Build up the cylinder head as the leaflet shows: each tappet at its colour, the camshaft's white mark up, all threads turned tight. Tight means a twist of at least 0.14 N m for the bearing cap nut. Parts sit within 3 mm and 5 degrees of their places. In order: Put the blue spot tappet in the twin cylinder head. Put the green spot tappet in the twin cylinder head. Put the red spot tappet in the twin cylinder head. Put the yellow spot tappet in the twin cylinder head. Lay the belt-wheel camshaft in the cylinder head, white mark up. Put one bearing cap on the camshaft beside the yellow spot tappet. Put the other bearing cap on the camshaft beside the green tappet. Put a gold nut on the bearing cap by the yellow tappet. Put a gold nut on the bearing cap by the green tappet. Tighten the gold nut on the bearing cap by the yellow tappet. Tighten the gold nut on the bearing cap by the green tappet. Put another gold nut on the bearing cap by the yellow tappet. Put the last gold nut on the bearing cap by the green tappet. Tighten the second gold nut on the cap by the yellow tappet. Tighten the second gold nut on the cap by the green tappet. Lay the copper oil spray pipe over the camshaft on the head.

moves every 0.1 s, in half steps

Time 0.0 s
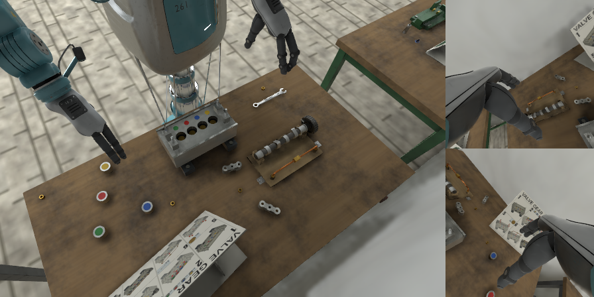C561 R435627323500600499571500430096t515488623i521606624m504606625e385528378 L529603369500600500429500570096t515512623i521394624m504394625e557566444

hold
hold
R505498497499500496500
R512494493495500490500
R520488487492500483500
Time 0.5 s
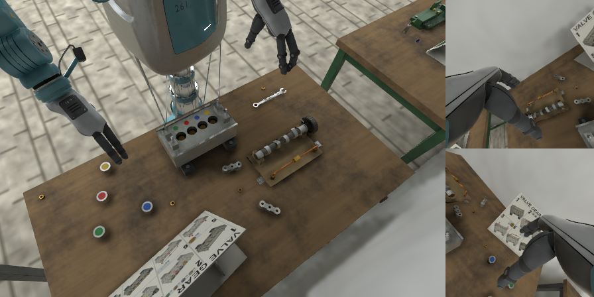C561 R437626322505600497571495430096t515488623i521606624m504606625e384529377 L529603369500600500429500570096t515512623i521394624m504394625e557566444

R530484484490500476500
R537478479487500471500
R543472475484502468500e450552494
R548466472481502465500
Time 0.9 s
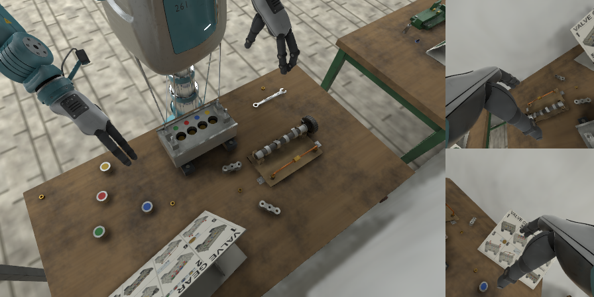C561 R445621318523597489568476431096t515488623i521606624m504606625e374537377 L529603369500600500429500570096t515512623i521394624m504394625e557566444

R553464469481504463500
R557458469479504463500e456588479
R563454470479504465500e462598474
R568452474482504470500e476602466
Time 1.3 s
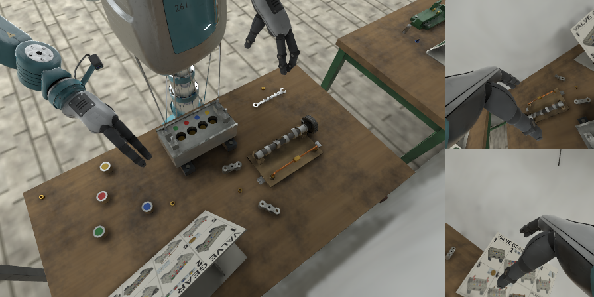C561 R460610310550583474555447435096t515488623i521606624m504606625e365555372 L529603369500600500429500570096t515512623i521394624m504394625e557566444

R574450480482504474500e494602457
R582448488485500481500e511598449
R589450501487496488500e527588443
R591454510489492495500e547574439
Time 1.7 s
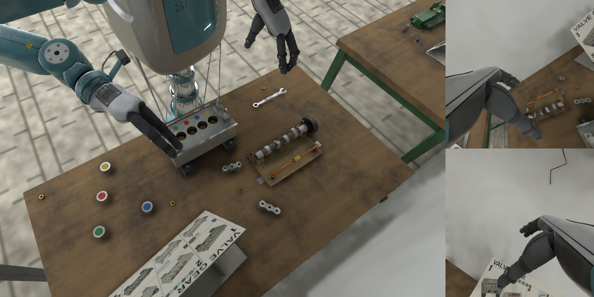C561 R478599309560573467548434441096t515488623i521606624m504606625e367576362 L529603369500600500429500570096t515512623i521394624m504394625e557566444

R586468512496494507500e559558438
R570494510507496521500e567544440
R552520513514496531500e567526449
R539536524517490540500e562512458
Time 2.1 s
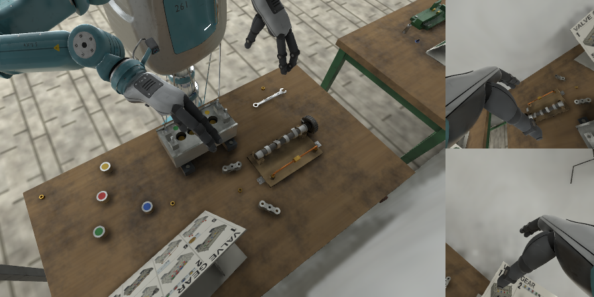C561 R492600312547584474560447440096t515488623i521606624m504606625e381585350 L529603369500600500429500570096t515512623i521394624m504394625e557566444

R531538536518484545500e561502463
R525536549518478545500
R519528556517472542500
R514518558514470537500
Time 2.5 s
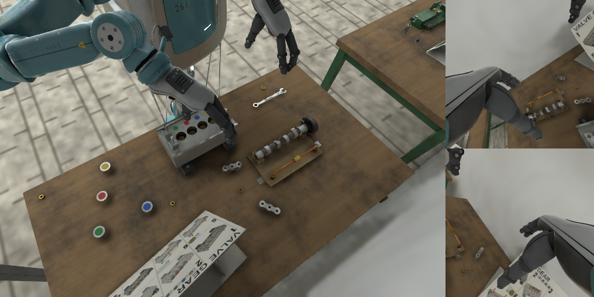C561 R495607322524597489580474446096t515488623i521606624m504606625e394586343 L529603369500600500429500570096t515512623i521394624m504394625e557566444

R509510555511470532500e542486483
R503504549509472527500e537480488
R501500540508476521500
R500500529506482514500
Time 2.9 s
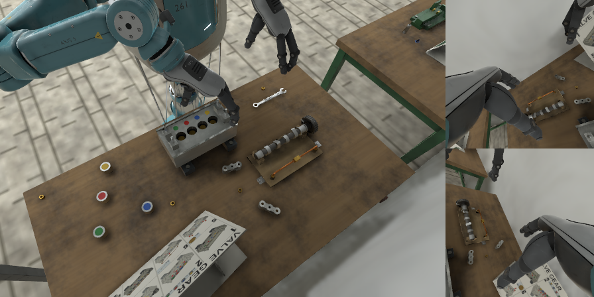C561 R496609333503600499594497465096t515488623i521606624m504606625e402583340 L529603369500600500429500570096t515512623i521394624m504394625e557566444

R499500516504490509500
R498500506501496504500
hold
hold
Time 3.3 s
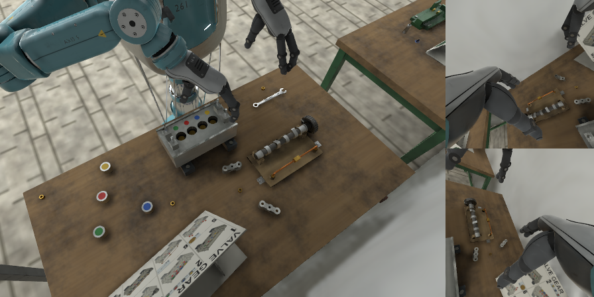C561 R495609335500600500595500468096t515488623i521606624m504606625e403582340 L529603369500600500429500570096t515512623i521394624m504394625e557566444

L510500509500502500500t500496501i500505501m500505500
L523502521500506500500t500490501i500510501m500511500
L544504542500510500500t500489501i500512501m500512500
L560506559500512500500t500487500i500512500m500512500
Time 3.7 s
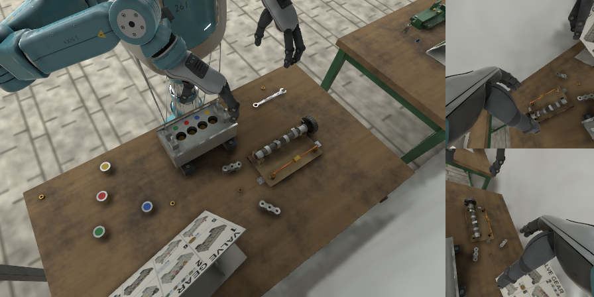C561 R495609335500600500595500468096t515488623i521606624m504606625e403582340 L536604376500600500433500574082t515502624i521406626m504405625e563567449

L571506571500514500500t500488500i500511500m500512500
L576506574500516500500t500488500i500511500m500512500
L578508577502518501500t500489500i500510500m500512500e559514605
L578508577502518501500t500492500i500504500m500501500
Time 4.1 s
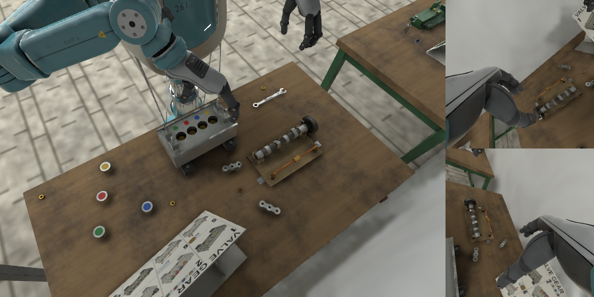C561 R495609335500600500595500468096t515488623i521606624m504606625e403583340 L552606392500600500442500582054t515488624i521419626m504419625e576571470

L578506575502516501500t499500500m500501500
L578506575502516501500t500501500i500501500m500501500
L576508576500518500500t500492499i500508499m500506499
L576508574500518500500t500498500i500502500m500502500
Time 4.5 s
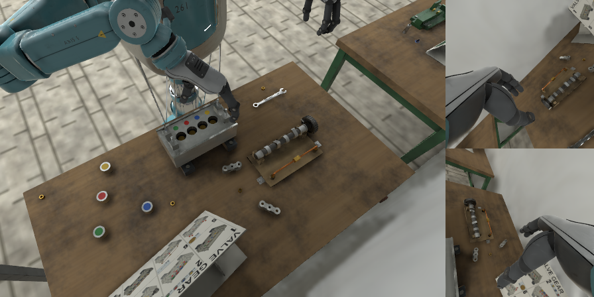C561 R495608335500600500595500468096t515488623i521606624m504606625e403583339 L566607407500600500452500588051t515486624i521421625m504420625e582577494

L576508574502516501500t500495500i500503500m500502500e500514602
L575506572502516501500t500502500i500498500e493508598
L565504563500514500500
L552504550500510500500t500502500
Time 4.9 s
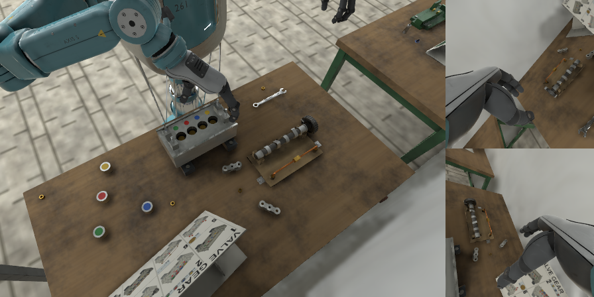C561 R495608335500600500595500468096t515488623i521606624m504606625e403582340 L581608422500600500463500593047t515484624i521423625m504422625e581579515

L536504533500508500500
L521502521
L510500509
hold
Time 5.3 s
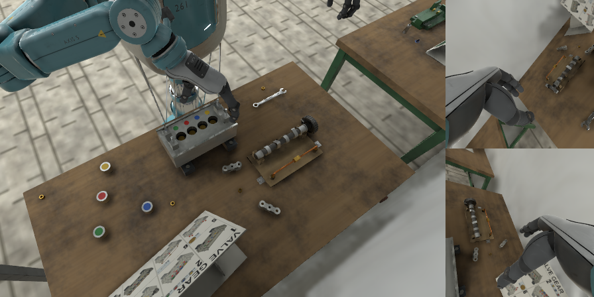C561 R495609335500600500595500468096t515488623i521606624m504606625e403582340 L587608427500600499466501594048t515485624i521422625m504422625e579580520

hold
hold
R500504500 L500504500
R502514501e505526497 L500516500e504526495
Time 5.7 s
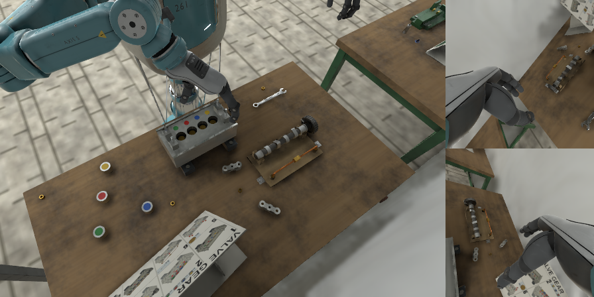C561 R495609335500600500595500468096t515488623i521606624m504606625e403582340 L587609427500600500466500594048t515485624i521422625m504422625e580580520

R502530501e510550495 L500530500502500501500e507552490
R502544499e510566493 L501542498e508566488
R501550498e508568494 L501550496e507568491
R500556500e506568495 L500556500e506570495
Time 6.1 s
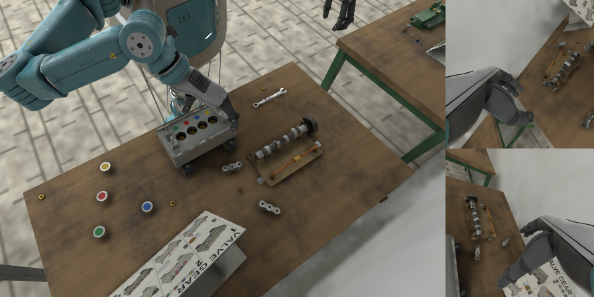C561 R496618334500600500595500468096t515488623i521606624m504606625e405595338 L587618427500600500466500594048t515485624i521422625m504422625e581593518

R500550500e506560495 L500550500e506562495
R500544500e506554493 L502544501e506554495
R501544498e506554493 L500544500e506554495
R501542498e506554493 L500542500e506554493
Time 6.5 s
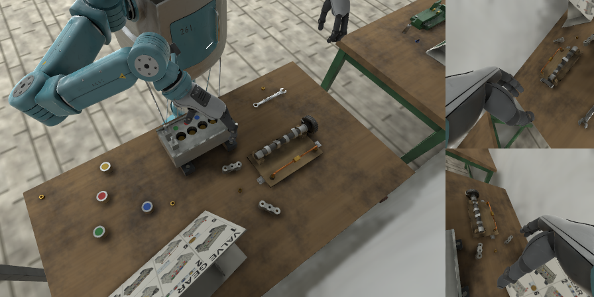C561 R496629334500600500595500468096t515488623i521606624m504606625e406608337 L587629427500600500466500594048t515485624i521422625m504422625e582606517

R500540500e506552493 L500542500e506554493
R499542502e506552493 L500540500e506554493
R500540500e506552493 L500540500e506554493
R498538499e506552493 L500538500e506552493
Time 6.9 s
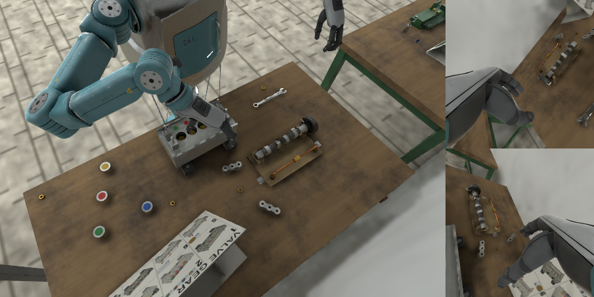C561 R496638334500600500595500468096t515488623i521606624m504606625e407619336 L587638427500600500466500594048t515485624i521422625m504422625e583618516

R498532501e509550492 L498532499e507552491
R499520502e513542491 L498520501e507544490
R499506502e510524495 Le504526493
hold
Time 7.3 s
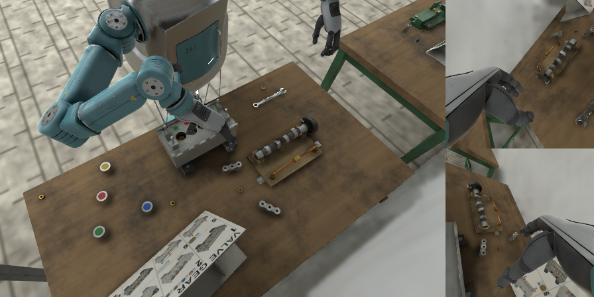C561 R495641335500600500595500468096t515488623i521606624m504606625e409628335 L587641427500600500466500594048t515485624i521422625m504422625e585626514

L499498502
L500502500500500500500
hold
B499499499
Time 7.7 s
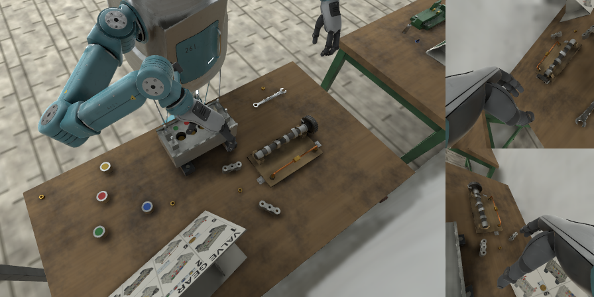C561 R495641335500600500595500468096t515488623i521606624m504606625e409627335 L587641427500600500466500594048t515485624i521422625m504422625e585626514

B493492492
B483481481
B473471471
B465464464
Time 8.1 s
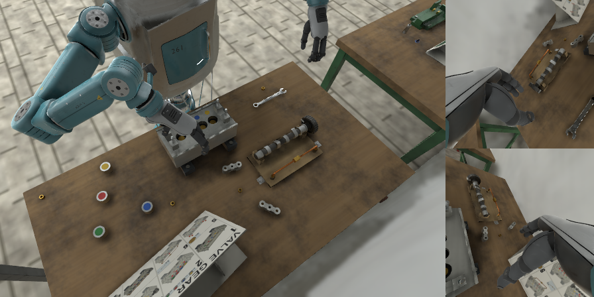C561 R479641332500600500593500463096t515488623i521606624m504606625e393628337 L575642420499600500471500596048t515485624i521422625m504422625e577626507

L498498501 B462460460
B462460460
B466464464
B473472471
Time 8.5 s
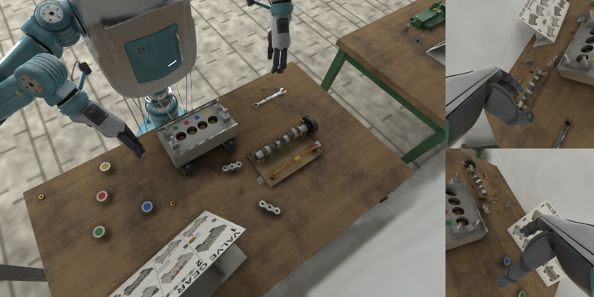C561 R438641331500600500588500452096t515488623i521606624m504606625e354628346 L544641406500600500483500599048t515485624i521422625m504422625e558626492

B483482481
hold
hold
hold
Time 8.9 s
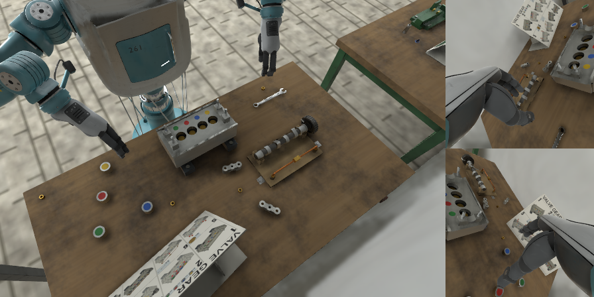C561 R429641331500600500586500449096t515488623i521606624m504606625e343628349 L537641403500600500486500599048t515485624i521422625m504422625e552626489

hold
hold
hold
hold
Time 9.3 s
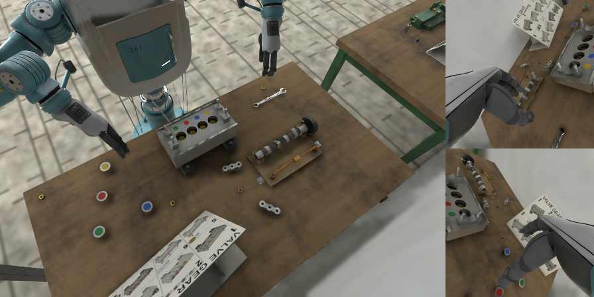C561 R429641331500600500586500449096t515488623i521606624m504606625e344628349 L537641403500600500486500599048t515485624i521422625m504422625e553626489

hold
hold
E509493
E532475
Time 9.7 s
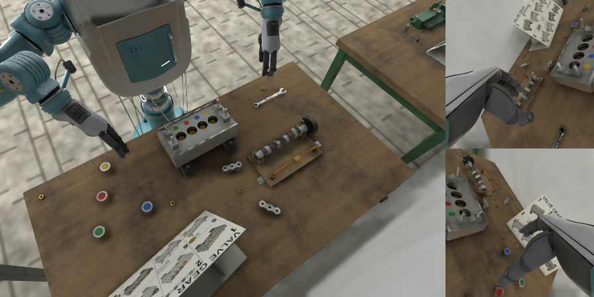C561 R428641331500600500586500449096t515488623i521606624m504606625e344628349 L537641403500600500486500599048t515485624i521422625m504422625e553626489

E563451
E587432
E593427
E578439
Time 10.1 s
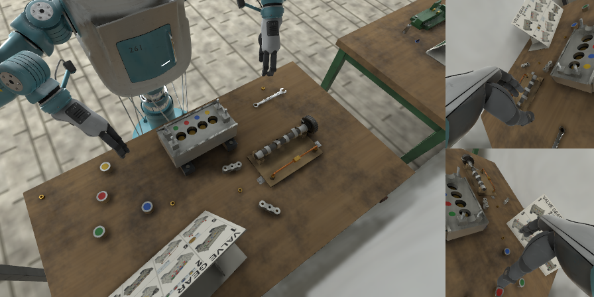C561 R428641331500600500586500449096t515488623i521606624m504606625e344628349 L537641403500600500486500599048t515485624i521422625m504422625e552626489

hold
hold
hold
hold
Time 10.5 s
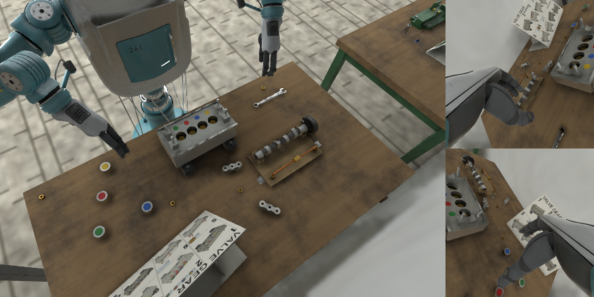C561 R428641331500600500586500449096t515488623i521606624m504606625e344628349 L537641403500600500486500599048t515485624i521422625m504422625e553626489

hold
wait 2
R504512493500502500500t500504501i500497501m500496500
R511526483t500509501i500491501m500490500
R519548470500506500500t500511501i500489501m500488500
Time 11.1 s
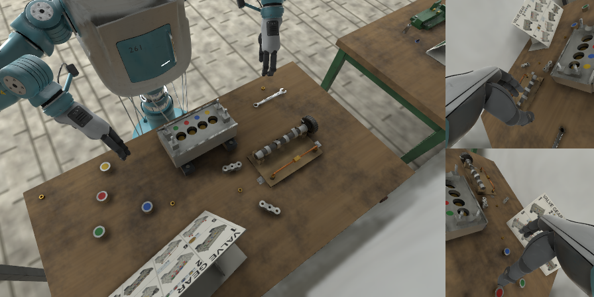C561 R429644330500600500586500448095t515492624i521602625m504602625e345629349 L537641403500600500486500599048t515485624i521422625m504422625e553626489

R525568457500508500500t500513500i500488500m500488500
R530582448500510500500t500512500i500489500m500488500
R533588445498510499500t500512500i500489500m500488500
R533590445498510499500t500507500i500488500m500488500
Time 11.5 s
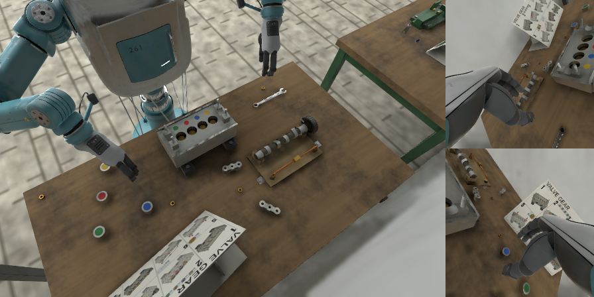C561 R436660319500600501582500443065t515507624i521587626m504587625e349636348 L537641403500600500486500599048t515485624i521422625m504422625e553626489

R532590447498510499500t500506500i500496500m500495500
R531590448498510499500t500504500i500495500m500495500
R528588452498510499500t500504500
R522578462498510499500t500501500i500499500m500499500
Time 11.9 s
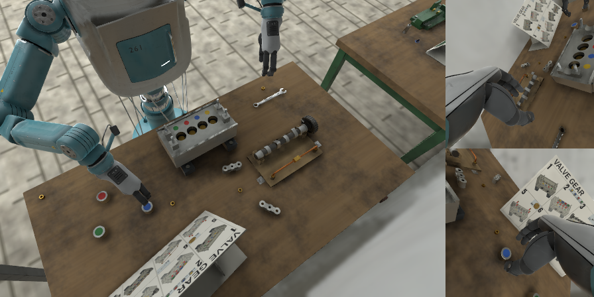C561 R443679308500600501577500437051t515513624i521579626m504579625e357644348 L537641403500600500486500599048t515485624i521422625m504422625e553626489

R514568474497508501500t500507499i500495499m500497499
R510548485t500501500i500499500m500499500
R504530493500502500500t500506500i500496500m500498500
R501514498t500498500i500502500m500501500
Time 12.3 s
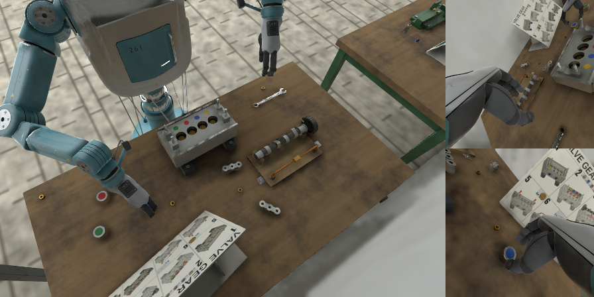C561 R445690304500600500575500434045t515517624i521577625m504577625e360649349 L537641403500600500486500599048t515485624i521422625m504422625e553626489

Rm500501500
hold
hold
R500508500t500503500i500497500m500498500
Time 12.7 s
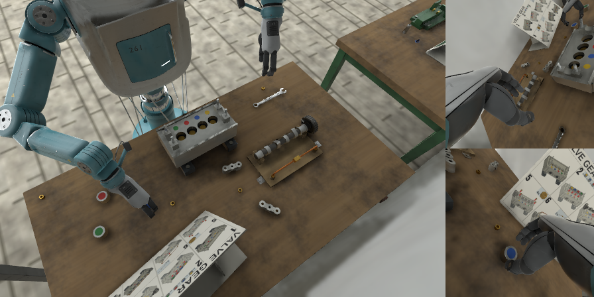C561 R445691305500600500575500434048t515515624i521578625m504578625e360649350 L537641403500600500486500599048t515485624i521422625m504422625e553626489

R500516500i500498500m500499500
R501526498t500509500i500495500m500498500
R501530498498502499500t500501500i500499500m500499500
R500524500t500506500i500496500m500497500
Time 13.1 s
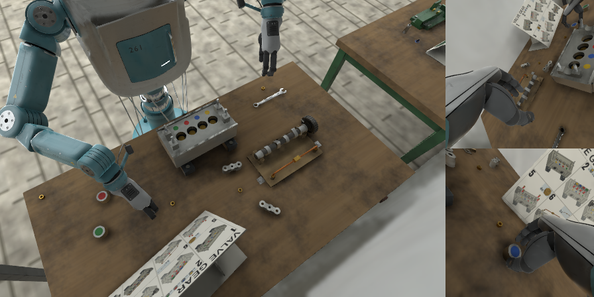C561 R445696304500600500575500433039t515521624i521574625m504576625e361651351 L537641403500600500486500599048t515485624i521422625m504422625e553626489

R500514500500500500500t500497500i500501500m500499500
hold
hold
hold
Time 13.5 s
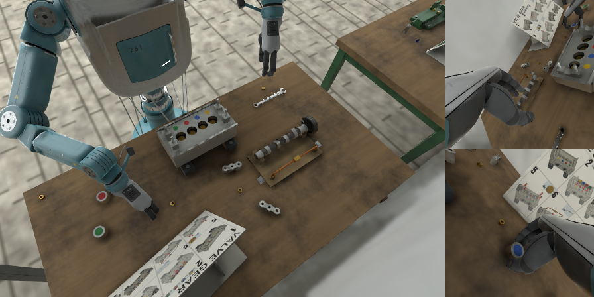C561 R445697304500600500575500433042t515518624i521575625m504575625e361652351 L537641403500600500486500599048t515485624i521422625m504422625e553626489

Rt500506500i500495500m500495500
Rt500511500i500489500m500490500
Rt500504500i500498500m500499500
Rt500499500i500499500m500499500
Rt500504499i500497499m500499499
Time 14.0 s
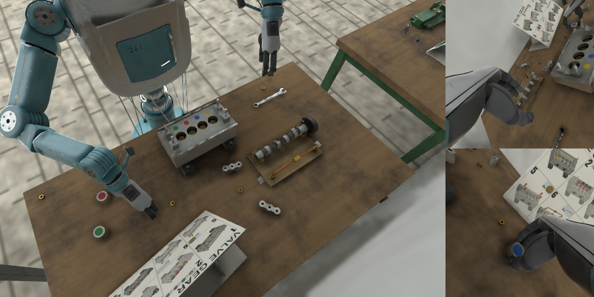C561 R445697304500600500575500433033t515523624i521570625m504571625e361652351 L537641403500600500486500599048t515485624i521422625m504422625e553626489

Rt501511498i500492499m500495499
Rt501517496i500488497m500493498
hold
R500494500t501516496
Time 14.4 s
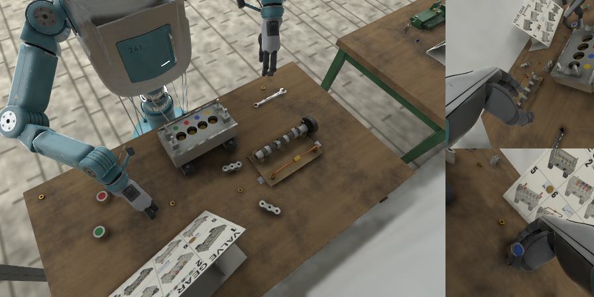C561 R445697304500600500575500433028t515525624i522568625m504569625e361652351 L537641403500600500486500599048t515485624i521422625m504422625e553626489

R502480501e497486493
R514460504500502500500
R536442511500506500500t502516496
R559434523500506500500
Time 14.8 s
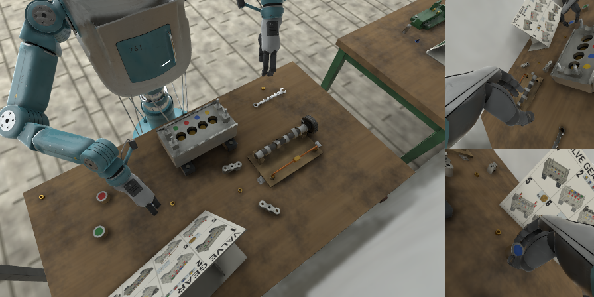C561 R450688306500600500573500431028t515525624i522568625m504569625e363649349 L536641403500600500486500599048t515485624i521422625m504422625e553626489

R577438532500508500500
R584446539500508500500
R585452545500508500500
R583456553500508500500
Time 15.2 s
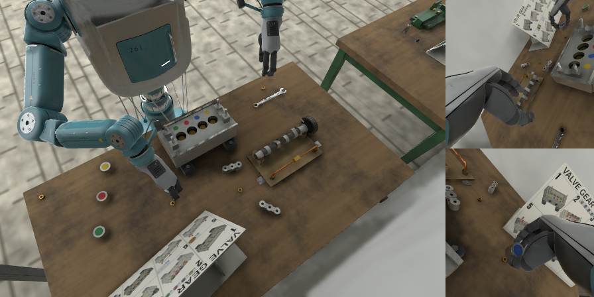C561 R467677315500600500569500427028t515525624i522568625m504569625e379647347 L537641403500600500486500599048t515485624i521422625m504422625e553626489

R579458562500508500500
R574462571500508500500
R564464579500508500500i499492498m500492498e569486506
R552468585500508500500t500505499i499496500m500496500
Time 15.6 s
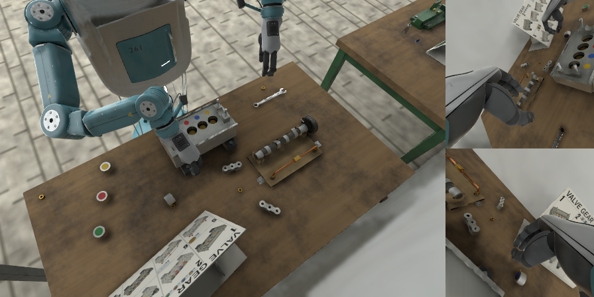C561 R482669331500600500564500423005t517540620i521558622m504563623e395645348 L537641403500600500486500599048t515485624i521422625m504422625e553626489

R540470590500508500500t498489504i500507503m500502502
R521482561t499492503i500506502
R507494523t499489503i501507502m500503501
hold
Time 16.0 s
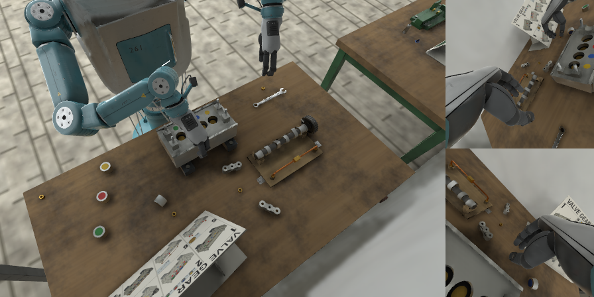C561 R486666342500600500562499421018t515531624i521564625m504565625e403644350 L537641403500600500486500599048t515485624i521422625m504422625e553626489

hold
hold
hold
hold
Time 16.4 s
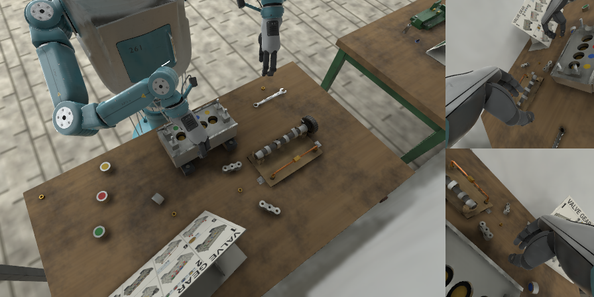C561 R486666342500600500562500421021t515529624i521565625m504565625e403644350 L537641403500600500486500599048t515485624i521422625m504422625e553626489

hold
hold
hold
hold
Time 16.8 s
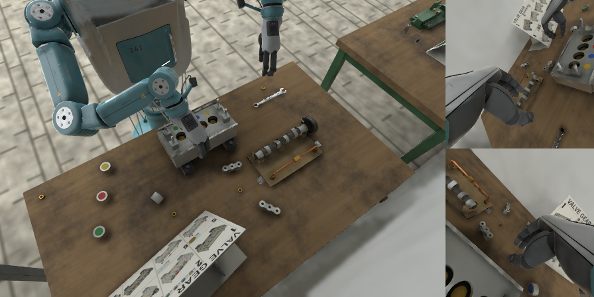C561 R486666341500600500562500421021t515529624i521565625m504565625e403644350 L537641403500600500486500599048t515485624i521422625m504422625e553626489

hold
R498486499499498502500t500496500i500504500m500504500
R492472495495494504500t500491500i500509500m500509500
R469470478491490506500t500486500i500514500m500514500
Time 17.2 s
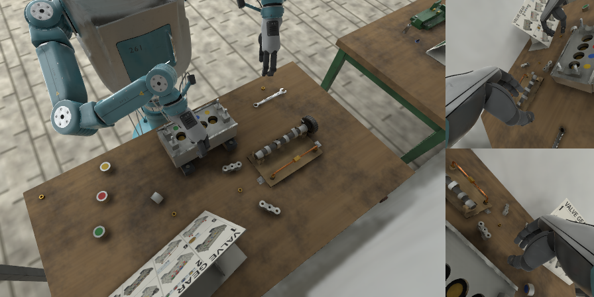C561 R485663341499600498563499423028t515525624i521568625m504569625e403643349 L537641403500600500486500599048t515485624i521422625m504422625e553626489

R444480457489486510500
R428506442487484513500
R423532439487482513500
R423552442487482513500
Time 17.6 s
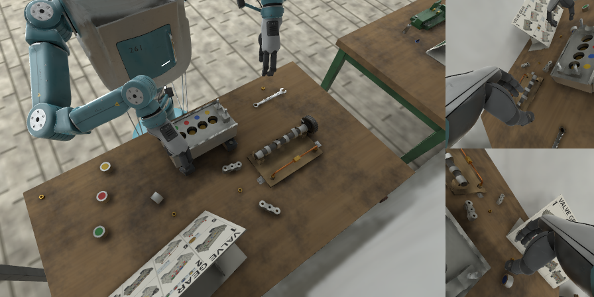C561 R469665328491599487573498432050t515514624i522579625m504580625e389642345 L537641403500600500486500599048t515485624i521422625m504422625e553626489

R427560444487482513500
R432568450487482513500e422510503
R441574458487482513500
R458574469488484511500
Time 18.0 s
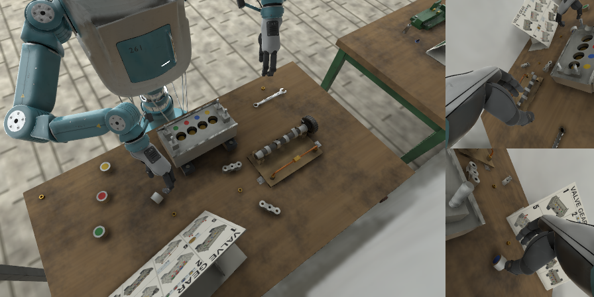C561 R455680317484596476582499442050t515514624i522580625m504580625e373645346 L537641403500600500486500599048t515485624i521422625m504422625e553626489

R476568482489488510500
R488550492494492506500
R497532498
R500516500
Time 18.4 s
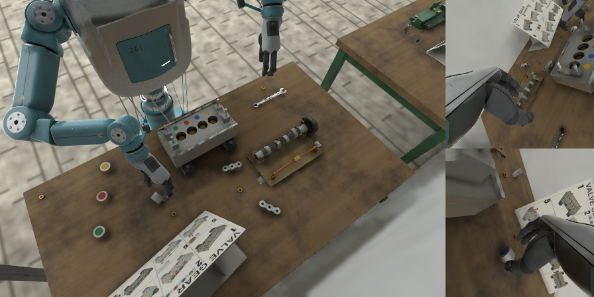C561 R453689315482594472585500447050t515514624i522580625m504580625e369649348 L537641403500600500486500599048t515485624i521422625m504422625e553626489

R502504501499500502500
R500500500
hold
Rt500504500i500497500m500498500
R499510497501504498500t500503500i500499500m500500501
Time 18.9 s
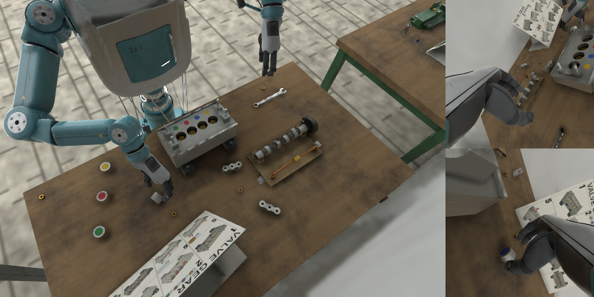C561 R453689315481594471585500447050t515514624i522579625m504580625e369649348 L537641403500600500486500599048t515485624i521422625m504422625e553626489

R497520493499506497500t500508500i499495500m500498500
R496530491t500502500i500497500m500496500
R493534488500502500500t500505500i500496500m500497500
R494528491t500499500i500499500
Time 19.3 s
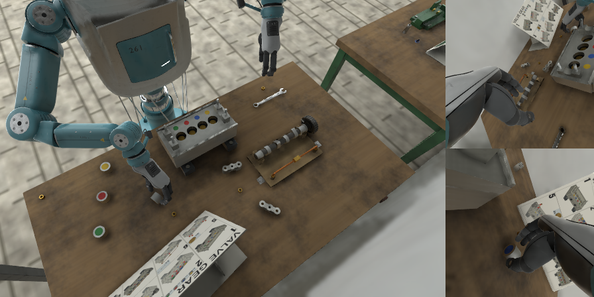C561 R452695313481594472583500444041t515520624i521575625m504576625e368651349 L537641403500600500486500599048t515485624i521422625m504422625e553626489

R496518495i500501500m500499500
Ri500501500
R498502499
Rt500499500
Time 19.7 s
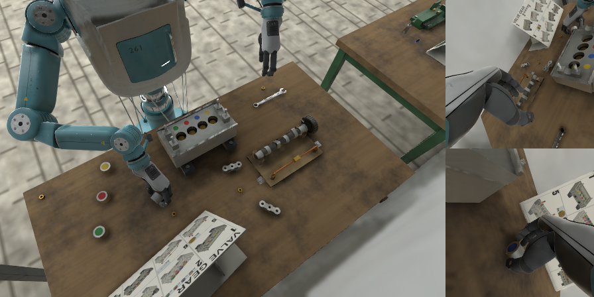C561 R452697313481594472583500444041t515519624i521575625m504575625e368652349 L537641403500600500486500599048t515485624i521422625m504422625e553626489

Rt500505500i500494500m500495500
Rt500510500i500490500m500489500
Rt500504500i500497500m500499500
Rt501509498i500495499m500499499
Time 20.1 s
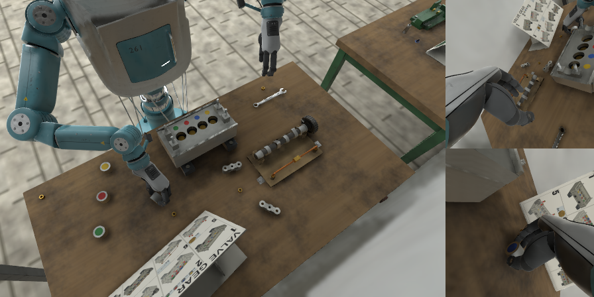C561 R451697313481594472583500444031t515523625i521570626m504569626e368652349 L537641403500600500486500599048t515485624i521422625m504422625e553626489

Rt501515496i499492497m500498498
Rt501515496i499491497
R502494501t501515496i499488497m500494499
R502484501
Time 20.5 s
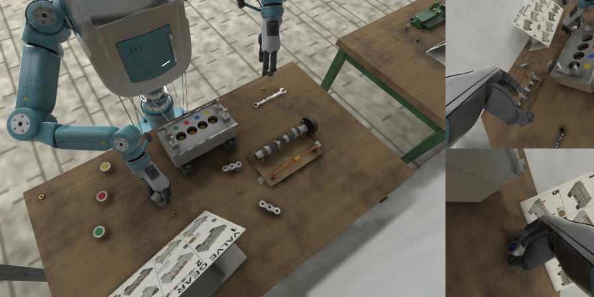C561 R451697313481594472583500444029t515526624i521570625m504570625e368652349 L537641403500600500486500599048t515485624i521422625m504422625e553626489

R501478498
R498480499
R499486502503500499500
R499490502506502494500
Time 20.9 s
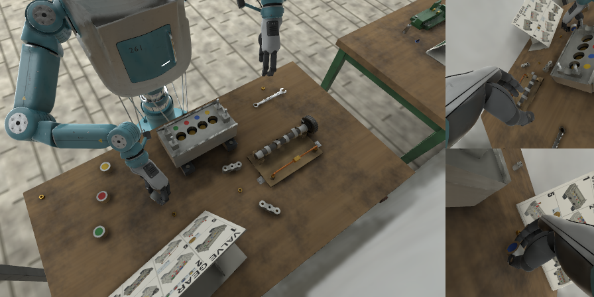C561 R451693313482594472583500444029t515526624i521570625m504569625e368650349 L537641403500600500486500599048t515485624i521422625m504422625e553626489

R497494501512502489500
R493494500520504484500
R490492501526504478500e471488501
R491492504528504475500
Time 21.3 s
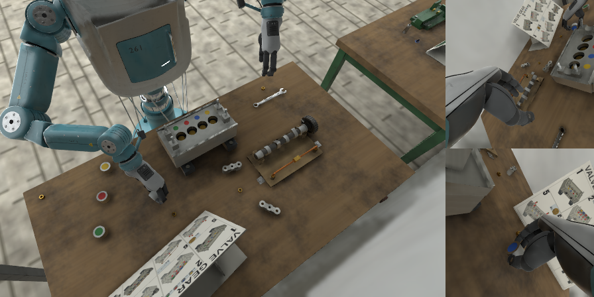C561 R451692313490598483582498442029t515526624i521570625m504569625e363649349 L537641403500600500486500599048t515485624i521422625m504422625e553626489

R489492502529504476500
R489492502529506476500
R492492502531506474500
R491494504531504474500
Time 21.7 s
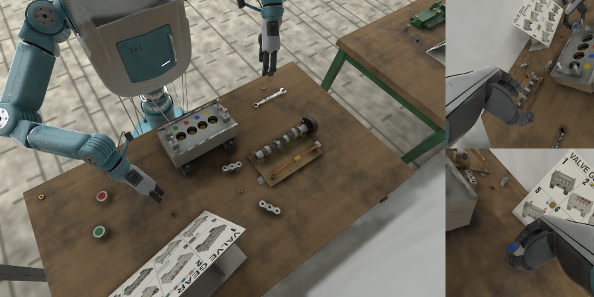C561 R449690315510599508579497438029t515526624i521570625m504569625e357648350 L537641403500600500486500599048t515485624i521422625m504422625e553626489

R491496504529504473500
R489498502528506475500
R488502504529504476500
R489506502531504474500
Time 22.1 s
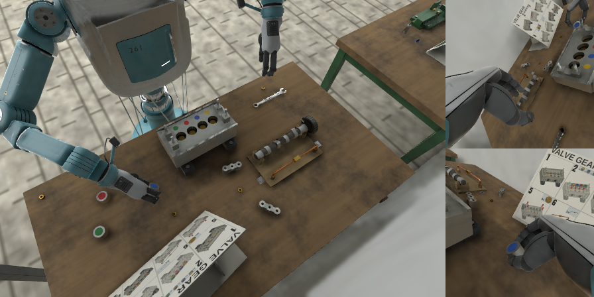C561 R448690317528592529576497435029t515526624i521570625m504569625e352649353 L537641403500600500486500599048t515485624i521422625m504422625e553626489

R492510502531506474500
R494514501529506476500
R496516500528504475500
R497514498528504475500
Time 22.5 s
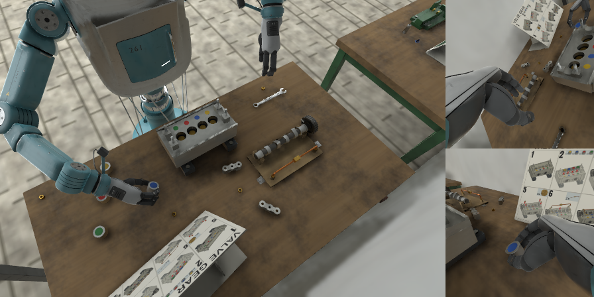C561 R447692318545576546573498432029t515526624i521570625m504569625e351654356 L537641403500600500486500599048t515485624i521422625m504422625e553626489

R497512498526504478500
R498512499521504482500
R497510501516502486500
R497506501514502490500
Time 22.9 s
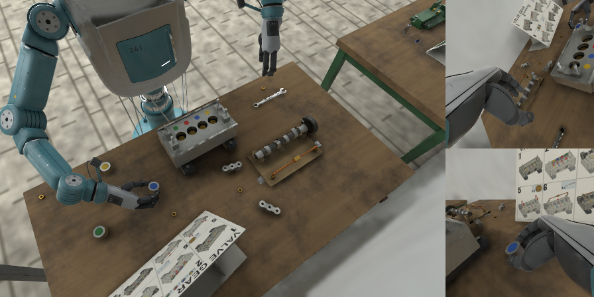C561 R447694318556561556571499430029t515526624i521570625m504569625e353659358 L537641403500600500486500599048t515485624i521422625m504422625e553626489

R498510499509502494500
R500514500
R502516501
R500516500
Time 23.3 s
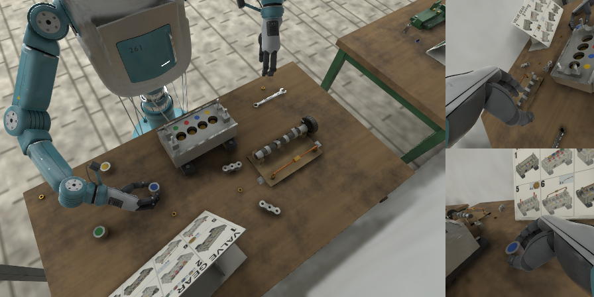C561 R447696318558557558571500429029t515526624i521570625m504569625e354661359 L537641403500600500486500599048t515485624i521422625m504422625e553626489

R500512500t500507498i500495499m500498499
Rt501500500i500499500m500499500
Rt500499500i500501500m500501500
Rt500499500i500502500m500502500
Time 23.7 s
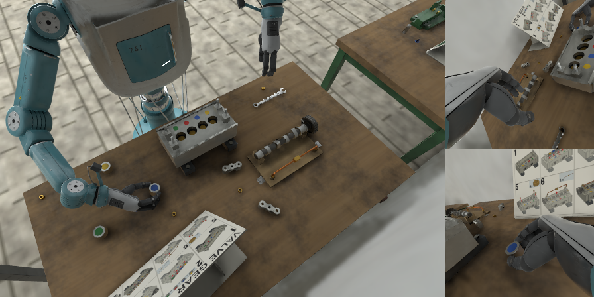C561 R447698318558557558571500429031t515524624i521570625m504570625e355662360 L537641403500600500486500599048t515485624i521422625m504422625e553626489

Rt500499500i500503500m500503500
Rt500498500i500503500m500503500
Rt500495500i500505500m500505500
Rt500495500
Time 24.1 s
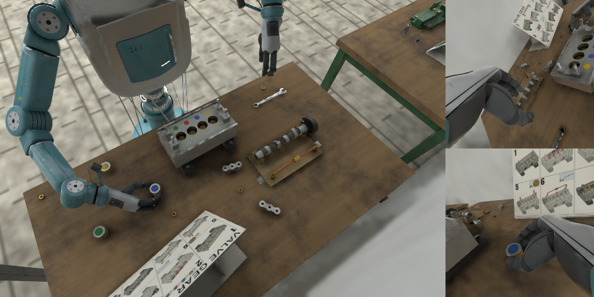C561 R447698318558557558571500429037t515522624i521574625m504573625e355662360 L537641403500600500486500599048t515485624i521422625m504422625e553626489

Rt500495500m500503500
hold
R497496498
R491492492
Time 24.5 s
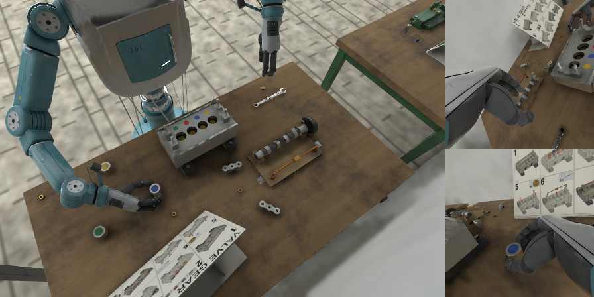C561 R447698318558557558571500429044t515517624i521577625m504576625e354662359 L537641403500600500486500599048t515485624i521422625m504422625e553626489

R485484483
R478480479
R480480480
R485486486
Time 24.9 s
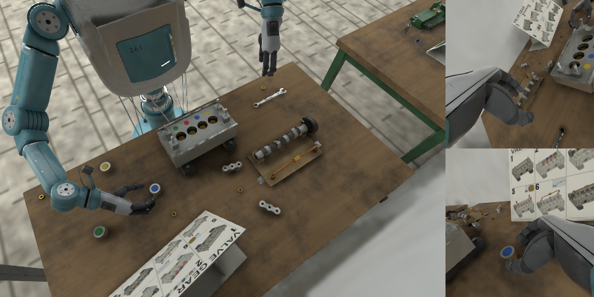C561 R443694314558557558571500429045t515517624i521577625m504576625e354660358 L537641403500600500486500599048t515485624i521422625m504422625e553626489

R493492493
R498496496
hold
hold
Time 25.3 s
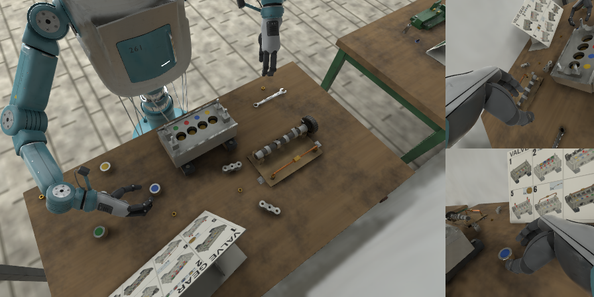C561 R442693312558557558571500429045t515517624i521577625m504576625e354659358 L537641403500600500486500599048t515485624i521422625m504422625e553626489

hold
R501498503496500502500t500498500i500501500m500502500e493490496
R504496505493498507500
R507490507486498515500
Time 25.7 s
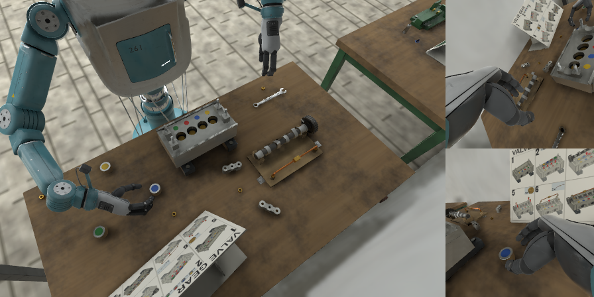C561 R442692313555562556571500430047t515515624i521578625m504578625e353657357 L537641403500600500486500599048t515485624i521422625m504422625e553626489

R511486509480498520500
R511484512476498523500
R513482513475498524500
R515482514474498526500
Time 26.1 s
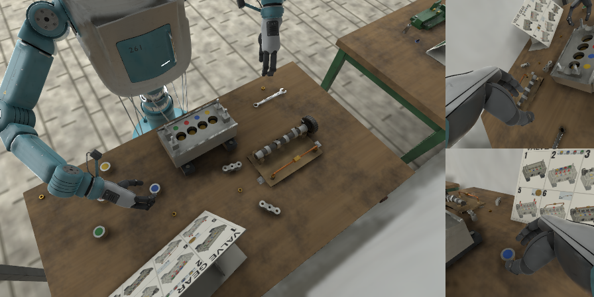C561 R444689315542579544572500431048t515515624i521578625m504578625e349651355 L537641403500600500486500599048t515485624i521422625m504422625e552626489

R515484514474498526500
R515486514474498526500
R514486516472498525500
R515490517472496525500
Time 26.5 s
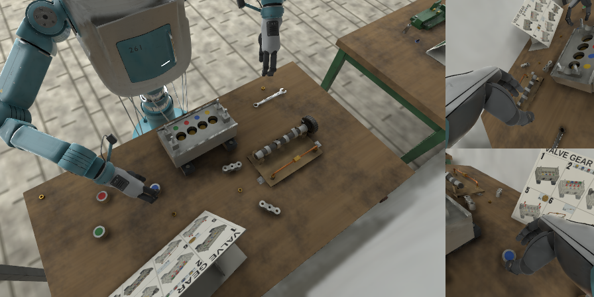C561 R447687317528592529573499432048t515515624i521578625m504578625e350647352 L537641403500600500486500599048t515485624i521422625m504422625e553626489

R516496515474496526500
R515504514474498526500
R511510512474498526500
R507512507479498522500
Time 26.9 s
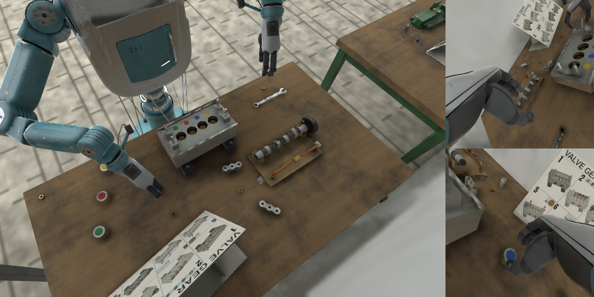C561 R449688320509599510574500433048t515515624i521578625m504578625e356647350 L537641403500600500486500599048t515485624i521422625m504422625e553626489

R505510503483498515500
R503512502488500511500
R502512501493500507500
hold
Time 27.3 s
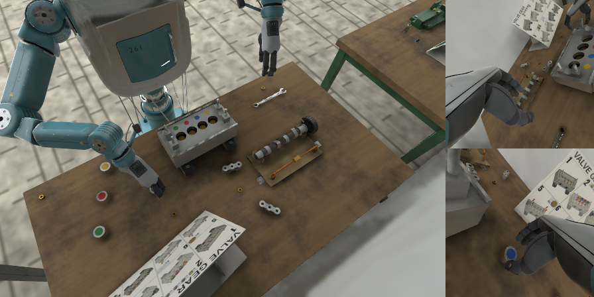C561 R449691320500600500575500434048t515515624i521578625m504578625e359648349 L537641403500600500486500599048t515485624i521422625m504422625e553626489

hold
hold
R497508501t500501500
R497518501t501506500i500497500m500498500
R498526499t500502500i500498500
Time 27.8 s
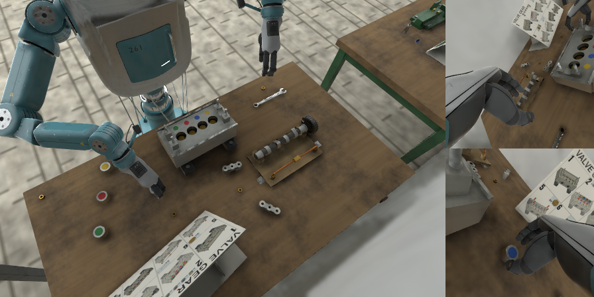C561 R449693320500600500575500434046t515516624i521577625m504578625e359648350 L537641403500600500486500599048t515485624i521422625m504422625e553626489

R500528500498500499500t500504500i500497500
R500524500t500509499i500494499m500496499
R500516500t500501500i500499500m500499500
Rt500498500i500501500
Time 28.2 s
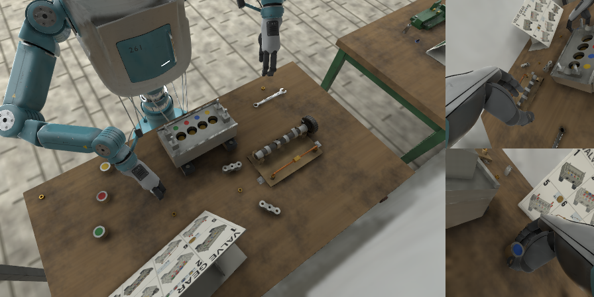C561 R449697320500600500575500434036t515523624i521573625m504575625e359650351 L537641403500600500486500599048t515485624i521422625m504422625e553626489

R500502500t500495501
Rt500501500i500498500m500498500
R500500500t500506500i500491500m500492500
Rt500505500i500491500m500490500
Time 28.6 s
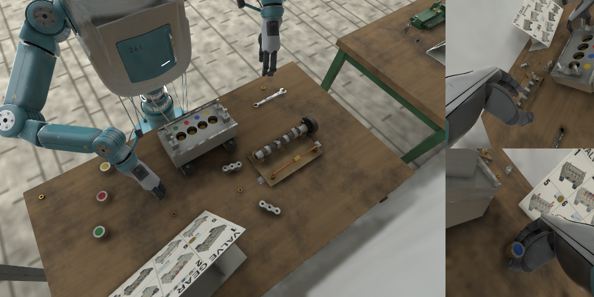C561 R449698320500600500575500434036t515521624i521572625m504573625e359651351 L537641403500600500486500599048t515485624i521422625m504422625e553626489

Rt500504500i500496500m500495500
Rt500499500i501500500m501500500
Rt501507499i500497499m500500499
Rt501513497i500492498m500497499
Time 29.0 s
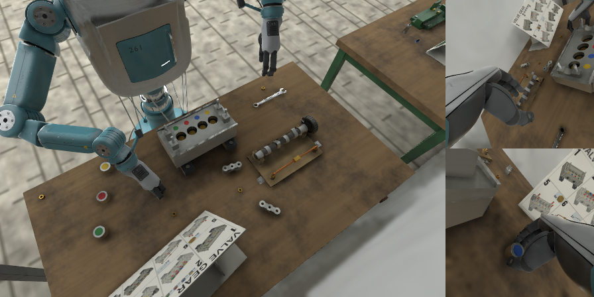C561 R449698320500600500575500434031t515522624i521568625m504569625e359651351 L537641403500600500486500599048t515485624i521422625m504422625e553626489

Rt501518496i499489497m500495498
R500498500t501516496
R501484498t501516496i499489497m501494498
R506466499500502500500e505482489
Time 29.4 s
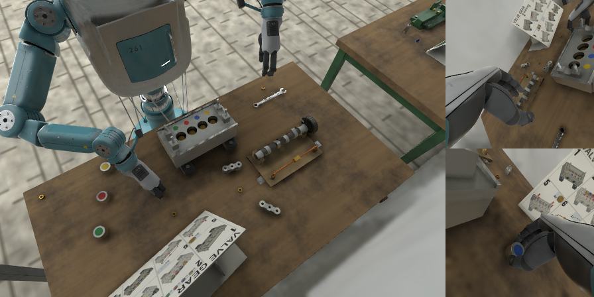C561 R449697320500600500575500434028t515525624i521568625m504568625e359650351 L537641403500600500486500599048t515485624i521422625m504422625e553626489

R515440498500504500500
R527420498502506501500
R546412503500508500500
R564416512500510500500
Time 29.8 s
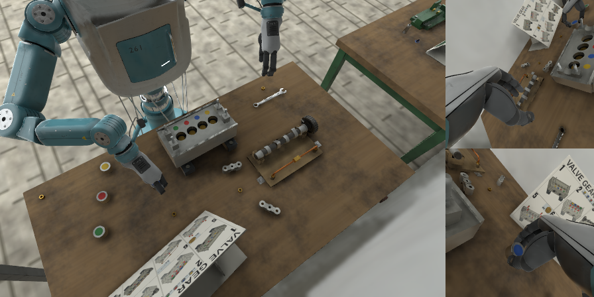C561 R455681320500600500572500431028t515525624i521567625m504568625e365645347 L537641403500600500486500599048t515485624i521422625m504422625e553626489

R579428522500510500500
R587440531499508502500
R588456544499508502500
R587466557500510500500e595482503
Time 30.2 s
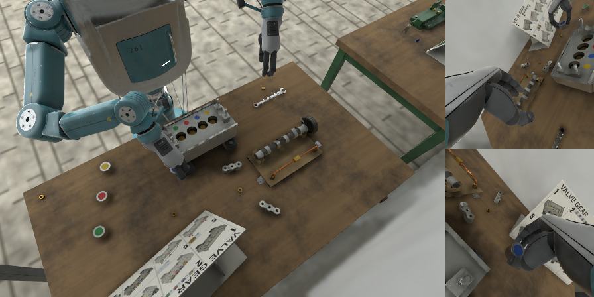C561 R472668327500600500567500426028t515525624i521567625m504568625e386642345 L537641403500600500486500599048t515485624i521422625m504422625e553626489

R577478573500510500500
R564486586498508499500
R545492597498508499500
R528496605500508500500
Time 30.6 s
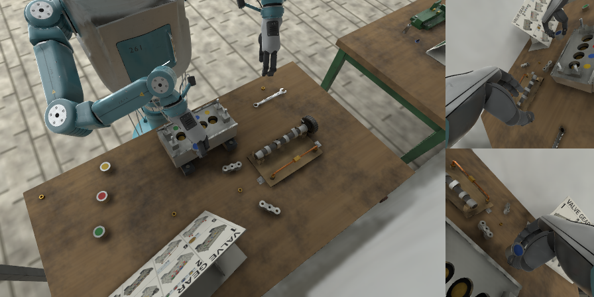C561 R486665345500600499562499421028t515525624i521567625m504568625e403640348 L537641403500600500486500599048t515485624i521422625m504422625e553626489

R516502610500508500500e549498519
R509506605500508500500e543476511
R502514587502508501500e533468504
R499524565502506501500e524474503
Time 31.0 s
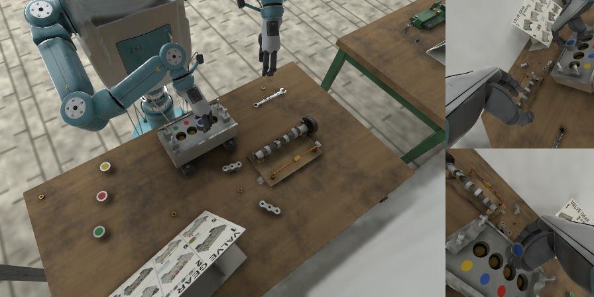C561 R488666366500600499557499418028t515525624i521567625m504568625e412637351 L537641403500600500486500599048t515485624i521422625m504422625e553626489

R497526538e512484500
R499522513e501492498
R499514502e498496499
hold
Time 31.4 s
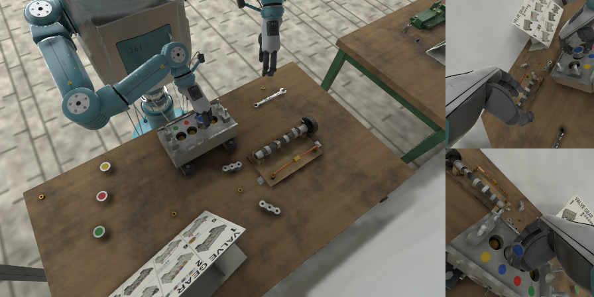C561 R487671371500600500556500417028t515525624i521567625m504568625e413635352 L537641403500600500486500599048t515485624i521422625m504422625e553626489

hold
R500498500500502500500
hold
hold
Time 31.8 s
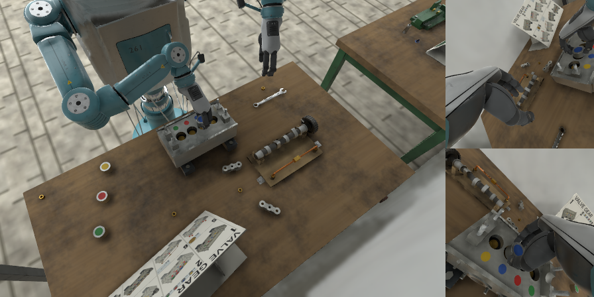C561 R487671371500600500555500417028t515525624i521567625m504568625e414635352 L537641403500600500486500599048t515485624i521422625m504422625e553626489

R501500498
R502502497501500498500
R502504497
R501508498
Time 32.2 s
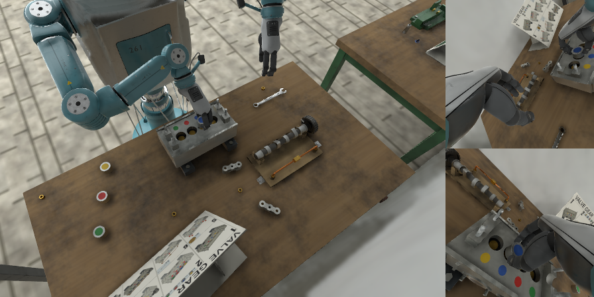C561 R488671371501600500555500416028t515525624i521567625m504568625e413635352 L537641403500600500486500599048t515485624i521422625m504422625e553626489

R501512498
R500512500
R500510500
hold
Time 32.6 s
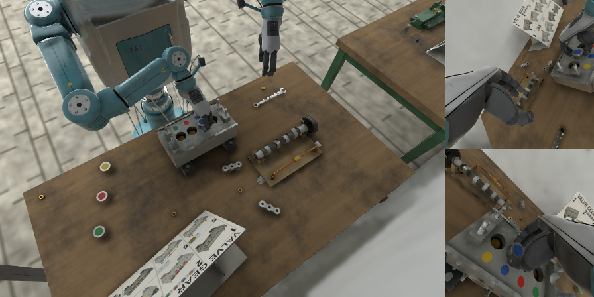C561 R488674371501600500555500417028t515525624i521567625m504568625e413637352 L537641403500600500486500599048t515485624i521422625m504422625e553626489

hold
R500500500
R500504500t502516496m500494499
R500508500t502512497i500492498m500496499
R500506500t501504499i500497499m500499499
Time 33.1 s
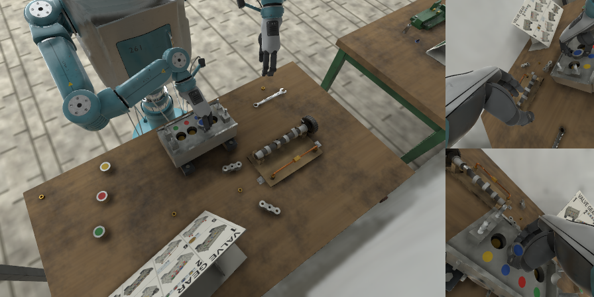C561 R488675371501600500555500416028t516525624i521567625m504568625e413637352 L537641403500600500486500599048t515485624i521422625m504422625e553626489

Rt500499500i500501500m500501500
Rt499499500m500502500
Rt499499500i500502500m500502500
Rt500498500i500502500m500503500
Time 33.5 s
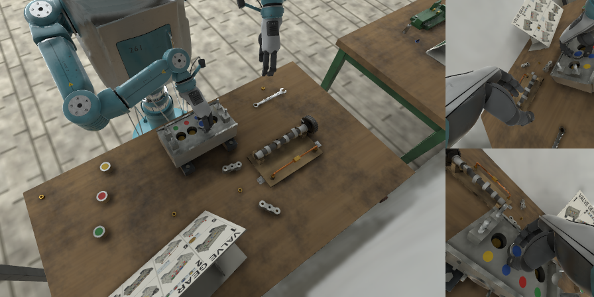C561 R488675371501600500555500416031t515523624i521569625m504570625e413637352 L537641403500600500486500599048t515485624i521422625m504422625e553626489

Rt500497500i500504500m500503500
Ri500503500
Ri500503500m500502500
hold
R500498500
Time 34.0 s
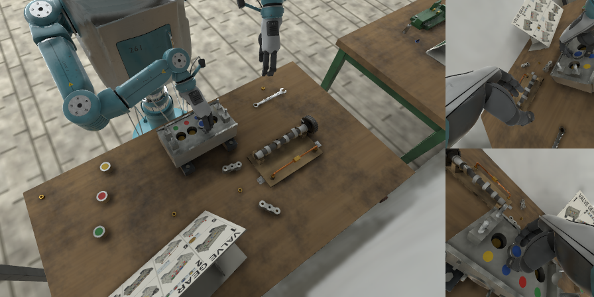C561 R488675371501600500555500417038t515520624i521573625m504573625e413637352 L537641403500600500486500599048t515485624i521422625m504422625e553626489

R500486500
R498468499e501468491
R491442492500498500500e494436480
R481424481500496500500t500497500i500503500m500503500e479418473
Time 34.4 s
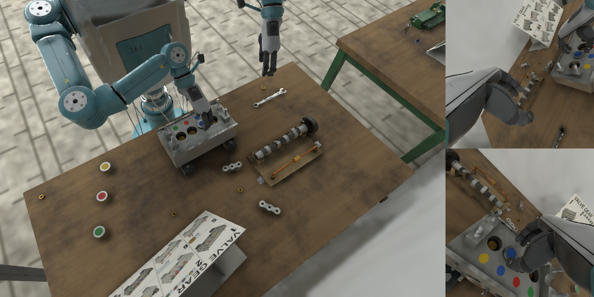C561 R487668370501600500555499417039t515520624i521574625m504574625e412630350 L537641403500600500486500599048t515485624i521422625m504422625e553626489

R465424461500494500500t500495500i500505500m500504500e454432468
R448436443500494500500t500496500i500504500m500504500e430456468
R434456429500494500500e411478469
R429474422500494500500e400490474
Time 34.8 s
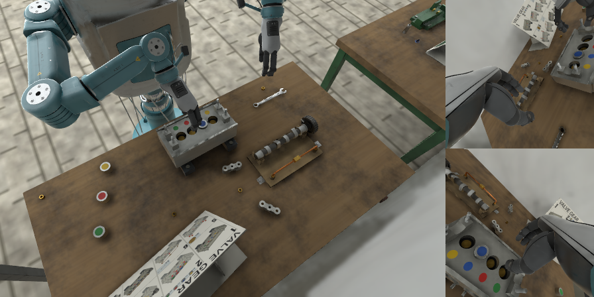C561 R477655359501600500559499419047t515516624i521578625m504578625e399620343 L537641403500600500486500599048t515485624i521422625m504422625e553626489

R428490419502494501500e398500482
R426502420502494501500e395504490
R426510420500494500500e397506498
R426514420499494502500
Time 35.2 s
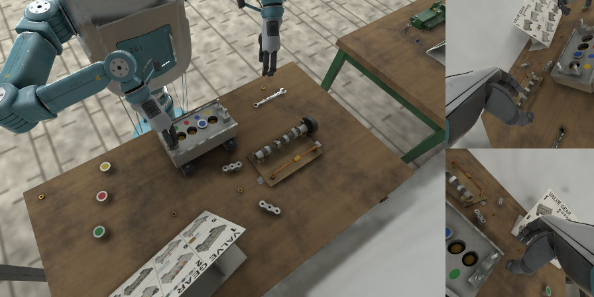C561 R461654341501600500563500422047t515516624i521578625m504578625e376621340 L537641403500600500486500599048t515485624i521422625m504422625e553626489

R427516421499494502500
R427520421500494500500
R427524421500494500500
R429526422500494500500
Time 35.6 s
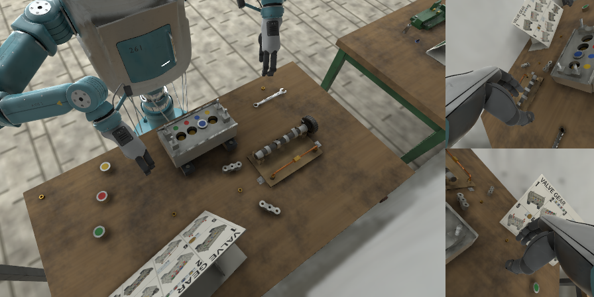C561 R446659324500600500566500425047t515516624i521578625m504578625e357623343 L537641403500600500486500599048t515485624i521422625m504422625e553626489

R429528422500494500500
R429532422500496500500e446500522
R431534423500496500500e457498520
R432538424500494500500
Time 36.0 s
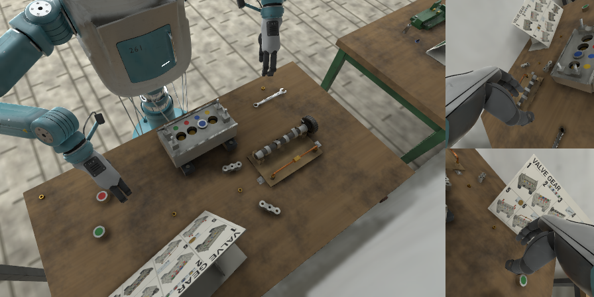C561 R431665307500600501569500428047t515516624i521578625m504578625e345623347 L537641403500600500486500599048t515485624i521422625m504422625e553626489

R433544427498494499500
R434550429497494501500
R439558435499494502500
R448566443500494500500
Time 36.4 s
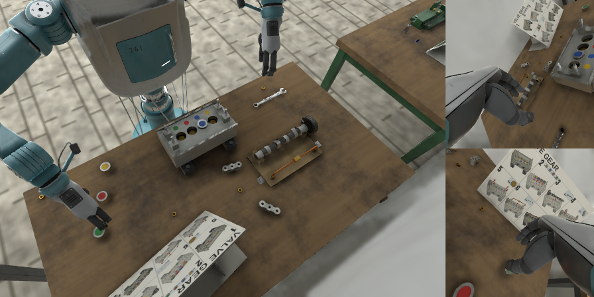C561 R417676292500600500573500431047t515516624i521578625m504578625e341626350 L537641403500600500486500599048t515485624i521422625m504422625e553626489

R463568458
R477562473499498502500
R489546488499498502500
R495530497
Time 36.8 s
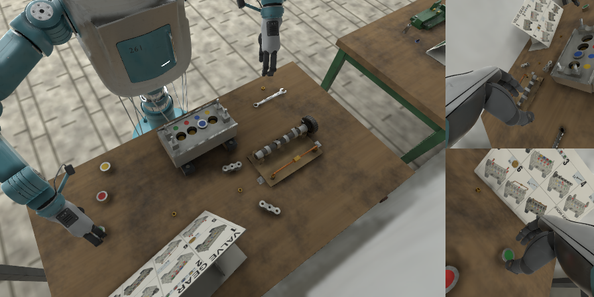C561 R412689285500600501574501433047t515516624i521578625m504578625e343630350 L537641403500600500486500599048t515485624i521422625m504422625e553626489

R500514500
hold
hold
hold
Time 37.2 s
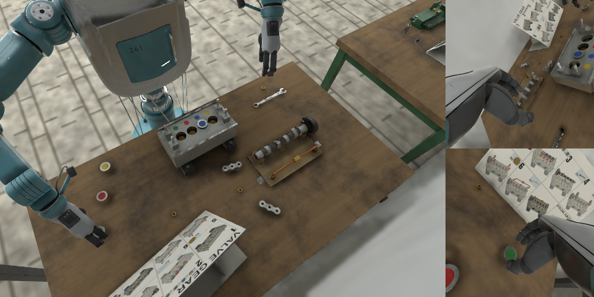C561 R412691285500600500574500433047t515516624i521578625m504578625e343631350 L537641403500600500486500599048t515485624i521422625m504422625e553626489

R499508502498498499500t500502500i500499500
R499518502t500506500i500497500m500498500
R499528502t500502500i500498500
R500530500t500503500i500498500
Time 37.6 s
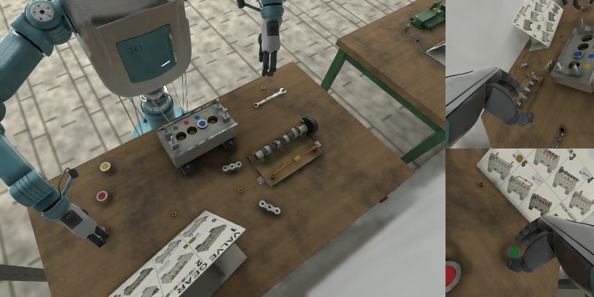C561 R412694285500600500575499434042t515519624i521576625m504577625e343632350 L537641403500600500486500599048t515485624i521422625m504422625e553626489

R500526500t500499500m500498500
R500516500
hold
hold
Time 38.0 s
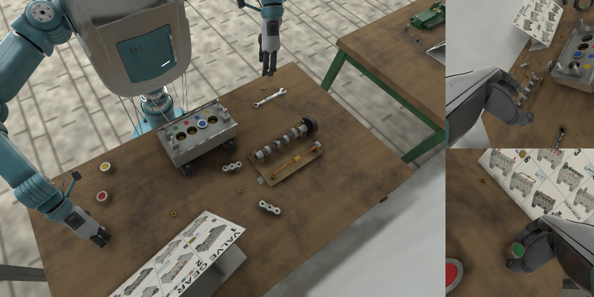C561 R412698285500600500575500434042t515519624i521575625m504575625e344634350 L537641403500600500486500599048t515485624i521422625m504422625e553626489

Rt500502500i500498500m500498500
Rt500508500i500492500m500492500
Rt500501500i500499500m500499500
Rt501506499i500496499m500498499
Rt500502500i500497500m500499500
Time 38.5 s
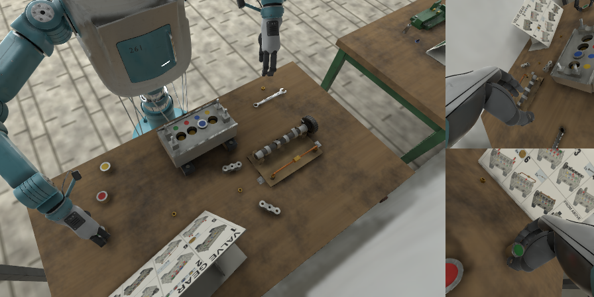C561 R412698285500600500575500434034t515522624i521571625m504572625e344634350 L537641403500600500486500599048t515485624i521422625m504422625e553626489

Rt500503500m500500501
Rt500499500i500501500m500501500
Rt500505499i500498499m500499499
Rt501511498i500495499m500497499
Rt501514497i499492498m500496499
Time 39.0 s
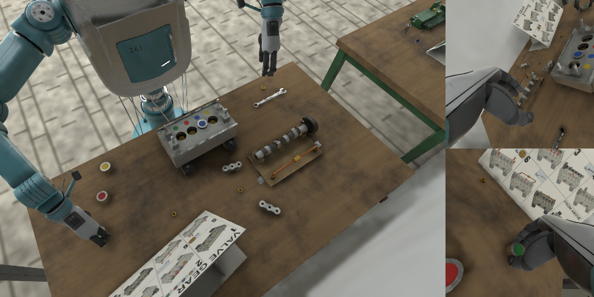C561 R411698285500600500575500434029t515526624i521569625m504571625e344634350 L537641403500600500486500599048t515485624i521422625m504422625e553626489

R500498500m500496499
R503486499t501513497i499490498m500494499e499488497
R513470499
R540452497500502500500t501514497i500490498
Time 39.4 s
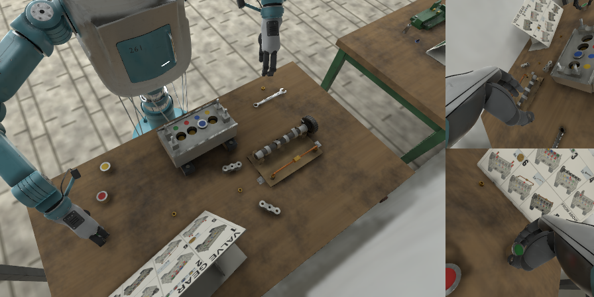C561 R412695285500600500575500434028t515526624i521569625m504570625e344632350 L537641403500600500486500599048t515485624i521422625m504422625e553626489

R569440496500504500500t501515496m501494498
R587436498500506500500i500490497
R594436501500506500500
R598436503500504500500
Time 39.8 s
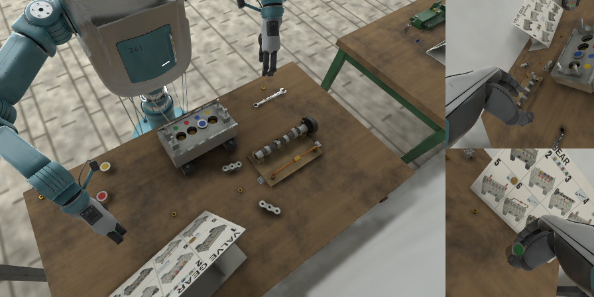C561 R432680285500600500572500431027t515526624i521568625m504570625e354630345 L537641403500600500486500599048t515485624i521422625m504422625e553626489

R597436505500504500500
R596436509500504500500e574474481
R596436513500506500500e576470484
R593434519498506499500e574470488
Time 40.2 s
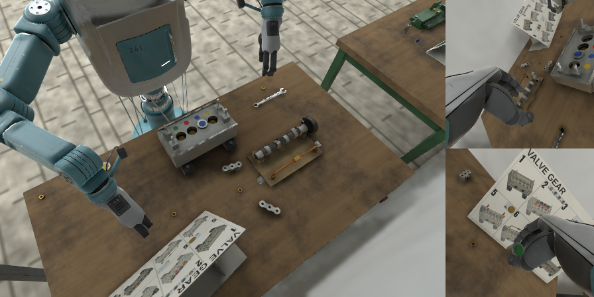C561 R450668287500600500570500429027t515526624i522568625m504570625e370625341 L537641403500600500486500599048t515485624i521422625m504422625e553626489

R588434525498504499500e571470493
R583432534500504500500e568466498
R576428544500506500500e564462500
R569428556
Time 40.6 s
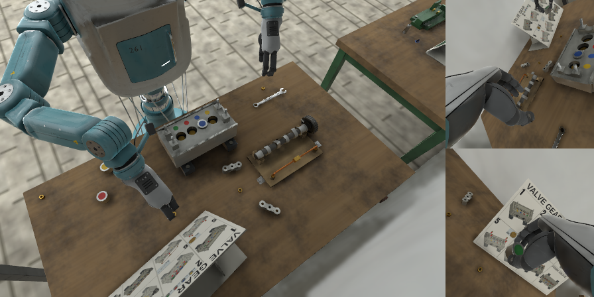C561 R470652296500600500567500426027t515526624i522568625m504570625e385617340 L537641403500600500486500599048t515485624i521422625m504422625e553626489

R561428565500504500500
R549432576500506500500
R536438589500506500500
R522450599500504500500
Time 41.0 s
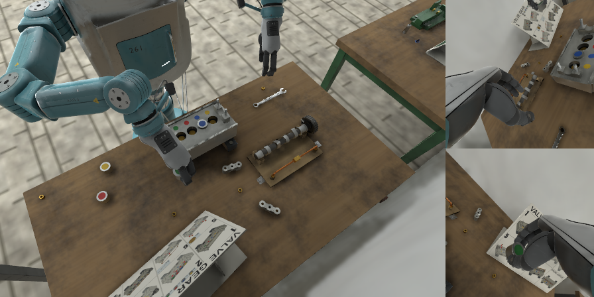C561 R479638314501600500564499423027t515526624i522568625m504570625e393610342 L537641403500600500486500599048t515485624i521422625m504422625e553626489

R512460605500504500500e507472504
R502478608500504500500e505480503
R496498611502504501500e505486503
R489524607502506501500
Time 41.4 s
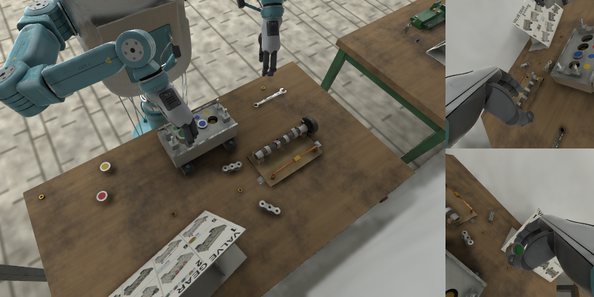C561 R479634334501600499562499421027t515526624i522568625m504570625e394606342 L537641403500600500486500599048t515485624i521422625m504422625e553626489

R484546599502506501500
R481572583502504501500
R479588567502504501500
R478598553502504501500
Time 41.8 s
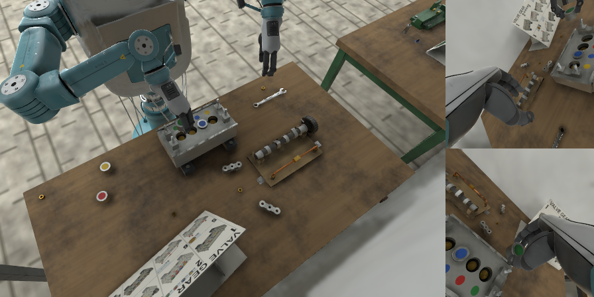C561 R474650354501600499558499419027t515526624i522568625m504570625e394612342 L537641403500600500486500599048t515485624i521422625m504422625e553626489

R479598541502504501500e498548499
R479588529502504501500e494542498
R481572519502504501500e493536500
R488552511
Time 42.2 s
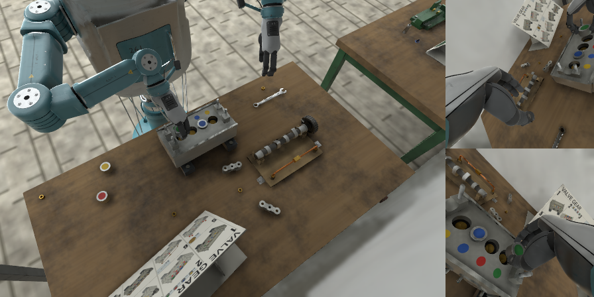C561 R470668359500600500556500417027t515526624i522568625m504570625e393622342 L537641403500600500486500599048t515485624i521422625m504422625e553626489

R494534506
R498518503
hold
hold
hold
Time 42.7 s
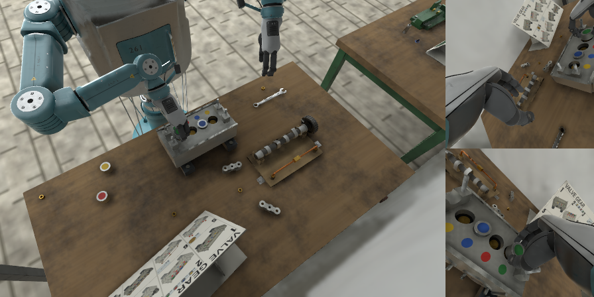C561 R470671360500600500556500417027t515526624i522568625m504570625e393625342 L537641403500600500486500599048t515485624i521422625m504422625e553626489

R501500498499500502500
R503500499498500503500
R503504502498500503500
R502508501
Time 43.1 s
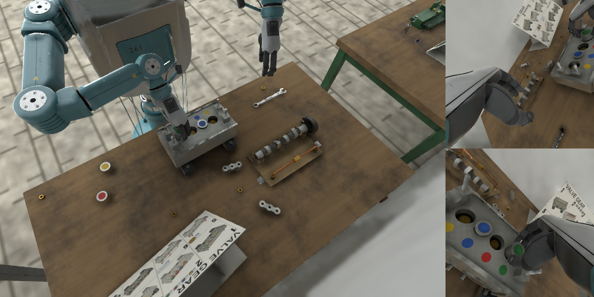C561 R470672360498600499556500417027t515526624i522568625m504570625e395624342 L537641403500600500486500599048t515485624i521422625m504422625e553626489

R500510500
R500510500
R500508500
hold
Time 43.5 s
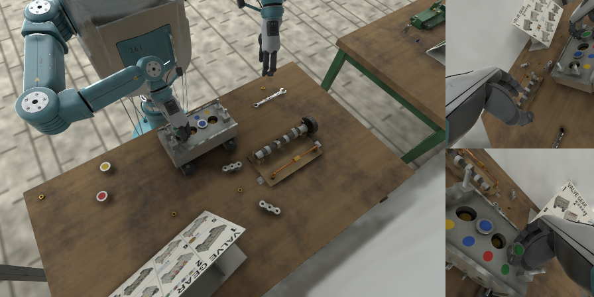C561 R470674360498600499556500417027t515526624i522568625m504570625e395626342 L537641403500600500486500599048t515485624i521422625m504422625e553626489

hold
R500500500
R500504500
R500508500t501512497i499493499m500495499
R500506500t500504499i500498499m500498499
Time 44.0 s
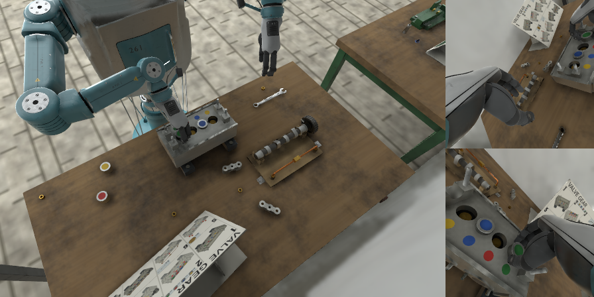C561 R470675360498600499556500417028t515526624i521568625m504570625e394626342 L537641403500600500486500599048t515485624i521422625m504422625e553626489

Rt500499500i500501500m500501500
Rt500499500i500501500m500501500
Rt500498500i500502500m500502500
R500500500t500498500i500502500m500503500
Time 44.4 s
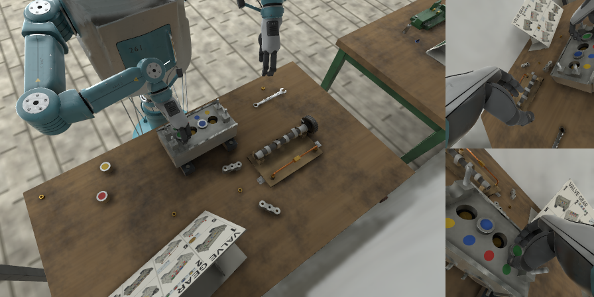C561 R470675360498600499556500417032t515524624i521570625m504571625e394627342 L537641403500600500486500599048t515485624i521422625m504422625e553626489

Rt500497500i500503500m500503500
Rt500496500i500502500m500502500
Ri500502500
hold
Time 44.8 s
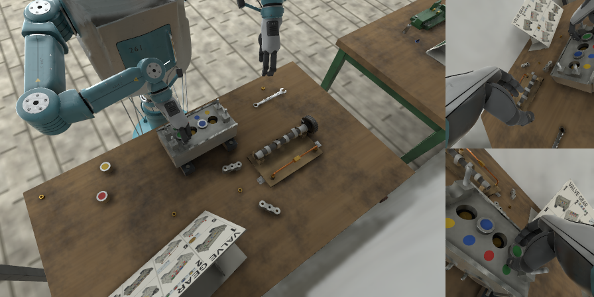C561 R470675360498600499556500417038t515520624i522573625m504574625e394627342 L537641403500600500486500599048t515485624i521422625m504422625e553626489

R500498500i500501500
R501486498i500501500
R503470495
R510450480
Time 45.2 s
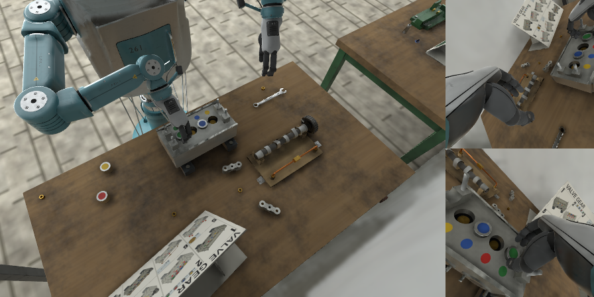C561 R471671359498600499556500417039t515520624i522574625m504574625e395625342 L537641403500600500486500599048t515485624i521422625m504422625e553626489

R516432463t500497500i499503500m500503500e498456496
R512418448t500496500i499504500m500504500
R496416443
R464432444
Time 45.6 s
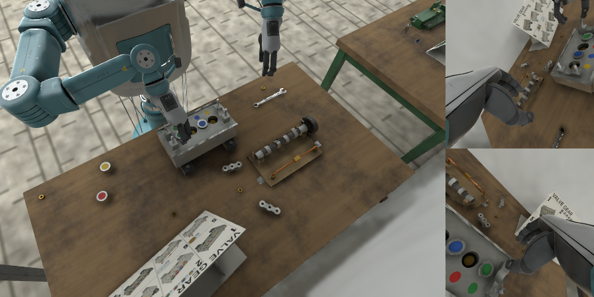C561 R472656350498600499556500417046t515516624i521577625m504578625e392616341 L537641403500600500486500599048t515485624i521422625m504422625e553626489

R434454446
R414486452501502498500
R404512460e390508501
R405534463e389514510
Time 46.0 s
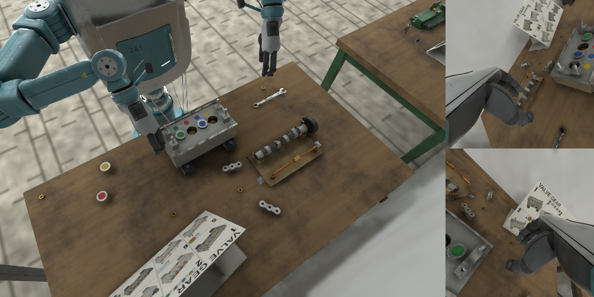C561 R453652338499600499555500417047t515516624i521578625m504578625e372615340 L537641403500600500486500599048t515485624i521422625m504422625e553626489

R409544461
R416552456
R423556449
R430558442
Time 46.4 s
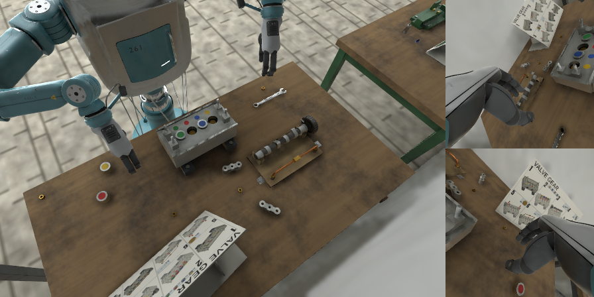C561 R436664328499600499555500417047t515516624i521578625m504578625e351620345 L537641403500600500486500599048t515485624i521422625m504422625e553626489

R433558438501500498500
R430560442
R429562448
R426564460
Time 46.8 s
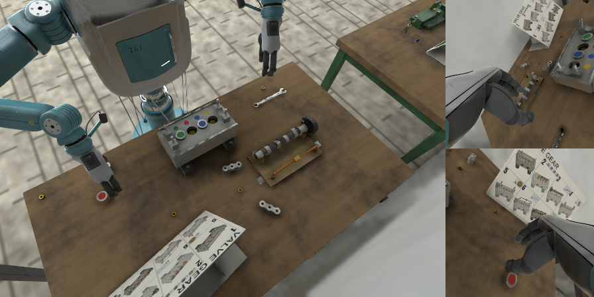C561 R421677316500600500555500417047t515516624i521578625m504578625e338623352 L537641403500600500486500599048t515485624i521422625m504422625e553626489

R426562472
R434556484
R448548493
R469536500
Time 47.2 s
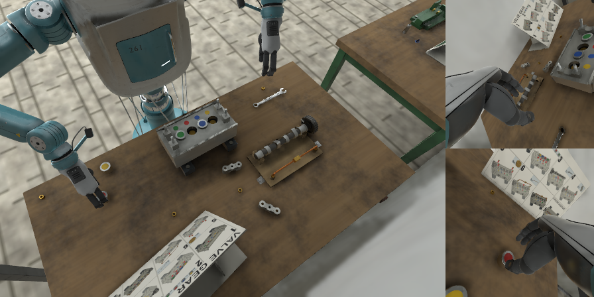C561 R408688312500600500555500417047t515516624i521578625m504578625e329624358 L537641403500600500486500599048t515485624i521422625m504422625e553626489

R486524503
R495512504
hold
hold
hold
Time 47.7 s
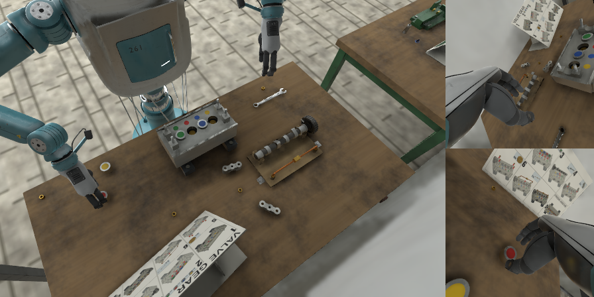C561 R407690313500600500555500417047t515516624i521578625m504578625e328624359 L537641403500600500486500599048t515485624i521422625m504422625e553626489

R500508500501500498500t500503500
R500518500t500507500i500497500m500498500
R500528500t500502500i501500500m500499500
R501530498t500505500i500497500m500498500
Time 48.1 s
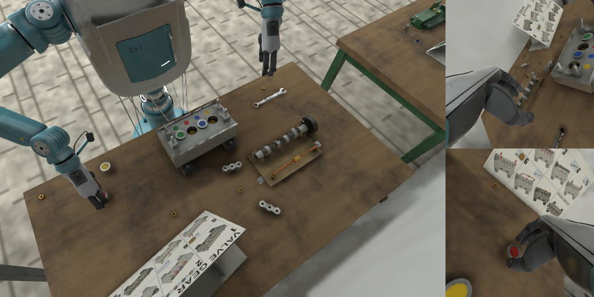C561 R407694313500600500555500417041t515520624i521576625m504577625e328625359 L537641403500600500486500599048t515485624i521422625m504422625e553626489

R500524500t500498500i500499500
R500514500
R500508500m500499500
hold
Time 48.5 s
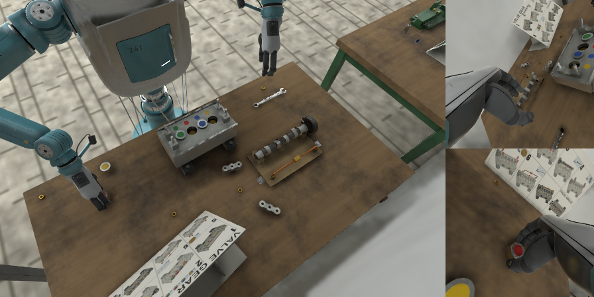C561 R407698313500600500555500417042t515519624i521575625m504576625e329626358 L537641403500600500486500599048t515485624i521422625m504422625e553626489

hold
Rt500502500i500498500m500498500
Rt500508500i500493500m500492500
Rt500501500i500498500m500498500
Rt500505500i500498500m500499500
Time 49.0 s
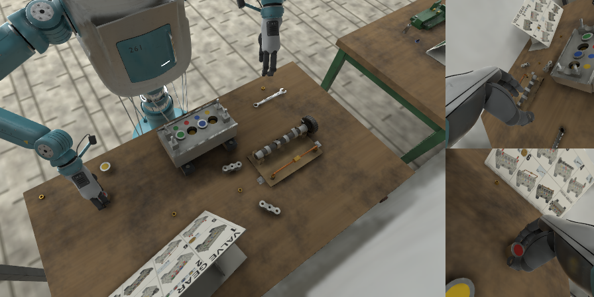C561 R407698313500600500555500417034t515522624i521571625m504571625e329626358 L537641403500600500486500599048t515485624i521422625m504422625e553626489

Rt501511498i500494499m500497499
Rt502518496i500489498m500494498
hold
Rt501515496i500490498m500494499
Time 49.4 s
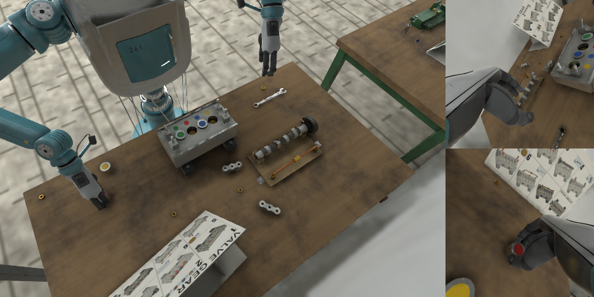C561 R407698313500600500555500417028t516527624i521569625m504570625e329626358 L537641403500600500486500599048t515485624i521422625m504422625e553626489

R500496500
R502484501
R508468505
R529450518e508486491
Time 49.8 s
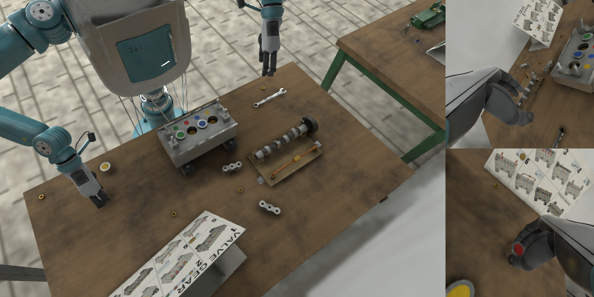C561 R409693314500600500555500417028t515527624i522569625m504570625e329625359 L537641403500600500486500599048t515485624i521422625m504422625e553626489

R549434531
R564428541
R570430550502500501500
R575432553
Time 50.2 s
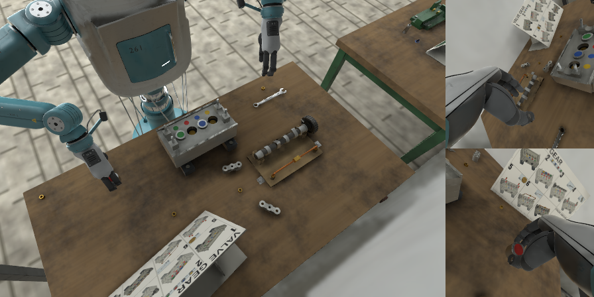C561 R422678323500600500555500416028t515527624i522569625m504570625e334624354 L537641403500600500486500599048t515485624i521422625m504422625e553626489

R578432552
R578434552
R577436554e582482460
R577438554e590476463
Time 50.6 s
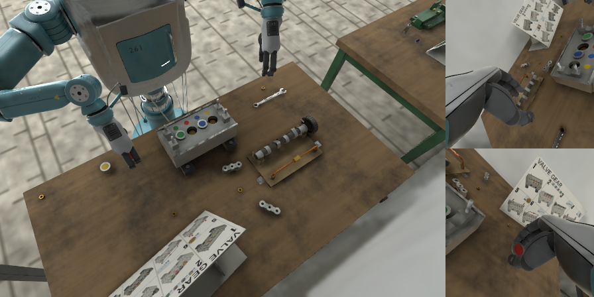C561 R439664335500600500555500416028t515527624i522569625m504570625e350622345 L537641403500600500486500599048t515485624i521422625m504422625e553626489

R579438555e597474467
R581442556e604474474
R582444557e606470482
R583454560
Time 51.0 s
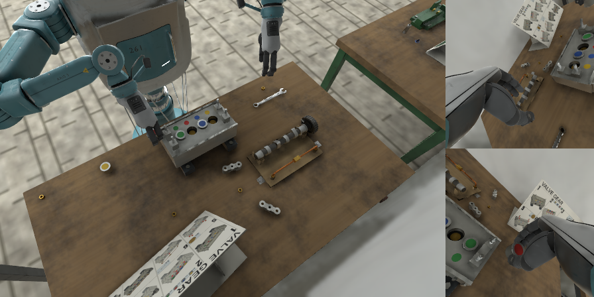C561 R456652347500600501555500416028t515527624i522569625m504570625e372616340 L537641403500600500486500599048t515485624i521422625m504422625e553626489

R586464562
R588486563
R583512563
R567548552e581518518
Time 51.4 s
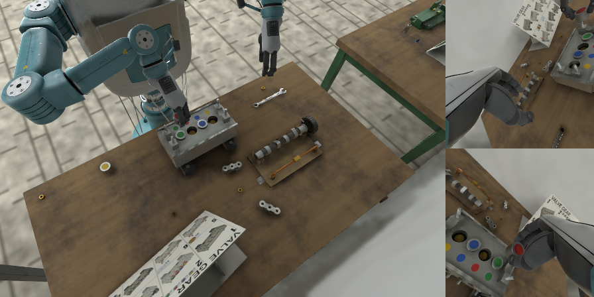C561 R474651361500600501555501416028t515527624i522569625m504570625e396614342 L537641403500600500486500599048t515485624i521422625m504422625e553626489

R547578537e554534515
R528584520e528542508
R511574509e511540505
R502554504
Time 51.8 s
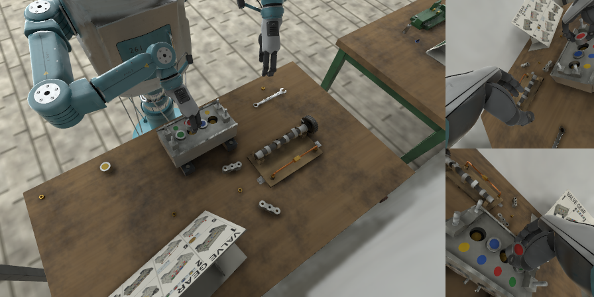C561 R479668365500600501555501416028t515527624i522569625m504570625e404621345 L537641403500600500486500599048t515485624i521422625m504422625e553627489

R499534502
R500516500
hold
hold
hold
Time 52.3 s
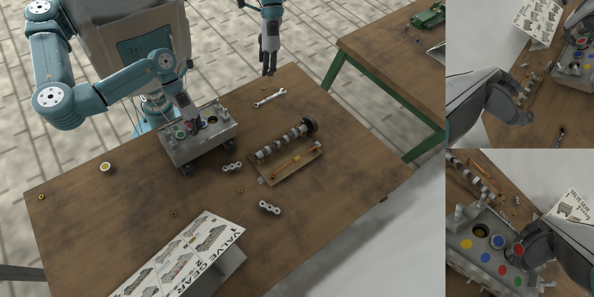C561 R479671365500600501555500416028t515527624i522569625m504570625e404624345 L537641403500600500486500599048t515485624i521422625m504422625e553626489

R499498502498500499500
R499500502496500500500
R499504502496500500500
R499508502497500501500i499490498m501494498
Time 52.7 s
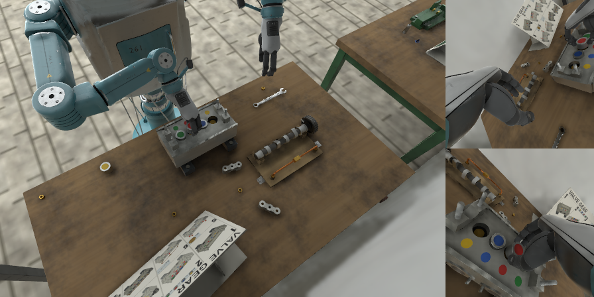C561 R479672365501600498555498416028t515527624i522569625m504570625e404624345 L537641403500600500486500599048t515485624i521422625m504422625e553626489

R499512502
R500512500
R500508500
hold
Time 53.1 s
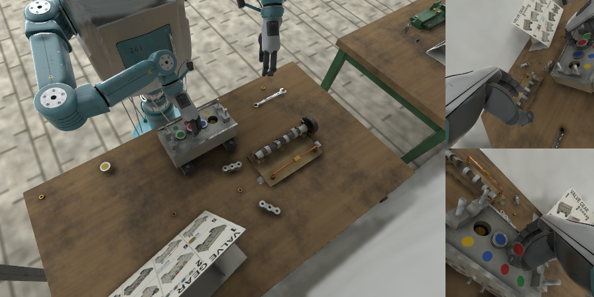C561 R479674365501600498555498416028t515527624i521569625m505570625e404625345 L537641403500600500486500599048t515485624i521422625m504422625e553626489

hold
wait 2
R500504500
R500506500
R500506500
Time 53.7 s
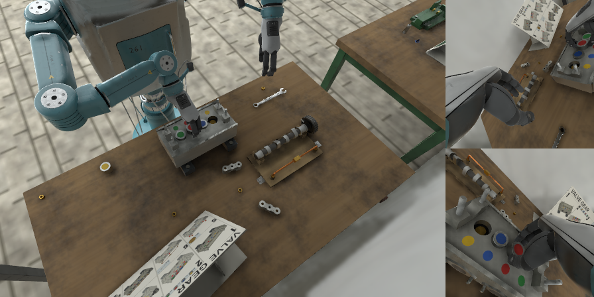C561 R479674365500600498555498416028t515527624i521569625m505570625e404626345 L537641403500600500486500599048t515485624i521422625m504422625e553626489

hold
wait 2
R500500500
R500504500t501510498i499492498m500495499
Rt500504499i500497499m500498499
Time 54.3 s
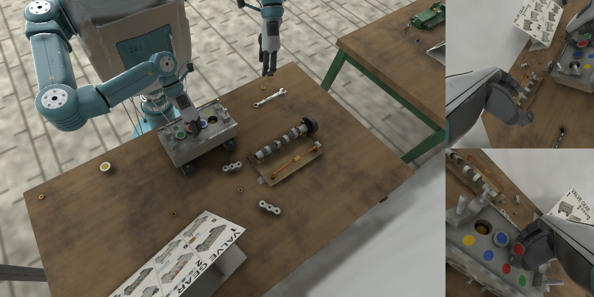C561 R479675365500600498555498416028t515526624i521569625m505570625e404626345 L537641403500600500486500599048t515485624i521422625m504422625e553626489

Rt500499500i500501500m500501500
Rt500499500i500502500
Rt500499500i500502500m500502500
Rt500498500i500502500m500503500
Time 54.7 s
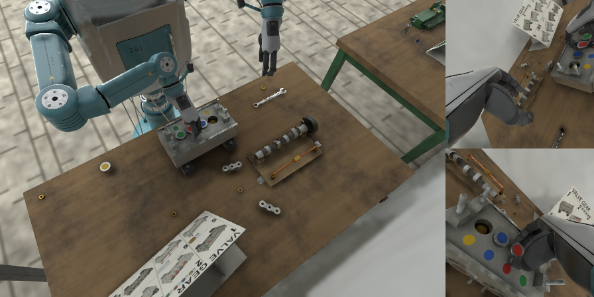C561 R479675365500600498555498416031t515525624i521571625m505571625e404626345 L537641403500600500486500599048t515485624i521422625m504422625e553626489

Rt500496500i500503500m500504500
Rt500497500m500502500
Rt500497500
hold
R500498500t500498500
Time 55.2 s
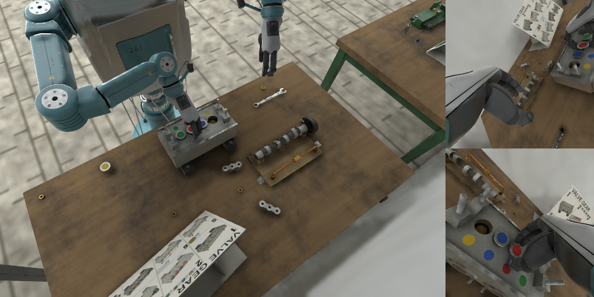C561 R479675365500600498555498416039t515521624i521574625m505575626e404626345 L537641403500600500486500599048t515485624i521422625m504422625e553626489

R500484500
R498466499500494500500
R493438493500480500500
R485418483500464500500t500497500i500503500m500502500e448448481
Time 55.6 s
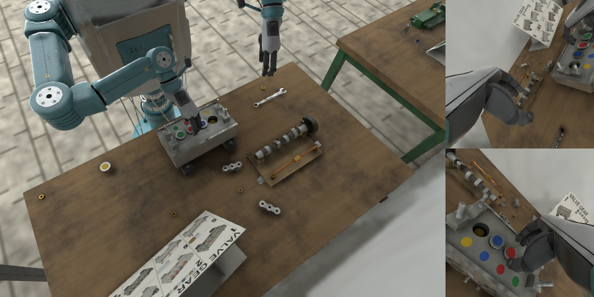C561 R478670365500600498558498419040t515520624i521574625m505575626e402622344 L537641403500600500486500599048t515485624i521422625m504422625e553626489

R456418472500456500500t500496500i500504500m500504500e412448477
R428434464500452500500
R408462458502450501500
R399488457502450501500
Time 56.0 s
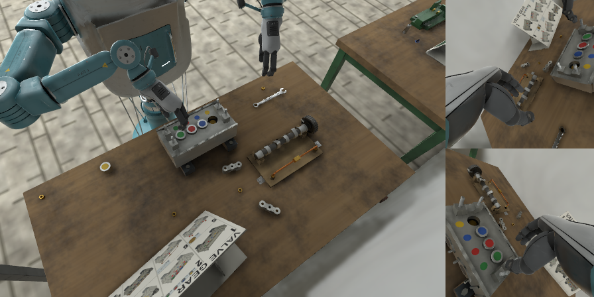C561 R465654358501600498584498446047t515516624i521578625m505578626e378615340 L537641403500600500486500599048t515485624i521422625m504422625e553627489

R396508458502452501500
R395520460502452501500
R396530462502452501500e372508549
R397536465499452502500
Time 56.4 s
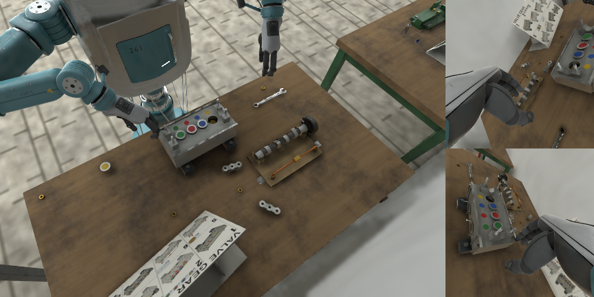C561 R443658349501600499598499479047t515516624i521578625m505579626e347618346 L537641403500600500486500599048t515485624i521422625m504422625e553626489

R397540468499452502500
R400546472502452501500
R403552474502452501500
R405558478499452502500
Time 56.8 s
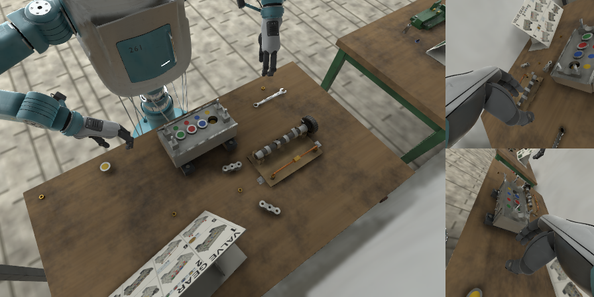C561 R421667342501600500599499513047t515516624i521578625m505579626e329620358 L537641403500600500486500599048t515485624i521422625m504422625e553626489

R414568483499452502500
R425576488501454503500
R445576493501460503500
R465568499499466502500
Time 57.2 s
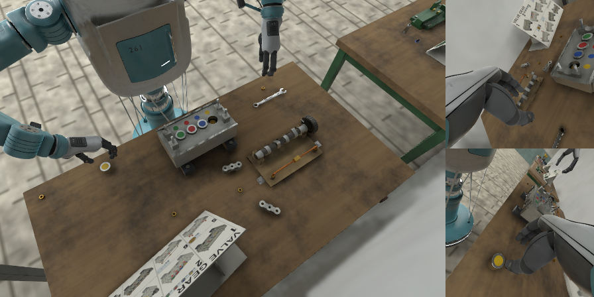C561 R406681339500600500591499541047t515516624i521578625m505579626e325621361 L537641403500600500486500599048t515485624i521422625m504422625e553626489

R483552501499476502500
R493534500500486500500
R499516502
hold
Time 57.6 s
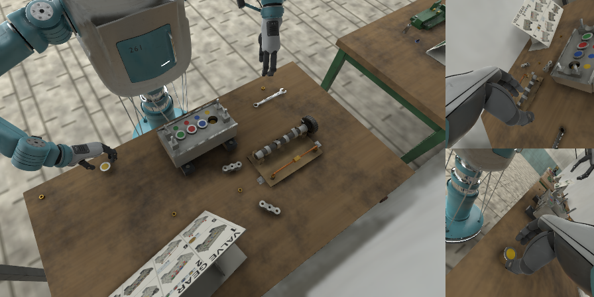C561 R403691339501600501583499555047t515516624i521578625m505579626e327624360 L537641403500600500486500599048t515485624i521422625m504422625e553626489

hold
hold
R499508497499500502500t500502500i500497500m500497500
R499518497t500504500m500498500
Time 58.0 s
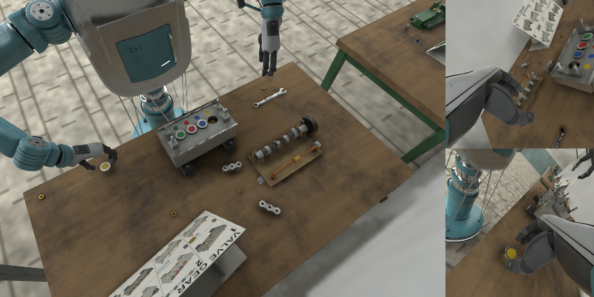C561 R403691339500600500584500555047t515516624i521578625m505578626e327624360 L537641403500600500486500599048t515485624i521422625m504422625e553626489

R501526498499500502500t500502501i500498500m500498500
R501528498t500504500i500498500m500499500
R500524500t500499500i499500500
R500516500t500499500i499500500
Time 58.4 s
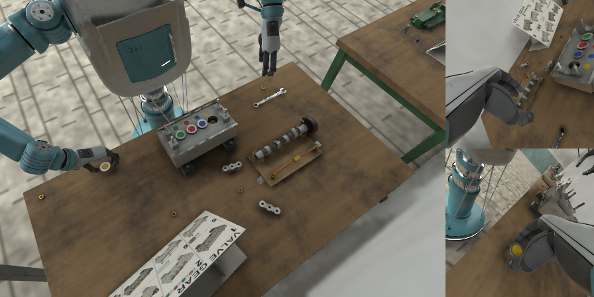C561 R403697339499600500584501555041t515519624i521575625m505576625e328626359 L537641403500600500486500599048t515485624i521422625m504422625e553626489

R500508500t500499500i500501500
hold
hold
Rt500503500i500497500m500497500
Rt500508500i500491500m500491500
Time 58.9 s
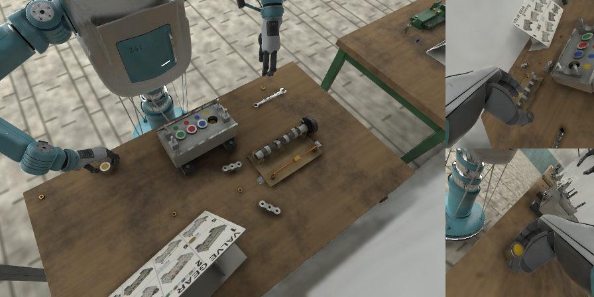C561 R403698339499600500584501555039t515520624i521574626m505574626e329626359 L537641403500600500486500599048t515485624i521422625m504422625e553626489

Rt500502500i500498500m500499500
Rt501508499i500495499m500498499
Rt500499500i500496500m500496500
Rt500503499i500496499m500497499
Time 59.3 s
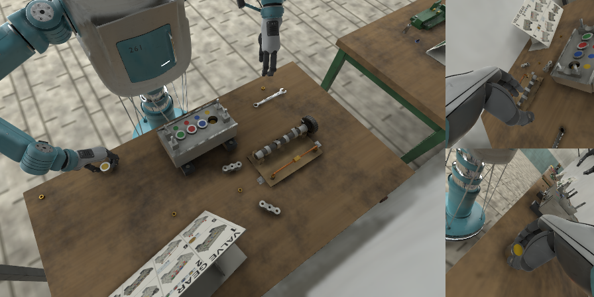C561 R403698339499600500584501555031t515523624i521569626m505570625e329626359 L537641403500600500486500599048t515485624i521422625m504422625e553626489

Rt500508498i500494498m500496499
Rt501515497i500492498
R500496500m500497499
R502484501500502500500m500496499
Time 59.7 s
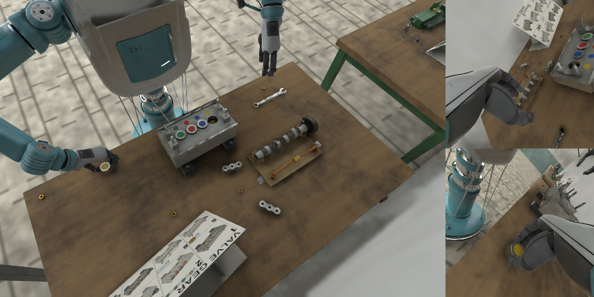C561 R403697339499600500584501555028t515526624i522568625m505569625e329626359 L537641403500600500486500599048t515485624i521422625m504422625e553626489

R503464499500506500500t501513497i499491498m500495499
R507440497500516500500t501510498i499492498m500496499
R511418498500526500500t501511497
R519404500500532500500t501513497i499491498m500495499
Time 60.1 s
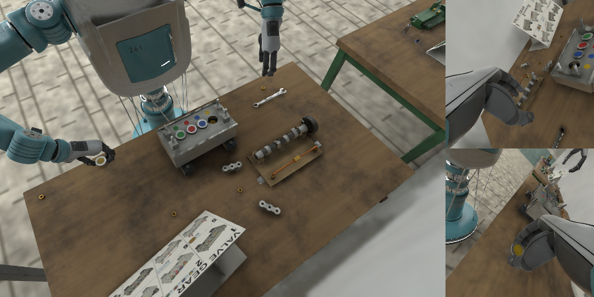C561 R404686339499600500589501545028t515525624i521568625m504569625e326622361 L537641403500600500486500599048t515485624i521422625m504422625e553626489

R528398504500534500500t502515496i499490497
R542400508500536500500t502516496i500489497m500494498
R555408514500536500500
R568418520501536498500e526486474
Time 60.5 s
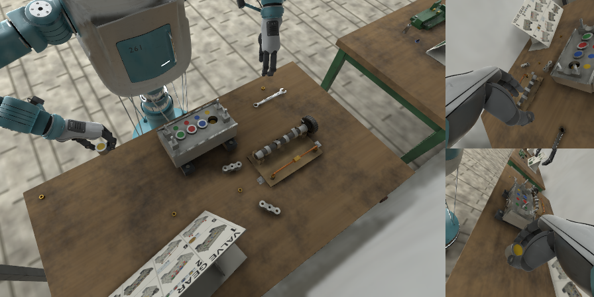C561 R414662341499600499598501517028t515525624i522568625m504568625e325619361 L537641403500600500486500599048t515485624i521422625m504422625e553626489

R579428524501536498500e540484464
R589442528501536498500
R595456534503536499500
R598470536500536500500
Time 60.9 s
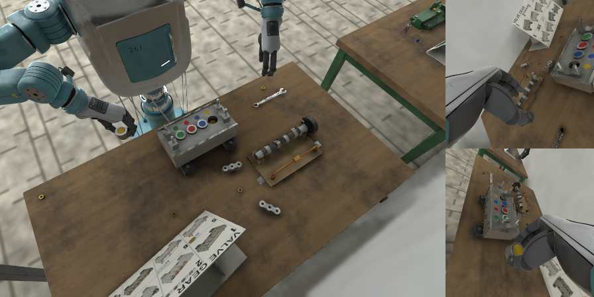C561 R434651348499600500600501491028t516525624i522568625m504568625e337616352 L537641403500600500486500599048t515485624i521422625m504422625e553626489

R602478537500536500500
R603488539501536498500e613480453
R602494541501538498500
R601500543500538500500
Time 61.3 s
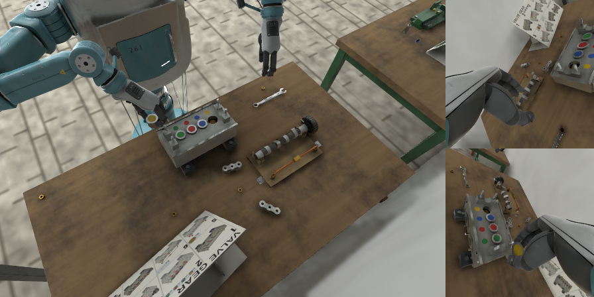C561 R455649357499600500594501465028t516525624i522568625m504568625e361612342 L537641403500600500486500599048t515485624i521422625m504422625e553626489

R601506543500536500500
R601510543499536497500
R600514544499538497500
R597522545500538500500e634492524
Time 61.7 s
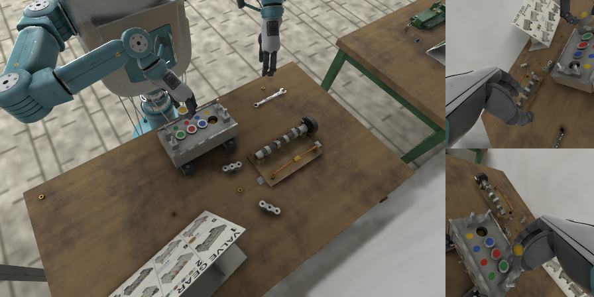C561 R477651366499600501580501441028t516525624i522568625m504568625e391611341 L537641403500600500486500599048t515485624i521422625m504422625e553626489

R594532546500536500500
R586546540498536499500
R573560537500536500500
R549566527500530500500
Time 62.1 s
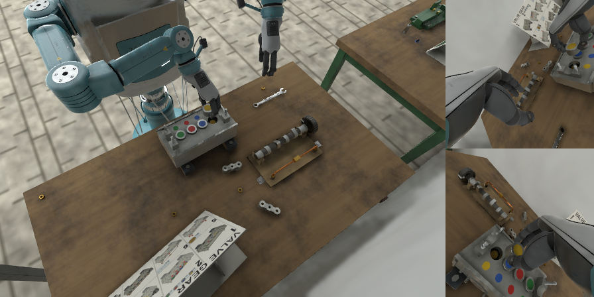C561 R493660374499600501565501424028t516525624i522568625m504568625e417613351 L537641403500600500486500599048t515485624i521422625m504422625e553626489

R525564516500524500500
R508550505499514497500
R502534501501506498500
R500516500500502500500
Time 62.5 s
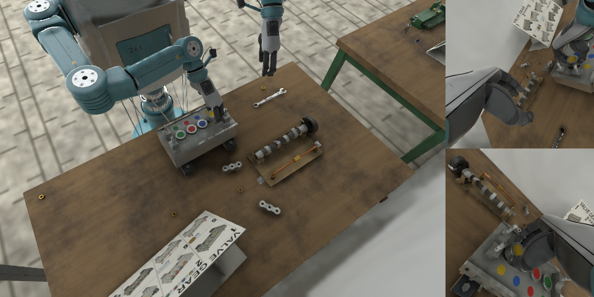C561 R496670377500600501555501417028t516525624i522568625m504568625e422620355 L537641403500600500486500599048t515485624i521422625m504422625e553626489

R500504500
hold
hold
hold
R500502500e502492501
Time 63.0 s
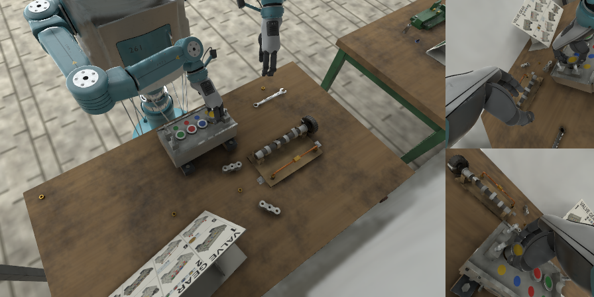C561 R496671377500600500555501416028t516525624i522568625m504568625e423620355 L537641403500600500486500599048t515485624i521422625m504422625e553626489

R500504500499500502500
R500506500
R500510500t500516496
R500512500
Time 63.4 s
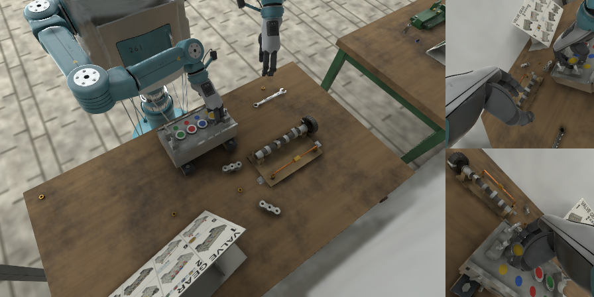C561 R496673377499600500555501416028t515525624i522568625m504568625e423620355 L537641403500600500486500599048t515485624i521422625m504422625e553626489

R500510500
hold
R498504499
hold
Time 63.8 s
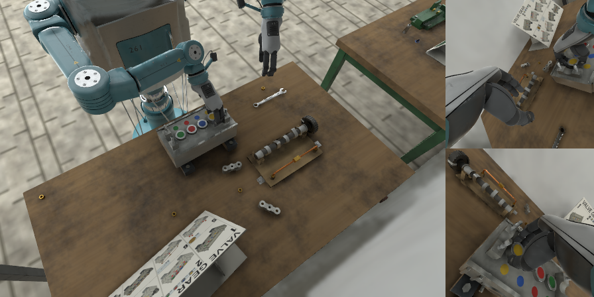C561 R496674377499600500555500416028t515525624i522568625m504569625e423620355 L537641403500600500486500599048t515485624i521422625m504422625e553626489

hold
R500504500
R500510500t501512497i499492498m500496499
Rt500504499i500497499m500499499
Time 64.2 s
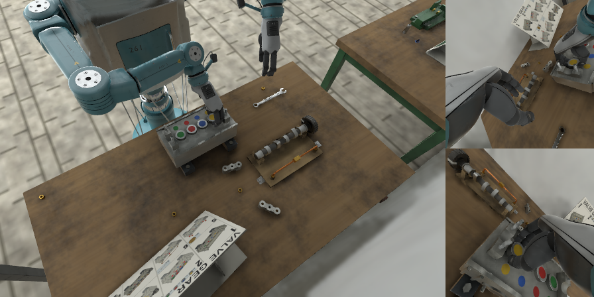C561 R496675377499600500555501416028t515525624i522568625m504569625e423621355 L537641403500600500486500599048t515485624i521422625m504422625e553626489

Rt500499500i500501500m500501500
Rt500499500i500501500m500501500
Rt500498500i500502500m500502500
Rt500498500i500502500m500502500
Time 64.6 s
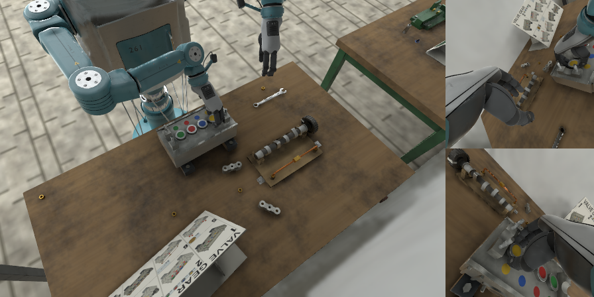C561 R496675377499600500555500416032t515523624i522570625m504571625e423621355 L537641403500600500486500599048t515485624i521422625m504422625e553626489

Rt500496500i500504500m500504500
Rt500497500i500503500m500503500
hold
hold
R500498500i499501500 Lt500497500i500502500m500503500
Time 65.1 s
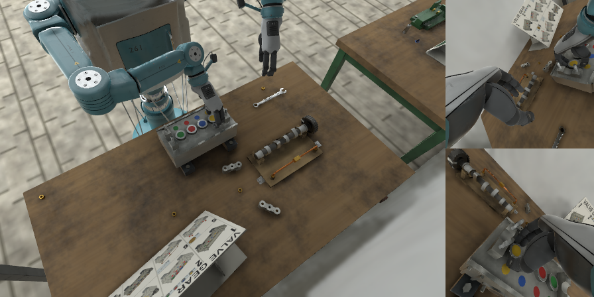C561 R496675377499600500555500416039t515520624i522573625m504574625e423621355 L537641403500600500486500599048t515485624i521422625m504422625e553626489

R500486500 L503508495497498498500t500495500i500505500m500505500
R497472498500498500500 L510516488490496496500t500495500
R481452488500494500500 L520532480483492494500t500495500i500504500m500504500
R463436476500488500500t500497500i500503500m500503500 L528544471477488492500t500498500i500501500m500501500
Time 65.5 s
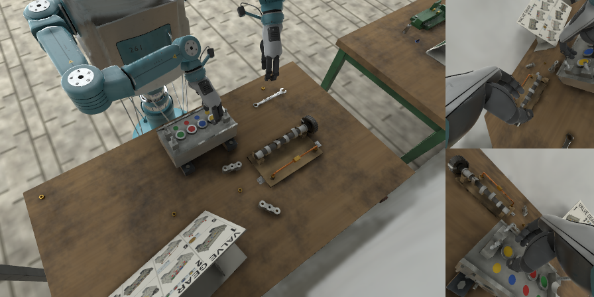C561 R494667375499600500558500418039t515520624i521574625m504574625e421618354 L540646400504600491482509598037t515479624i521427625m504428625e552628491

R441438462500486500500t500491500i500509500m500509500 L532554464473484490500t500492498i500505499m500503499
R425450450500484500500t500486500i500514500m500514500e406468454 L534558458469484490500t500499500i500500501m500501500
R417462445502484501500t500483500i500517500m500517500e390474456 L534560458467484489500t500494499i500503500m500502500
R412470444502484501500t500484500i500515500m500515500 L536560459467484489500t500503501i500498501m500499501
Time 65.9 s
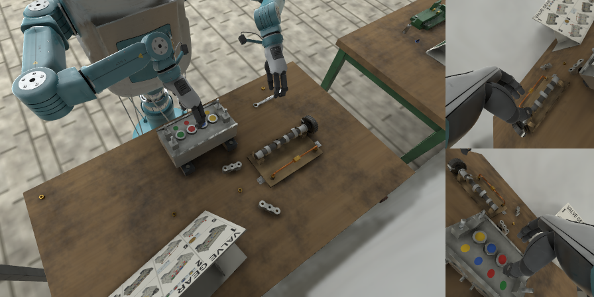C561 R478657364499600500567500426071t515504624i521591625m504590625e402612344 L548658390514595471472532591031t515475624i521429625m504429625e550634496

R411476443500484500500m500510500 L535562460468482487500t500502501i501500500
R412480441500484500500 L535562460468482487500i500499500m500499500
R412482441502486501500 L533564459467484489500
R412484441502486501500e377498507 L533566459467484489500
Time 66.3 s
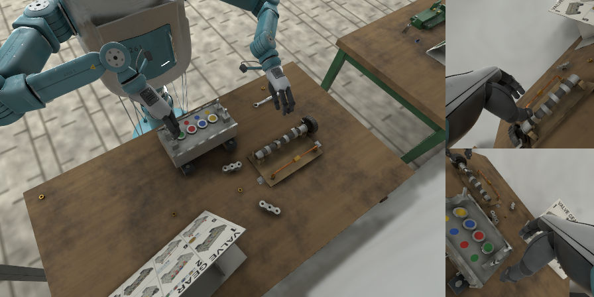C561 R459653351500600500575500434086t515496624i521597625m504597625e376612340 L556671381526584452466554577034t515478625i521429625m504428625e546647496

R411486443500484500500e377498519 L534566462468484487500
R409488442500484500500 L529566466470484488500
R412492441502484501500 L521560475473484490500
R415496444502486501500 L515554484479486492500
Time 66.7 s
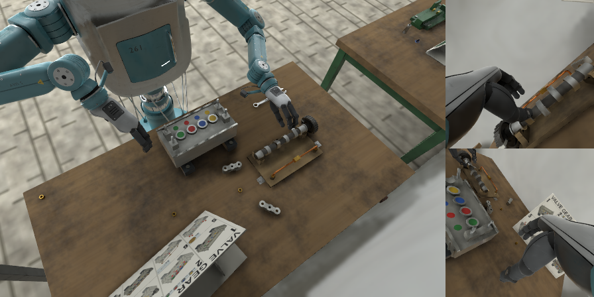C561 R440651339500600501582500443086t515496624i521597625m504597625e350613345 L562684374538570440463571560034t515478625i521429625m504428625e534666491

R427502451500488500500 L508540491487492494500
R441508462500490500500 L502528497494496498500e473524494
R463514476499492502500
R481516488 L500504500
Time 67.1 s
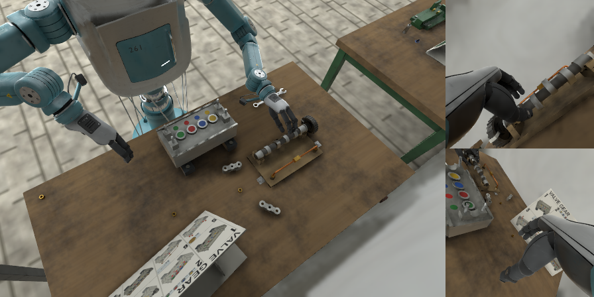C561 R429653332500600500586500449086t515496624i521597625m504597625e337615352 L562688373541567438463574556034t515478625i521429625m504428625e527673490

R494512494
R498504499500500500500
R500500500
hold
L501500498t500498500i500503500m500502500
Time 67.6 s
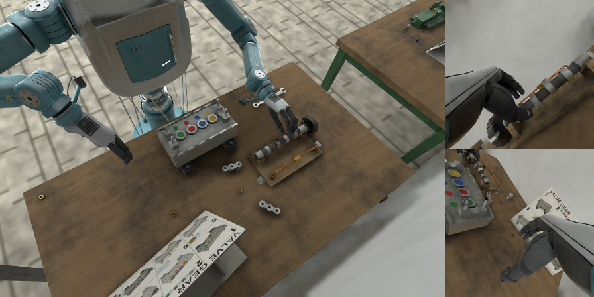C561 R428654331500600500586500449086t515496624i521597625m504597625e336615352 L562689373541567438463574556034t515478625i521429625m504428625e527673490

L506504494t500495499i500502500m500501500
L509510489t501491498i500504499m500502499
L512516484t500498500i500501500m499500500
L512520481498500499500t500502500m500501500
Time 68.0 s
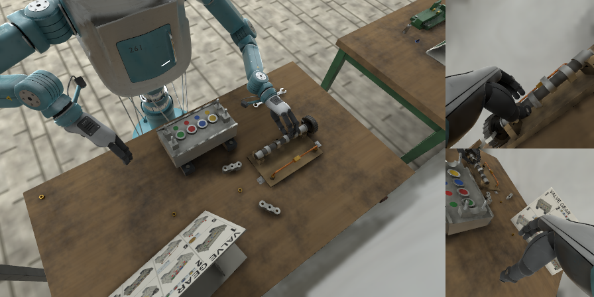C561 R428654331500600500586500449086t515496624i521597625m504597625e336615352 L564691371541567438463574556025t516471624i521432625m504430625e526674487

L510516485m500501501
L505510492t500499500i500502500m500502500
L502504497t500497500i500505500m500507500
Lm500505500
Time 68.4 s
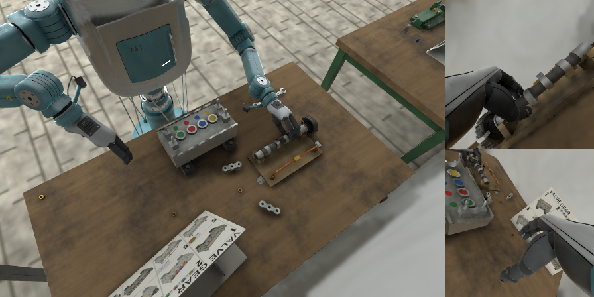C561 R428654331500600500586500449086t515496624i521597625m504597625e336615352 L566693369541567438463575556027t515474624i521432625m504431625e524676484

Lt500497500i500505500m500505500
Lt500497500i500505500m500499500
Lt500501500i500501500m500501500
Lt500496499i500503499m500503499
Lt501490497i500506497m500505498
L500500500502500501500t501487497i500508497m500505498
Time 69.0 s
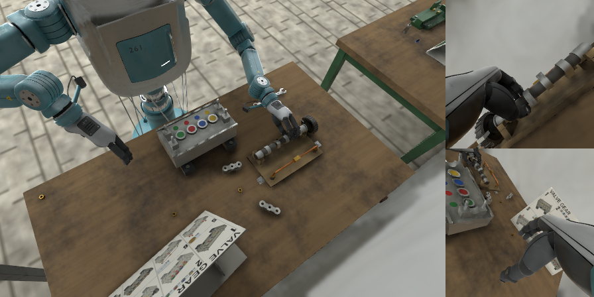C561 R428654331500600500586500449086t515496624i521597625m504597625e336615352 L566693369541567438463575556019t515470624i521438625m504436625e524676484

L501498498510500506500
L502496497520500513500i499508498m500505499
L503494495532500520500t501488497
L505494496541500526500t502485495i499509497m500505498
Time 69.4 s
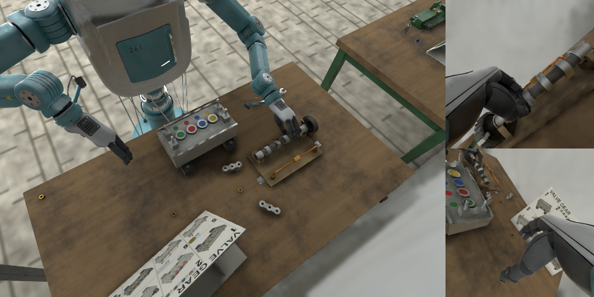C561 R428654331500600500586500449086t515496624i521597625m504597625e336615352 L566693368533581451456559567017t515470624i521439625m504438625e534667482

L505496496546500529500t502483494i500510496
L505496496547500530500t502482494i500510496
L505496496549500531500i500510497m500504499
L503496495549500531500
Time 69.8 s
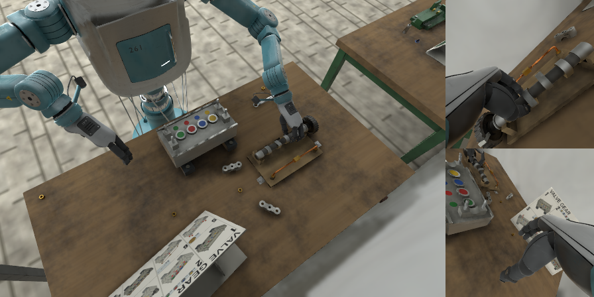C561 R428654331500600500586500449086t515496624i521597625m504597625e336615352 L566693369513598482446522581016t515469624i521439625m504438625e543653472

L503498495546500532500
L503498495545500531500
L502498494546500529500
L503500492546500529500
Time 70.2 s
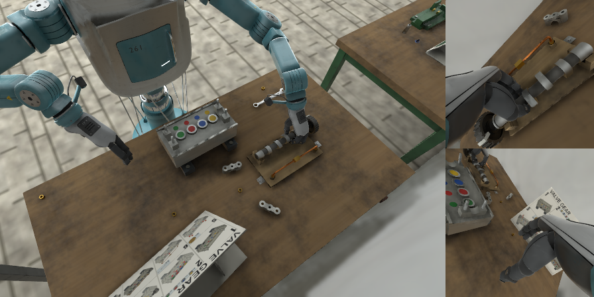C561 R429654331500600500586500449086t515496624i521597625m504597625e336615352 L566693369493599511445487583016t515468623i521438625m504437625e542645455

L502500494537500524500
L498498496525500516500t502488496i499509497m500504498
L498498499514500509500t501496499i500503499m500501499
Lt500501500i501500500m500499500
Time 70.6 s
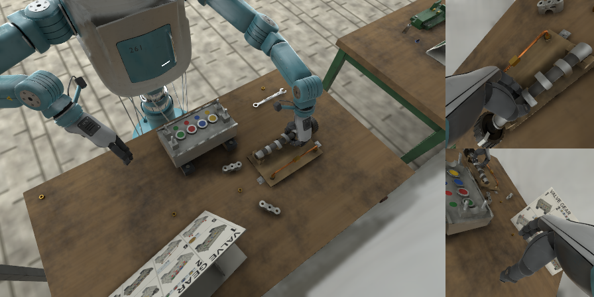C561 R429654331500600500586500449086t515496624i521597625m504597625e336615352 L566693369479593531450462578017t515468623i521437625m504436625e537638440

Lt500502500i500499500
Lt500503500i500499500m500499500
Lt500503500i500499500m500498500
Li500499499
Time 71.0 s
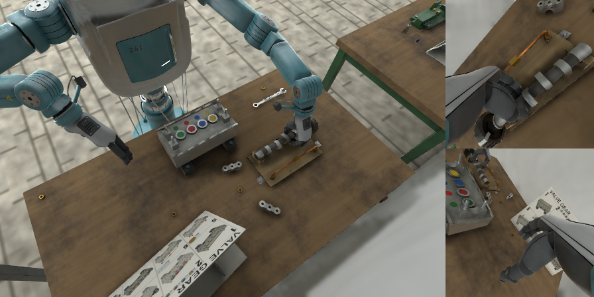C561 R428654331500600500586500449086t515496624i521597625m504597625e336615352 L566693369480593531449463578022t515472623i521435626m504434625e537638439

Li500499499
L500500500498500499500
L500500500488500492500i500499500
L499500502476500485500
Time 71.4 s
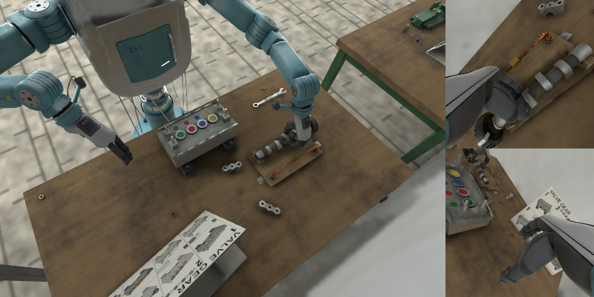C561 R428654331500600500586500449086t515496624i521597625m504597625e336615352 L566693368483595526448469580024t515472623i521434625m504433625e538639442

L498500506461500475500e540538597
L496498510451498469500m500499500
L495500511446500466500
L495502508443500466500t500501501
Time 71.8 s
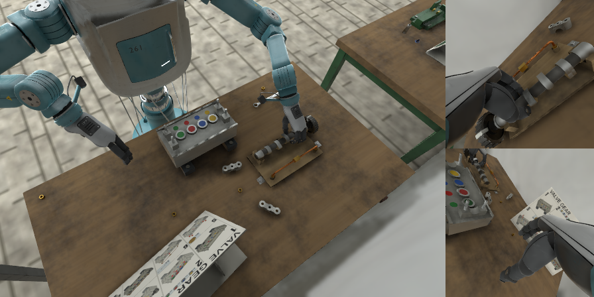C561 R428654331500600500586500449086t515496624i521597625m504597625e336615352 L566693369507599491445512583025t515472624i521434625m504433625e544647464

L493502507443500466500
L493504507444500465500i500499501
L494504506443502464500
L495504504444502465500t501501500i500499500e428598549
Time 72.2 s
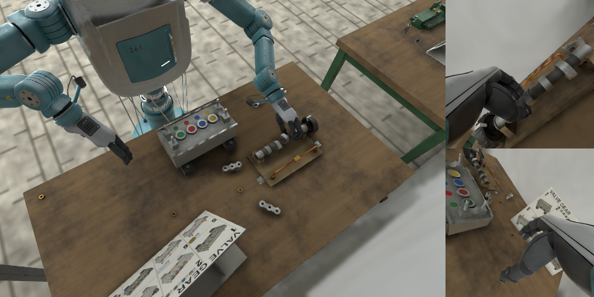C561 R428654331500600500586500449086t515496624i521597625m504597625e336615352 L566692369531582452455557569026t514474624i521432626m504432625e540660480

L497506505456500472500
L500510507468498480500
L502508504481498488500
hold
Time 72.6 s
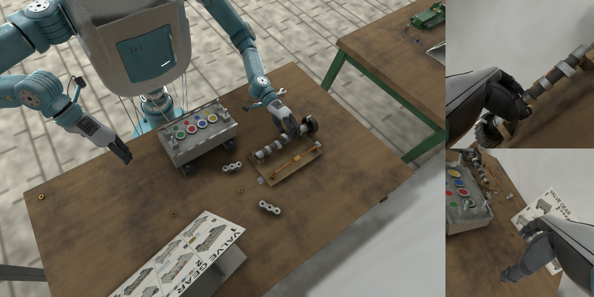C561 R428654331500600500586500449086t515496624i521597625m504597625e336615352 L566693369541567437463575556027t515474624i521432625m504432625e526675485

hold
hold
hold
hold
L500502500504500500500
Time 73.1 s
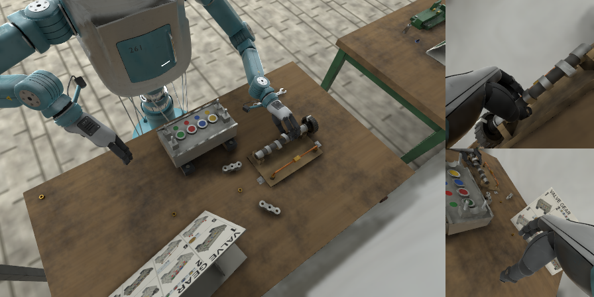C561 R428654331500600500586500449086t515496624i521597625m504597625e336615352 L566693369541567438463575555027t515474624i521432625m504432625e525676484

L501502498506500502500
L503500499507500504500
L503502499508500505500
L503502499507498504500
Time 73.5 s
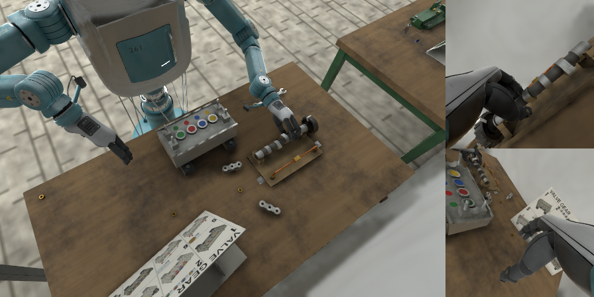C561 R428654331500600500586500449086t515496624i521597625m504597625e336615352 L566694369539571442461570560027t515474624i521432625m504432625e529672484

L501502498505498503500
hold
hold
hold
Lt500494500i500505500m500506500
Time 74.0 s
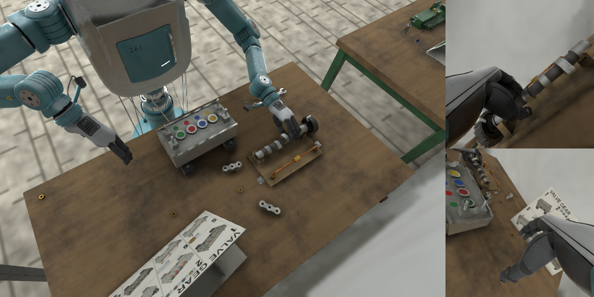C561 R428654331500600500586500449086t515496624i521597625m504597625e336615352 L566694369539573443460569560027t515474624i521432625m504432625e530672483

Lt500489500i500510500m500510500
Lt500496499i500501499m500501499
Lt501492497i500503498m500501498
Lt502483493i500508496m500504497
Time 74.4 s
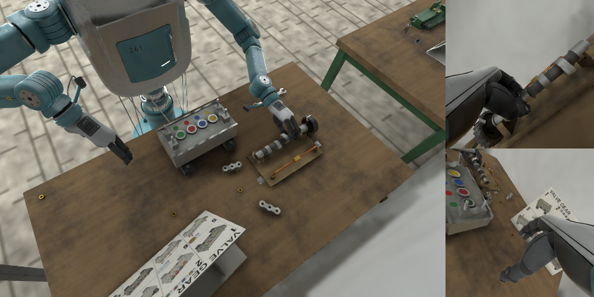C561 R428654331500600500586500449086t515496624i521597625m504597625e336615352 L566694369539573443460569561018t515468624i521436624m504435625e530672483

Lt502482493i500510496m500506497
L501488503t501487496i499508498m500505498
L501474503t501486495i499509497m500505498
L497446501502500501500t502482493i499510497m500506498
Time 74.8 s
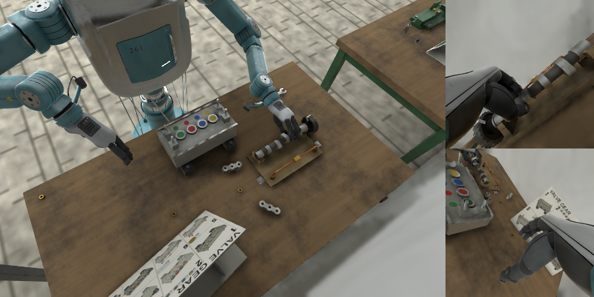C561 R429654331500600500586500449086t515496624i521597625m504597625e336615352 L566693369538574444459568561015t515469624i521439624m504438624e530671484

L488410500505500503500t503479491i500510496m500505498
L468388501510502506500t503476491
L445386505514502509500i500507497m500502499
L425402507517500511500e532456475
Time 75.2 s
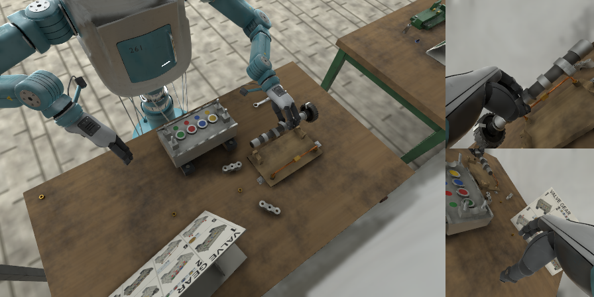C561 R429654331500600500586500449086t515496624i521597625m504597625e336615352 L558673369534580450456560567014t515470624i521441623m504440623e539661483

L413416506517500511500e519470462
L406430506517502511500e508482450
L400438505516502512500e498492437
L395446505516500512500e491496425
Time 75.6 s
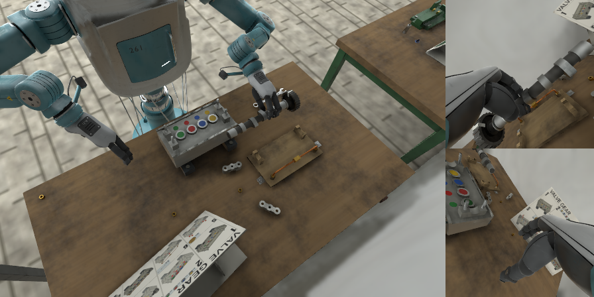C561 R429654331500600500586500449086t515496624i521597625m504597625e336615352 L538662371526588461452547574015t515469624i521441623m504439623e541657473

L394452503515500510500e483494415
L392454505515500510500e475494408
L391460507517500511500t502477491i500509497e467492403
L392466505517500511500e456490401
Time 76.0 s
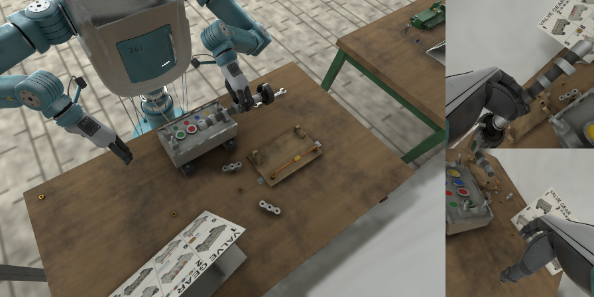C561 R429654331500600500586500449086t515496624i521597625m504597625e336615352 L518656372520593471449536578015t515469624i521440623m504439623e536657455

L391472504516500512500e447490405
L391486504516500512500e465466416
L398510504517500511500e494434435
L429534504514498509500e512436463
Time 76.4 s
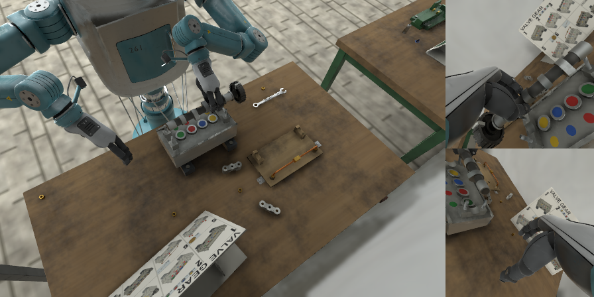C561 R428654331500600500586500449086t515496624i521597625m504597625e336615352 L493657373512598483447521582015t515468623i521439624m504438624e529649438

L467552503507498507500e516466494
L493550500504498505500e512496510
L501534498e507508511
L498514499e502508508
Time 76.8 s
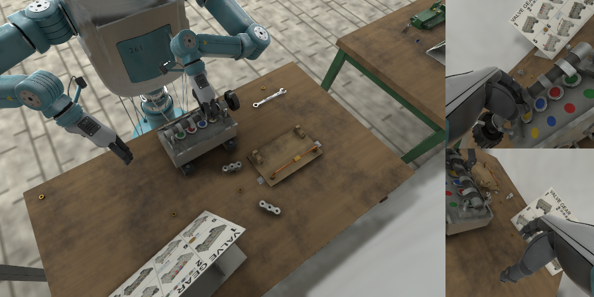C561 R429654331500600500586500449086t515496624i521597625m504597625e336615352 L491667373510599486446517582015t515468623i521439624m504438624e531647438

Lt502476491i499515495m500508498e502504504
hold
hold
hold
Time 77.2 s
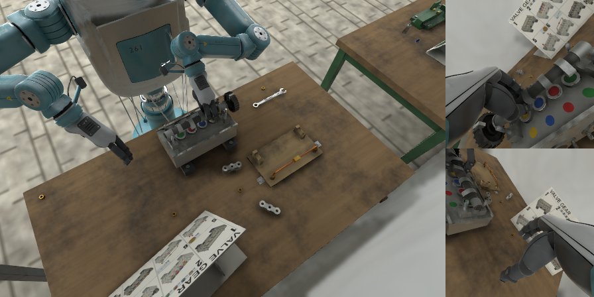C561 R429654331500600500586500449086t515496624i521597625m504597625e336615352 L491668373510599486446517582014t515469624i521440624m504439624e531647439

L499490502502502501500
L500492500507502504500
L500494500507502504500
L500498500503502502500
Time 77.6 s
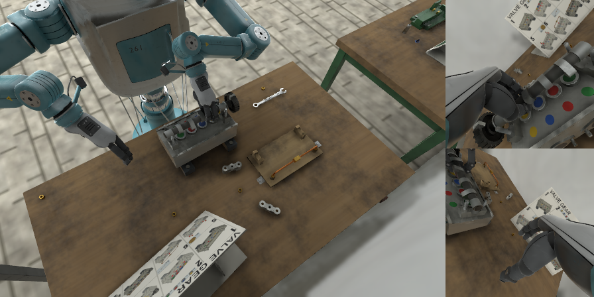C561 R429654331500600500586500449086t515496624i521597625m504597625e336615352 L491668373507599489447513584014t515469624i521440624m504439625e531647439

L499502502
L499504502
L499502502
L499502502
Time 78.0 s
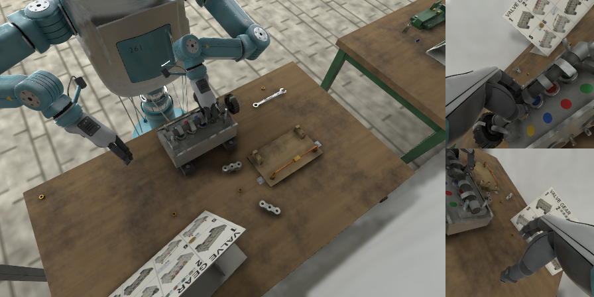C561 R429654331500600500586500449086t515496624i521597625m504597625e336615352 L491671373507599489447513584014t515469624i521440624m504439625e531648440

L499502502
L499502502
L499502502
L499500502
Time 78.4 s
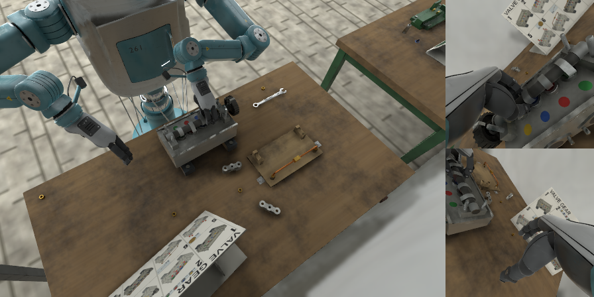C561 R429654331500600500586500449086t515496624i521597625m504597625e336615352 L491673373507599489447513584014t515469624i521440624m504439625e531650441

hold
hold
L499492502
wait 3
L499490502
hold
hold
Li499515493m500508496
Lt502477492i499514494m500507496
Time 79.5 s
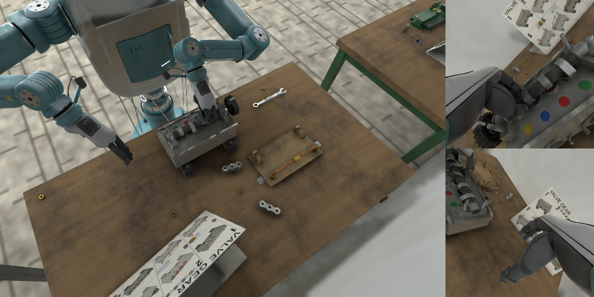C561 R429654331500600500586500449086t515496624i521597625m504597625e336615352 L491673373507599490447513584014t515468624i521440624m504439625e531650441

L499500502t501489497i500507498m500504499
Lt501500500i501500500m500500501
L499498502t500501500i500499501m500498501
Lt500502500i500498500m500498500
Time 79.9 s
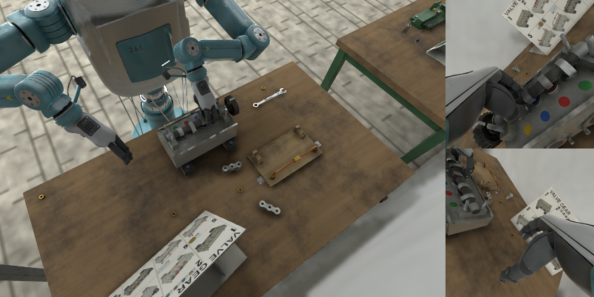C561 R429654331500600500586500449086t515496624i521597625m504597625e336615352 L491673373507599489447513584017t515470624i521439625m504438625e531650441

Li500498500m500497500
Lt500503499i500497499m500497499
Lt500504500i500494500m500495500
Lt500503500i500494500
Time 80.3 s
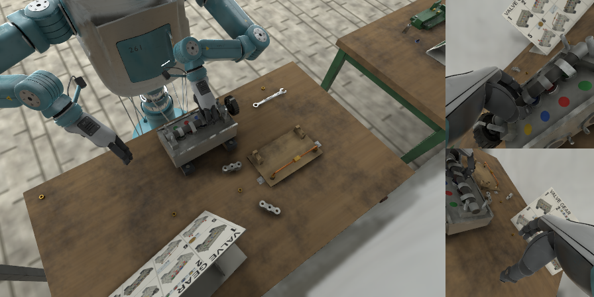C561 R428654331500600500586500449086t515496624i521597625m504597625e336615352 L491673373507599489447513584023t515473624i521435625m504435625e531650441

hold
Li500499500
L500494500
L500482500
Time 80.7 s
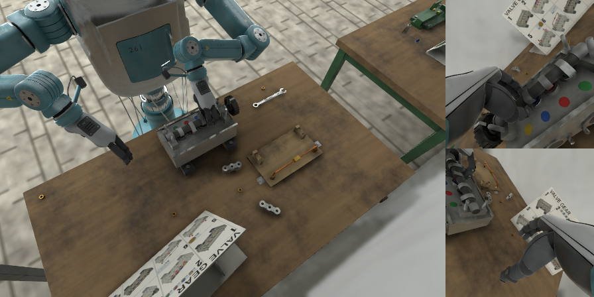C561 R428654331500600500586500449086t515496624i521597625m504597625e336615352 L491672373507599489447513584028t515475624i521431625m504432625e531650441

L501458498500496500500
L501432498502492501500t500502500i500499500m500498500e500452469
L508418488503486502500t500507500i500493500m500492500e509416460
L520414472505478503500t500513500i500488500m500487500e509394460
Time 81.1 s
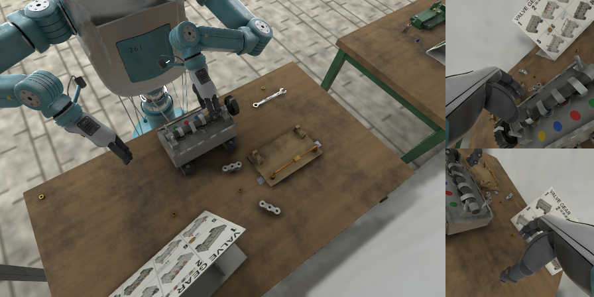C561 R428654331500600500586500449086t515496624i521597625m504597625e336615352 L492658372507599491440511580036t515478624i521428625m504427625e532639435

L537444453504474505500t500517500i500484500m500484500e506402473
L552486433504472505500t500518500i500483500m500483500e504424486
L559522426504472505500t500518500i500483500m500483500e494458487
L559538426504474505500e485490483
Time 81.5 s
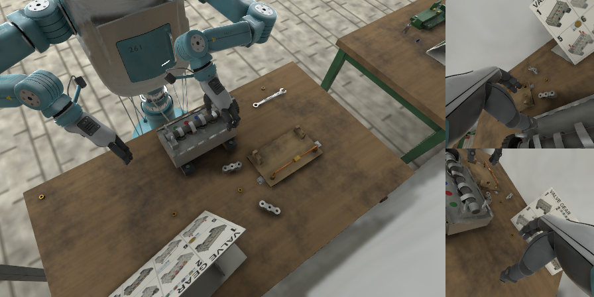C561 R429654331500600500586500449086t515496624i521597625m504597625e336615352 L503656358504600496425506566078t515500624i521406625m504406625e532623430

L551542435502476504500i500494500
L542540449501480503500
L531530463501486503500
L519520477499492502500
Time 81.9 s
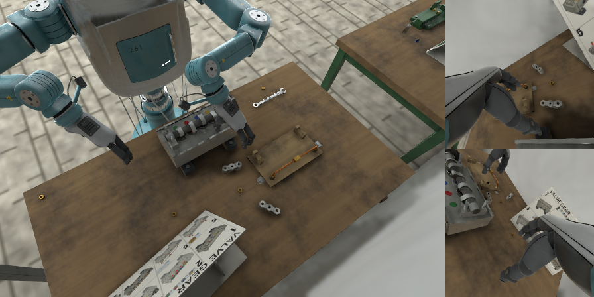C561 R428654331500600500586500449086t515496624i521597625m504597625e336615352 L511662349502600499417502556086t515504624i521403625m504403625e527625426

L510512488500496500500
hold
hold
hold
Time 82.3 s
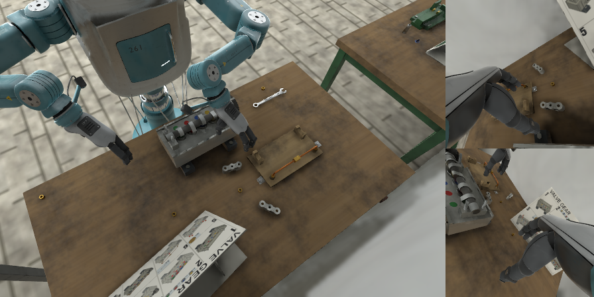C561 R428654331500600500586500449086t515496624i521597625m504597625e336615352 L512664347502600499416502554086t515504624i521403625m504403625e527626425

L500500500 B504500500
B516500500
B531500500
B543501500
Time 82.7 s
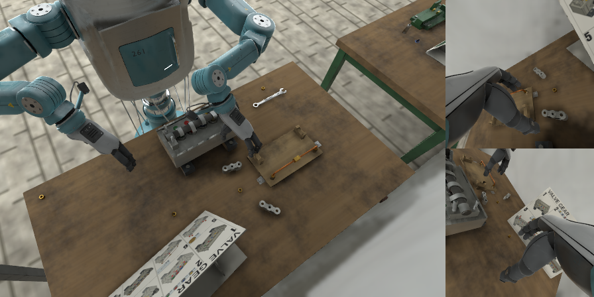C561 R432653326500600500586500449086t515496624i521597625m504597625e340615347 L516663342502600498416503554086t515504624i521403625m504403625e530626419

B552501500
B556501500
B556501500
B550501499
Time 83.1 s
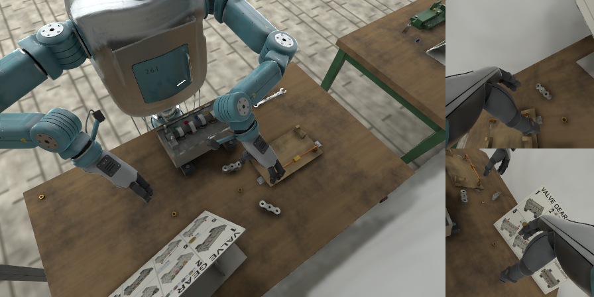C561 R448654303500600500586500449086t515496624i521597625m504597625e353615327 L532664319502600499416502554086t515504624i521403625m504403625e544626400

B541500499
B528500500
B513500500
hold
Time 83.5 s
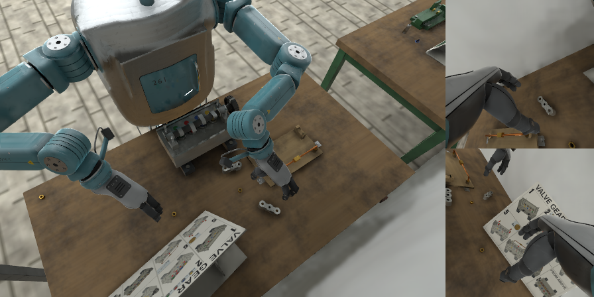C561 R454654294500600500586501449086t515496624i521597625m504597625e361615316 L537664310502600499416502554086t515504624i521403625m504403625e551626388

hold
hold
hold
hold
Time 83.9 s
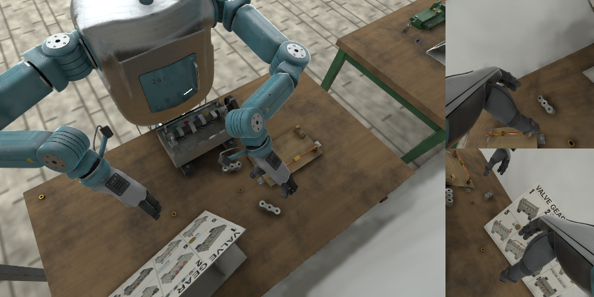C561 R453654295500600500586500449086t515496624i521597625m504597625e360615316 L537664311502600499416502554086t515504624i521403625m504403625e551626389

hold
L503516495500498500500
L510538488500496500500
L518568478502492501500
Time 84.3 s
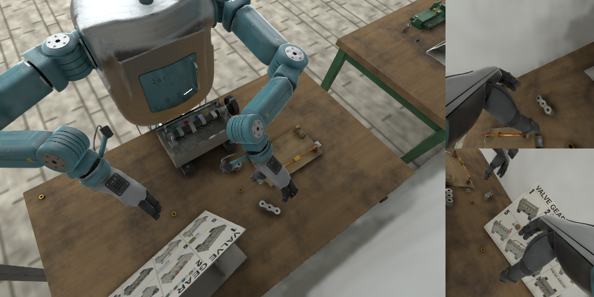C561 R453654295500600500586500449086t515496624i521597625m504597625e360615316 L538669309502600499415502553086t515504624i521403625m504403625e550628388

L525588471501488503500
L522596473501488503500
L516586482500490500500
L509562489500494500500
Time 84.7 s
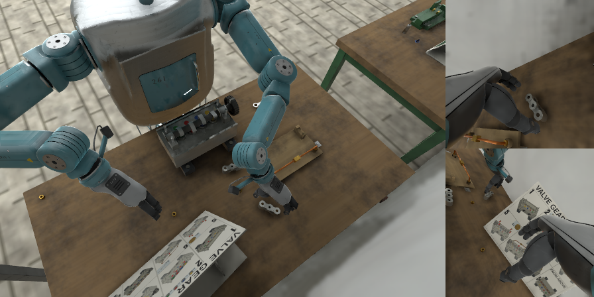C561 R453654295500600500586500449086t515496624i521597625m504597625e361615316 L543688304500600500411500546086t515504624i521403625m504403625e544636386

L503538495500496500500e489508498
L501518498e497502498
Le500502500
hold
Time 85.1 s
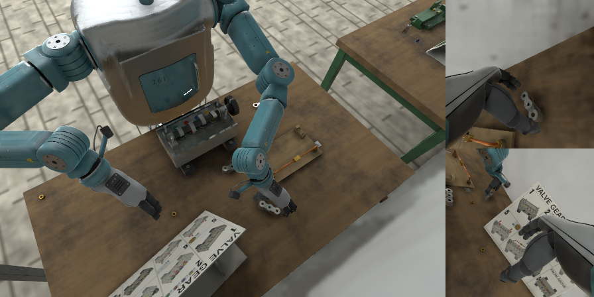C561 R453654295500600500586500449086t515496624i521597625m504597625e361615316 L543692304500600500410500545086t515504624i521403625m504403625e543638385

hold
L500508500t500497500i500503500m500503500
L500518500499500502500t500495501i500504501m500501500
L499526502t500497500i500502500m500502500
L501530503m500501500
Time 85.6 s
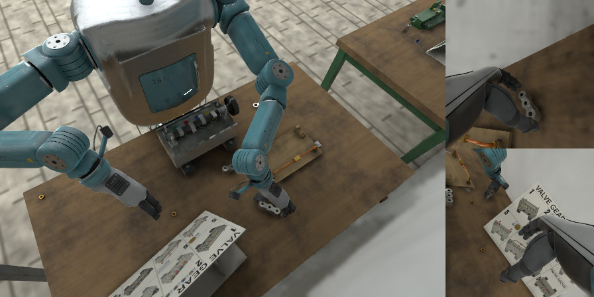C561 R453654295500600500586500449086t515496624i521597625m504597625e361615316 L543695304500600500411500545080t515500625i521406626m504404625e542639386

L500524500
L498516499
hold
hold
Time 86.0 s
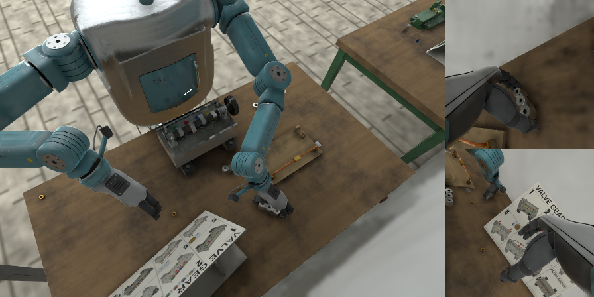C561 R453654295500600500586500449086t515496624i521597625m504597625e361615316 L543698304499600500411500545080t515500624i521406625m504405625e541641386

hold
Lt500494500i500506500m500506500
Lm500510500
Lt500494500i500506500m500505500
Lt500495500i500506500m500505500
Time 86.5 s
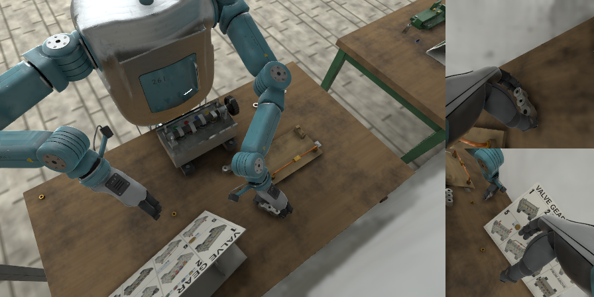C561 R453654295500600500586500449086t515496624i521597625m504597625e361615316 L543698304500600500410500545068t515495624i521412625m504412625e541641386

Lt500497500i500503500m500500499
Lt500493501i500504501m500501500
Lt500489500i500506500m500502499
Lm500502500
L502494501t501490500i499508500m500504500
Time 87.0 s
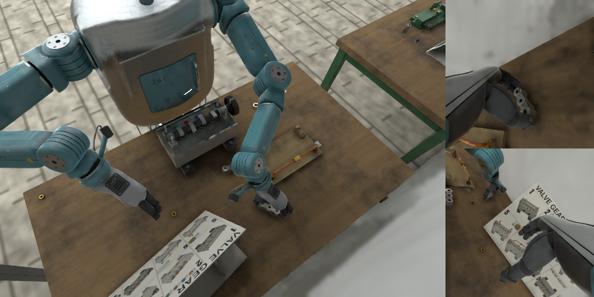C561 R453654295500600500586500449086t515496624i521597625m504597625e361615316 L543698304499600500410500545065t515493624i522413625m504413625e541641386

L502482501498502499500t501490500m500504500
L498462506498504499500
L491444518500508500500
L486438529502512501500e539472520
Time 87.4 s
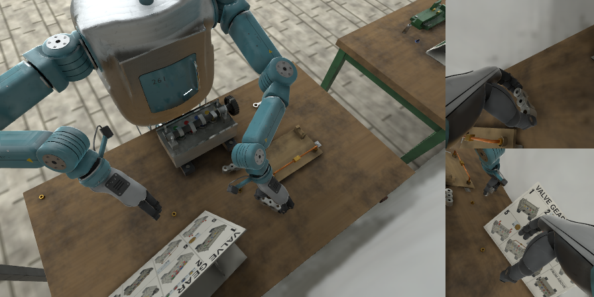C561 R453654295500600500586500449086t515496624i521597625m504597625e361615316 L542689307500600499413500548065t515493625i521413625m503414625e545639388

L484448537500512500500
L486464536500508500500
L491478525502506501500
L494488513
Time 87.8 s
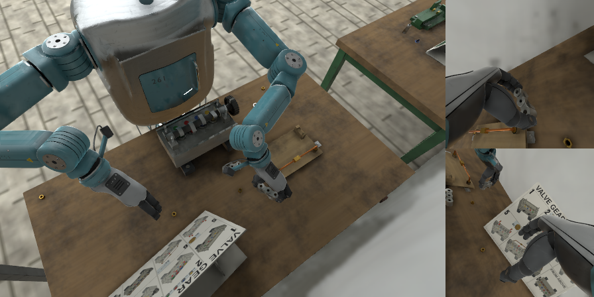C561 R453654295500600500586500449086t515496624i521597625m504597625e360615316 L539682313500600499416500554065t515493625i521413626m503414625e552635392

hold
hold
hold
B496500500
B484500500
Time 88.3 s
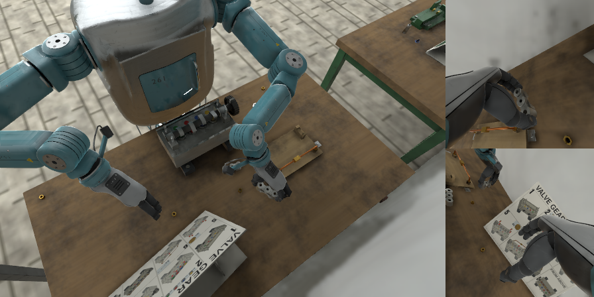C561 R453654295500600500586500449086t515496624i521597625m504597625e360615317 L539682314500600500416500554065t515493625i521413626m503414625e552635393

B469500500
B456501500
B448501500
B447500500
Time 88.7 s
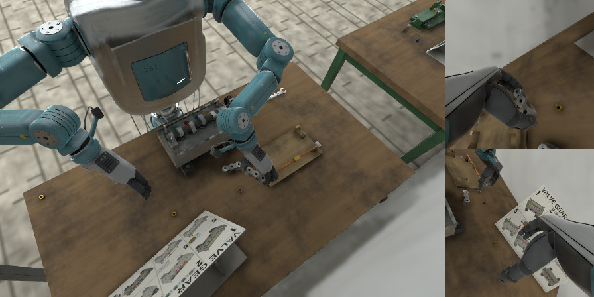C561 R443654310500600500586500449086t515496624i521597625m504597625e351615332 L529682329500600500416500554065t515493625i521413626m503414625e543635408

B451500500
B460501500
B473501500
B488500500
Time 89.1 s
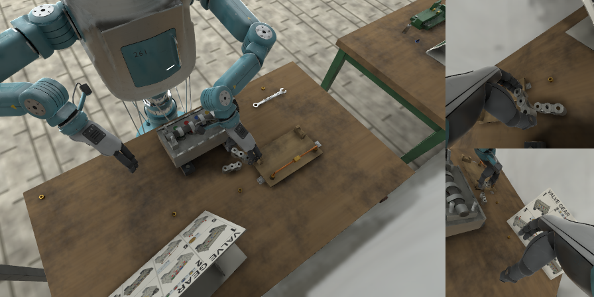C561 R433653326500600500586500449086t515496624i521597625m504597625e341615347 L519682345500600499416500554065t515493625i521413626m503414625e533635423

hold
hold
hold
hold
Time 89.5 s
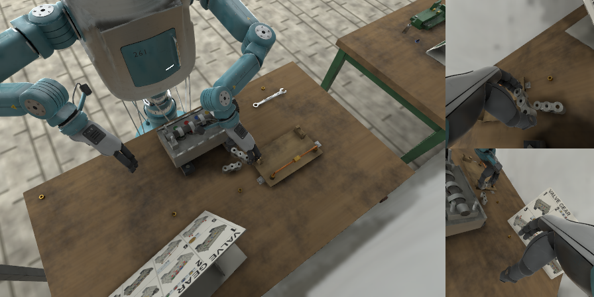C561 R433654326500600500586500449086t515496624i521597625m504597625e341615347 L519682344500600500416500554065t515493625i521413626m503414625e532635423

hold
hold
hold
hold
L500484500500504500500
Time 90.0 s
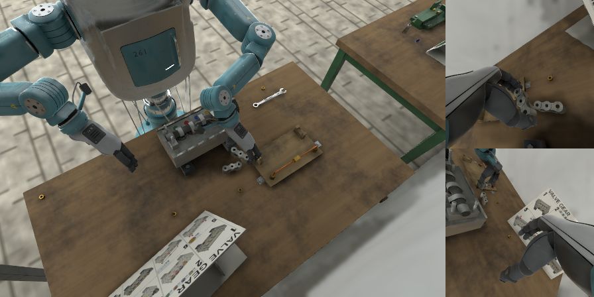C561 R433654326500600500586500449086t515496624i521597625m504597625e340615347 L519682344500600500416500554065t515493625i521413626m503414625e532635423

L499464502500506500500
L497434508500512500500
L494410517500518500500
L488400535500520500500t500489500m501503500
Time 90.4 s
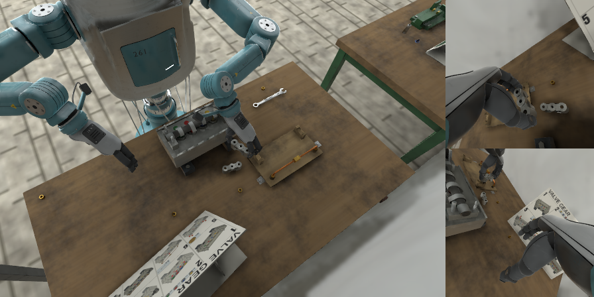C561 R433654326500600500586500449086t515496624i521597625m504597625e340615347 L518669346500600499421500561065t515493625i521413626m503414625e536630425

L480406551500522500500e533454526
L471426572501522498500e537466535
L462446590503522499500e538466541
L459470599502522501500e538464545
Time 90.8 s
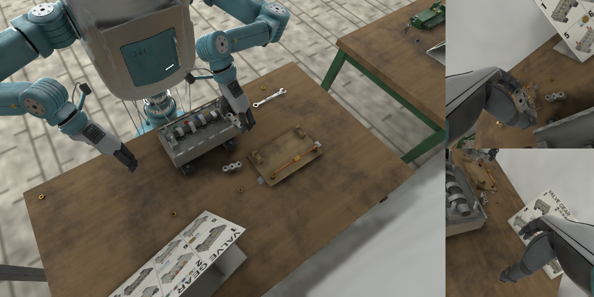C561 R433654326500600500586500449086t515496624i521597625m504597625e340615347 L513654358500600499430501572065t515493625i521413626m504413625e543622432

L459488602502522501500e536460549
L464506591502520501500e529476544
L471518572502516501500
L483524541503510502500
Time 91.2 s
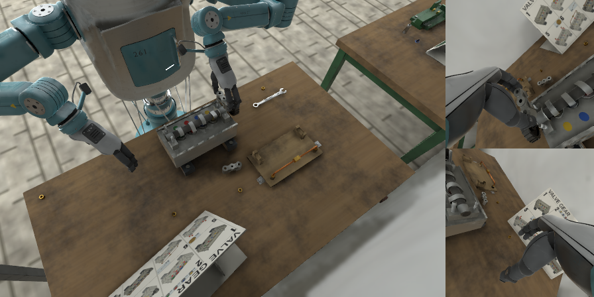C561 R433653326500600500586500449086t515496624i521597625m504597625e340615347 L504653379501600498443502582065t515493625i521413626m504413625e549617441

L494526517
L497516505503502499500
hold
hold
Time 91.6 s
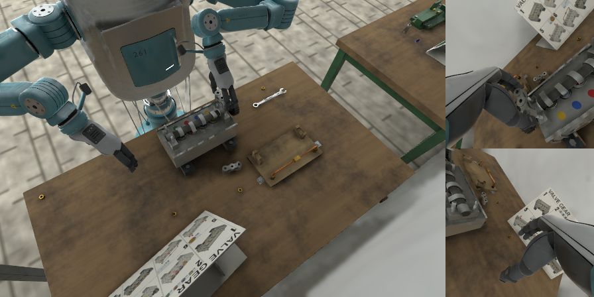C561 R433654326500600500586500449086t515496624i521597625m504597625e340615347 L503656382500600500445500584065t515493625i521413626m504413625e550619442

hold
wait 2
L500502500500498500500
L501504498500496500500
L501506498
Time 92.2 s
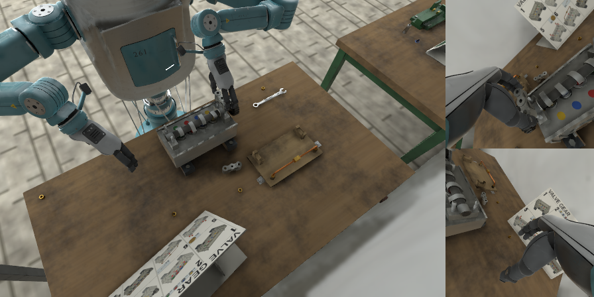C561 R433654326500600500586500449086t515496624i521597625m504597625e340615347 L503657382500600500444500583065t515493625i521413626m504413625e550620442

L501508498
L500512500
L502512501
L502512501
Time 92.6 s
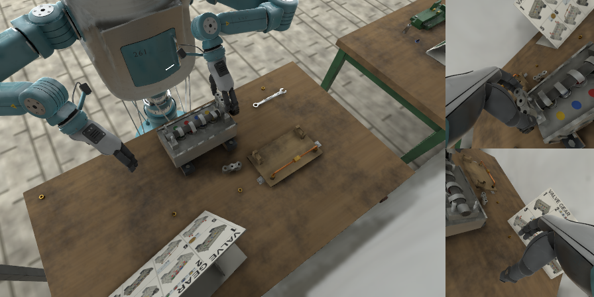C561 R433654326500600500586500449086t515496624i521597625m504597625e340615347 L503659381500600500444500583065t515493625i521413626m504414625e550621442

L500512500
L500512500
L500510500
L502510501
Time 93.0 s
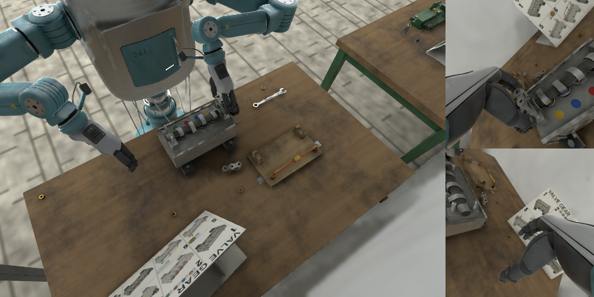C561 R433654326500600500586500449086t515496624i521597625m504597625e340615347 L503661381500600500444500583065t515493625i521413626m504414625e550622442

L502512501
L500512500
L500512500
L502510501
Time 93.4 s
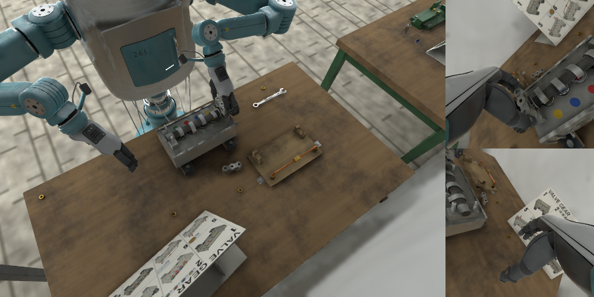C561 R433654326500600500586500449086t515496624i521597625m504597625e340615347 L503664382500600500444500583065t515493625i521413626m504414625e550624443

L502510501
L502512501
L502512501
L502510501
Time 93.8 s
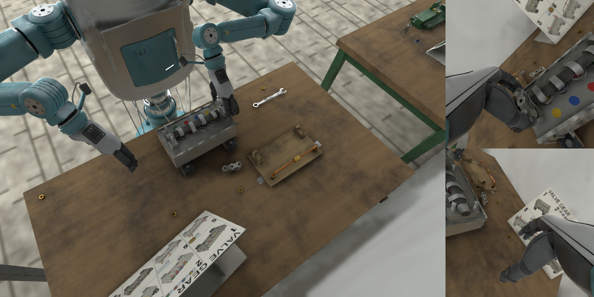C561 R433654326500600500586500449086t515496624i521597625m504597625e340615347 L503666382500600500444500583065t515493625i521413626m504414625e550625443

L502508501
hold
hold
L500500500
hold
hold
hold
L500500500
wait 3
Lt500492500i499506500m500502500
Lt500497500i500502500m500501500
Lt500501500i500499500m500499500
Lt500501500i500499500
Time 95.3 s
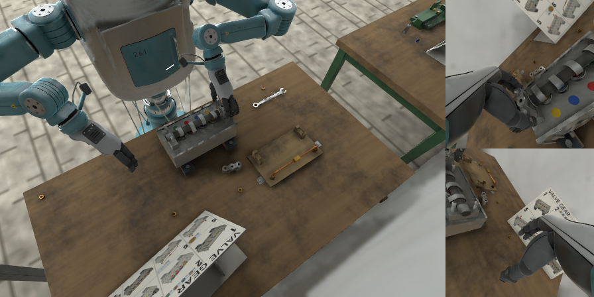C561 R433654326500600500586500449086t515496624i521597625m504597625e340615347 L503667382500600500444500583068t515495625i521411625m504413625e550626443

Lt500502500i500498500m500498500
Lt500502500i500498500m500497500
Lt500505500i500495500m500494500
Lt500504500i500496500
hold
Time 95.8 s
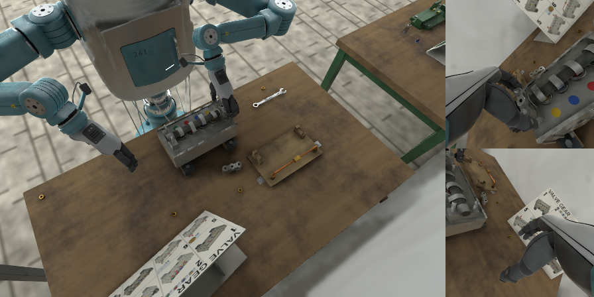C561 R433654326500600500586500449086t515496624i521597625m504597625e340615347 L503667382500600500444500583077t515499625i521407626m504407625e550626443

hold
R502498501 L500498500
R511494502500496500500 L500490500
R526490504500492500500 L504478500
R554498508500484500500 L519458500499506502500
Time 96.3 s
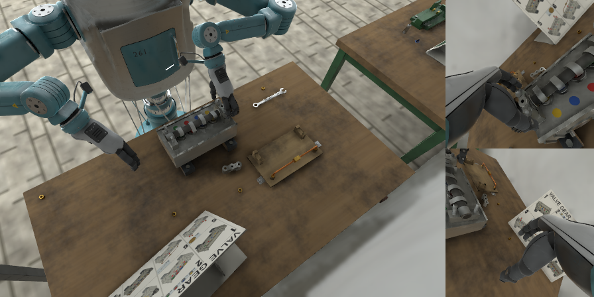C561 R435652326500600500587500451086t515496624i521597625m504597625e343615346 L503665382500600500444500583078t515499625i521407626m504407625e550624443

R581510514500478500500 L536444504499516502500t500504500i500496500m500496500
R598522517500474500500 L559446511500524500500
R603528518500470500500 L580458520500526500500
R604534519500470500500e592512471 L589468528500528500500
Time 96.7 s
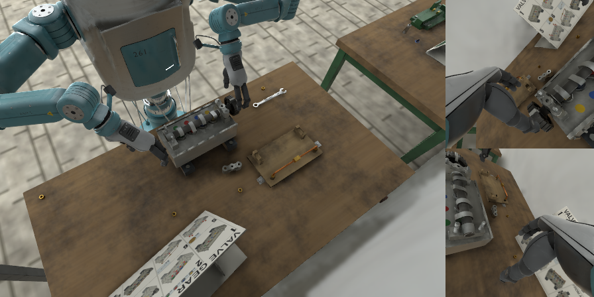C561 R455656330499600500595501469086t515496624i521597625m504597625e360617338 L515654384500600500457500590085t515503625i522403626m504403625e556619458

R604536519498472499500e592512478 L590476533500530500500
R601538519498472499500e595518484 L590484538500528500500
R600540518501470498500e595522492 L584490539500526500500
R601542516501470498500 L568500534500522500500
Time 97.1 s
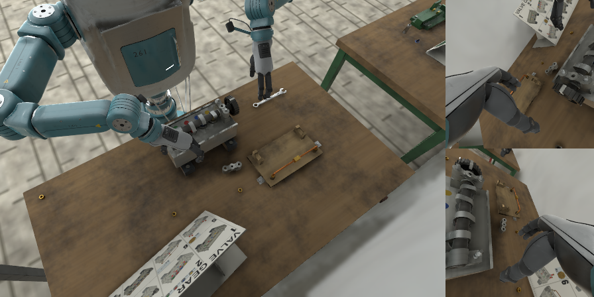C561 R474663334499600500599501487086t515496624i521597625m504597625e381620335 L532650391500600500474500597086t515503625i522403626m504403625e558618481

R599542515499472497500 L551512528500518500500
R596548516498472499500 L530518519500512500500
R595552515498472499500 L514516511500506500500
R592558516499472497500 L504510505
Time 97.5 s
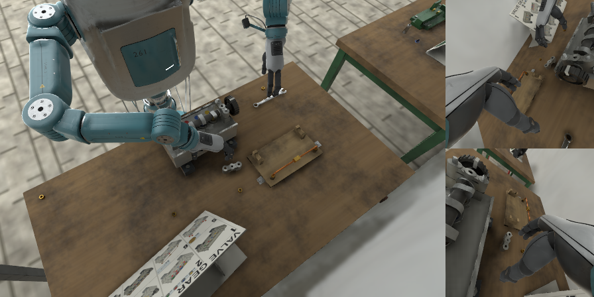C561 R498675338499600500599501512086t515496624i521597625m504597625e403627338 L541653397500600500486500599086t515503625i522403626m504403625e557619490

R583562515499472497500 L500504500
R562562511498476499500
R541558507498480499500
R522544502498488499500
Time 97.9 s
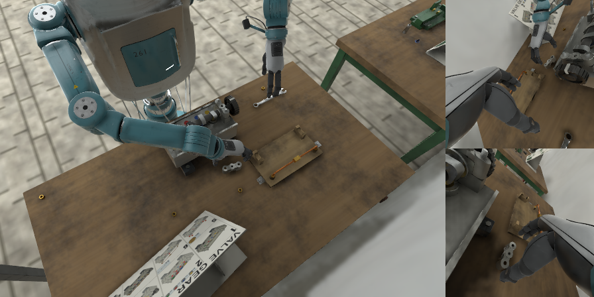C561 R512688341499600500595500530086t515496624i521597625m504597625e421634348 L541654397500600500486500599086t515503625i522403626m504403625e557619490

R509530501498494499500
R501514498
hold
hold
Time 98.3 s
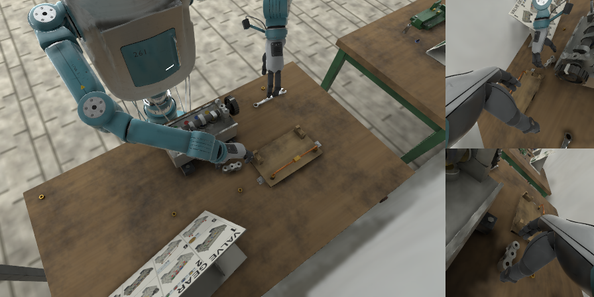C561 R513692341500600500595500533086t515496624i521597625m504597625e423636350 L541654397500600500486500599086t515503625i522403626m504403625e557619490

R500500500
Rt500503500i500497500m500497500
R501508498t501505501m500499500
R499516497t500502500m500498500
R499526497m500499500
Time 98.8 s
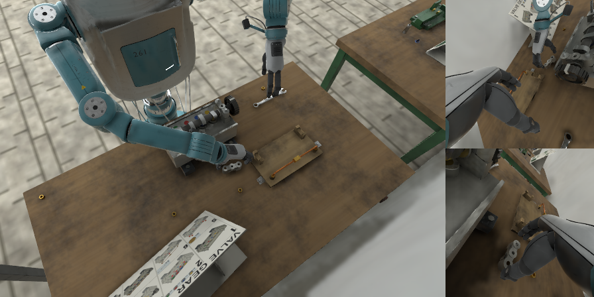C561 R513693341500600500595500533080t515499625i521594625m504596625e423637350 L541654397500600500486500599086t515503625i522403626m504403625e557619490

R499530497
R500524500m500499500
R502514501t500503500i500497500m500497500
R502506501t500509500i500495500m500492500
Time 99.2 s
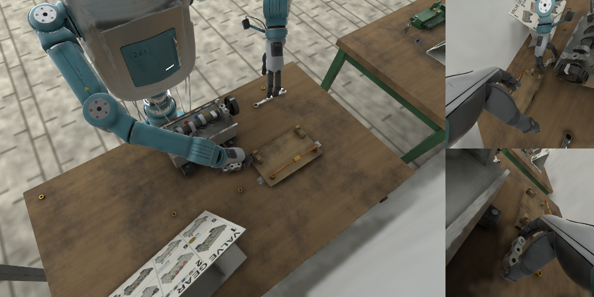C561 R513698340500600500595500533080t515499624i521594625m504595625e424640352 L541654397500600500486500599086t515503625i522403626m504403625e557619490

Rt500505500i500495500m500495500
Rt500505500i500495500m500495500
Rt500505500i500495500m500495500
Rt500504500i500498500m500499500
Rt500508500i500496500m500498500
Rt500511500i500494500
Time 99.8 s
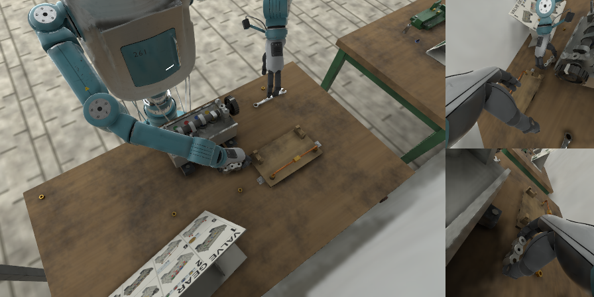C561 R513698341500600500595500533066t515506624i521588625m504588625e424640352 L541654397500600500486500599086t515503625i522403626m504403625e557619490

R500498500m500497499
R500486500501502498500t501511500i500492500m500495499e495488492
R497468501500508500500m500494499e485478483
R490440501500522500500e465466466
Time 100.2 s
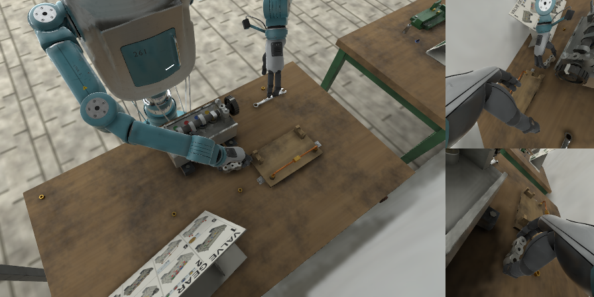C561 R513697340500600500595500531064t515508624i522586625m503587625e423637350 L541654397500600500486500599086t515503625i522403626m504403625e557619490

R481420504502538501500m501495500
R466408509500548500500
R452408517500552500500
R439414521503552499500
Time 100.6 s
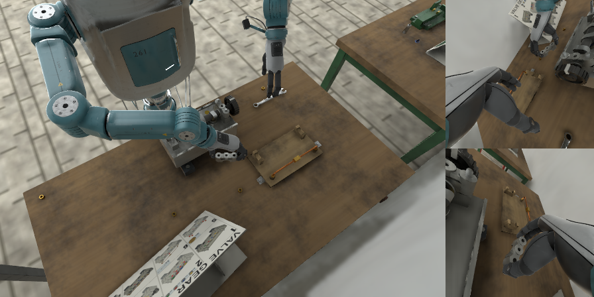C561 R507679342500600499600500503064t515507625i522586625m504587625e410626341 L541654397500600500486500599086t515503625i522403626m504403625e557619490

R429422522503552499500
R421428524502552501500
R417434526502552501500
R414440528502554501500e450454492
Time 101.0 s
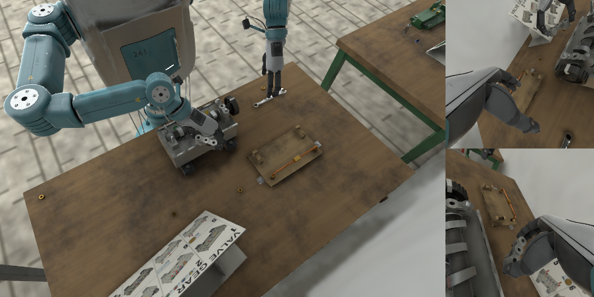C561 R489661347501600499592499461064t515507625i522586625m504587625e396616336 L541654397500600500486500599086t515503625i522403626m504403625e557619490

R411444529503554502500
R407454527502552504500
R407466527501550503500
R424494523501544503500
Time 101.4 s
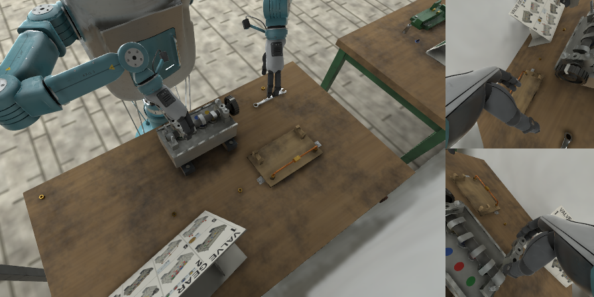C561 R470651352502600499570498429064t515507625i522586625m504587625e387608335 L541654397500600500486500599086t515503625i522403626m504403625e557619490

R444520517502536504500
R470530510502524504500
R490526505501512503500
hold
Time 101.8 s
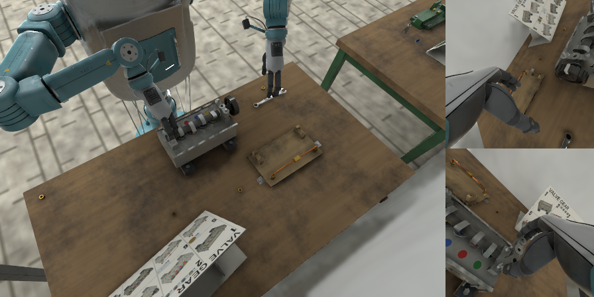C561 R462655354501600500556499417064t515507625i522586625m504587625e386610335 L541654397500600500486500599086t515503625i522403626m504403625e557619490

hold
R500500500
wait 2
R500502500
R501506498501502498500
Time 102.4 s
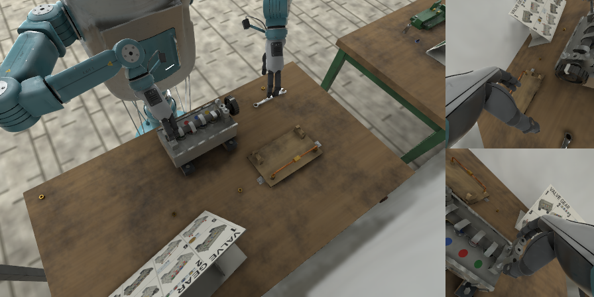C561 R462657354500600500555500417064t515507625i522586625m504587625e387611335 L541654397500600500486500599086t515503625i522403626m504403625e557619490

R501508498i498494500m501495500
R500510500e500500500
R502512501
R502510501
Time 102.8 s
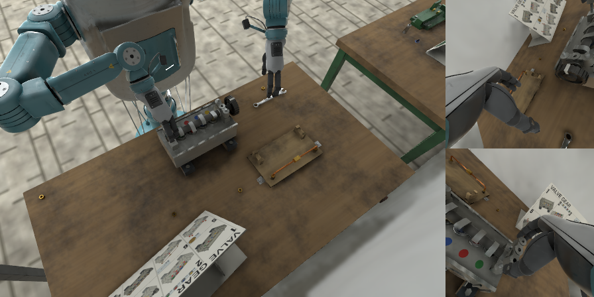C561 R462659354501600500555500416064t515507625i521586625m504587626e387611335 L541654397500600500486500599086t515503625i522403626m504403625e557619490

R500510500
R500512500
R500512500
R502510501
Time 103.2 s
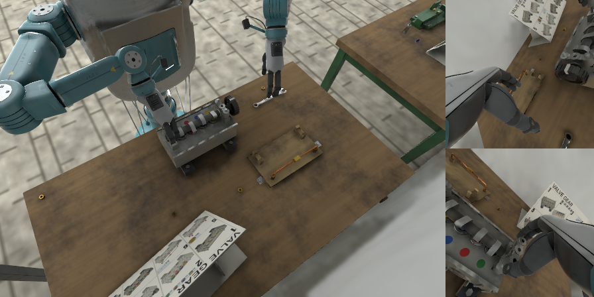C561 R462661354501600500555500416064t515507625i521586625m504587626e387613335 L541654397500600500486500599086t515503625i522403626m504403625e557619490

R502510501
R500512500
R500512500
R500512500
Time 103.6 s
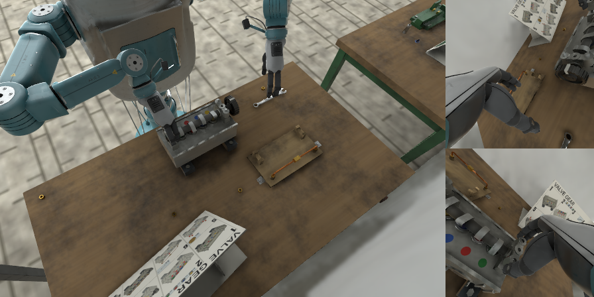C561 R463664354501600500555500416064t515507625i521586625m504587626e387614335 L541654397500600500486500599086t515503625i522403626m504403625e557619490

R502512501
R502510501
R500510500
R500512500
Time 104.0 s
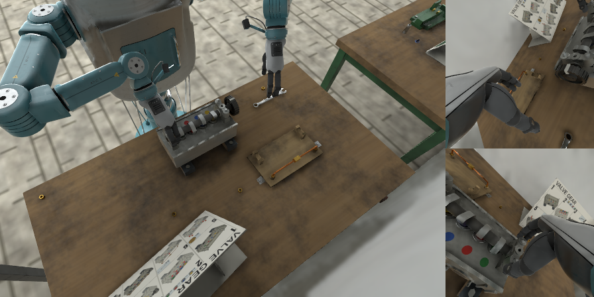C561 R463666355501600500555500416064t515507625i521585625m504587626e387616335 L541654397500600500486500599086t515503625i522403626m504403625e557619490

R500510500
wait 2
Li499500500
Lt500502500i498498500m500511499
Lt500505499i496495499m501536486
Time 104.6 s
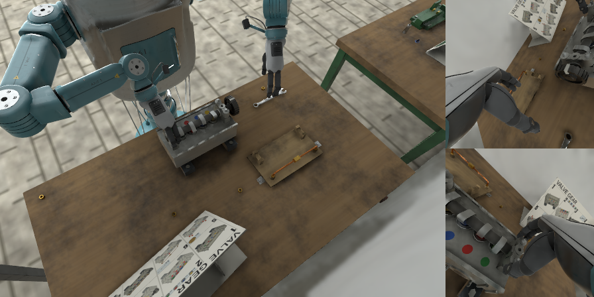C561 R463667355501600500555499416064t515507625i521585625m504587626e387616335 L541654397500600500486500599085t515504625i521402625m504405625e557619490

Lt500507499i495493499m502550462
Lt500507498i496494498m502539455
hold
hold
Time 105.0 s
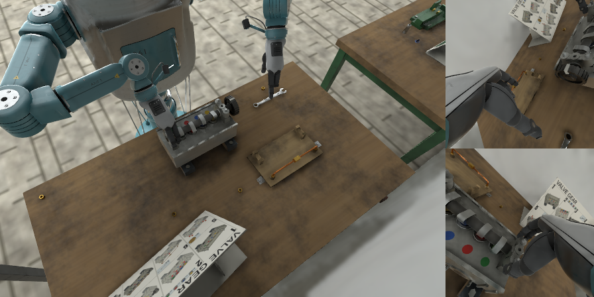C561 R463667355501600500555499416064t515507625i521585625m504587626e387616335 L541654397500600500486500599071t515511623i516395624m506455581e557619490

Lt500501500m500502493
Lm500501496
hold
hold
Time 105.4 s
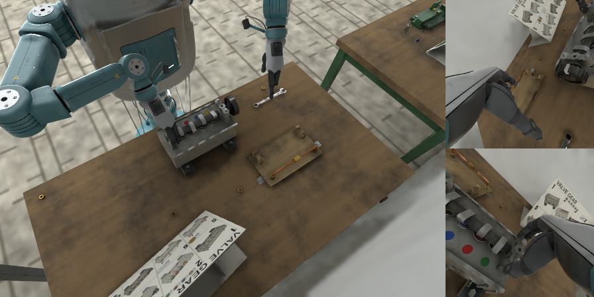C561 R463667355501600500555499416064t515507625i521585625m504587626e387616335 L541654397500600500486500599072t515512623i516394623m506457575e557619490

R500500500
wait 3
Rt500510500i499495500m502496499 Lt500499501i499506502
Rt500504500i500498500m501498500 Lt500495501i499508502
Rt500499500i500501500m500501500
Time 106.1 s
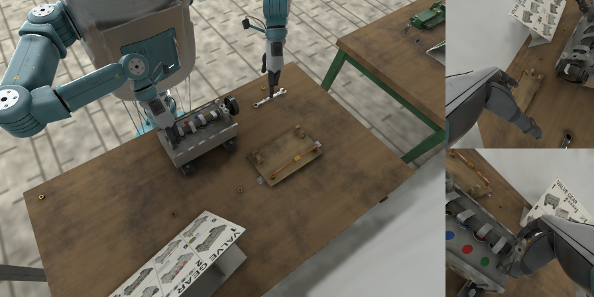C561 R463667355501600500555500416065t515507625i521586625m504588625e387616335 L541654397500600500486500599067t515510624i515401625m506457575e557619490

Rt500499500i500501500 Lt500495501
Rt500498500i500502500m500502500 Lt500497501
Rt500498500i500502500m500502500 Lt500495502i501505501m500500498
Rt500496500i500505500m500505500 Lt500498500i501500500m500500499
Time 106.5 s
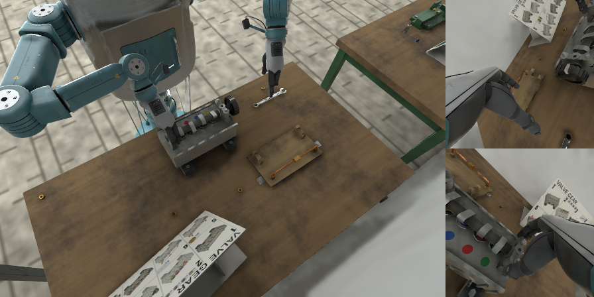C561 R463667355501600500555500416070t515504624i521588625m504590626e387616335 L541654397500600500486500599059t515505625i515405626m506457574e557619490

Rt500496500i500506500 Lt500500501i500502500
Ri500504500 Lt500497501i500505501m500500499
Lt500492502i500510502m500500497
Lt500501499i500497500m500500501
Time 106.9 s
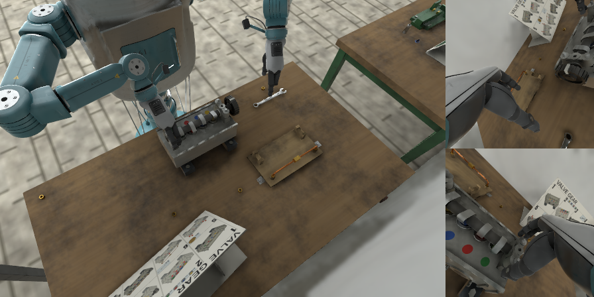C561 R463667355501600500555500416077t515501625i521593625m504594626e387616335 L541654397500600500486500599052t515500626i515411627m506457572e557619490

Lt500504499i500497499
Lt500502500i500500499m500500501
Lt500495501i500508500m500500497
Lt500502499i500496499m500499500
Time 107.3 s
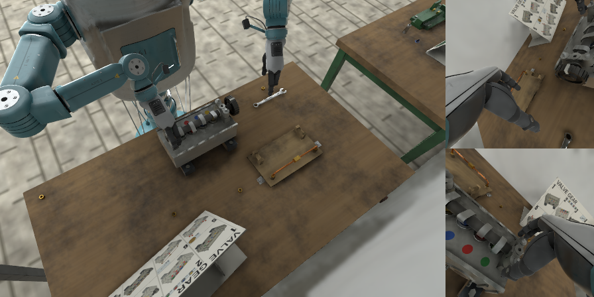C561 R463667355501600500555500416077t515501625i521593625m504594626e387616335 L541654397500600500486500599054t515502626i515410626m506457573e557619490

R500490500 Lt500502499m500500501
R501476498500498500500 Li500492499
R488458481500490500500 Lm500500501
R470446457500480500500t500501500i500499500m500499500
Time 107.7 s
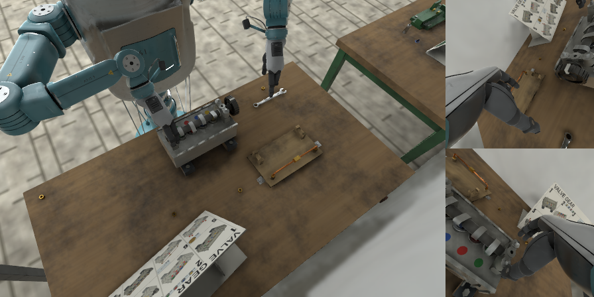C561 R461661352501600500559500419077t515501625i521593625m504594626e384614335 L541654397500600500486500599060t515504625i515403625m506457574e557619490

R450454437500472500500t500507500i500493500m500493500
R435470423500468500500t500511500i500488500m500488500
R423484420500468500500t500511500i500488500m500488500
R417490426500468500500t500510500i500488500m500488500
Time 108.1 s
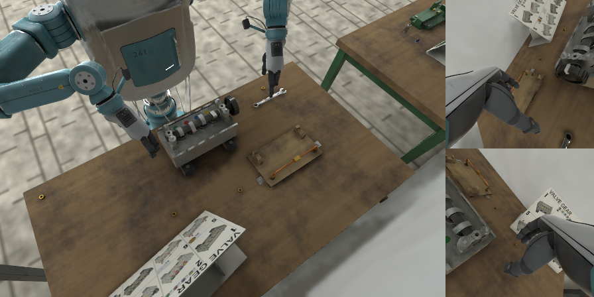C561 R449655338501600500574500433057t515510625i521582625m504583626e359613338 L541654397500600500486500599060t515504625i515403625m506456574e557619490

R422494436499472502500t500510500i500488500m500488500e404500543
R432494450499476502500t500509500i500488500m500487500
R453496466500482500500t500509500i500494500m500489500
R469498478500490500500t500510500i500494500m500494500
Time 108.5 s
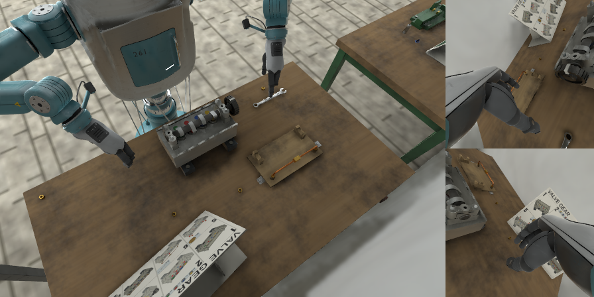C561 R434654326501600500585500448031t515522625i521569626m504567626e342613346 L541654397500600500486500599060t515504625i515403625m506456574e557619490

R486500489499496502500t500502499m500499499
R495500497t500500499i500498500m500499500
Rt500500499i500499500m500499500
Rt501505500i500497499m500498500
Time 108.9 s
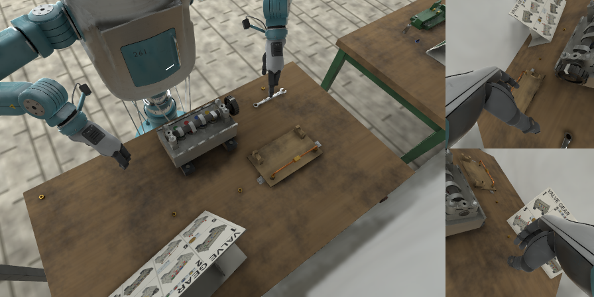C561 R433654325500600500586500448026t515525624i521566626m504566626e340614347 L541654397500600500486500599060t515504625i515403625m506456574e557619490

Rt500501501i499500500m500499500
Rt500497501i500505501m500498499
Rt499485502i498517503m501488489
Rt500474501i497526501m501479471
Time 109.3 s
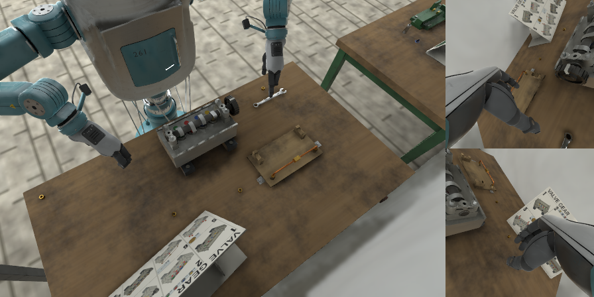C561 R433654325500600500586500448033t515518626i520576628m505557619e340614347 L541654397500600500486500599060t515504625i515403625m506456574e557619490

Rt500470499i495533497m501482461
Rt501477498i496523497m501492466
Rt501487498m501499477
Rt500492498i499505498m501500489
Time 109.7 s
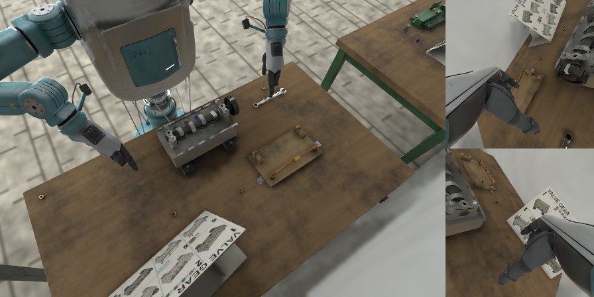C561 R433654325500600500586500448067t515491624i516603624m506544578e340614347 L541654397500600500486500599060t515504625i515403625m506456574e557619490

Rm500499495
hold
Rm500500499
Ri500500501
R498502499500498500500t500507501i499490502 L499502497t500499499i500504500
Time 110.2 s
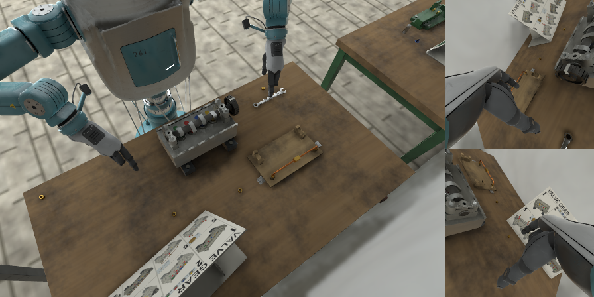C561 R433654325500600500586500449071t515488623i516605624m506544574e340614347 L541654397500600500486500599060t515504625i515403625m506456574e557619490

R489506498500492500500t500513501i499484501 L496506488t500493500i500509497
R474514496500484500500t500515500i500484496 L491512473t500491497i500513491
R448524493500468500500t500513495i500487490 L485522448500496500500t500488490i500513484
R426534489501456498500t500512489i501488484 L479530425500492500500t500488485i501511485
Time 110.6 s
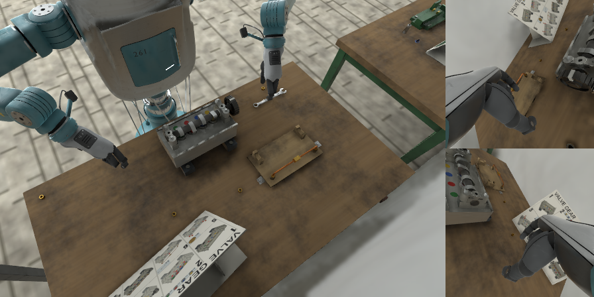C561 R427656324499600500592500460046t515504623i515586621m506544574e335615351 L540656391500600500485500599042t515494622i515418617m506456574e558621483

R414542486501448498500t501512484i501489487 L474536410500492500500t500490485i501510491
R408546484500442500500t501509487i502490492 L471540404500492500500t501489490i501510497
R405546485499440502500t501511492i501491498 L472542402500492500500t501488496i501510500
R404546487500440500500t501510497i501495500 L472540402500492500500i501505500
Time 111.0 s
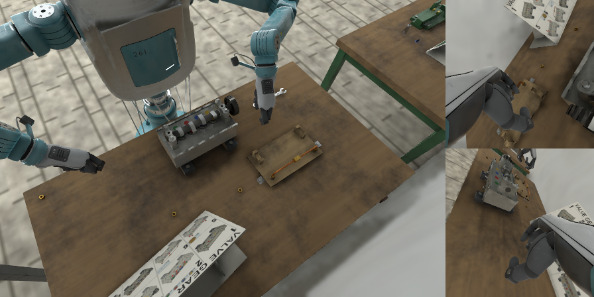C561 R408666321500600500600500500026t516517607i517572608m506544574e326617359 L534665371499600501479499598022t516480607i517430608m506456574e556626462

R404548487500440500500t501510499i500495500 L472540402498492499500t501494500i500501500e468516404
R405548485499440502500t500503500i500499500 L472542402498490499500t500501499i500502499m500500499
R407548486499438502500t499498499i500497499m500500499 L472542402498490499500t500504499i500502500m500500501
R407548486499438502500t499498500i500497500m501500500 L471544404498492499500t500499500m500500501
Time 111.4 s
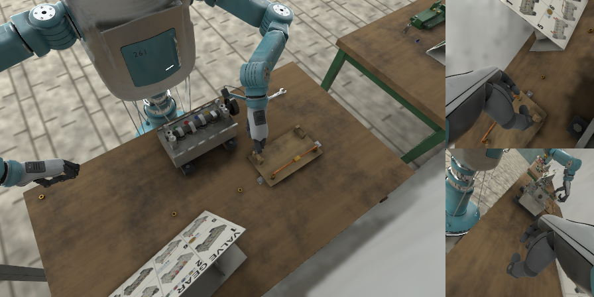C561 R385677317500600500588500548017t517524606i517568607m506544574e326618360 L528675347499600501472499596018t517477606i517433608m506457574e548630441

R407550486501440503500t500502500m500500501 L473548405498492499500m500500501
R410552485501440503500m500500501 L475554408498492499500t501496500i500501500
R411554487499440502500t501504500 L476560414498492499500t500500499
R418556488499442502500t500501499i500498499m500500499e531512470 L479564421498492499500t500498499i500504499m500500498
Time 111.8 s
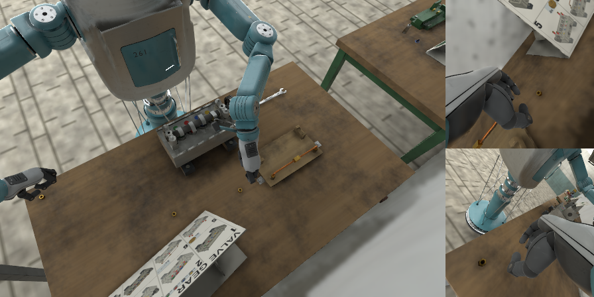C561 R368687314501600500564499577013t517526607i517566608m506544575e330621356 L523685330499600501467498594014t517474606i517434608m506457575e533634424

R433552491501450503500t500501500i500499500 L482562439497492498500t500501500i500501500m500500499
R450546490498460503500i500499500 L488558459497494498500t500498500i500502499
R472536496498474503500t501503499i501497499m500500498 L497544479498496499500i500499500m500500501
R488526500499484502500t501501500i500501500m500500501 L500530493i500499500
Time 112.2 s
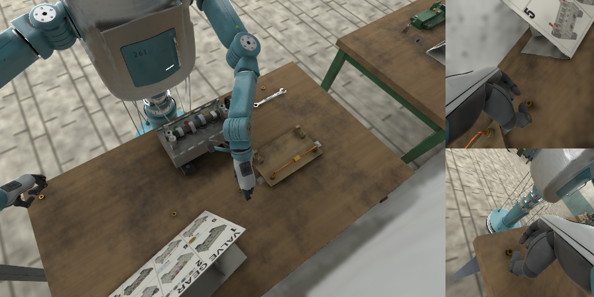C561 R356697313501600500538500592010t517528606i518564607m506543573e335624351 L521697320499600501463499593011t517472606i518435607m506457574e520638415

R496514500m500500501 L501514498
hold
hold
L500500500
Rt500502500i500498500 L502502501t501498500i500502500
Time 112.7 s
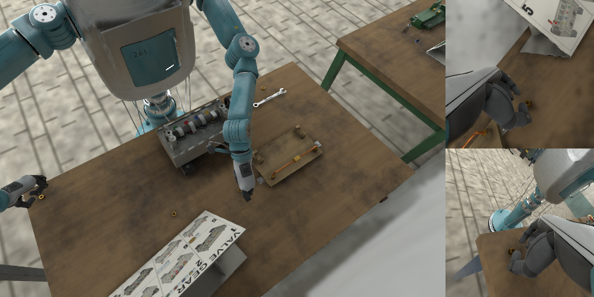C561 R356699313500600500536500593011t518528606i518566608m506543574e336625351 L521698320500600500463499593011t517472606i518435608m506457574e519639415

R503506499500504500500t500502499i500498499m500500499 L502510501498502499500
R503514499500506500500t500502500i500498500m499500500 L500518500498504499500
R502522501501506503500t500502499i500498499m500500499 L500526500i500502499
R500528500t500500501i500499501m500500501 L500530500500502500500t500496499i501504499m500500497
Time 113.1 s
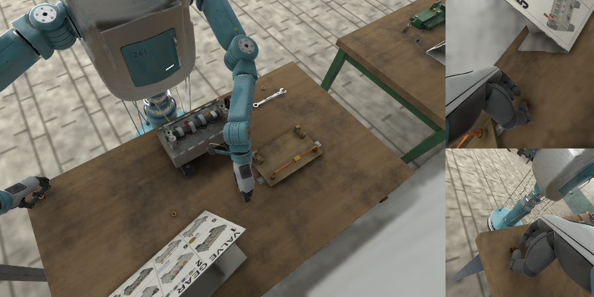C561 R356701313499600500539500592008t518530606i518564607m506543574e337626350 L521702320500600500464500593009t518470606i518436608m506457574e519641415

R500526500500502500500t500501500i500499500m501500500 L500524500t500501500i500501500m500499500
R500518500t500499501i500500501m500500501 L498514499t500500501i500499501m500500501
L500506500t500501501
L500502500
hold
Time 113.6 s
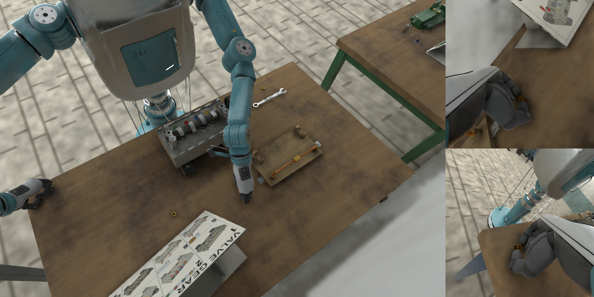C561 R356705313499600500540500592008t518530607i518563608m506543574e338627350 L521705320500600500465500594008t518469607i518437608m506457574e517642415

Rt500505500i501495500 Lt500495500i500505500
hold
Ri500495500 Li501505500
Rt500501500i500499500 Lt500500499i500501500
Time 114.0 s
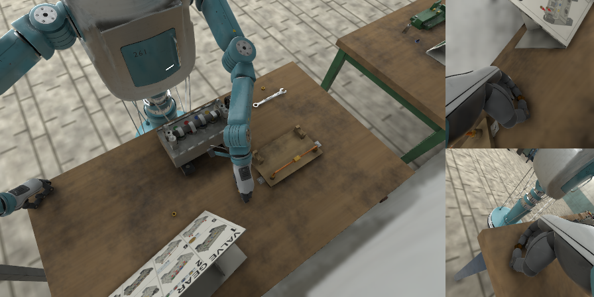C561 R356705313499600500540500592002t518534607i519559608m506543574e338627350 L521705320500600500465500594002t518466607i518440608m506457574e517642415

Rt500500498i500498498m500500499 Li500502498m500500499
Rt501503497i501495497m500500497 Lt501497497i501505497m500500497
Rt501505496i501493496 Lt500495497i501506497
Ri501495498m500500497 Lm500500497
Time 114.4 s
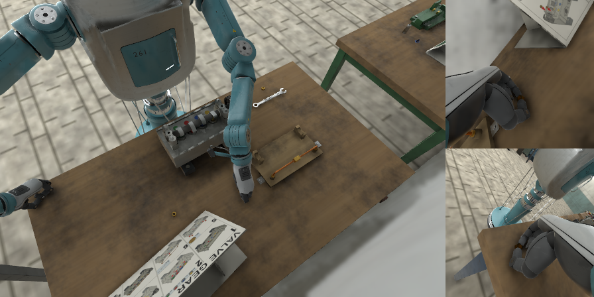C561 R356705313499600500540500592002t518534606i518558607m506543572e338627350 L521705320500600500465500594002t518466605i519442607m506457572e517643415

R502492501500502500500t500506498i501494498m500500497 L500494500500502500500t500494498i501506498m500500497
R503478502500504500500m500500497 L500482500500504500500m500500497
R522464507500510500500i501493497m500500497 L498466506500510500500i501507497m500500497e529480511
R555454518500518500500t500507497m500500497 L497452517500522500500t501493497m500500497
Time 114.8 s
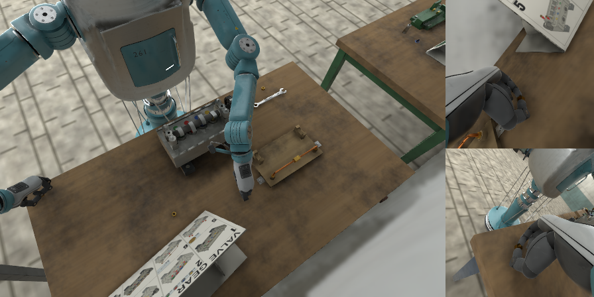C561 R360700314499600500545500589001t518534606i518558608m506543568e336625351 L521700321500600500470501596002t518466606i518442608m506457568e520641415

R582452528500524500500 L497444531500532500500
R595456534500528500500m500500497 L494444543500536500500m500500497
R601462535501530498500 L492446550502538501500
R604468537501530498500 L490452553502538501500
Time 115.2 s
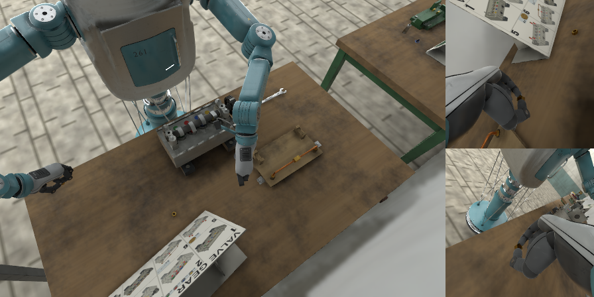C561 R377692320499600499560501580001t517534606i518558608m506543565e331622355 L519690329501600499493501600002t518466606i518442608m506457565e533637424

R606470539501530498500t501507497m500501498 L491458551502534501500m500499498
R607470537501530498500 L491464544502528501500
R605472536501530498500e508492491 L494472532502522501500
R605474536501530498500 L497482519499514502500
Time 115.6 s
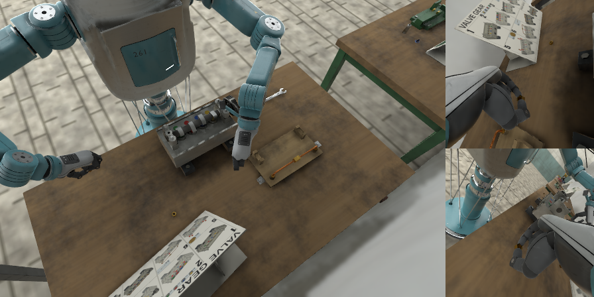C561 R400685329499600500576501565002t518534606i518558608m506544563e332621354 L517682338501600500514500599002t518466606i518442608m506456563e541635432

R597476533501528498500 L498490511499508502500
R583478529501524498500
R564482522501518498500
R544490513499512497500 L500500500
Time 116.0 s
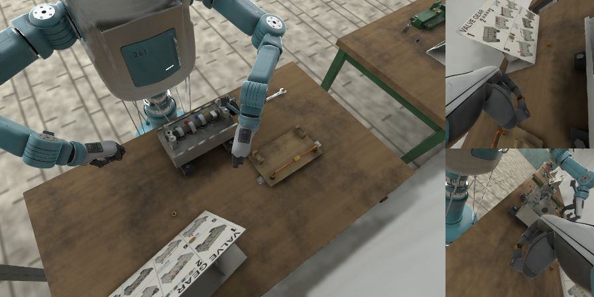C561 R418680335499600501587501550002t518534606i518558608m506544563e336620350 L517681339500600499518501598002t518466606i518442608m506456563e542634433

R523496508499508497500
hold
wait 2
R500500500
B499500500
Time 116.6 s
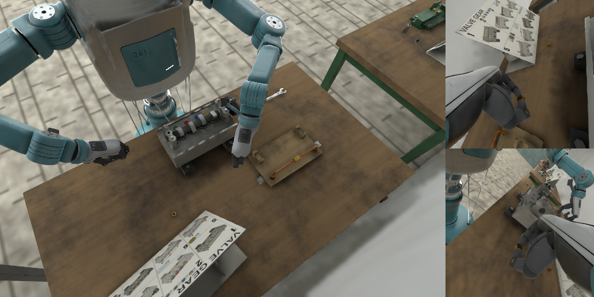C561 R420680336500600500588500547002t518534606i518558608m506544563e337620350 L517681340500600499518501598002t518466606i518442608m506456563e542634433

B492500500
B481501500
B476501500
B483501500
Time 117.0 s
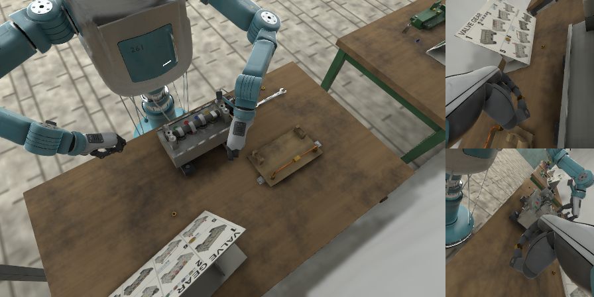C561 R416680343500600500588500547002t518534606i518558608m506544563e333620355 L513680347500600499518501598002t518466606i518442608m506456563e538634439

hold
hold
hold
hold
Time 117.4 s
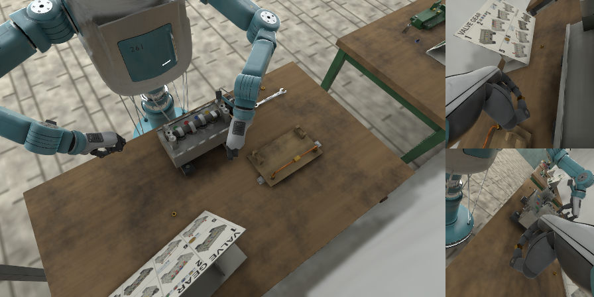C561 R416680343500600500588500547002t518534606i518558608m506544563e333620357 L513681346500600499518501598002t518466606i518442608m506456563e538635440

hold
hold
hold
hold
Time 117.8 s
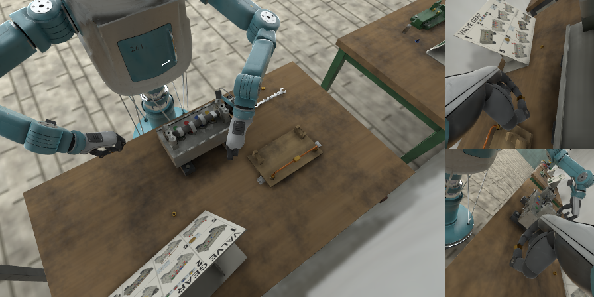C561 R416680343500600500588500547002t518534606i518558608m506544563e333620357 L513681346500600499518501598002t518466606i518442608m506456563e538634440

R503488502500502500500 L499490502500504500500
R511476505500506500500 L499480502500510500500
R533462511500514500500 L500464507500520500500
R555452518500518500500 L498452515500528500500
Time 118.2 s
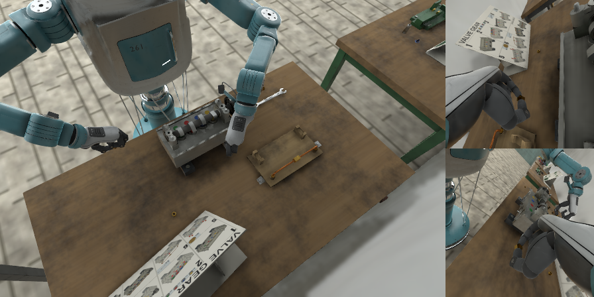C561 R419675344500600500590500543002t518534606i518558608m506544563e333620356 L513677347500600499525501597002t518466606i518442608m506456563e538633440

R572452524500522500500 L496446526500534500500
R583454529500524500500 L493450538500536500500
R588458532500524500500 L493456548500536500500
R590462533500524500500e567478465 L492460554502538501500
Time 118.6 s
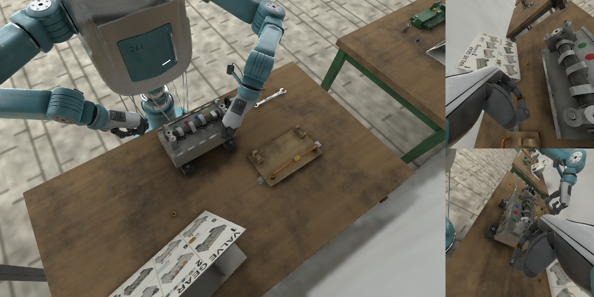C561 R439664351499600500597501525002t518534606i518558608m506544563e343617350 L511665356500600499552501585002t518466606i518442608m506456563e542629444

R590468531499524497500e572474468 L490468557503538499500
R585474530499522497500 L488474561503536499500
R573490527500520500500 L487480562502536501500
R557502522500516500500 L489488559502536501500
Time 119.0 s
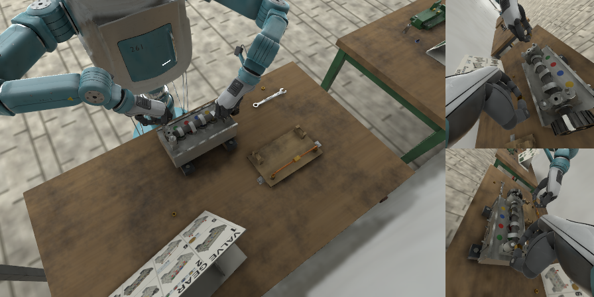C561 R456661358499600500600501510002t518534606i518558608m506544563e359613344 L508660369500600499573501568002t518466606i518442608m506456563e545628450

R533512511501510498500 L492502550502530501500e511500524
R512518503501506498500 L493514538502524501500
L494518520501516498500
L498516506501508498500
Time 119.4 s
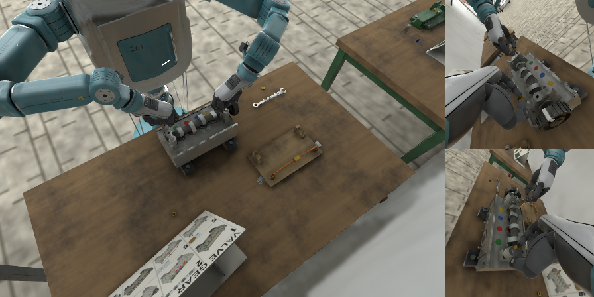C561 R459663359500600500600500506002t518534606i518558608m506544563e364613343 L507662376500600499583500556002t518466606i518442608m506456563e547629454

R500500500 L499510502502504501500
hold
hold
Rt501506498i502492496m500501499
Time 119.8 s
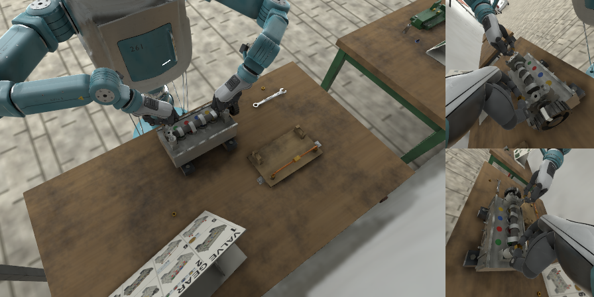C561 R459663359500600500600500506002t518534606i518558608m506544563e364614343 L507663376500600500584500555002t518466606i518442608m506456563e547630453

L501500498
R499504497502500497500 L504504498498500503500
R499506494504500493500 L506508499497500505500
R500508496504500493500 L504510498
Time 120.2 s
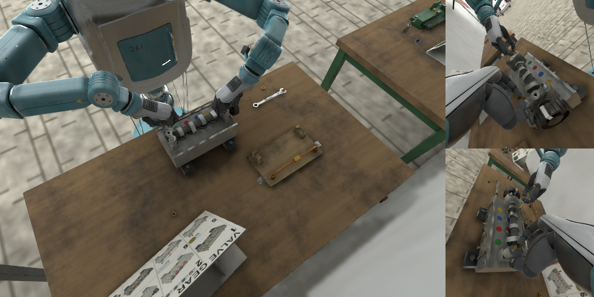C561 R459664358502600502600497506002t518534606i520557608m506545562e362615343 L507664376498600499584502555002t518466606i518442608m506456563e547631454

R501510498 L501510498499500502500
R500512500t500506498i500494496 L500512500
R500512500 L499512502
R500510500 L499510502
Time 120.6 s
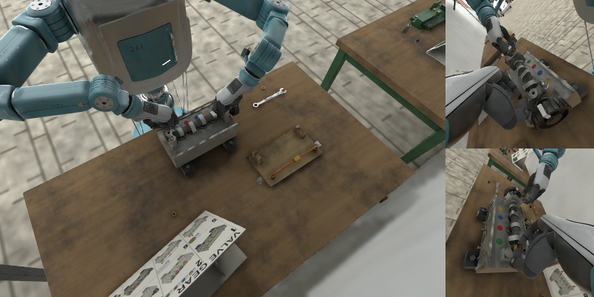C561 R459666358504600503600496506002t518534607i518557607m506545562e362616343 L507666375497600498584503555002t518466606i518442608m506456563e547632455

L500504500
hold
hold
R498502499500516504500 L500502500501516498500t501495498m500499499
R498502499500538507500t500504498i501495497 L498502499502536494500t501496499i501506497
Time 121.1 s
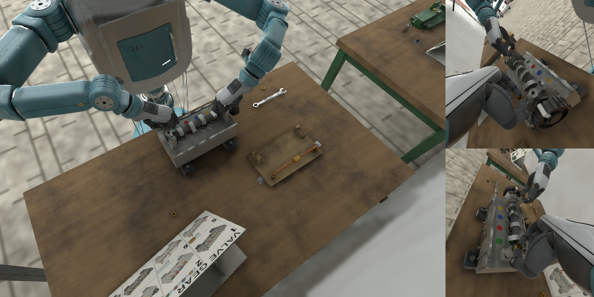C561 R459666358503600502600497502002t518534607i518557607m506545562e362616343 L507666375497600498586503551002t518466606i518442608m506455563e546632454

R497504501501564510500i501495498e524506496 L498502499504562490500t501497499i501505497
R496504500500588514500t501503499i501496498m500500501 L498502499503584488500t500497500i501504498
R496502500505602515500 L496502500502596485500t500498499m500501501
R497500501506606513500t500502500m500499502 L497502501498598485500t499498499m500501502
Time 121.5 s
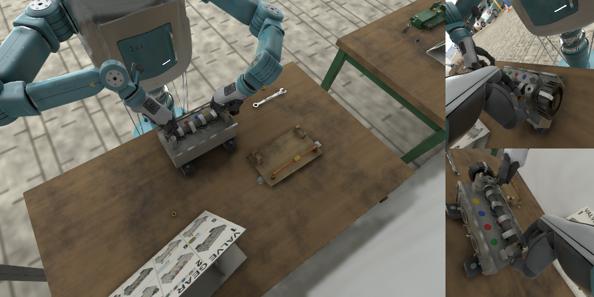C561 R458667358496600505584506446002t518534606i519558607m506545563e371616342 L507666375505600499600495497003t519466607i519442607m506455562e539629439

R497500501505608510500i500496499m500499502e590484496 L497502501498598489500e451470438
R497500501505604508500t500502499i500497499 L497500501498596492500t499498499i500503499e458452450
R497500501502582504500t500501500i500499500m500501500 L499500502498578496500t500499500i500501500e470448465
R497500501499554502500t500500499i500501500m500501499e544484504 L500500500498552499500t500501500i500499500m500500499e481458478
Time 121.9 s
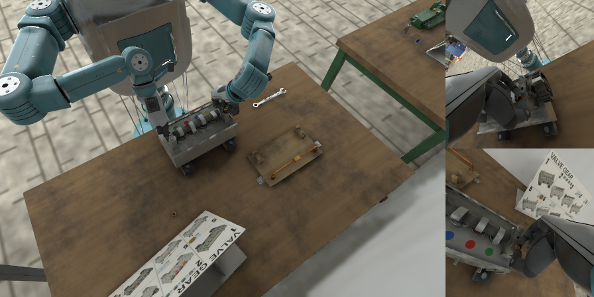C561 R457666359497599512527512404003t517533607i518557607m506545565e388614342 L507666376508599492576489436003t519467607i518442608m506456564e530621429

R500500500499514502500t500499500i500502500e514470504 L498500499500512500500i500499500e496470495
R501500498500476500500t500498499i500502499m500500499 L499500497500476500500t500502500i500498499
R503500499500432500500t500497500i500503500 L501500498498434499500t500503501i500497500
R503500499500398500500t500496501i500503500 L502500497500400500500t500503500i500497500
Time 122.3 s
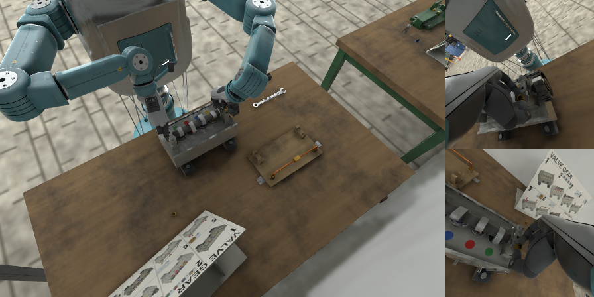C561 R457667359495599511540512409006t518531606i518560607m506545563e385611342 L507666375510599493584488447007t519469607i518440607m506456563e533618431

R504498500501384498500t500498500 L504500498500384500500i500497500m500500503
R504498500501384498500i499503500m500499504 L503498499500382500500t499500499i499498500m500500506
R504498500501388498500t500501499m500498507 L503498499499388502500e551492573
R506498499501394498500m500498508 L504498500499394502500m500500506
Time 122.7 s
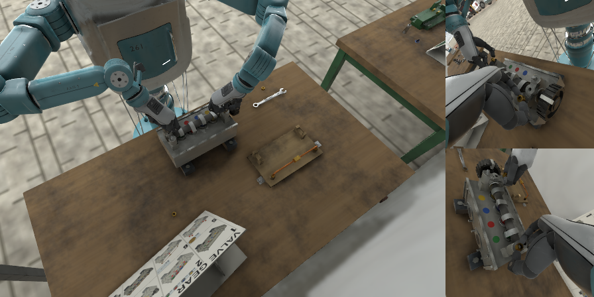C561 R458666359488599503594513469010t518529607i518563607m506544567e371613342 L507666375512599503595487527009t518470606i518437607m506456568e544618445

R504498500501398498500m500500506 L504498500499398502500m500500505
R503498502501400498500m500500504 L502498501499400502500m500501504
R503500502501400498500 L502498501499400502500m500500502
R502500501501400498500m500500502e540514497 L502498501499400502500m500500502e508470524
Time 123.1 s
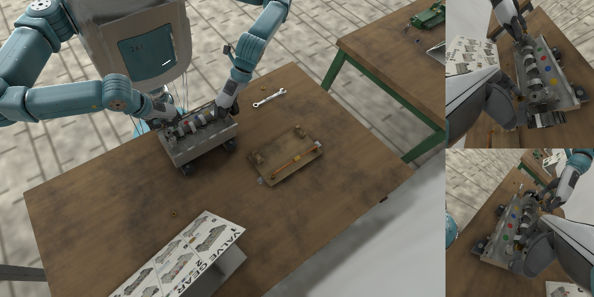C561 R459666358489599495590512541009t518530606i518564607m506543573e372617342 L508666376507599511551487585009t518470606i518436607m506457573e549614455

R501500503501400498500 L501498503499400502500
R501498503498396499500 L501498503497396501500e495490490
R500502504498392499500 L501500503498392499500
R501500503500388500500e580502508 L502500501500388500500
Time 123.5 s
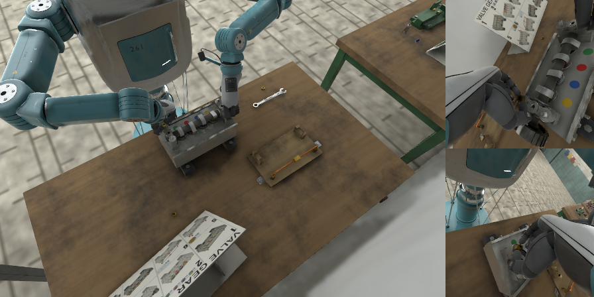C561 R459666359497599489537511592009t518530606i518564607m506543574e385620342 L508666377498599512478488597009t518470606i518436607m506456574e548611454

R498500503500384500500e582486512 L500498500500384500500
R498498503497396501500t500505500i500496500 L499498502500396500500t500495500i501505500
R497500501497426501500 L499500502500424500500
R500500500499464502500i500496500 L499500502500464500500
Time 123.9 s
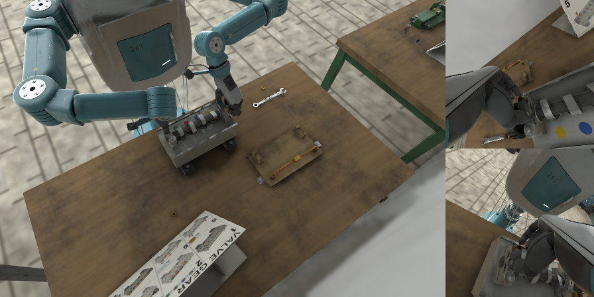C561 R459666359505599490467511594005t518532607i518562607m506543574e399618345 L508666377490599507420488559005t518468607i518440608m506456574e542610443

R500500500499504502500t500500499i500500499 L499502502501504498500t500501500i499500500
R501502498497546501500t501504497i501497498m500500498e471496493 L501502498501546498500t500498498i500502498m500500498e517496525
R501502498497586501500t501508495i502493496m500500497 L502502497502586501500t501494496i501506496m500500497
R501500498500610500500t501511494i502490495m500500497e421498486 L499500497502608501500t501491496i502508496m500500497
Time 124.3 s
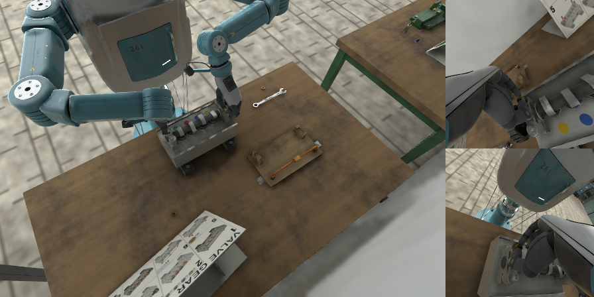C561 R459666359501599488494512599002t518534605i519559606m507543573e394618343 L507666377493599510440488579003t518467606i519442606m506456573e544610447

R501500498500614500500t501508496i501493496m500500497 L499500497500614500500t500492496i501506497m500500497
R499500497500610500500t501509497i501492497m500500497 L499500497499612502500t500491497i501507498m500500497e522508544
R499500497501606498500m500500497 L499500497499606502500t501492497m500500497
R499500497501604498500m500500497e435480502 L499500497497602501500t501493497i501506498m500500497
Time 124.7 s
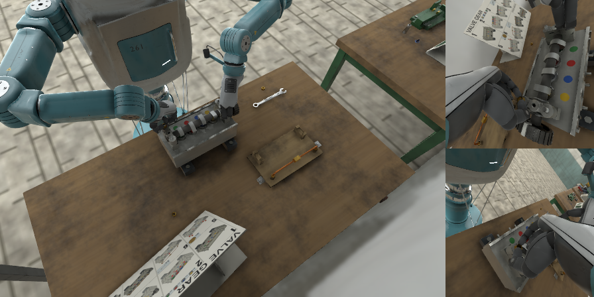C561 R459666359493599490561513578002t518534605i519559607m507543569e378616342 L507666376501599513506487599002t518466606i519442607m507456569e549612456

R499502497501602498500t500507497i501493497m500500497 L499502497499602502500i501505498m500500497
R497502498500600500500t500506497i500494497m500500497 L499502497500602500500t501495497i501504498m500500497
R497502498500600500500m500500497 L499502497500602500500t500495497m500500497
R497504498500602500500t500505498i501495497 L498502499499602502500t499496498i500503499m500500497
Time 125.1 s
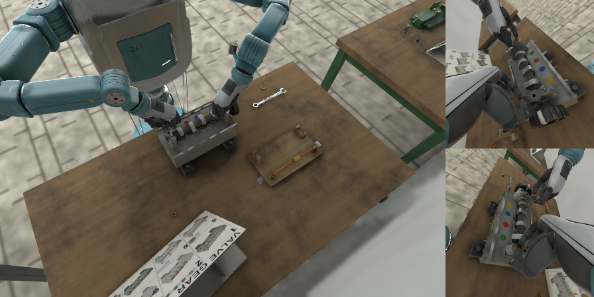C561 R458666358488599499599512507001t518535606i518559607m507543565e370611342 L507666376510599507578488562002t519466606i519442607m507456565e547617452

R497504498500602500500t500504498m500501498 L498502499501602503500m500499498
R497504498500606500500 L497502501502606501500i500503499m500499498e457504433
R496504500500612500500i501495498m500501499 L497502501500612500500t500497499m500499499
R496502500498618499500m500501499 L497502501500618500500
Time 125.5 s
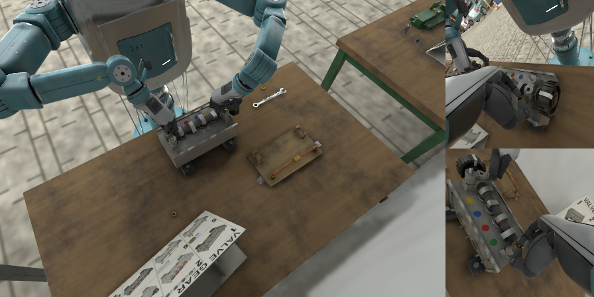C561 R458666359491599508575512435002t518535605i519559607m507544563e376609342 L507666376512599498599488489003t518466606i518442607m507455563e539619439

R497502501497616501500t500503499i500496498 L497502501500618500500t500498499i500502499m500500501
R497502501499592502500t500501499i500498499 L497502501500592500500t500499500i500501500e453490451
R498502499499560502500t500499500i500501500m500499501 L497502501500560500500t500501500i500499500m500501500
R498502499499530502500i500502500 L497500501501530498500m500500499
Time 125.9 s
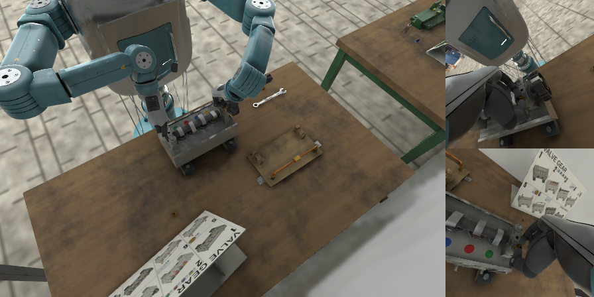C561 R458666359498599512519512402003t518534605i518559607m507545563e390609343 L507666376508599491571488430003t518466606i518442608m507455564e530618428

Rt500498500i500503500 Lt500502500i500498500
Rt500497500i500503500 Lt500503500i500497500
Lt499504501i499496500
R500500500500498500500t500498500 Lt499503500
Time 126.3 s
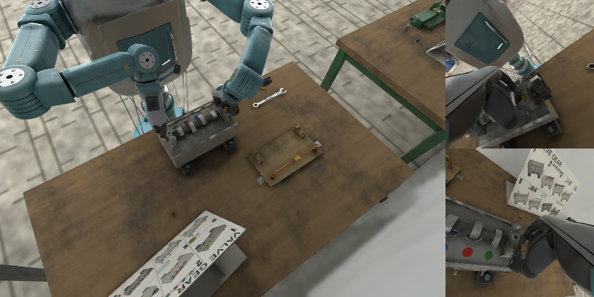C561 R457666359498599511514512402007t518531605i518562607m507544564e391609343 L506666376508599491568488427008t518470606i518438608m507455563e529617428

R500500500500484500500 L501502498500486500500t499501500m500501504
R500500500500466500500i500501500m500500504 L501502498500466500500i500499500m500501506
R503500499500432500500t499500501i499501501m500500506e445494494 L501500498500432500500m500500507
R504500498501400498500m500500506 L501500498500400500500m500500506e553504555
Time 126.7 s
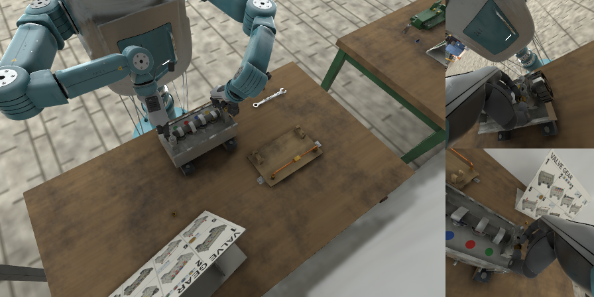C561 R458666359495599511532512406008t518530605i518563607m507544566e385609342 L506666376510599493579488440010t517471606i518437608m507456567e533619431

R503500499501386498500m500500506 L504500498499386502500m500500506
R503500499501384498500t500499500m500500505 L504498498499384502500
R504500500501388498500e449498506 L504498498499388502500e549492572
R504498500501394498500 L504500498499394502500
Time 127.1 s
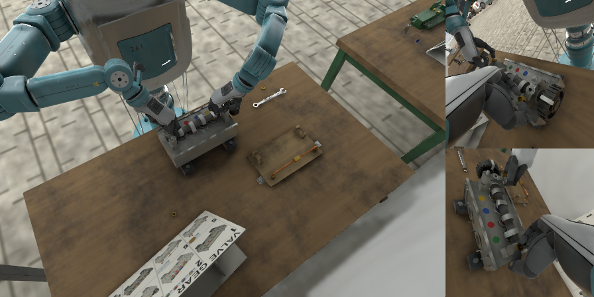C561 R458666358488599505591513460009t517530606i518564608m507544573e371610342 L507666376512599502598487518010t517471606i518436608m507456574e544618445

R503498499501400498500 L504500500499398502500
R502500501501400498500 L503500502499400502500
R503500502501400498500e524512496 L503498499499400502500e515470536
R502500504501400498500 L502500501499400502500
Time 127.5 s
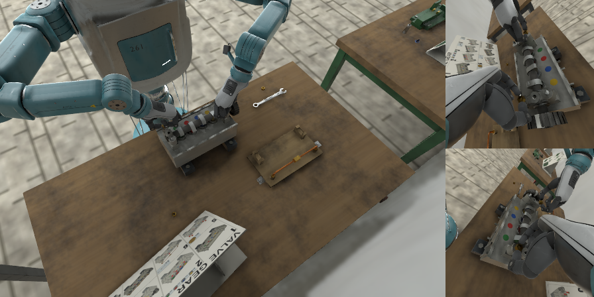C561 R459666359489599495590512541009t517529606i518564608m507544574e372612342 L508666376507599510551488585010t517471606i518436608m507456574e549614455

R501500503500398500500e552514497 L501500503500400500500e503496507
R501500503500394500500 L502500504500396500500e496524488
R501500503500390500500 L502500501499390502500
R499502502498386499500 L502500501499384502500
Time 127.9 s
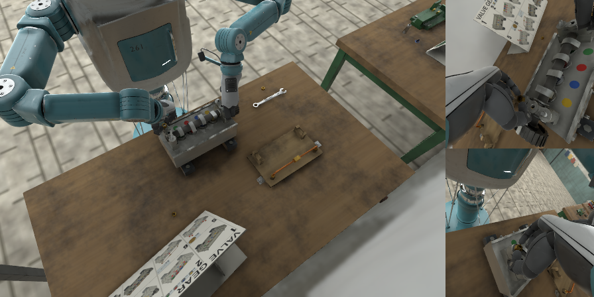C561 R459666359496599489536511593009t517529606i518564608m507544574e385616342 L508666377497599512478488597010t517471606i518436608m507456574e548615454

R498500503498382499500e584500513 L501498503500380500500e467490436
R498500503500396500500t500505501i501495500 L501500503501396498500t500495500i500505500e465484440
R499500502499428502500 L502500501499428497500
L500500500
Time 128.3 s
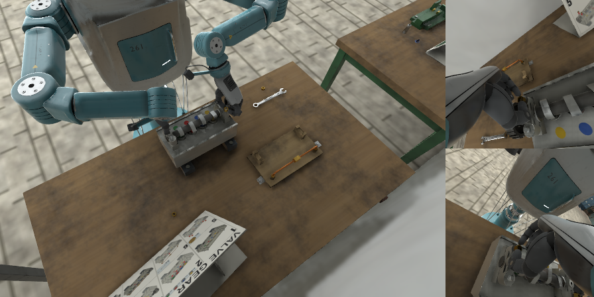C561 R459666360505599490466511593005t517532607i518560608m507544574e399616345 L508666377490599506419488558005t517468606i518439608m507456574e542613442

R500500500497508501500t500499499i500499499 L498500499501508498500t500501499i500500499
R501502498497550501500t500503497i500497497m500500498 L499500497503550499500t501497498i501503498m500500499
R502502497500590500500t501507496i501494496m500500497e438500487 L501502498502590501500t501493496i501507496m500500497
R502500497500612500500t501508496i501493496m500500497 L501502498500612500500t502490495i502509495
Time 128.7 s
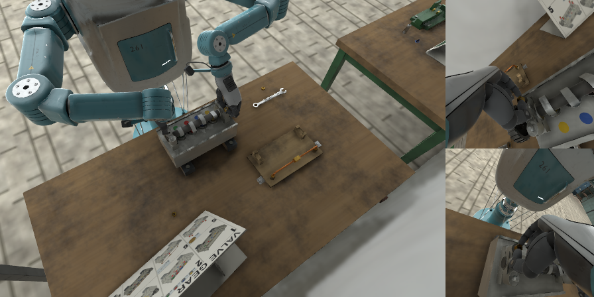C561 R459666359501599488496512599003t517533605i518558606m507544572e394616343 L508666377493599510441488580003t518467606i519442606m507456573e545614447

R500500496500618500500t501508497i501492497m500500497 L499500497500616500500t501493496i501506497m500500497e531504560
R500500496500614500500m500500497 L499500497500614500500t501492497i501507498m500500497e520496543
R498500496500608500500m500500497 L498500496499608502500t501493497m500500497
R498502496501602498500t500506498i501493497m500500497e441474503 L498500496499602502500m500500497
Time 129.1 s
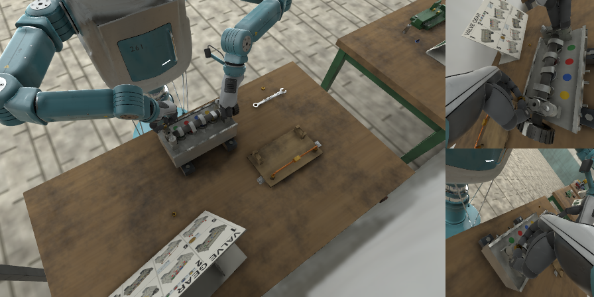C561 R459666359491599491571513569002t518534606i518558607m507544568e378614342 L508666376503599512520488597002t518466606i518442607m507456569e549614456

R498502496501598498500t500505498i501494497m500500497 L498502499499600502500t500494497i501505497m500500497
R497502498500598500500t500504498i501495497m500500497 L498502499500598500500t500495498i501504498m500500497
R497502498500598500500m500500497 L498502499502596501500t500496498m500500497
R497502498500596500500t501503499i501495498 L497502498502596501500t500497498i501504498m500500497e474512451
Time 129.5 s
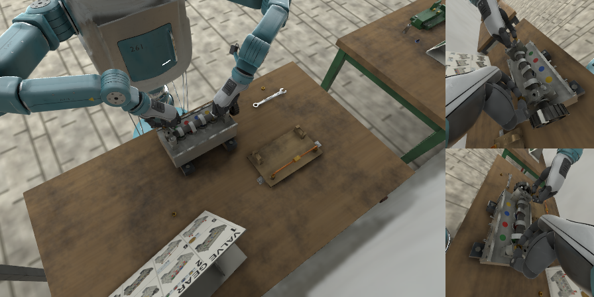C561 R459666358488599498598512514002t517534606i518558607m507544565e370608342 L507666376510599508573488567002t518466606i519442607m507456566e547618452

R496502500500598500500i501496498m500501498e510494499 L497502498500598500500m500499498
R496502500500604500500t500502499 L497502501500606500500i500503499m500499498
R496504500500612500500 L496502502502612501500t500498499m500499499
R497502501497618501500 L496502502502616501500e443488429
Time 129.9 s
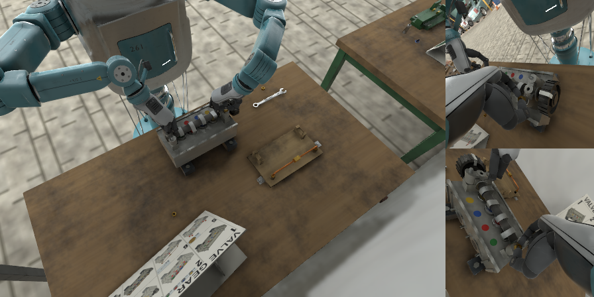C561 R458666358490599507582513444003t518534606i519559607m507545563e376607342 L507666376512599499599488499003t518466606i518442607m507455563e539620439

R497502501497616501500 L496502502501616498500
R497502501497592501500t500501500i500499500e568490505 L498502503501592498500t500499500i500501500
R497502501497558501500t500499500i500501500 L499502502503558499500t500501500i500499500
R500502500497516501500 L498502499501516498500
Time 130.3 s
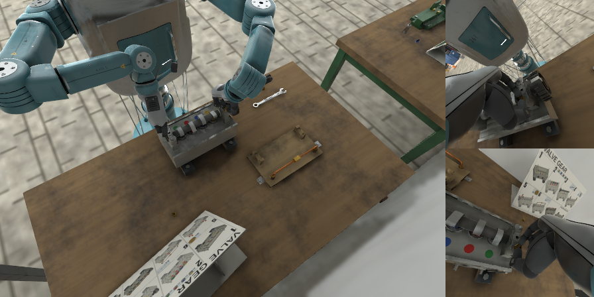C561 R458666359497599512523512403003t518534606i519559607m507545563e390605343 L507666376508599492573488433003t518466606i518442608m507455563e530617428

R501502498500476500500t500498500i500502500 L498502499500476500500t500502500i500498500
R501500498500432500500t500497500i499503500 L499500497500432500500t500503500i500497500
R504500498500400500500t500496500 L502500497500400500500t500504501i500497500e551504551
R503500499500386500500i500502500e417506497 L502500497500386500500t500503500
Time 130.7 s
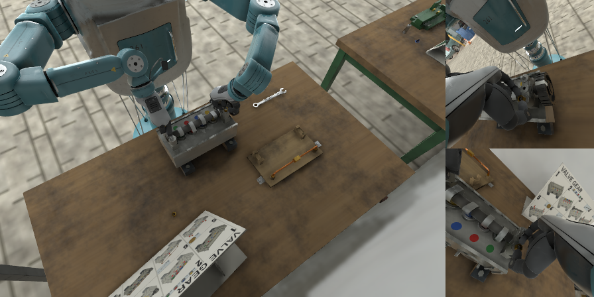C561 R458666359492599509558512419008t518531606i518562607m507545563e381606342 L507666375511599496593488466008t518470606i518439607m507455563e536619434

R503500499501384498500t500499500i500502500m500499504 L503498499500384500500t499501500i499498500m500501505
R504498500501390498500m500498507e447500505 L503498499499390502500i499498500m500502507e549492572
R504498500501396498500t500501501m500498508 L504498498499398502500m500501508
R503498499501402498500m499500506 L506500499499402502500m500500506
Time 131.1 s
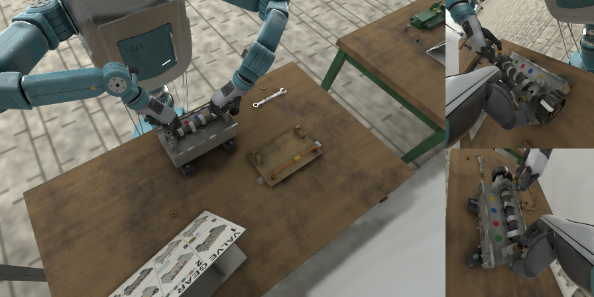C561 R458666359487599501598513487009t518530606i518564607m507543569e370607343 L507666376512599506589487544009t517471606i518436608m507457569e545617448

R503500499501404498500m499501504 L504500500499404502500m499500505
R502498501501404498500m500501503e521512497 L502500501499404502500e518470540
R502500504501402498500m500500502 L502500501499402502500
R502500504498400499500 L501500503499402502500m500500501e504490509
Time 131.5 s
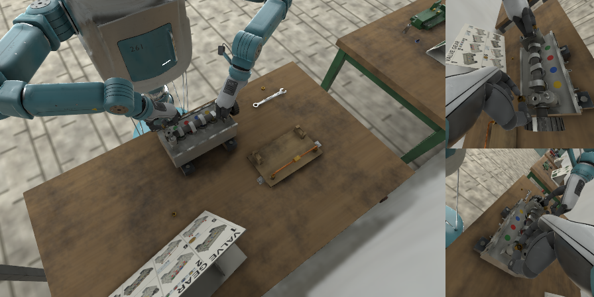C561 R459666359490599494583512554009t518530607i518564607m506544574e374610342 L508666376505599511538488592009t517471606i518436608m506457574e549612456

R501502503500396500500 L501500503500398500500e498522492
R501500503500390500500 L503500502500390500500
R501500503500386500500e581508506 L503498502500384500500
R498500503498382499500 L501498503500382500500
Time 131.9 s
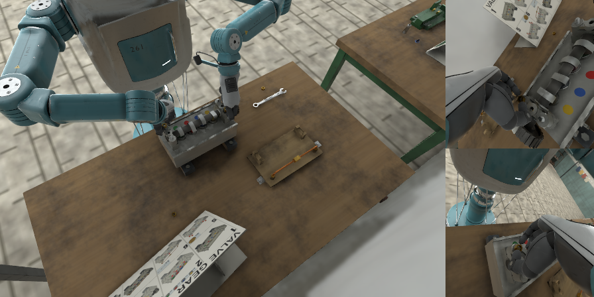C561 R459666359498599489519511597009t518530607i518564607m506543574e389615342 L508666377495599511462488591009t517471606i518436608m506457574e547614451

R496500502498392499500t500505500i500496501e576498515 L499500502498392499500t500496500i500504500e464488437
R497502501499422502500 L499500502499420497500t500495500i500505500
R500500500499460502500t500503500i500495500 L499500502501458498500
R500500500497500501500t500501498i500499498 L500500500502500501500t500498500i500503500
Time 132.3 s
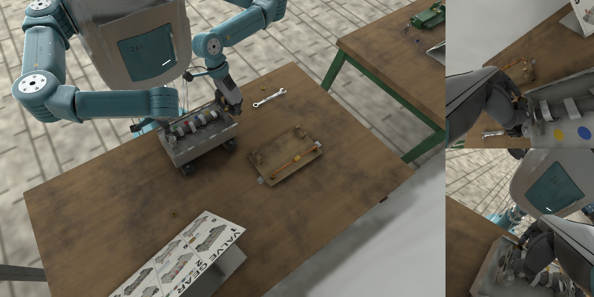C561 R459666360505599491463510592004t518533607i518560608m506543574e400615345 L507666377490599506417489555004t517467606i518440608m506457574e541612442

R501500498497540501500t500505496i501496496m500500497 L501500498502542501500t500500499i500502499m500500499
R501502498497582501500t501509495i502493495e446496487 L501502498500582500500t501496497i501505497m500500497e530498550
R501502498499608502500m500500497 L501502498500608500500t501492495i502508495
R499500497500618500500t501509497i501493498m500500497e419490489 L501500498500618500500t501494497i501505497m500500497
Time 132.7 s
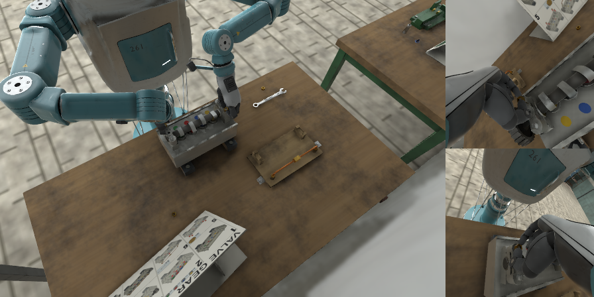C561 R459666359499599488513512598002t518534605i519559606m506543571e390614343 L508666377495599511455488589003t518467605i519442607m506457572e546613450

R499500497500616500500m500500497 L499500497500616500500t500493497i501507497m500500497e522506544
R499502497500608500500m500500497 L498500496498610499500m500500497e512500526
R499502497501602498500m500500497 L498500496499604502500t501494498i501506498m500500497
R498502496501598498500t500507497m500500497 L499500497499598502500m500500497
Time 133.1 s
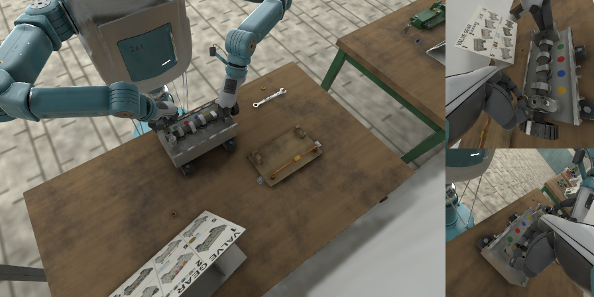C561 R459666359491599492575512566001t518534606i519559607m506543568e375610342 L508666376504599512525487596002t518466606i518442607m506457569e549614456

R497504498500596500500i501494497m500500497 L499500497499594502500t501495498i501505498m500500497
R497504498500594500500t500505498i501495498m500500497 L497502498500594500500t500496498i501504498m500500497
R497504498500592500500m500501498 L497502498500594500500
R497504498500592500500e506508499 L498502499500592500500t500497498i501503498m500499498e473510450
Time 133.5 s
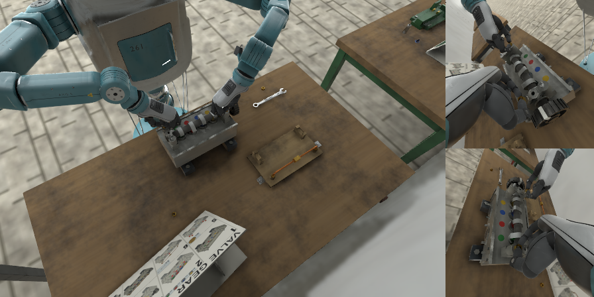C561 R458666358488599501599512493002t518535606i519559607m506544564e370605343 L507666376510599506586488550002t518466606i519442607m506457565e546619450

R496504500499598502500m500501499e520520494 L497502501500598500500i500503499
R496504500500608500500t501504498i501496498 L497502501501608498500t500498499m500499499
R496504500499614502500 L496502502501614498500i500503499e446494428
R497504501499618502500 L496502502501618498500
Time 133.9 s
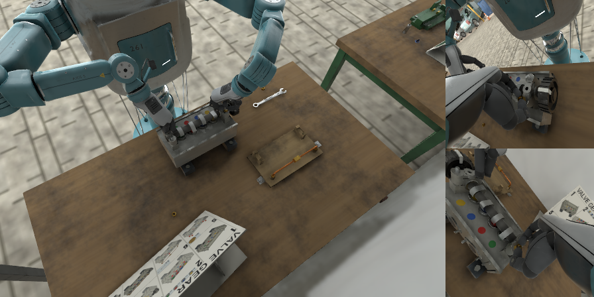C561 R458666359492599509566512426002t518535606i519559607m506545563e378607342 L507666376511599496596488476002t518466606i518442608m506456563e538619436

R497504501499602502500t500502499i500498499e583484507 L498502503501604498500t500499499i500501499
R497504501497572501500t499500500i499500500 L499502502503572499500t500499500i500499500
R497502501497540501500t500499500i500501500 L499502502501540498500t500501500
R498502499499516502500t500498500i500502500 L497500501501518498500t500502500i500498500
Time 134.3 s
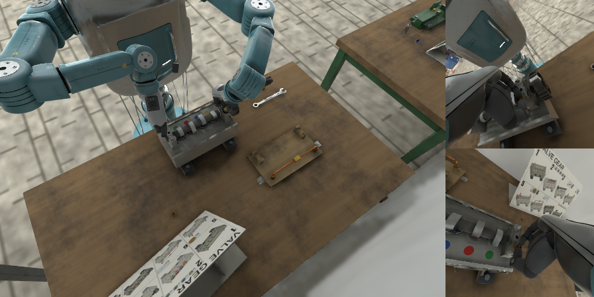C561 R458666359499599511517511402003t518534605i518559607m506545563e390605343 L507666376507599491569489428003t519466606i518441608m506456563e530618428

Rt500497500i500503500 Lt500503500i500498500
Rt500497500i500504500 L500502500t499503500i499497500
Rt500497501 Lt499504501i499497500
R502502501500492500500i500501500 L500500500501490498500t500502500m500500501e504492505
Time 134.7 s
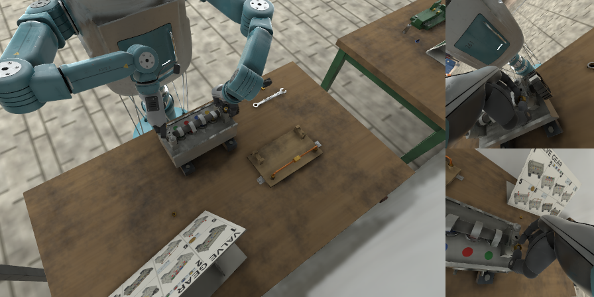C561 R457666359498599511515511402008t518531605i519563607m506545563e391605344 L506666376507599491567489427009t518470606i518438608m506456563e529618427

R502502501500476500500t500500501i499501501m500499505 L501500498500474500500t499500500i500498500m500501505
R501500498500446500500m500500506 L501500498500446500500t500499500m500501507
R502500497500410500500m500500506e432504495 L501500498500410500500m500501507
R503500499500390500500t500499500m500500506 L502500497500390500500m500500506
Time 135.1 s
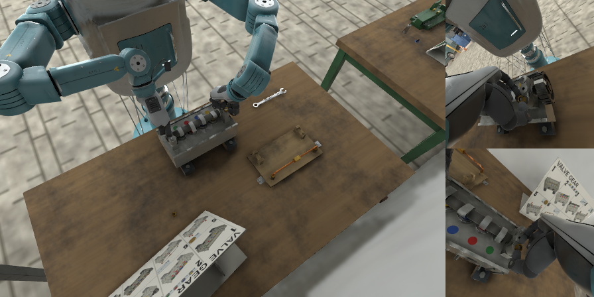C561 R458667359493599510551512415009t518530606i518564608m506544568e383606342 L507666376511599495590488459009t518470606i518436608m506457570e535618433

R502500501500384500500m500499505e423508501 L504500498500384500500e557498571
R503500499501388498500e440498505 L504500498499388502500
R503498499501396498500 L504498498499396502500
R504498500501402498500m500500501 L503500499499402502500m500500501
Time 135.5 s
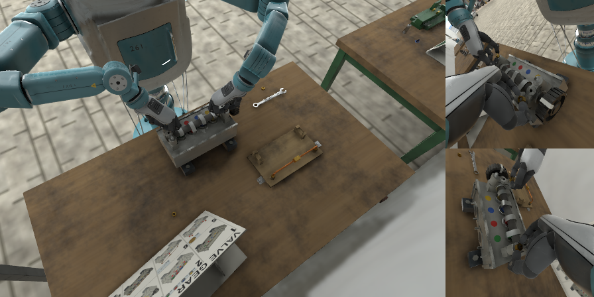C561 R458666359488599501597512479009t518529606i518564608m506543573e371606343 L507666376512599505592488537009t518470606i518436608m506457573e545617447

R504500500503404499500 L503500499499404502500
R503500499501404498500 L504500500499404502500e520470543
R502500501500402500500e530548493 L503500502500402500500
R501500503500400500500 L501500503500400500500
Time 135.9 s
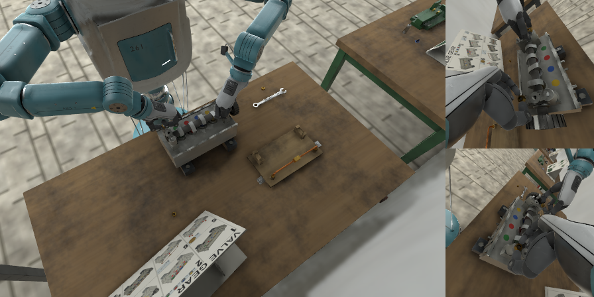C561 R459666358489599495591512539009t518529606i518564608m506543574e373612342 L508667376507599510553488584009t518470606i518436608m506457574e549611456

R500502504500398500500m500500501 L502500501499400502500e502516501
R501500503498394499500 L503500502499394502500
R501500503500388500500 L503500502500386500500
R498500503500382500500e586500510 L499498502500382500500
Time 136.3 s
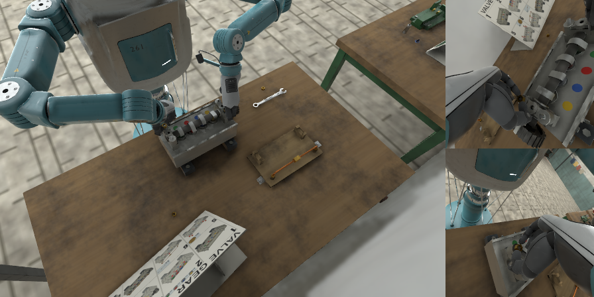C561 R459666359497599489528511595009t518529606i518564608m506543574e387618342 L508666377496599512469488594009t518470606i518436608m506457574e547613452

R498502503500384500500t500502500i500497500e583488515 L499500502500384500500t500498500i500502500
R499500502497410501500t500505500i501495500 L501500503499410497500t499495500i500505500
R500500500497444501500i501495500 L501500503501442498500
R498500499497486501500t500503500 L499502502501484498500t500496500i501504500
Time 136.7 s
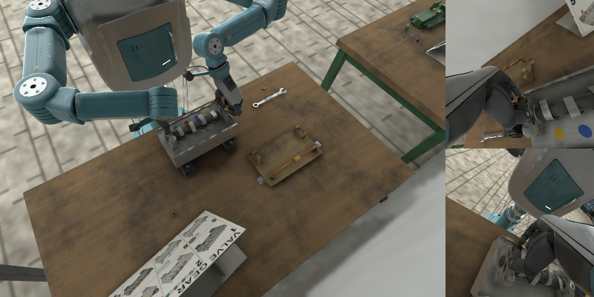C561 R459666360505599490464511593004t518532607i518560608m506543574e400617345 L508666377490599506418488556004t517467607i518440608m506457574e541612442

R500502500499524502500t500501499i500498499m500500499 L500502500501524498500t500499499i500501499
R501502498499566502500t500504497i500495497m500500497e457498489 L501502498502568501500t501496497i501504497m500500497e525496539
R502500497500600500500t501507496i501494496 L500502496502600501500t501493496i501507496
R502500497500616500500t501506497m500500497e416494487 L500500496500616500500i501506497m500500497
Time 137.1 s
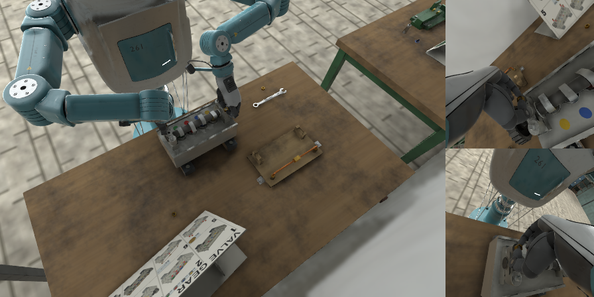C561 R459666359500599488505512599002t518533606i518558607m506543572e392617343 L508667377494599511448488584002t518467606i519442606m506457572e545612449

R500500496500616500500t501507498i502493497m500500497 L499500497500618500500t501492497i501507498m500500497
R499500497500612500500i501493497m500500497 L499500497499612502500i501506498m500500497
R498500496500606500500t500506498m500500497e431480501 L499500497499606502500t501493497m500500497e508510517
R498502496500602500500t500505498i500494497m500500497 L499500497499602502500t501494497i501505498m500500497
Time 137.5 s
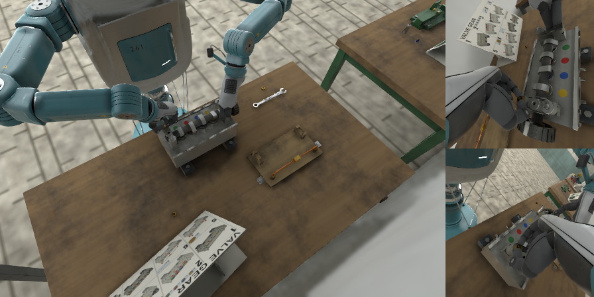C561 R459666359491599492576512564002t518534606i518558608m506543569e376614342 L507666376504599512526487596002t518466606i518442607m506457568e549614456

R498502496501598498500t500504498i501495497m500500497 L499500497499600502500i501504498m500500497
R497502498501596498500m500500497 L499500497499598502500t500495498m500500497
R497502498500596500500t500503499i501496498m500500497 L497502498500598500500t500496498i500503498m500500497
R497502498500598500500m500501498 L497502498500598500500m500499498
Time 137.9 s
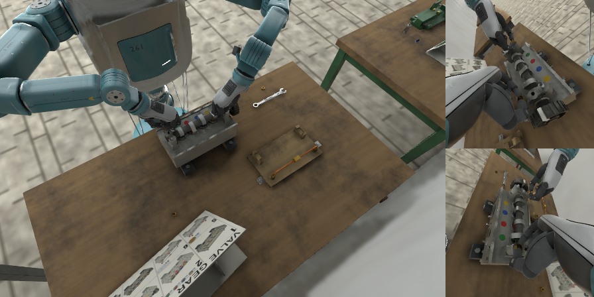C561 R458666358488599500599512499002t518534606i519559608m506543565e370609342 L507666376510599507583488554002t518466606i519442607m506457565e546619450

R496502500500602500500m500501498 L496500500499600502500t500497499i500503499m500499498e465506440
R496502500500608500500m500501499 L497500501499608502500m500499499
R496502500497614501500m500501499 L497502501500614500500m500499499
R497502501497618501500 L496502502500618500500
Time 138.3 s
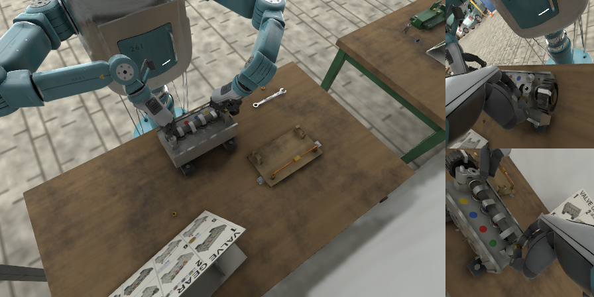C561 R458666359491599508576512436003t518534606i519559608m506544563e378607342 L507666376512599498599488491002t518466606i518442608m506456563e538620437

R497502501498608499500t500502499i500497499 L496502502500610500500i500503499e444488439
R497502501500578500500t500501500i500499500 L497500501500580500500t500499500i500501500
R497500501499540502500t500499500i500501500m500499500 L498500499501542498500t500501500i500499500m500501500e478480479
R500500500499498502500t500498500i500502500e500492500 L498502499501500498500t500502500i500498500
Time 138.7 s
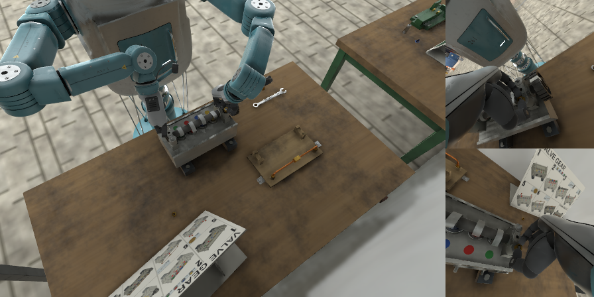C561 R457666359498599511518512402004t518533607i518559608m506545563e390607343 L507666376508599492570488430003t518467606i518442608m506455563e530617428

R501502498500458500500t500498500i500503500 L498502499500460500500t500503501i500497500
R503502499500418500500t500497500i500503500 L499500497500418500500t500503501i500497500e541502540
R503500499500392500500t500497500i500503500 L500500496500392500500t500503501i500497500
R503500499500384500500t500498500e420508499 L502498497500384500500t500502499
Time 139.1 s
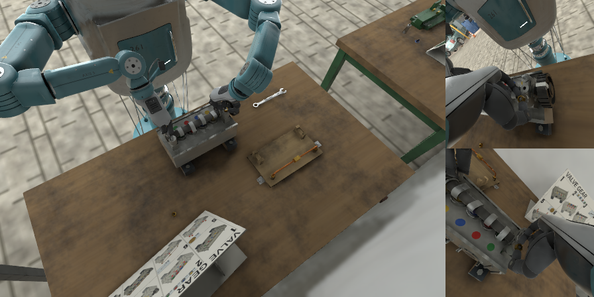C561 R458667359493599509556512418007t518530606i519561607m506544563e379607342 L507667376512599496593488464008t518470607i518439608m506456563e537617436

R503500499501386498500t500500499i500502500m500500501e436500504 L504498498499386502500t500500499i500498500m500500504
R504500500501392498500t500501500i499502500m500500503 L506498499499394502500m500501506
R504498500501400498500 L504498498499400502500i499499500m500500506
R502500501501404498500m500499506 L503500499499404502500m500500506
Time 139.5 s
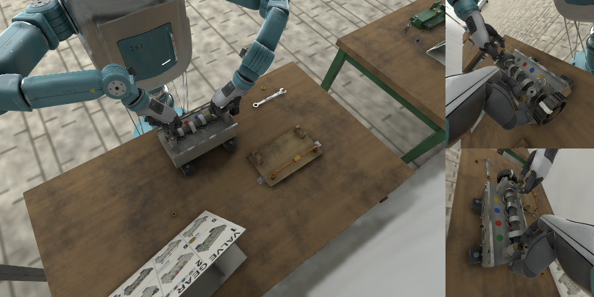C561 R458667359488599500599512493009t518530606i518564608m506544565e370608342 L507667376511599507585487550009t518470606i518436608m506457568e546616449

R502498501501404498500m500500506e511512498 L503500499497404501500m500500506
R503500502500402500500m500500506e531508496 L503500502499404502500
R503500502500402500500m500500505 L503500502499404502500
R501500503501402498500 L502500501500404500500e502502504
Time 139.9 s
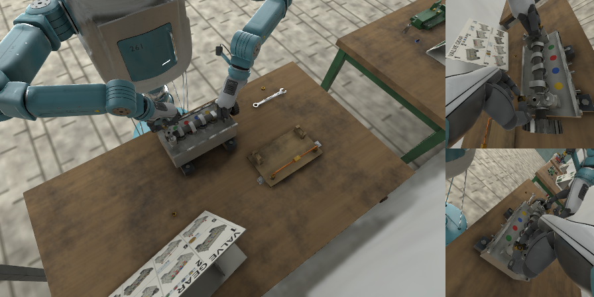C561 R459667359490599493579512560009t518530606i518565608m506543572e375611342 L508667376504599511532488594009t518470606i518436608m506457574e549610456

R501500503501398498500 L502500501500398500500e495526485
R501500503500392500500 L501500503499390502500
R500500504498384499500e583506507 L501500503499384502500
R498502503498380499500 L501498503500380500500
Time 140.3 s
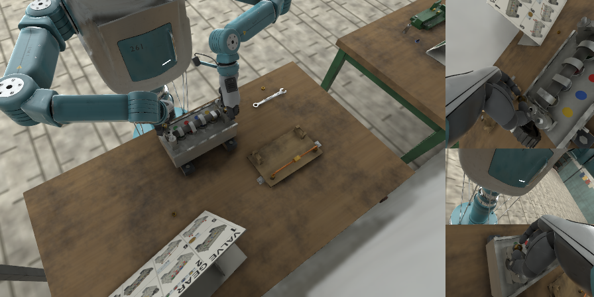C561 R459667359499599489513511599009t518530606i518565608m506543574e390615342 L508667377494599511456488589009t518470606i518436608m506457574e546613451

R497500501497400501500t500505500i501495500 L501498503501398498500t500495500i501505500
R497500501499432502500 L500500500501432498500
R500500500499474502500i501495500 L500502500501474498500i501505500
R502500501499512502500t500500499i500499499e491492499 L500500500501512498500t500501499i500501499
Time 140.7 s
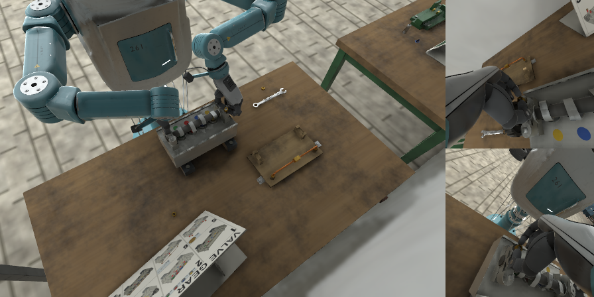C561 R459666360505599490462511592004t518533607i518561608m506543574e400616345 L507666377490599506418488556004t518467606i518440608m506457574e541614442

R503502499497556501500t500504497i500497497m500500498 L501502498500554500500t500497498i500503498m500500498e520494532
R501502498497594501500t500508495i501493496m500500497 L499502497500592500500t501493496i501506496m500500497
R501500498500612500500t501510495i502492496m500500497 L499500497500612500500t501491496i501507496m500500497
R499500497500616500500t501510496i501492497m500500497e418490491 L499500497500618500500t501490496i502508497m500500497
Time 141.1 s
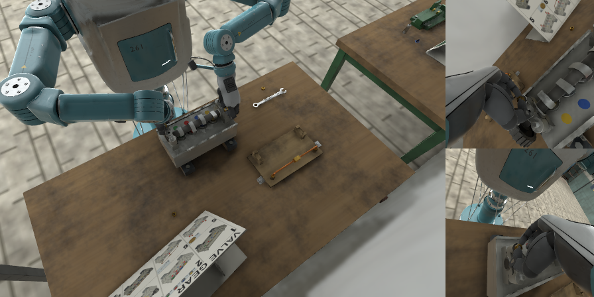C561 R459667359498599488520512597002t517534605i519559606m506543571e389615342 L507667377496599511462488592002t518466606i519442606m507457571e547614451

R499500497500612500500m500500497 L499500497500614500500t500492497i501507497m500500497e518496540
R499500497501606498500t501508497m500500497 L499500497500606500500m500500497
R498502496501602498500m500500497 L499500497499602502500t501493497i501506497m500500497
R498502496500600500500t501507497i501494497m500500497e454466506 L499500497499600502500t501494497i501505498m500500497
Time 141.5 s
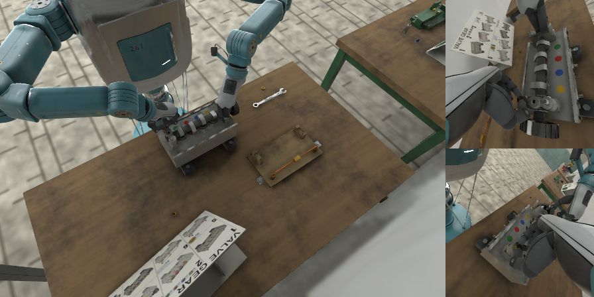C561 R459666358490599493583512554001t518535606i518559607m507543568e374611342 L507667376505599511539488591002t518466606i518442607m507457568e549615456

R497502498500598500500t501506498m500500497 L499502497499598502500m500500497
R497502498500596500500t501505498m500500497 L498502499500596500500t500496498i500504498m500500497
R498502499500594500500i501495497m500501498e497496501 L497502498502594501500
R497502501500594500500t500504498m500501498e512526496 L497502498502596501500i501503498m500499498
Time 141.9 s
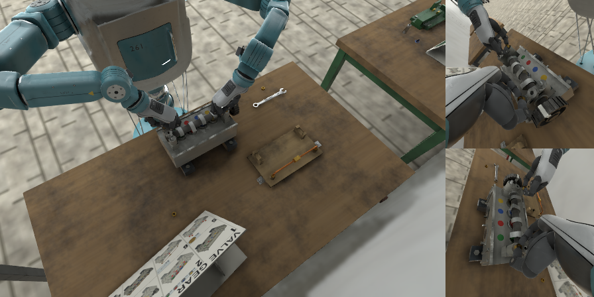C561 R458666358488599501598512487002t518534606i518559607m507544564e370606343 L507667376511599505589488545002t518466606i518442607m507457564e546619449

R496502500500602500500i501495498m500501499 L497502501500604500500t500497499
R496502500500612500500m500501499 L497502501500612500500m500499499e451496431
R497502501497618501500 L496502502502618501500
R497502501497616501500t500503499i501496498e585488504 L496500502502616501500i500503499e440484434
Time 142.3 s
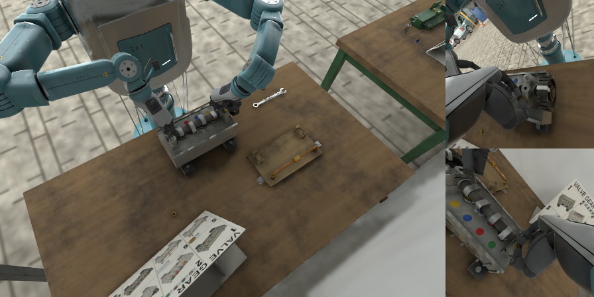C561 R458666359493599510559512420002t518535606i518559607m506545563e380607342 L507667376511599496594488467003t518466606i519442607m507455563e536619435

R497502501497590501500t500501499i500498499 L497500501502592501500t500499500i500501500
R497502501497558501500t501500500i500501500m500499500 L497500501500560500500t500501500i500499500
R500502500499530502500t500499500i499502500 L497502501500530500500i500499500
Rt500498500i500503500 Lt500502500i500498500
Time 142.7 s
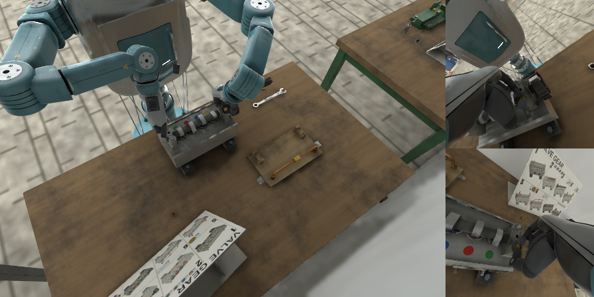C561 R457667359498599511517511402003t518534606i518559607m507545563e391607343 L507667376508599491569488428004t519467606i519441607m507455563e529617428

R501500498500502500500t500497500i500503500 Lt500503500i500497500
Rt500497501 Lt500503500
R500500500500498500500t500498500 L500500500t500503500
R500500500500484500500 L500500500500486500500t499501500i499498500m500501503
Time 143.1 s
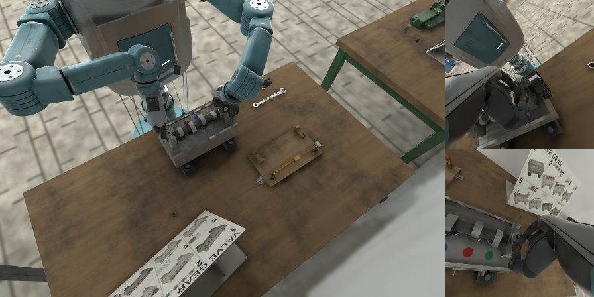C561 R458667359498599511514512402008t518530606i518563607m507544563e391607343 L506667376507599491567489427008t519470606i519438607m507455563e529618427

R500500500500466500500i500501500m500500504e473492497 L501498498500466500500m500501507
R501500498500432500500m500499506 L501500498500432500500m500501508
R503500499500400500500i499501500m500501507 L502500497500400500500m500500506e551502554
R503500499501384498500m500500506 L502500497500384500500m500500505
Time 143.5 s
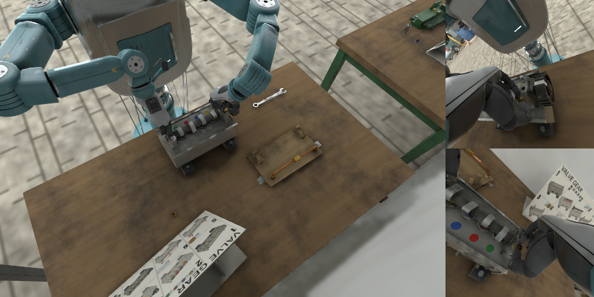C561 R458667359492599509558512419008t518530606i518563607m507544568e381606342 L507667376511599496593488466009t518471606i518437607m507457571e536618434

R503500499501384498500i499501501m500500505e430504503 L504498498500384500500
R503500499501390498500m500500502 L504498498499390502500
R504498500501398498500m500500502e472500503 L504498498499398502500i500499501e539486562
R504500500501402498500 L503500499499402502500
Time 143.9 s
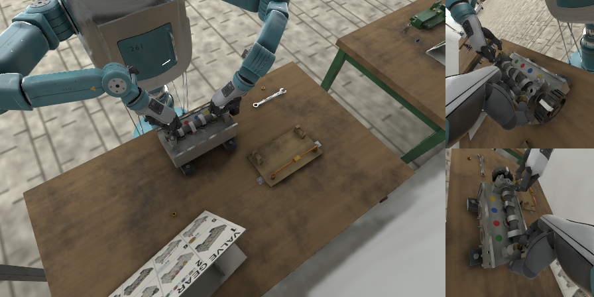C561 R458667359488599501598512487009t518530606i517564608m507544572e370607343 L507667376511599506589487544009t518471606i518436607m507457574e545617448

R503500499501404498500 L503498499497404501500
R502500501501404498500m500500501e524516496 L503498502497404501500
R501500503500402500500 L503500502499402502500
R501500503500400500500 L502500501501402503500
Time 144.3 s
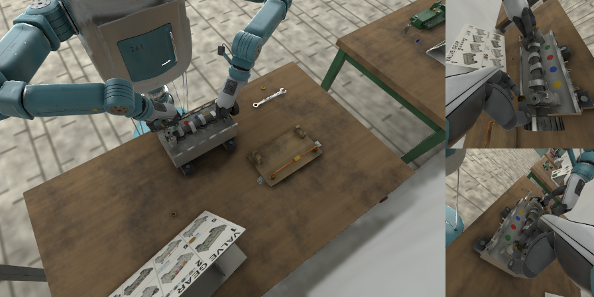C561 R459667359490599493583512554009t518530606i517564608m507544574e374611342 L508667376505599511538488592010t518471606i518436608m507457574e549612456

R501500503500396500500e560520498 L502500501499398502500e496516491
R501500503500392500500 L501500503500390500500
R500500504500386500500 L502500504500384500500
R498502503498382499500e585504511 L501498503500382500500
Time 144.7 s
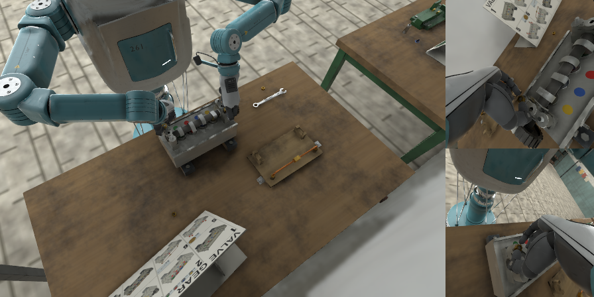C561 R459666359497599489530511595009t518530606i517564608m507544574e389615342 L508667377497599512472488595010t518471606i518436608m507457574e547613451

R499502502498392499500t500504501i501495500 L499500502500392500500t500496501i501505500e462490436
R499500502499422502500 L501500503499420497500
R500500500499460502500i501495500 L502500501501458498500t500496500i501505500
R500500500497500501500t500501499i500499499 L500500500501500498500t500499500i500501500
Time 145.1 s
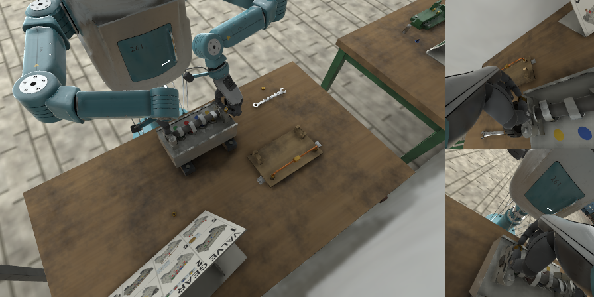C561 R459667360505599491463511592004t518532607i518560608m507544574e400615345 L508667377490599506417488555005t518468607i519440608m507457574e541612442

R500500500497540501500t500505497i501496497m500500498 L498500499500542500500t500499498i500502498e514494523
R501500498497582501500t500509495i501493495m500500497 L499500497502582501500t500496497i500505497m500500497
R502500497500608500500m500500497e426494486 L499500497502608501500t501492496i501508496
R500500496500618500500i501493497m500500497 L499502497500618500500t501494497i501506497m500500497
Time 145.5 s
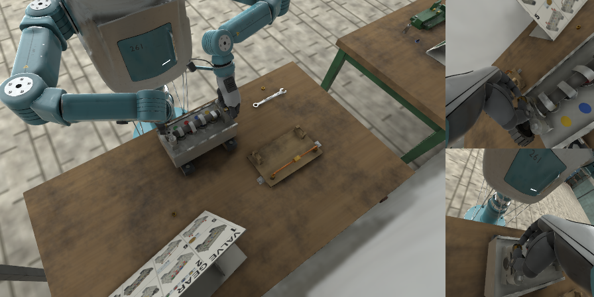C561 R459667359499599488513512598002t518534606i518559607m507544571e390615343 L507666376495599511455488589003t518467606i518442607m507457572e546612450

R500500496500616500500m500500497 L499502497500616500500t500492497i501507497m500500497e524504548
R499502497500610500500t500506497i501493497m500500497 L499502497499610502500t500493497m500500497
R499502497501604498500i501494497m500500497e437472503 L499502497499604502500m500500497e504506509
R498502496501598498500t500505498m500500497 L499502497499598502500t501494497i501506498m500500497
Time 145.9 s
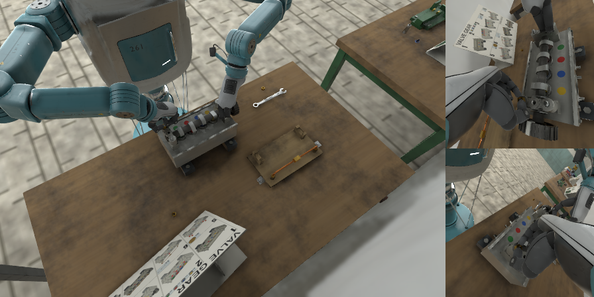C561 R459667359490599493581512558002t518534605i518558607m507544568e375611342 L507666376505599512534488593002t517466606i518442607m507457568e549613456

R498502496500594500500m500500497 L499502497499594502500t501495498i501505498m500500497
R497502498500592500500t501504499i501495498m500500497 L498502499500594500500t501496498i501504498m500500497
R497502498500592500500 L498502499500594500500m500500497
R497502498500592500500m500501498e504514498 L498502499500594500500t500497498i500503498m500499498
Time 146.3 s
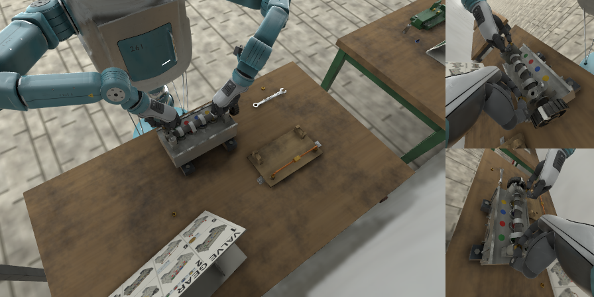C561 R458666358488599501599512494002t518534606i518559607m507544564e370605343 L507666376511599506585488551002t518466606i519442607m507456564e546618450

R496502500500598500500t500503499 L497502501502600501500i500503499
R496502500500608500500i501496498 L497502501502608501500t500498499e454502431
R497502501499616502500 L496502502500616500500e446488428
R497502501499620502500 L496502502500620500500
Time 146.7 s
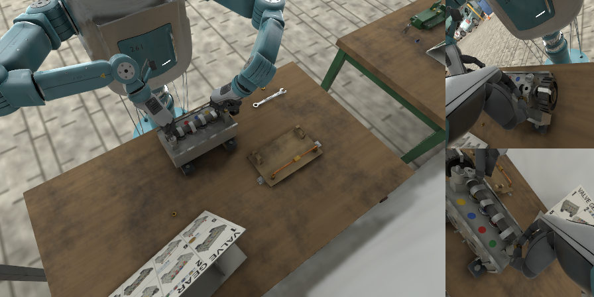C561 R458666359492599509566512426002t518534606i519559607m507545563e379606342 L507666376512599496596488476002t518466606i518442608m507456563e538618436

R497502501497602501500t500501500i500498499 L496502502502604501500t500499499i500502499
R497502501497572501500t501500500i499500500e558496506 L499502502502572501500t500500499i500500499e463492465
Rt500499500i499501500 Lt500501500i500499500
R500502500499492502500t500498500i500502500 L498502499501492498500t500502500i500498500
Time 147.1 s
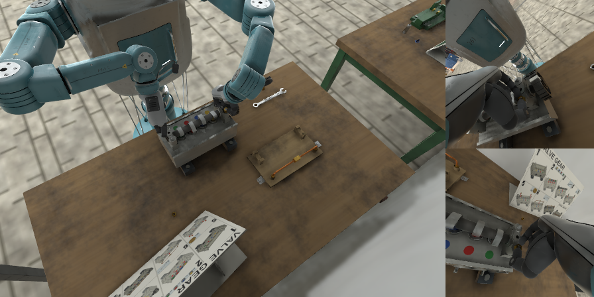C561 R458666359498599511519511402003t518534606i518559607m507545563e390605343 L507666376508599491571488430003t518466606i518441607m507456563e530617428

R501502498500450500500t500497500i500503500 L499500497501450498500t500503501i500497500
R502502497502410501500t500497500i500504500 L499500497500412500500t500504501i500497500
R503500499500388500500t500497500e419506496 L501500498499390502500t500503500i500496500m500500501e558502562
R504500500500382500500 L504500498499384502500i499497500m500501505
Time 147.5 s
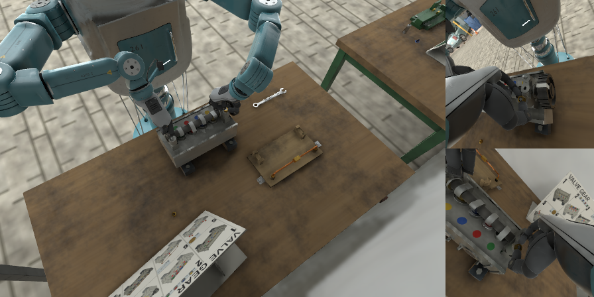C561 R458667359492599509559512421008t518531606i518562607m507545563e379606342 L507667376512599496594488468008t518470606i518438607m507456563e538618436

R503500502501386498500t500501500e443500504 L504498498499388502500t499500500m500502507
R503498499501396498500t500501500 L504500498499396502500m500501507
R503498499501402498500m500500502 L503500499499400502500m500500506e534480559
R503500499501402498500m500499506 L503498499499402502500
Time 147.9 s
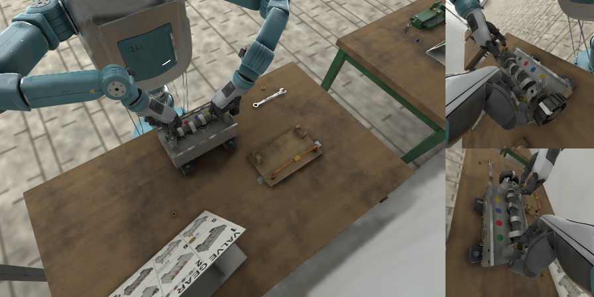C561 R458667358488599501598512488009t518530606i518563607m507545563e370607343 L507667376511599506588487546009t517471606i518436607m507457571e546616450

R502500501501404498500e514514497 L502498501499404502500
R503500502501404498500m500500506 L502500501499404502500
R503498502500402500500m500500506e545516496 L503500502500404500500m499500501
R501500503500402500500i499501500 L503500502500404500500e500508500
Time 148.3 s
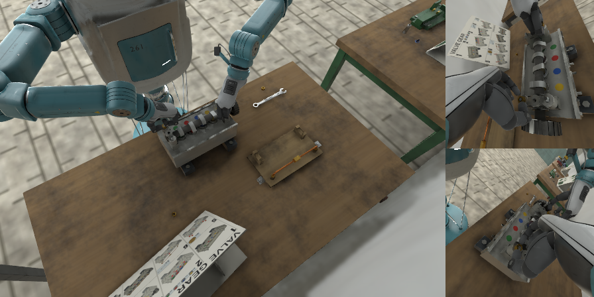C561 R459667359490599493583512555008t518530606i518563607m507544570e376611342 L508667376505599511537488592009t517470606i518436607m507457573e549610456

R500500504500396500500 L502500501499396502500e497528486
R500502504500390500500 L502502501499388502500
R501500503500384500500 L501500503500384500500
R499500502498382499500t499501500i500499500e583502515 L501498503500382500500t500498500i500501500e463486434
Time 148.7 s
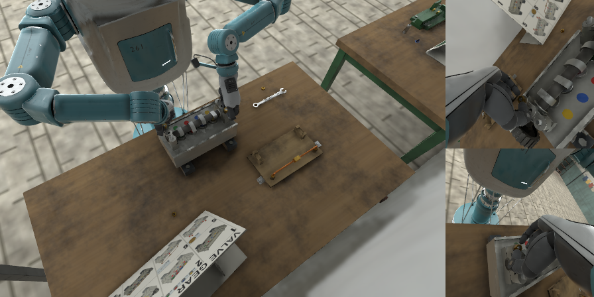C561 R459667359499599489509511599009t518530606i518564607m507544574e391615343 L508667377494599511452488587009t517470606i518436607m506457574e546613450

R498500503498406499500t499505500i500495500 L501498503501404498500t500495500i500504500
R497500501499440502500 L501500503501438498500
R498502499499482502500t500501500i501495500 L499502502501482498500i500505500e491494487
R500502500497520501500i500499499 L498500499501520498500t500500499i500501499
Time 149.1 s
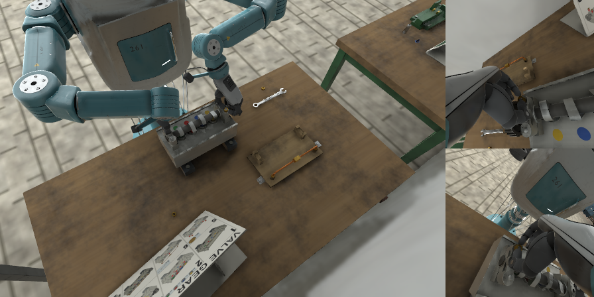C561 R459667359505599490463511592004t517533606i518560608m507544574e400615345 L507667377490599506418488556004t517467606i518439608m506457574e541611442

R501500498497562501500t501505497i501496497m500500498e459496490 L501500498500562500500t501499499i500502499m500499498
R502500497499598502500t501510495i501493495m500500497 L500502496500598500500t501498499i501502499
R502500497500614500500m500500497e420492487 L499500497500614500500m500500497
R502502497500614500500t501508497i501493497m500500497 L499500497500614500500t500497499i500503499
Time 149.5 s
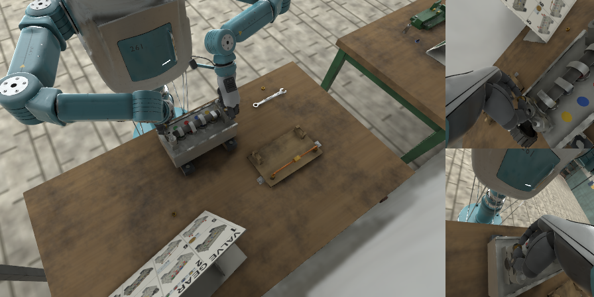C561 R459667359498599488513512598002t518534605i518559606m507544571e388614342 L507667377495599511456488589004t518467606i519441607m506456572e547612451

R499502497500608500500m500500497 L502500497500608500500t500496499i500503499m500500497
R499502497501604498500m500500497e431478501 L502502497499604502500i500504499e509510520
R499502497501602498500t500507498m500500497 L500502496499600502500i500502499m500500498
R499502497501598498500t500506498i501494497m500500497e455458507 L499502497499598502500
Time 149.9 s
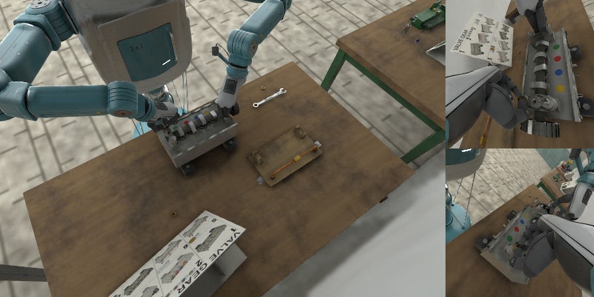C561 R459666359490599493585512552002t518535605i518559607m507544567e374609342 L508666376506599511540488591002t519466606i518442607m506456569e549614456

R499502497500594500500m500500497 L499502497502596501500i500502499m500500499
R498502496500592500500t500505498m500500497 L498502496502594501500i500503499m500499498
R497502498500592500500i501495497e496490502 L497502498499594502500t499495498i501505498
R497504498500594500500m500501498e506528494 L496502500499594502500t499494498m500500497
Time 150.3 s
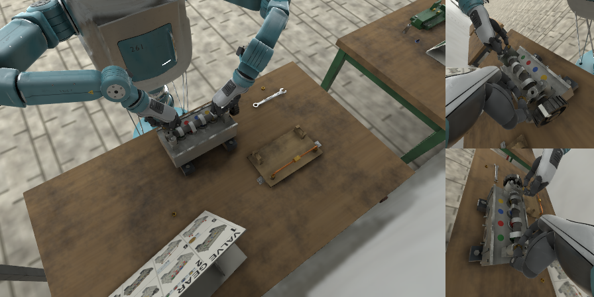C561 R458666358488599500599512495002t518535605i518559607m507544564e371603343 L507666376511599506585488552002t519466606i518442607m506456567e546618449

R497504498500602500500t500504499 L496502500500602500500m500500497
R497502498500612500500 L496504500503612499500t500495498
R496502500500618500500 L496504502502618501500m500499498e441496425
R496502500500616500500t500503499i501496498 L496504502500616500500t500496499i501503499
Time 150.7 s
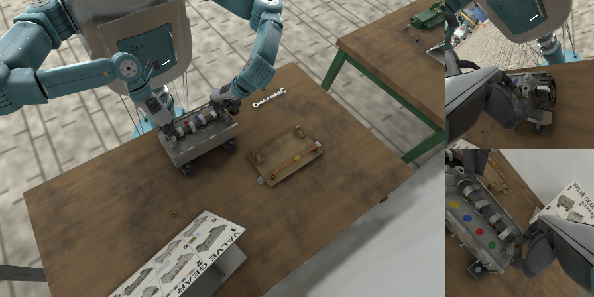C561 R458666359492599509567512427002t518535606i518559607m507545563e380605342 L507666376512599497597488478002t518465606i519441607m506456564e536619435

R497502501499590502500t500501499i500498499e574492507 L496502502500592500500t500499500i500501500m501500500
R497502501499560502500t500500499i500501500 L497502501503560499500t500501500i500499500m500501501
R498502499499530502500t500499500i500502500 L497502501503530499500t500501500
R498502499499510502500t500498500i500503500 Lt500502501i500497500
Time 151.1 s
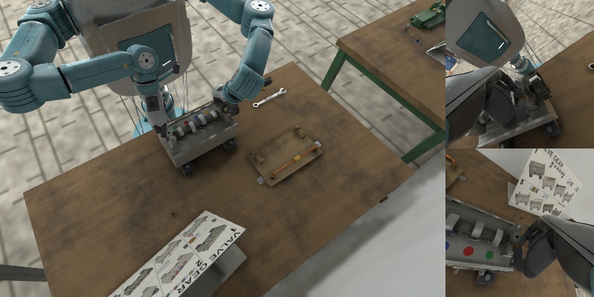C561 R458666359498599512515512402003t518534605i518560607m507545563e391605344 L507666376508599492568488428003t519466606i519441607m506456564e529619427

Rt500497500i499503500 L498502499500502500500t500503502i500497500
Lt500504500i500497500
hold
R502500501500498500500i500501500m500499503 Lt499501499i499498500m500500503
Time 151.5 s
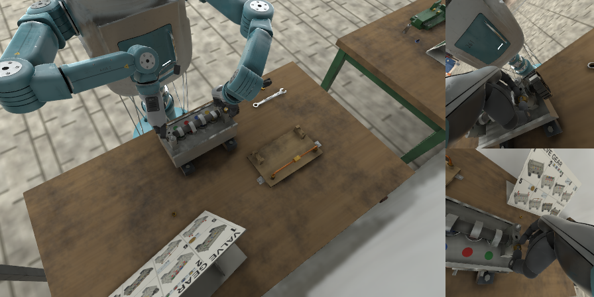C561 R457667359498599511515511402007t518531605i518562607m507545563e391605344 L506667376508599491567488427008t519470607i519438607m506456564e529619427

R502500501500486500500t500499501i500501501m500499507 L500500500500486500500m500500506e506494509
R501500498500466500500m500498507 L500500500500466500500m500500506
R501502498502432501500i500501501m499499507 L501500498500432500500m500500506
R501502498502402501500m499500505e423504494 L502502497500402500500m500501503
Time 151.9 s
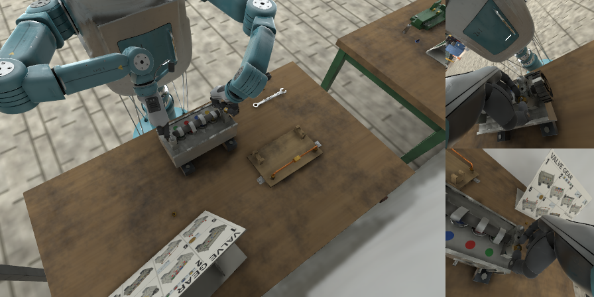C561 R458667359495599510540512409008t518530606i518563607m507543570e386605343 L506667376510599494584488447009t518470606i518436607m506456571e533619431

R503500499501388498500 L504500498500390500500m500500502
R502500501501388498500 L504498498499390502500m500500502e555498570
R502500501501394498500e450502504 L504500498499394502500
R503500499501402498500 L504500498499402502500
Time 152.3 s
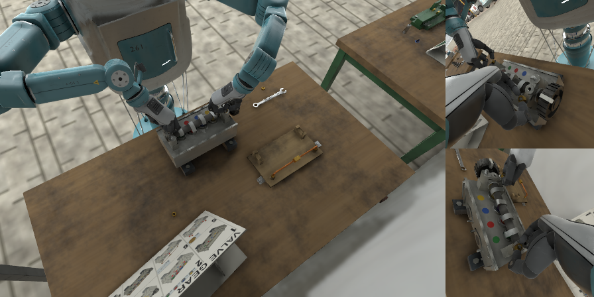C561 R458667359488599504593512467008t518530606i518564608m506543573e371606343 L507667375512599503596487524009t518470606i518436607m506457574e543619445

R504500500501406498500 L503500499499406502500
R503500499501408498500m500500501 L503498499499408502500
R502500501500406500500e518510497 L503500502499408502500e519474541
R502500501500402500500 L503500502500404500500
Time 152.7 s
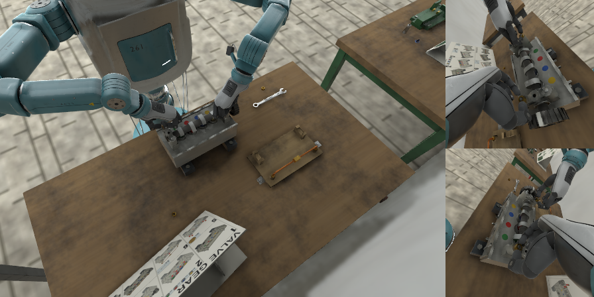C561 R458667358489599496593512534008t518530606i518564608m506543574e372609342 L508667376508599510559488580009t518470606i518436607m506457574e548615455

R503500502500400500500 L502500504500402500500
R501502503500396500500e559522497 L501500503499398502500e498492499
R501500503500392500500 L502500501499392502500
R500500504501388498500 L502500501500388500500
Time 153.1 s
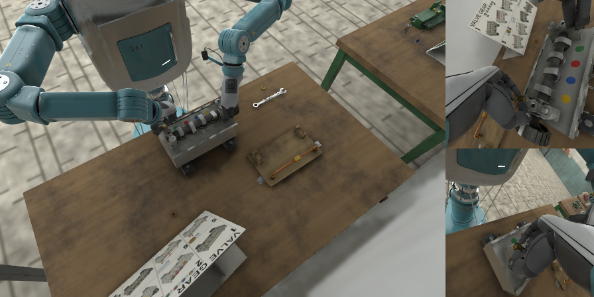C561 R459667359495599489544512589008t518530606i518564608m506543574e384613342 L508667377499599512489488599009t518470606i518436607m506457574e548612455

R500502504500384500500e583506510 L501500503500386500500
R499502502498398499500 L501500503498398499500
R499498502497428501500 L501500503498426499500
R499500502499458502500t500505500i500495500 L499500502501456498500t500495500i501505500e480494468
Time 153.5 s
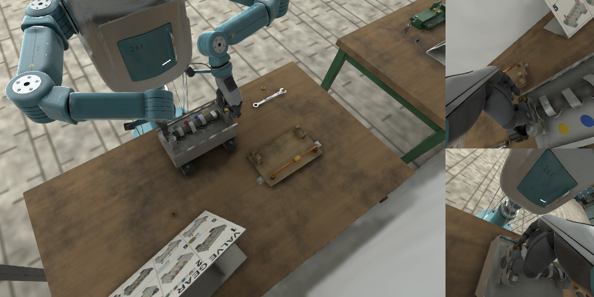C561 R459667359503599490480511597008t518530606i518564608m506543574e398615344 L508667377492599508430489571009t518470606i518436607m506457574e543612445

R500500500499482502500
Ri500495500
Rt500498500i501495500 L500500500500500500500t500502500i500505500
Ri501495500 L500500500
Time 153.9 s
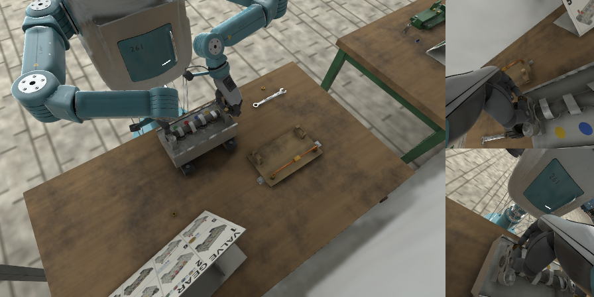C561 R459667359504599490467511594003t518533607i518559608m506543574e400615345 L508667377491599507422489561003t518467607i519441608m506457574e542611443

Ri501495500 Li500505500
Rt500502499i500498498 Lt500498499i500502499
Rt501509496i501493495m500500498 Lt501491496i502507495m500500498
Rt501514493i502488491m500500497 Lt502486493i503512492m500500497
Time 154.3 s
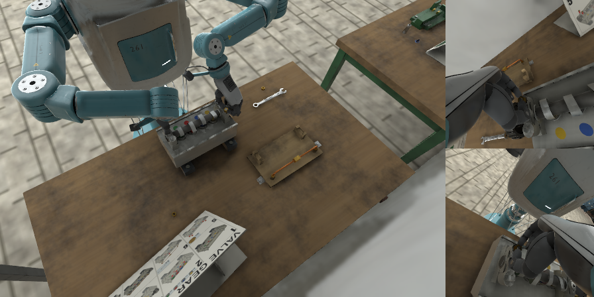C561 R459667360504599489467511594002t518533606i518557608m506543574e399615345 L508667377491599507422489561003t518467606i518443608m506457574e542611443

Rt502514493i503486491 Lt502486493i503514491m500500497
R499500497500506500500t501515493i502484490m500500497 L500500500500506500500t501485493i503515491m500500497
R499502497500522500500m500500497 L498500499500522500500m500500497
R501502498498546499500m500500497e467496493 L499500497500548500500t501485492m500500497
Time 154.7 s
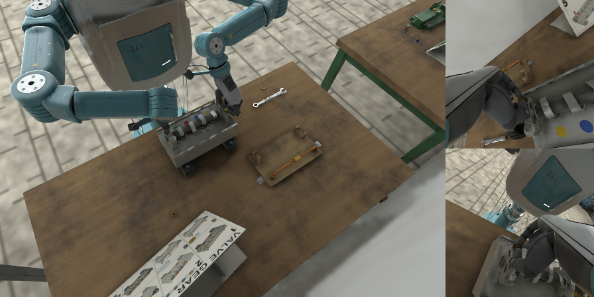C561 R459667360503599489471511595001t518534606i520557608m506543570e398615344 L508667377492599507424489564002t518466606i518442608m506457570e543611444

R500502496500574500500m500500497 L499502497502576501500i503516490m500500497
R500502496500594500500e434494489 L499502497502594501500
R500502496500600500500m500500497 L498502496500602500500m500500497
R499502494500600500500 L498502496500602500500
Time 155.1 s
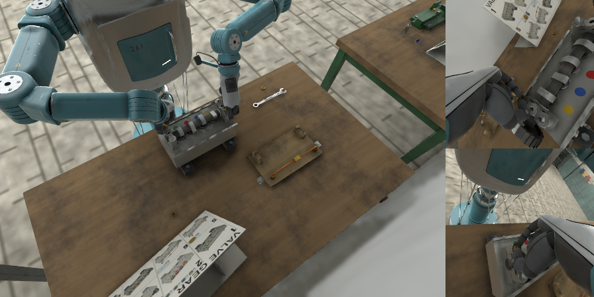C561 R459667359497599488526512596001t518534606i520557609m506543567e386613342 L508667377497599512472488595001t518466606i519442608m506457567e548612454

R499502494501600498500m501500497e430482498 L497502498500602500500e509508523
R496502495501600498500 L497502498500602500500m500499498
R496502495500600500500 L497502498500602500500
R496502495502600501500t502514492m500501499 L497502498500602500500
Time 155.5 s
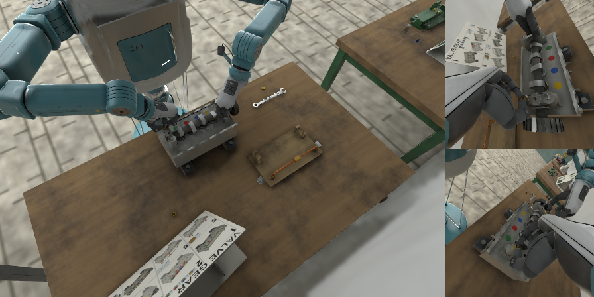C561 R459667358489599494588512546001t518534606i520557609m507543564e373608342 L508667376506599510553488584002t518466606i519443609m506456564e549615455

R495502497501598498500e474466507 L497502501498600499500
R494502498501596498500 L497502501498600499500
R494502498500596500500 L497502501501600498500
R494502498500594500500 L497502501501596498500e462502440
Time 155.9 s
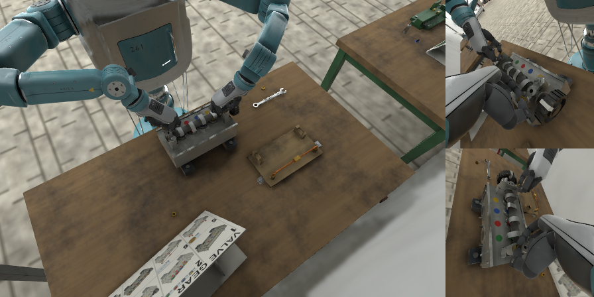C561 R458667358488599502597512477002t518534606i520557609m507544563e371603343 L507667375511599503596489527002t518466606i519443609m506456563e544620445

R496502500500586500500 L497502501501586498500
R494502501500576500500 L499502502499576497500
R494502501500566500500e541486502 L499502502498564499500
R494502501500554500500 L499502502501554498500
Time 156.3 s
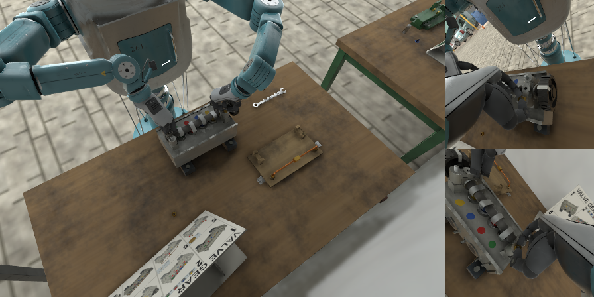C561 R458666358492599508569511429002t517534606i520558609m507544563e378600343 L507667376510599496595489471002t518466606i519443609m506456563e537620435

R496502500499544502500 L500502500501544498500
R496502500499536502500 L500502500499534497500
R496502500502530501500 L500502500499528497500
R496502500502526501500 L500502500501524498500
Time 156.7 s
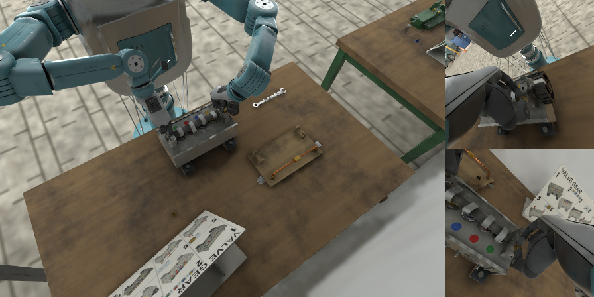C561 R458666359495599510548511413002t516534606i520558609m507544563e384599344 L506667376509599493583489446002t518466606i519443609m506456563e532619431

R496504500500522500500 L500502500500520500500e490492489
R494504501499520502500 L500502500498518499500
R494504501501518503500 L500502500498516499500
R496504500502516501500t506515492m500501499 L500502500500512500500
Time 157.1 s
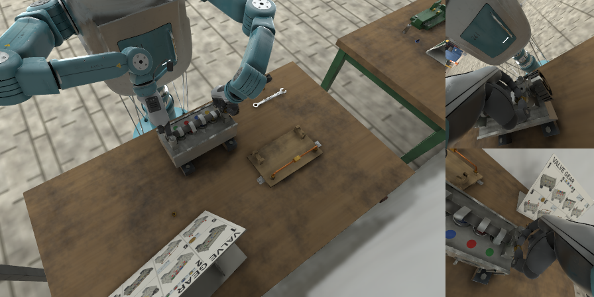C561 R458666359496599510536511407002t515534606i520558609m507544563e387599344 L506667376508599492576488436002t518466606i519443609m506456563e531618429

L501502498501506498500
hold
hold
R500500500500500500500
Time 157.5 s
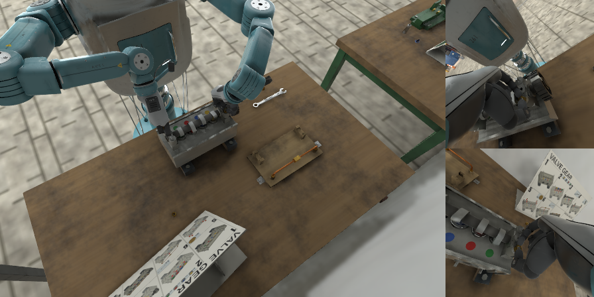C561 R458666359497599511532511406002t515534607i520558609m507545562e388599344 L506667376508599492573489432002t518466606i519443609m506456563e530618428

hold
hold
hold
Rt506512494i501486491 Lt501489494i502512492m500499499
Rt502504498i500495497 Lt500496498i500505498m500500499
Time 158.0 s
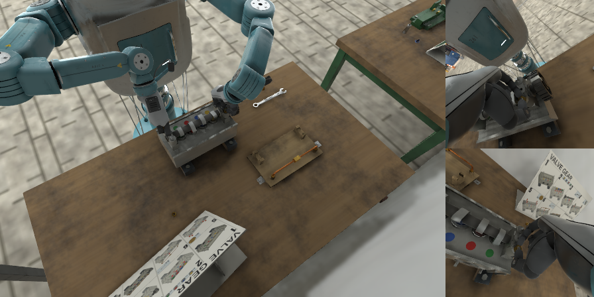C561 R458666359497599511533511406003t515534607i520558609m507545562e388599344 L506667376508599492573489432002t518466606i519443609m506455563e530618428

Rt500499500i500501500 Lt500501500i500499500m500501500
Rt500498500 Lt500502500m500501501
Rt500497500i501502500 Lt500502500i500498500
Rt500497501i500503500 L500500500t500503500i500497500
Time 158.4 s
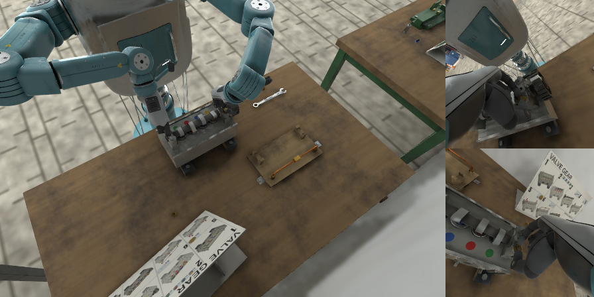C561 R458666359497599511532511406006t515531607i520559609m507545562e388599344 L506667376509599492573488433005t518468606i519441609m506456564e530618428

Rt500496500i500504500 Lt500503500i500496500
Rt501499500i498504499m500499505 Lt500501500
Rt502501499m500498507 Li500497499m500500505
Rm500499508 Lt499499500i499499499m500500506
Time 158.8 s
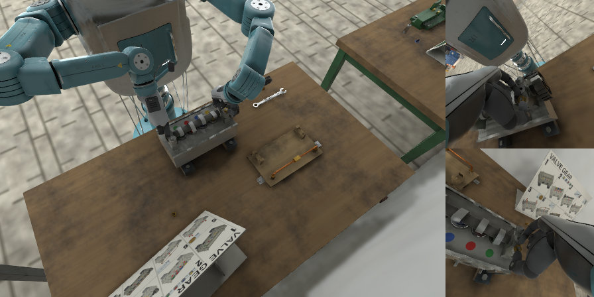C561 R458666359497599511532511406009t516530607i519563608m507544566e388599344 L506667376509599492573488433008t519470606i519437608m506456565e530618428

Rt502501500m499499507 Lm500501507
Lm500500506
Rt501500500m500500503
hold
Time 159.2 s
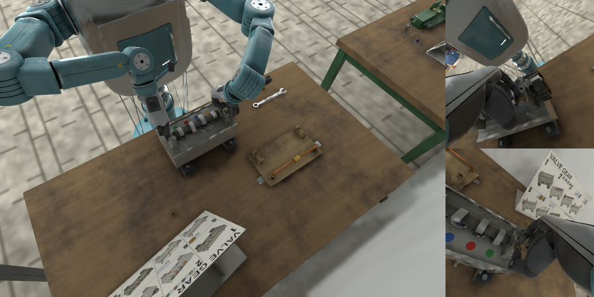C561 R458666359497599511532511406008t517531606i518564608m506543573e388599344 L506667376509599492573488433008t518469606i518437608m506457573e530618428

Lm500500501
Ri499499499m500500501 L500500500500498500500t500501500i500499500m500500501
L501500498500484500500
L501500498500464500500
L501502498500432500500
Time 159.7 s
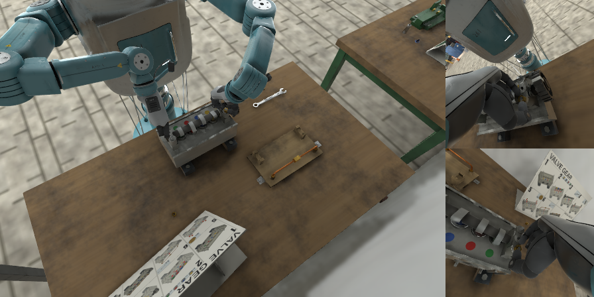C561 R458666359497599511532511406007t517531606i518563608m506543574e388599344 L506667376509599493578488439009t518470606i518436608m506457574e532619430

L501502498500406500500e548504552
R500500500 L504500498499394502500
L504498498499396502500
L503500499499418502500
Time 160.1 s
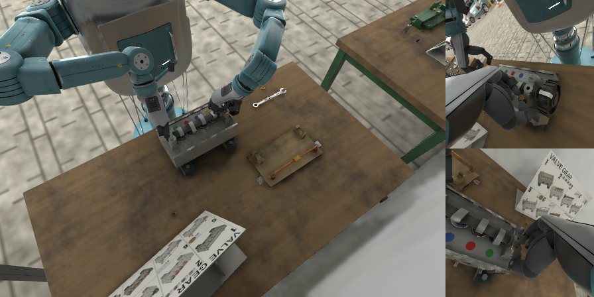C561 R458666359497599511532511406007t517531606i518563607m506543574e388599344 L507667375512599500599488502009t518470606i518436608m506457574e542620442

L500500500499446502500t500497500i500503500e524494537
L500500500499474502500t500495500i500505500
hold
Li501505500
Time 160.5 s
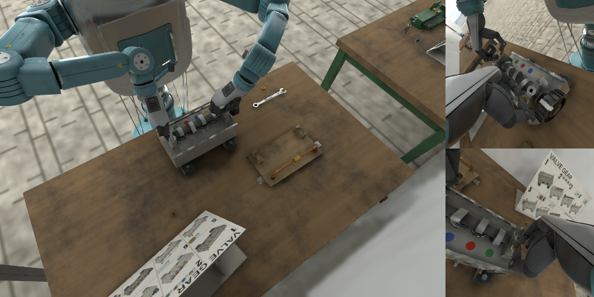C561 R458666359497599511532511406007t517531606i518563607m506543574e388599344 L507667375511599504593488535005t518467606i518439608m506457574e545619447

Lt500503500i501505500
Li501505500
Lt500499499i500502499
Lt501491496i501507495m500500498
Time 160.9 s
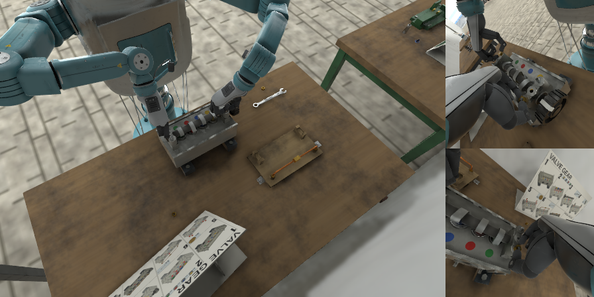C561 R458666359497599511532511406007t517531606i518563607m506543574e388599344 L507667375511599504593489535004t518469606i519443609m506457574e545619447

Lt501485493i502511492m500500497
Lt502486493i503513491m500500497
L500500500500502500500t502485492i504515490m500500497
L500500500500516500500m500500497
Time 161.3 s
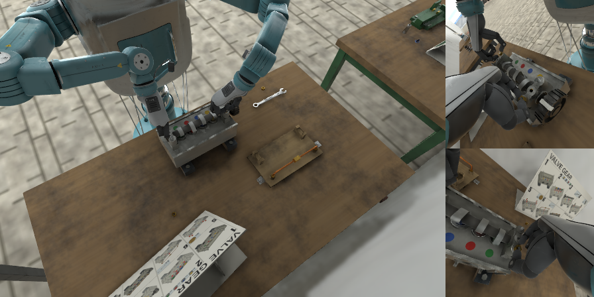C561 R458666359497599511532511406007t517531606i518563607m506543574e388599344 L507667375511599504593488535002t518466606i518443608m506456571e545619447

L500500500500532500500m500500497
L499500502500542500500m500500497
L499502502500546500500
L499502502500544500500m500500497
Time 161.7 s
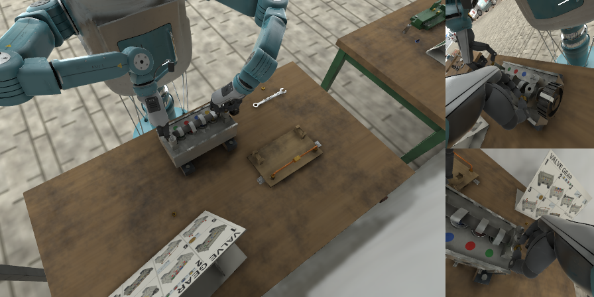C561 R458666359497599511532511406007t517531606i518563607m506543574e388599344 L507667375511599500599489507002t519466606i518443608m506456567e541620442

L499502502501538498500
L499500502501532498500i503516490m500500497
L499500502500526500500e488492485
L499502502500520500500
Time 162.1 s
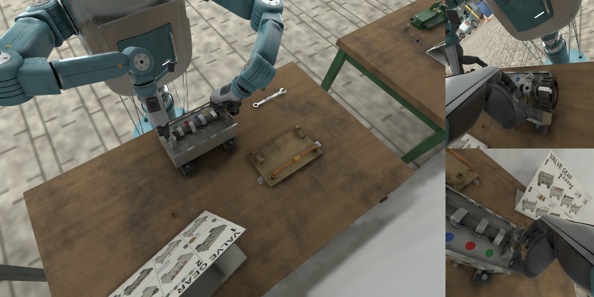C561 R458666359497599511532511406007t517531606i518563607m506543574e388599344 L507667375511599498598489483002t519466606i519443609m507456564e538620437

L501502503500516500500t500485492i503516489m500499499
hold
hold
hold
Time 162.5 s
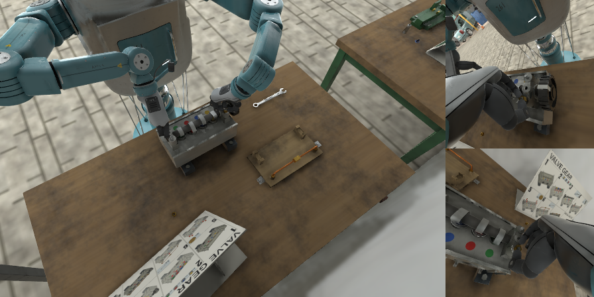C561 R458666359497599511532511406007t517531606i518563607m506543574e388599344 L507667375511599497596489476002t518466606i518443609m506455563e537619436

hold
L500502500500518500500
L500502500500536500500
L499502502500544500500
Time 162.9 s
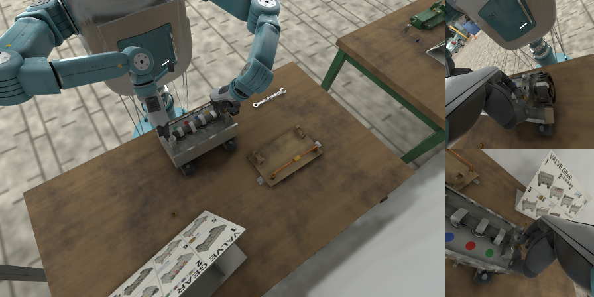C561 R458666359497599511532511406007t517531606i518563607m506543574e388599344 L507667375510599495591489460002t519466606i518443609m506455563e535619434

L499502502498548499500
L501502503499548497500
L502502501501542498500
L502502501500534500500
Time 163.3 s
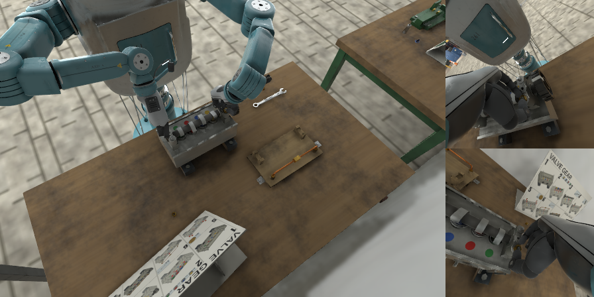C561 R458666359497599511532511406007t517531606i518563607m506543574e388599344 L506666375509599492576489436002t520466606i518442609m506455563e530619429

L502502501500528500500e489492491
L503504502500522500500
L503504502501518498500e493488496
hold
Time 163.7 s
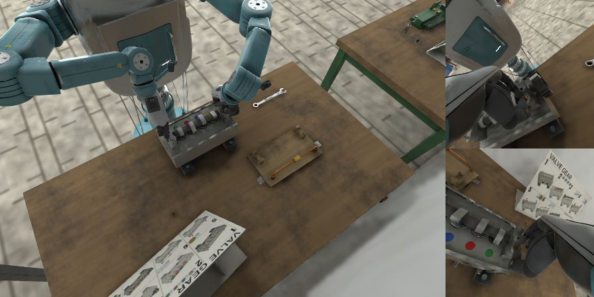C561 R458666359497599511532511406007t517531606i518563607m506543574e388599344 L506666375507599491563489423003t519466606i518442609m506455563e528617426

hold
hold
L502500501500500500500
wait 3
L500500500
Lt498485492i504517488
hold
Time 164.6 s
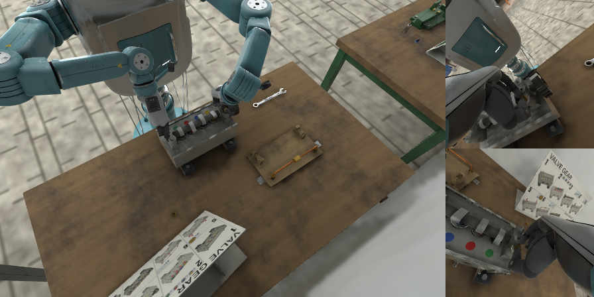C561 R458666359497599511532511406007t517531606i518563607m506543574e388599344 L506666375507599491563489423002t519466606i518442609m506455563e528617426

hold
Lt500490495i503512492
Lt501497498i501504498
Lt501501500i499499500
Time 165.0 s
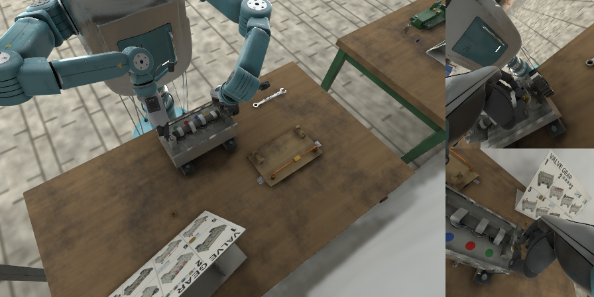C561 R458666359497599511532511406007t517531606i518563607m506543574e388599344 L505666375506599491563489423001t516465606i521443609m506455563e528617426

Lt502503500i497498500
Lt502504500i499496500
Lt501503500i499497500
Lt500503500i499496500
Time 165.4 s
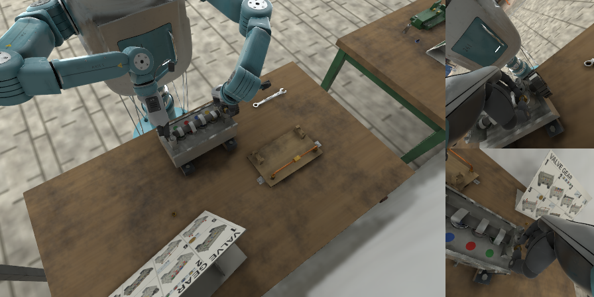C561 R458666359497599511532511406007t517531606i518563607m506543574e388599344 L506666376507599491563489423006t518468606i518440609m506455563e528617426

L500500500t500501500i499496499m500501505
L500500500500496500500t500501500m500502507
L502502501500482500500m500501508
L504504500500468500500m500500506
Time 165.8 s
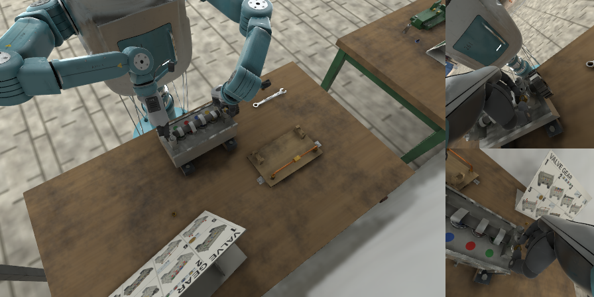C561 R458666359497599511532511406007t517531606i518563607m506543574e388599344 L506666375507599491565489425009t518470606i518436608m506457568e529617427

L504504500500458500500m500499504
L503502499500452500500
L501500498500454500500m500500502
L501500498500462500500t500497500i501503500
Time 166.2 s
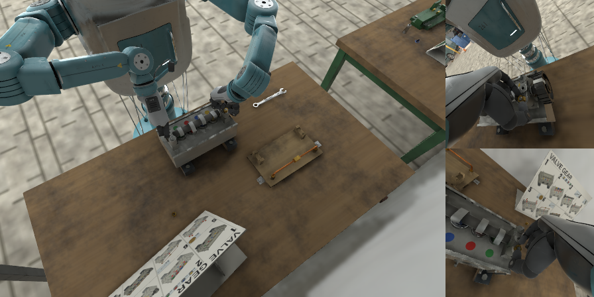C561 R458666359497599511532511406007t517531606i518563607m506543574e388599344 L507667376510599495587488452009t518470606i518436608m507457573e533619431

L500500500500478500500t500495500i501505500e513496513
L500500500
Li500505500
Lt499503500i500505500
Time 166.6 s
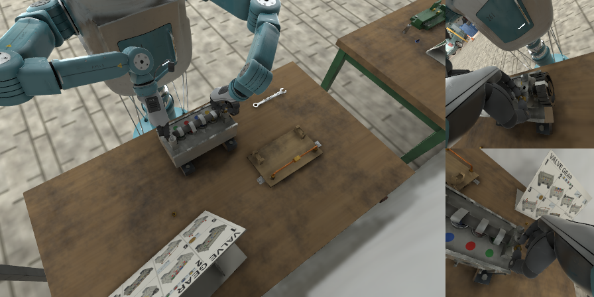C561 R458666359497599511532511406007t517531606i518563607m506543574e388599344 L507667375511599496591488461003t518466607i518441608m507457574e535618433

Li500503500
Lt500496498i501505497m500500499
Lt501489495i502510494m500500497
Lt502485492i503513491
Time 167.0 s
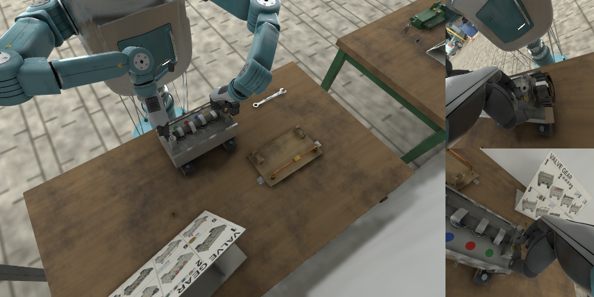C561 R458666359497599511532511406007t517531606i518563607m506543574e388599344 L506667375511599495591488461002t517467606i518443608m507457573e535618433

Lm500500497
L502500501500504500500t502485492i503515490m500500497
L502500501500514500500m500500497
L500502500500526500500m500500497
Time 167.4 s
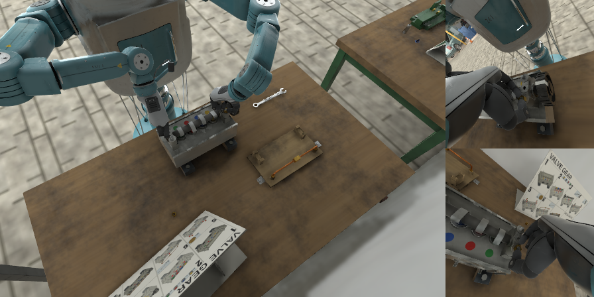C561 R458666359497599511532511406007t517531606i518563607m506543574e388599344 L506667375510599495589488456001t518466606i519442608m507457569e534618432

L501502503500532500500i503516490m500500497
L501502503500532500500
L501502503500530500500m500500497
L501502503500526500500
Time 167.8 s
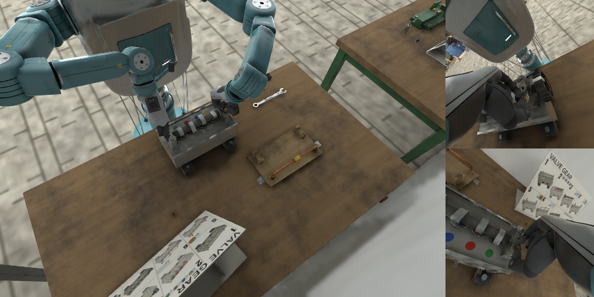C561 R458666359497599511532511406007t517531606i518563607m506543574e388599344 L506667375509599493579489440002t520466606i518442608m507457567e531618429

L503502502500520500500
L503502502500516500500t499485492m500499498
hold
hold
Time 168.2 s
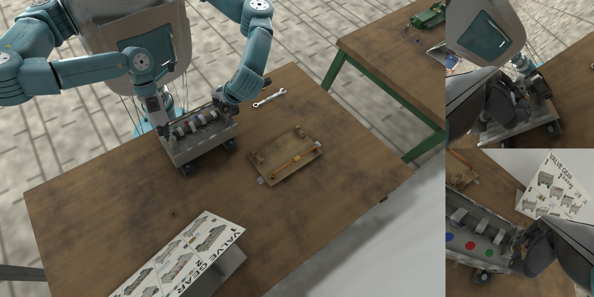C561 R458666359497599511532511406007t517531606i518563607m506543574e388599344 L506666375507599492570489430002t520466606i518442609m507456564e529618427

L502500501500500500500
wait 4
L500500500
hold
hold
Lt498485492i504517488m500499499
Lt498490495i502511493
Lt500498499i501503499m500501500
Lt501501500i500499500m500501501
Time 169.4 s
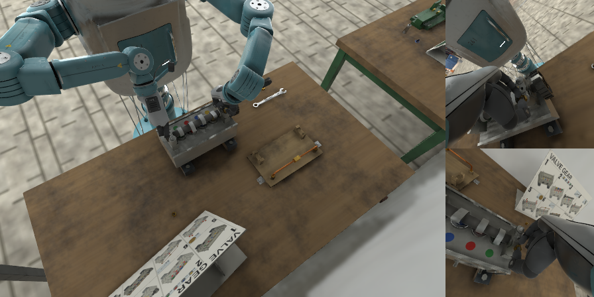C561 R458666359497599511532511406007t517531606i518563607m506543574e388599344 L506666375507599492570489430003t519466606i518442609m507455562e529618427

Lt501502500i500498500
Lt501503500i500497500
Lt500503500i499497500
Lt499503500i499495499m500500503
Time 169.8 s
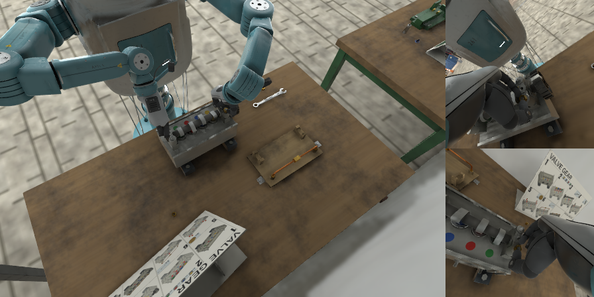C561 R458666359497599511532511406007t517531606i518563607m506543574e388599344 L506666375508599492570489430006t520469606i518440609m507456563e529618427

Lt499500500i500497499m500500506
Lt498500500m500500506
Lm500500506
L502500501500496500500t499500500m500500505
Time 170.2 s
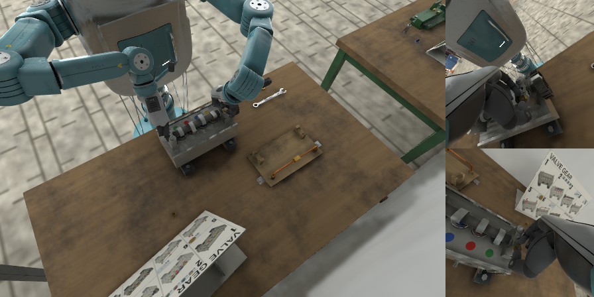C561 R458666359497599511532511406007t517531606i518563607m506543574e388599344 L506666375508599492570489430008t518470606i518437608m507456571e529618427

L503502502500484500500
L503504502500470500500m500500502
L502502501500464500500
L502500501500464500500
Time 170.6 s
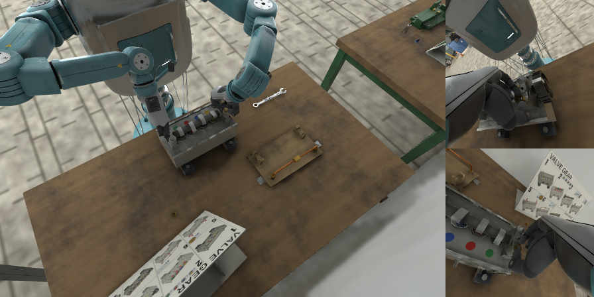C561 R458666359497599511532511406007t517531606i518563607m506543574e388599344 L507667376509599494584489446008t518470606i518437608m507456574e532619430

L502500501500466500500
L502500501500470500500t500496500i500504500
L500500500500482500500t499495500i500505500
Lt500496500i501505500
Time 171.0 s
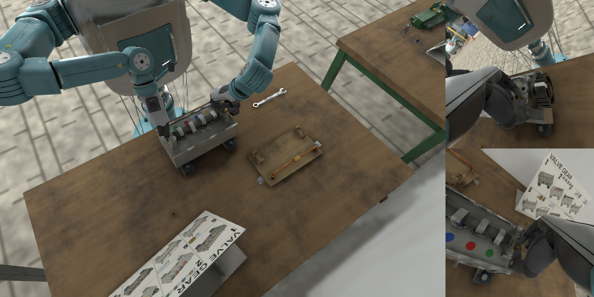C561 R458666359497599511532511406007t517531606i518563607m506543574e388599344 L507667376511599495592488462004t518467607i518440608m507456574e535620434

Lt500501500i501505500
Lt500503500i501505500
Lt500498498i500503498
Lt501491495i501508494m500500498
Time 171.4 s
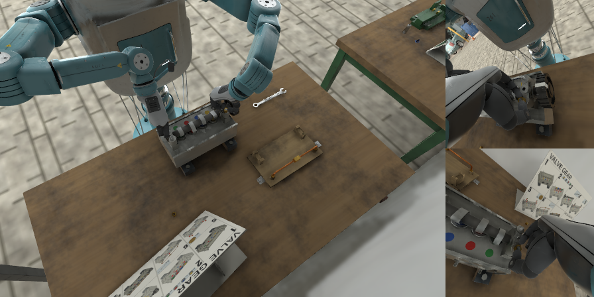C561 R458666359497599511532511406007t517531606i518563607m506543574e388599344 L506667376511599495592488462004t518468606i519443609m507456574e535620434

Lt501485493i502512491m500500497
L502500501500504500500i503514491
L502502501500516500500t501485492i502516490m500500497
L502502501500528500500m500500497e487492487
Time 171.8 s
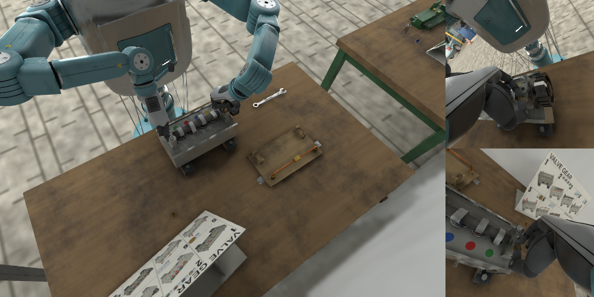C561 R458666359497599511532511406007t517531606i518563607m506543574e388599344 L507667376510599494589489455002t518466606i520442608m507456570e535620433

L500502500500534500500i502516490m500500497
L502502501500538500500t501485492m500500497
L502502501500536500500
L502504501500532500500m500500497
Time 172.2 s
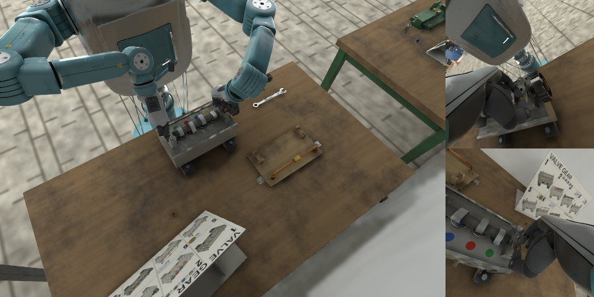C561 R458666359497599511532511406007t517531606i518563607m506543574e388599344 L507666376508599492575489434003t520467607i518442609m507456566e531619429

L502504501501526498500
L502504501501520498500m500500497
L502504501500516500500e494490494
L503504499500514500500
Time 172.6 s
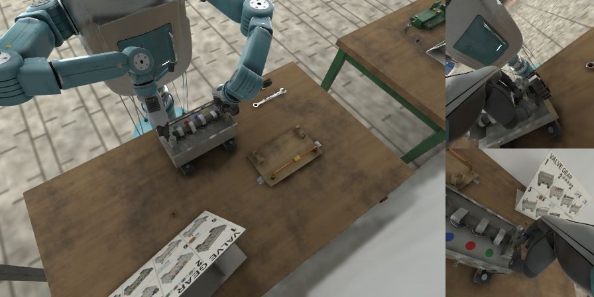C561 R458666359497599511532511406007t517531606i518563607m506543574e388599344 L506666376507599491566489426003t521467607i518442609m507456564e529617427

Lt498484491m500499499
hold
hold
L500500500500500500500
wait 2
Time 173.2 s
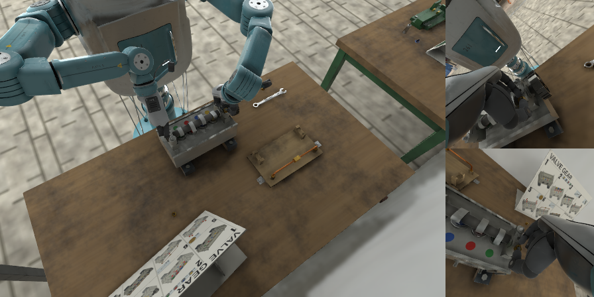C561 R458666359497599511532511406007t517531606i518563607m506543574e388599344 L506666376507599491564489424003t521467607i518442609m507455563e529617427

hold
Lt498488493i503513492
Lt499496498i501505498
Lt500501500i500499500
Lt500502500
Lt500502500i500497500
Lt500503500i500497500
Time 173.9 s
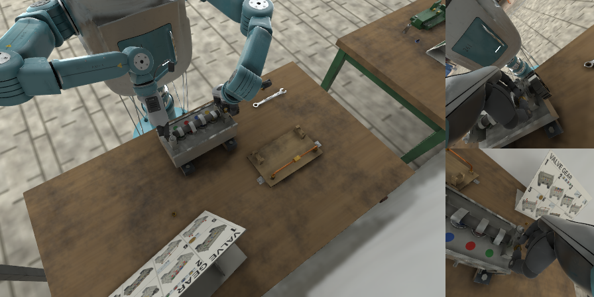C561 R458666359497599511532511406007t517531606i518563607m506543574e388599344 L506666376507599491563489424005t521468607i518441609m507455563e529617427

Lt500503500i499496500
Lt499501500m500501504
R500498500 L500498500t498499500i500498499m500501506
R497488501501502503500 L503488499t497499500e500484500
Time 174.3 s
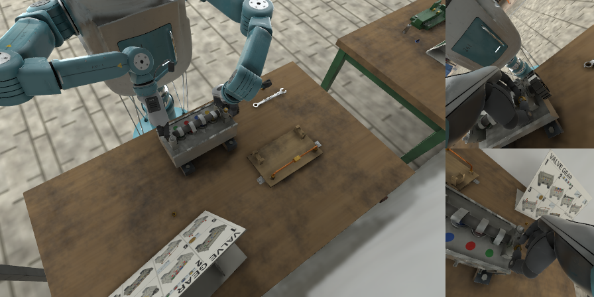C561 R458666359497599511532511406007t517531606i518563607m506543574e388599344 L506666376507599491563489423009t520470607i518437609m507456566e529617427

R497474498499500502500 L505474503500498500500m499500506e504470505
R499458478498482499500 L518458523500488500500m499500506e528470527
R506452454499464497500t500497500i500503500 L534452547501476503500t499502500i499498500e552474552
R510478428498454496500 L550472567501470506500
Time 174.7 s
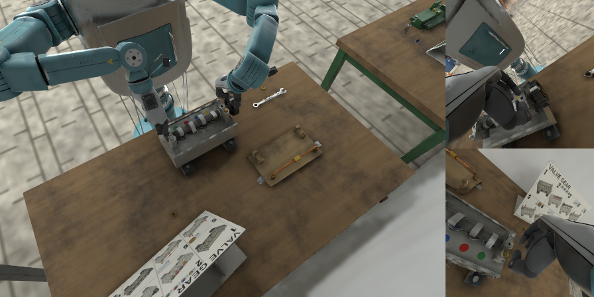C561 R458659354496599510543511411008t517530606i518563607m506543574e382596344 L510658381507599492570489429009t518470607i518436608m506456573e534611433

R513510409496450495500t500498500 L562502582502466504500
R511536400498448496500 L565524588502466504500i500499500m500500501
R509546399496446495500 L563530587502466504500
R508552405496446495500e479540496 L562536585504466505500e545518609
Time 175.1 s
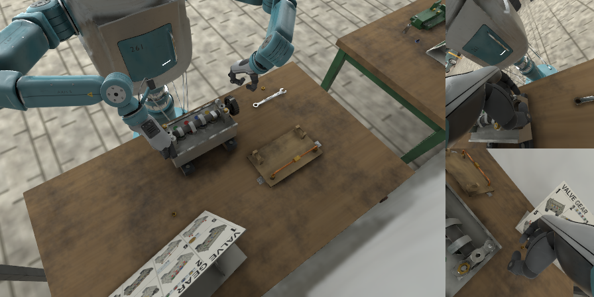C561 R461662336495600507571508430011t518528606i518566608m506543574e372604343 L522661397507600494584491446011t518472607i517434608m506456574e549614455

R509558411497448493500e496540495 L562540585504466505500e534516607
R510568417497448493500 L564544583501466506500e525518606
R509576423496448495500 L562550582502466504500e516520602
R507584433496448495500 L557556579502466504500e508520592
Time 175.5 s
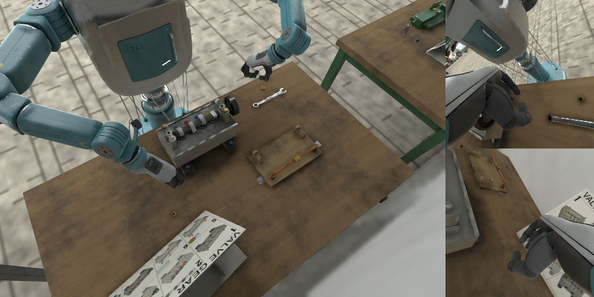C561 R463677316497600503594504466011t518528606i518566608m506543574e374614342 L536671418504600497596495473012t518472607i518434608m506456574e554618478

R505588447496450495500 L553564574502466504500e501518584
R503582466496456495500 L549574564502466504500
R502568482496464495500 L543580556502468504500
R500550493497476498500 L529578540502472504500
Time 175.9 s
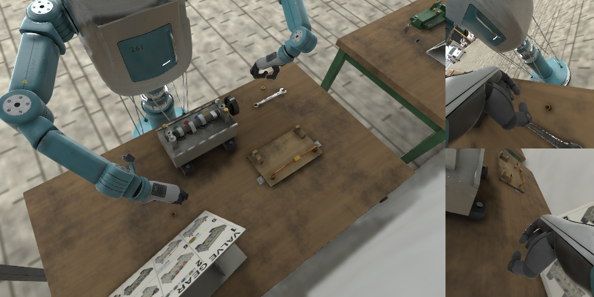C561 R464694308499600501600501498011t518528606i518566608m506543574e382629343 L546686432501600499600499497012t518472607i518434608m506456574e553622494

R501532498497486498500 L517568522501478503500
R500514500 L506550509500484500500
L502532504500492500500
L502516501500496500500
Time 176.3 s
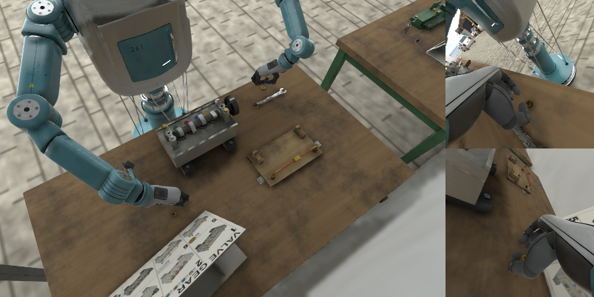C561 R464698307500600500600500504011t518528606i518566608m506543574e384633343 L548697435500600500600500509012t518472607i518434608m506456574e553626497

hold
hold
hold
R503490488500502500500
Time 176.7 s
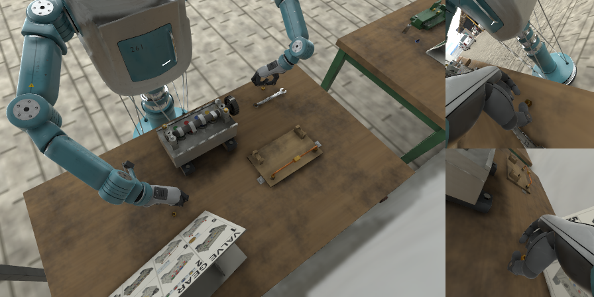C561 R464698307500600500600500504011t518528606i518566608m506543574e384633343 L548698435500600500599500511012t518472607i518434608m506456574e553626496

R505482473500506500500
R510484459502508501500
R510494454501510503500
R507510471499508502500
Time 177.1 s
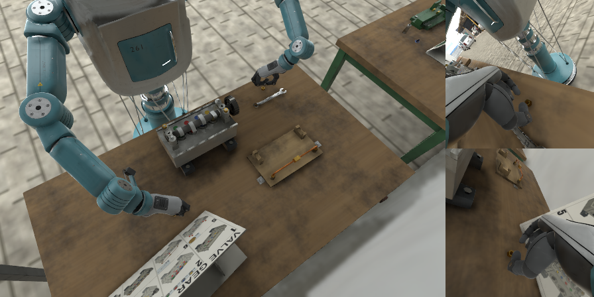C561 R466696299499600500600501498011t518528606i518566608m506543574e391632344 L548698435500600500599500510012t518472607i518434608m506456574e553626497

R502518489
R499514497500502500500
hold
R502502501
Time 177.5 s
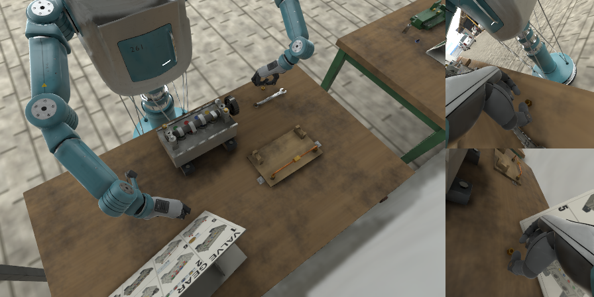C561 R466698298500600500600500496011t518528606i518566608m506543574e394634345 L548698435500600500599500510012t518472607i518434608m506456574e553626496

hold
Rt500502500i500498500 Lt500498500i500502500
R499506502498496499500m500500499 L497508501t500497499i500502499m500500499
R499512502498492499500m500501500 L497516501502498501500t500498500i500502500m501500500
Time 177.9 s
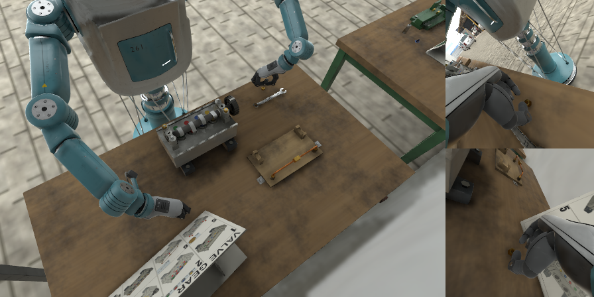C561 R466699299500600500600500498009t518530606i518564608m506543574e394634345 L548700436500600500599500511009t518470606i518435608m506457574e553626496

R497522501500490500500i500499499m500500499 L497526501t500499499i500502499
R500530500500490500500t500504499i500496499m500500498 L498528499500498500500t500497499i500503499m500500498
R502528501t500499500i500499500m500500501 L500524500t500501500i500501500m499500500
R499520502t500501499i500498500m500500499 L500514500t500501501i500499501
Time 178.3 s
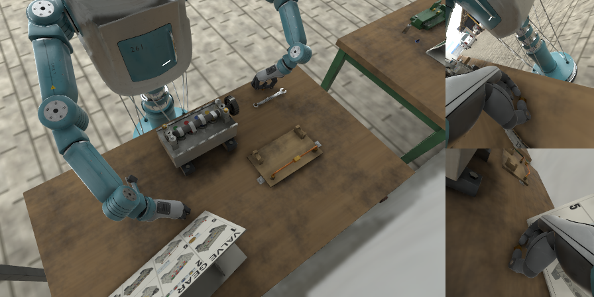C561 R466704299500600500600500504006t518531606i518562607m506543573e398638347 L548704435500600500599500512006t517468604i518437607m506457573e552628495

R498512499t500498501i500501501m500500502 L500510500i500499501
Lm500500501
Ri500502501 Lt500503503
Rt500502500i500498501 Li500503500
Rt500505500i500496501 Lt500503503i500505500
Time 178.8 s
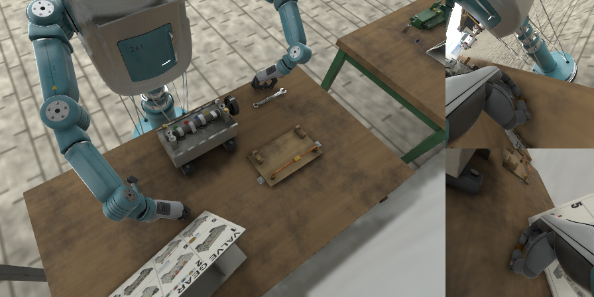C561 R466705299500600500600500503007t518531606i518562607m506543575e399638348 L548704435500600500599500512006t518468604i518437608m506457574e552628495

Li500505500
Ri500496500 Lt500502502i500501499
Rt500499499i500499499 Lt500499502i500502499m500500499
Rt501501498i501497498m500500498 Lt501497501i501504498m500500497
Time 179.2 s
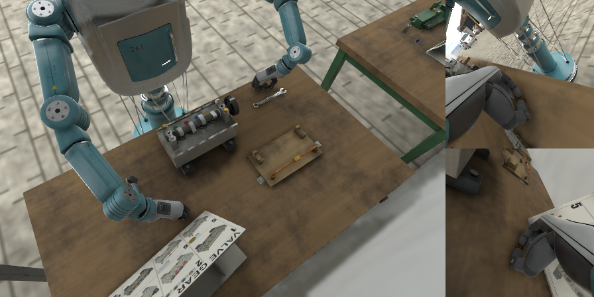C561 R466705299500600500600500503002t518534607i518559608m506543575e399638348 L548704435500600500599500512004t518468604i518440608m506457574e552628495

Rt501504497i501494497m500500497 Lt500498502i500503499
Rt501506497m500500497 Lt500499502i500503499m500500497
R500498500t500506498i501494498m500500497 L499504502t500499502m500500497
R500486500500498500500m500500497 L499492502500498500500t501498502i501504499m500500497
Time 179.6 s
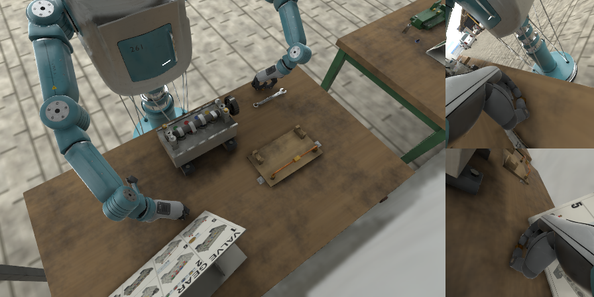C561 R466705299500600500600500503002t518534605i518558607m507543572e399638348 L548704435500600500599500512000t518464603i518442607m506457571e552628495

R501466503500494500500m500500497 L498474499500494500500t501498501i501504498m500500497
R502436511500488500500t500507497i501493497m500500497e474462486 L494444491500484500500t501496499i501504498m500500497
R501412522500482500500m500500497e464450482 L483420482500476500500t500496499i500504499
R499408539500478500500e454450483 L470416472500470500500t499501502i499497502m500500507
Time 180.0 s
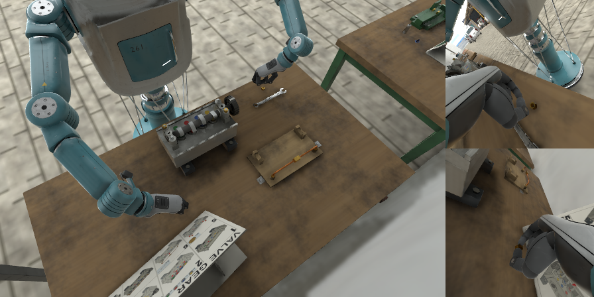C561 R466696300500600499600500510002t518534606i518558608m507544568e393631344 L547696434500600500598500520000t518462604i520447605m506457567e552624499

R499442532501486498500t501507497m500500497e467468489 L476446478500480500500t499502502
R499480513e489490495
R502500501 L501500498t500501501
Rm500501498
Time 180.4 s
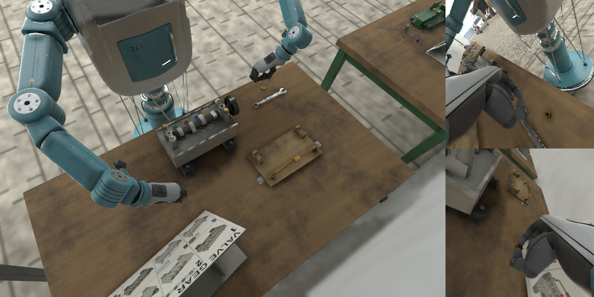C561 R466685305501600499598500518002t518534606i518558608m507544565e389627343 L543687431501600500595499531000t518463606i519443607m506457574e552622501

hold
hold
hold
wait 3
R499498502 L502502501t500501500i500499500
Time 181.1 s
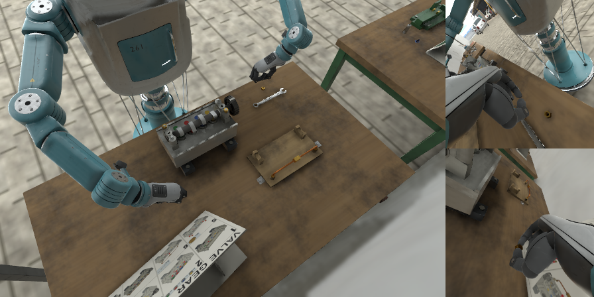C561 R466686305501600500598499518002t518534606i518558608m507545563e389628343 L543687430500600500595500531000t518463606i519443608m506457574e552622501

R491492506500504500500 L509508508500506500500t500507501i499494500
R480482513500512500500 L517518518500512500500t500509501i499491500
R461468525500522500500 L521536523500518500500i499493500
R445454538500530500500 L521550523500522500500t500504499
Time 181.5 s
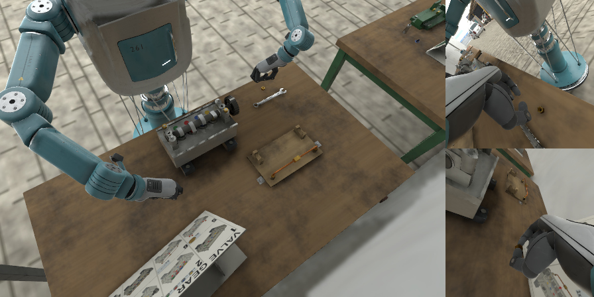C561 R462682308500600499600500509002t518534606i518558608m507545563e379624342 L546691434500600500597500523010t518471607i518435608m506457574e552624500

R434444548500534500500 L512546515500518500500t500501499
R431442553503536499500 L504532505500510500500
R429442552503538499500e400454527 L502516501
R429442552502538501500
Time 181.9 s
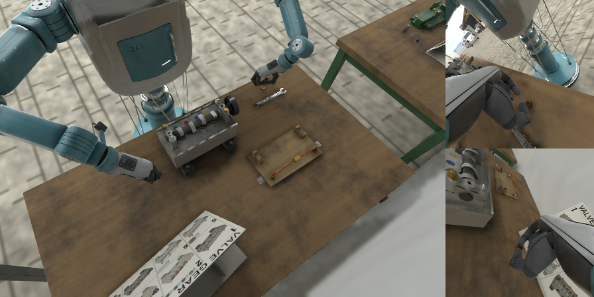C561 R447670318501600499598499482002t518534606i518558608m507545563e355615345 L548698436500600500599500514011t518472606i517435608m506457574e552626498

R432440552503538502500
R433444550503536502500
R443452542502532501500
R453460534502526501500 L500500500
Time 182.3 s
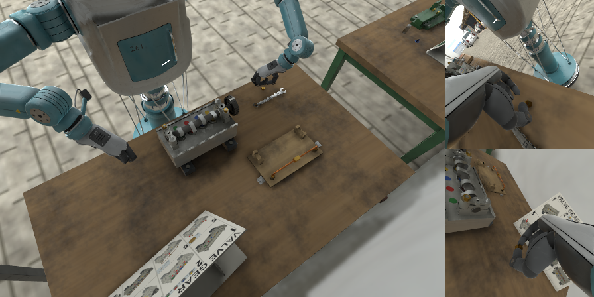C561 R433658328501600499590499457002t518534606i518558608m507545563e339611353 L548698436500600500599500515011t518472606i517435608m506457574e552626498

R466472524502518501500
R479484515502510501500
R491492506
hold
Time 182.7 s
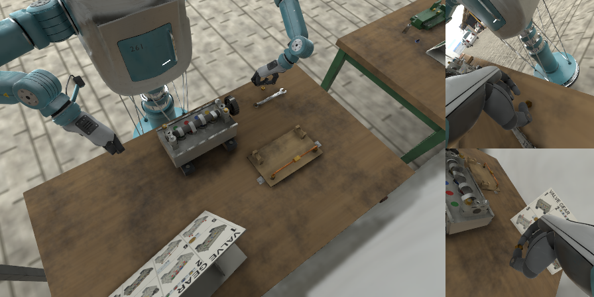C561 R427654332501600500586499449002t518534606i518558608m507545563e334610356 L548698436500600500599500515011t518472606i517435608m506457574e552626498

hold
hold
L500508500t500499500i500501500
L501518498t500497499i501503499m500500499
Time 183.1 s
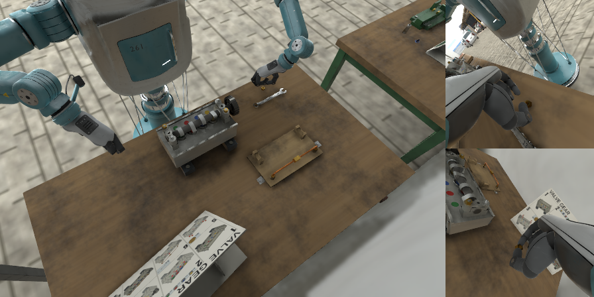C561 R427653332500600500586500449002t518534606i518558608m507545563e335610356 L548699436500600500599500515011t518472606i518435608m506457574e552626498

L501526498t500499500i500501500m500499500
L500530500t500497499i500503499m500500499
L500524500t500500501i499500500m500500501
L500516500t500498499i500503499m500500499
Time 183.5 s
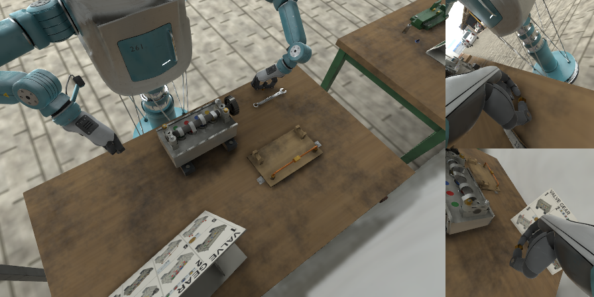C561 R428653332500600500586500449002t518534606i518558608m507545563e335610356 L548704436500600500599500514008t518469606i518437607m506456573e552628496

Lt500497501i501504501m500500501
L500502500t500496501
Lt500497501i500504501
Lt500497500i500503500
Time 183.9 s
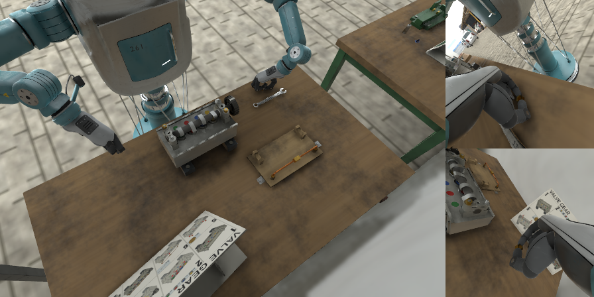C561 R428653332500600500586500449002t518534606i518558608m507545563e335610356 L548705435500600500599500515003t518466607i519440608m506457574e552629496

Lt500500499i500502499
Lt500498497i501504497m500500497
Lt500495496i501506496
R502500501 L500498500t501495497m500500497
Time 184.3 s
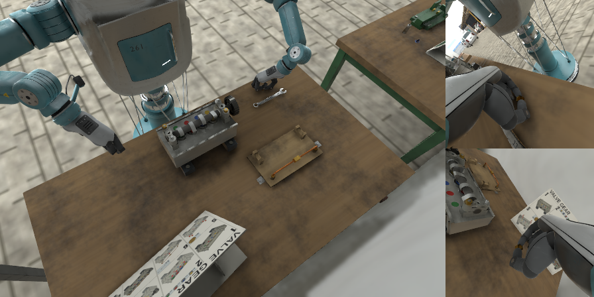C561 R428653332500600500586500449002t518534606i518558608m507545563e335610356 L548705435500600500599500515002t518466605i519442607m506457572e552629496

R510500504500494500500 L500486500500498500500t501494498i501507498m500500497
R522502509500484500500 L498468499500494500500m500500497
R541502517500468500500 L491442492500484500500i501507497m500500497
R559504523500454500500 L483420482500476500500t500493497m500500497
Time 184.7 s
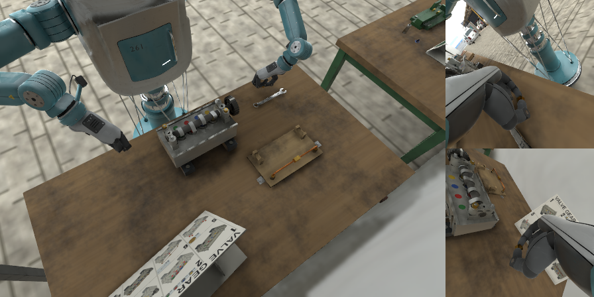C561 R432654334500600500592500460002t518534606i518558608m507545563e338610353 L547698435500600500598500520002t518466606i518442608m506457569e552626499

R570506528500444500500e561486467 L470412469500470500500
R577506532500440500500e572492465 L458414457502468501500m500500497
R578506533500438500500e581496466 L448422448501468503500
R578510533500438500500 L440430441499468502500t501494497m500500497
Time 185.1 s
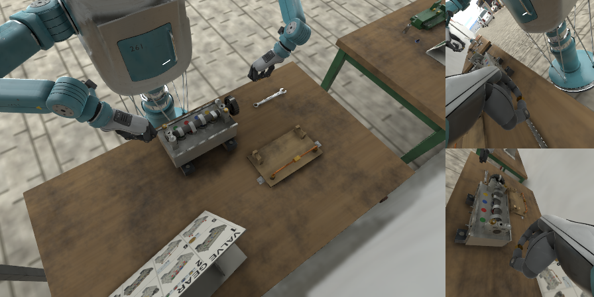C561 R448655341499600500600501503002t518534606i518558608m507545563e353608346 L539680426500600501591499542002t517466606i518442608m506457565e552622501

R576512529500440500500 L436436436499468502500
R570518528500442500500 L435442435499466502500e507482467
R558524525501450498500 L431446433499466502500m500499499
R541528517499460497500 L430450432499466502500m500498499
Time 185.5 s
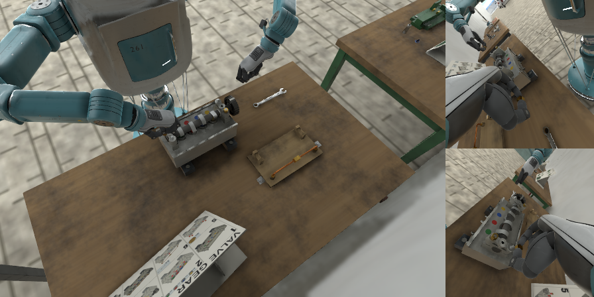C561 R463659347499600500590501544002t518534606i518558608m507545563e372612342 L525667412500600500578500563002t518466606i518442608m506456563e553618495

R521526508498474499500 L428456431499466502500
R507522504498488499500 L427460428500468500500
R502512501500496500500 L426466427500468500500e498474421
R500504500500498500500 L429478429499468502500e492472419
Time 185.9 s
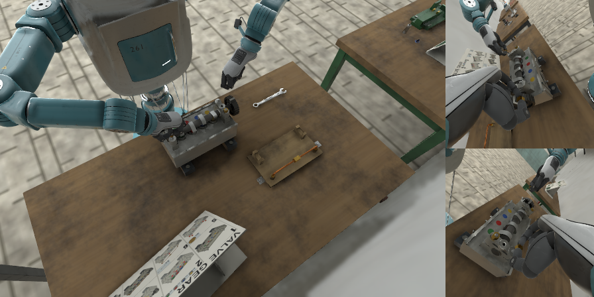C561 R466663349500600500584501555002t518534606i518558608m507545563e377615342 L510659396500600501561499579003t518466606i518442608m506455562e554614479

L442500442499472502500
L456522458499478502500
L476530478499484502500
L491526492
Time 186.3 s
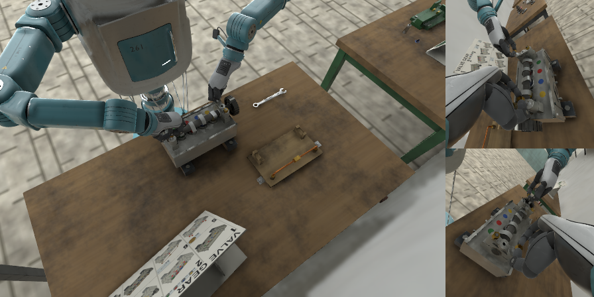C561 R466663348500600500584501555002t518534606i518558608m507545563e377615342 L500661386499600501547500588003t518466606i518442608m506455562e552612467

L500514500498496499500
hold
hold
hold
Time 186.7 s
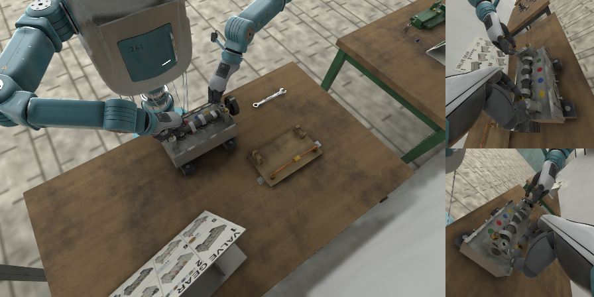C561 R466663349500600500584501555002t518534606i518558608m507545563e377615342 L500663386500600500545500589003t518466606i518442608m506455562e552613467

R498502499501500498500 L500502500499500502500
R498504496504500493500 L503504499498500503500
R498506496507500493500 L503508499496500502500
R498508499 L502510501
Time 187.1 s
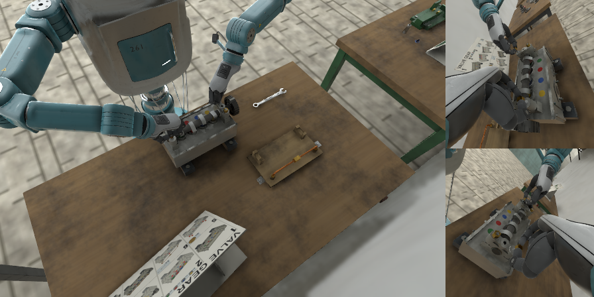C561 R466664348503600503584496555002t518534606i518558608m507545563e376617342 L501664386499600498545503589003t518466606i518442608m506455562e553614468

R500510500 L499512502
R500512500 L500512500
R500512500 L500510500
L500506500
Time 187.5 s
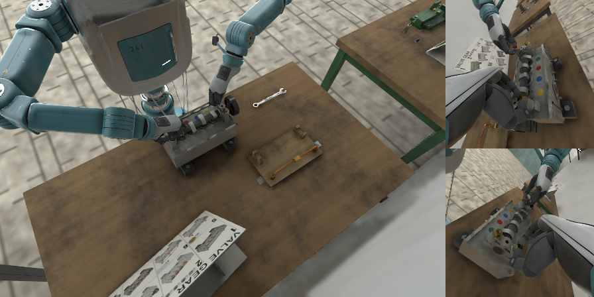C561 R466666348503600503584496555002t518534606i518558608m507545563e376618342 L501666386498600498545503589003t518466606i518442608m506455562e553615469

hold
hold
R501504498499516502500t500505498 L499504497503516499500t500495498i501506497
R501504498498536503500t500504499i501494497e480474502 L499504497504536498500t500496498i501505497
R499502497498556506500t500503499i501495497 L499502497505556496500t500497499i501504498
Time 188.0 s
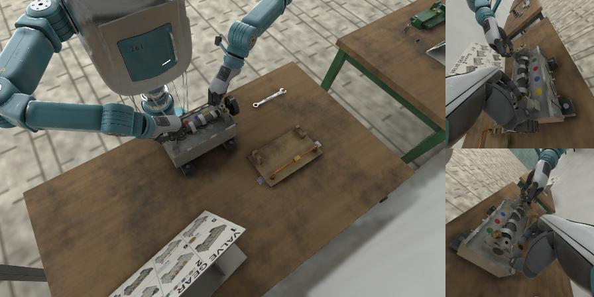C561 R466666348503600502588497548002t518534606i518558608m507545563e374616342 L501666386499600499552502585003t518466606i518442608m506455562e552616467

R498502496499572509500i501496498e481448504 L499502497506568494500i501503498m500500501
R497502498499578509500t500502499m500500501 L498502499506576494500t499498499m500501502
R497502498499580509500i500497498m500500502e501470503 L498502499504578493500i500503499
R497502501501582510500e511508498 L497502498503578492500m500501502
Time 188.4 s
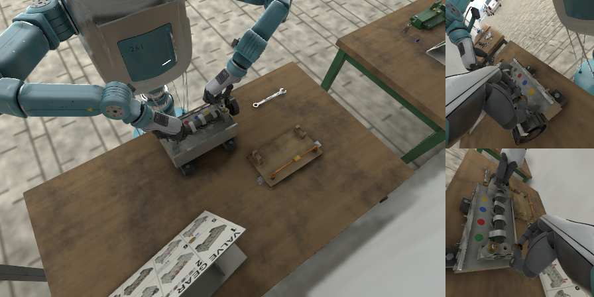C561 R465666348498600501600503498003t518534606i519558608m507545563e372607342 L500666386503600502587496549003t518466606i519442607m506455564e550618458

R498502499504588509500t500503499e527524495 L497502501503584492500
R497502498505600510500i501495498 L497500501502596489500
R496502500506612509500t500504499 L497500501499606490500e455494424
R497500501504616505500m500500499 L497502501499610494500
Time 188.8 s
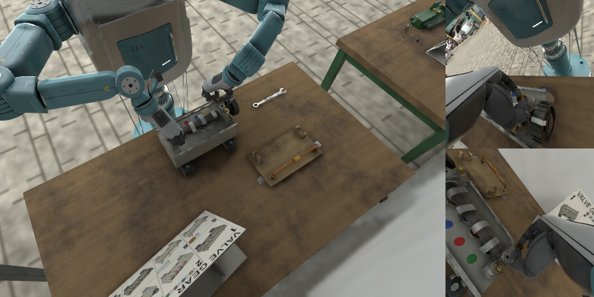C561 R465666348492599507575511435003t518534606i518558607m507545565e380609342 L500666386510600498598490485003t518467606i518442608m506456565e543618443

R497500501499604502500t500503499i500498499 L497500501499600497500t499499499i500502499
R500500500497576501500t500501500i500500499m500500499 L499500502501572498500t500499500i500501500
R500500500500540500500t501499500i500502500m500500501 L500500500501538498500t500501500i500499500e482492479
R500500500500498500500t501498500i500502500m500500501 L498500499499498497500t500502500i500498500
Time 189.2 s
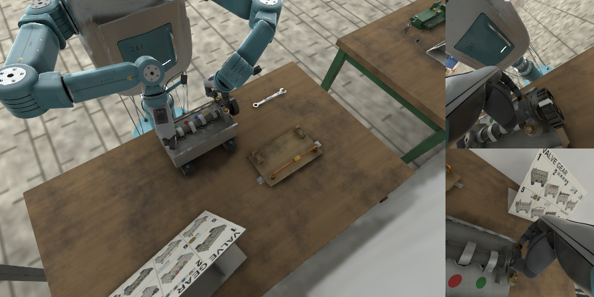C561 R464666348498599511520511403003t517533607i518558607m507545564e392609343 L500666386507599492571489431003t518467607i518442608m506456565e536618435

R501500498500458500500t501498500i500503500e472496496 L499500497499458497500t500502500i500497500
R501500498502418501500t500497501i499503500 L502500497500418500500t500503500i500497500
R503500499502392501500t500497501e428504495 L504500498500392500500t500503500i500497500e546498562
R503498499501382498500t500498499i500502500 L501500498500384500500t499501500i499497500m500501504
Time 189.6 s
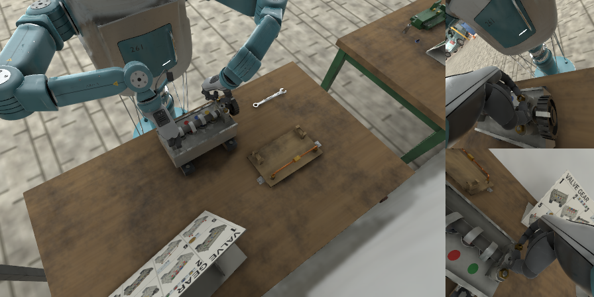C561 R464666348493599510556512418008t518530607i518562607m507545565e382609342 L500667386511599496592488464008t518470607i518438608m506456565e542618443

R503498499501386498500t500500499i500502500m500499504e448502500 L503498499499386502500m500500506
R503500499501394498500m500500506 L503498499499394502500m500500506
R504498500501400498500m500500506 L504498498499400502500m500500505e526478559
R504498500501402498500m500500505 L503500499499402502500m500500502
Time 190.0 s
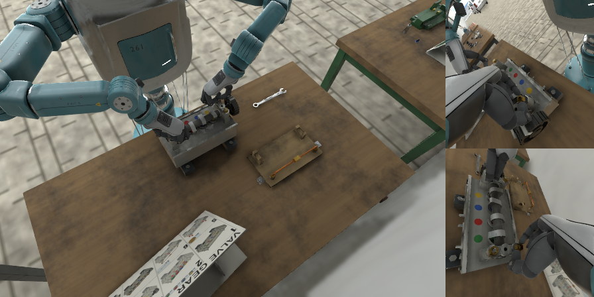C561 R465666348487599502598513484009t518529607i518564607m507544569e375611342 L500666386511599506590488542009t517470607i518436608m506456571e549615456

R503498499501400498500t499500500m500499504e523516498 L502498501499402502500m500500502
R502500501501400498500 L503498502500400500500
R502500504501400498500 L503500502500400500500
R502500504500398500500e563516505 L502500501499398502500m500500501
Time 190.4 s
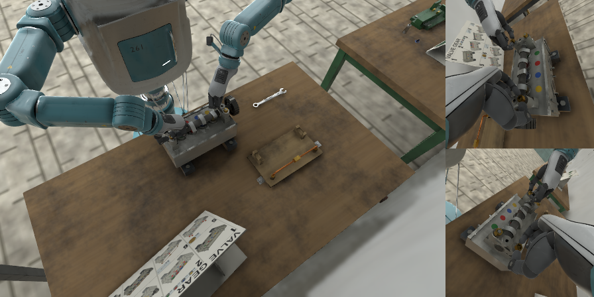C561 R465666348490599493578512561009t517529607i518564607m507543574e383615342 L501666387504599512530488594009t517470607i518436608m506457573e551610462

R501500503498392499500 L502500501499394502500e488494471
R501500503498388499500 L502498501500388500500
R498502503500384500500 L501498503500382500500
R498500503499384502500t500502500i500499501e588494525 L499498502498382499500t500498500i500502500
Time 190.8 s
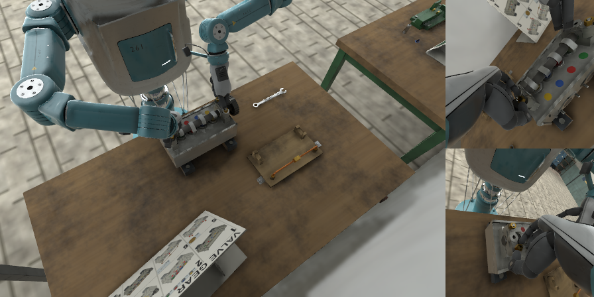C561 R466666349499599489509511599009t517529607i518564607m507543574e400617345 L501666387494599511452488587009t517470607i518436608m506457574e547609453

R499500502497406501500t500505500i500496501 L499500502498406499500t500495500i501505500
R500498500497438501500i500495500 L499500502501438498500i501505500
R498500499499482502500t500504500i500495500 L499500502503482499500t500499500i500502500
R500500500499520502500t500500499i500498499 L500500500500520500500t500499498i500501498m500500499
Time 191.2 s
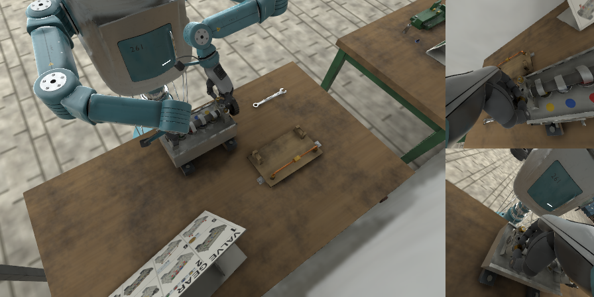C561 R466666349504599490463511592003t517533607i518560608m507543574e409616348 L501666387490599506418489556004t517467607i518440608m506457574e542609443

R502502501499562502500t501504497i501496497m500500498e460500484 L501502498500562500500t501496497i501504497m500500497e524496544
R501502498497598501500t501507495i501493495m500500497 L502502497500598500500t501491495i501508495
R500500496500616500500i501494496m500500497 L499500497500614500500t501493496i501506497m500500497
R500500496500618500500t501508497i501493497m500500497e409496480 L499500497500618500500t501491496i501507497m500500497e528508565
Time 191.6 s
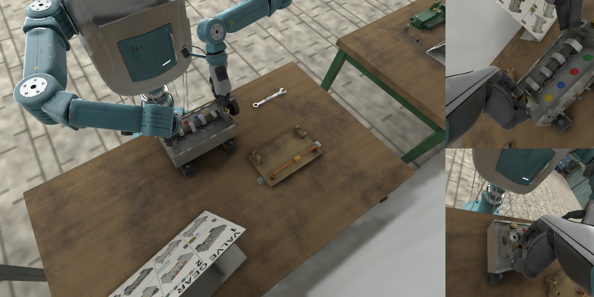C561 R466666349497599488524512596002t517534605i518559607m507543572e397617344 L501666387496599511466488593002t518466606i519442606m507457571e548609455

R499500494500612500500t501507498m500500497 L498500496500612500500t501492497i501507498m500500497e516498546
R498500496501606498500t501506498m500500497 L499500497500606500500i501506498m500500497
R498500496501602498500i501493497m500500497 L499500497499602502500t501493497m500500497
R498502496501602498500t501505498i501494497m500500497 L499502497499600502500t500494497i501505498m500500497
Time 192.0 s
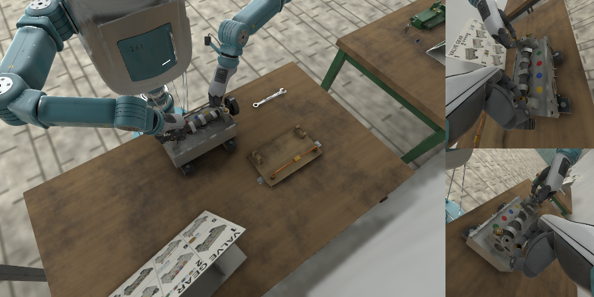C561 R466666348490599493580512558002t518534606i518559608m507543568e381614342 L501666387505599511534488593002t518466606i518442607m507456568e551610462

R498502496500600500500t500504498m500500497e458464502 L498502499500600500500t500495497i501504498m500500497e492512476
R497502498500598500500i501495497m500500497 L497502498500600500500t500495498m500500497
R497502498500598500500i501495498 L497502498502598501500t500496498i501503499m500499498e482514453
R496502500500600500500t500504498m500501498e506510499 L497502501502600501500i500503499
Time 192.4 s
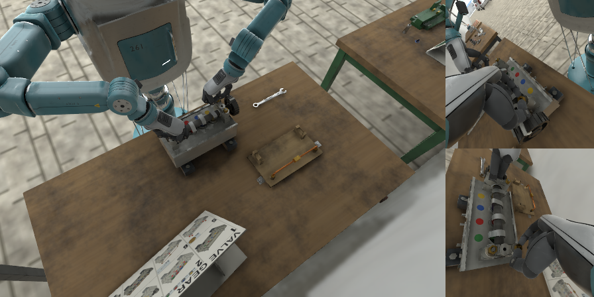C561 R465666348488599503597512481002t518534606i518559607m507543564e376607342 L500666386511599504592488538002t518466606i519442607m507456564e548614455

R496502500498608499500e524526496 L497502501500608500500m500499499
R496502500498614499500m500501499 L497502501500614500500t500497499
R497502501500618500500i501496498m500501499 L496502502501618498500
R497502501499608502500t500502499i500497498 L496502502501608498500t500498499i501502499e452498437
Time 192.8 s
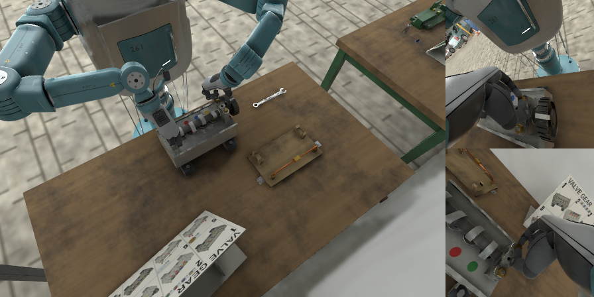C561 R465666348494599511552512415003t518534606i519559608m507545563e384610342 L500666386510599494590488459003t518466606i518442607m507455563e541616440

R497500501497580501500t500501500i500499500m500499500 L499502502501578498500t500499500i500501500
R498500499497548501500t500499500i500501500m500499501 L499500502501546498500t500501500i500499500
Rt500498500i500502500 L498500499501520498500t500502500i500498500
Rt500497501i500503500 L498502499t500503500i500497500
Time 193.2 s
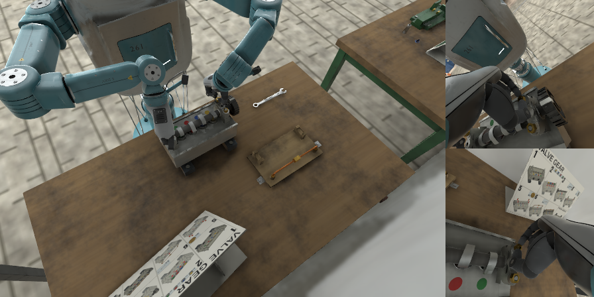C561 R464666348499599511515511402004t517533606i518559608m507544563e392610343 L500666386508599491568488427004t519467606i518441607m507455563e536616434

R500500500500500500500t500497501i499503500 Lt500503500i500497500
R500500500t500497500i500503500 Li499497500
Rt500498499 Lm500501503
R500500500500494500500t500500499i500502500m500500505 L500498500500494500500t499500500i499498500m500501506
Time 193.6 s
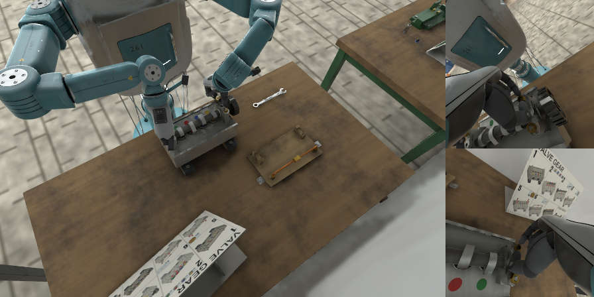C561 R464666348499599511515511402009t517529607i518563608m507544564e392610343 L499666386508599491567488427009t519470606i518437607m507455563e536616434

R500500500500478500500m500500506 L500498500500480500500t499500500
R503502499502454501500m500500506e465496495 L501500498500454500500m500500506
R503502499502418501500m499500506 L501500498500418500500m500500506e534498543
R503500499500392500500 L502500497500392500500
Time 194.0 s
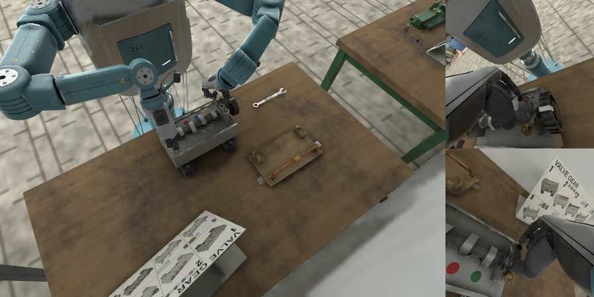C561 R465666348494599511547512413009t517529606i518564608m507544571e386609342 L500666386511599495588488454009t518470606i518436607m507456571e540616439

R503498499499384497500m500500503 L504500498500384500500e547492572
R503498499501386498500m500500502e452500501 L504500498499386502500
R504498500501392498500 L504498498499392502500
R504498500501398498500 L503498499499396502500
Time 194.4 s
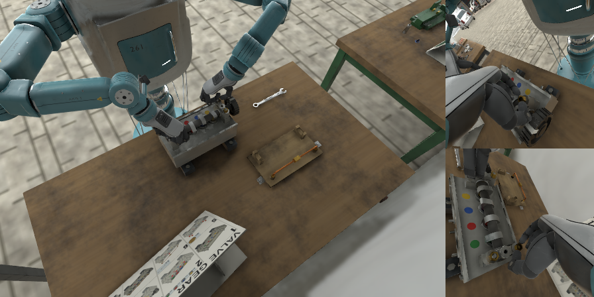C561 R465666348488599504594512467009t517529606i518564608m506543574e375610342 L500666386512599503596487525009t518470606i518436607m507456574e548613453

R503500499501402498500 L503500499499400502500
R503500499501402498500 L503500499499402502500e511468538
R503500502500402500500 L503500502499404502500
R502500504500402500500 L501500503499404502500
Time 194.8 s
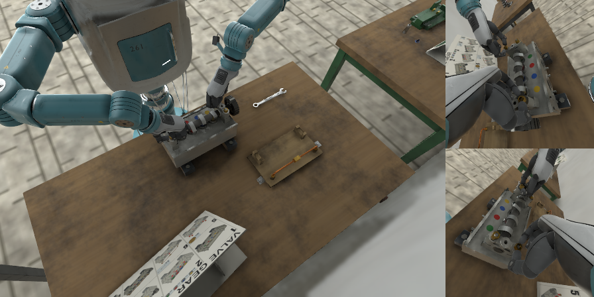C561 R465666348489599495588512546009t517529606i518564608m506543574e380616342 L501666386506599511547488588009t518470606i518436607m507456574e550608461

R501502503500402500500 L501500503499404502500e498516492
R501502503500398500500 L502500501500398500500e494532472
R500500504498390499500e580500513 L503500502500388500500
R500500504498384499500e587486520 L502498501500384500500
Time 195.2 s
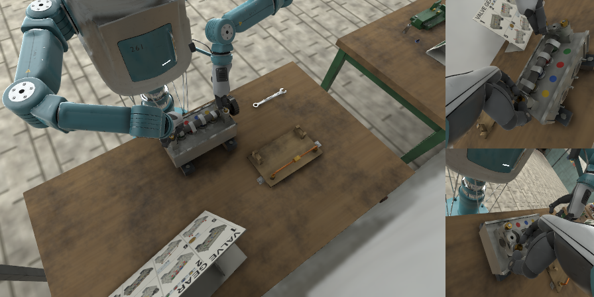C561 R466666348496599489532511594009t517529606i518564608m506543574e395618343 L501666387497599512474488596009t518470606i518436607m507456574e549610457

R498500503498382499500t500501500i500499500 L501498503500382500500t500499500i500501500e462480426
R499500502499404502500t500505500i500495500 L501500503498402499500t500495500i501505500
R498500499499436502500 L502500501499434497500
R498500499497478501500i500495500 L499500502501478498500i500504500
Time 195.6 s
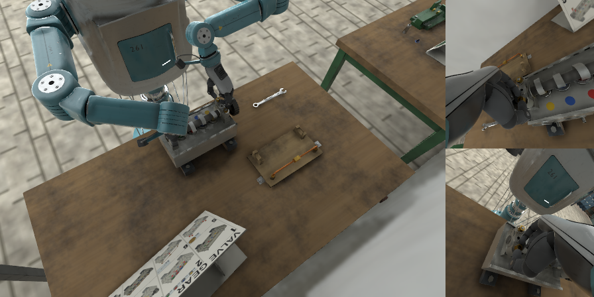C561 R466666349504599490465511593005t517532606i518561608m506543574e409617348 L501666387490599506419489557005t517467606i518440608m507456574e542608444

R500500500497516501500t500500499i500499499 L498500499503516499500t500500499i500500499
R501500498499558502500t501504497i501496497m500500498e465498488 L499502497503558499500t501496497i501503497m500500498e522494536
R502500497499596502500t501508495i501493495m500500497 L502502497500594500500t501493496i501507496m500500497
R502500497500614500500t501509496i501493496m500500497 L501500498500614500500t501492496m500500497
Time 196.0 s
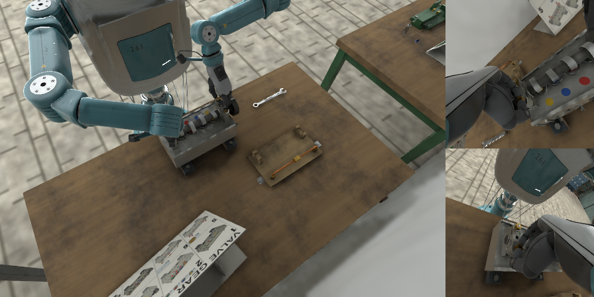C561 R466666349499599488501512599002t518534605i518559607m506543573e402617345 L501666387493599510445488583003t518467606i519442606m507456572e546608451

R500500496500616500500i502491496m500500497e410496478 L499500497500618500500t501490496i501508497m500500497e530508569
R499500497500612500500m500500497 L499500497500612500500m500500497e518494550
R499500497501604498500t501507497m500500497 L499500497499604502500i501507498m500500497
R498500496501600498500t501507497i501493496m500500497 L499502497499598502500t500492496i501506497m500500497
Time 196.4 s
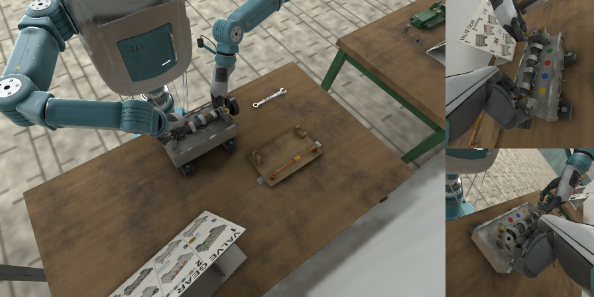C561 R466666348491599491566513574002t518534605i519559607m506544569e385615342 L501666387502599512514488598002t518466606i519442606m507456569e550609461

R498502496500600500500t501506498i501493497m500500497 L499502497499598502500t500493497i501505498m500500497
R497502498500600500500t500505498i500494497m500500497e456464503 L498502499500600500500t500494497i501504498m500500497e493514477
R497502498501598498500m500500497 L497502498500600500500t500495497m500500497
R497502498501598498500t500504498i500495497m500500497 L497502498502598501500
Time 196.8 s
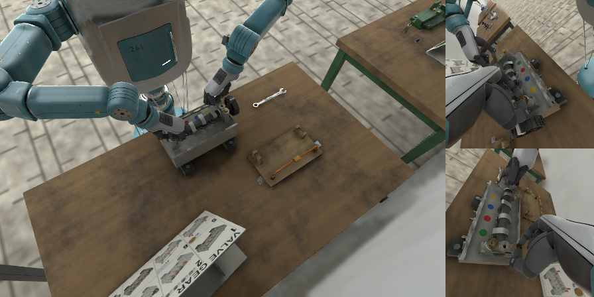C561 R465666348488599499599512511002t518534606i518559607m506544566e376609342 L501666386509599508576488564002t518466606i519442607m507456565e550612458

R496502500500600500500m500501498e503506499 L497502498502600501500t500496498i500503499m500499498e476518445
R496502500500606500500t500503499i501495498e521524497 L497502501500608500500
R496502500500612500500m500501499 L497502501500614500500
R497502501499616502500 L497502501502618501500e451506424
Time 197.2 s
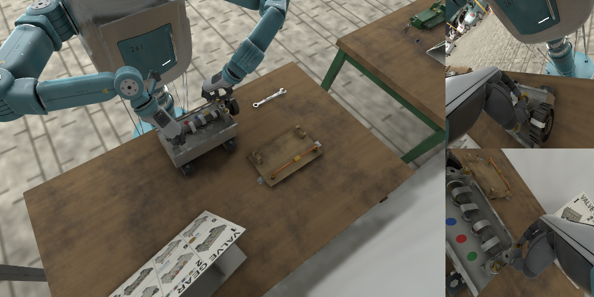C561 R465666348492599509572512432002t518534606i518559607m506545563e380610342 L500666386512599498598488484003t518466606i518442607m507455563e544616445

R497502501499612502500t500502499i501497498 L496502502502612501500t500497499i501502499
R497502501497586501500t500501499i500499499 L497502501500586500500t500499500i500501500
R498502499497550501500t500499500i500501500m500500501 L497502501501550498500t500501500i500499500
R501502498500506500500i499502500 L498502499501508498500t500502500
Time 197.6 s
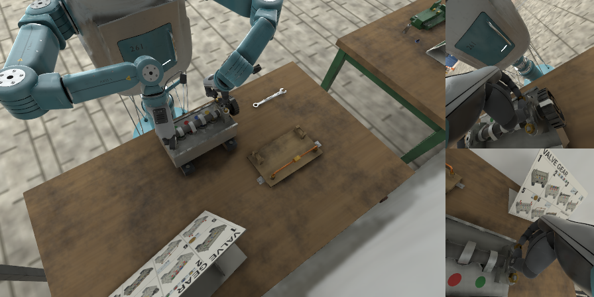C561 R464666348498599511519511402003t518534606i518559607m506545563e391610343 L500666386508599491570488430003t518466606i518441607m507455563e536616435

R501502498500466500500t500498500i499503500 L498502499500468500500t500503501i500498500e514496516
R501502498502424501500t500497500i499503500 L499500497500426500500t500503501i500497500
R502500497502394501500t500497500e432504495 L502500497500396500500t500503501
R503500499500384500500 L502500497502384501500t499502499i499497500m500501503e546494569
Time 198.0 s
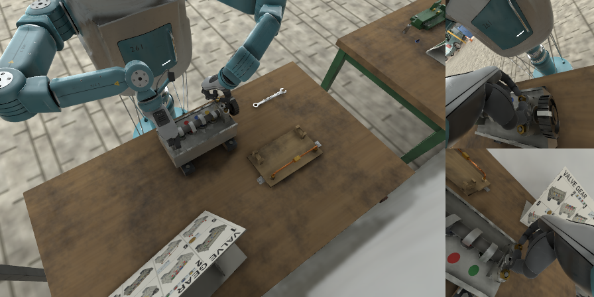C561 R464666348492599510561513422008t518530606i518562607m506545564e382611342 L500666386512599496594488470008t518470607i518439607m507455563e542616442

R504500500499384497500i500501500m500499501e448500500 L504498498499384502500t499501499m500501507
R504498500501388498500i500501500m500499505 L503498499499390502500m500502507
R503496499501394498500i500501500m500499507 L503500499499396502500i500499501m499500506
R503498499502398497500i500501500m500499507 L504500500499400502500t500500501m499500505e519472552
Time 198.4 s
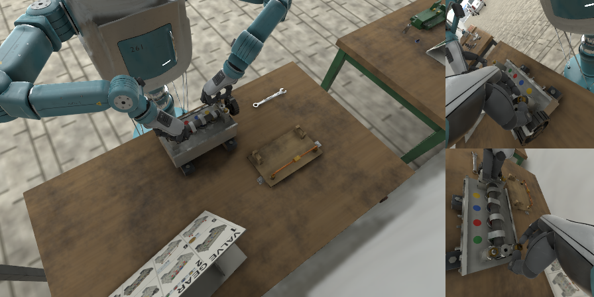C561 R465666348487599502597513481009t518530606i518563607m506544566e375612342 L500666386511599505591488540009t517471606i518437607m507457569e549613456

R503500499502402497500m500500505 L504500500499404502500
R503500502499404497500m500500504 L502498501499404502500
R503502502498404499500 L502500501499404502500m500500501
R502500501500402500500e560512502 L502500501499404502500e499512497
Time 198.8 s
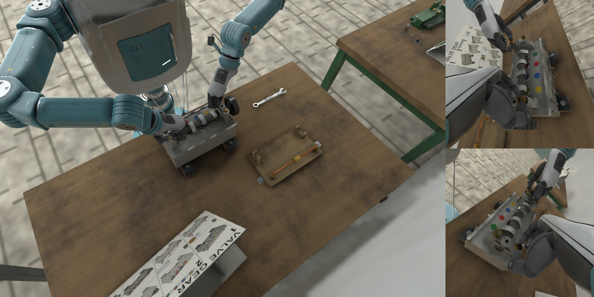C561 R466666348490599493581512558009t518530606i518564608m506543574e382617342 L501666387504599511534488593009t517471607i518436608m506457573e550607462

R501500503500398500500 L502500501500398500500e494528475
R500500504498392499500 L503500502500390500500
R500502504498386499500e588494518 L501498503500384500500
R498502503499382502500 L499498502500380500500e463484424
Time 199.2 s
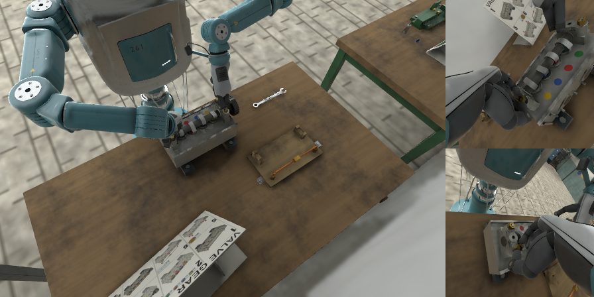C561 R466666349497599489526511596009t518530606i518564608m506543574e398618344 L501666387496599511468488594009t517471607i518436608m506457574e548610454

R499500502499398502500t500505500i500495500 L501500503500398500500t500495500i500505500e462482433
R500500500497428501500 L501500503501428498500
R498498499497468501500 L499500502501468498500i500505500
R498500499499508502500t500499500i500500499 L498502499501508498500t500501499i500501499
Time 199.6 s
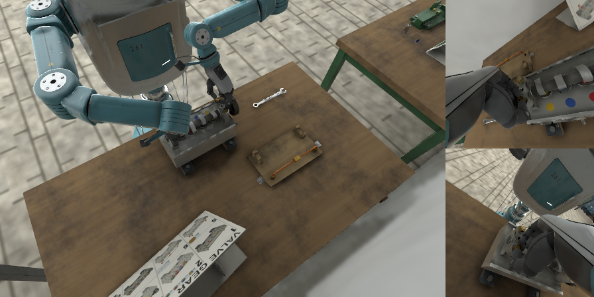C561 R466666349504599490463511592004t518533606i518560608m506543574e409616348 L501666387490599506418488556004t517467607i518440608m506457574e542608444

R501500498499550502500t500503498i501497498m500500498 L501502498501550498500t501498497i501504497m500499499
R503502499498590499500t501507496i502493496m500500497e438502478 L501500498500590500500t501494496i501507496m500500497e535500557
R502500497498612499500t501510495i502491495m500500497 L499500497500612500500t501491496i501508496
R500500496500616500500t501508496i501493496m500500497 L499500497500616500500i501508497m500500497
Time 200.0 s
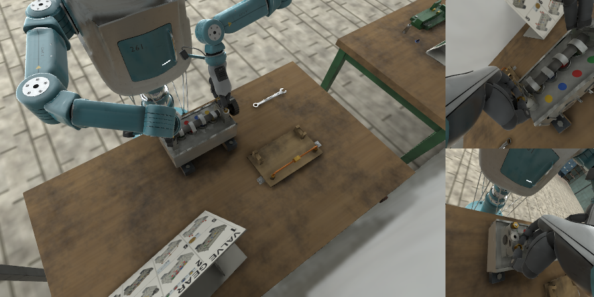C561 R466666349499599488507512599002t517534605i519559607m506543572e398617344 L501666387494599510451488586003t518467605i518442607m506457572e548608454

R500500496503612499500t501509496i501491496m500500497e413494485 L499500497500614500500t501492497i501507497m500500497e522500554
R498500496501606498500t501508497m500500497 L499500497499606502500t501493497m500500497
R498500496500600500500t501507497i501492497m500500497 L499500497499600502500i501506497m500500497
R498502496500598500500m500500497e446474499 L499500497499596502500t501495498i501505498m500500497
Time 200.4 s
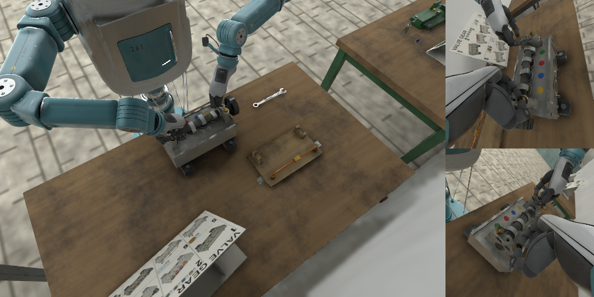C561 R466666348490599493582512556002t518534606i518559607m506543568e382615342 L501666387505599511536488592002t518466606i518442607m506457568e551609462

R498502496501596498500t500506498i501493497m500500497 L499500497500596500500m500500497e495512482
R497502498501596498500t500505498i501494497m500500497 L497500498500598500500t500496498i501504498m500500497
R497502498500596500500t500504498m500501498 L497502498499598502500m500499498e485516457
R496502500500598500500i501495497m500501498e497496501 L498502499501598503500t500497498i500503498m500499498
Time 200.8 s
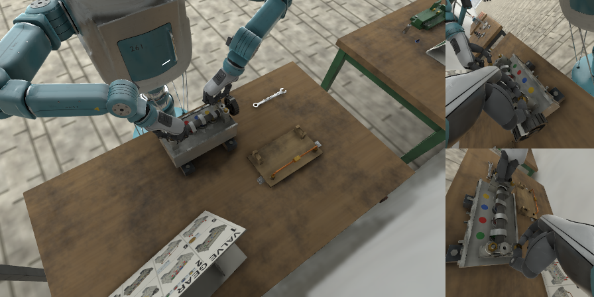C561 R465666348488599502599512489002t518534606i518559607m506544564e375608342 L500666386511599505588488546002t518466606i519442607m506456564e549613456

R496502500500604500500t500503499e514524497 L497502501500604500500i500503499m500499499
R496502500500610500500m500501499 L497502501500612500500t500498499
R497502501499616502500 L497502501502618501500
R497502501497618501500t500502499i501496498 L496500502500618500500e451502428
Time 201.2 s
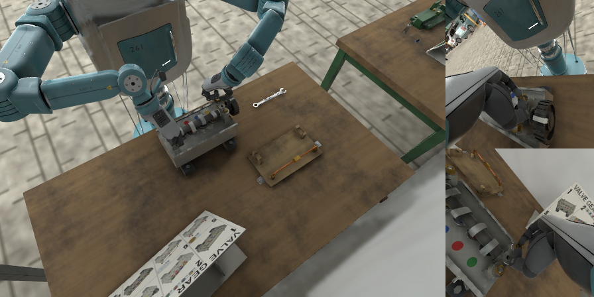C561 R464666348493599510561512422003t518534606i518559607m506545563e382610342 L500666386511599496594488469002t518466606i518442608m506456563e542616442

R497502501497594501500t500501499i500498499 L496500502500594500500t500499499i500501499
R498502499499562502500t500500499i500501500m500499500 L497500501501562498500t500501500i500499500
R500502500499532502500t500499500 L498502499501532498500
Rt500498500i500503500 L498502499500512500500t500502500i500498500
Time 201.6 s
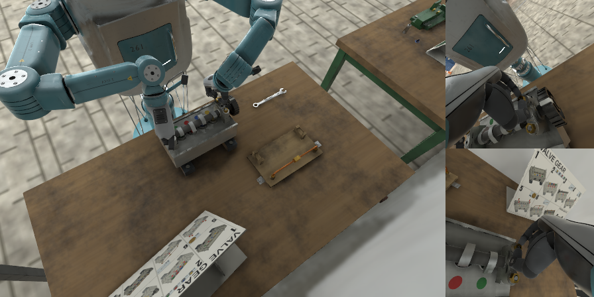C561 R464666348498599512517512402003t518534605i518559607m506545563e392610343 L500666386508599491569488429003t518467606i518441608m506455563e536616434

R499502497500502500500t500497500 Lt500503501i500497500
Rt500497500i499503500 Lt500504500i500496500
Rt500497500
R500500500500486500500 L500500500500488500500t499501500i499498500m500501504
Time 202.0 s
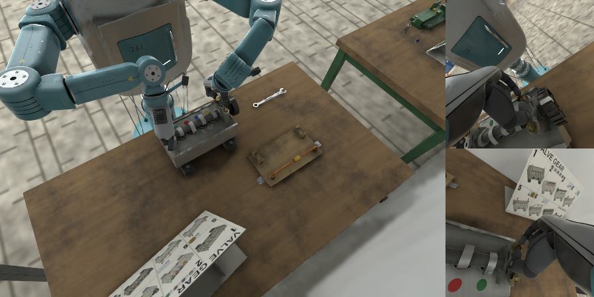C561 R464666348499599511514511402008t518530605i518563607m506544563e392610343 L499666386508599491567488427009t518471606i518437608m506455563e536616434

R502500501500468500500 L500500500500468500500m500500506
R503500499502434501500t500501500i500501500m500499505e456498496 L501500498500434500500m500500506e528496534
R503500499502402501500t500501501m500499508 L502500497500402500500m500500506
R503500499500386500500m500500509 L502498497500386500500m500500505
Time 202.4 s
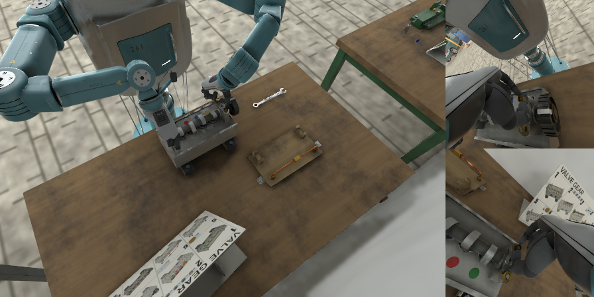C561 R465666348493599510556512418008t518530606i518563607m506543567e384611342 L500666386511599495592488464010t518471606i518436608m506456570e541616441

R503500499499384497500e442504499 L504498498502384501500m500500502e542490569
R503498499501388498500m500501504 L504500498499388502500m500500502
R503498499501394498500m500500502e478504501 L504500498499394502500m500500502
R504500500501400498500 L503500499499400502500
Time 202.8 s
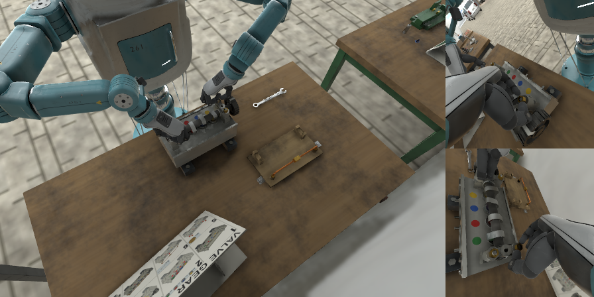C561 R465667348488599502598513486009t518530606i518564607m506544573e375612342 L500666386511599506589487543009t518471606i518436608m506456573e548613455

R504500500501402498500m500500501 L504498500499402502500e514468545
R503500502501402498500 L503498502499404502500
R501500503501404498500 L502500501499404502500
R501500503500404500500 L501500503500404500500e502504501
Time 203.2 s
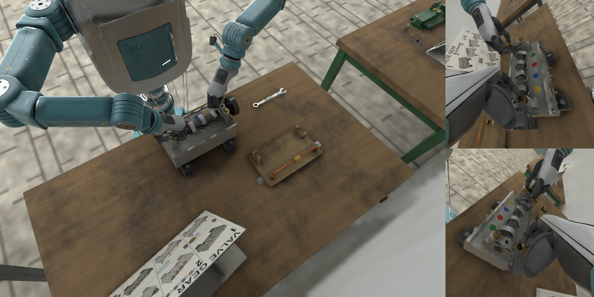C561 R465666348489599495588512546009t518530606i518564607m506543574e381617342 L501666386506599511547488587009t517471606i518436608m506456574e550607462

R501500503498400499500 L502500501500400500500e500526486
R501500503498392499500 L503500502500392500500
R501500503500386500500e588492518 L502498501500386500500
R498500503499382502500 L499498502498382499500
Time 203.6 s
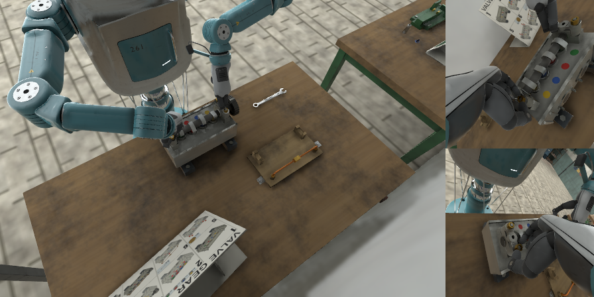C561 R466667349498599490521511597009t518530606i518564607m506544574e397618344 L501666387495599512464488592009t518471606i518436608m506456574e548609455

R499500502497390501500t500504500i500497500e579486524 L501500503498390499500t500496500i500504500e459484429
R499502502497420501500t500505500i501496501 L501502503500418500500t500495500i501505500
R498500499497456501500i501496501 L500500500501454498500i501505500
R498500499499498502500t500499500i500500499 L500500500501498498500t500501500i500500499
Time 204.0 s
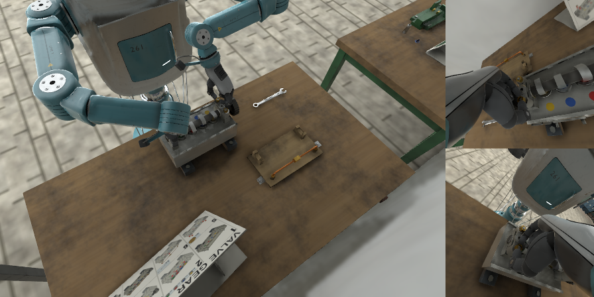C561 R466666349505599490463511592004t518533607i519561608m506544574e409617348 L501666387490599506418488556004t517467607i518440608m506456574e542608443

R500500500499536502500t500503498i500498498m500500498 L500500500501538498500t500498498i500502498m500500499
R503500499499578502500t501507496i501494496m500500497e448502481 L501502498502578501500t501494496i501506496m500500497e528498553
R502500497500606500500t501511494i501491495m500500497 L499502497502606501500t501490495i501509495
R500500496500616500500t501509495i501493496m500500497e412498478 L499500497500616500500t501492496i501506497m500500497
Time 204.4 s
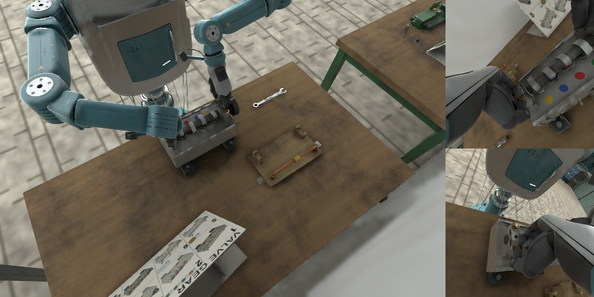C561 R466667349499599488501512599003t518534606i519559606m506544572e400617345 L501666387493599510445488583003t518467605i519442606m506456572e547608453

R500500496500616500500t501508497i501492497m500500497 L499500497500614500500t501491496i501508497m500500497e525506558
R499500497500608500500t501508497m500500497 L499500497499608502500t501492497i501507498m500500497e515496543
R499500497501600498500m500500497 L498500496499602502500m500500497
R499500497501598498500m500500497 L498500496499598502500t501493497m500500497
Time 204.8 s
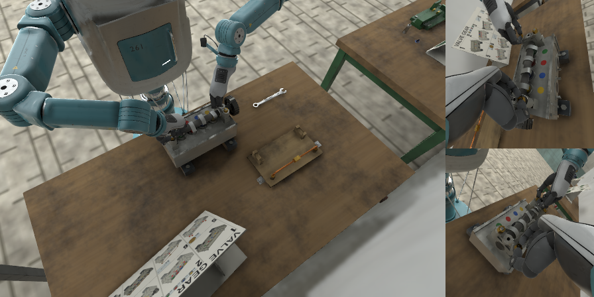C561 R466666348490599493578512561002t518535606i518559607m507544568e383615342 L501666387504599512532488594002t517466606i518442607m506456568e550608461

R498502496498598499500t500506497i501494497m500500497 L499502497499596502500t501494497i501505498m500500497
R497502498500596500500m500500497e463466503 L498502499499596502500t501495497i501504498m500500497e493516474
R497502498500596500500t500505498i501495497m500500497 L498502499500596500500t501496498m500500497
R497502498500596500500t500504498m500501498e496482502 L497502498502596501500i501503498
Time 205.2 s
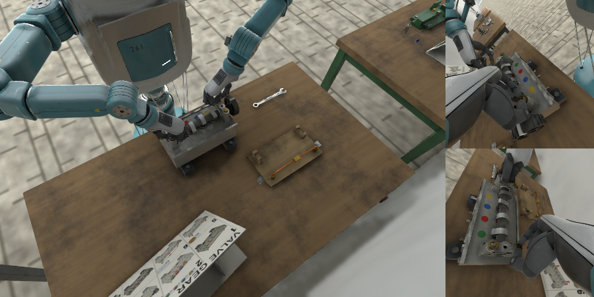C561 R465666348488599501599512494002t518535606i518559607m507544564e375609342 L501666386511599506585488551002t518466606i519442607m506456565e549612457

R496502500500602500500e508518498 L496502500502604501500t500497499m500499498
R497502501501612498500m500501499 L497502501500614500500i500503499
R498502499501620498500 L496502502500618500500t500498499
R497502501500622500500 L496502502500620500500e450500426
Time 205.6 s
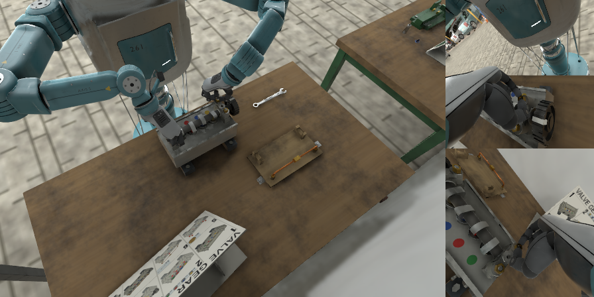C561 R465667348493599509565512425003t518534606i518559607m507545563e381611342 L500666386511599496596488473003t518466606i518442607m506455563e542616443

R497502501500602500500t500502499i500498499 L496502502503600499500t500499499i500501499
R498500499499568502500t500501500i500501500 L497500501503568499500t500500499i501500500
R498500499501526503500t500499500 L499500502501528498500t500501500i501499500
R501502498502488501500t500498500i500502500 L500502500501488498500t499502501i500498500
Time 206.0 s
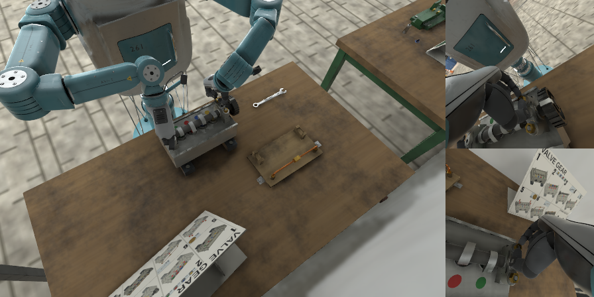C561 R464666348498599511519511402003t518533606i518559607m507545563e391610343 L500666386508599492570489430003t518466606i519441607m506455563e536615435

R502502497502446501500t500497501i499503500 L499502497501446498500t500503500i500497499
R504502498500408500500 L500502496500408500500t500504501i499497500e539498551
R503500499500388500500t500498500i500502500 L502500497500388500500t500503500
R502498501501382498500t500499499i500501500e436500500 L503498499500384500500t500501500i499498501m500501505
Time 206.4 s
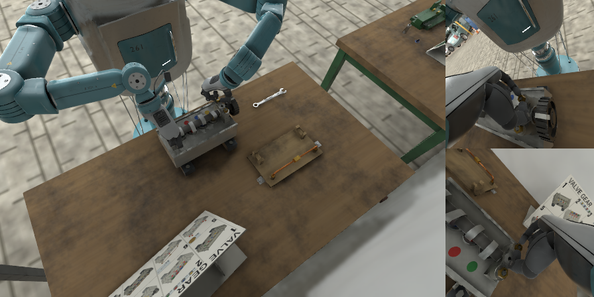C561 R465667348491599508569512429008t518530607i518562607m507545563e381612342 L500667386512599498597488480009t518470606i518438607m506455563e543615444

R504498500503386499500t500500499m500499502 L503498499499388502500m500501506
R504498500501394498500i500501501m500499506e478502501 L504498498499392502500i500498500m500500507e530478564
R504500500501398498500 L504500498499398502500i500499500m500500506
R503498499501402498500m500500506 L503498499499402502500m500500505
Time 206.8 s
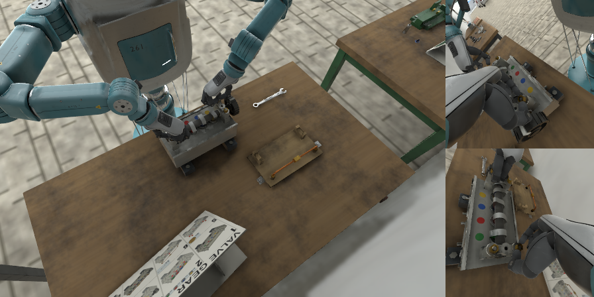C561 R465667348487599500599513500008t518530606i518563608m507544567e375613342 L501667386510599507582488556009t518470606i518436607m506456570e549611457

R503498502501402498500m500500506 L503498502499402502500
R502500501501402498500 L503500502500404500500m500500502
R502500501501402498500m500500503 L502500501500404500500e499488502
R501502503500402500500 L502500501499402502500e498516489
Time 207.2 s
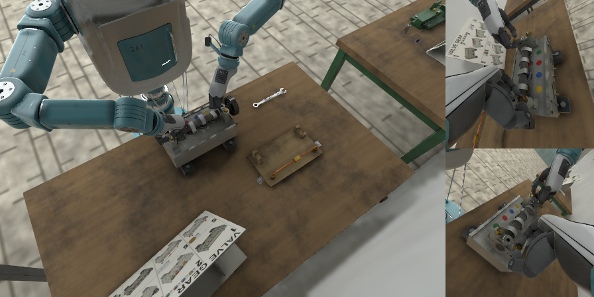C561 R465667348491599493575511565008t518530606i518564608m507544573e384618342 L501667387503599512526487596009t518470606i518436608m506456574e550607461

R500502504500396500500m500500501 L502500501499394502500
R502500504498388499500e586494514 L503500502500388500500
R499500502498384499500 L501500503498382499500
R497500501497386501500t500503500i500497500e584484525 L499500502498384499500t500497500i500502500e460486425
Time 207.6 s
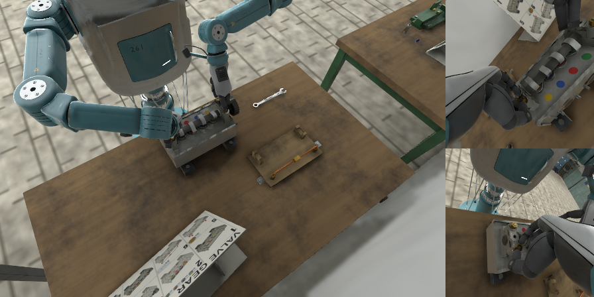C561 R466667349500599489504511599008t518530606i518564608m507544574e401618345 L501666387493599510448488585009t518470606i518436607m506456574e547609452

R499500502499412502500t500505500i500495500 L499500502501412498500t499495500i500504500
R499498502497446501500 L501500503501448498500i500505500
R500500500497490501500t500499500i500500499 L499500502501490498500t500498500
R500500500499528502500t500501498i500499498m500500499 L500500500501528498500t500499499i500502499
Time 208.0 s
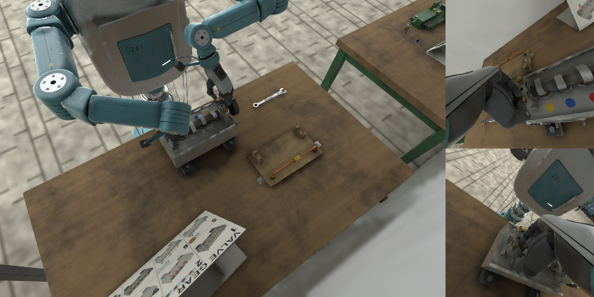C561 R466666349505599490462511592003t518533607i518559608m507544574e409617348 L501666387490599506418489556004t517467606i518440608m506456574e542607444

R501502498499572502500t500505497i501495497m500500497 L501500498502570501500t501495497i501504497m500500497e526500545
R502500497499604502500t501510495i502492496e430500477 L502502497502602501500t501493496i501506496
R500500496500616500500i501492496m500500497 L500500496500616500500m500500497
R500500496500616500500t501509496i501491496m500500497 L500500496500616500500t500492497i501507498m500500497e527506562
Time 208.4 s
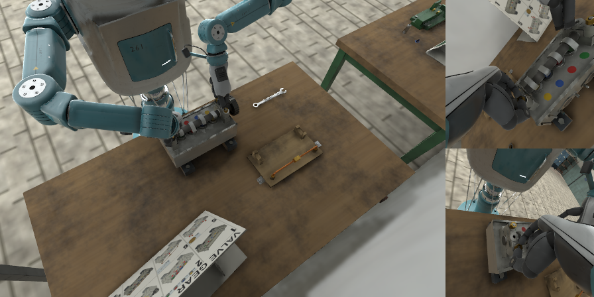C561 R466667348496599489528512595002t518534605i519559607m507544571e396617344 L501667387497599512470488595002t518466606i519442606m506456571e548608455

R499500497500608500500t501508497m500500497 L498500496499610502500i501506498m500500497e515498543
R498500496501602498500i501492496m500500497 L498500496499602502500m500500497
R498502496501598498500t500507497i501493496m500500497e436478497 L499500497499598502500t501493497i501505498m500500497
R498502496500598500500t500506498i501493497m500500497 L499502497499596502500t501494497i501504498m500500497
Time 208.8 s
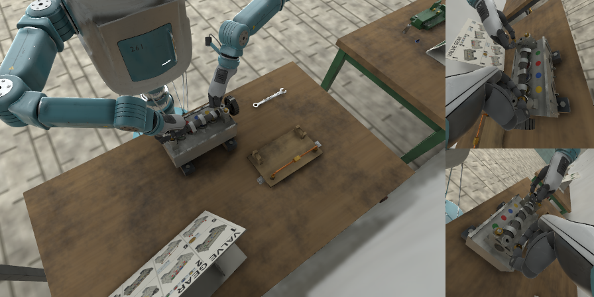C561 R466666348489599494586512549002t518534605i518559607m507544567e381615342 L501666387506599511544488589002t518466606i518442607m507456567e550609461

R498502496500596500500t500505498i501494497m500500497 L498502496499596502500t501495497m500500497e493516477
R497502498500596500500m500500497 L497502498500598500500t500496498i500503499m500500497
R497502498500596500500t500504498i501495497m500501498 L497500498500598500500m500499498
R496504500500600500500m500501498e506512499 L496500500502602501500m500499498
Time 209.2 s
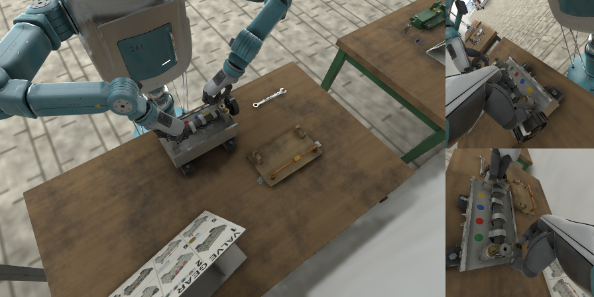C561 R465666348488599503597512480002t518534606i518559607m507544564e376608342 L500666386511599504592488538002t518466606i518442607m507456564e548613455

R496504500500610500500t500503499e525526497 L496502500502610501500e466512431
R496502500500620500500i501495498 L496502502500618500500t500497499
R497502501498622499500i501495498 L496502502500622500500i501502499
R497502501498606499500t500502499i501497499 L496502502502606501500t500498499i500501499e454500438
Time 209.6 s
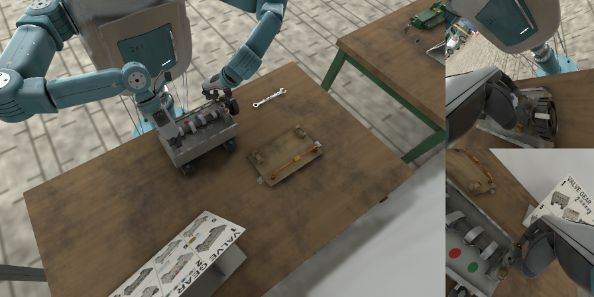C561 R465666348495599510550512414003t518534606i518559607m507545563e385611342 L500666386510599494589488457003t518466606i518442608m507455563e540616440

R497502501499574502500t500501500i500500499 L497502501503576499500t501500500i500501500
R498502499501544503500t500499500i500501500 L497502501501544498500t500501500i500499500
Rt500498500i499502500 Lt500502500i500498500
R501502498500504500500t500497500i499503500 L498500499500504500500t500503501i500497500
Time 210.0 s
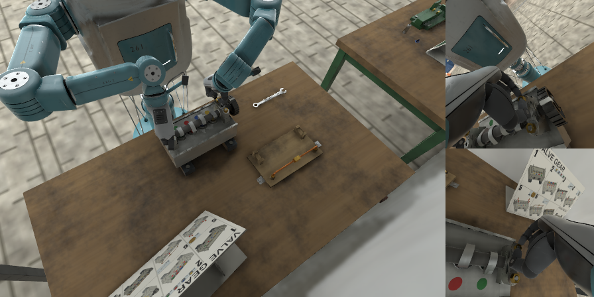C561 R464666348499599512515512402004t518533606i518559607m507545563e392612343 L500666386508599491567488427004t519467606i518441608m507455563e536615434

Ri499503500 L500500500t499504501i499497500
Rt500498500 Lt499504500i499497500
R500500500500492500500i500501500 L500500500500494500500t499501500i499497500m500501504
R500500500500478500500 L501500498500478500500i500498500m500502507
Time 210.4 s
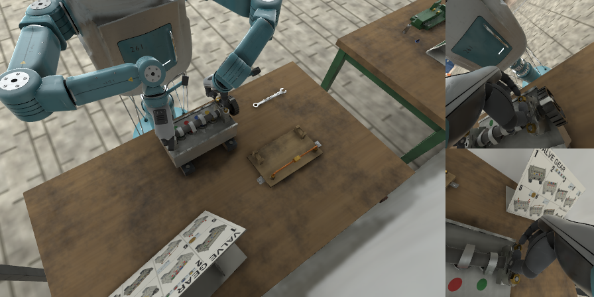C561 R464667348499599511515512402008t518530606i518562607m507545563e392612343 L499666386508599491568488427010t518471606i518438608m507455563e536615434

R500500500500450500500e464494496 L501500498500450500500m500501509
R503500499500414500500i500501500m500499504 L501502498500414500500
R503500499500390500500m500499506 L501500498500390500500m500499505e546496565
R503500499500384500500 L502500497500384500500
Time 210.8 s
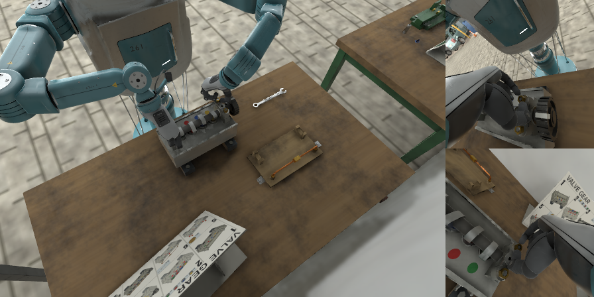C561 R464667348492599509566512426008t518530606i518563607m507544566e381612342 L500667386512599497596488476009t518470607i518436608m507457572e542615443

R504498500501386498500i500501501m500500506e454498502 L504500498499386502500e541484571
R504498500501392498500m499500506 L504500498499392502500
R504498500501398498500 L503498499499398502500
R503502499503402499500 L503500499499402502500
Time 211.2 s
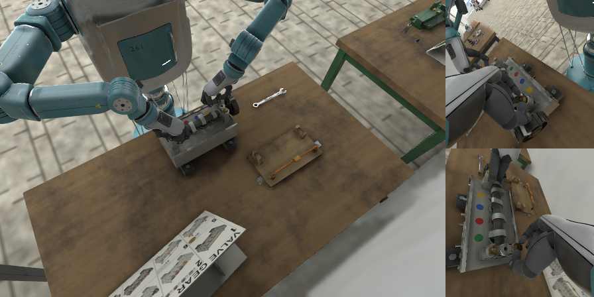C561 R465667348488599500599512496009t518530606i518564608m506544573e375613342 L501667386511599507584487553009t518470607i518436608m507456574e549611457

R502500501501402498500m500500501 L504500500499404502500e509470534
R501500503501402498500 L503500502499404502500
R502500504500404500500 L501498503499404502500
R502502504500404500500e564510503 L501500503499402502500e498518492
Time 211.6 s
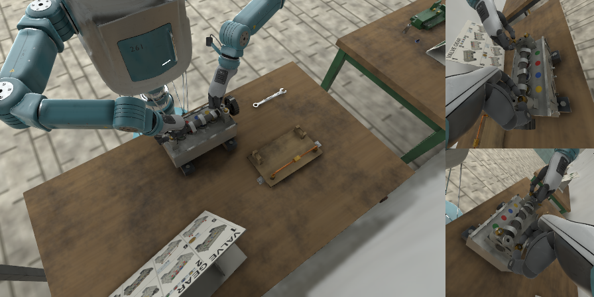C561 R465667348490599494582511556009t518530606i518564608m506543574e383618342 L501667387505599511538488592009t518470607i518436608m507456574e550606462

R501500503498396499500 L502500501500396500500
R499500502498388499500 L503500502500388500500
R498500503500384500500e589490521 L502498501500382500500
R498500503499384502500t500501501i500498500 L499500502500382500500t500498500i500502500
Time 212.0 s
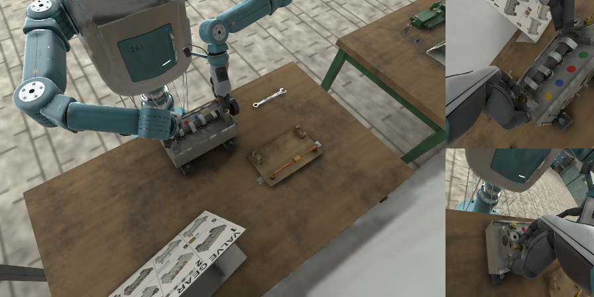C561 R466667349498599489519511598009t518530606i518564608m506543574e400619345 L501667387495599511462488592009t518470607i518436608m507456574e547608453

R500500500497406501500t499505501i500495500 L501500503498406499500t500495500i500504500e461490435
R500502500497438501500i500495500 L499500502501438498500i500505500
R498500499497482501500t500504500 L500500500501482498500
R500500500499520502500t500499499i500499499 L501500498500520500500t500500499i500501499
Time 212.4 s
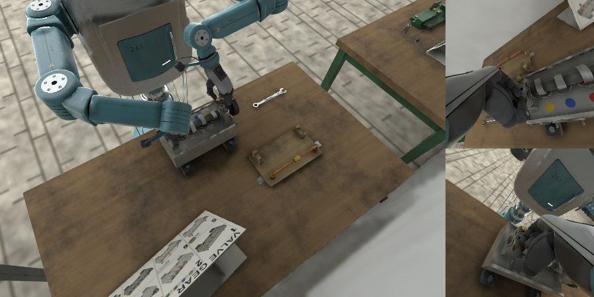C561 R466667349504599489463511592003t517533607i518560608m506543574e409617348 L501666387490599506418489556004t517467607i518441608m507456574e542607443

R503500499500564500500t501502498i501497498m500500499e460500484 L501502498500562500500t501496497i501504497m500500497e524498541
R502502497500598500500t501506496i501494496m500500497 L499502497502598501500t501493495i501506496
R499500497500614500500t501508496i501493496 L499500497501616498500t501493496m500500497
R500500496500618500500i501492496m500500497e409496480 L499500497500618500500t500492497i501507498m500500497e530508564
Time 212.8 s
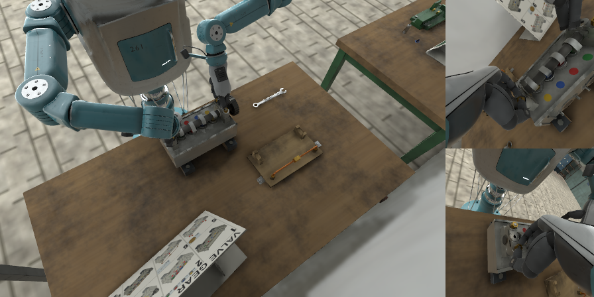C561 R466667348497599489524512596002t517534606i518559607m506544571e397618344 L501667387496599512466488593003t518466605i519442606m507456571e548608455

R500500496500612500500m500500497 L499500497499612502500i501506498m500500497e518496550
R498500496501604498500t501506498m500500497 L499500497499604502500m500500497
R498500496501598498500i501493497m500500497 L499500497499598502500t501493497i501505498m500500497
R498500496500596500500m500500497e448472500 L499500497499596502500t501494497m500500497
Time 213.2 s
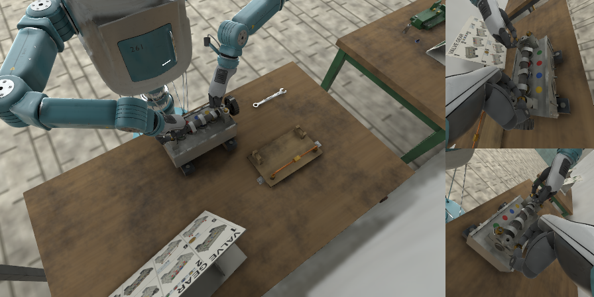C561 R466667348490599494585512552002t518534606i518559607m506544568e381615342 L501667387505599511541488590002t518466606i518442607m507456567e550608461

R497500498500598500500t500505498i501494497m500500497 L499500497499598502500t501495497i501504498m500500497e494514480
R497500498501598498500t500504498m500500497 L499500497500598500500t500496498m500500497
R497500498501596498500 L497500498500598500500
R496502500500598500500i501495497m500501498e503508499 L497500498499600502500i500503498m500499498e478520446
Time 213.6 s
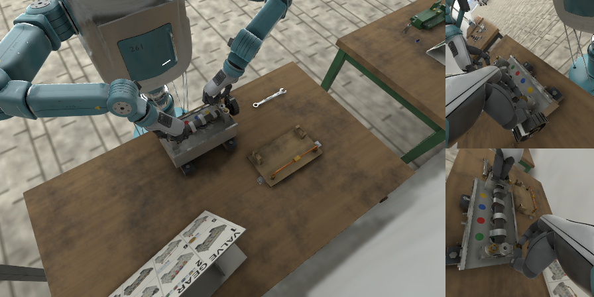C561 R465667348488599501599512493002t518534606i518559608m506544565e375609342 L500667386511599507586487550002t518466606i519442607m507456564e548613455

R496502500499608502500t500503499e525526497 L496500500499610502500
R496500500500618500500i501495498m500501499 L497500501500618500500t499497499
R497500501498622499500 L497500501500622500500
R497500501498612499500t500502499i500497499 L497500501500612500500t500498499i501502499e452502434
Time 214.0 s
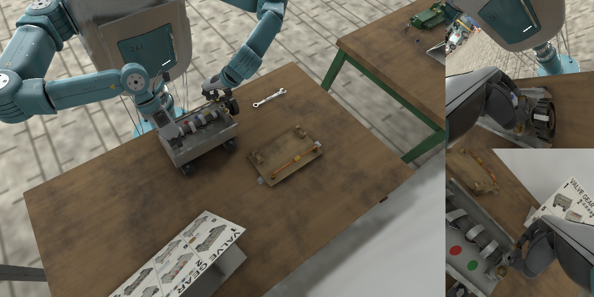C561 R464667348493599510563513423003t518534606i518559608m506545563e384612342 L500666386512599497595488472003t518466606i518441607m507455563e541616441

R497500501497582501500t500501499i500499499 L497500501502582501500t500499500i500501500
R500500500499544502500t500499500i500501500 L497500501502546501500t500501500i500499500
R501502498500502500500i500502500 L498502499500504500500t500502500
R501500498500462500500t500498500i500503500 L499502497500464500500t500503501i499497500
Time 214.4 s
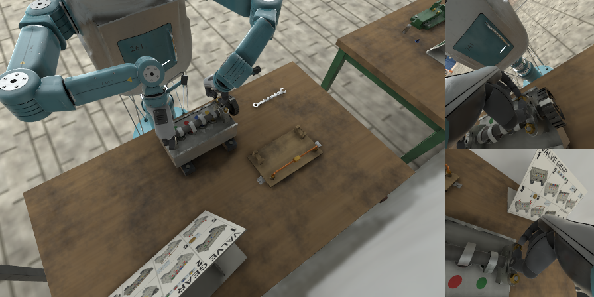C561 R464667348498599512518512402004t517533606i518559608m506545563e391612343 L500666386508599492570489430004t518466606i518441607m507455563e536615435

R501500498500422500500t500497500i499504500e447496495 L499502497500422500500t500504501i499497500e534496540
R503502499500394500500 L502500497500394500500t500503500
R503500499500384500500t500498500 L504498498500386500500i500498500m500501504
R504498500501386498500i500501500m500499504 L502498497499390502500i500498500m500501506e541486571
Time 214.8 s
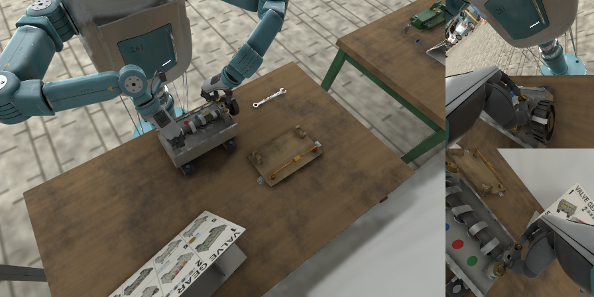C561 R465667348490599507577512438009t517529607i518563608m506545563e379613342 L500667386513599500599488492009t518470606i518438607m507455563e544615446

R504498500501392498500m500498507 L504498498499394502500
R503498499501396498500t500501500m500498508 L503498499499396502500m499500506
R503498499501400498500m500500506 L503500499499400502500m499500505
R503500502501402498500m500501504e522514499 L503500499499402502500t499500500m500500505e510466540
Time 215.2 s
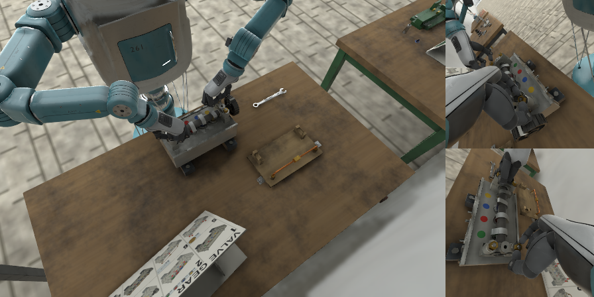C561 R465667348488599499599512509008t518530606i518564608m506543571e376616341 L501667386509599508577488563009t518470606i518436607m506456571e550610458

R503500502499404497500m500501503 L503500502499404502500m500500502
R503500502499406497500 L502498504499406502500m500500502
R501502503500406500500 L502500501500406500500e500510496
R501500503500402500500 L503500499500402500500e497528479
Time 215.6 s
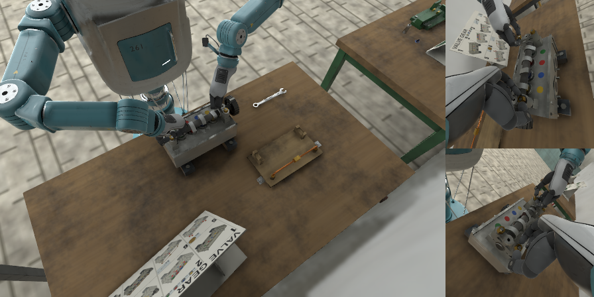C561 R466667348492599492570511571008t518530606i518564608m506544574e385620342 L501667387502599512518488598009t517470606i518436607m506456574e550607461

R501500503500394500500 L502500501500392500500
R498500503498386499500e586494517 L501498503500386500500
R498502503497382501500 L499498502498382499500
R499500502497394501500t500505500i500495500 L499500502498394499500t500495500i500504500e459482429
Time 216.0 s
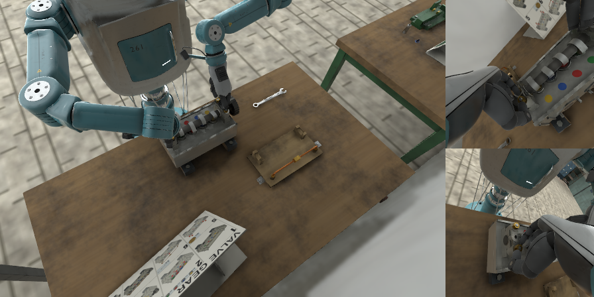C561 R466667349501599489496511599008t518530606i518564608m506544574e403620346 L501666387492599509441488580009t517470606i518436607m506456574e546608450

R500500500499424502500 L501500503500424500500i500504501
R498500499499464502500i501495500e522480509 L501500503501464498500i500504501
R500500500497506501500t500499499i500500499 L500502500501504498500t500501500i500500499
R501500498497546501500t501503498i501498498m500500498 L501502498501546498500t500499498i500502498m500500498
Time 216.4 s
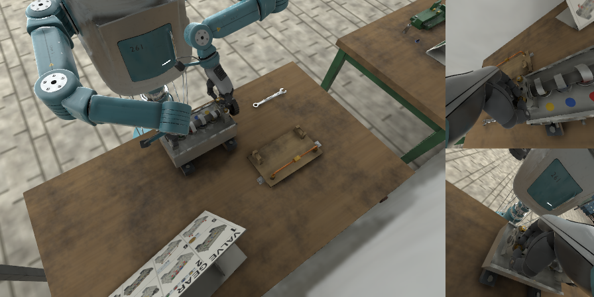C561 R466667349504599490466511593003t517533607i518559608m506544574e409617348 L501666387491599506420489558004t517467606i518440608m506456574e542606444

R501502498499586502500t501506496i501495496m500500497 L499500497502586501500t501499499m500500497e533502556
R501500498500610500500t501509496i501493496m500500497 L499500497502610501500t500497499i500503500m500500497
R500500496500616500500t501507496m500500497 L499500497500616500500i500502500m500500498
R500500496500614500500t501508497i501492497m500500497e411494484 L499500497500614500500t500496499i501503500m500500498e523500557
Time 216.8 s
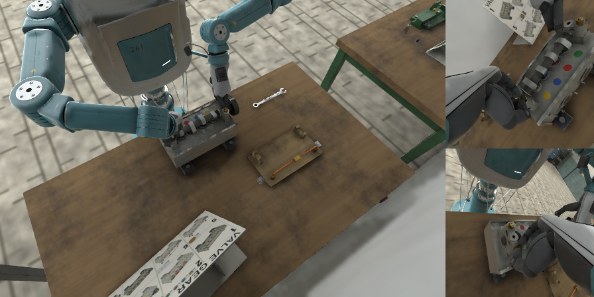C561 R466667348496599488526512596002t518534605i518559607m506544571e394619343 L501666387496599512468488594004t518467606i518441607m506456571e549608457

R500500496501606498500m500500497 L499502497499608502500t500495498i501504498m500500497
R498500496501600498500m500500497 L500502496499600502500t500495498i501505498m500500497
R498502496500598500500t500507497m500500497 L499502497499596502500t500494498m500500497e502514501
R498502496500596500500t500506498i501494497m500500497 L499502497499596502500i501506497m500500497
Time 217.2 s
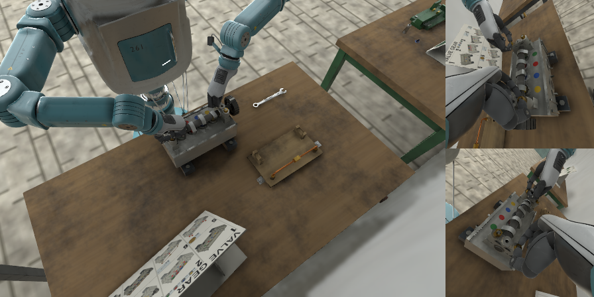C561 R466667348489599494586512550002t518535606i518559607m506544567e380615342 L501666387505599511542487590003t518467606i519441607m506456568e550609461

R497502498500596500500t500505498m500500497e466468502 L499502497499598502500t500493497i501507497m500500497e491516473
R497502498500596500500t500504498i501495497 L498502496499598502500m500500497
R497502498500596500500m500501498e497500501 L497502498500598500500m500499498
R497502498500602500500t500503498e511526498 L497502498500604500500t499494498i501506497m500499498
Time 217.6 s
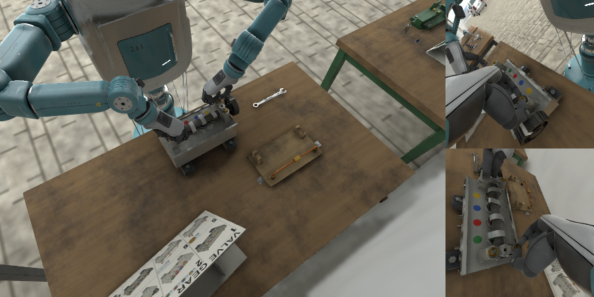C561 R465666348488599504596513474002t518535606i518559608m506544564e375611342 L500666386511599504594488532003t519466606i518441608m506456564e548613454

R496502500498610499500t500503499 L496502500502610501500t499495498
R496502500498616499500 L497502501502616501500i501505497e456508427
R497502501497618501500i501496498 L496502502500620500500t499496498
R497502501497598501500t500501499i500498499 L497502501500598500500t499498500i500502499
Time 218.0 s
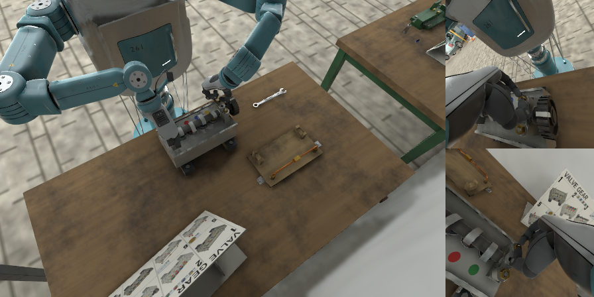C561 R464667348495599511545512411002t518534606i518559607m506545563e386613342 L500666386510599494587488451003t519466606i518441608m506455563e540615439

R498502499499566502500t500500499i500501500 L497502501502566501500t501500500i500499500
R498502499499534502500t500499500 L499502502500536500500t501502500e484494480
R499502497499514502500t500498500i500502500 Lt501503501i500497500
Rt500497501i499503500 Lt500504502i500497500
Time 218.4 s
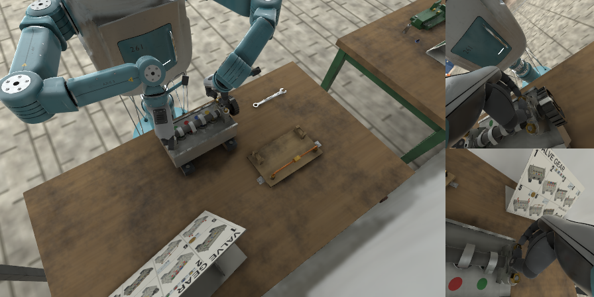C561 R464667348499599511514511402004t518533605i518560607m506545563e392614343 L500667386508599491567488427005t519467606i518440608m506455563e536615434

R500500500500500500500t500497501i499503500 Lt500503500i500497500
R500500500 Lt499501500i499497500m500501504
R500500500500498500500t500498500i500501500 Lm500500506
R500500500500488500500t500500499i500501500m500499504 L498500499500488500500t499500500m500500506
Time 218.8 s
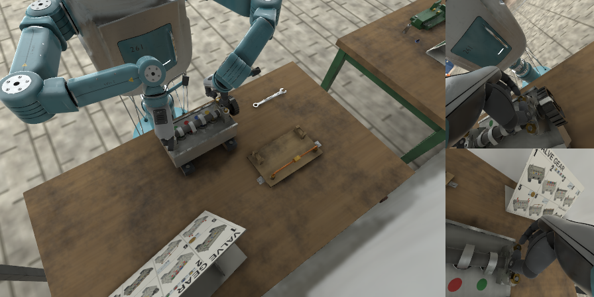C561 R464667348499599511514511402008t518530606i518563607m506545563e392614343 L500667386508599491567488427009t519470606i518437608m506456565e536615434

R503500499500470500500t499500500m500498507e481494497 L499500497500472500500m500500506
R503500499500438500500t500500501m500498508 L501500498500442500500m500501505
R503500499500406500500m500500506 L501500498500412500500e537498547
R503500499501390498500m500501504 L501500498500398500500t499500500m500500502
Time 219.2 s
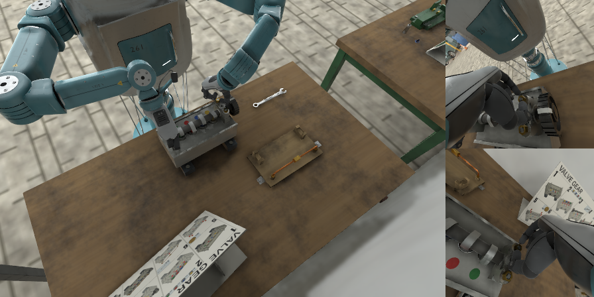C561 R465667348494599510546512412008t517530606i518563607m506543570e384613342 L500667386510599494586488451009t518470606i518436608m506456572e541615440

R503498499501386498500m500501503e439506499 L504498498500394500500
R503500499501390498500 L504500498499396502500m500500501
R503500499501394498500 L504500498499402502500e530482561
R503500499501396498500 L503500499499406502500
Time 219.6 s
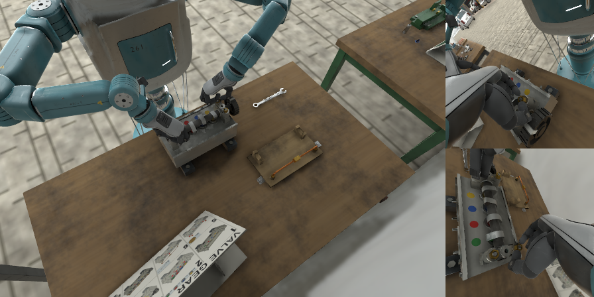C561 R465667348488599503596512473009t518530607i518564607m506543574e375615342 L500667386512599503596488525009t517470606i518436608m506457574e548613453

R503498499501398498500 L503500499499406502500
R503500502500398500500 L502500501499404502500
R503500502500396500500 L502500501499404502500e504466524
R502502504500396500500 L502500501499404502500
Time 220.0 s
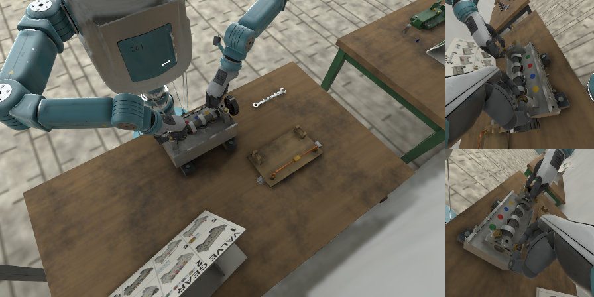C561 R465667348489599495588512546009t518530607i518564607m506544574e382619342 L501667386507599510557488581009t517470606i518436608m506457574e550606461

R501500503498394499500 L502500501500402500500e497496493
R500500504498390499500 L502500501500398500500
R501500503500386500500e585494519 L502500501499394502500
R499502502500384500500 L502498501499392502500
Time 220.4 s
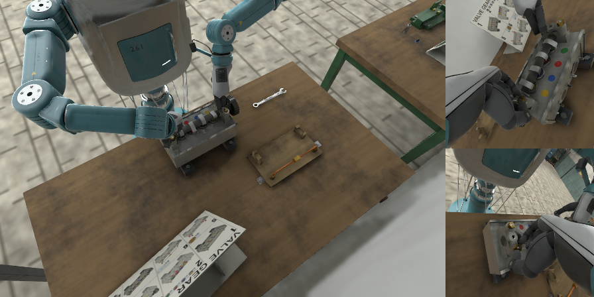C561 R466667349498599489518511598009t518530607i518564607m506544574e398621344 L501667387497599512479488597009t517470606i518436608m506457574e548605457

R499500502499402502500 L502498501500408500500
R499500502497432501500t500501499 L499500502500434500500
R500500500497464501500t500505499i500496500 L500502500501462498500t500495500i500505500
R500500500499486502500
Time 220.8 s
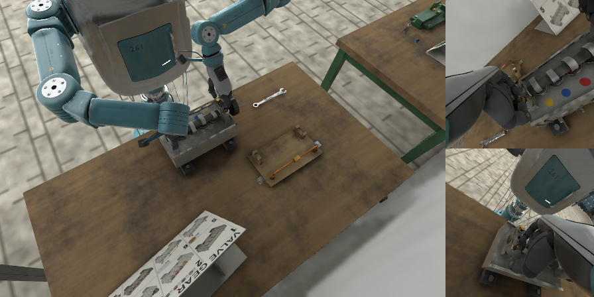C561 R466667349504599490466511593007t518531606i518563607m506544574e409620348 L501667387492599508434489574008t517469606i518437608m506457574e544605448

R498500499t500504500i501495500
Rt500500501i501495500 Lt501502500i501505500
Rt500497500i501495500 Li501505500
Rt500498500i499500500 Li500505500
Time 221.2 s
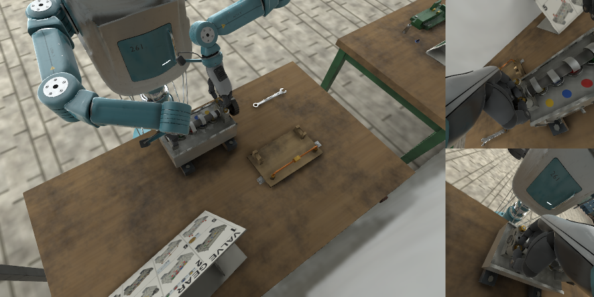C561 R466667349504599490464511593003t518533607i519558608m506544574e409620348 L501667387492599509433489573004t518468606i519443608m506457574e544605447

Rt501505497i501495497m500500499 Lt500498499i500502499
Rt501512494i502490493m500500497 Lt500491496i501507495m500500498
Rt502515492i503486491 Lt501486493i503512491m500500497
Rm500500497 L499500502t501486493i503514491m500500497
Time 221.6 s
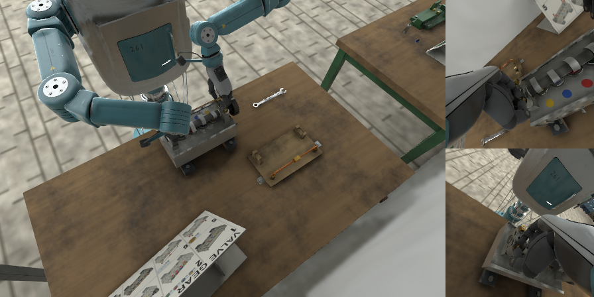C561 R466667349504599490465511593002t518534606i519558608m506544572e409620348 L501667387492599509433488574002t518467606i518443608m506457572e544605447

R500500500500510500500t502514493i503485491m500500497 L500500500500510500500t501485492i503516490m500500497
R501500498498526499500t501514493m500500497e481496493 L500500500500526500500m500500497e510496518
R501502498500550500500m500500497 L498502499499552502500m500500497
R501502498500574500500m500500497 L498502499500580500500m500500497
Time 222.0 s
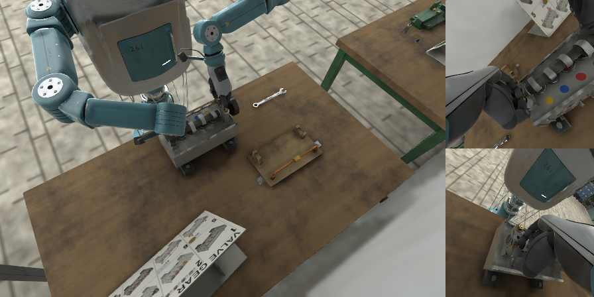C561 R466667349502599488477512597001t518534606i518558608m507544568e406620347 L501666387494599510444488582002t518466606i520443609m506457569e546605452

R502502497500588500500e435506480 L497502498500598500500e522508554
R500502496500594500500m500500497 L497502498500604500500i502516489m500500497
R500502496501592498500 L498502499500602500500
R500502496501590498500e431498489 L498502499500600500500m500500497
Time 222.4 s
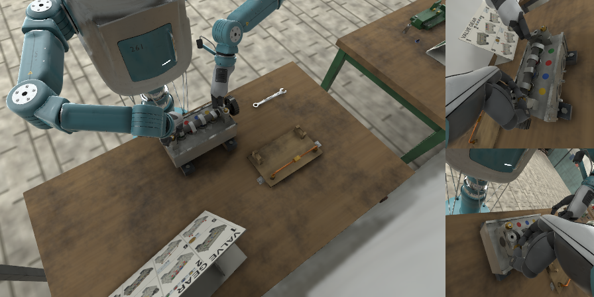C561 R466667348494599489547512587001t518534606i518558608m507544565e392621343 L501666387502599511520488597002t518466606i519443609m506456565e550607461

R499502494501590498500m500501498 L498502499500598500500
R499502494500590500500 L498502499500598500500
R498502496502590501500 L498502499500594500500m500499499
R498502496501590498500e455476500 L498502499500586500500
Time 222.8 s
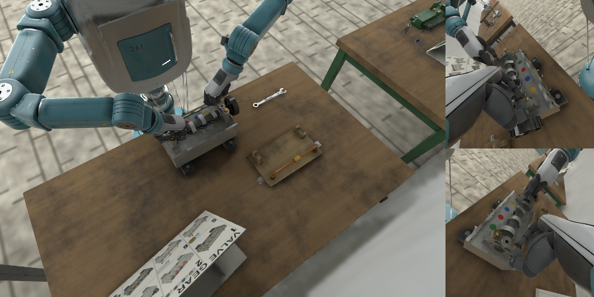C561 R466667348489599494587512547002t518534606i518558608m507545563e379618342 L500666386509599508574488567002t518466606i519443609m506456564e550611458

R498502496501588498500 L500502500500574500500
R498502496500582500500 L500502500500562500500
R498502496500574500500 L500502500501552498500
R498502496500562500500 L500502500501542498500e487500473
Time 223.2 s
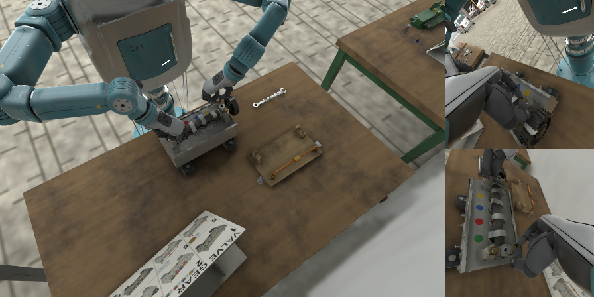C561 R465667348488599501599512488002t517534606i518558608m507545563e375614342 L500666386511599502597489522002t519466606i519443609m506456563e547615451

R496502495500552500500 L500502500500532500500
R496502495500542500500 L500502500500526500500
R496502495500534500500 L500502500501524498500
R496502495502530501500 L500502500501522498500
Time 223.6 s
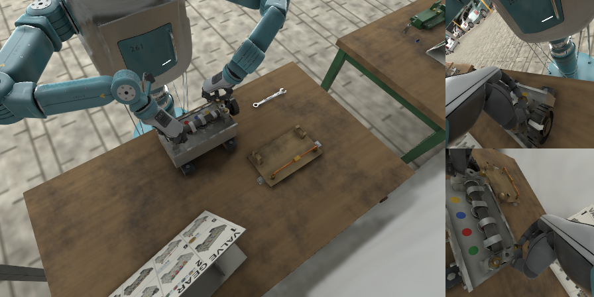C561 R465667348491599505588511454002t516534606i518558608m507545563e376613342 L500666386511599500599489498002t519466606i519443609m506456563e545615447

R495502497502526501500e507494500 L501502498500518500500
R498502499499522502500 L501502498500514500500
R498502499499518502500 L501502498500510500500
R498502499502516501500
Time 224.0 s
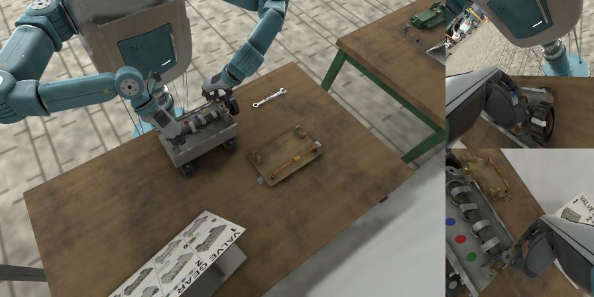C561 R465666348492599507579511439002t516534606i518558608m507545563e378612342 L500666386511599499598489485002t519466606i519443609m506456563e544616445

R498502499502512501500 L501502498498502499500
hold
hold
Rt503512494i503487493 Lt500488494i502514491
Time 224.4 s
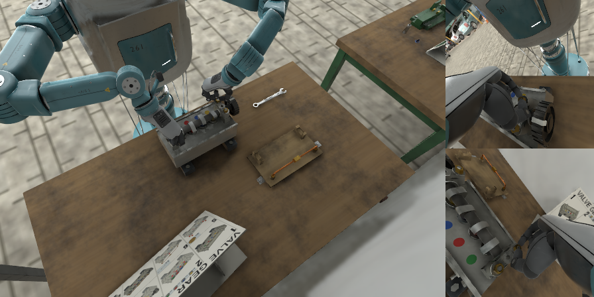C561 R465666348492599508575511434002t516534607i518558608m507545563e379612342 L500666386511599498598489484002t519466606i519443609m506456563e544616445

Rt501505498i501495498 Lt500495498i501506497
Rt500499500i500501500 Lt500501500i500499500
hold
Rt500497501i499502500 Lt500503501i499498500
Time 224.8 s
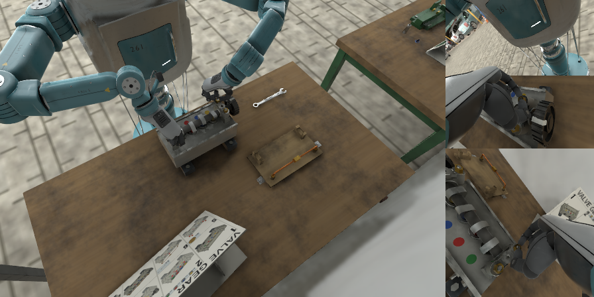C561 R465667348492599508575512434004t516533606i518559608m507545563e379612342 L500667386511599498598488484004t519467606i519442609m506456563e544616445

Rt500497500i500503500 Lt500504501i499497500
Rt500496500i500503500 L500500500t500504500i500496500
R500500500t500499500i499503500m500500502 Lt500501500i500496500m500500501
Rt501500500m500499506 Lm500501505
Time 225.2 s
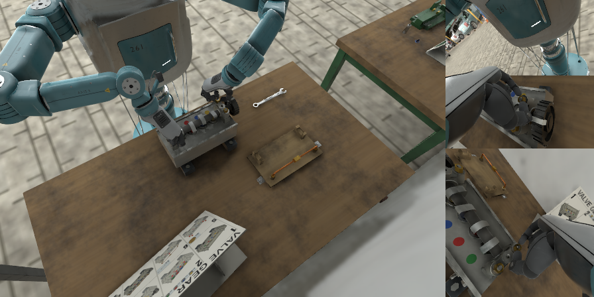C561 R465667348492599508574512434009t516530607i518563608m507545564e379612342 L500667386511599498598488484009t519471607i519437609m506456563e544616445

Lt499498500i499499499m500502507
Rm500500506 Lm500501507
Rm500500506 Lm500500506
Rt501500500 Lm500499504
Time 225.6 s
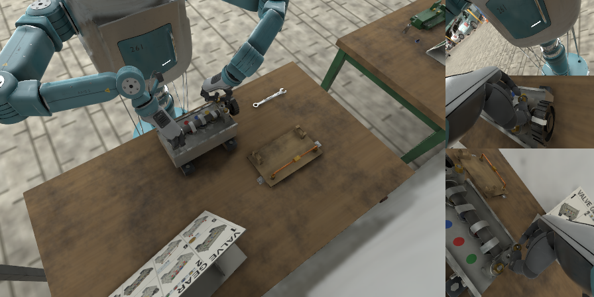C561 R465667348492599508575512434008t517530607i518563608m507544572e379612342 L500667386511599498598488484007t518469607i518437608m506457572e544616445

Rm500500502 L500500500500498500500m500499503
R500500500500490500500m500500502 L500500500500484500500
R502500501500480500500 L500500500500466500500
R502500501500474500500 L501500498500438500500e520488536
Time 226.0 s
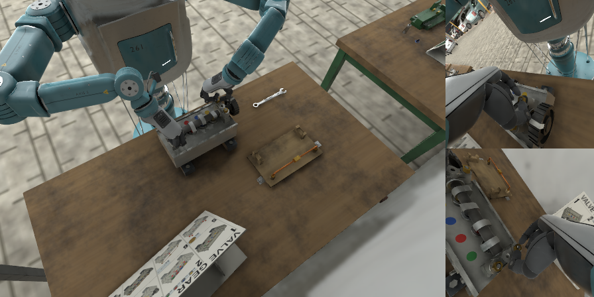C561 R465667348491599507580512442008t518530607i518563608m507544574e378613342 L500667386512599500599488502007t518469607i518437608m506456574e545616447

R502502501500472500500 L501500498500412500500
R502500501500472500500i500500499 L503500499500400500500
R502500501500472500500 L503500499499400502500e518470550
R500500500500472500500 L501500498499420502500
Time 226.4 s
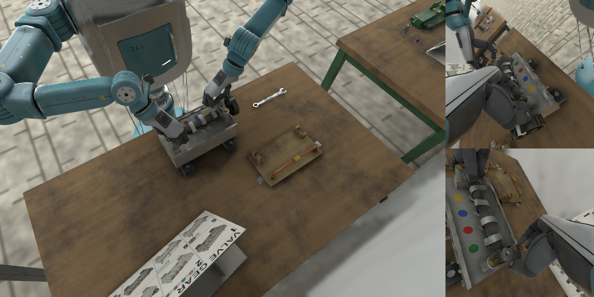C561 R465667348489599505591512460008t518530607i518563608m507544574e376613342 L501667386509599508574488566007t518469607i518437608m506456574e549611458

R500500500500474500500t500502500i500498500 L500498500499446502500t500498500i500502500
R500500500501484498500t500505500i500495500 L500500500499472502500t500495500i501505500
L500500500499490502500
Ri501495500 Lt500501500i500505500
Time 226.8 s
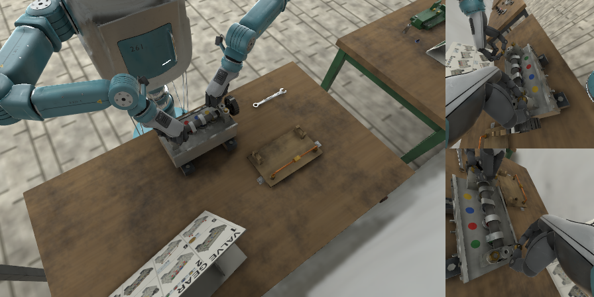C561 R465667348489599504594511469003t517534607i518559608m507544574e375614342 L501667386507599509561489579003t518467607i519441608m506456574e550608461

Rt500498499i501495500 Li500505500
Rt500500499i500498499 Li500505500
Rt501506496i501493496m500500497 Lt500498499i500502499
Rt501513493i502489492 Lt501491496i501506496m500500498
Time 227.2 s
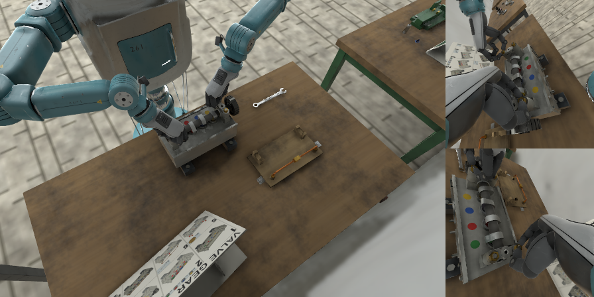C561 R465667348489599504594511469002t518534606i518558608m507544573e375614342 L500667386507599509561489578003t518468607i518444608m506456574e550608461

R500500500t502514492i503487491m500500497 Lt502485493i503511492m500500497
Rt502514493i503485491m500500497 Lt502484491i503514490m500500497
Rt502515493m500500497 Lt502484491i504515490m500500497
R500500500500512500500m500500497 L500500500500514500500m500500497
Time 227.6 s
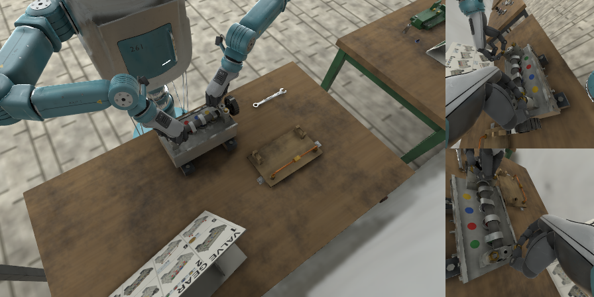C561 R465667348490599504594511468001t518534606i519558608m507544569e375614342 L500667386507599509562489578002t518467606i518443608m507456570e550608461

R499500502499524502500m500500497e507490500 L497500501501534498500m500500497
R499502502499530502500 L497502501501562498500m500500497
R500502500500532500500i502484490m500500497 L497502501500582500500
R500502500500530500500 L497502501500580500500m500500497
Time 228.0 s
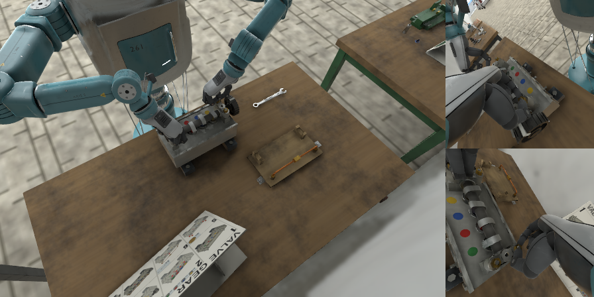C561 R465667348490599506586511451001t516534606i519558609m507544567e377613342 L500667386510599505587488547002t519467607i518443608m507456567e549612456

R500502500500526500500m500500497 L499502502500568500500
R498502499500522500500 L499502502500554500500t500484491i503516489m500500497e486506470
R498502499500520500500 L499502502500544500500
R500504500499516502500i502484489m500501499 L499502502501536498500
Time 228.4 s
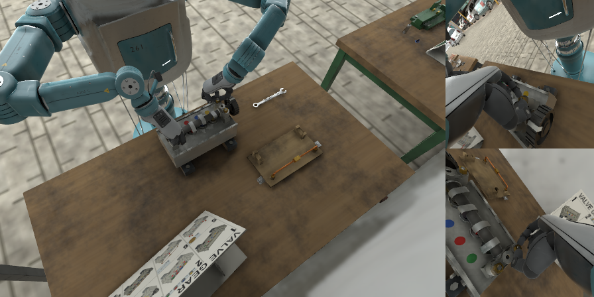C561 R465666348492599507577511437002t515534607i520558609m507544564e379613342 L500667386511599500599489507002t519467607i519443609m507456564e546614449

R500504500499514502500 L499502502501530498500i503516489m500499499
L501502503500524500500
R500504500502504501500 L502502501500520500500
L500502500501518498500
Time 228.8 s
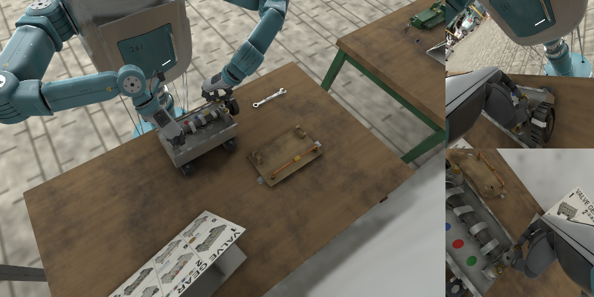C561 R465666348492599508573511432002t515534607i519558609m507545563e380612342 L500666386511599498599489489003t520467607i518443609m507455563e544615446

L500502500501516498500
L502502501500510500500
Rt506516491
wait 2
R500500500
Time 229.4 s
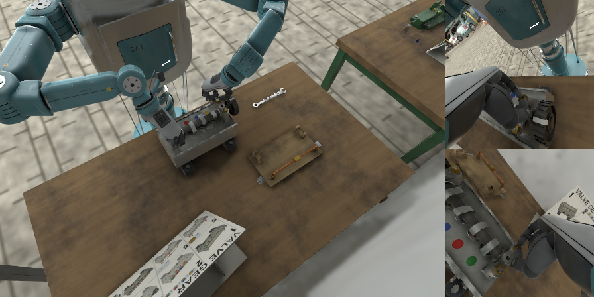C561 R465666348492599508572512432002t515534607i519558608m507545563e380612342 L500666386511599498598489482003t521467607i518443609m507455563e543616444

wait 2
R502500501
Rt504511495i502490494 Lt498489494i503511493
Rt501503499i500497499 Lt499497499i500503499
Rt500499500i500501500 Lt500501500i499499500
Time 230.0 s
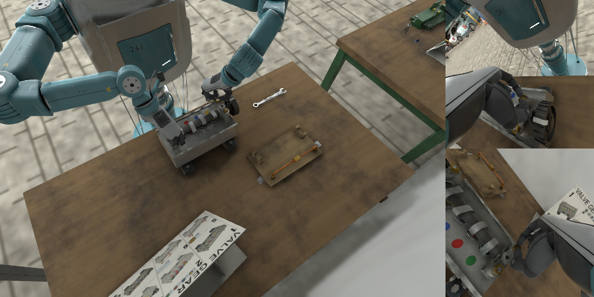C561 R465666348492599508572512432003t516534607i520558609m507545563e380612342 L500666386511599498598488481003t520467607i522443609m507455563e543616444

Rt499498500i499502500 Lt501502500i497498500
Rt500497501i500503500 Lt501503500i499498500
Rt500496501i499503500 Lt500503500i499497500
Rt500496501i499503500 Lt500503500i499496500
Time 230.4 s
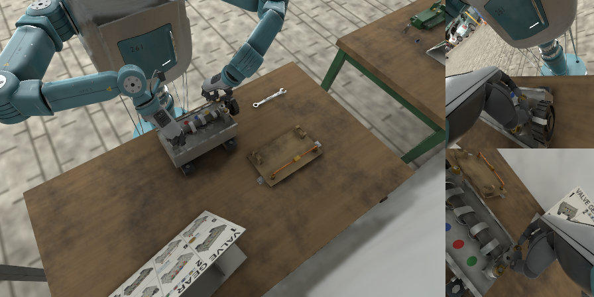C561 R465666348492599508572512432007t515531608i519561609m507545563e380612342 L500667386511599498598488481007t521470607i518440609m507455563e543616444

Rt500498499m500500501 Lt500501500
Rt501501499m500499505 Lt499499500i500497499m500501504
Rt502502499i500501499m500500506 Lt498499500i500499499m500500506
R500502500500494500500m500500506 Lt497499499m500500506
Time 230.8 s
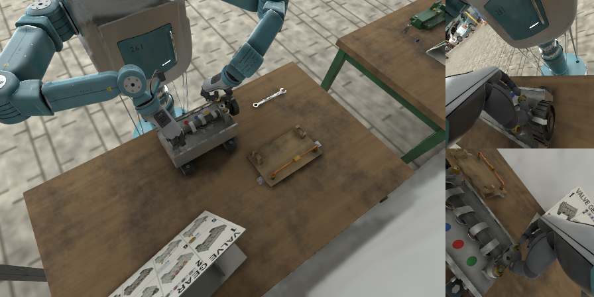C561 R465666348492599508572512432008t516530607i518563608m507544567e380612342 L500667386511599498598488481009t520470607i518436608m507456566e543616444

R500502500500480500500m499500506 Lm500500506
R500504500500468500500 Lm500501505
R500502500500462500500m500499504 Lm500501504
R500500500500462500500m500500502
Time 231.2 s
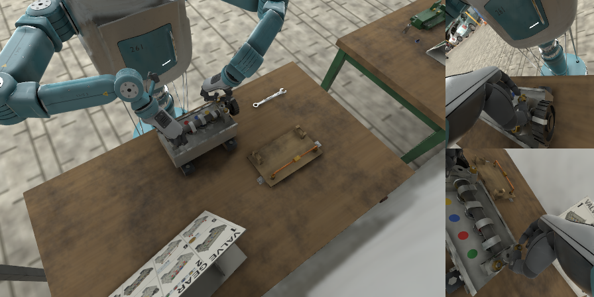C561 R465667348490599506585512448008t517531607i518563608m506544573e377614342 L500667386511599498598488481008t518470606i518436608m507456573e543616444

R502500501501462498500
R503500499501466498500t501504500i500496500
R501500498500480500500t500505500i500495500
Rt500503500i500495500
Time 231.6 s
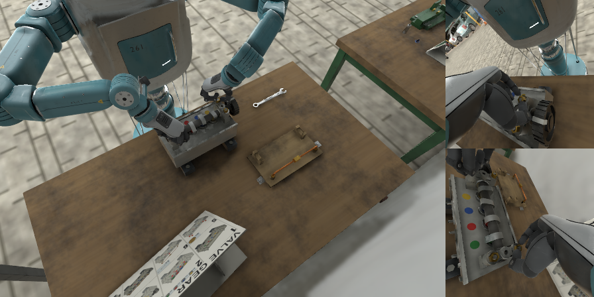C561 R465667348489599504594512469005t518532607i518561608m506544574e376615342 L500667386511599498598488481008t518470606i518436608m507457573e543616444

R500500500t500499499i500495500 Lm500500501
Rt500498499i500495500
Rt500500499i500499499
Rt501507497i501495496m500500498
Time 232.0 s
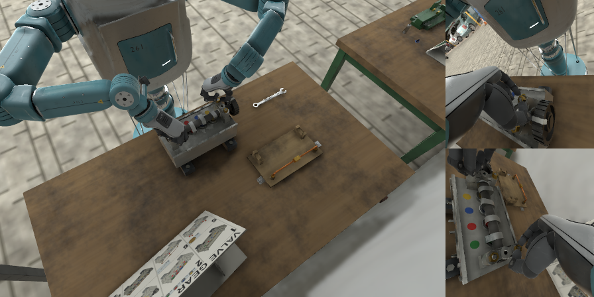C561 R465667348489599504594512469004t517531606i518557608m506544574e376615342 L500667386511599498598488481008t518470606i518436608m507457574e543616444

Rt501513494i502490493m500500497
R500500500500502500500t502515492i503487491m500500497
R500500500500512500500m500500497
R500500500500520500500t502515492i503485491m500500497
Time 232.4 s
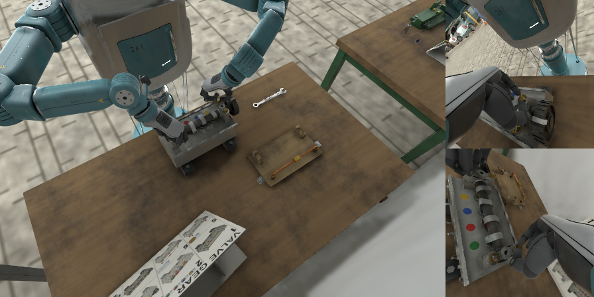C561 R465667348489599504593512466002t518534606i518558608m506544571e376614342 L500667386511599498598488481008t518470606i518436608m507457574e543616444

R500500500500522500500m500500497e503490499
R500502500500520500500m500500497
R500502500500520500500t502515492m500500497
R500502500500518500500
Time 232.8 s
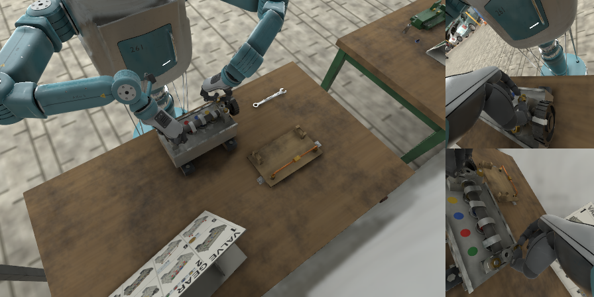C561 R465667348491599506586511450002t516534606i519558608m506544567e377613342 L500667386511599498598488481008t518470606i518436608m507457574e543616444

R500502500500516500500t503515492m500500497
R500502500499514502500
R500502500499510502500
R498504499500508500500m500501498
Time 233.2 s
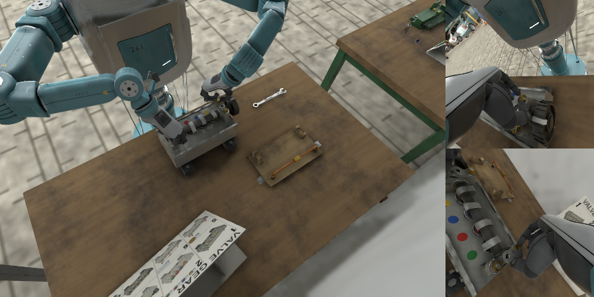C561 R465667348491599506582511444002t516534606i519558608m506544564e378613342 L500667386511599498598488481008t518470606i518436608m507457574e543616444

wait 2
Rt504514493i502486491
Rt502506497i501493496
Rt500499500i501500500
Ri501501500
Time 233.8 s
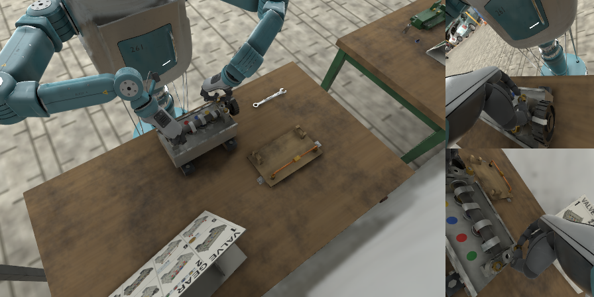C561 R465667348492599507581511442003t516534606i520558608m506545563e378613342 L500667386511599498598488481008t518470606i518436608m507457574e543616444

R500504500t500498500i500502500
Rt500497501i499503500
Rt500496501i499504500
hold
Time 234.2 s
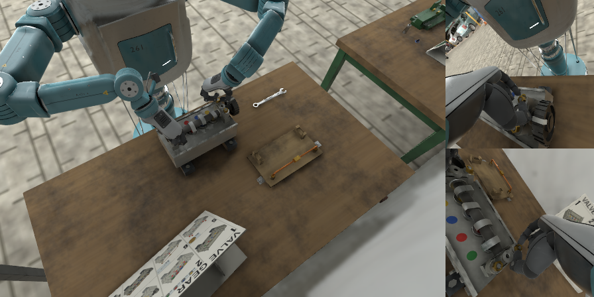C561 R465667348491599507581511442007t516530607i519561608m506545563e378613342 L500667386511599498598488481008t518470606i518436608m507457574e543616444

R500500500t500499499i500503500
R500490500t501501499i500502500m500499503 L500490500
R500474500i499501500m500499506 L500476500
R481458493i499500500 L506464502499482502500
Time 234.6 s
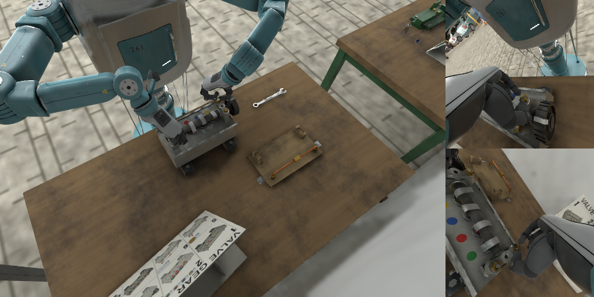C561 R465665348491599507581511442009t516530606i519564608m506544565e378612342 L500664386511599498598488481008t518470606i518436608m507457574e543615444

R453448480498496496500t501499500i499501500m500500506 L515462507499460502500t500501500i500499500
R427456470496494495500t501496500i499504500m500500506 L527468513498444503500t499504500i499496500e529478559
R409470464495494492500 L537476516498438503500
R401484461495494492500m500500503 L545484519497434505500
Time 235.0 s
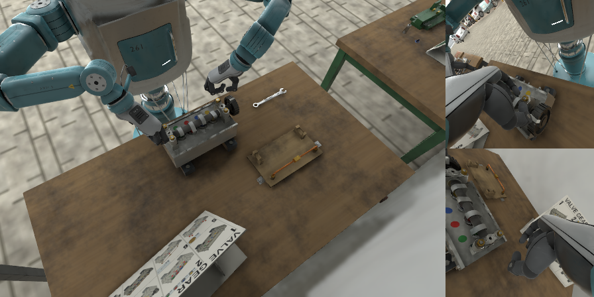C561 R451656342495600504583506445013t517527606i517567608m506544573e360610344 L505657389510599500598490518013t517473606i517433608m507457574e549611456

R400490460496494495500 L547488520495434504500
R412492463496496495500 L548490521496434502500
R425494469498496496500 L548492521498436503500
R446496477499496497500 L548496521497436505500
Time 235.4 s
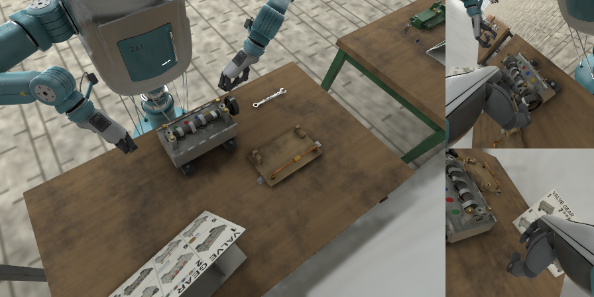C561 R434654335499600501585501447014t517526606i517568608m506544574e340613352 L514655393508600501581493558014t517474606i517432608m507457574e553610473

R466498486498498499500 L548496521497434505500e506490573
R483500494 L548496521498434503500
R494500498500500500500 L548496521498434503500
L547498520498436503500
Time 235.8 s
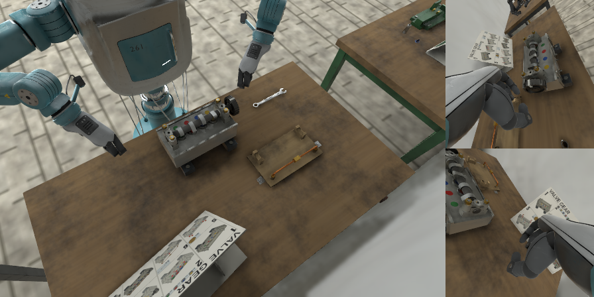C561 R427654332500600500586500448014t517526606i517568608m506544574e335613355 L524654398504600502545497589014t517474606i517432608m507457574e554609488

L547496520496436502500
L543496518496442502500
L535496515498452503500
L526498512499464502500
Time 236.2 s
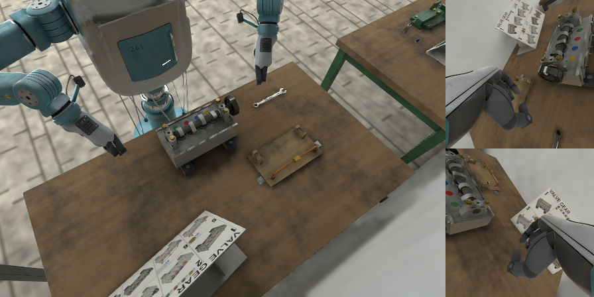C561 R428654332500600500586500448014t517526606i517568608m506544574e335613355 L534654402500600500498500600014t517474606i517432608m507457574e553610496

L516500508500476500500
L510500504500488500500
hold
hold
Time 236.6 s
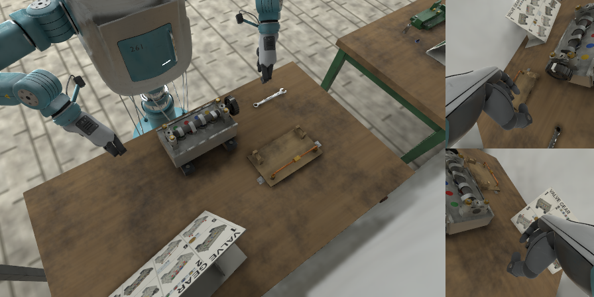C561 R428654332500600500586500448014t517526606i517568608m506544574e335613355 L537654403500600500487500599014t517474606i517432608m507457574e553610498

hold
Lt500501502i500498503m499500501
Lt501508511i499489512m499499515
Lt501522518i500474517m498481539
Lt500532515i502467512m498451547
Lt498530506i504478504m499441534
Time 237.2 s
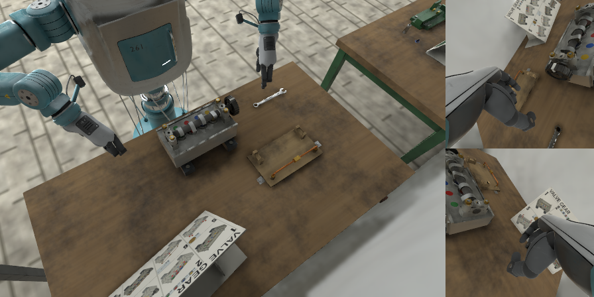C561 R428654332500600500586500448014t517526606i517568608m506544574e335613355 L536654403500600500487500599041t518487621i516413624m505450602e553610497

Li504488499m500454513
Lt498508498m500480500
Lm500492499
Li501497499
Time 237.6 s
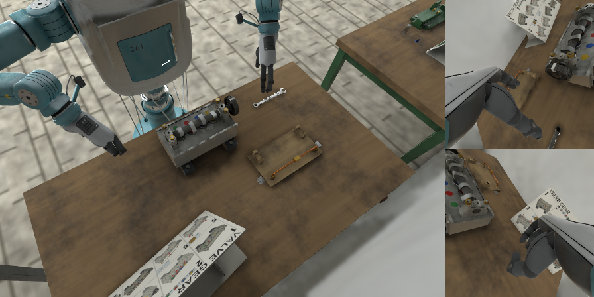C561 R428654332500600500586500448014t517526606i517568608m506544574e335613355 L536654403500600500487500599096t516511623i520396625m504396625e553610497

hold
hold
L506506487500498500500t500490501i500505500m500505500
L515512472500494500500t500485501i500510500m500511500
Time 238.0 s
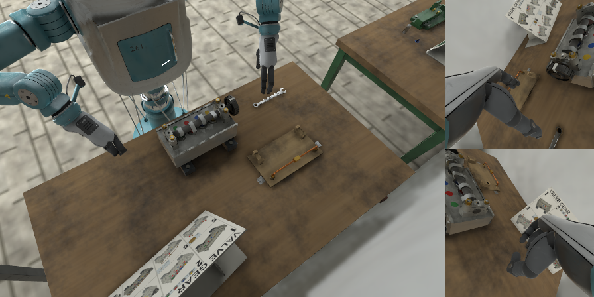C561 R428654332500600500586500448014t517526606i517568608m506544574e335613355 L537654402500600500487500599096t515510623i521397625m504394625e553610496

L529522447500488500500t500484501i500511500m500513500e505494451
Re499492502 L540528426500484500500t500486500i500507499m500513500e505492432
L547532411500482500500t500486500i500508499m500512500
L550538406500480500500t500486500i500512500m500512500
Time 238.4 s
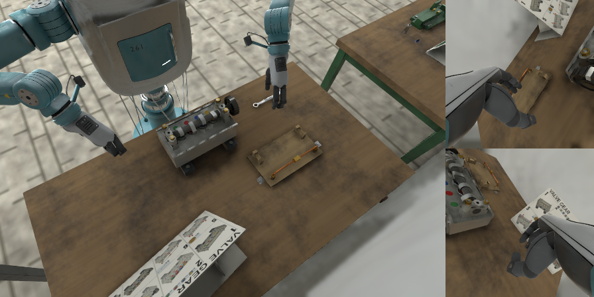C561 R428654332500600500586500448014t517526606i517568608m506544574e335612355 L545659388499600501476499597066t515491624i521409625m504411625e554610483

R500500500 L549540403498480499500t500486500i500512500m500512500
L551538404498478499500t500489500i500512500m500512500
L551538404498478499500t500491500i500512500m500512500e478514408
L551542404498480499500t500499500i500512500m500511500e469516403
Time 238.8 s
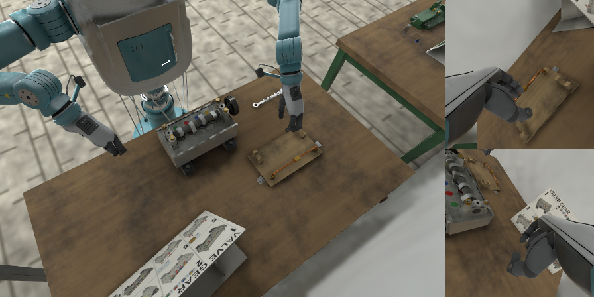C561 R428654332500600500586500448014t517526606i517568608m506544574e335612355 L557669365499600501460499592034t515476624i521427625m504427625e551613463

L550544406499480497500t500499500i500505500m500505500
L547546411499480497500t500502500i501500500m500499500
L540546426497482498500t500494499i500502499m500500499
L529546443497486498500t500499500i500502500m500502500
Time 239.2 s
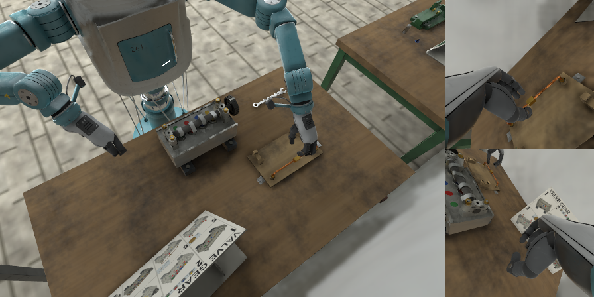C561 R428654332500600500586500448014t517526606i517568608m506544574e335613355 L567679348499600501448499585029t515474624i521431625m504430625e541619441

L519538467498490499500t500498500i500502500m500501500
L509528486498494499500t501492498i500506499m500503499
L505516496t500499500i500501500m499500500
L501506498t500495499i500503499m500502500
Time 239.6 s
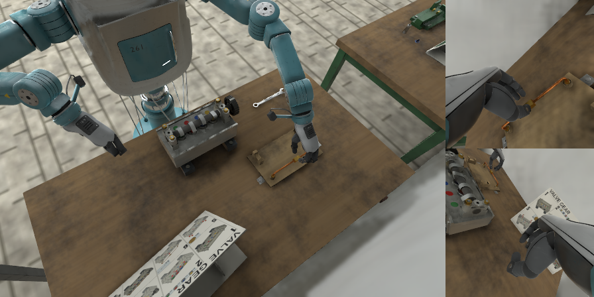C561 R428653332500600500586500449014t517526606i517568608m506544574e335613355 L569684345499600500445499584022t516470623i521435625m504432624e536624435

Lt499504501i500497501m500500501
hold
Lt500501501i500500501m500502500
L502508501499500497500t500499500i500501500m500501500
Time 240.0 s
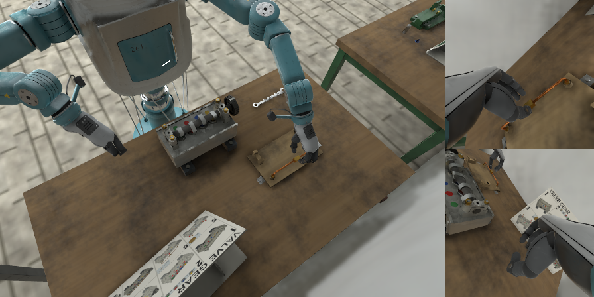C561 R428654332500600500586500448014t517526606i517568608m506544574e335613355 L569684345500600500445500584024t515472624i521434626m504433625e536624435

L503516499t501492498i500505498m500503499
L501526498t500499500i500502500m500500501
L500528500t500495499i500504499m500502499
L500524500t500492498i500506499m500503499
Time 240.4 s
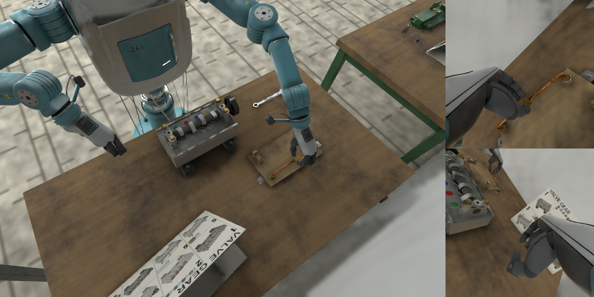C561 R428654332500600500586500448014t517526606i517568608m506544574e335613355 L569689345501600500445500584018t516469624i521437625m504434625e535627434

L500516500t500502500i500499500m500501500
Lt500499500i500500501m500501500
Lt500506502i500496501m500499501
Li500498501
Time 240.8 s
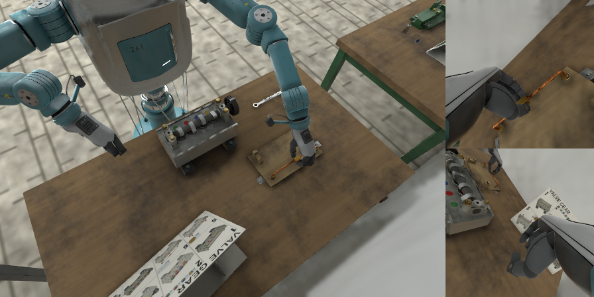C561 R428654332500600500586500448014t517526606i517568608m506544574e335613355 L569691345501600500445500584016t515468623i521437625m504436625e534628434

Lt500499501i500504500m500504500
Lt500495500i500505500m500505500
Li500506500
Lt500495500i500505500m500504500
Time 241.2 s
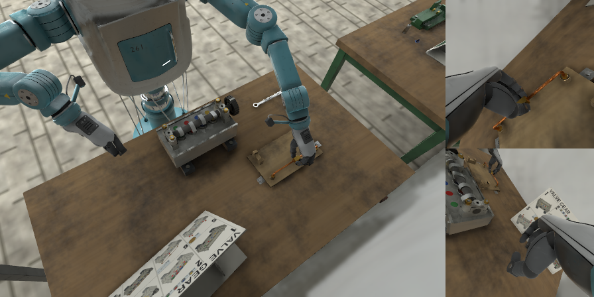C561 R428654332500600500586500448014t517526606i517568608m506544574e335613355 L569691345501600500445500584012t515467625i521440626m504440625e534628434

Lt500497499i500503499m500501500
Lt501490496i499507497m500503498
Lt502482493i499511495m500505497
Lt502481493i499512495
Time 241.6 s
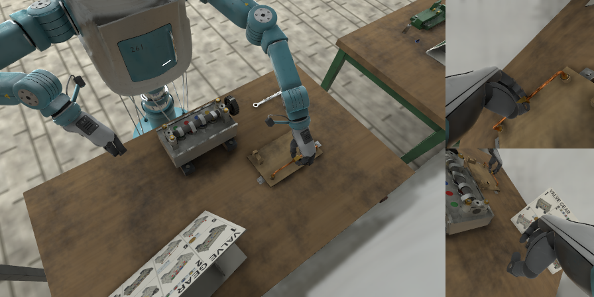C561 R428654332500600500586500448014t517526606i517568608m506544574e335613355 L569691345501600500445500584009t515465624i521442625m504441625e534628434

L500492500m500505498
L500478500
L488458504
L466440509e528450527
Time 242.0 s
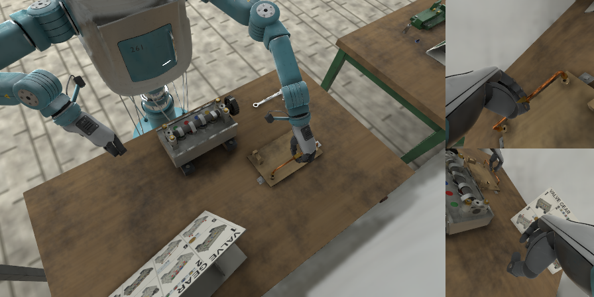C561 R428654332500600500586500448014t517526606i517568608m506544574e335613355 L567685346501600500445501584009t515465624i521442625m504441625e536625435

L442434517
L421436524
L410444526
L406448526
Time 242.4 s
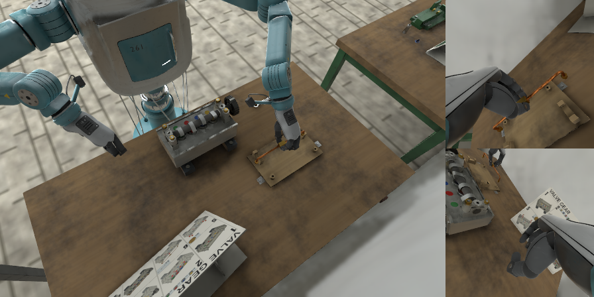C561 R428654332500600500586500448014t517526606i517568608m506544574e335612355 L552673349501600499445501584009t515465624i521442625m504441625e542614443

L403450526
L402452528
L400454527e494462498
L400454527e488460490
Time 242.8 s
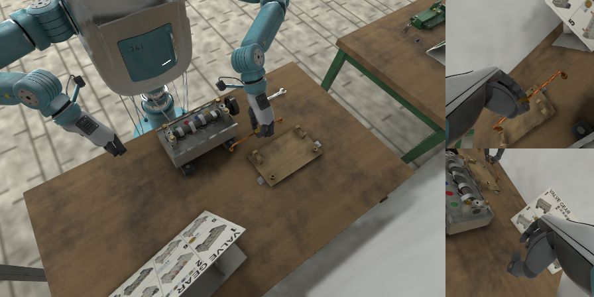C561 R428653332500600500586500448014t517526606i517568608m506544574e335612355 L529662356501600499445501583009t515465624i521442625m504441625e543607445

L399454526
L399458526
L399460526
L397462527
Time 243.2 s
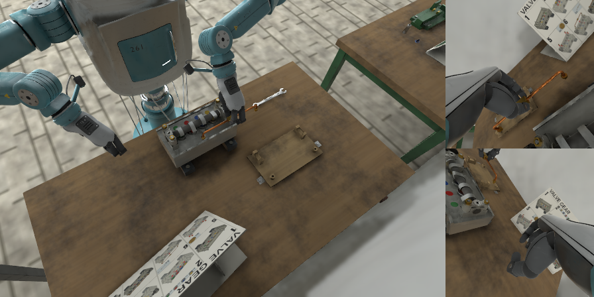C561 R428654332500600500586500448014t517526606i517568608m506544574e335613355 L510654360501600499445501583009t515465624i521442625m504441625e539600441

L396468529e462464467
L396476529
L408492525
L426512520
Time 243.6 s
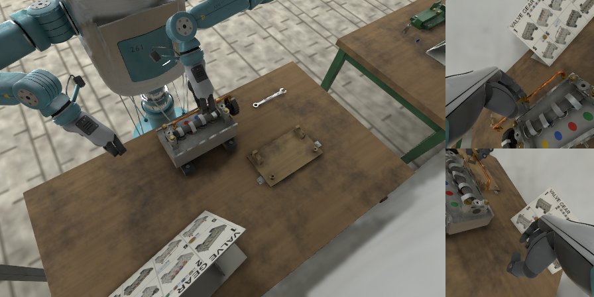C561 R428654332500600500586500448014t517526606i517568608m506544574e335613355 L489649366501600500445501583009t515465624i521442625m504441625e531594434

L452526512
L478528505
L494520501
hold
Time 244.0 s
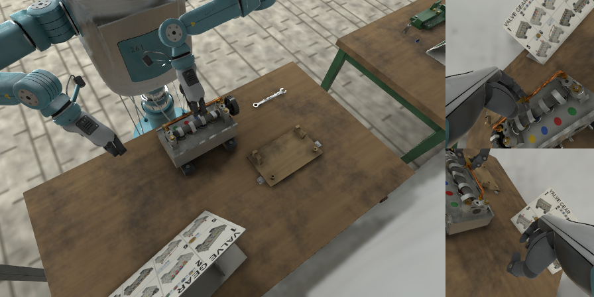C561 R428654332500600500586500448014t517526606i517568608m506544574e335613355 L482654367501600500445501583009t515465624i521442625m504441625e528596430

hold
hold
L502502501
L501504503497500498500
L501508503496500495500t501482494m501506498
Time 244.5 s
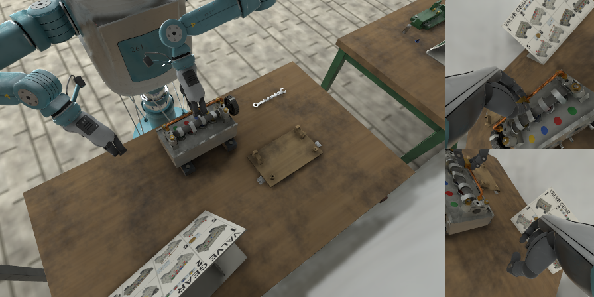C561 R428654332500600500586500448014t517526606i517568608m506544574e335613355 L482655368501600499445501583009t515465624i521442625m504441625e528597430

L499510502
L500510500
L500510500
L500510500
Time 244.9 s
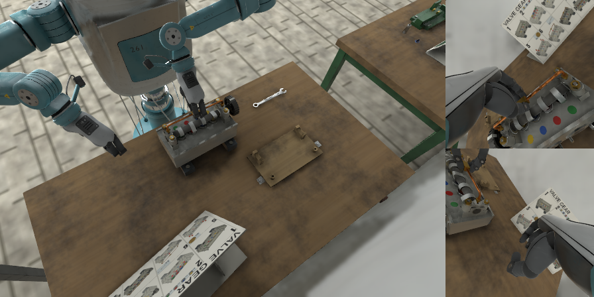C561 R428654332500600500586500448014t517526606i517568608m506544574e335613355 L482657368503600498445503583009t515465624i521442625m504441625e528598430

L500512500
L500512500
L500510500
hold
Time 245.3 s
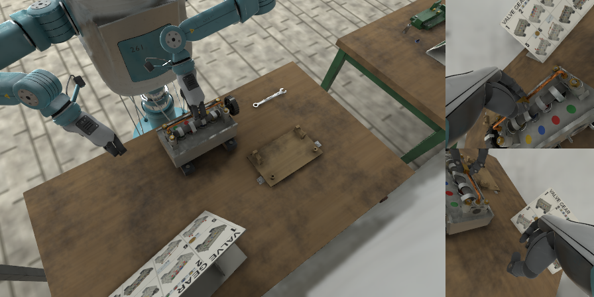C561 R428654332500600500586500448014t517526606i517568608m506544574e335613355 L482659368503600498445503583009t515465624i521442625m504441625e528599429

hold
Lt501491497i500506498m500503499
Lt500501500i500501500m500501500
Li500499500m500499500
Lt500501500i500498500m500498500
Lt500501500i500498500m500497500
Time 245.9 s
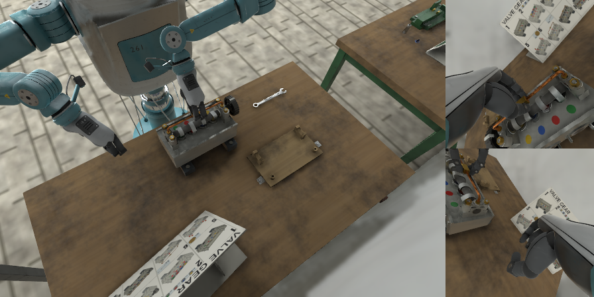C561 R428654332500600500586500448014t517526606i517568608m506544574e335613355 L482659368503600498445503583012t515467624i521440625m504439625e528599429

Lt500503500i500497500m500497500
hold
hold
Li500499500m500499500
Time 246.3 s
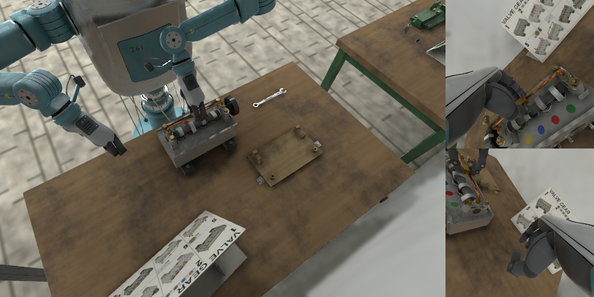C561 R428654332500600500586500448014t517526606i517568608m506544574e335613355 L482659368503600498445503584018t515470624i521437625m504436625e528599429

Lt500501500i500499500
L500492500
L500478500e500484504
L514462509500504500500e512472522
L535450522502510501500
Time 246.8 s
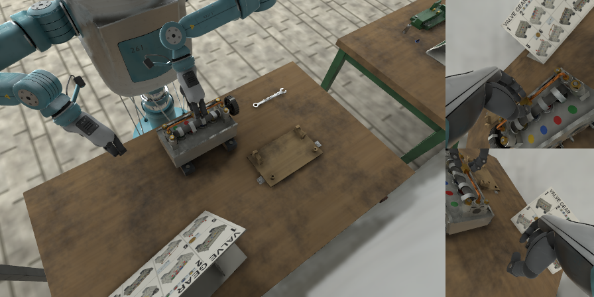C561 R428654332500600500586500448014t517526606i517568608m506544574e335613355 L483655368503600498446503584019t515470624i521436625m504436625e529596431

L561452539502516501500
L579468550502520501500
L591478555502522501500
L593484559502522501500
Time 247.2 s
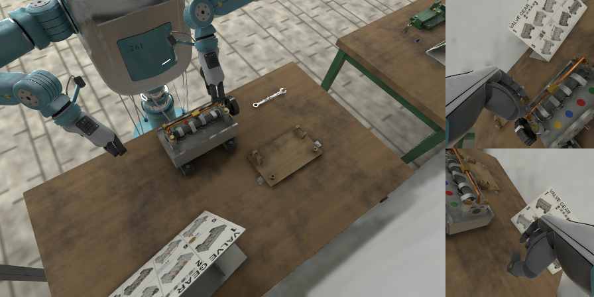C561 R428654332500600500586500448014t517526606i517568608m506544574e335612355 L499647378502600499458502591019t515470624i521436625m504436625e543595450

L595488560502520501500e554518624
L595492560502520501500e543524627
L594492557502520501500e528528620
L591492558502520501500e517528615
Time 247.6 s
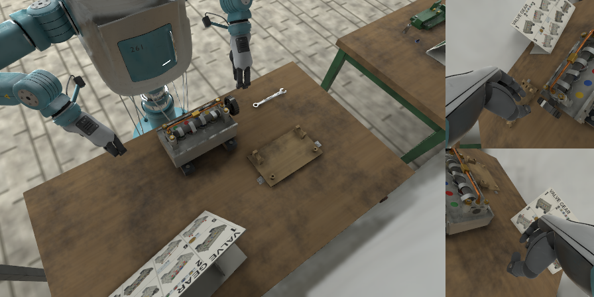C561 R428654332500600500586500449014t517526606i517568608m506544574e335613355 L519645392500600499473501596019t515470624i521436625m504436625e552600477

L584494553502520501500
L574494544503518499500
L555496533503512499500
L534498521500508500500
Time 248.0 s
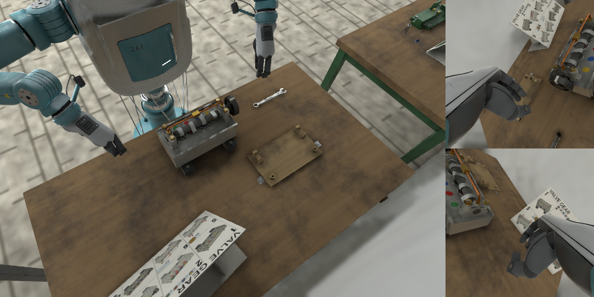C561 R428654332500600500586500448014t517526606i517568608m506544574e335613355 L534644402500600500485500599019t515470624i521436625m504436625e553606495

L519498512500504500500
hold
hold
hold
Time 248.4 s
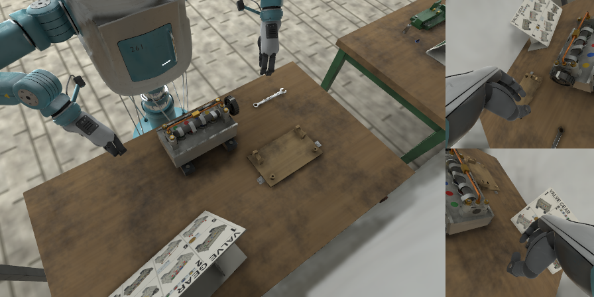C561 R428654332500600500586500448014t517526606i517568608m506544574e335613355 L536644403500600500487500599019t515470624i521436625m504436625e552607497

L500500500
hold
hold
hold
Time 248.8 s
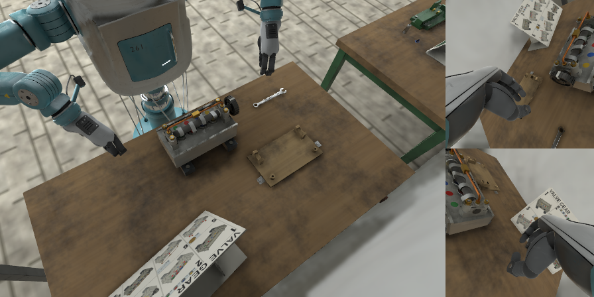C561 R428654332500600500586500448014t517526606i517568608m506544574e335613355 L536644403500600500486500599019t515470624i521436625m504436625e552607497

hold
hold
hold
hold
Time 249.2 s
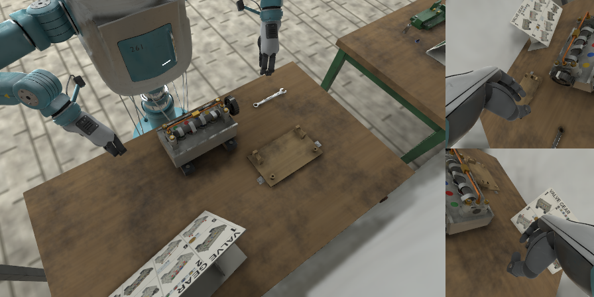C561 R428654332500600500586500448014t517526606i517568608m506544574e335613355 L536644403500600500486500599019t515470624i521436625m504436625e552607497

done
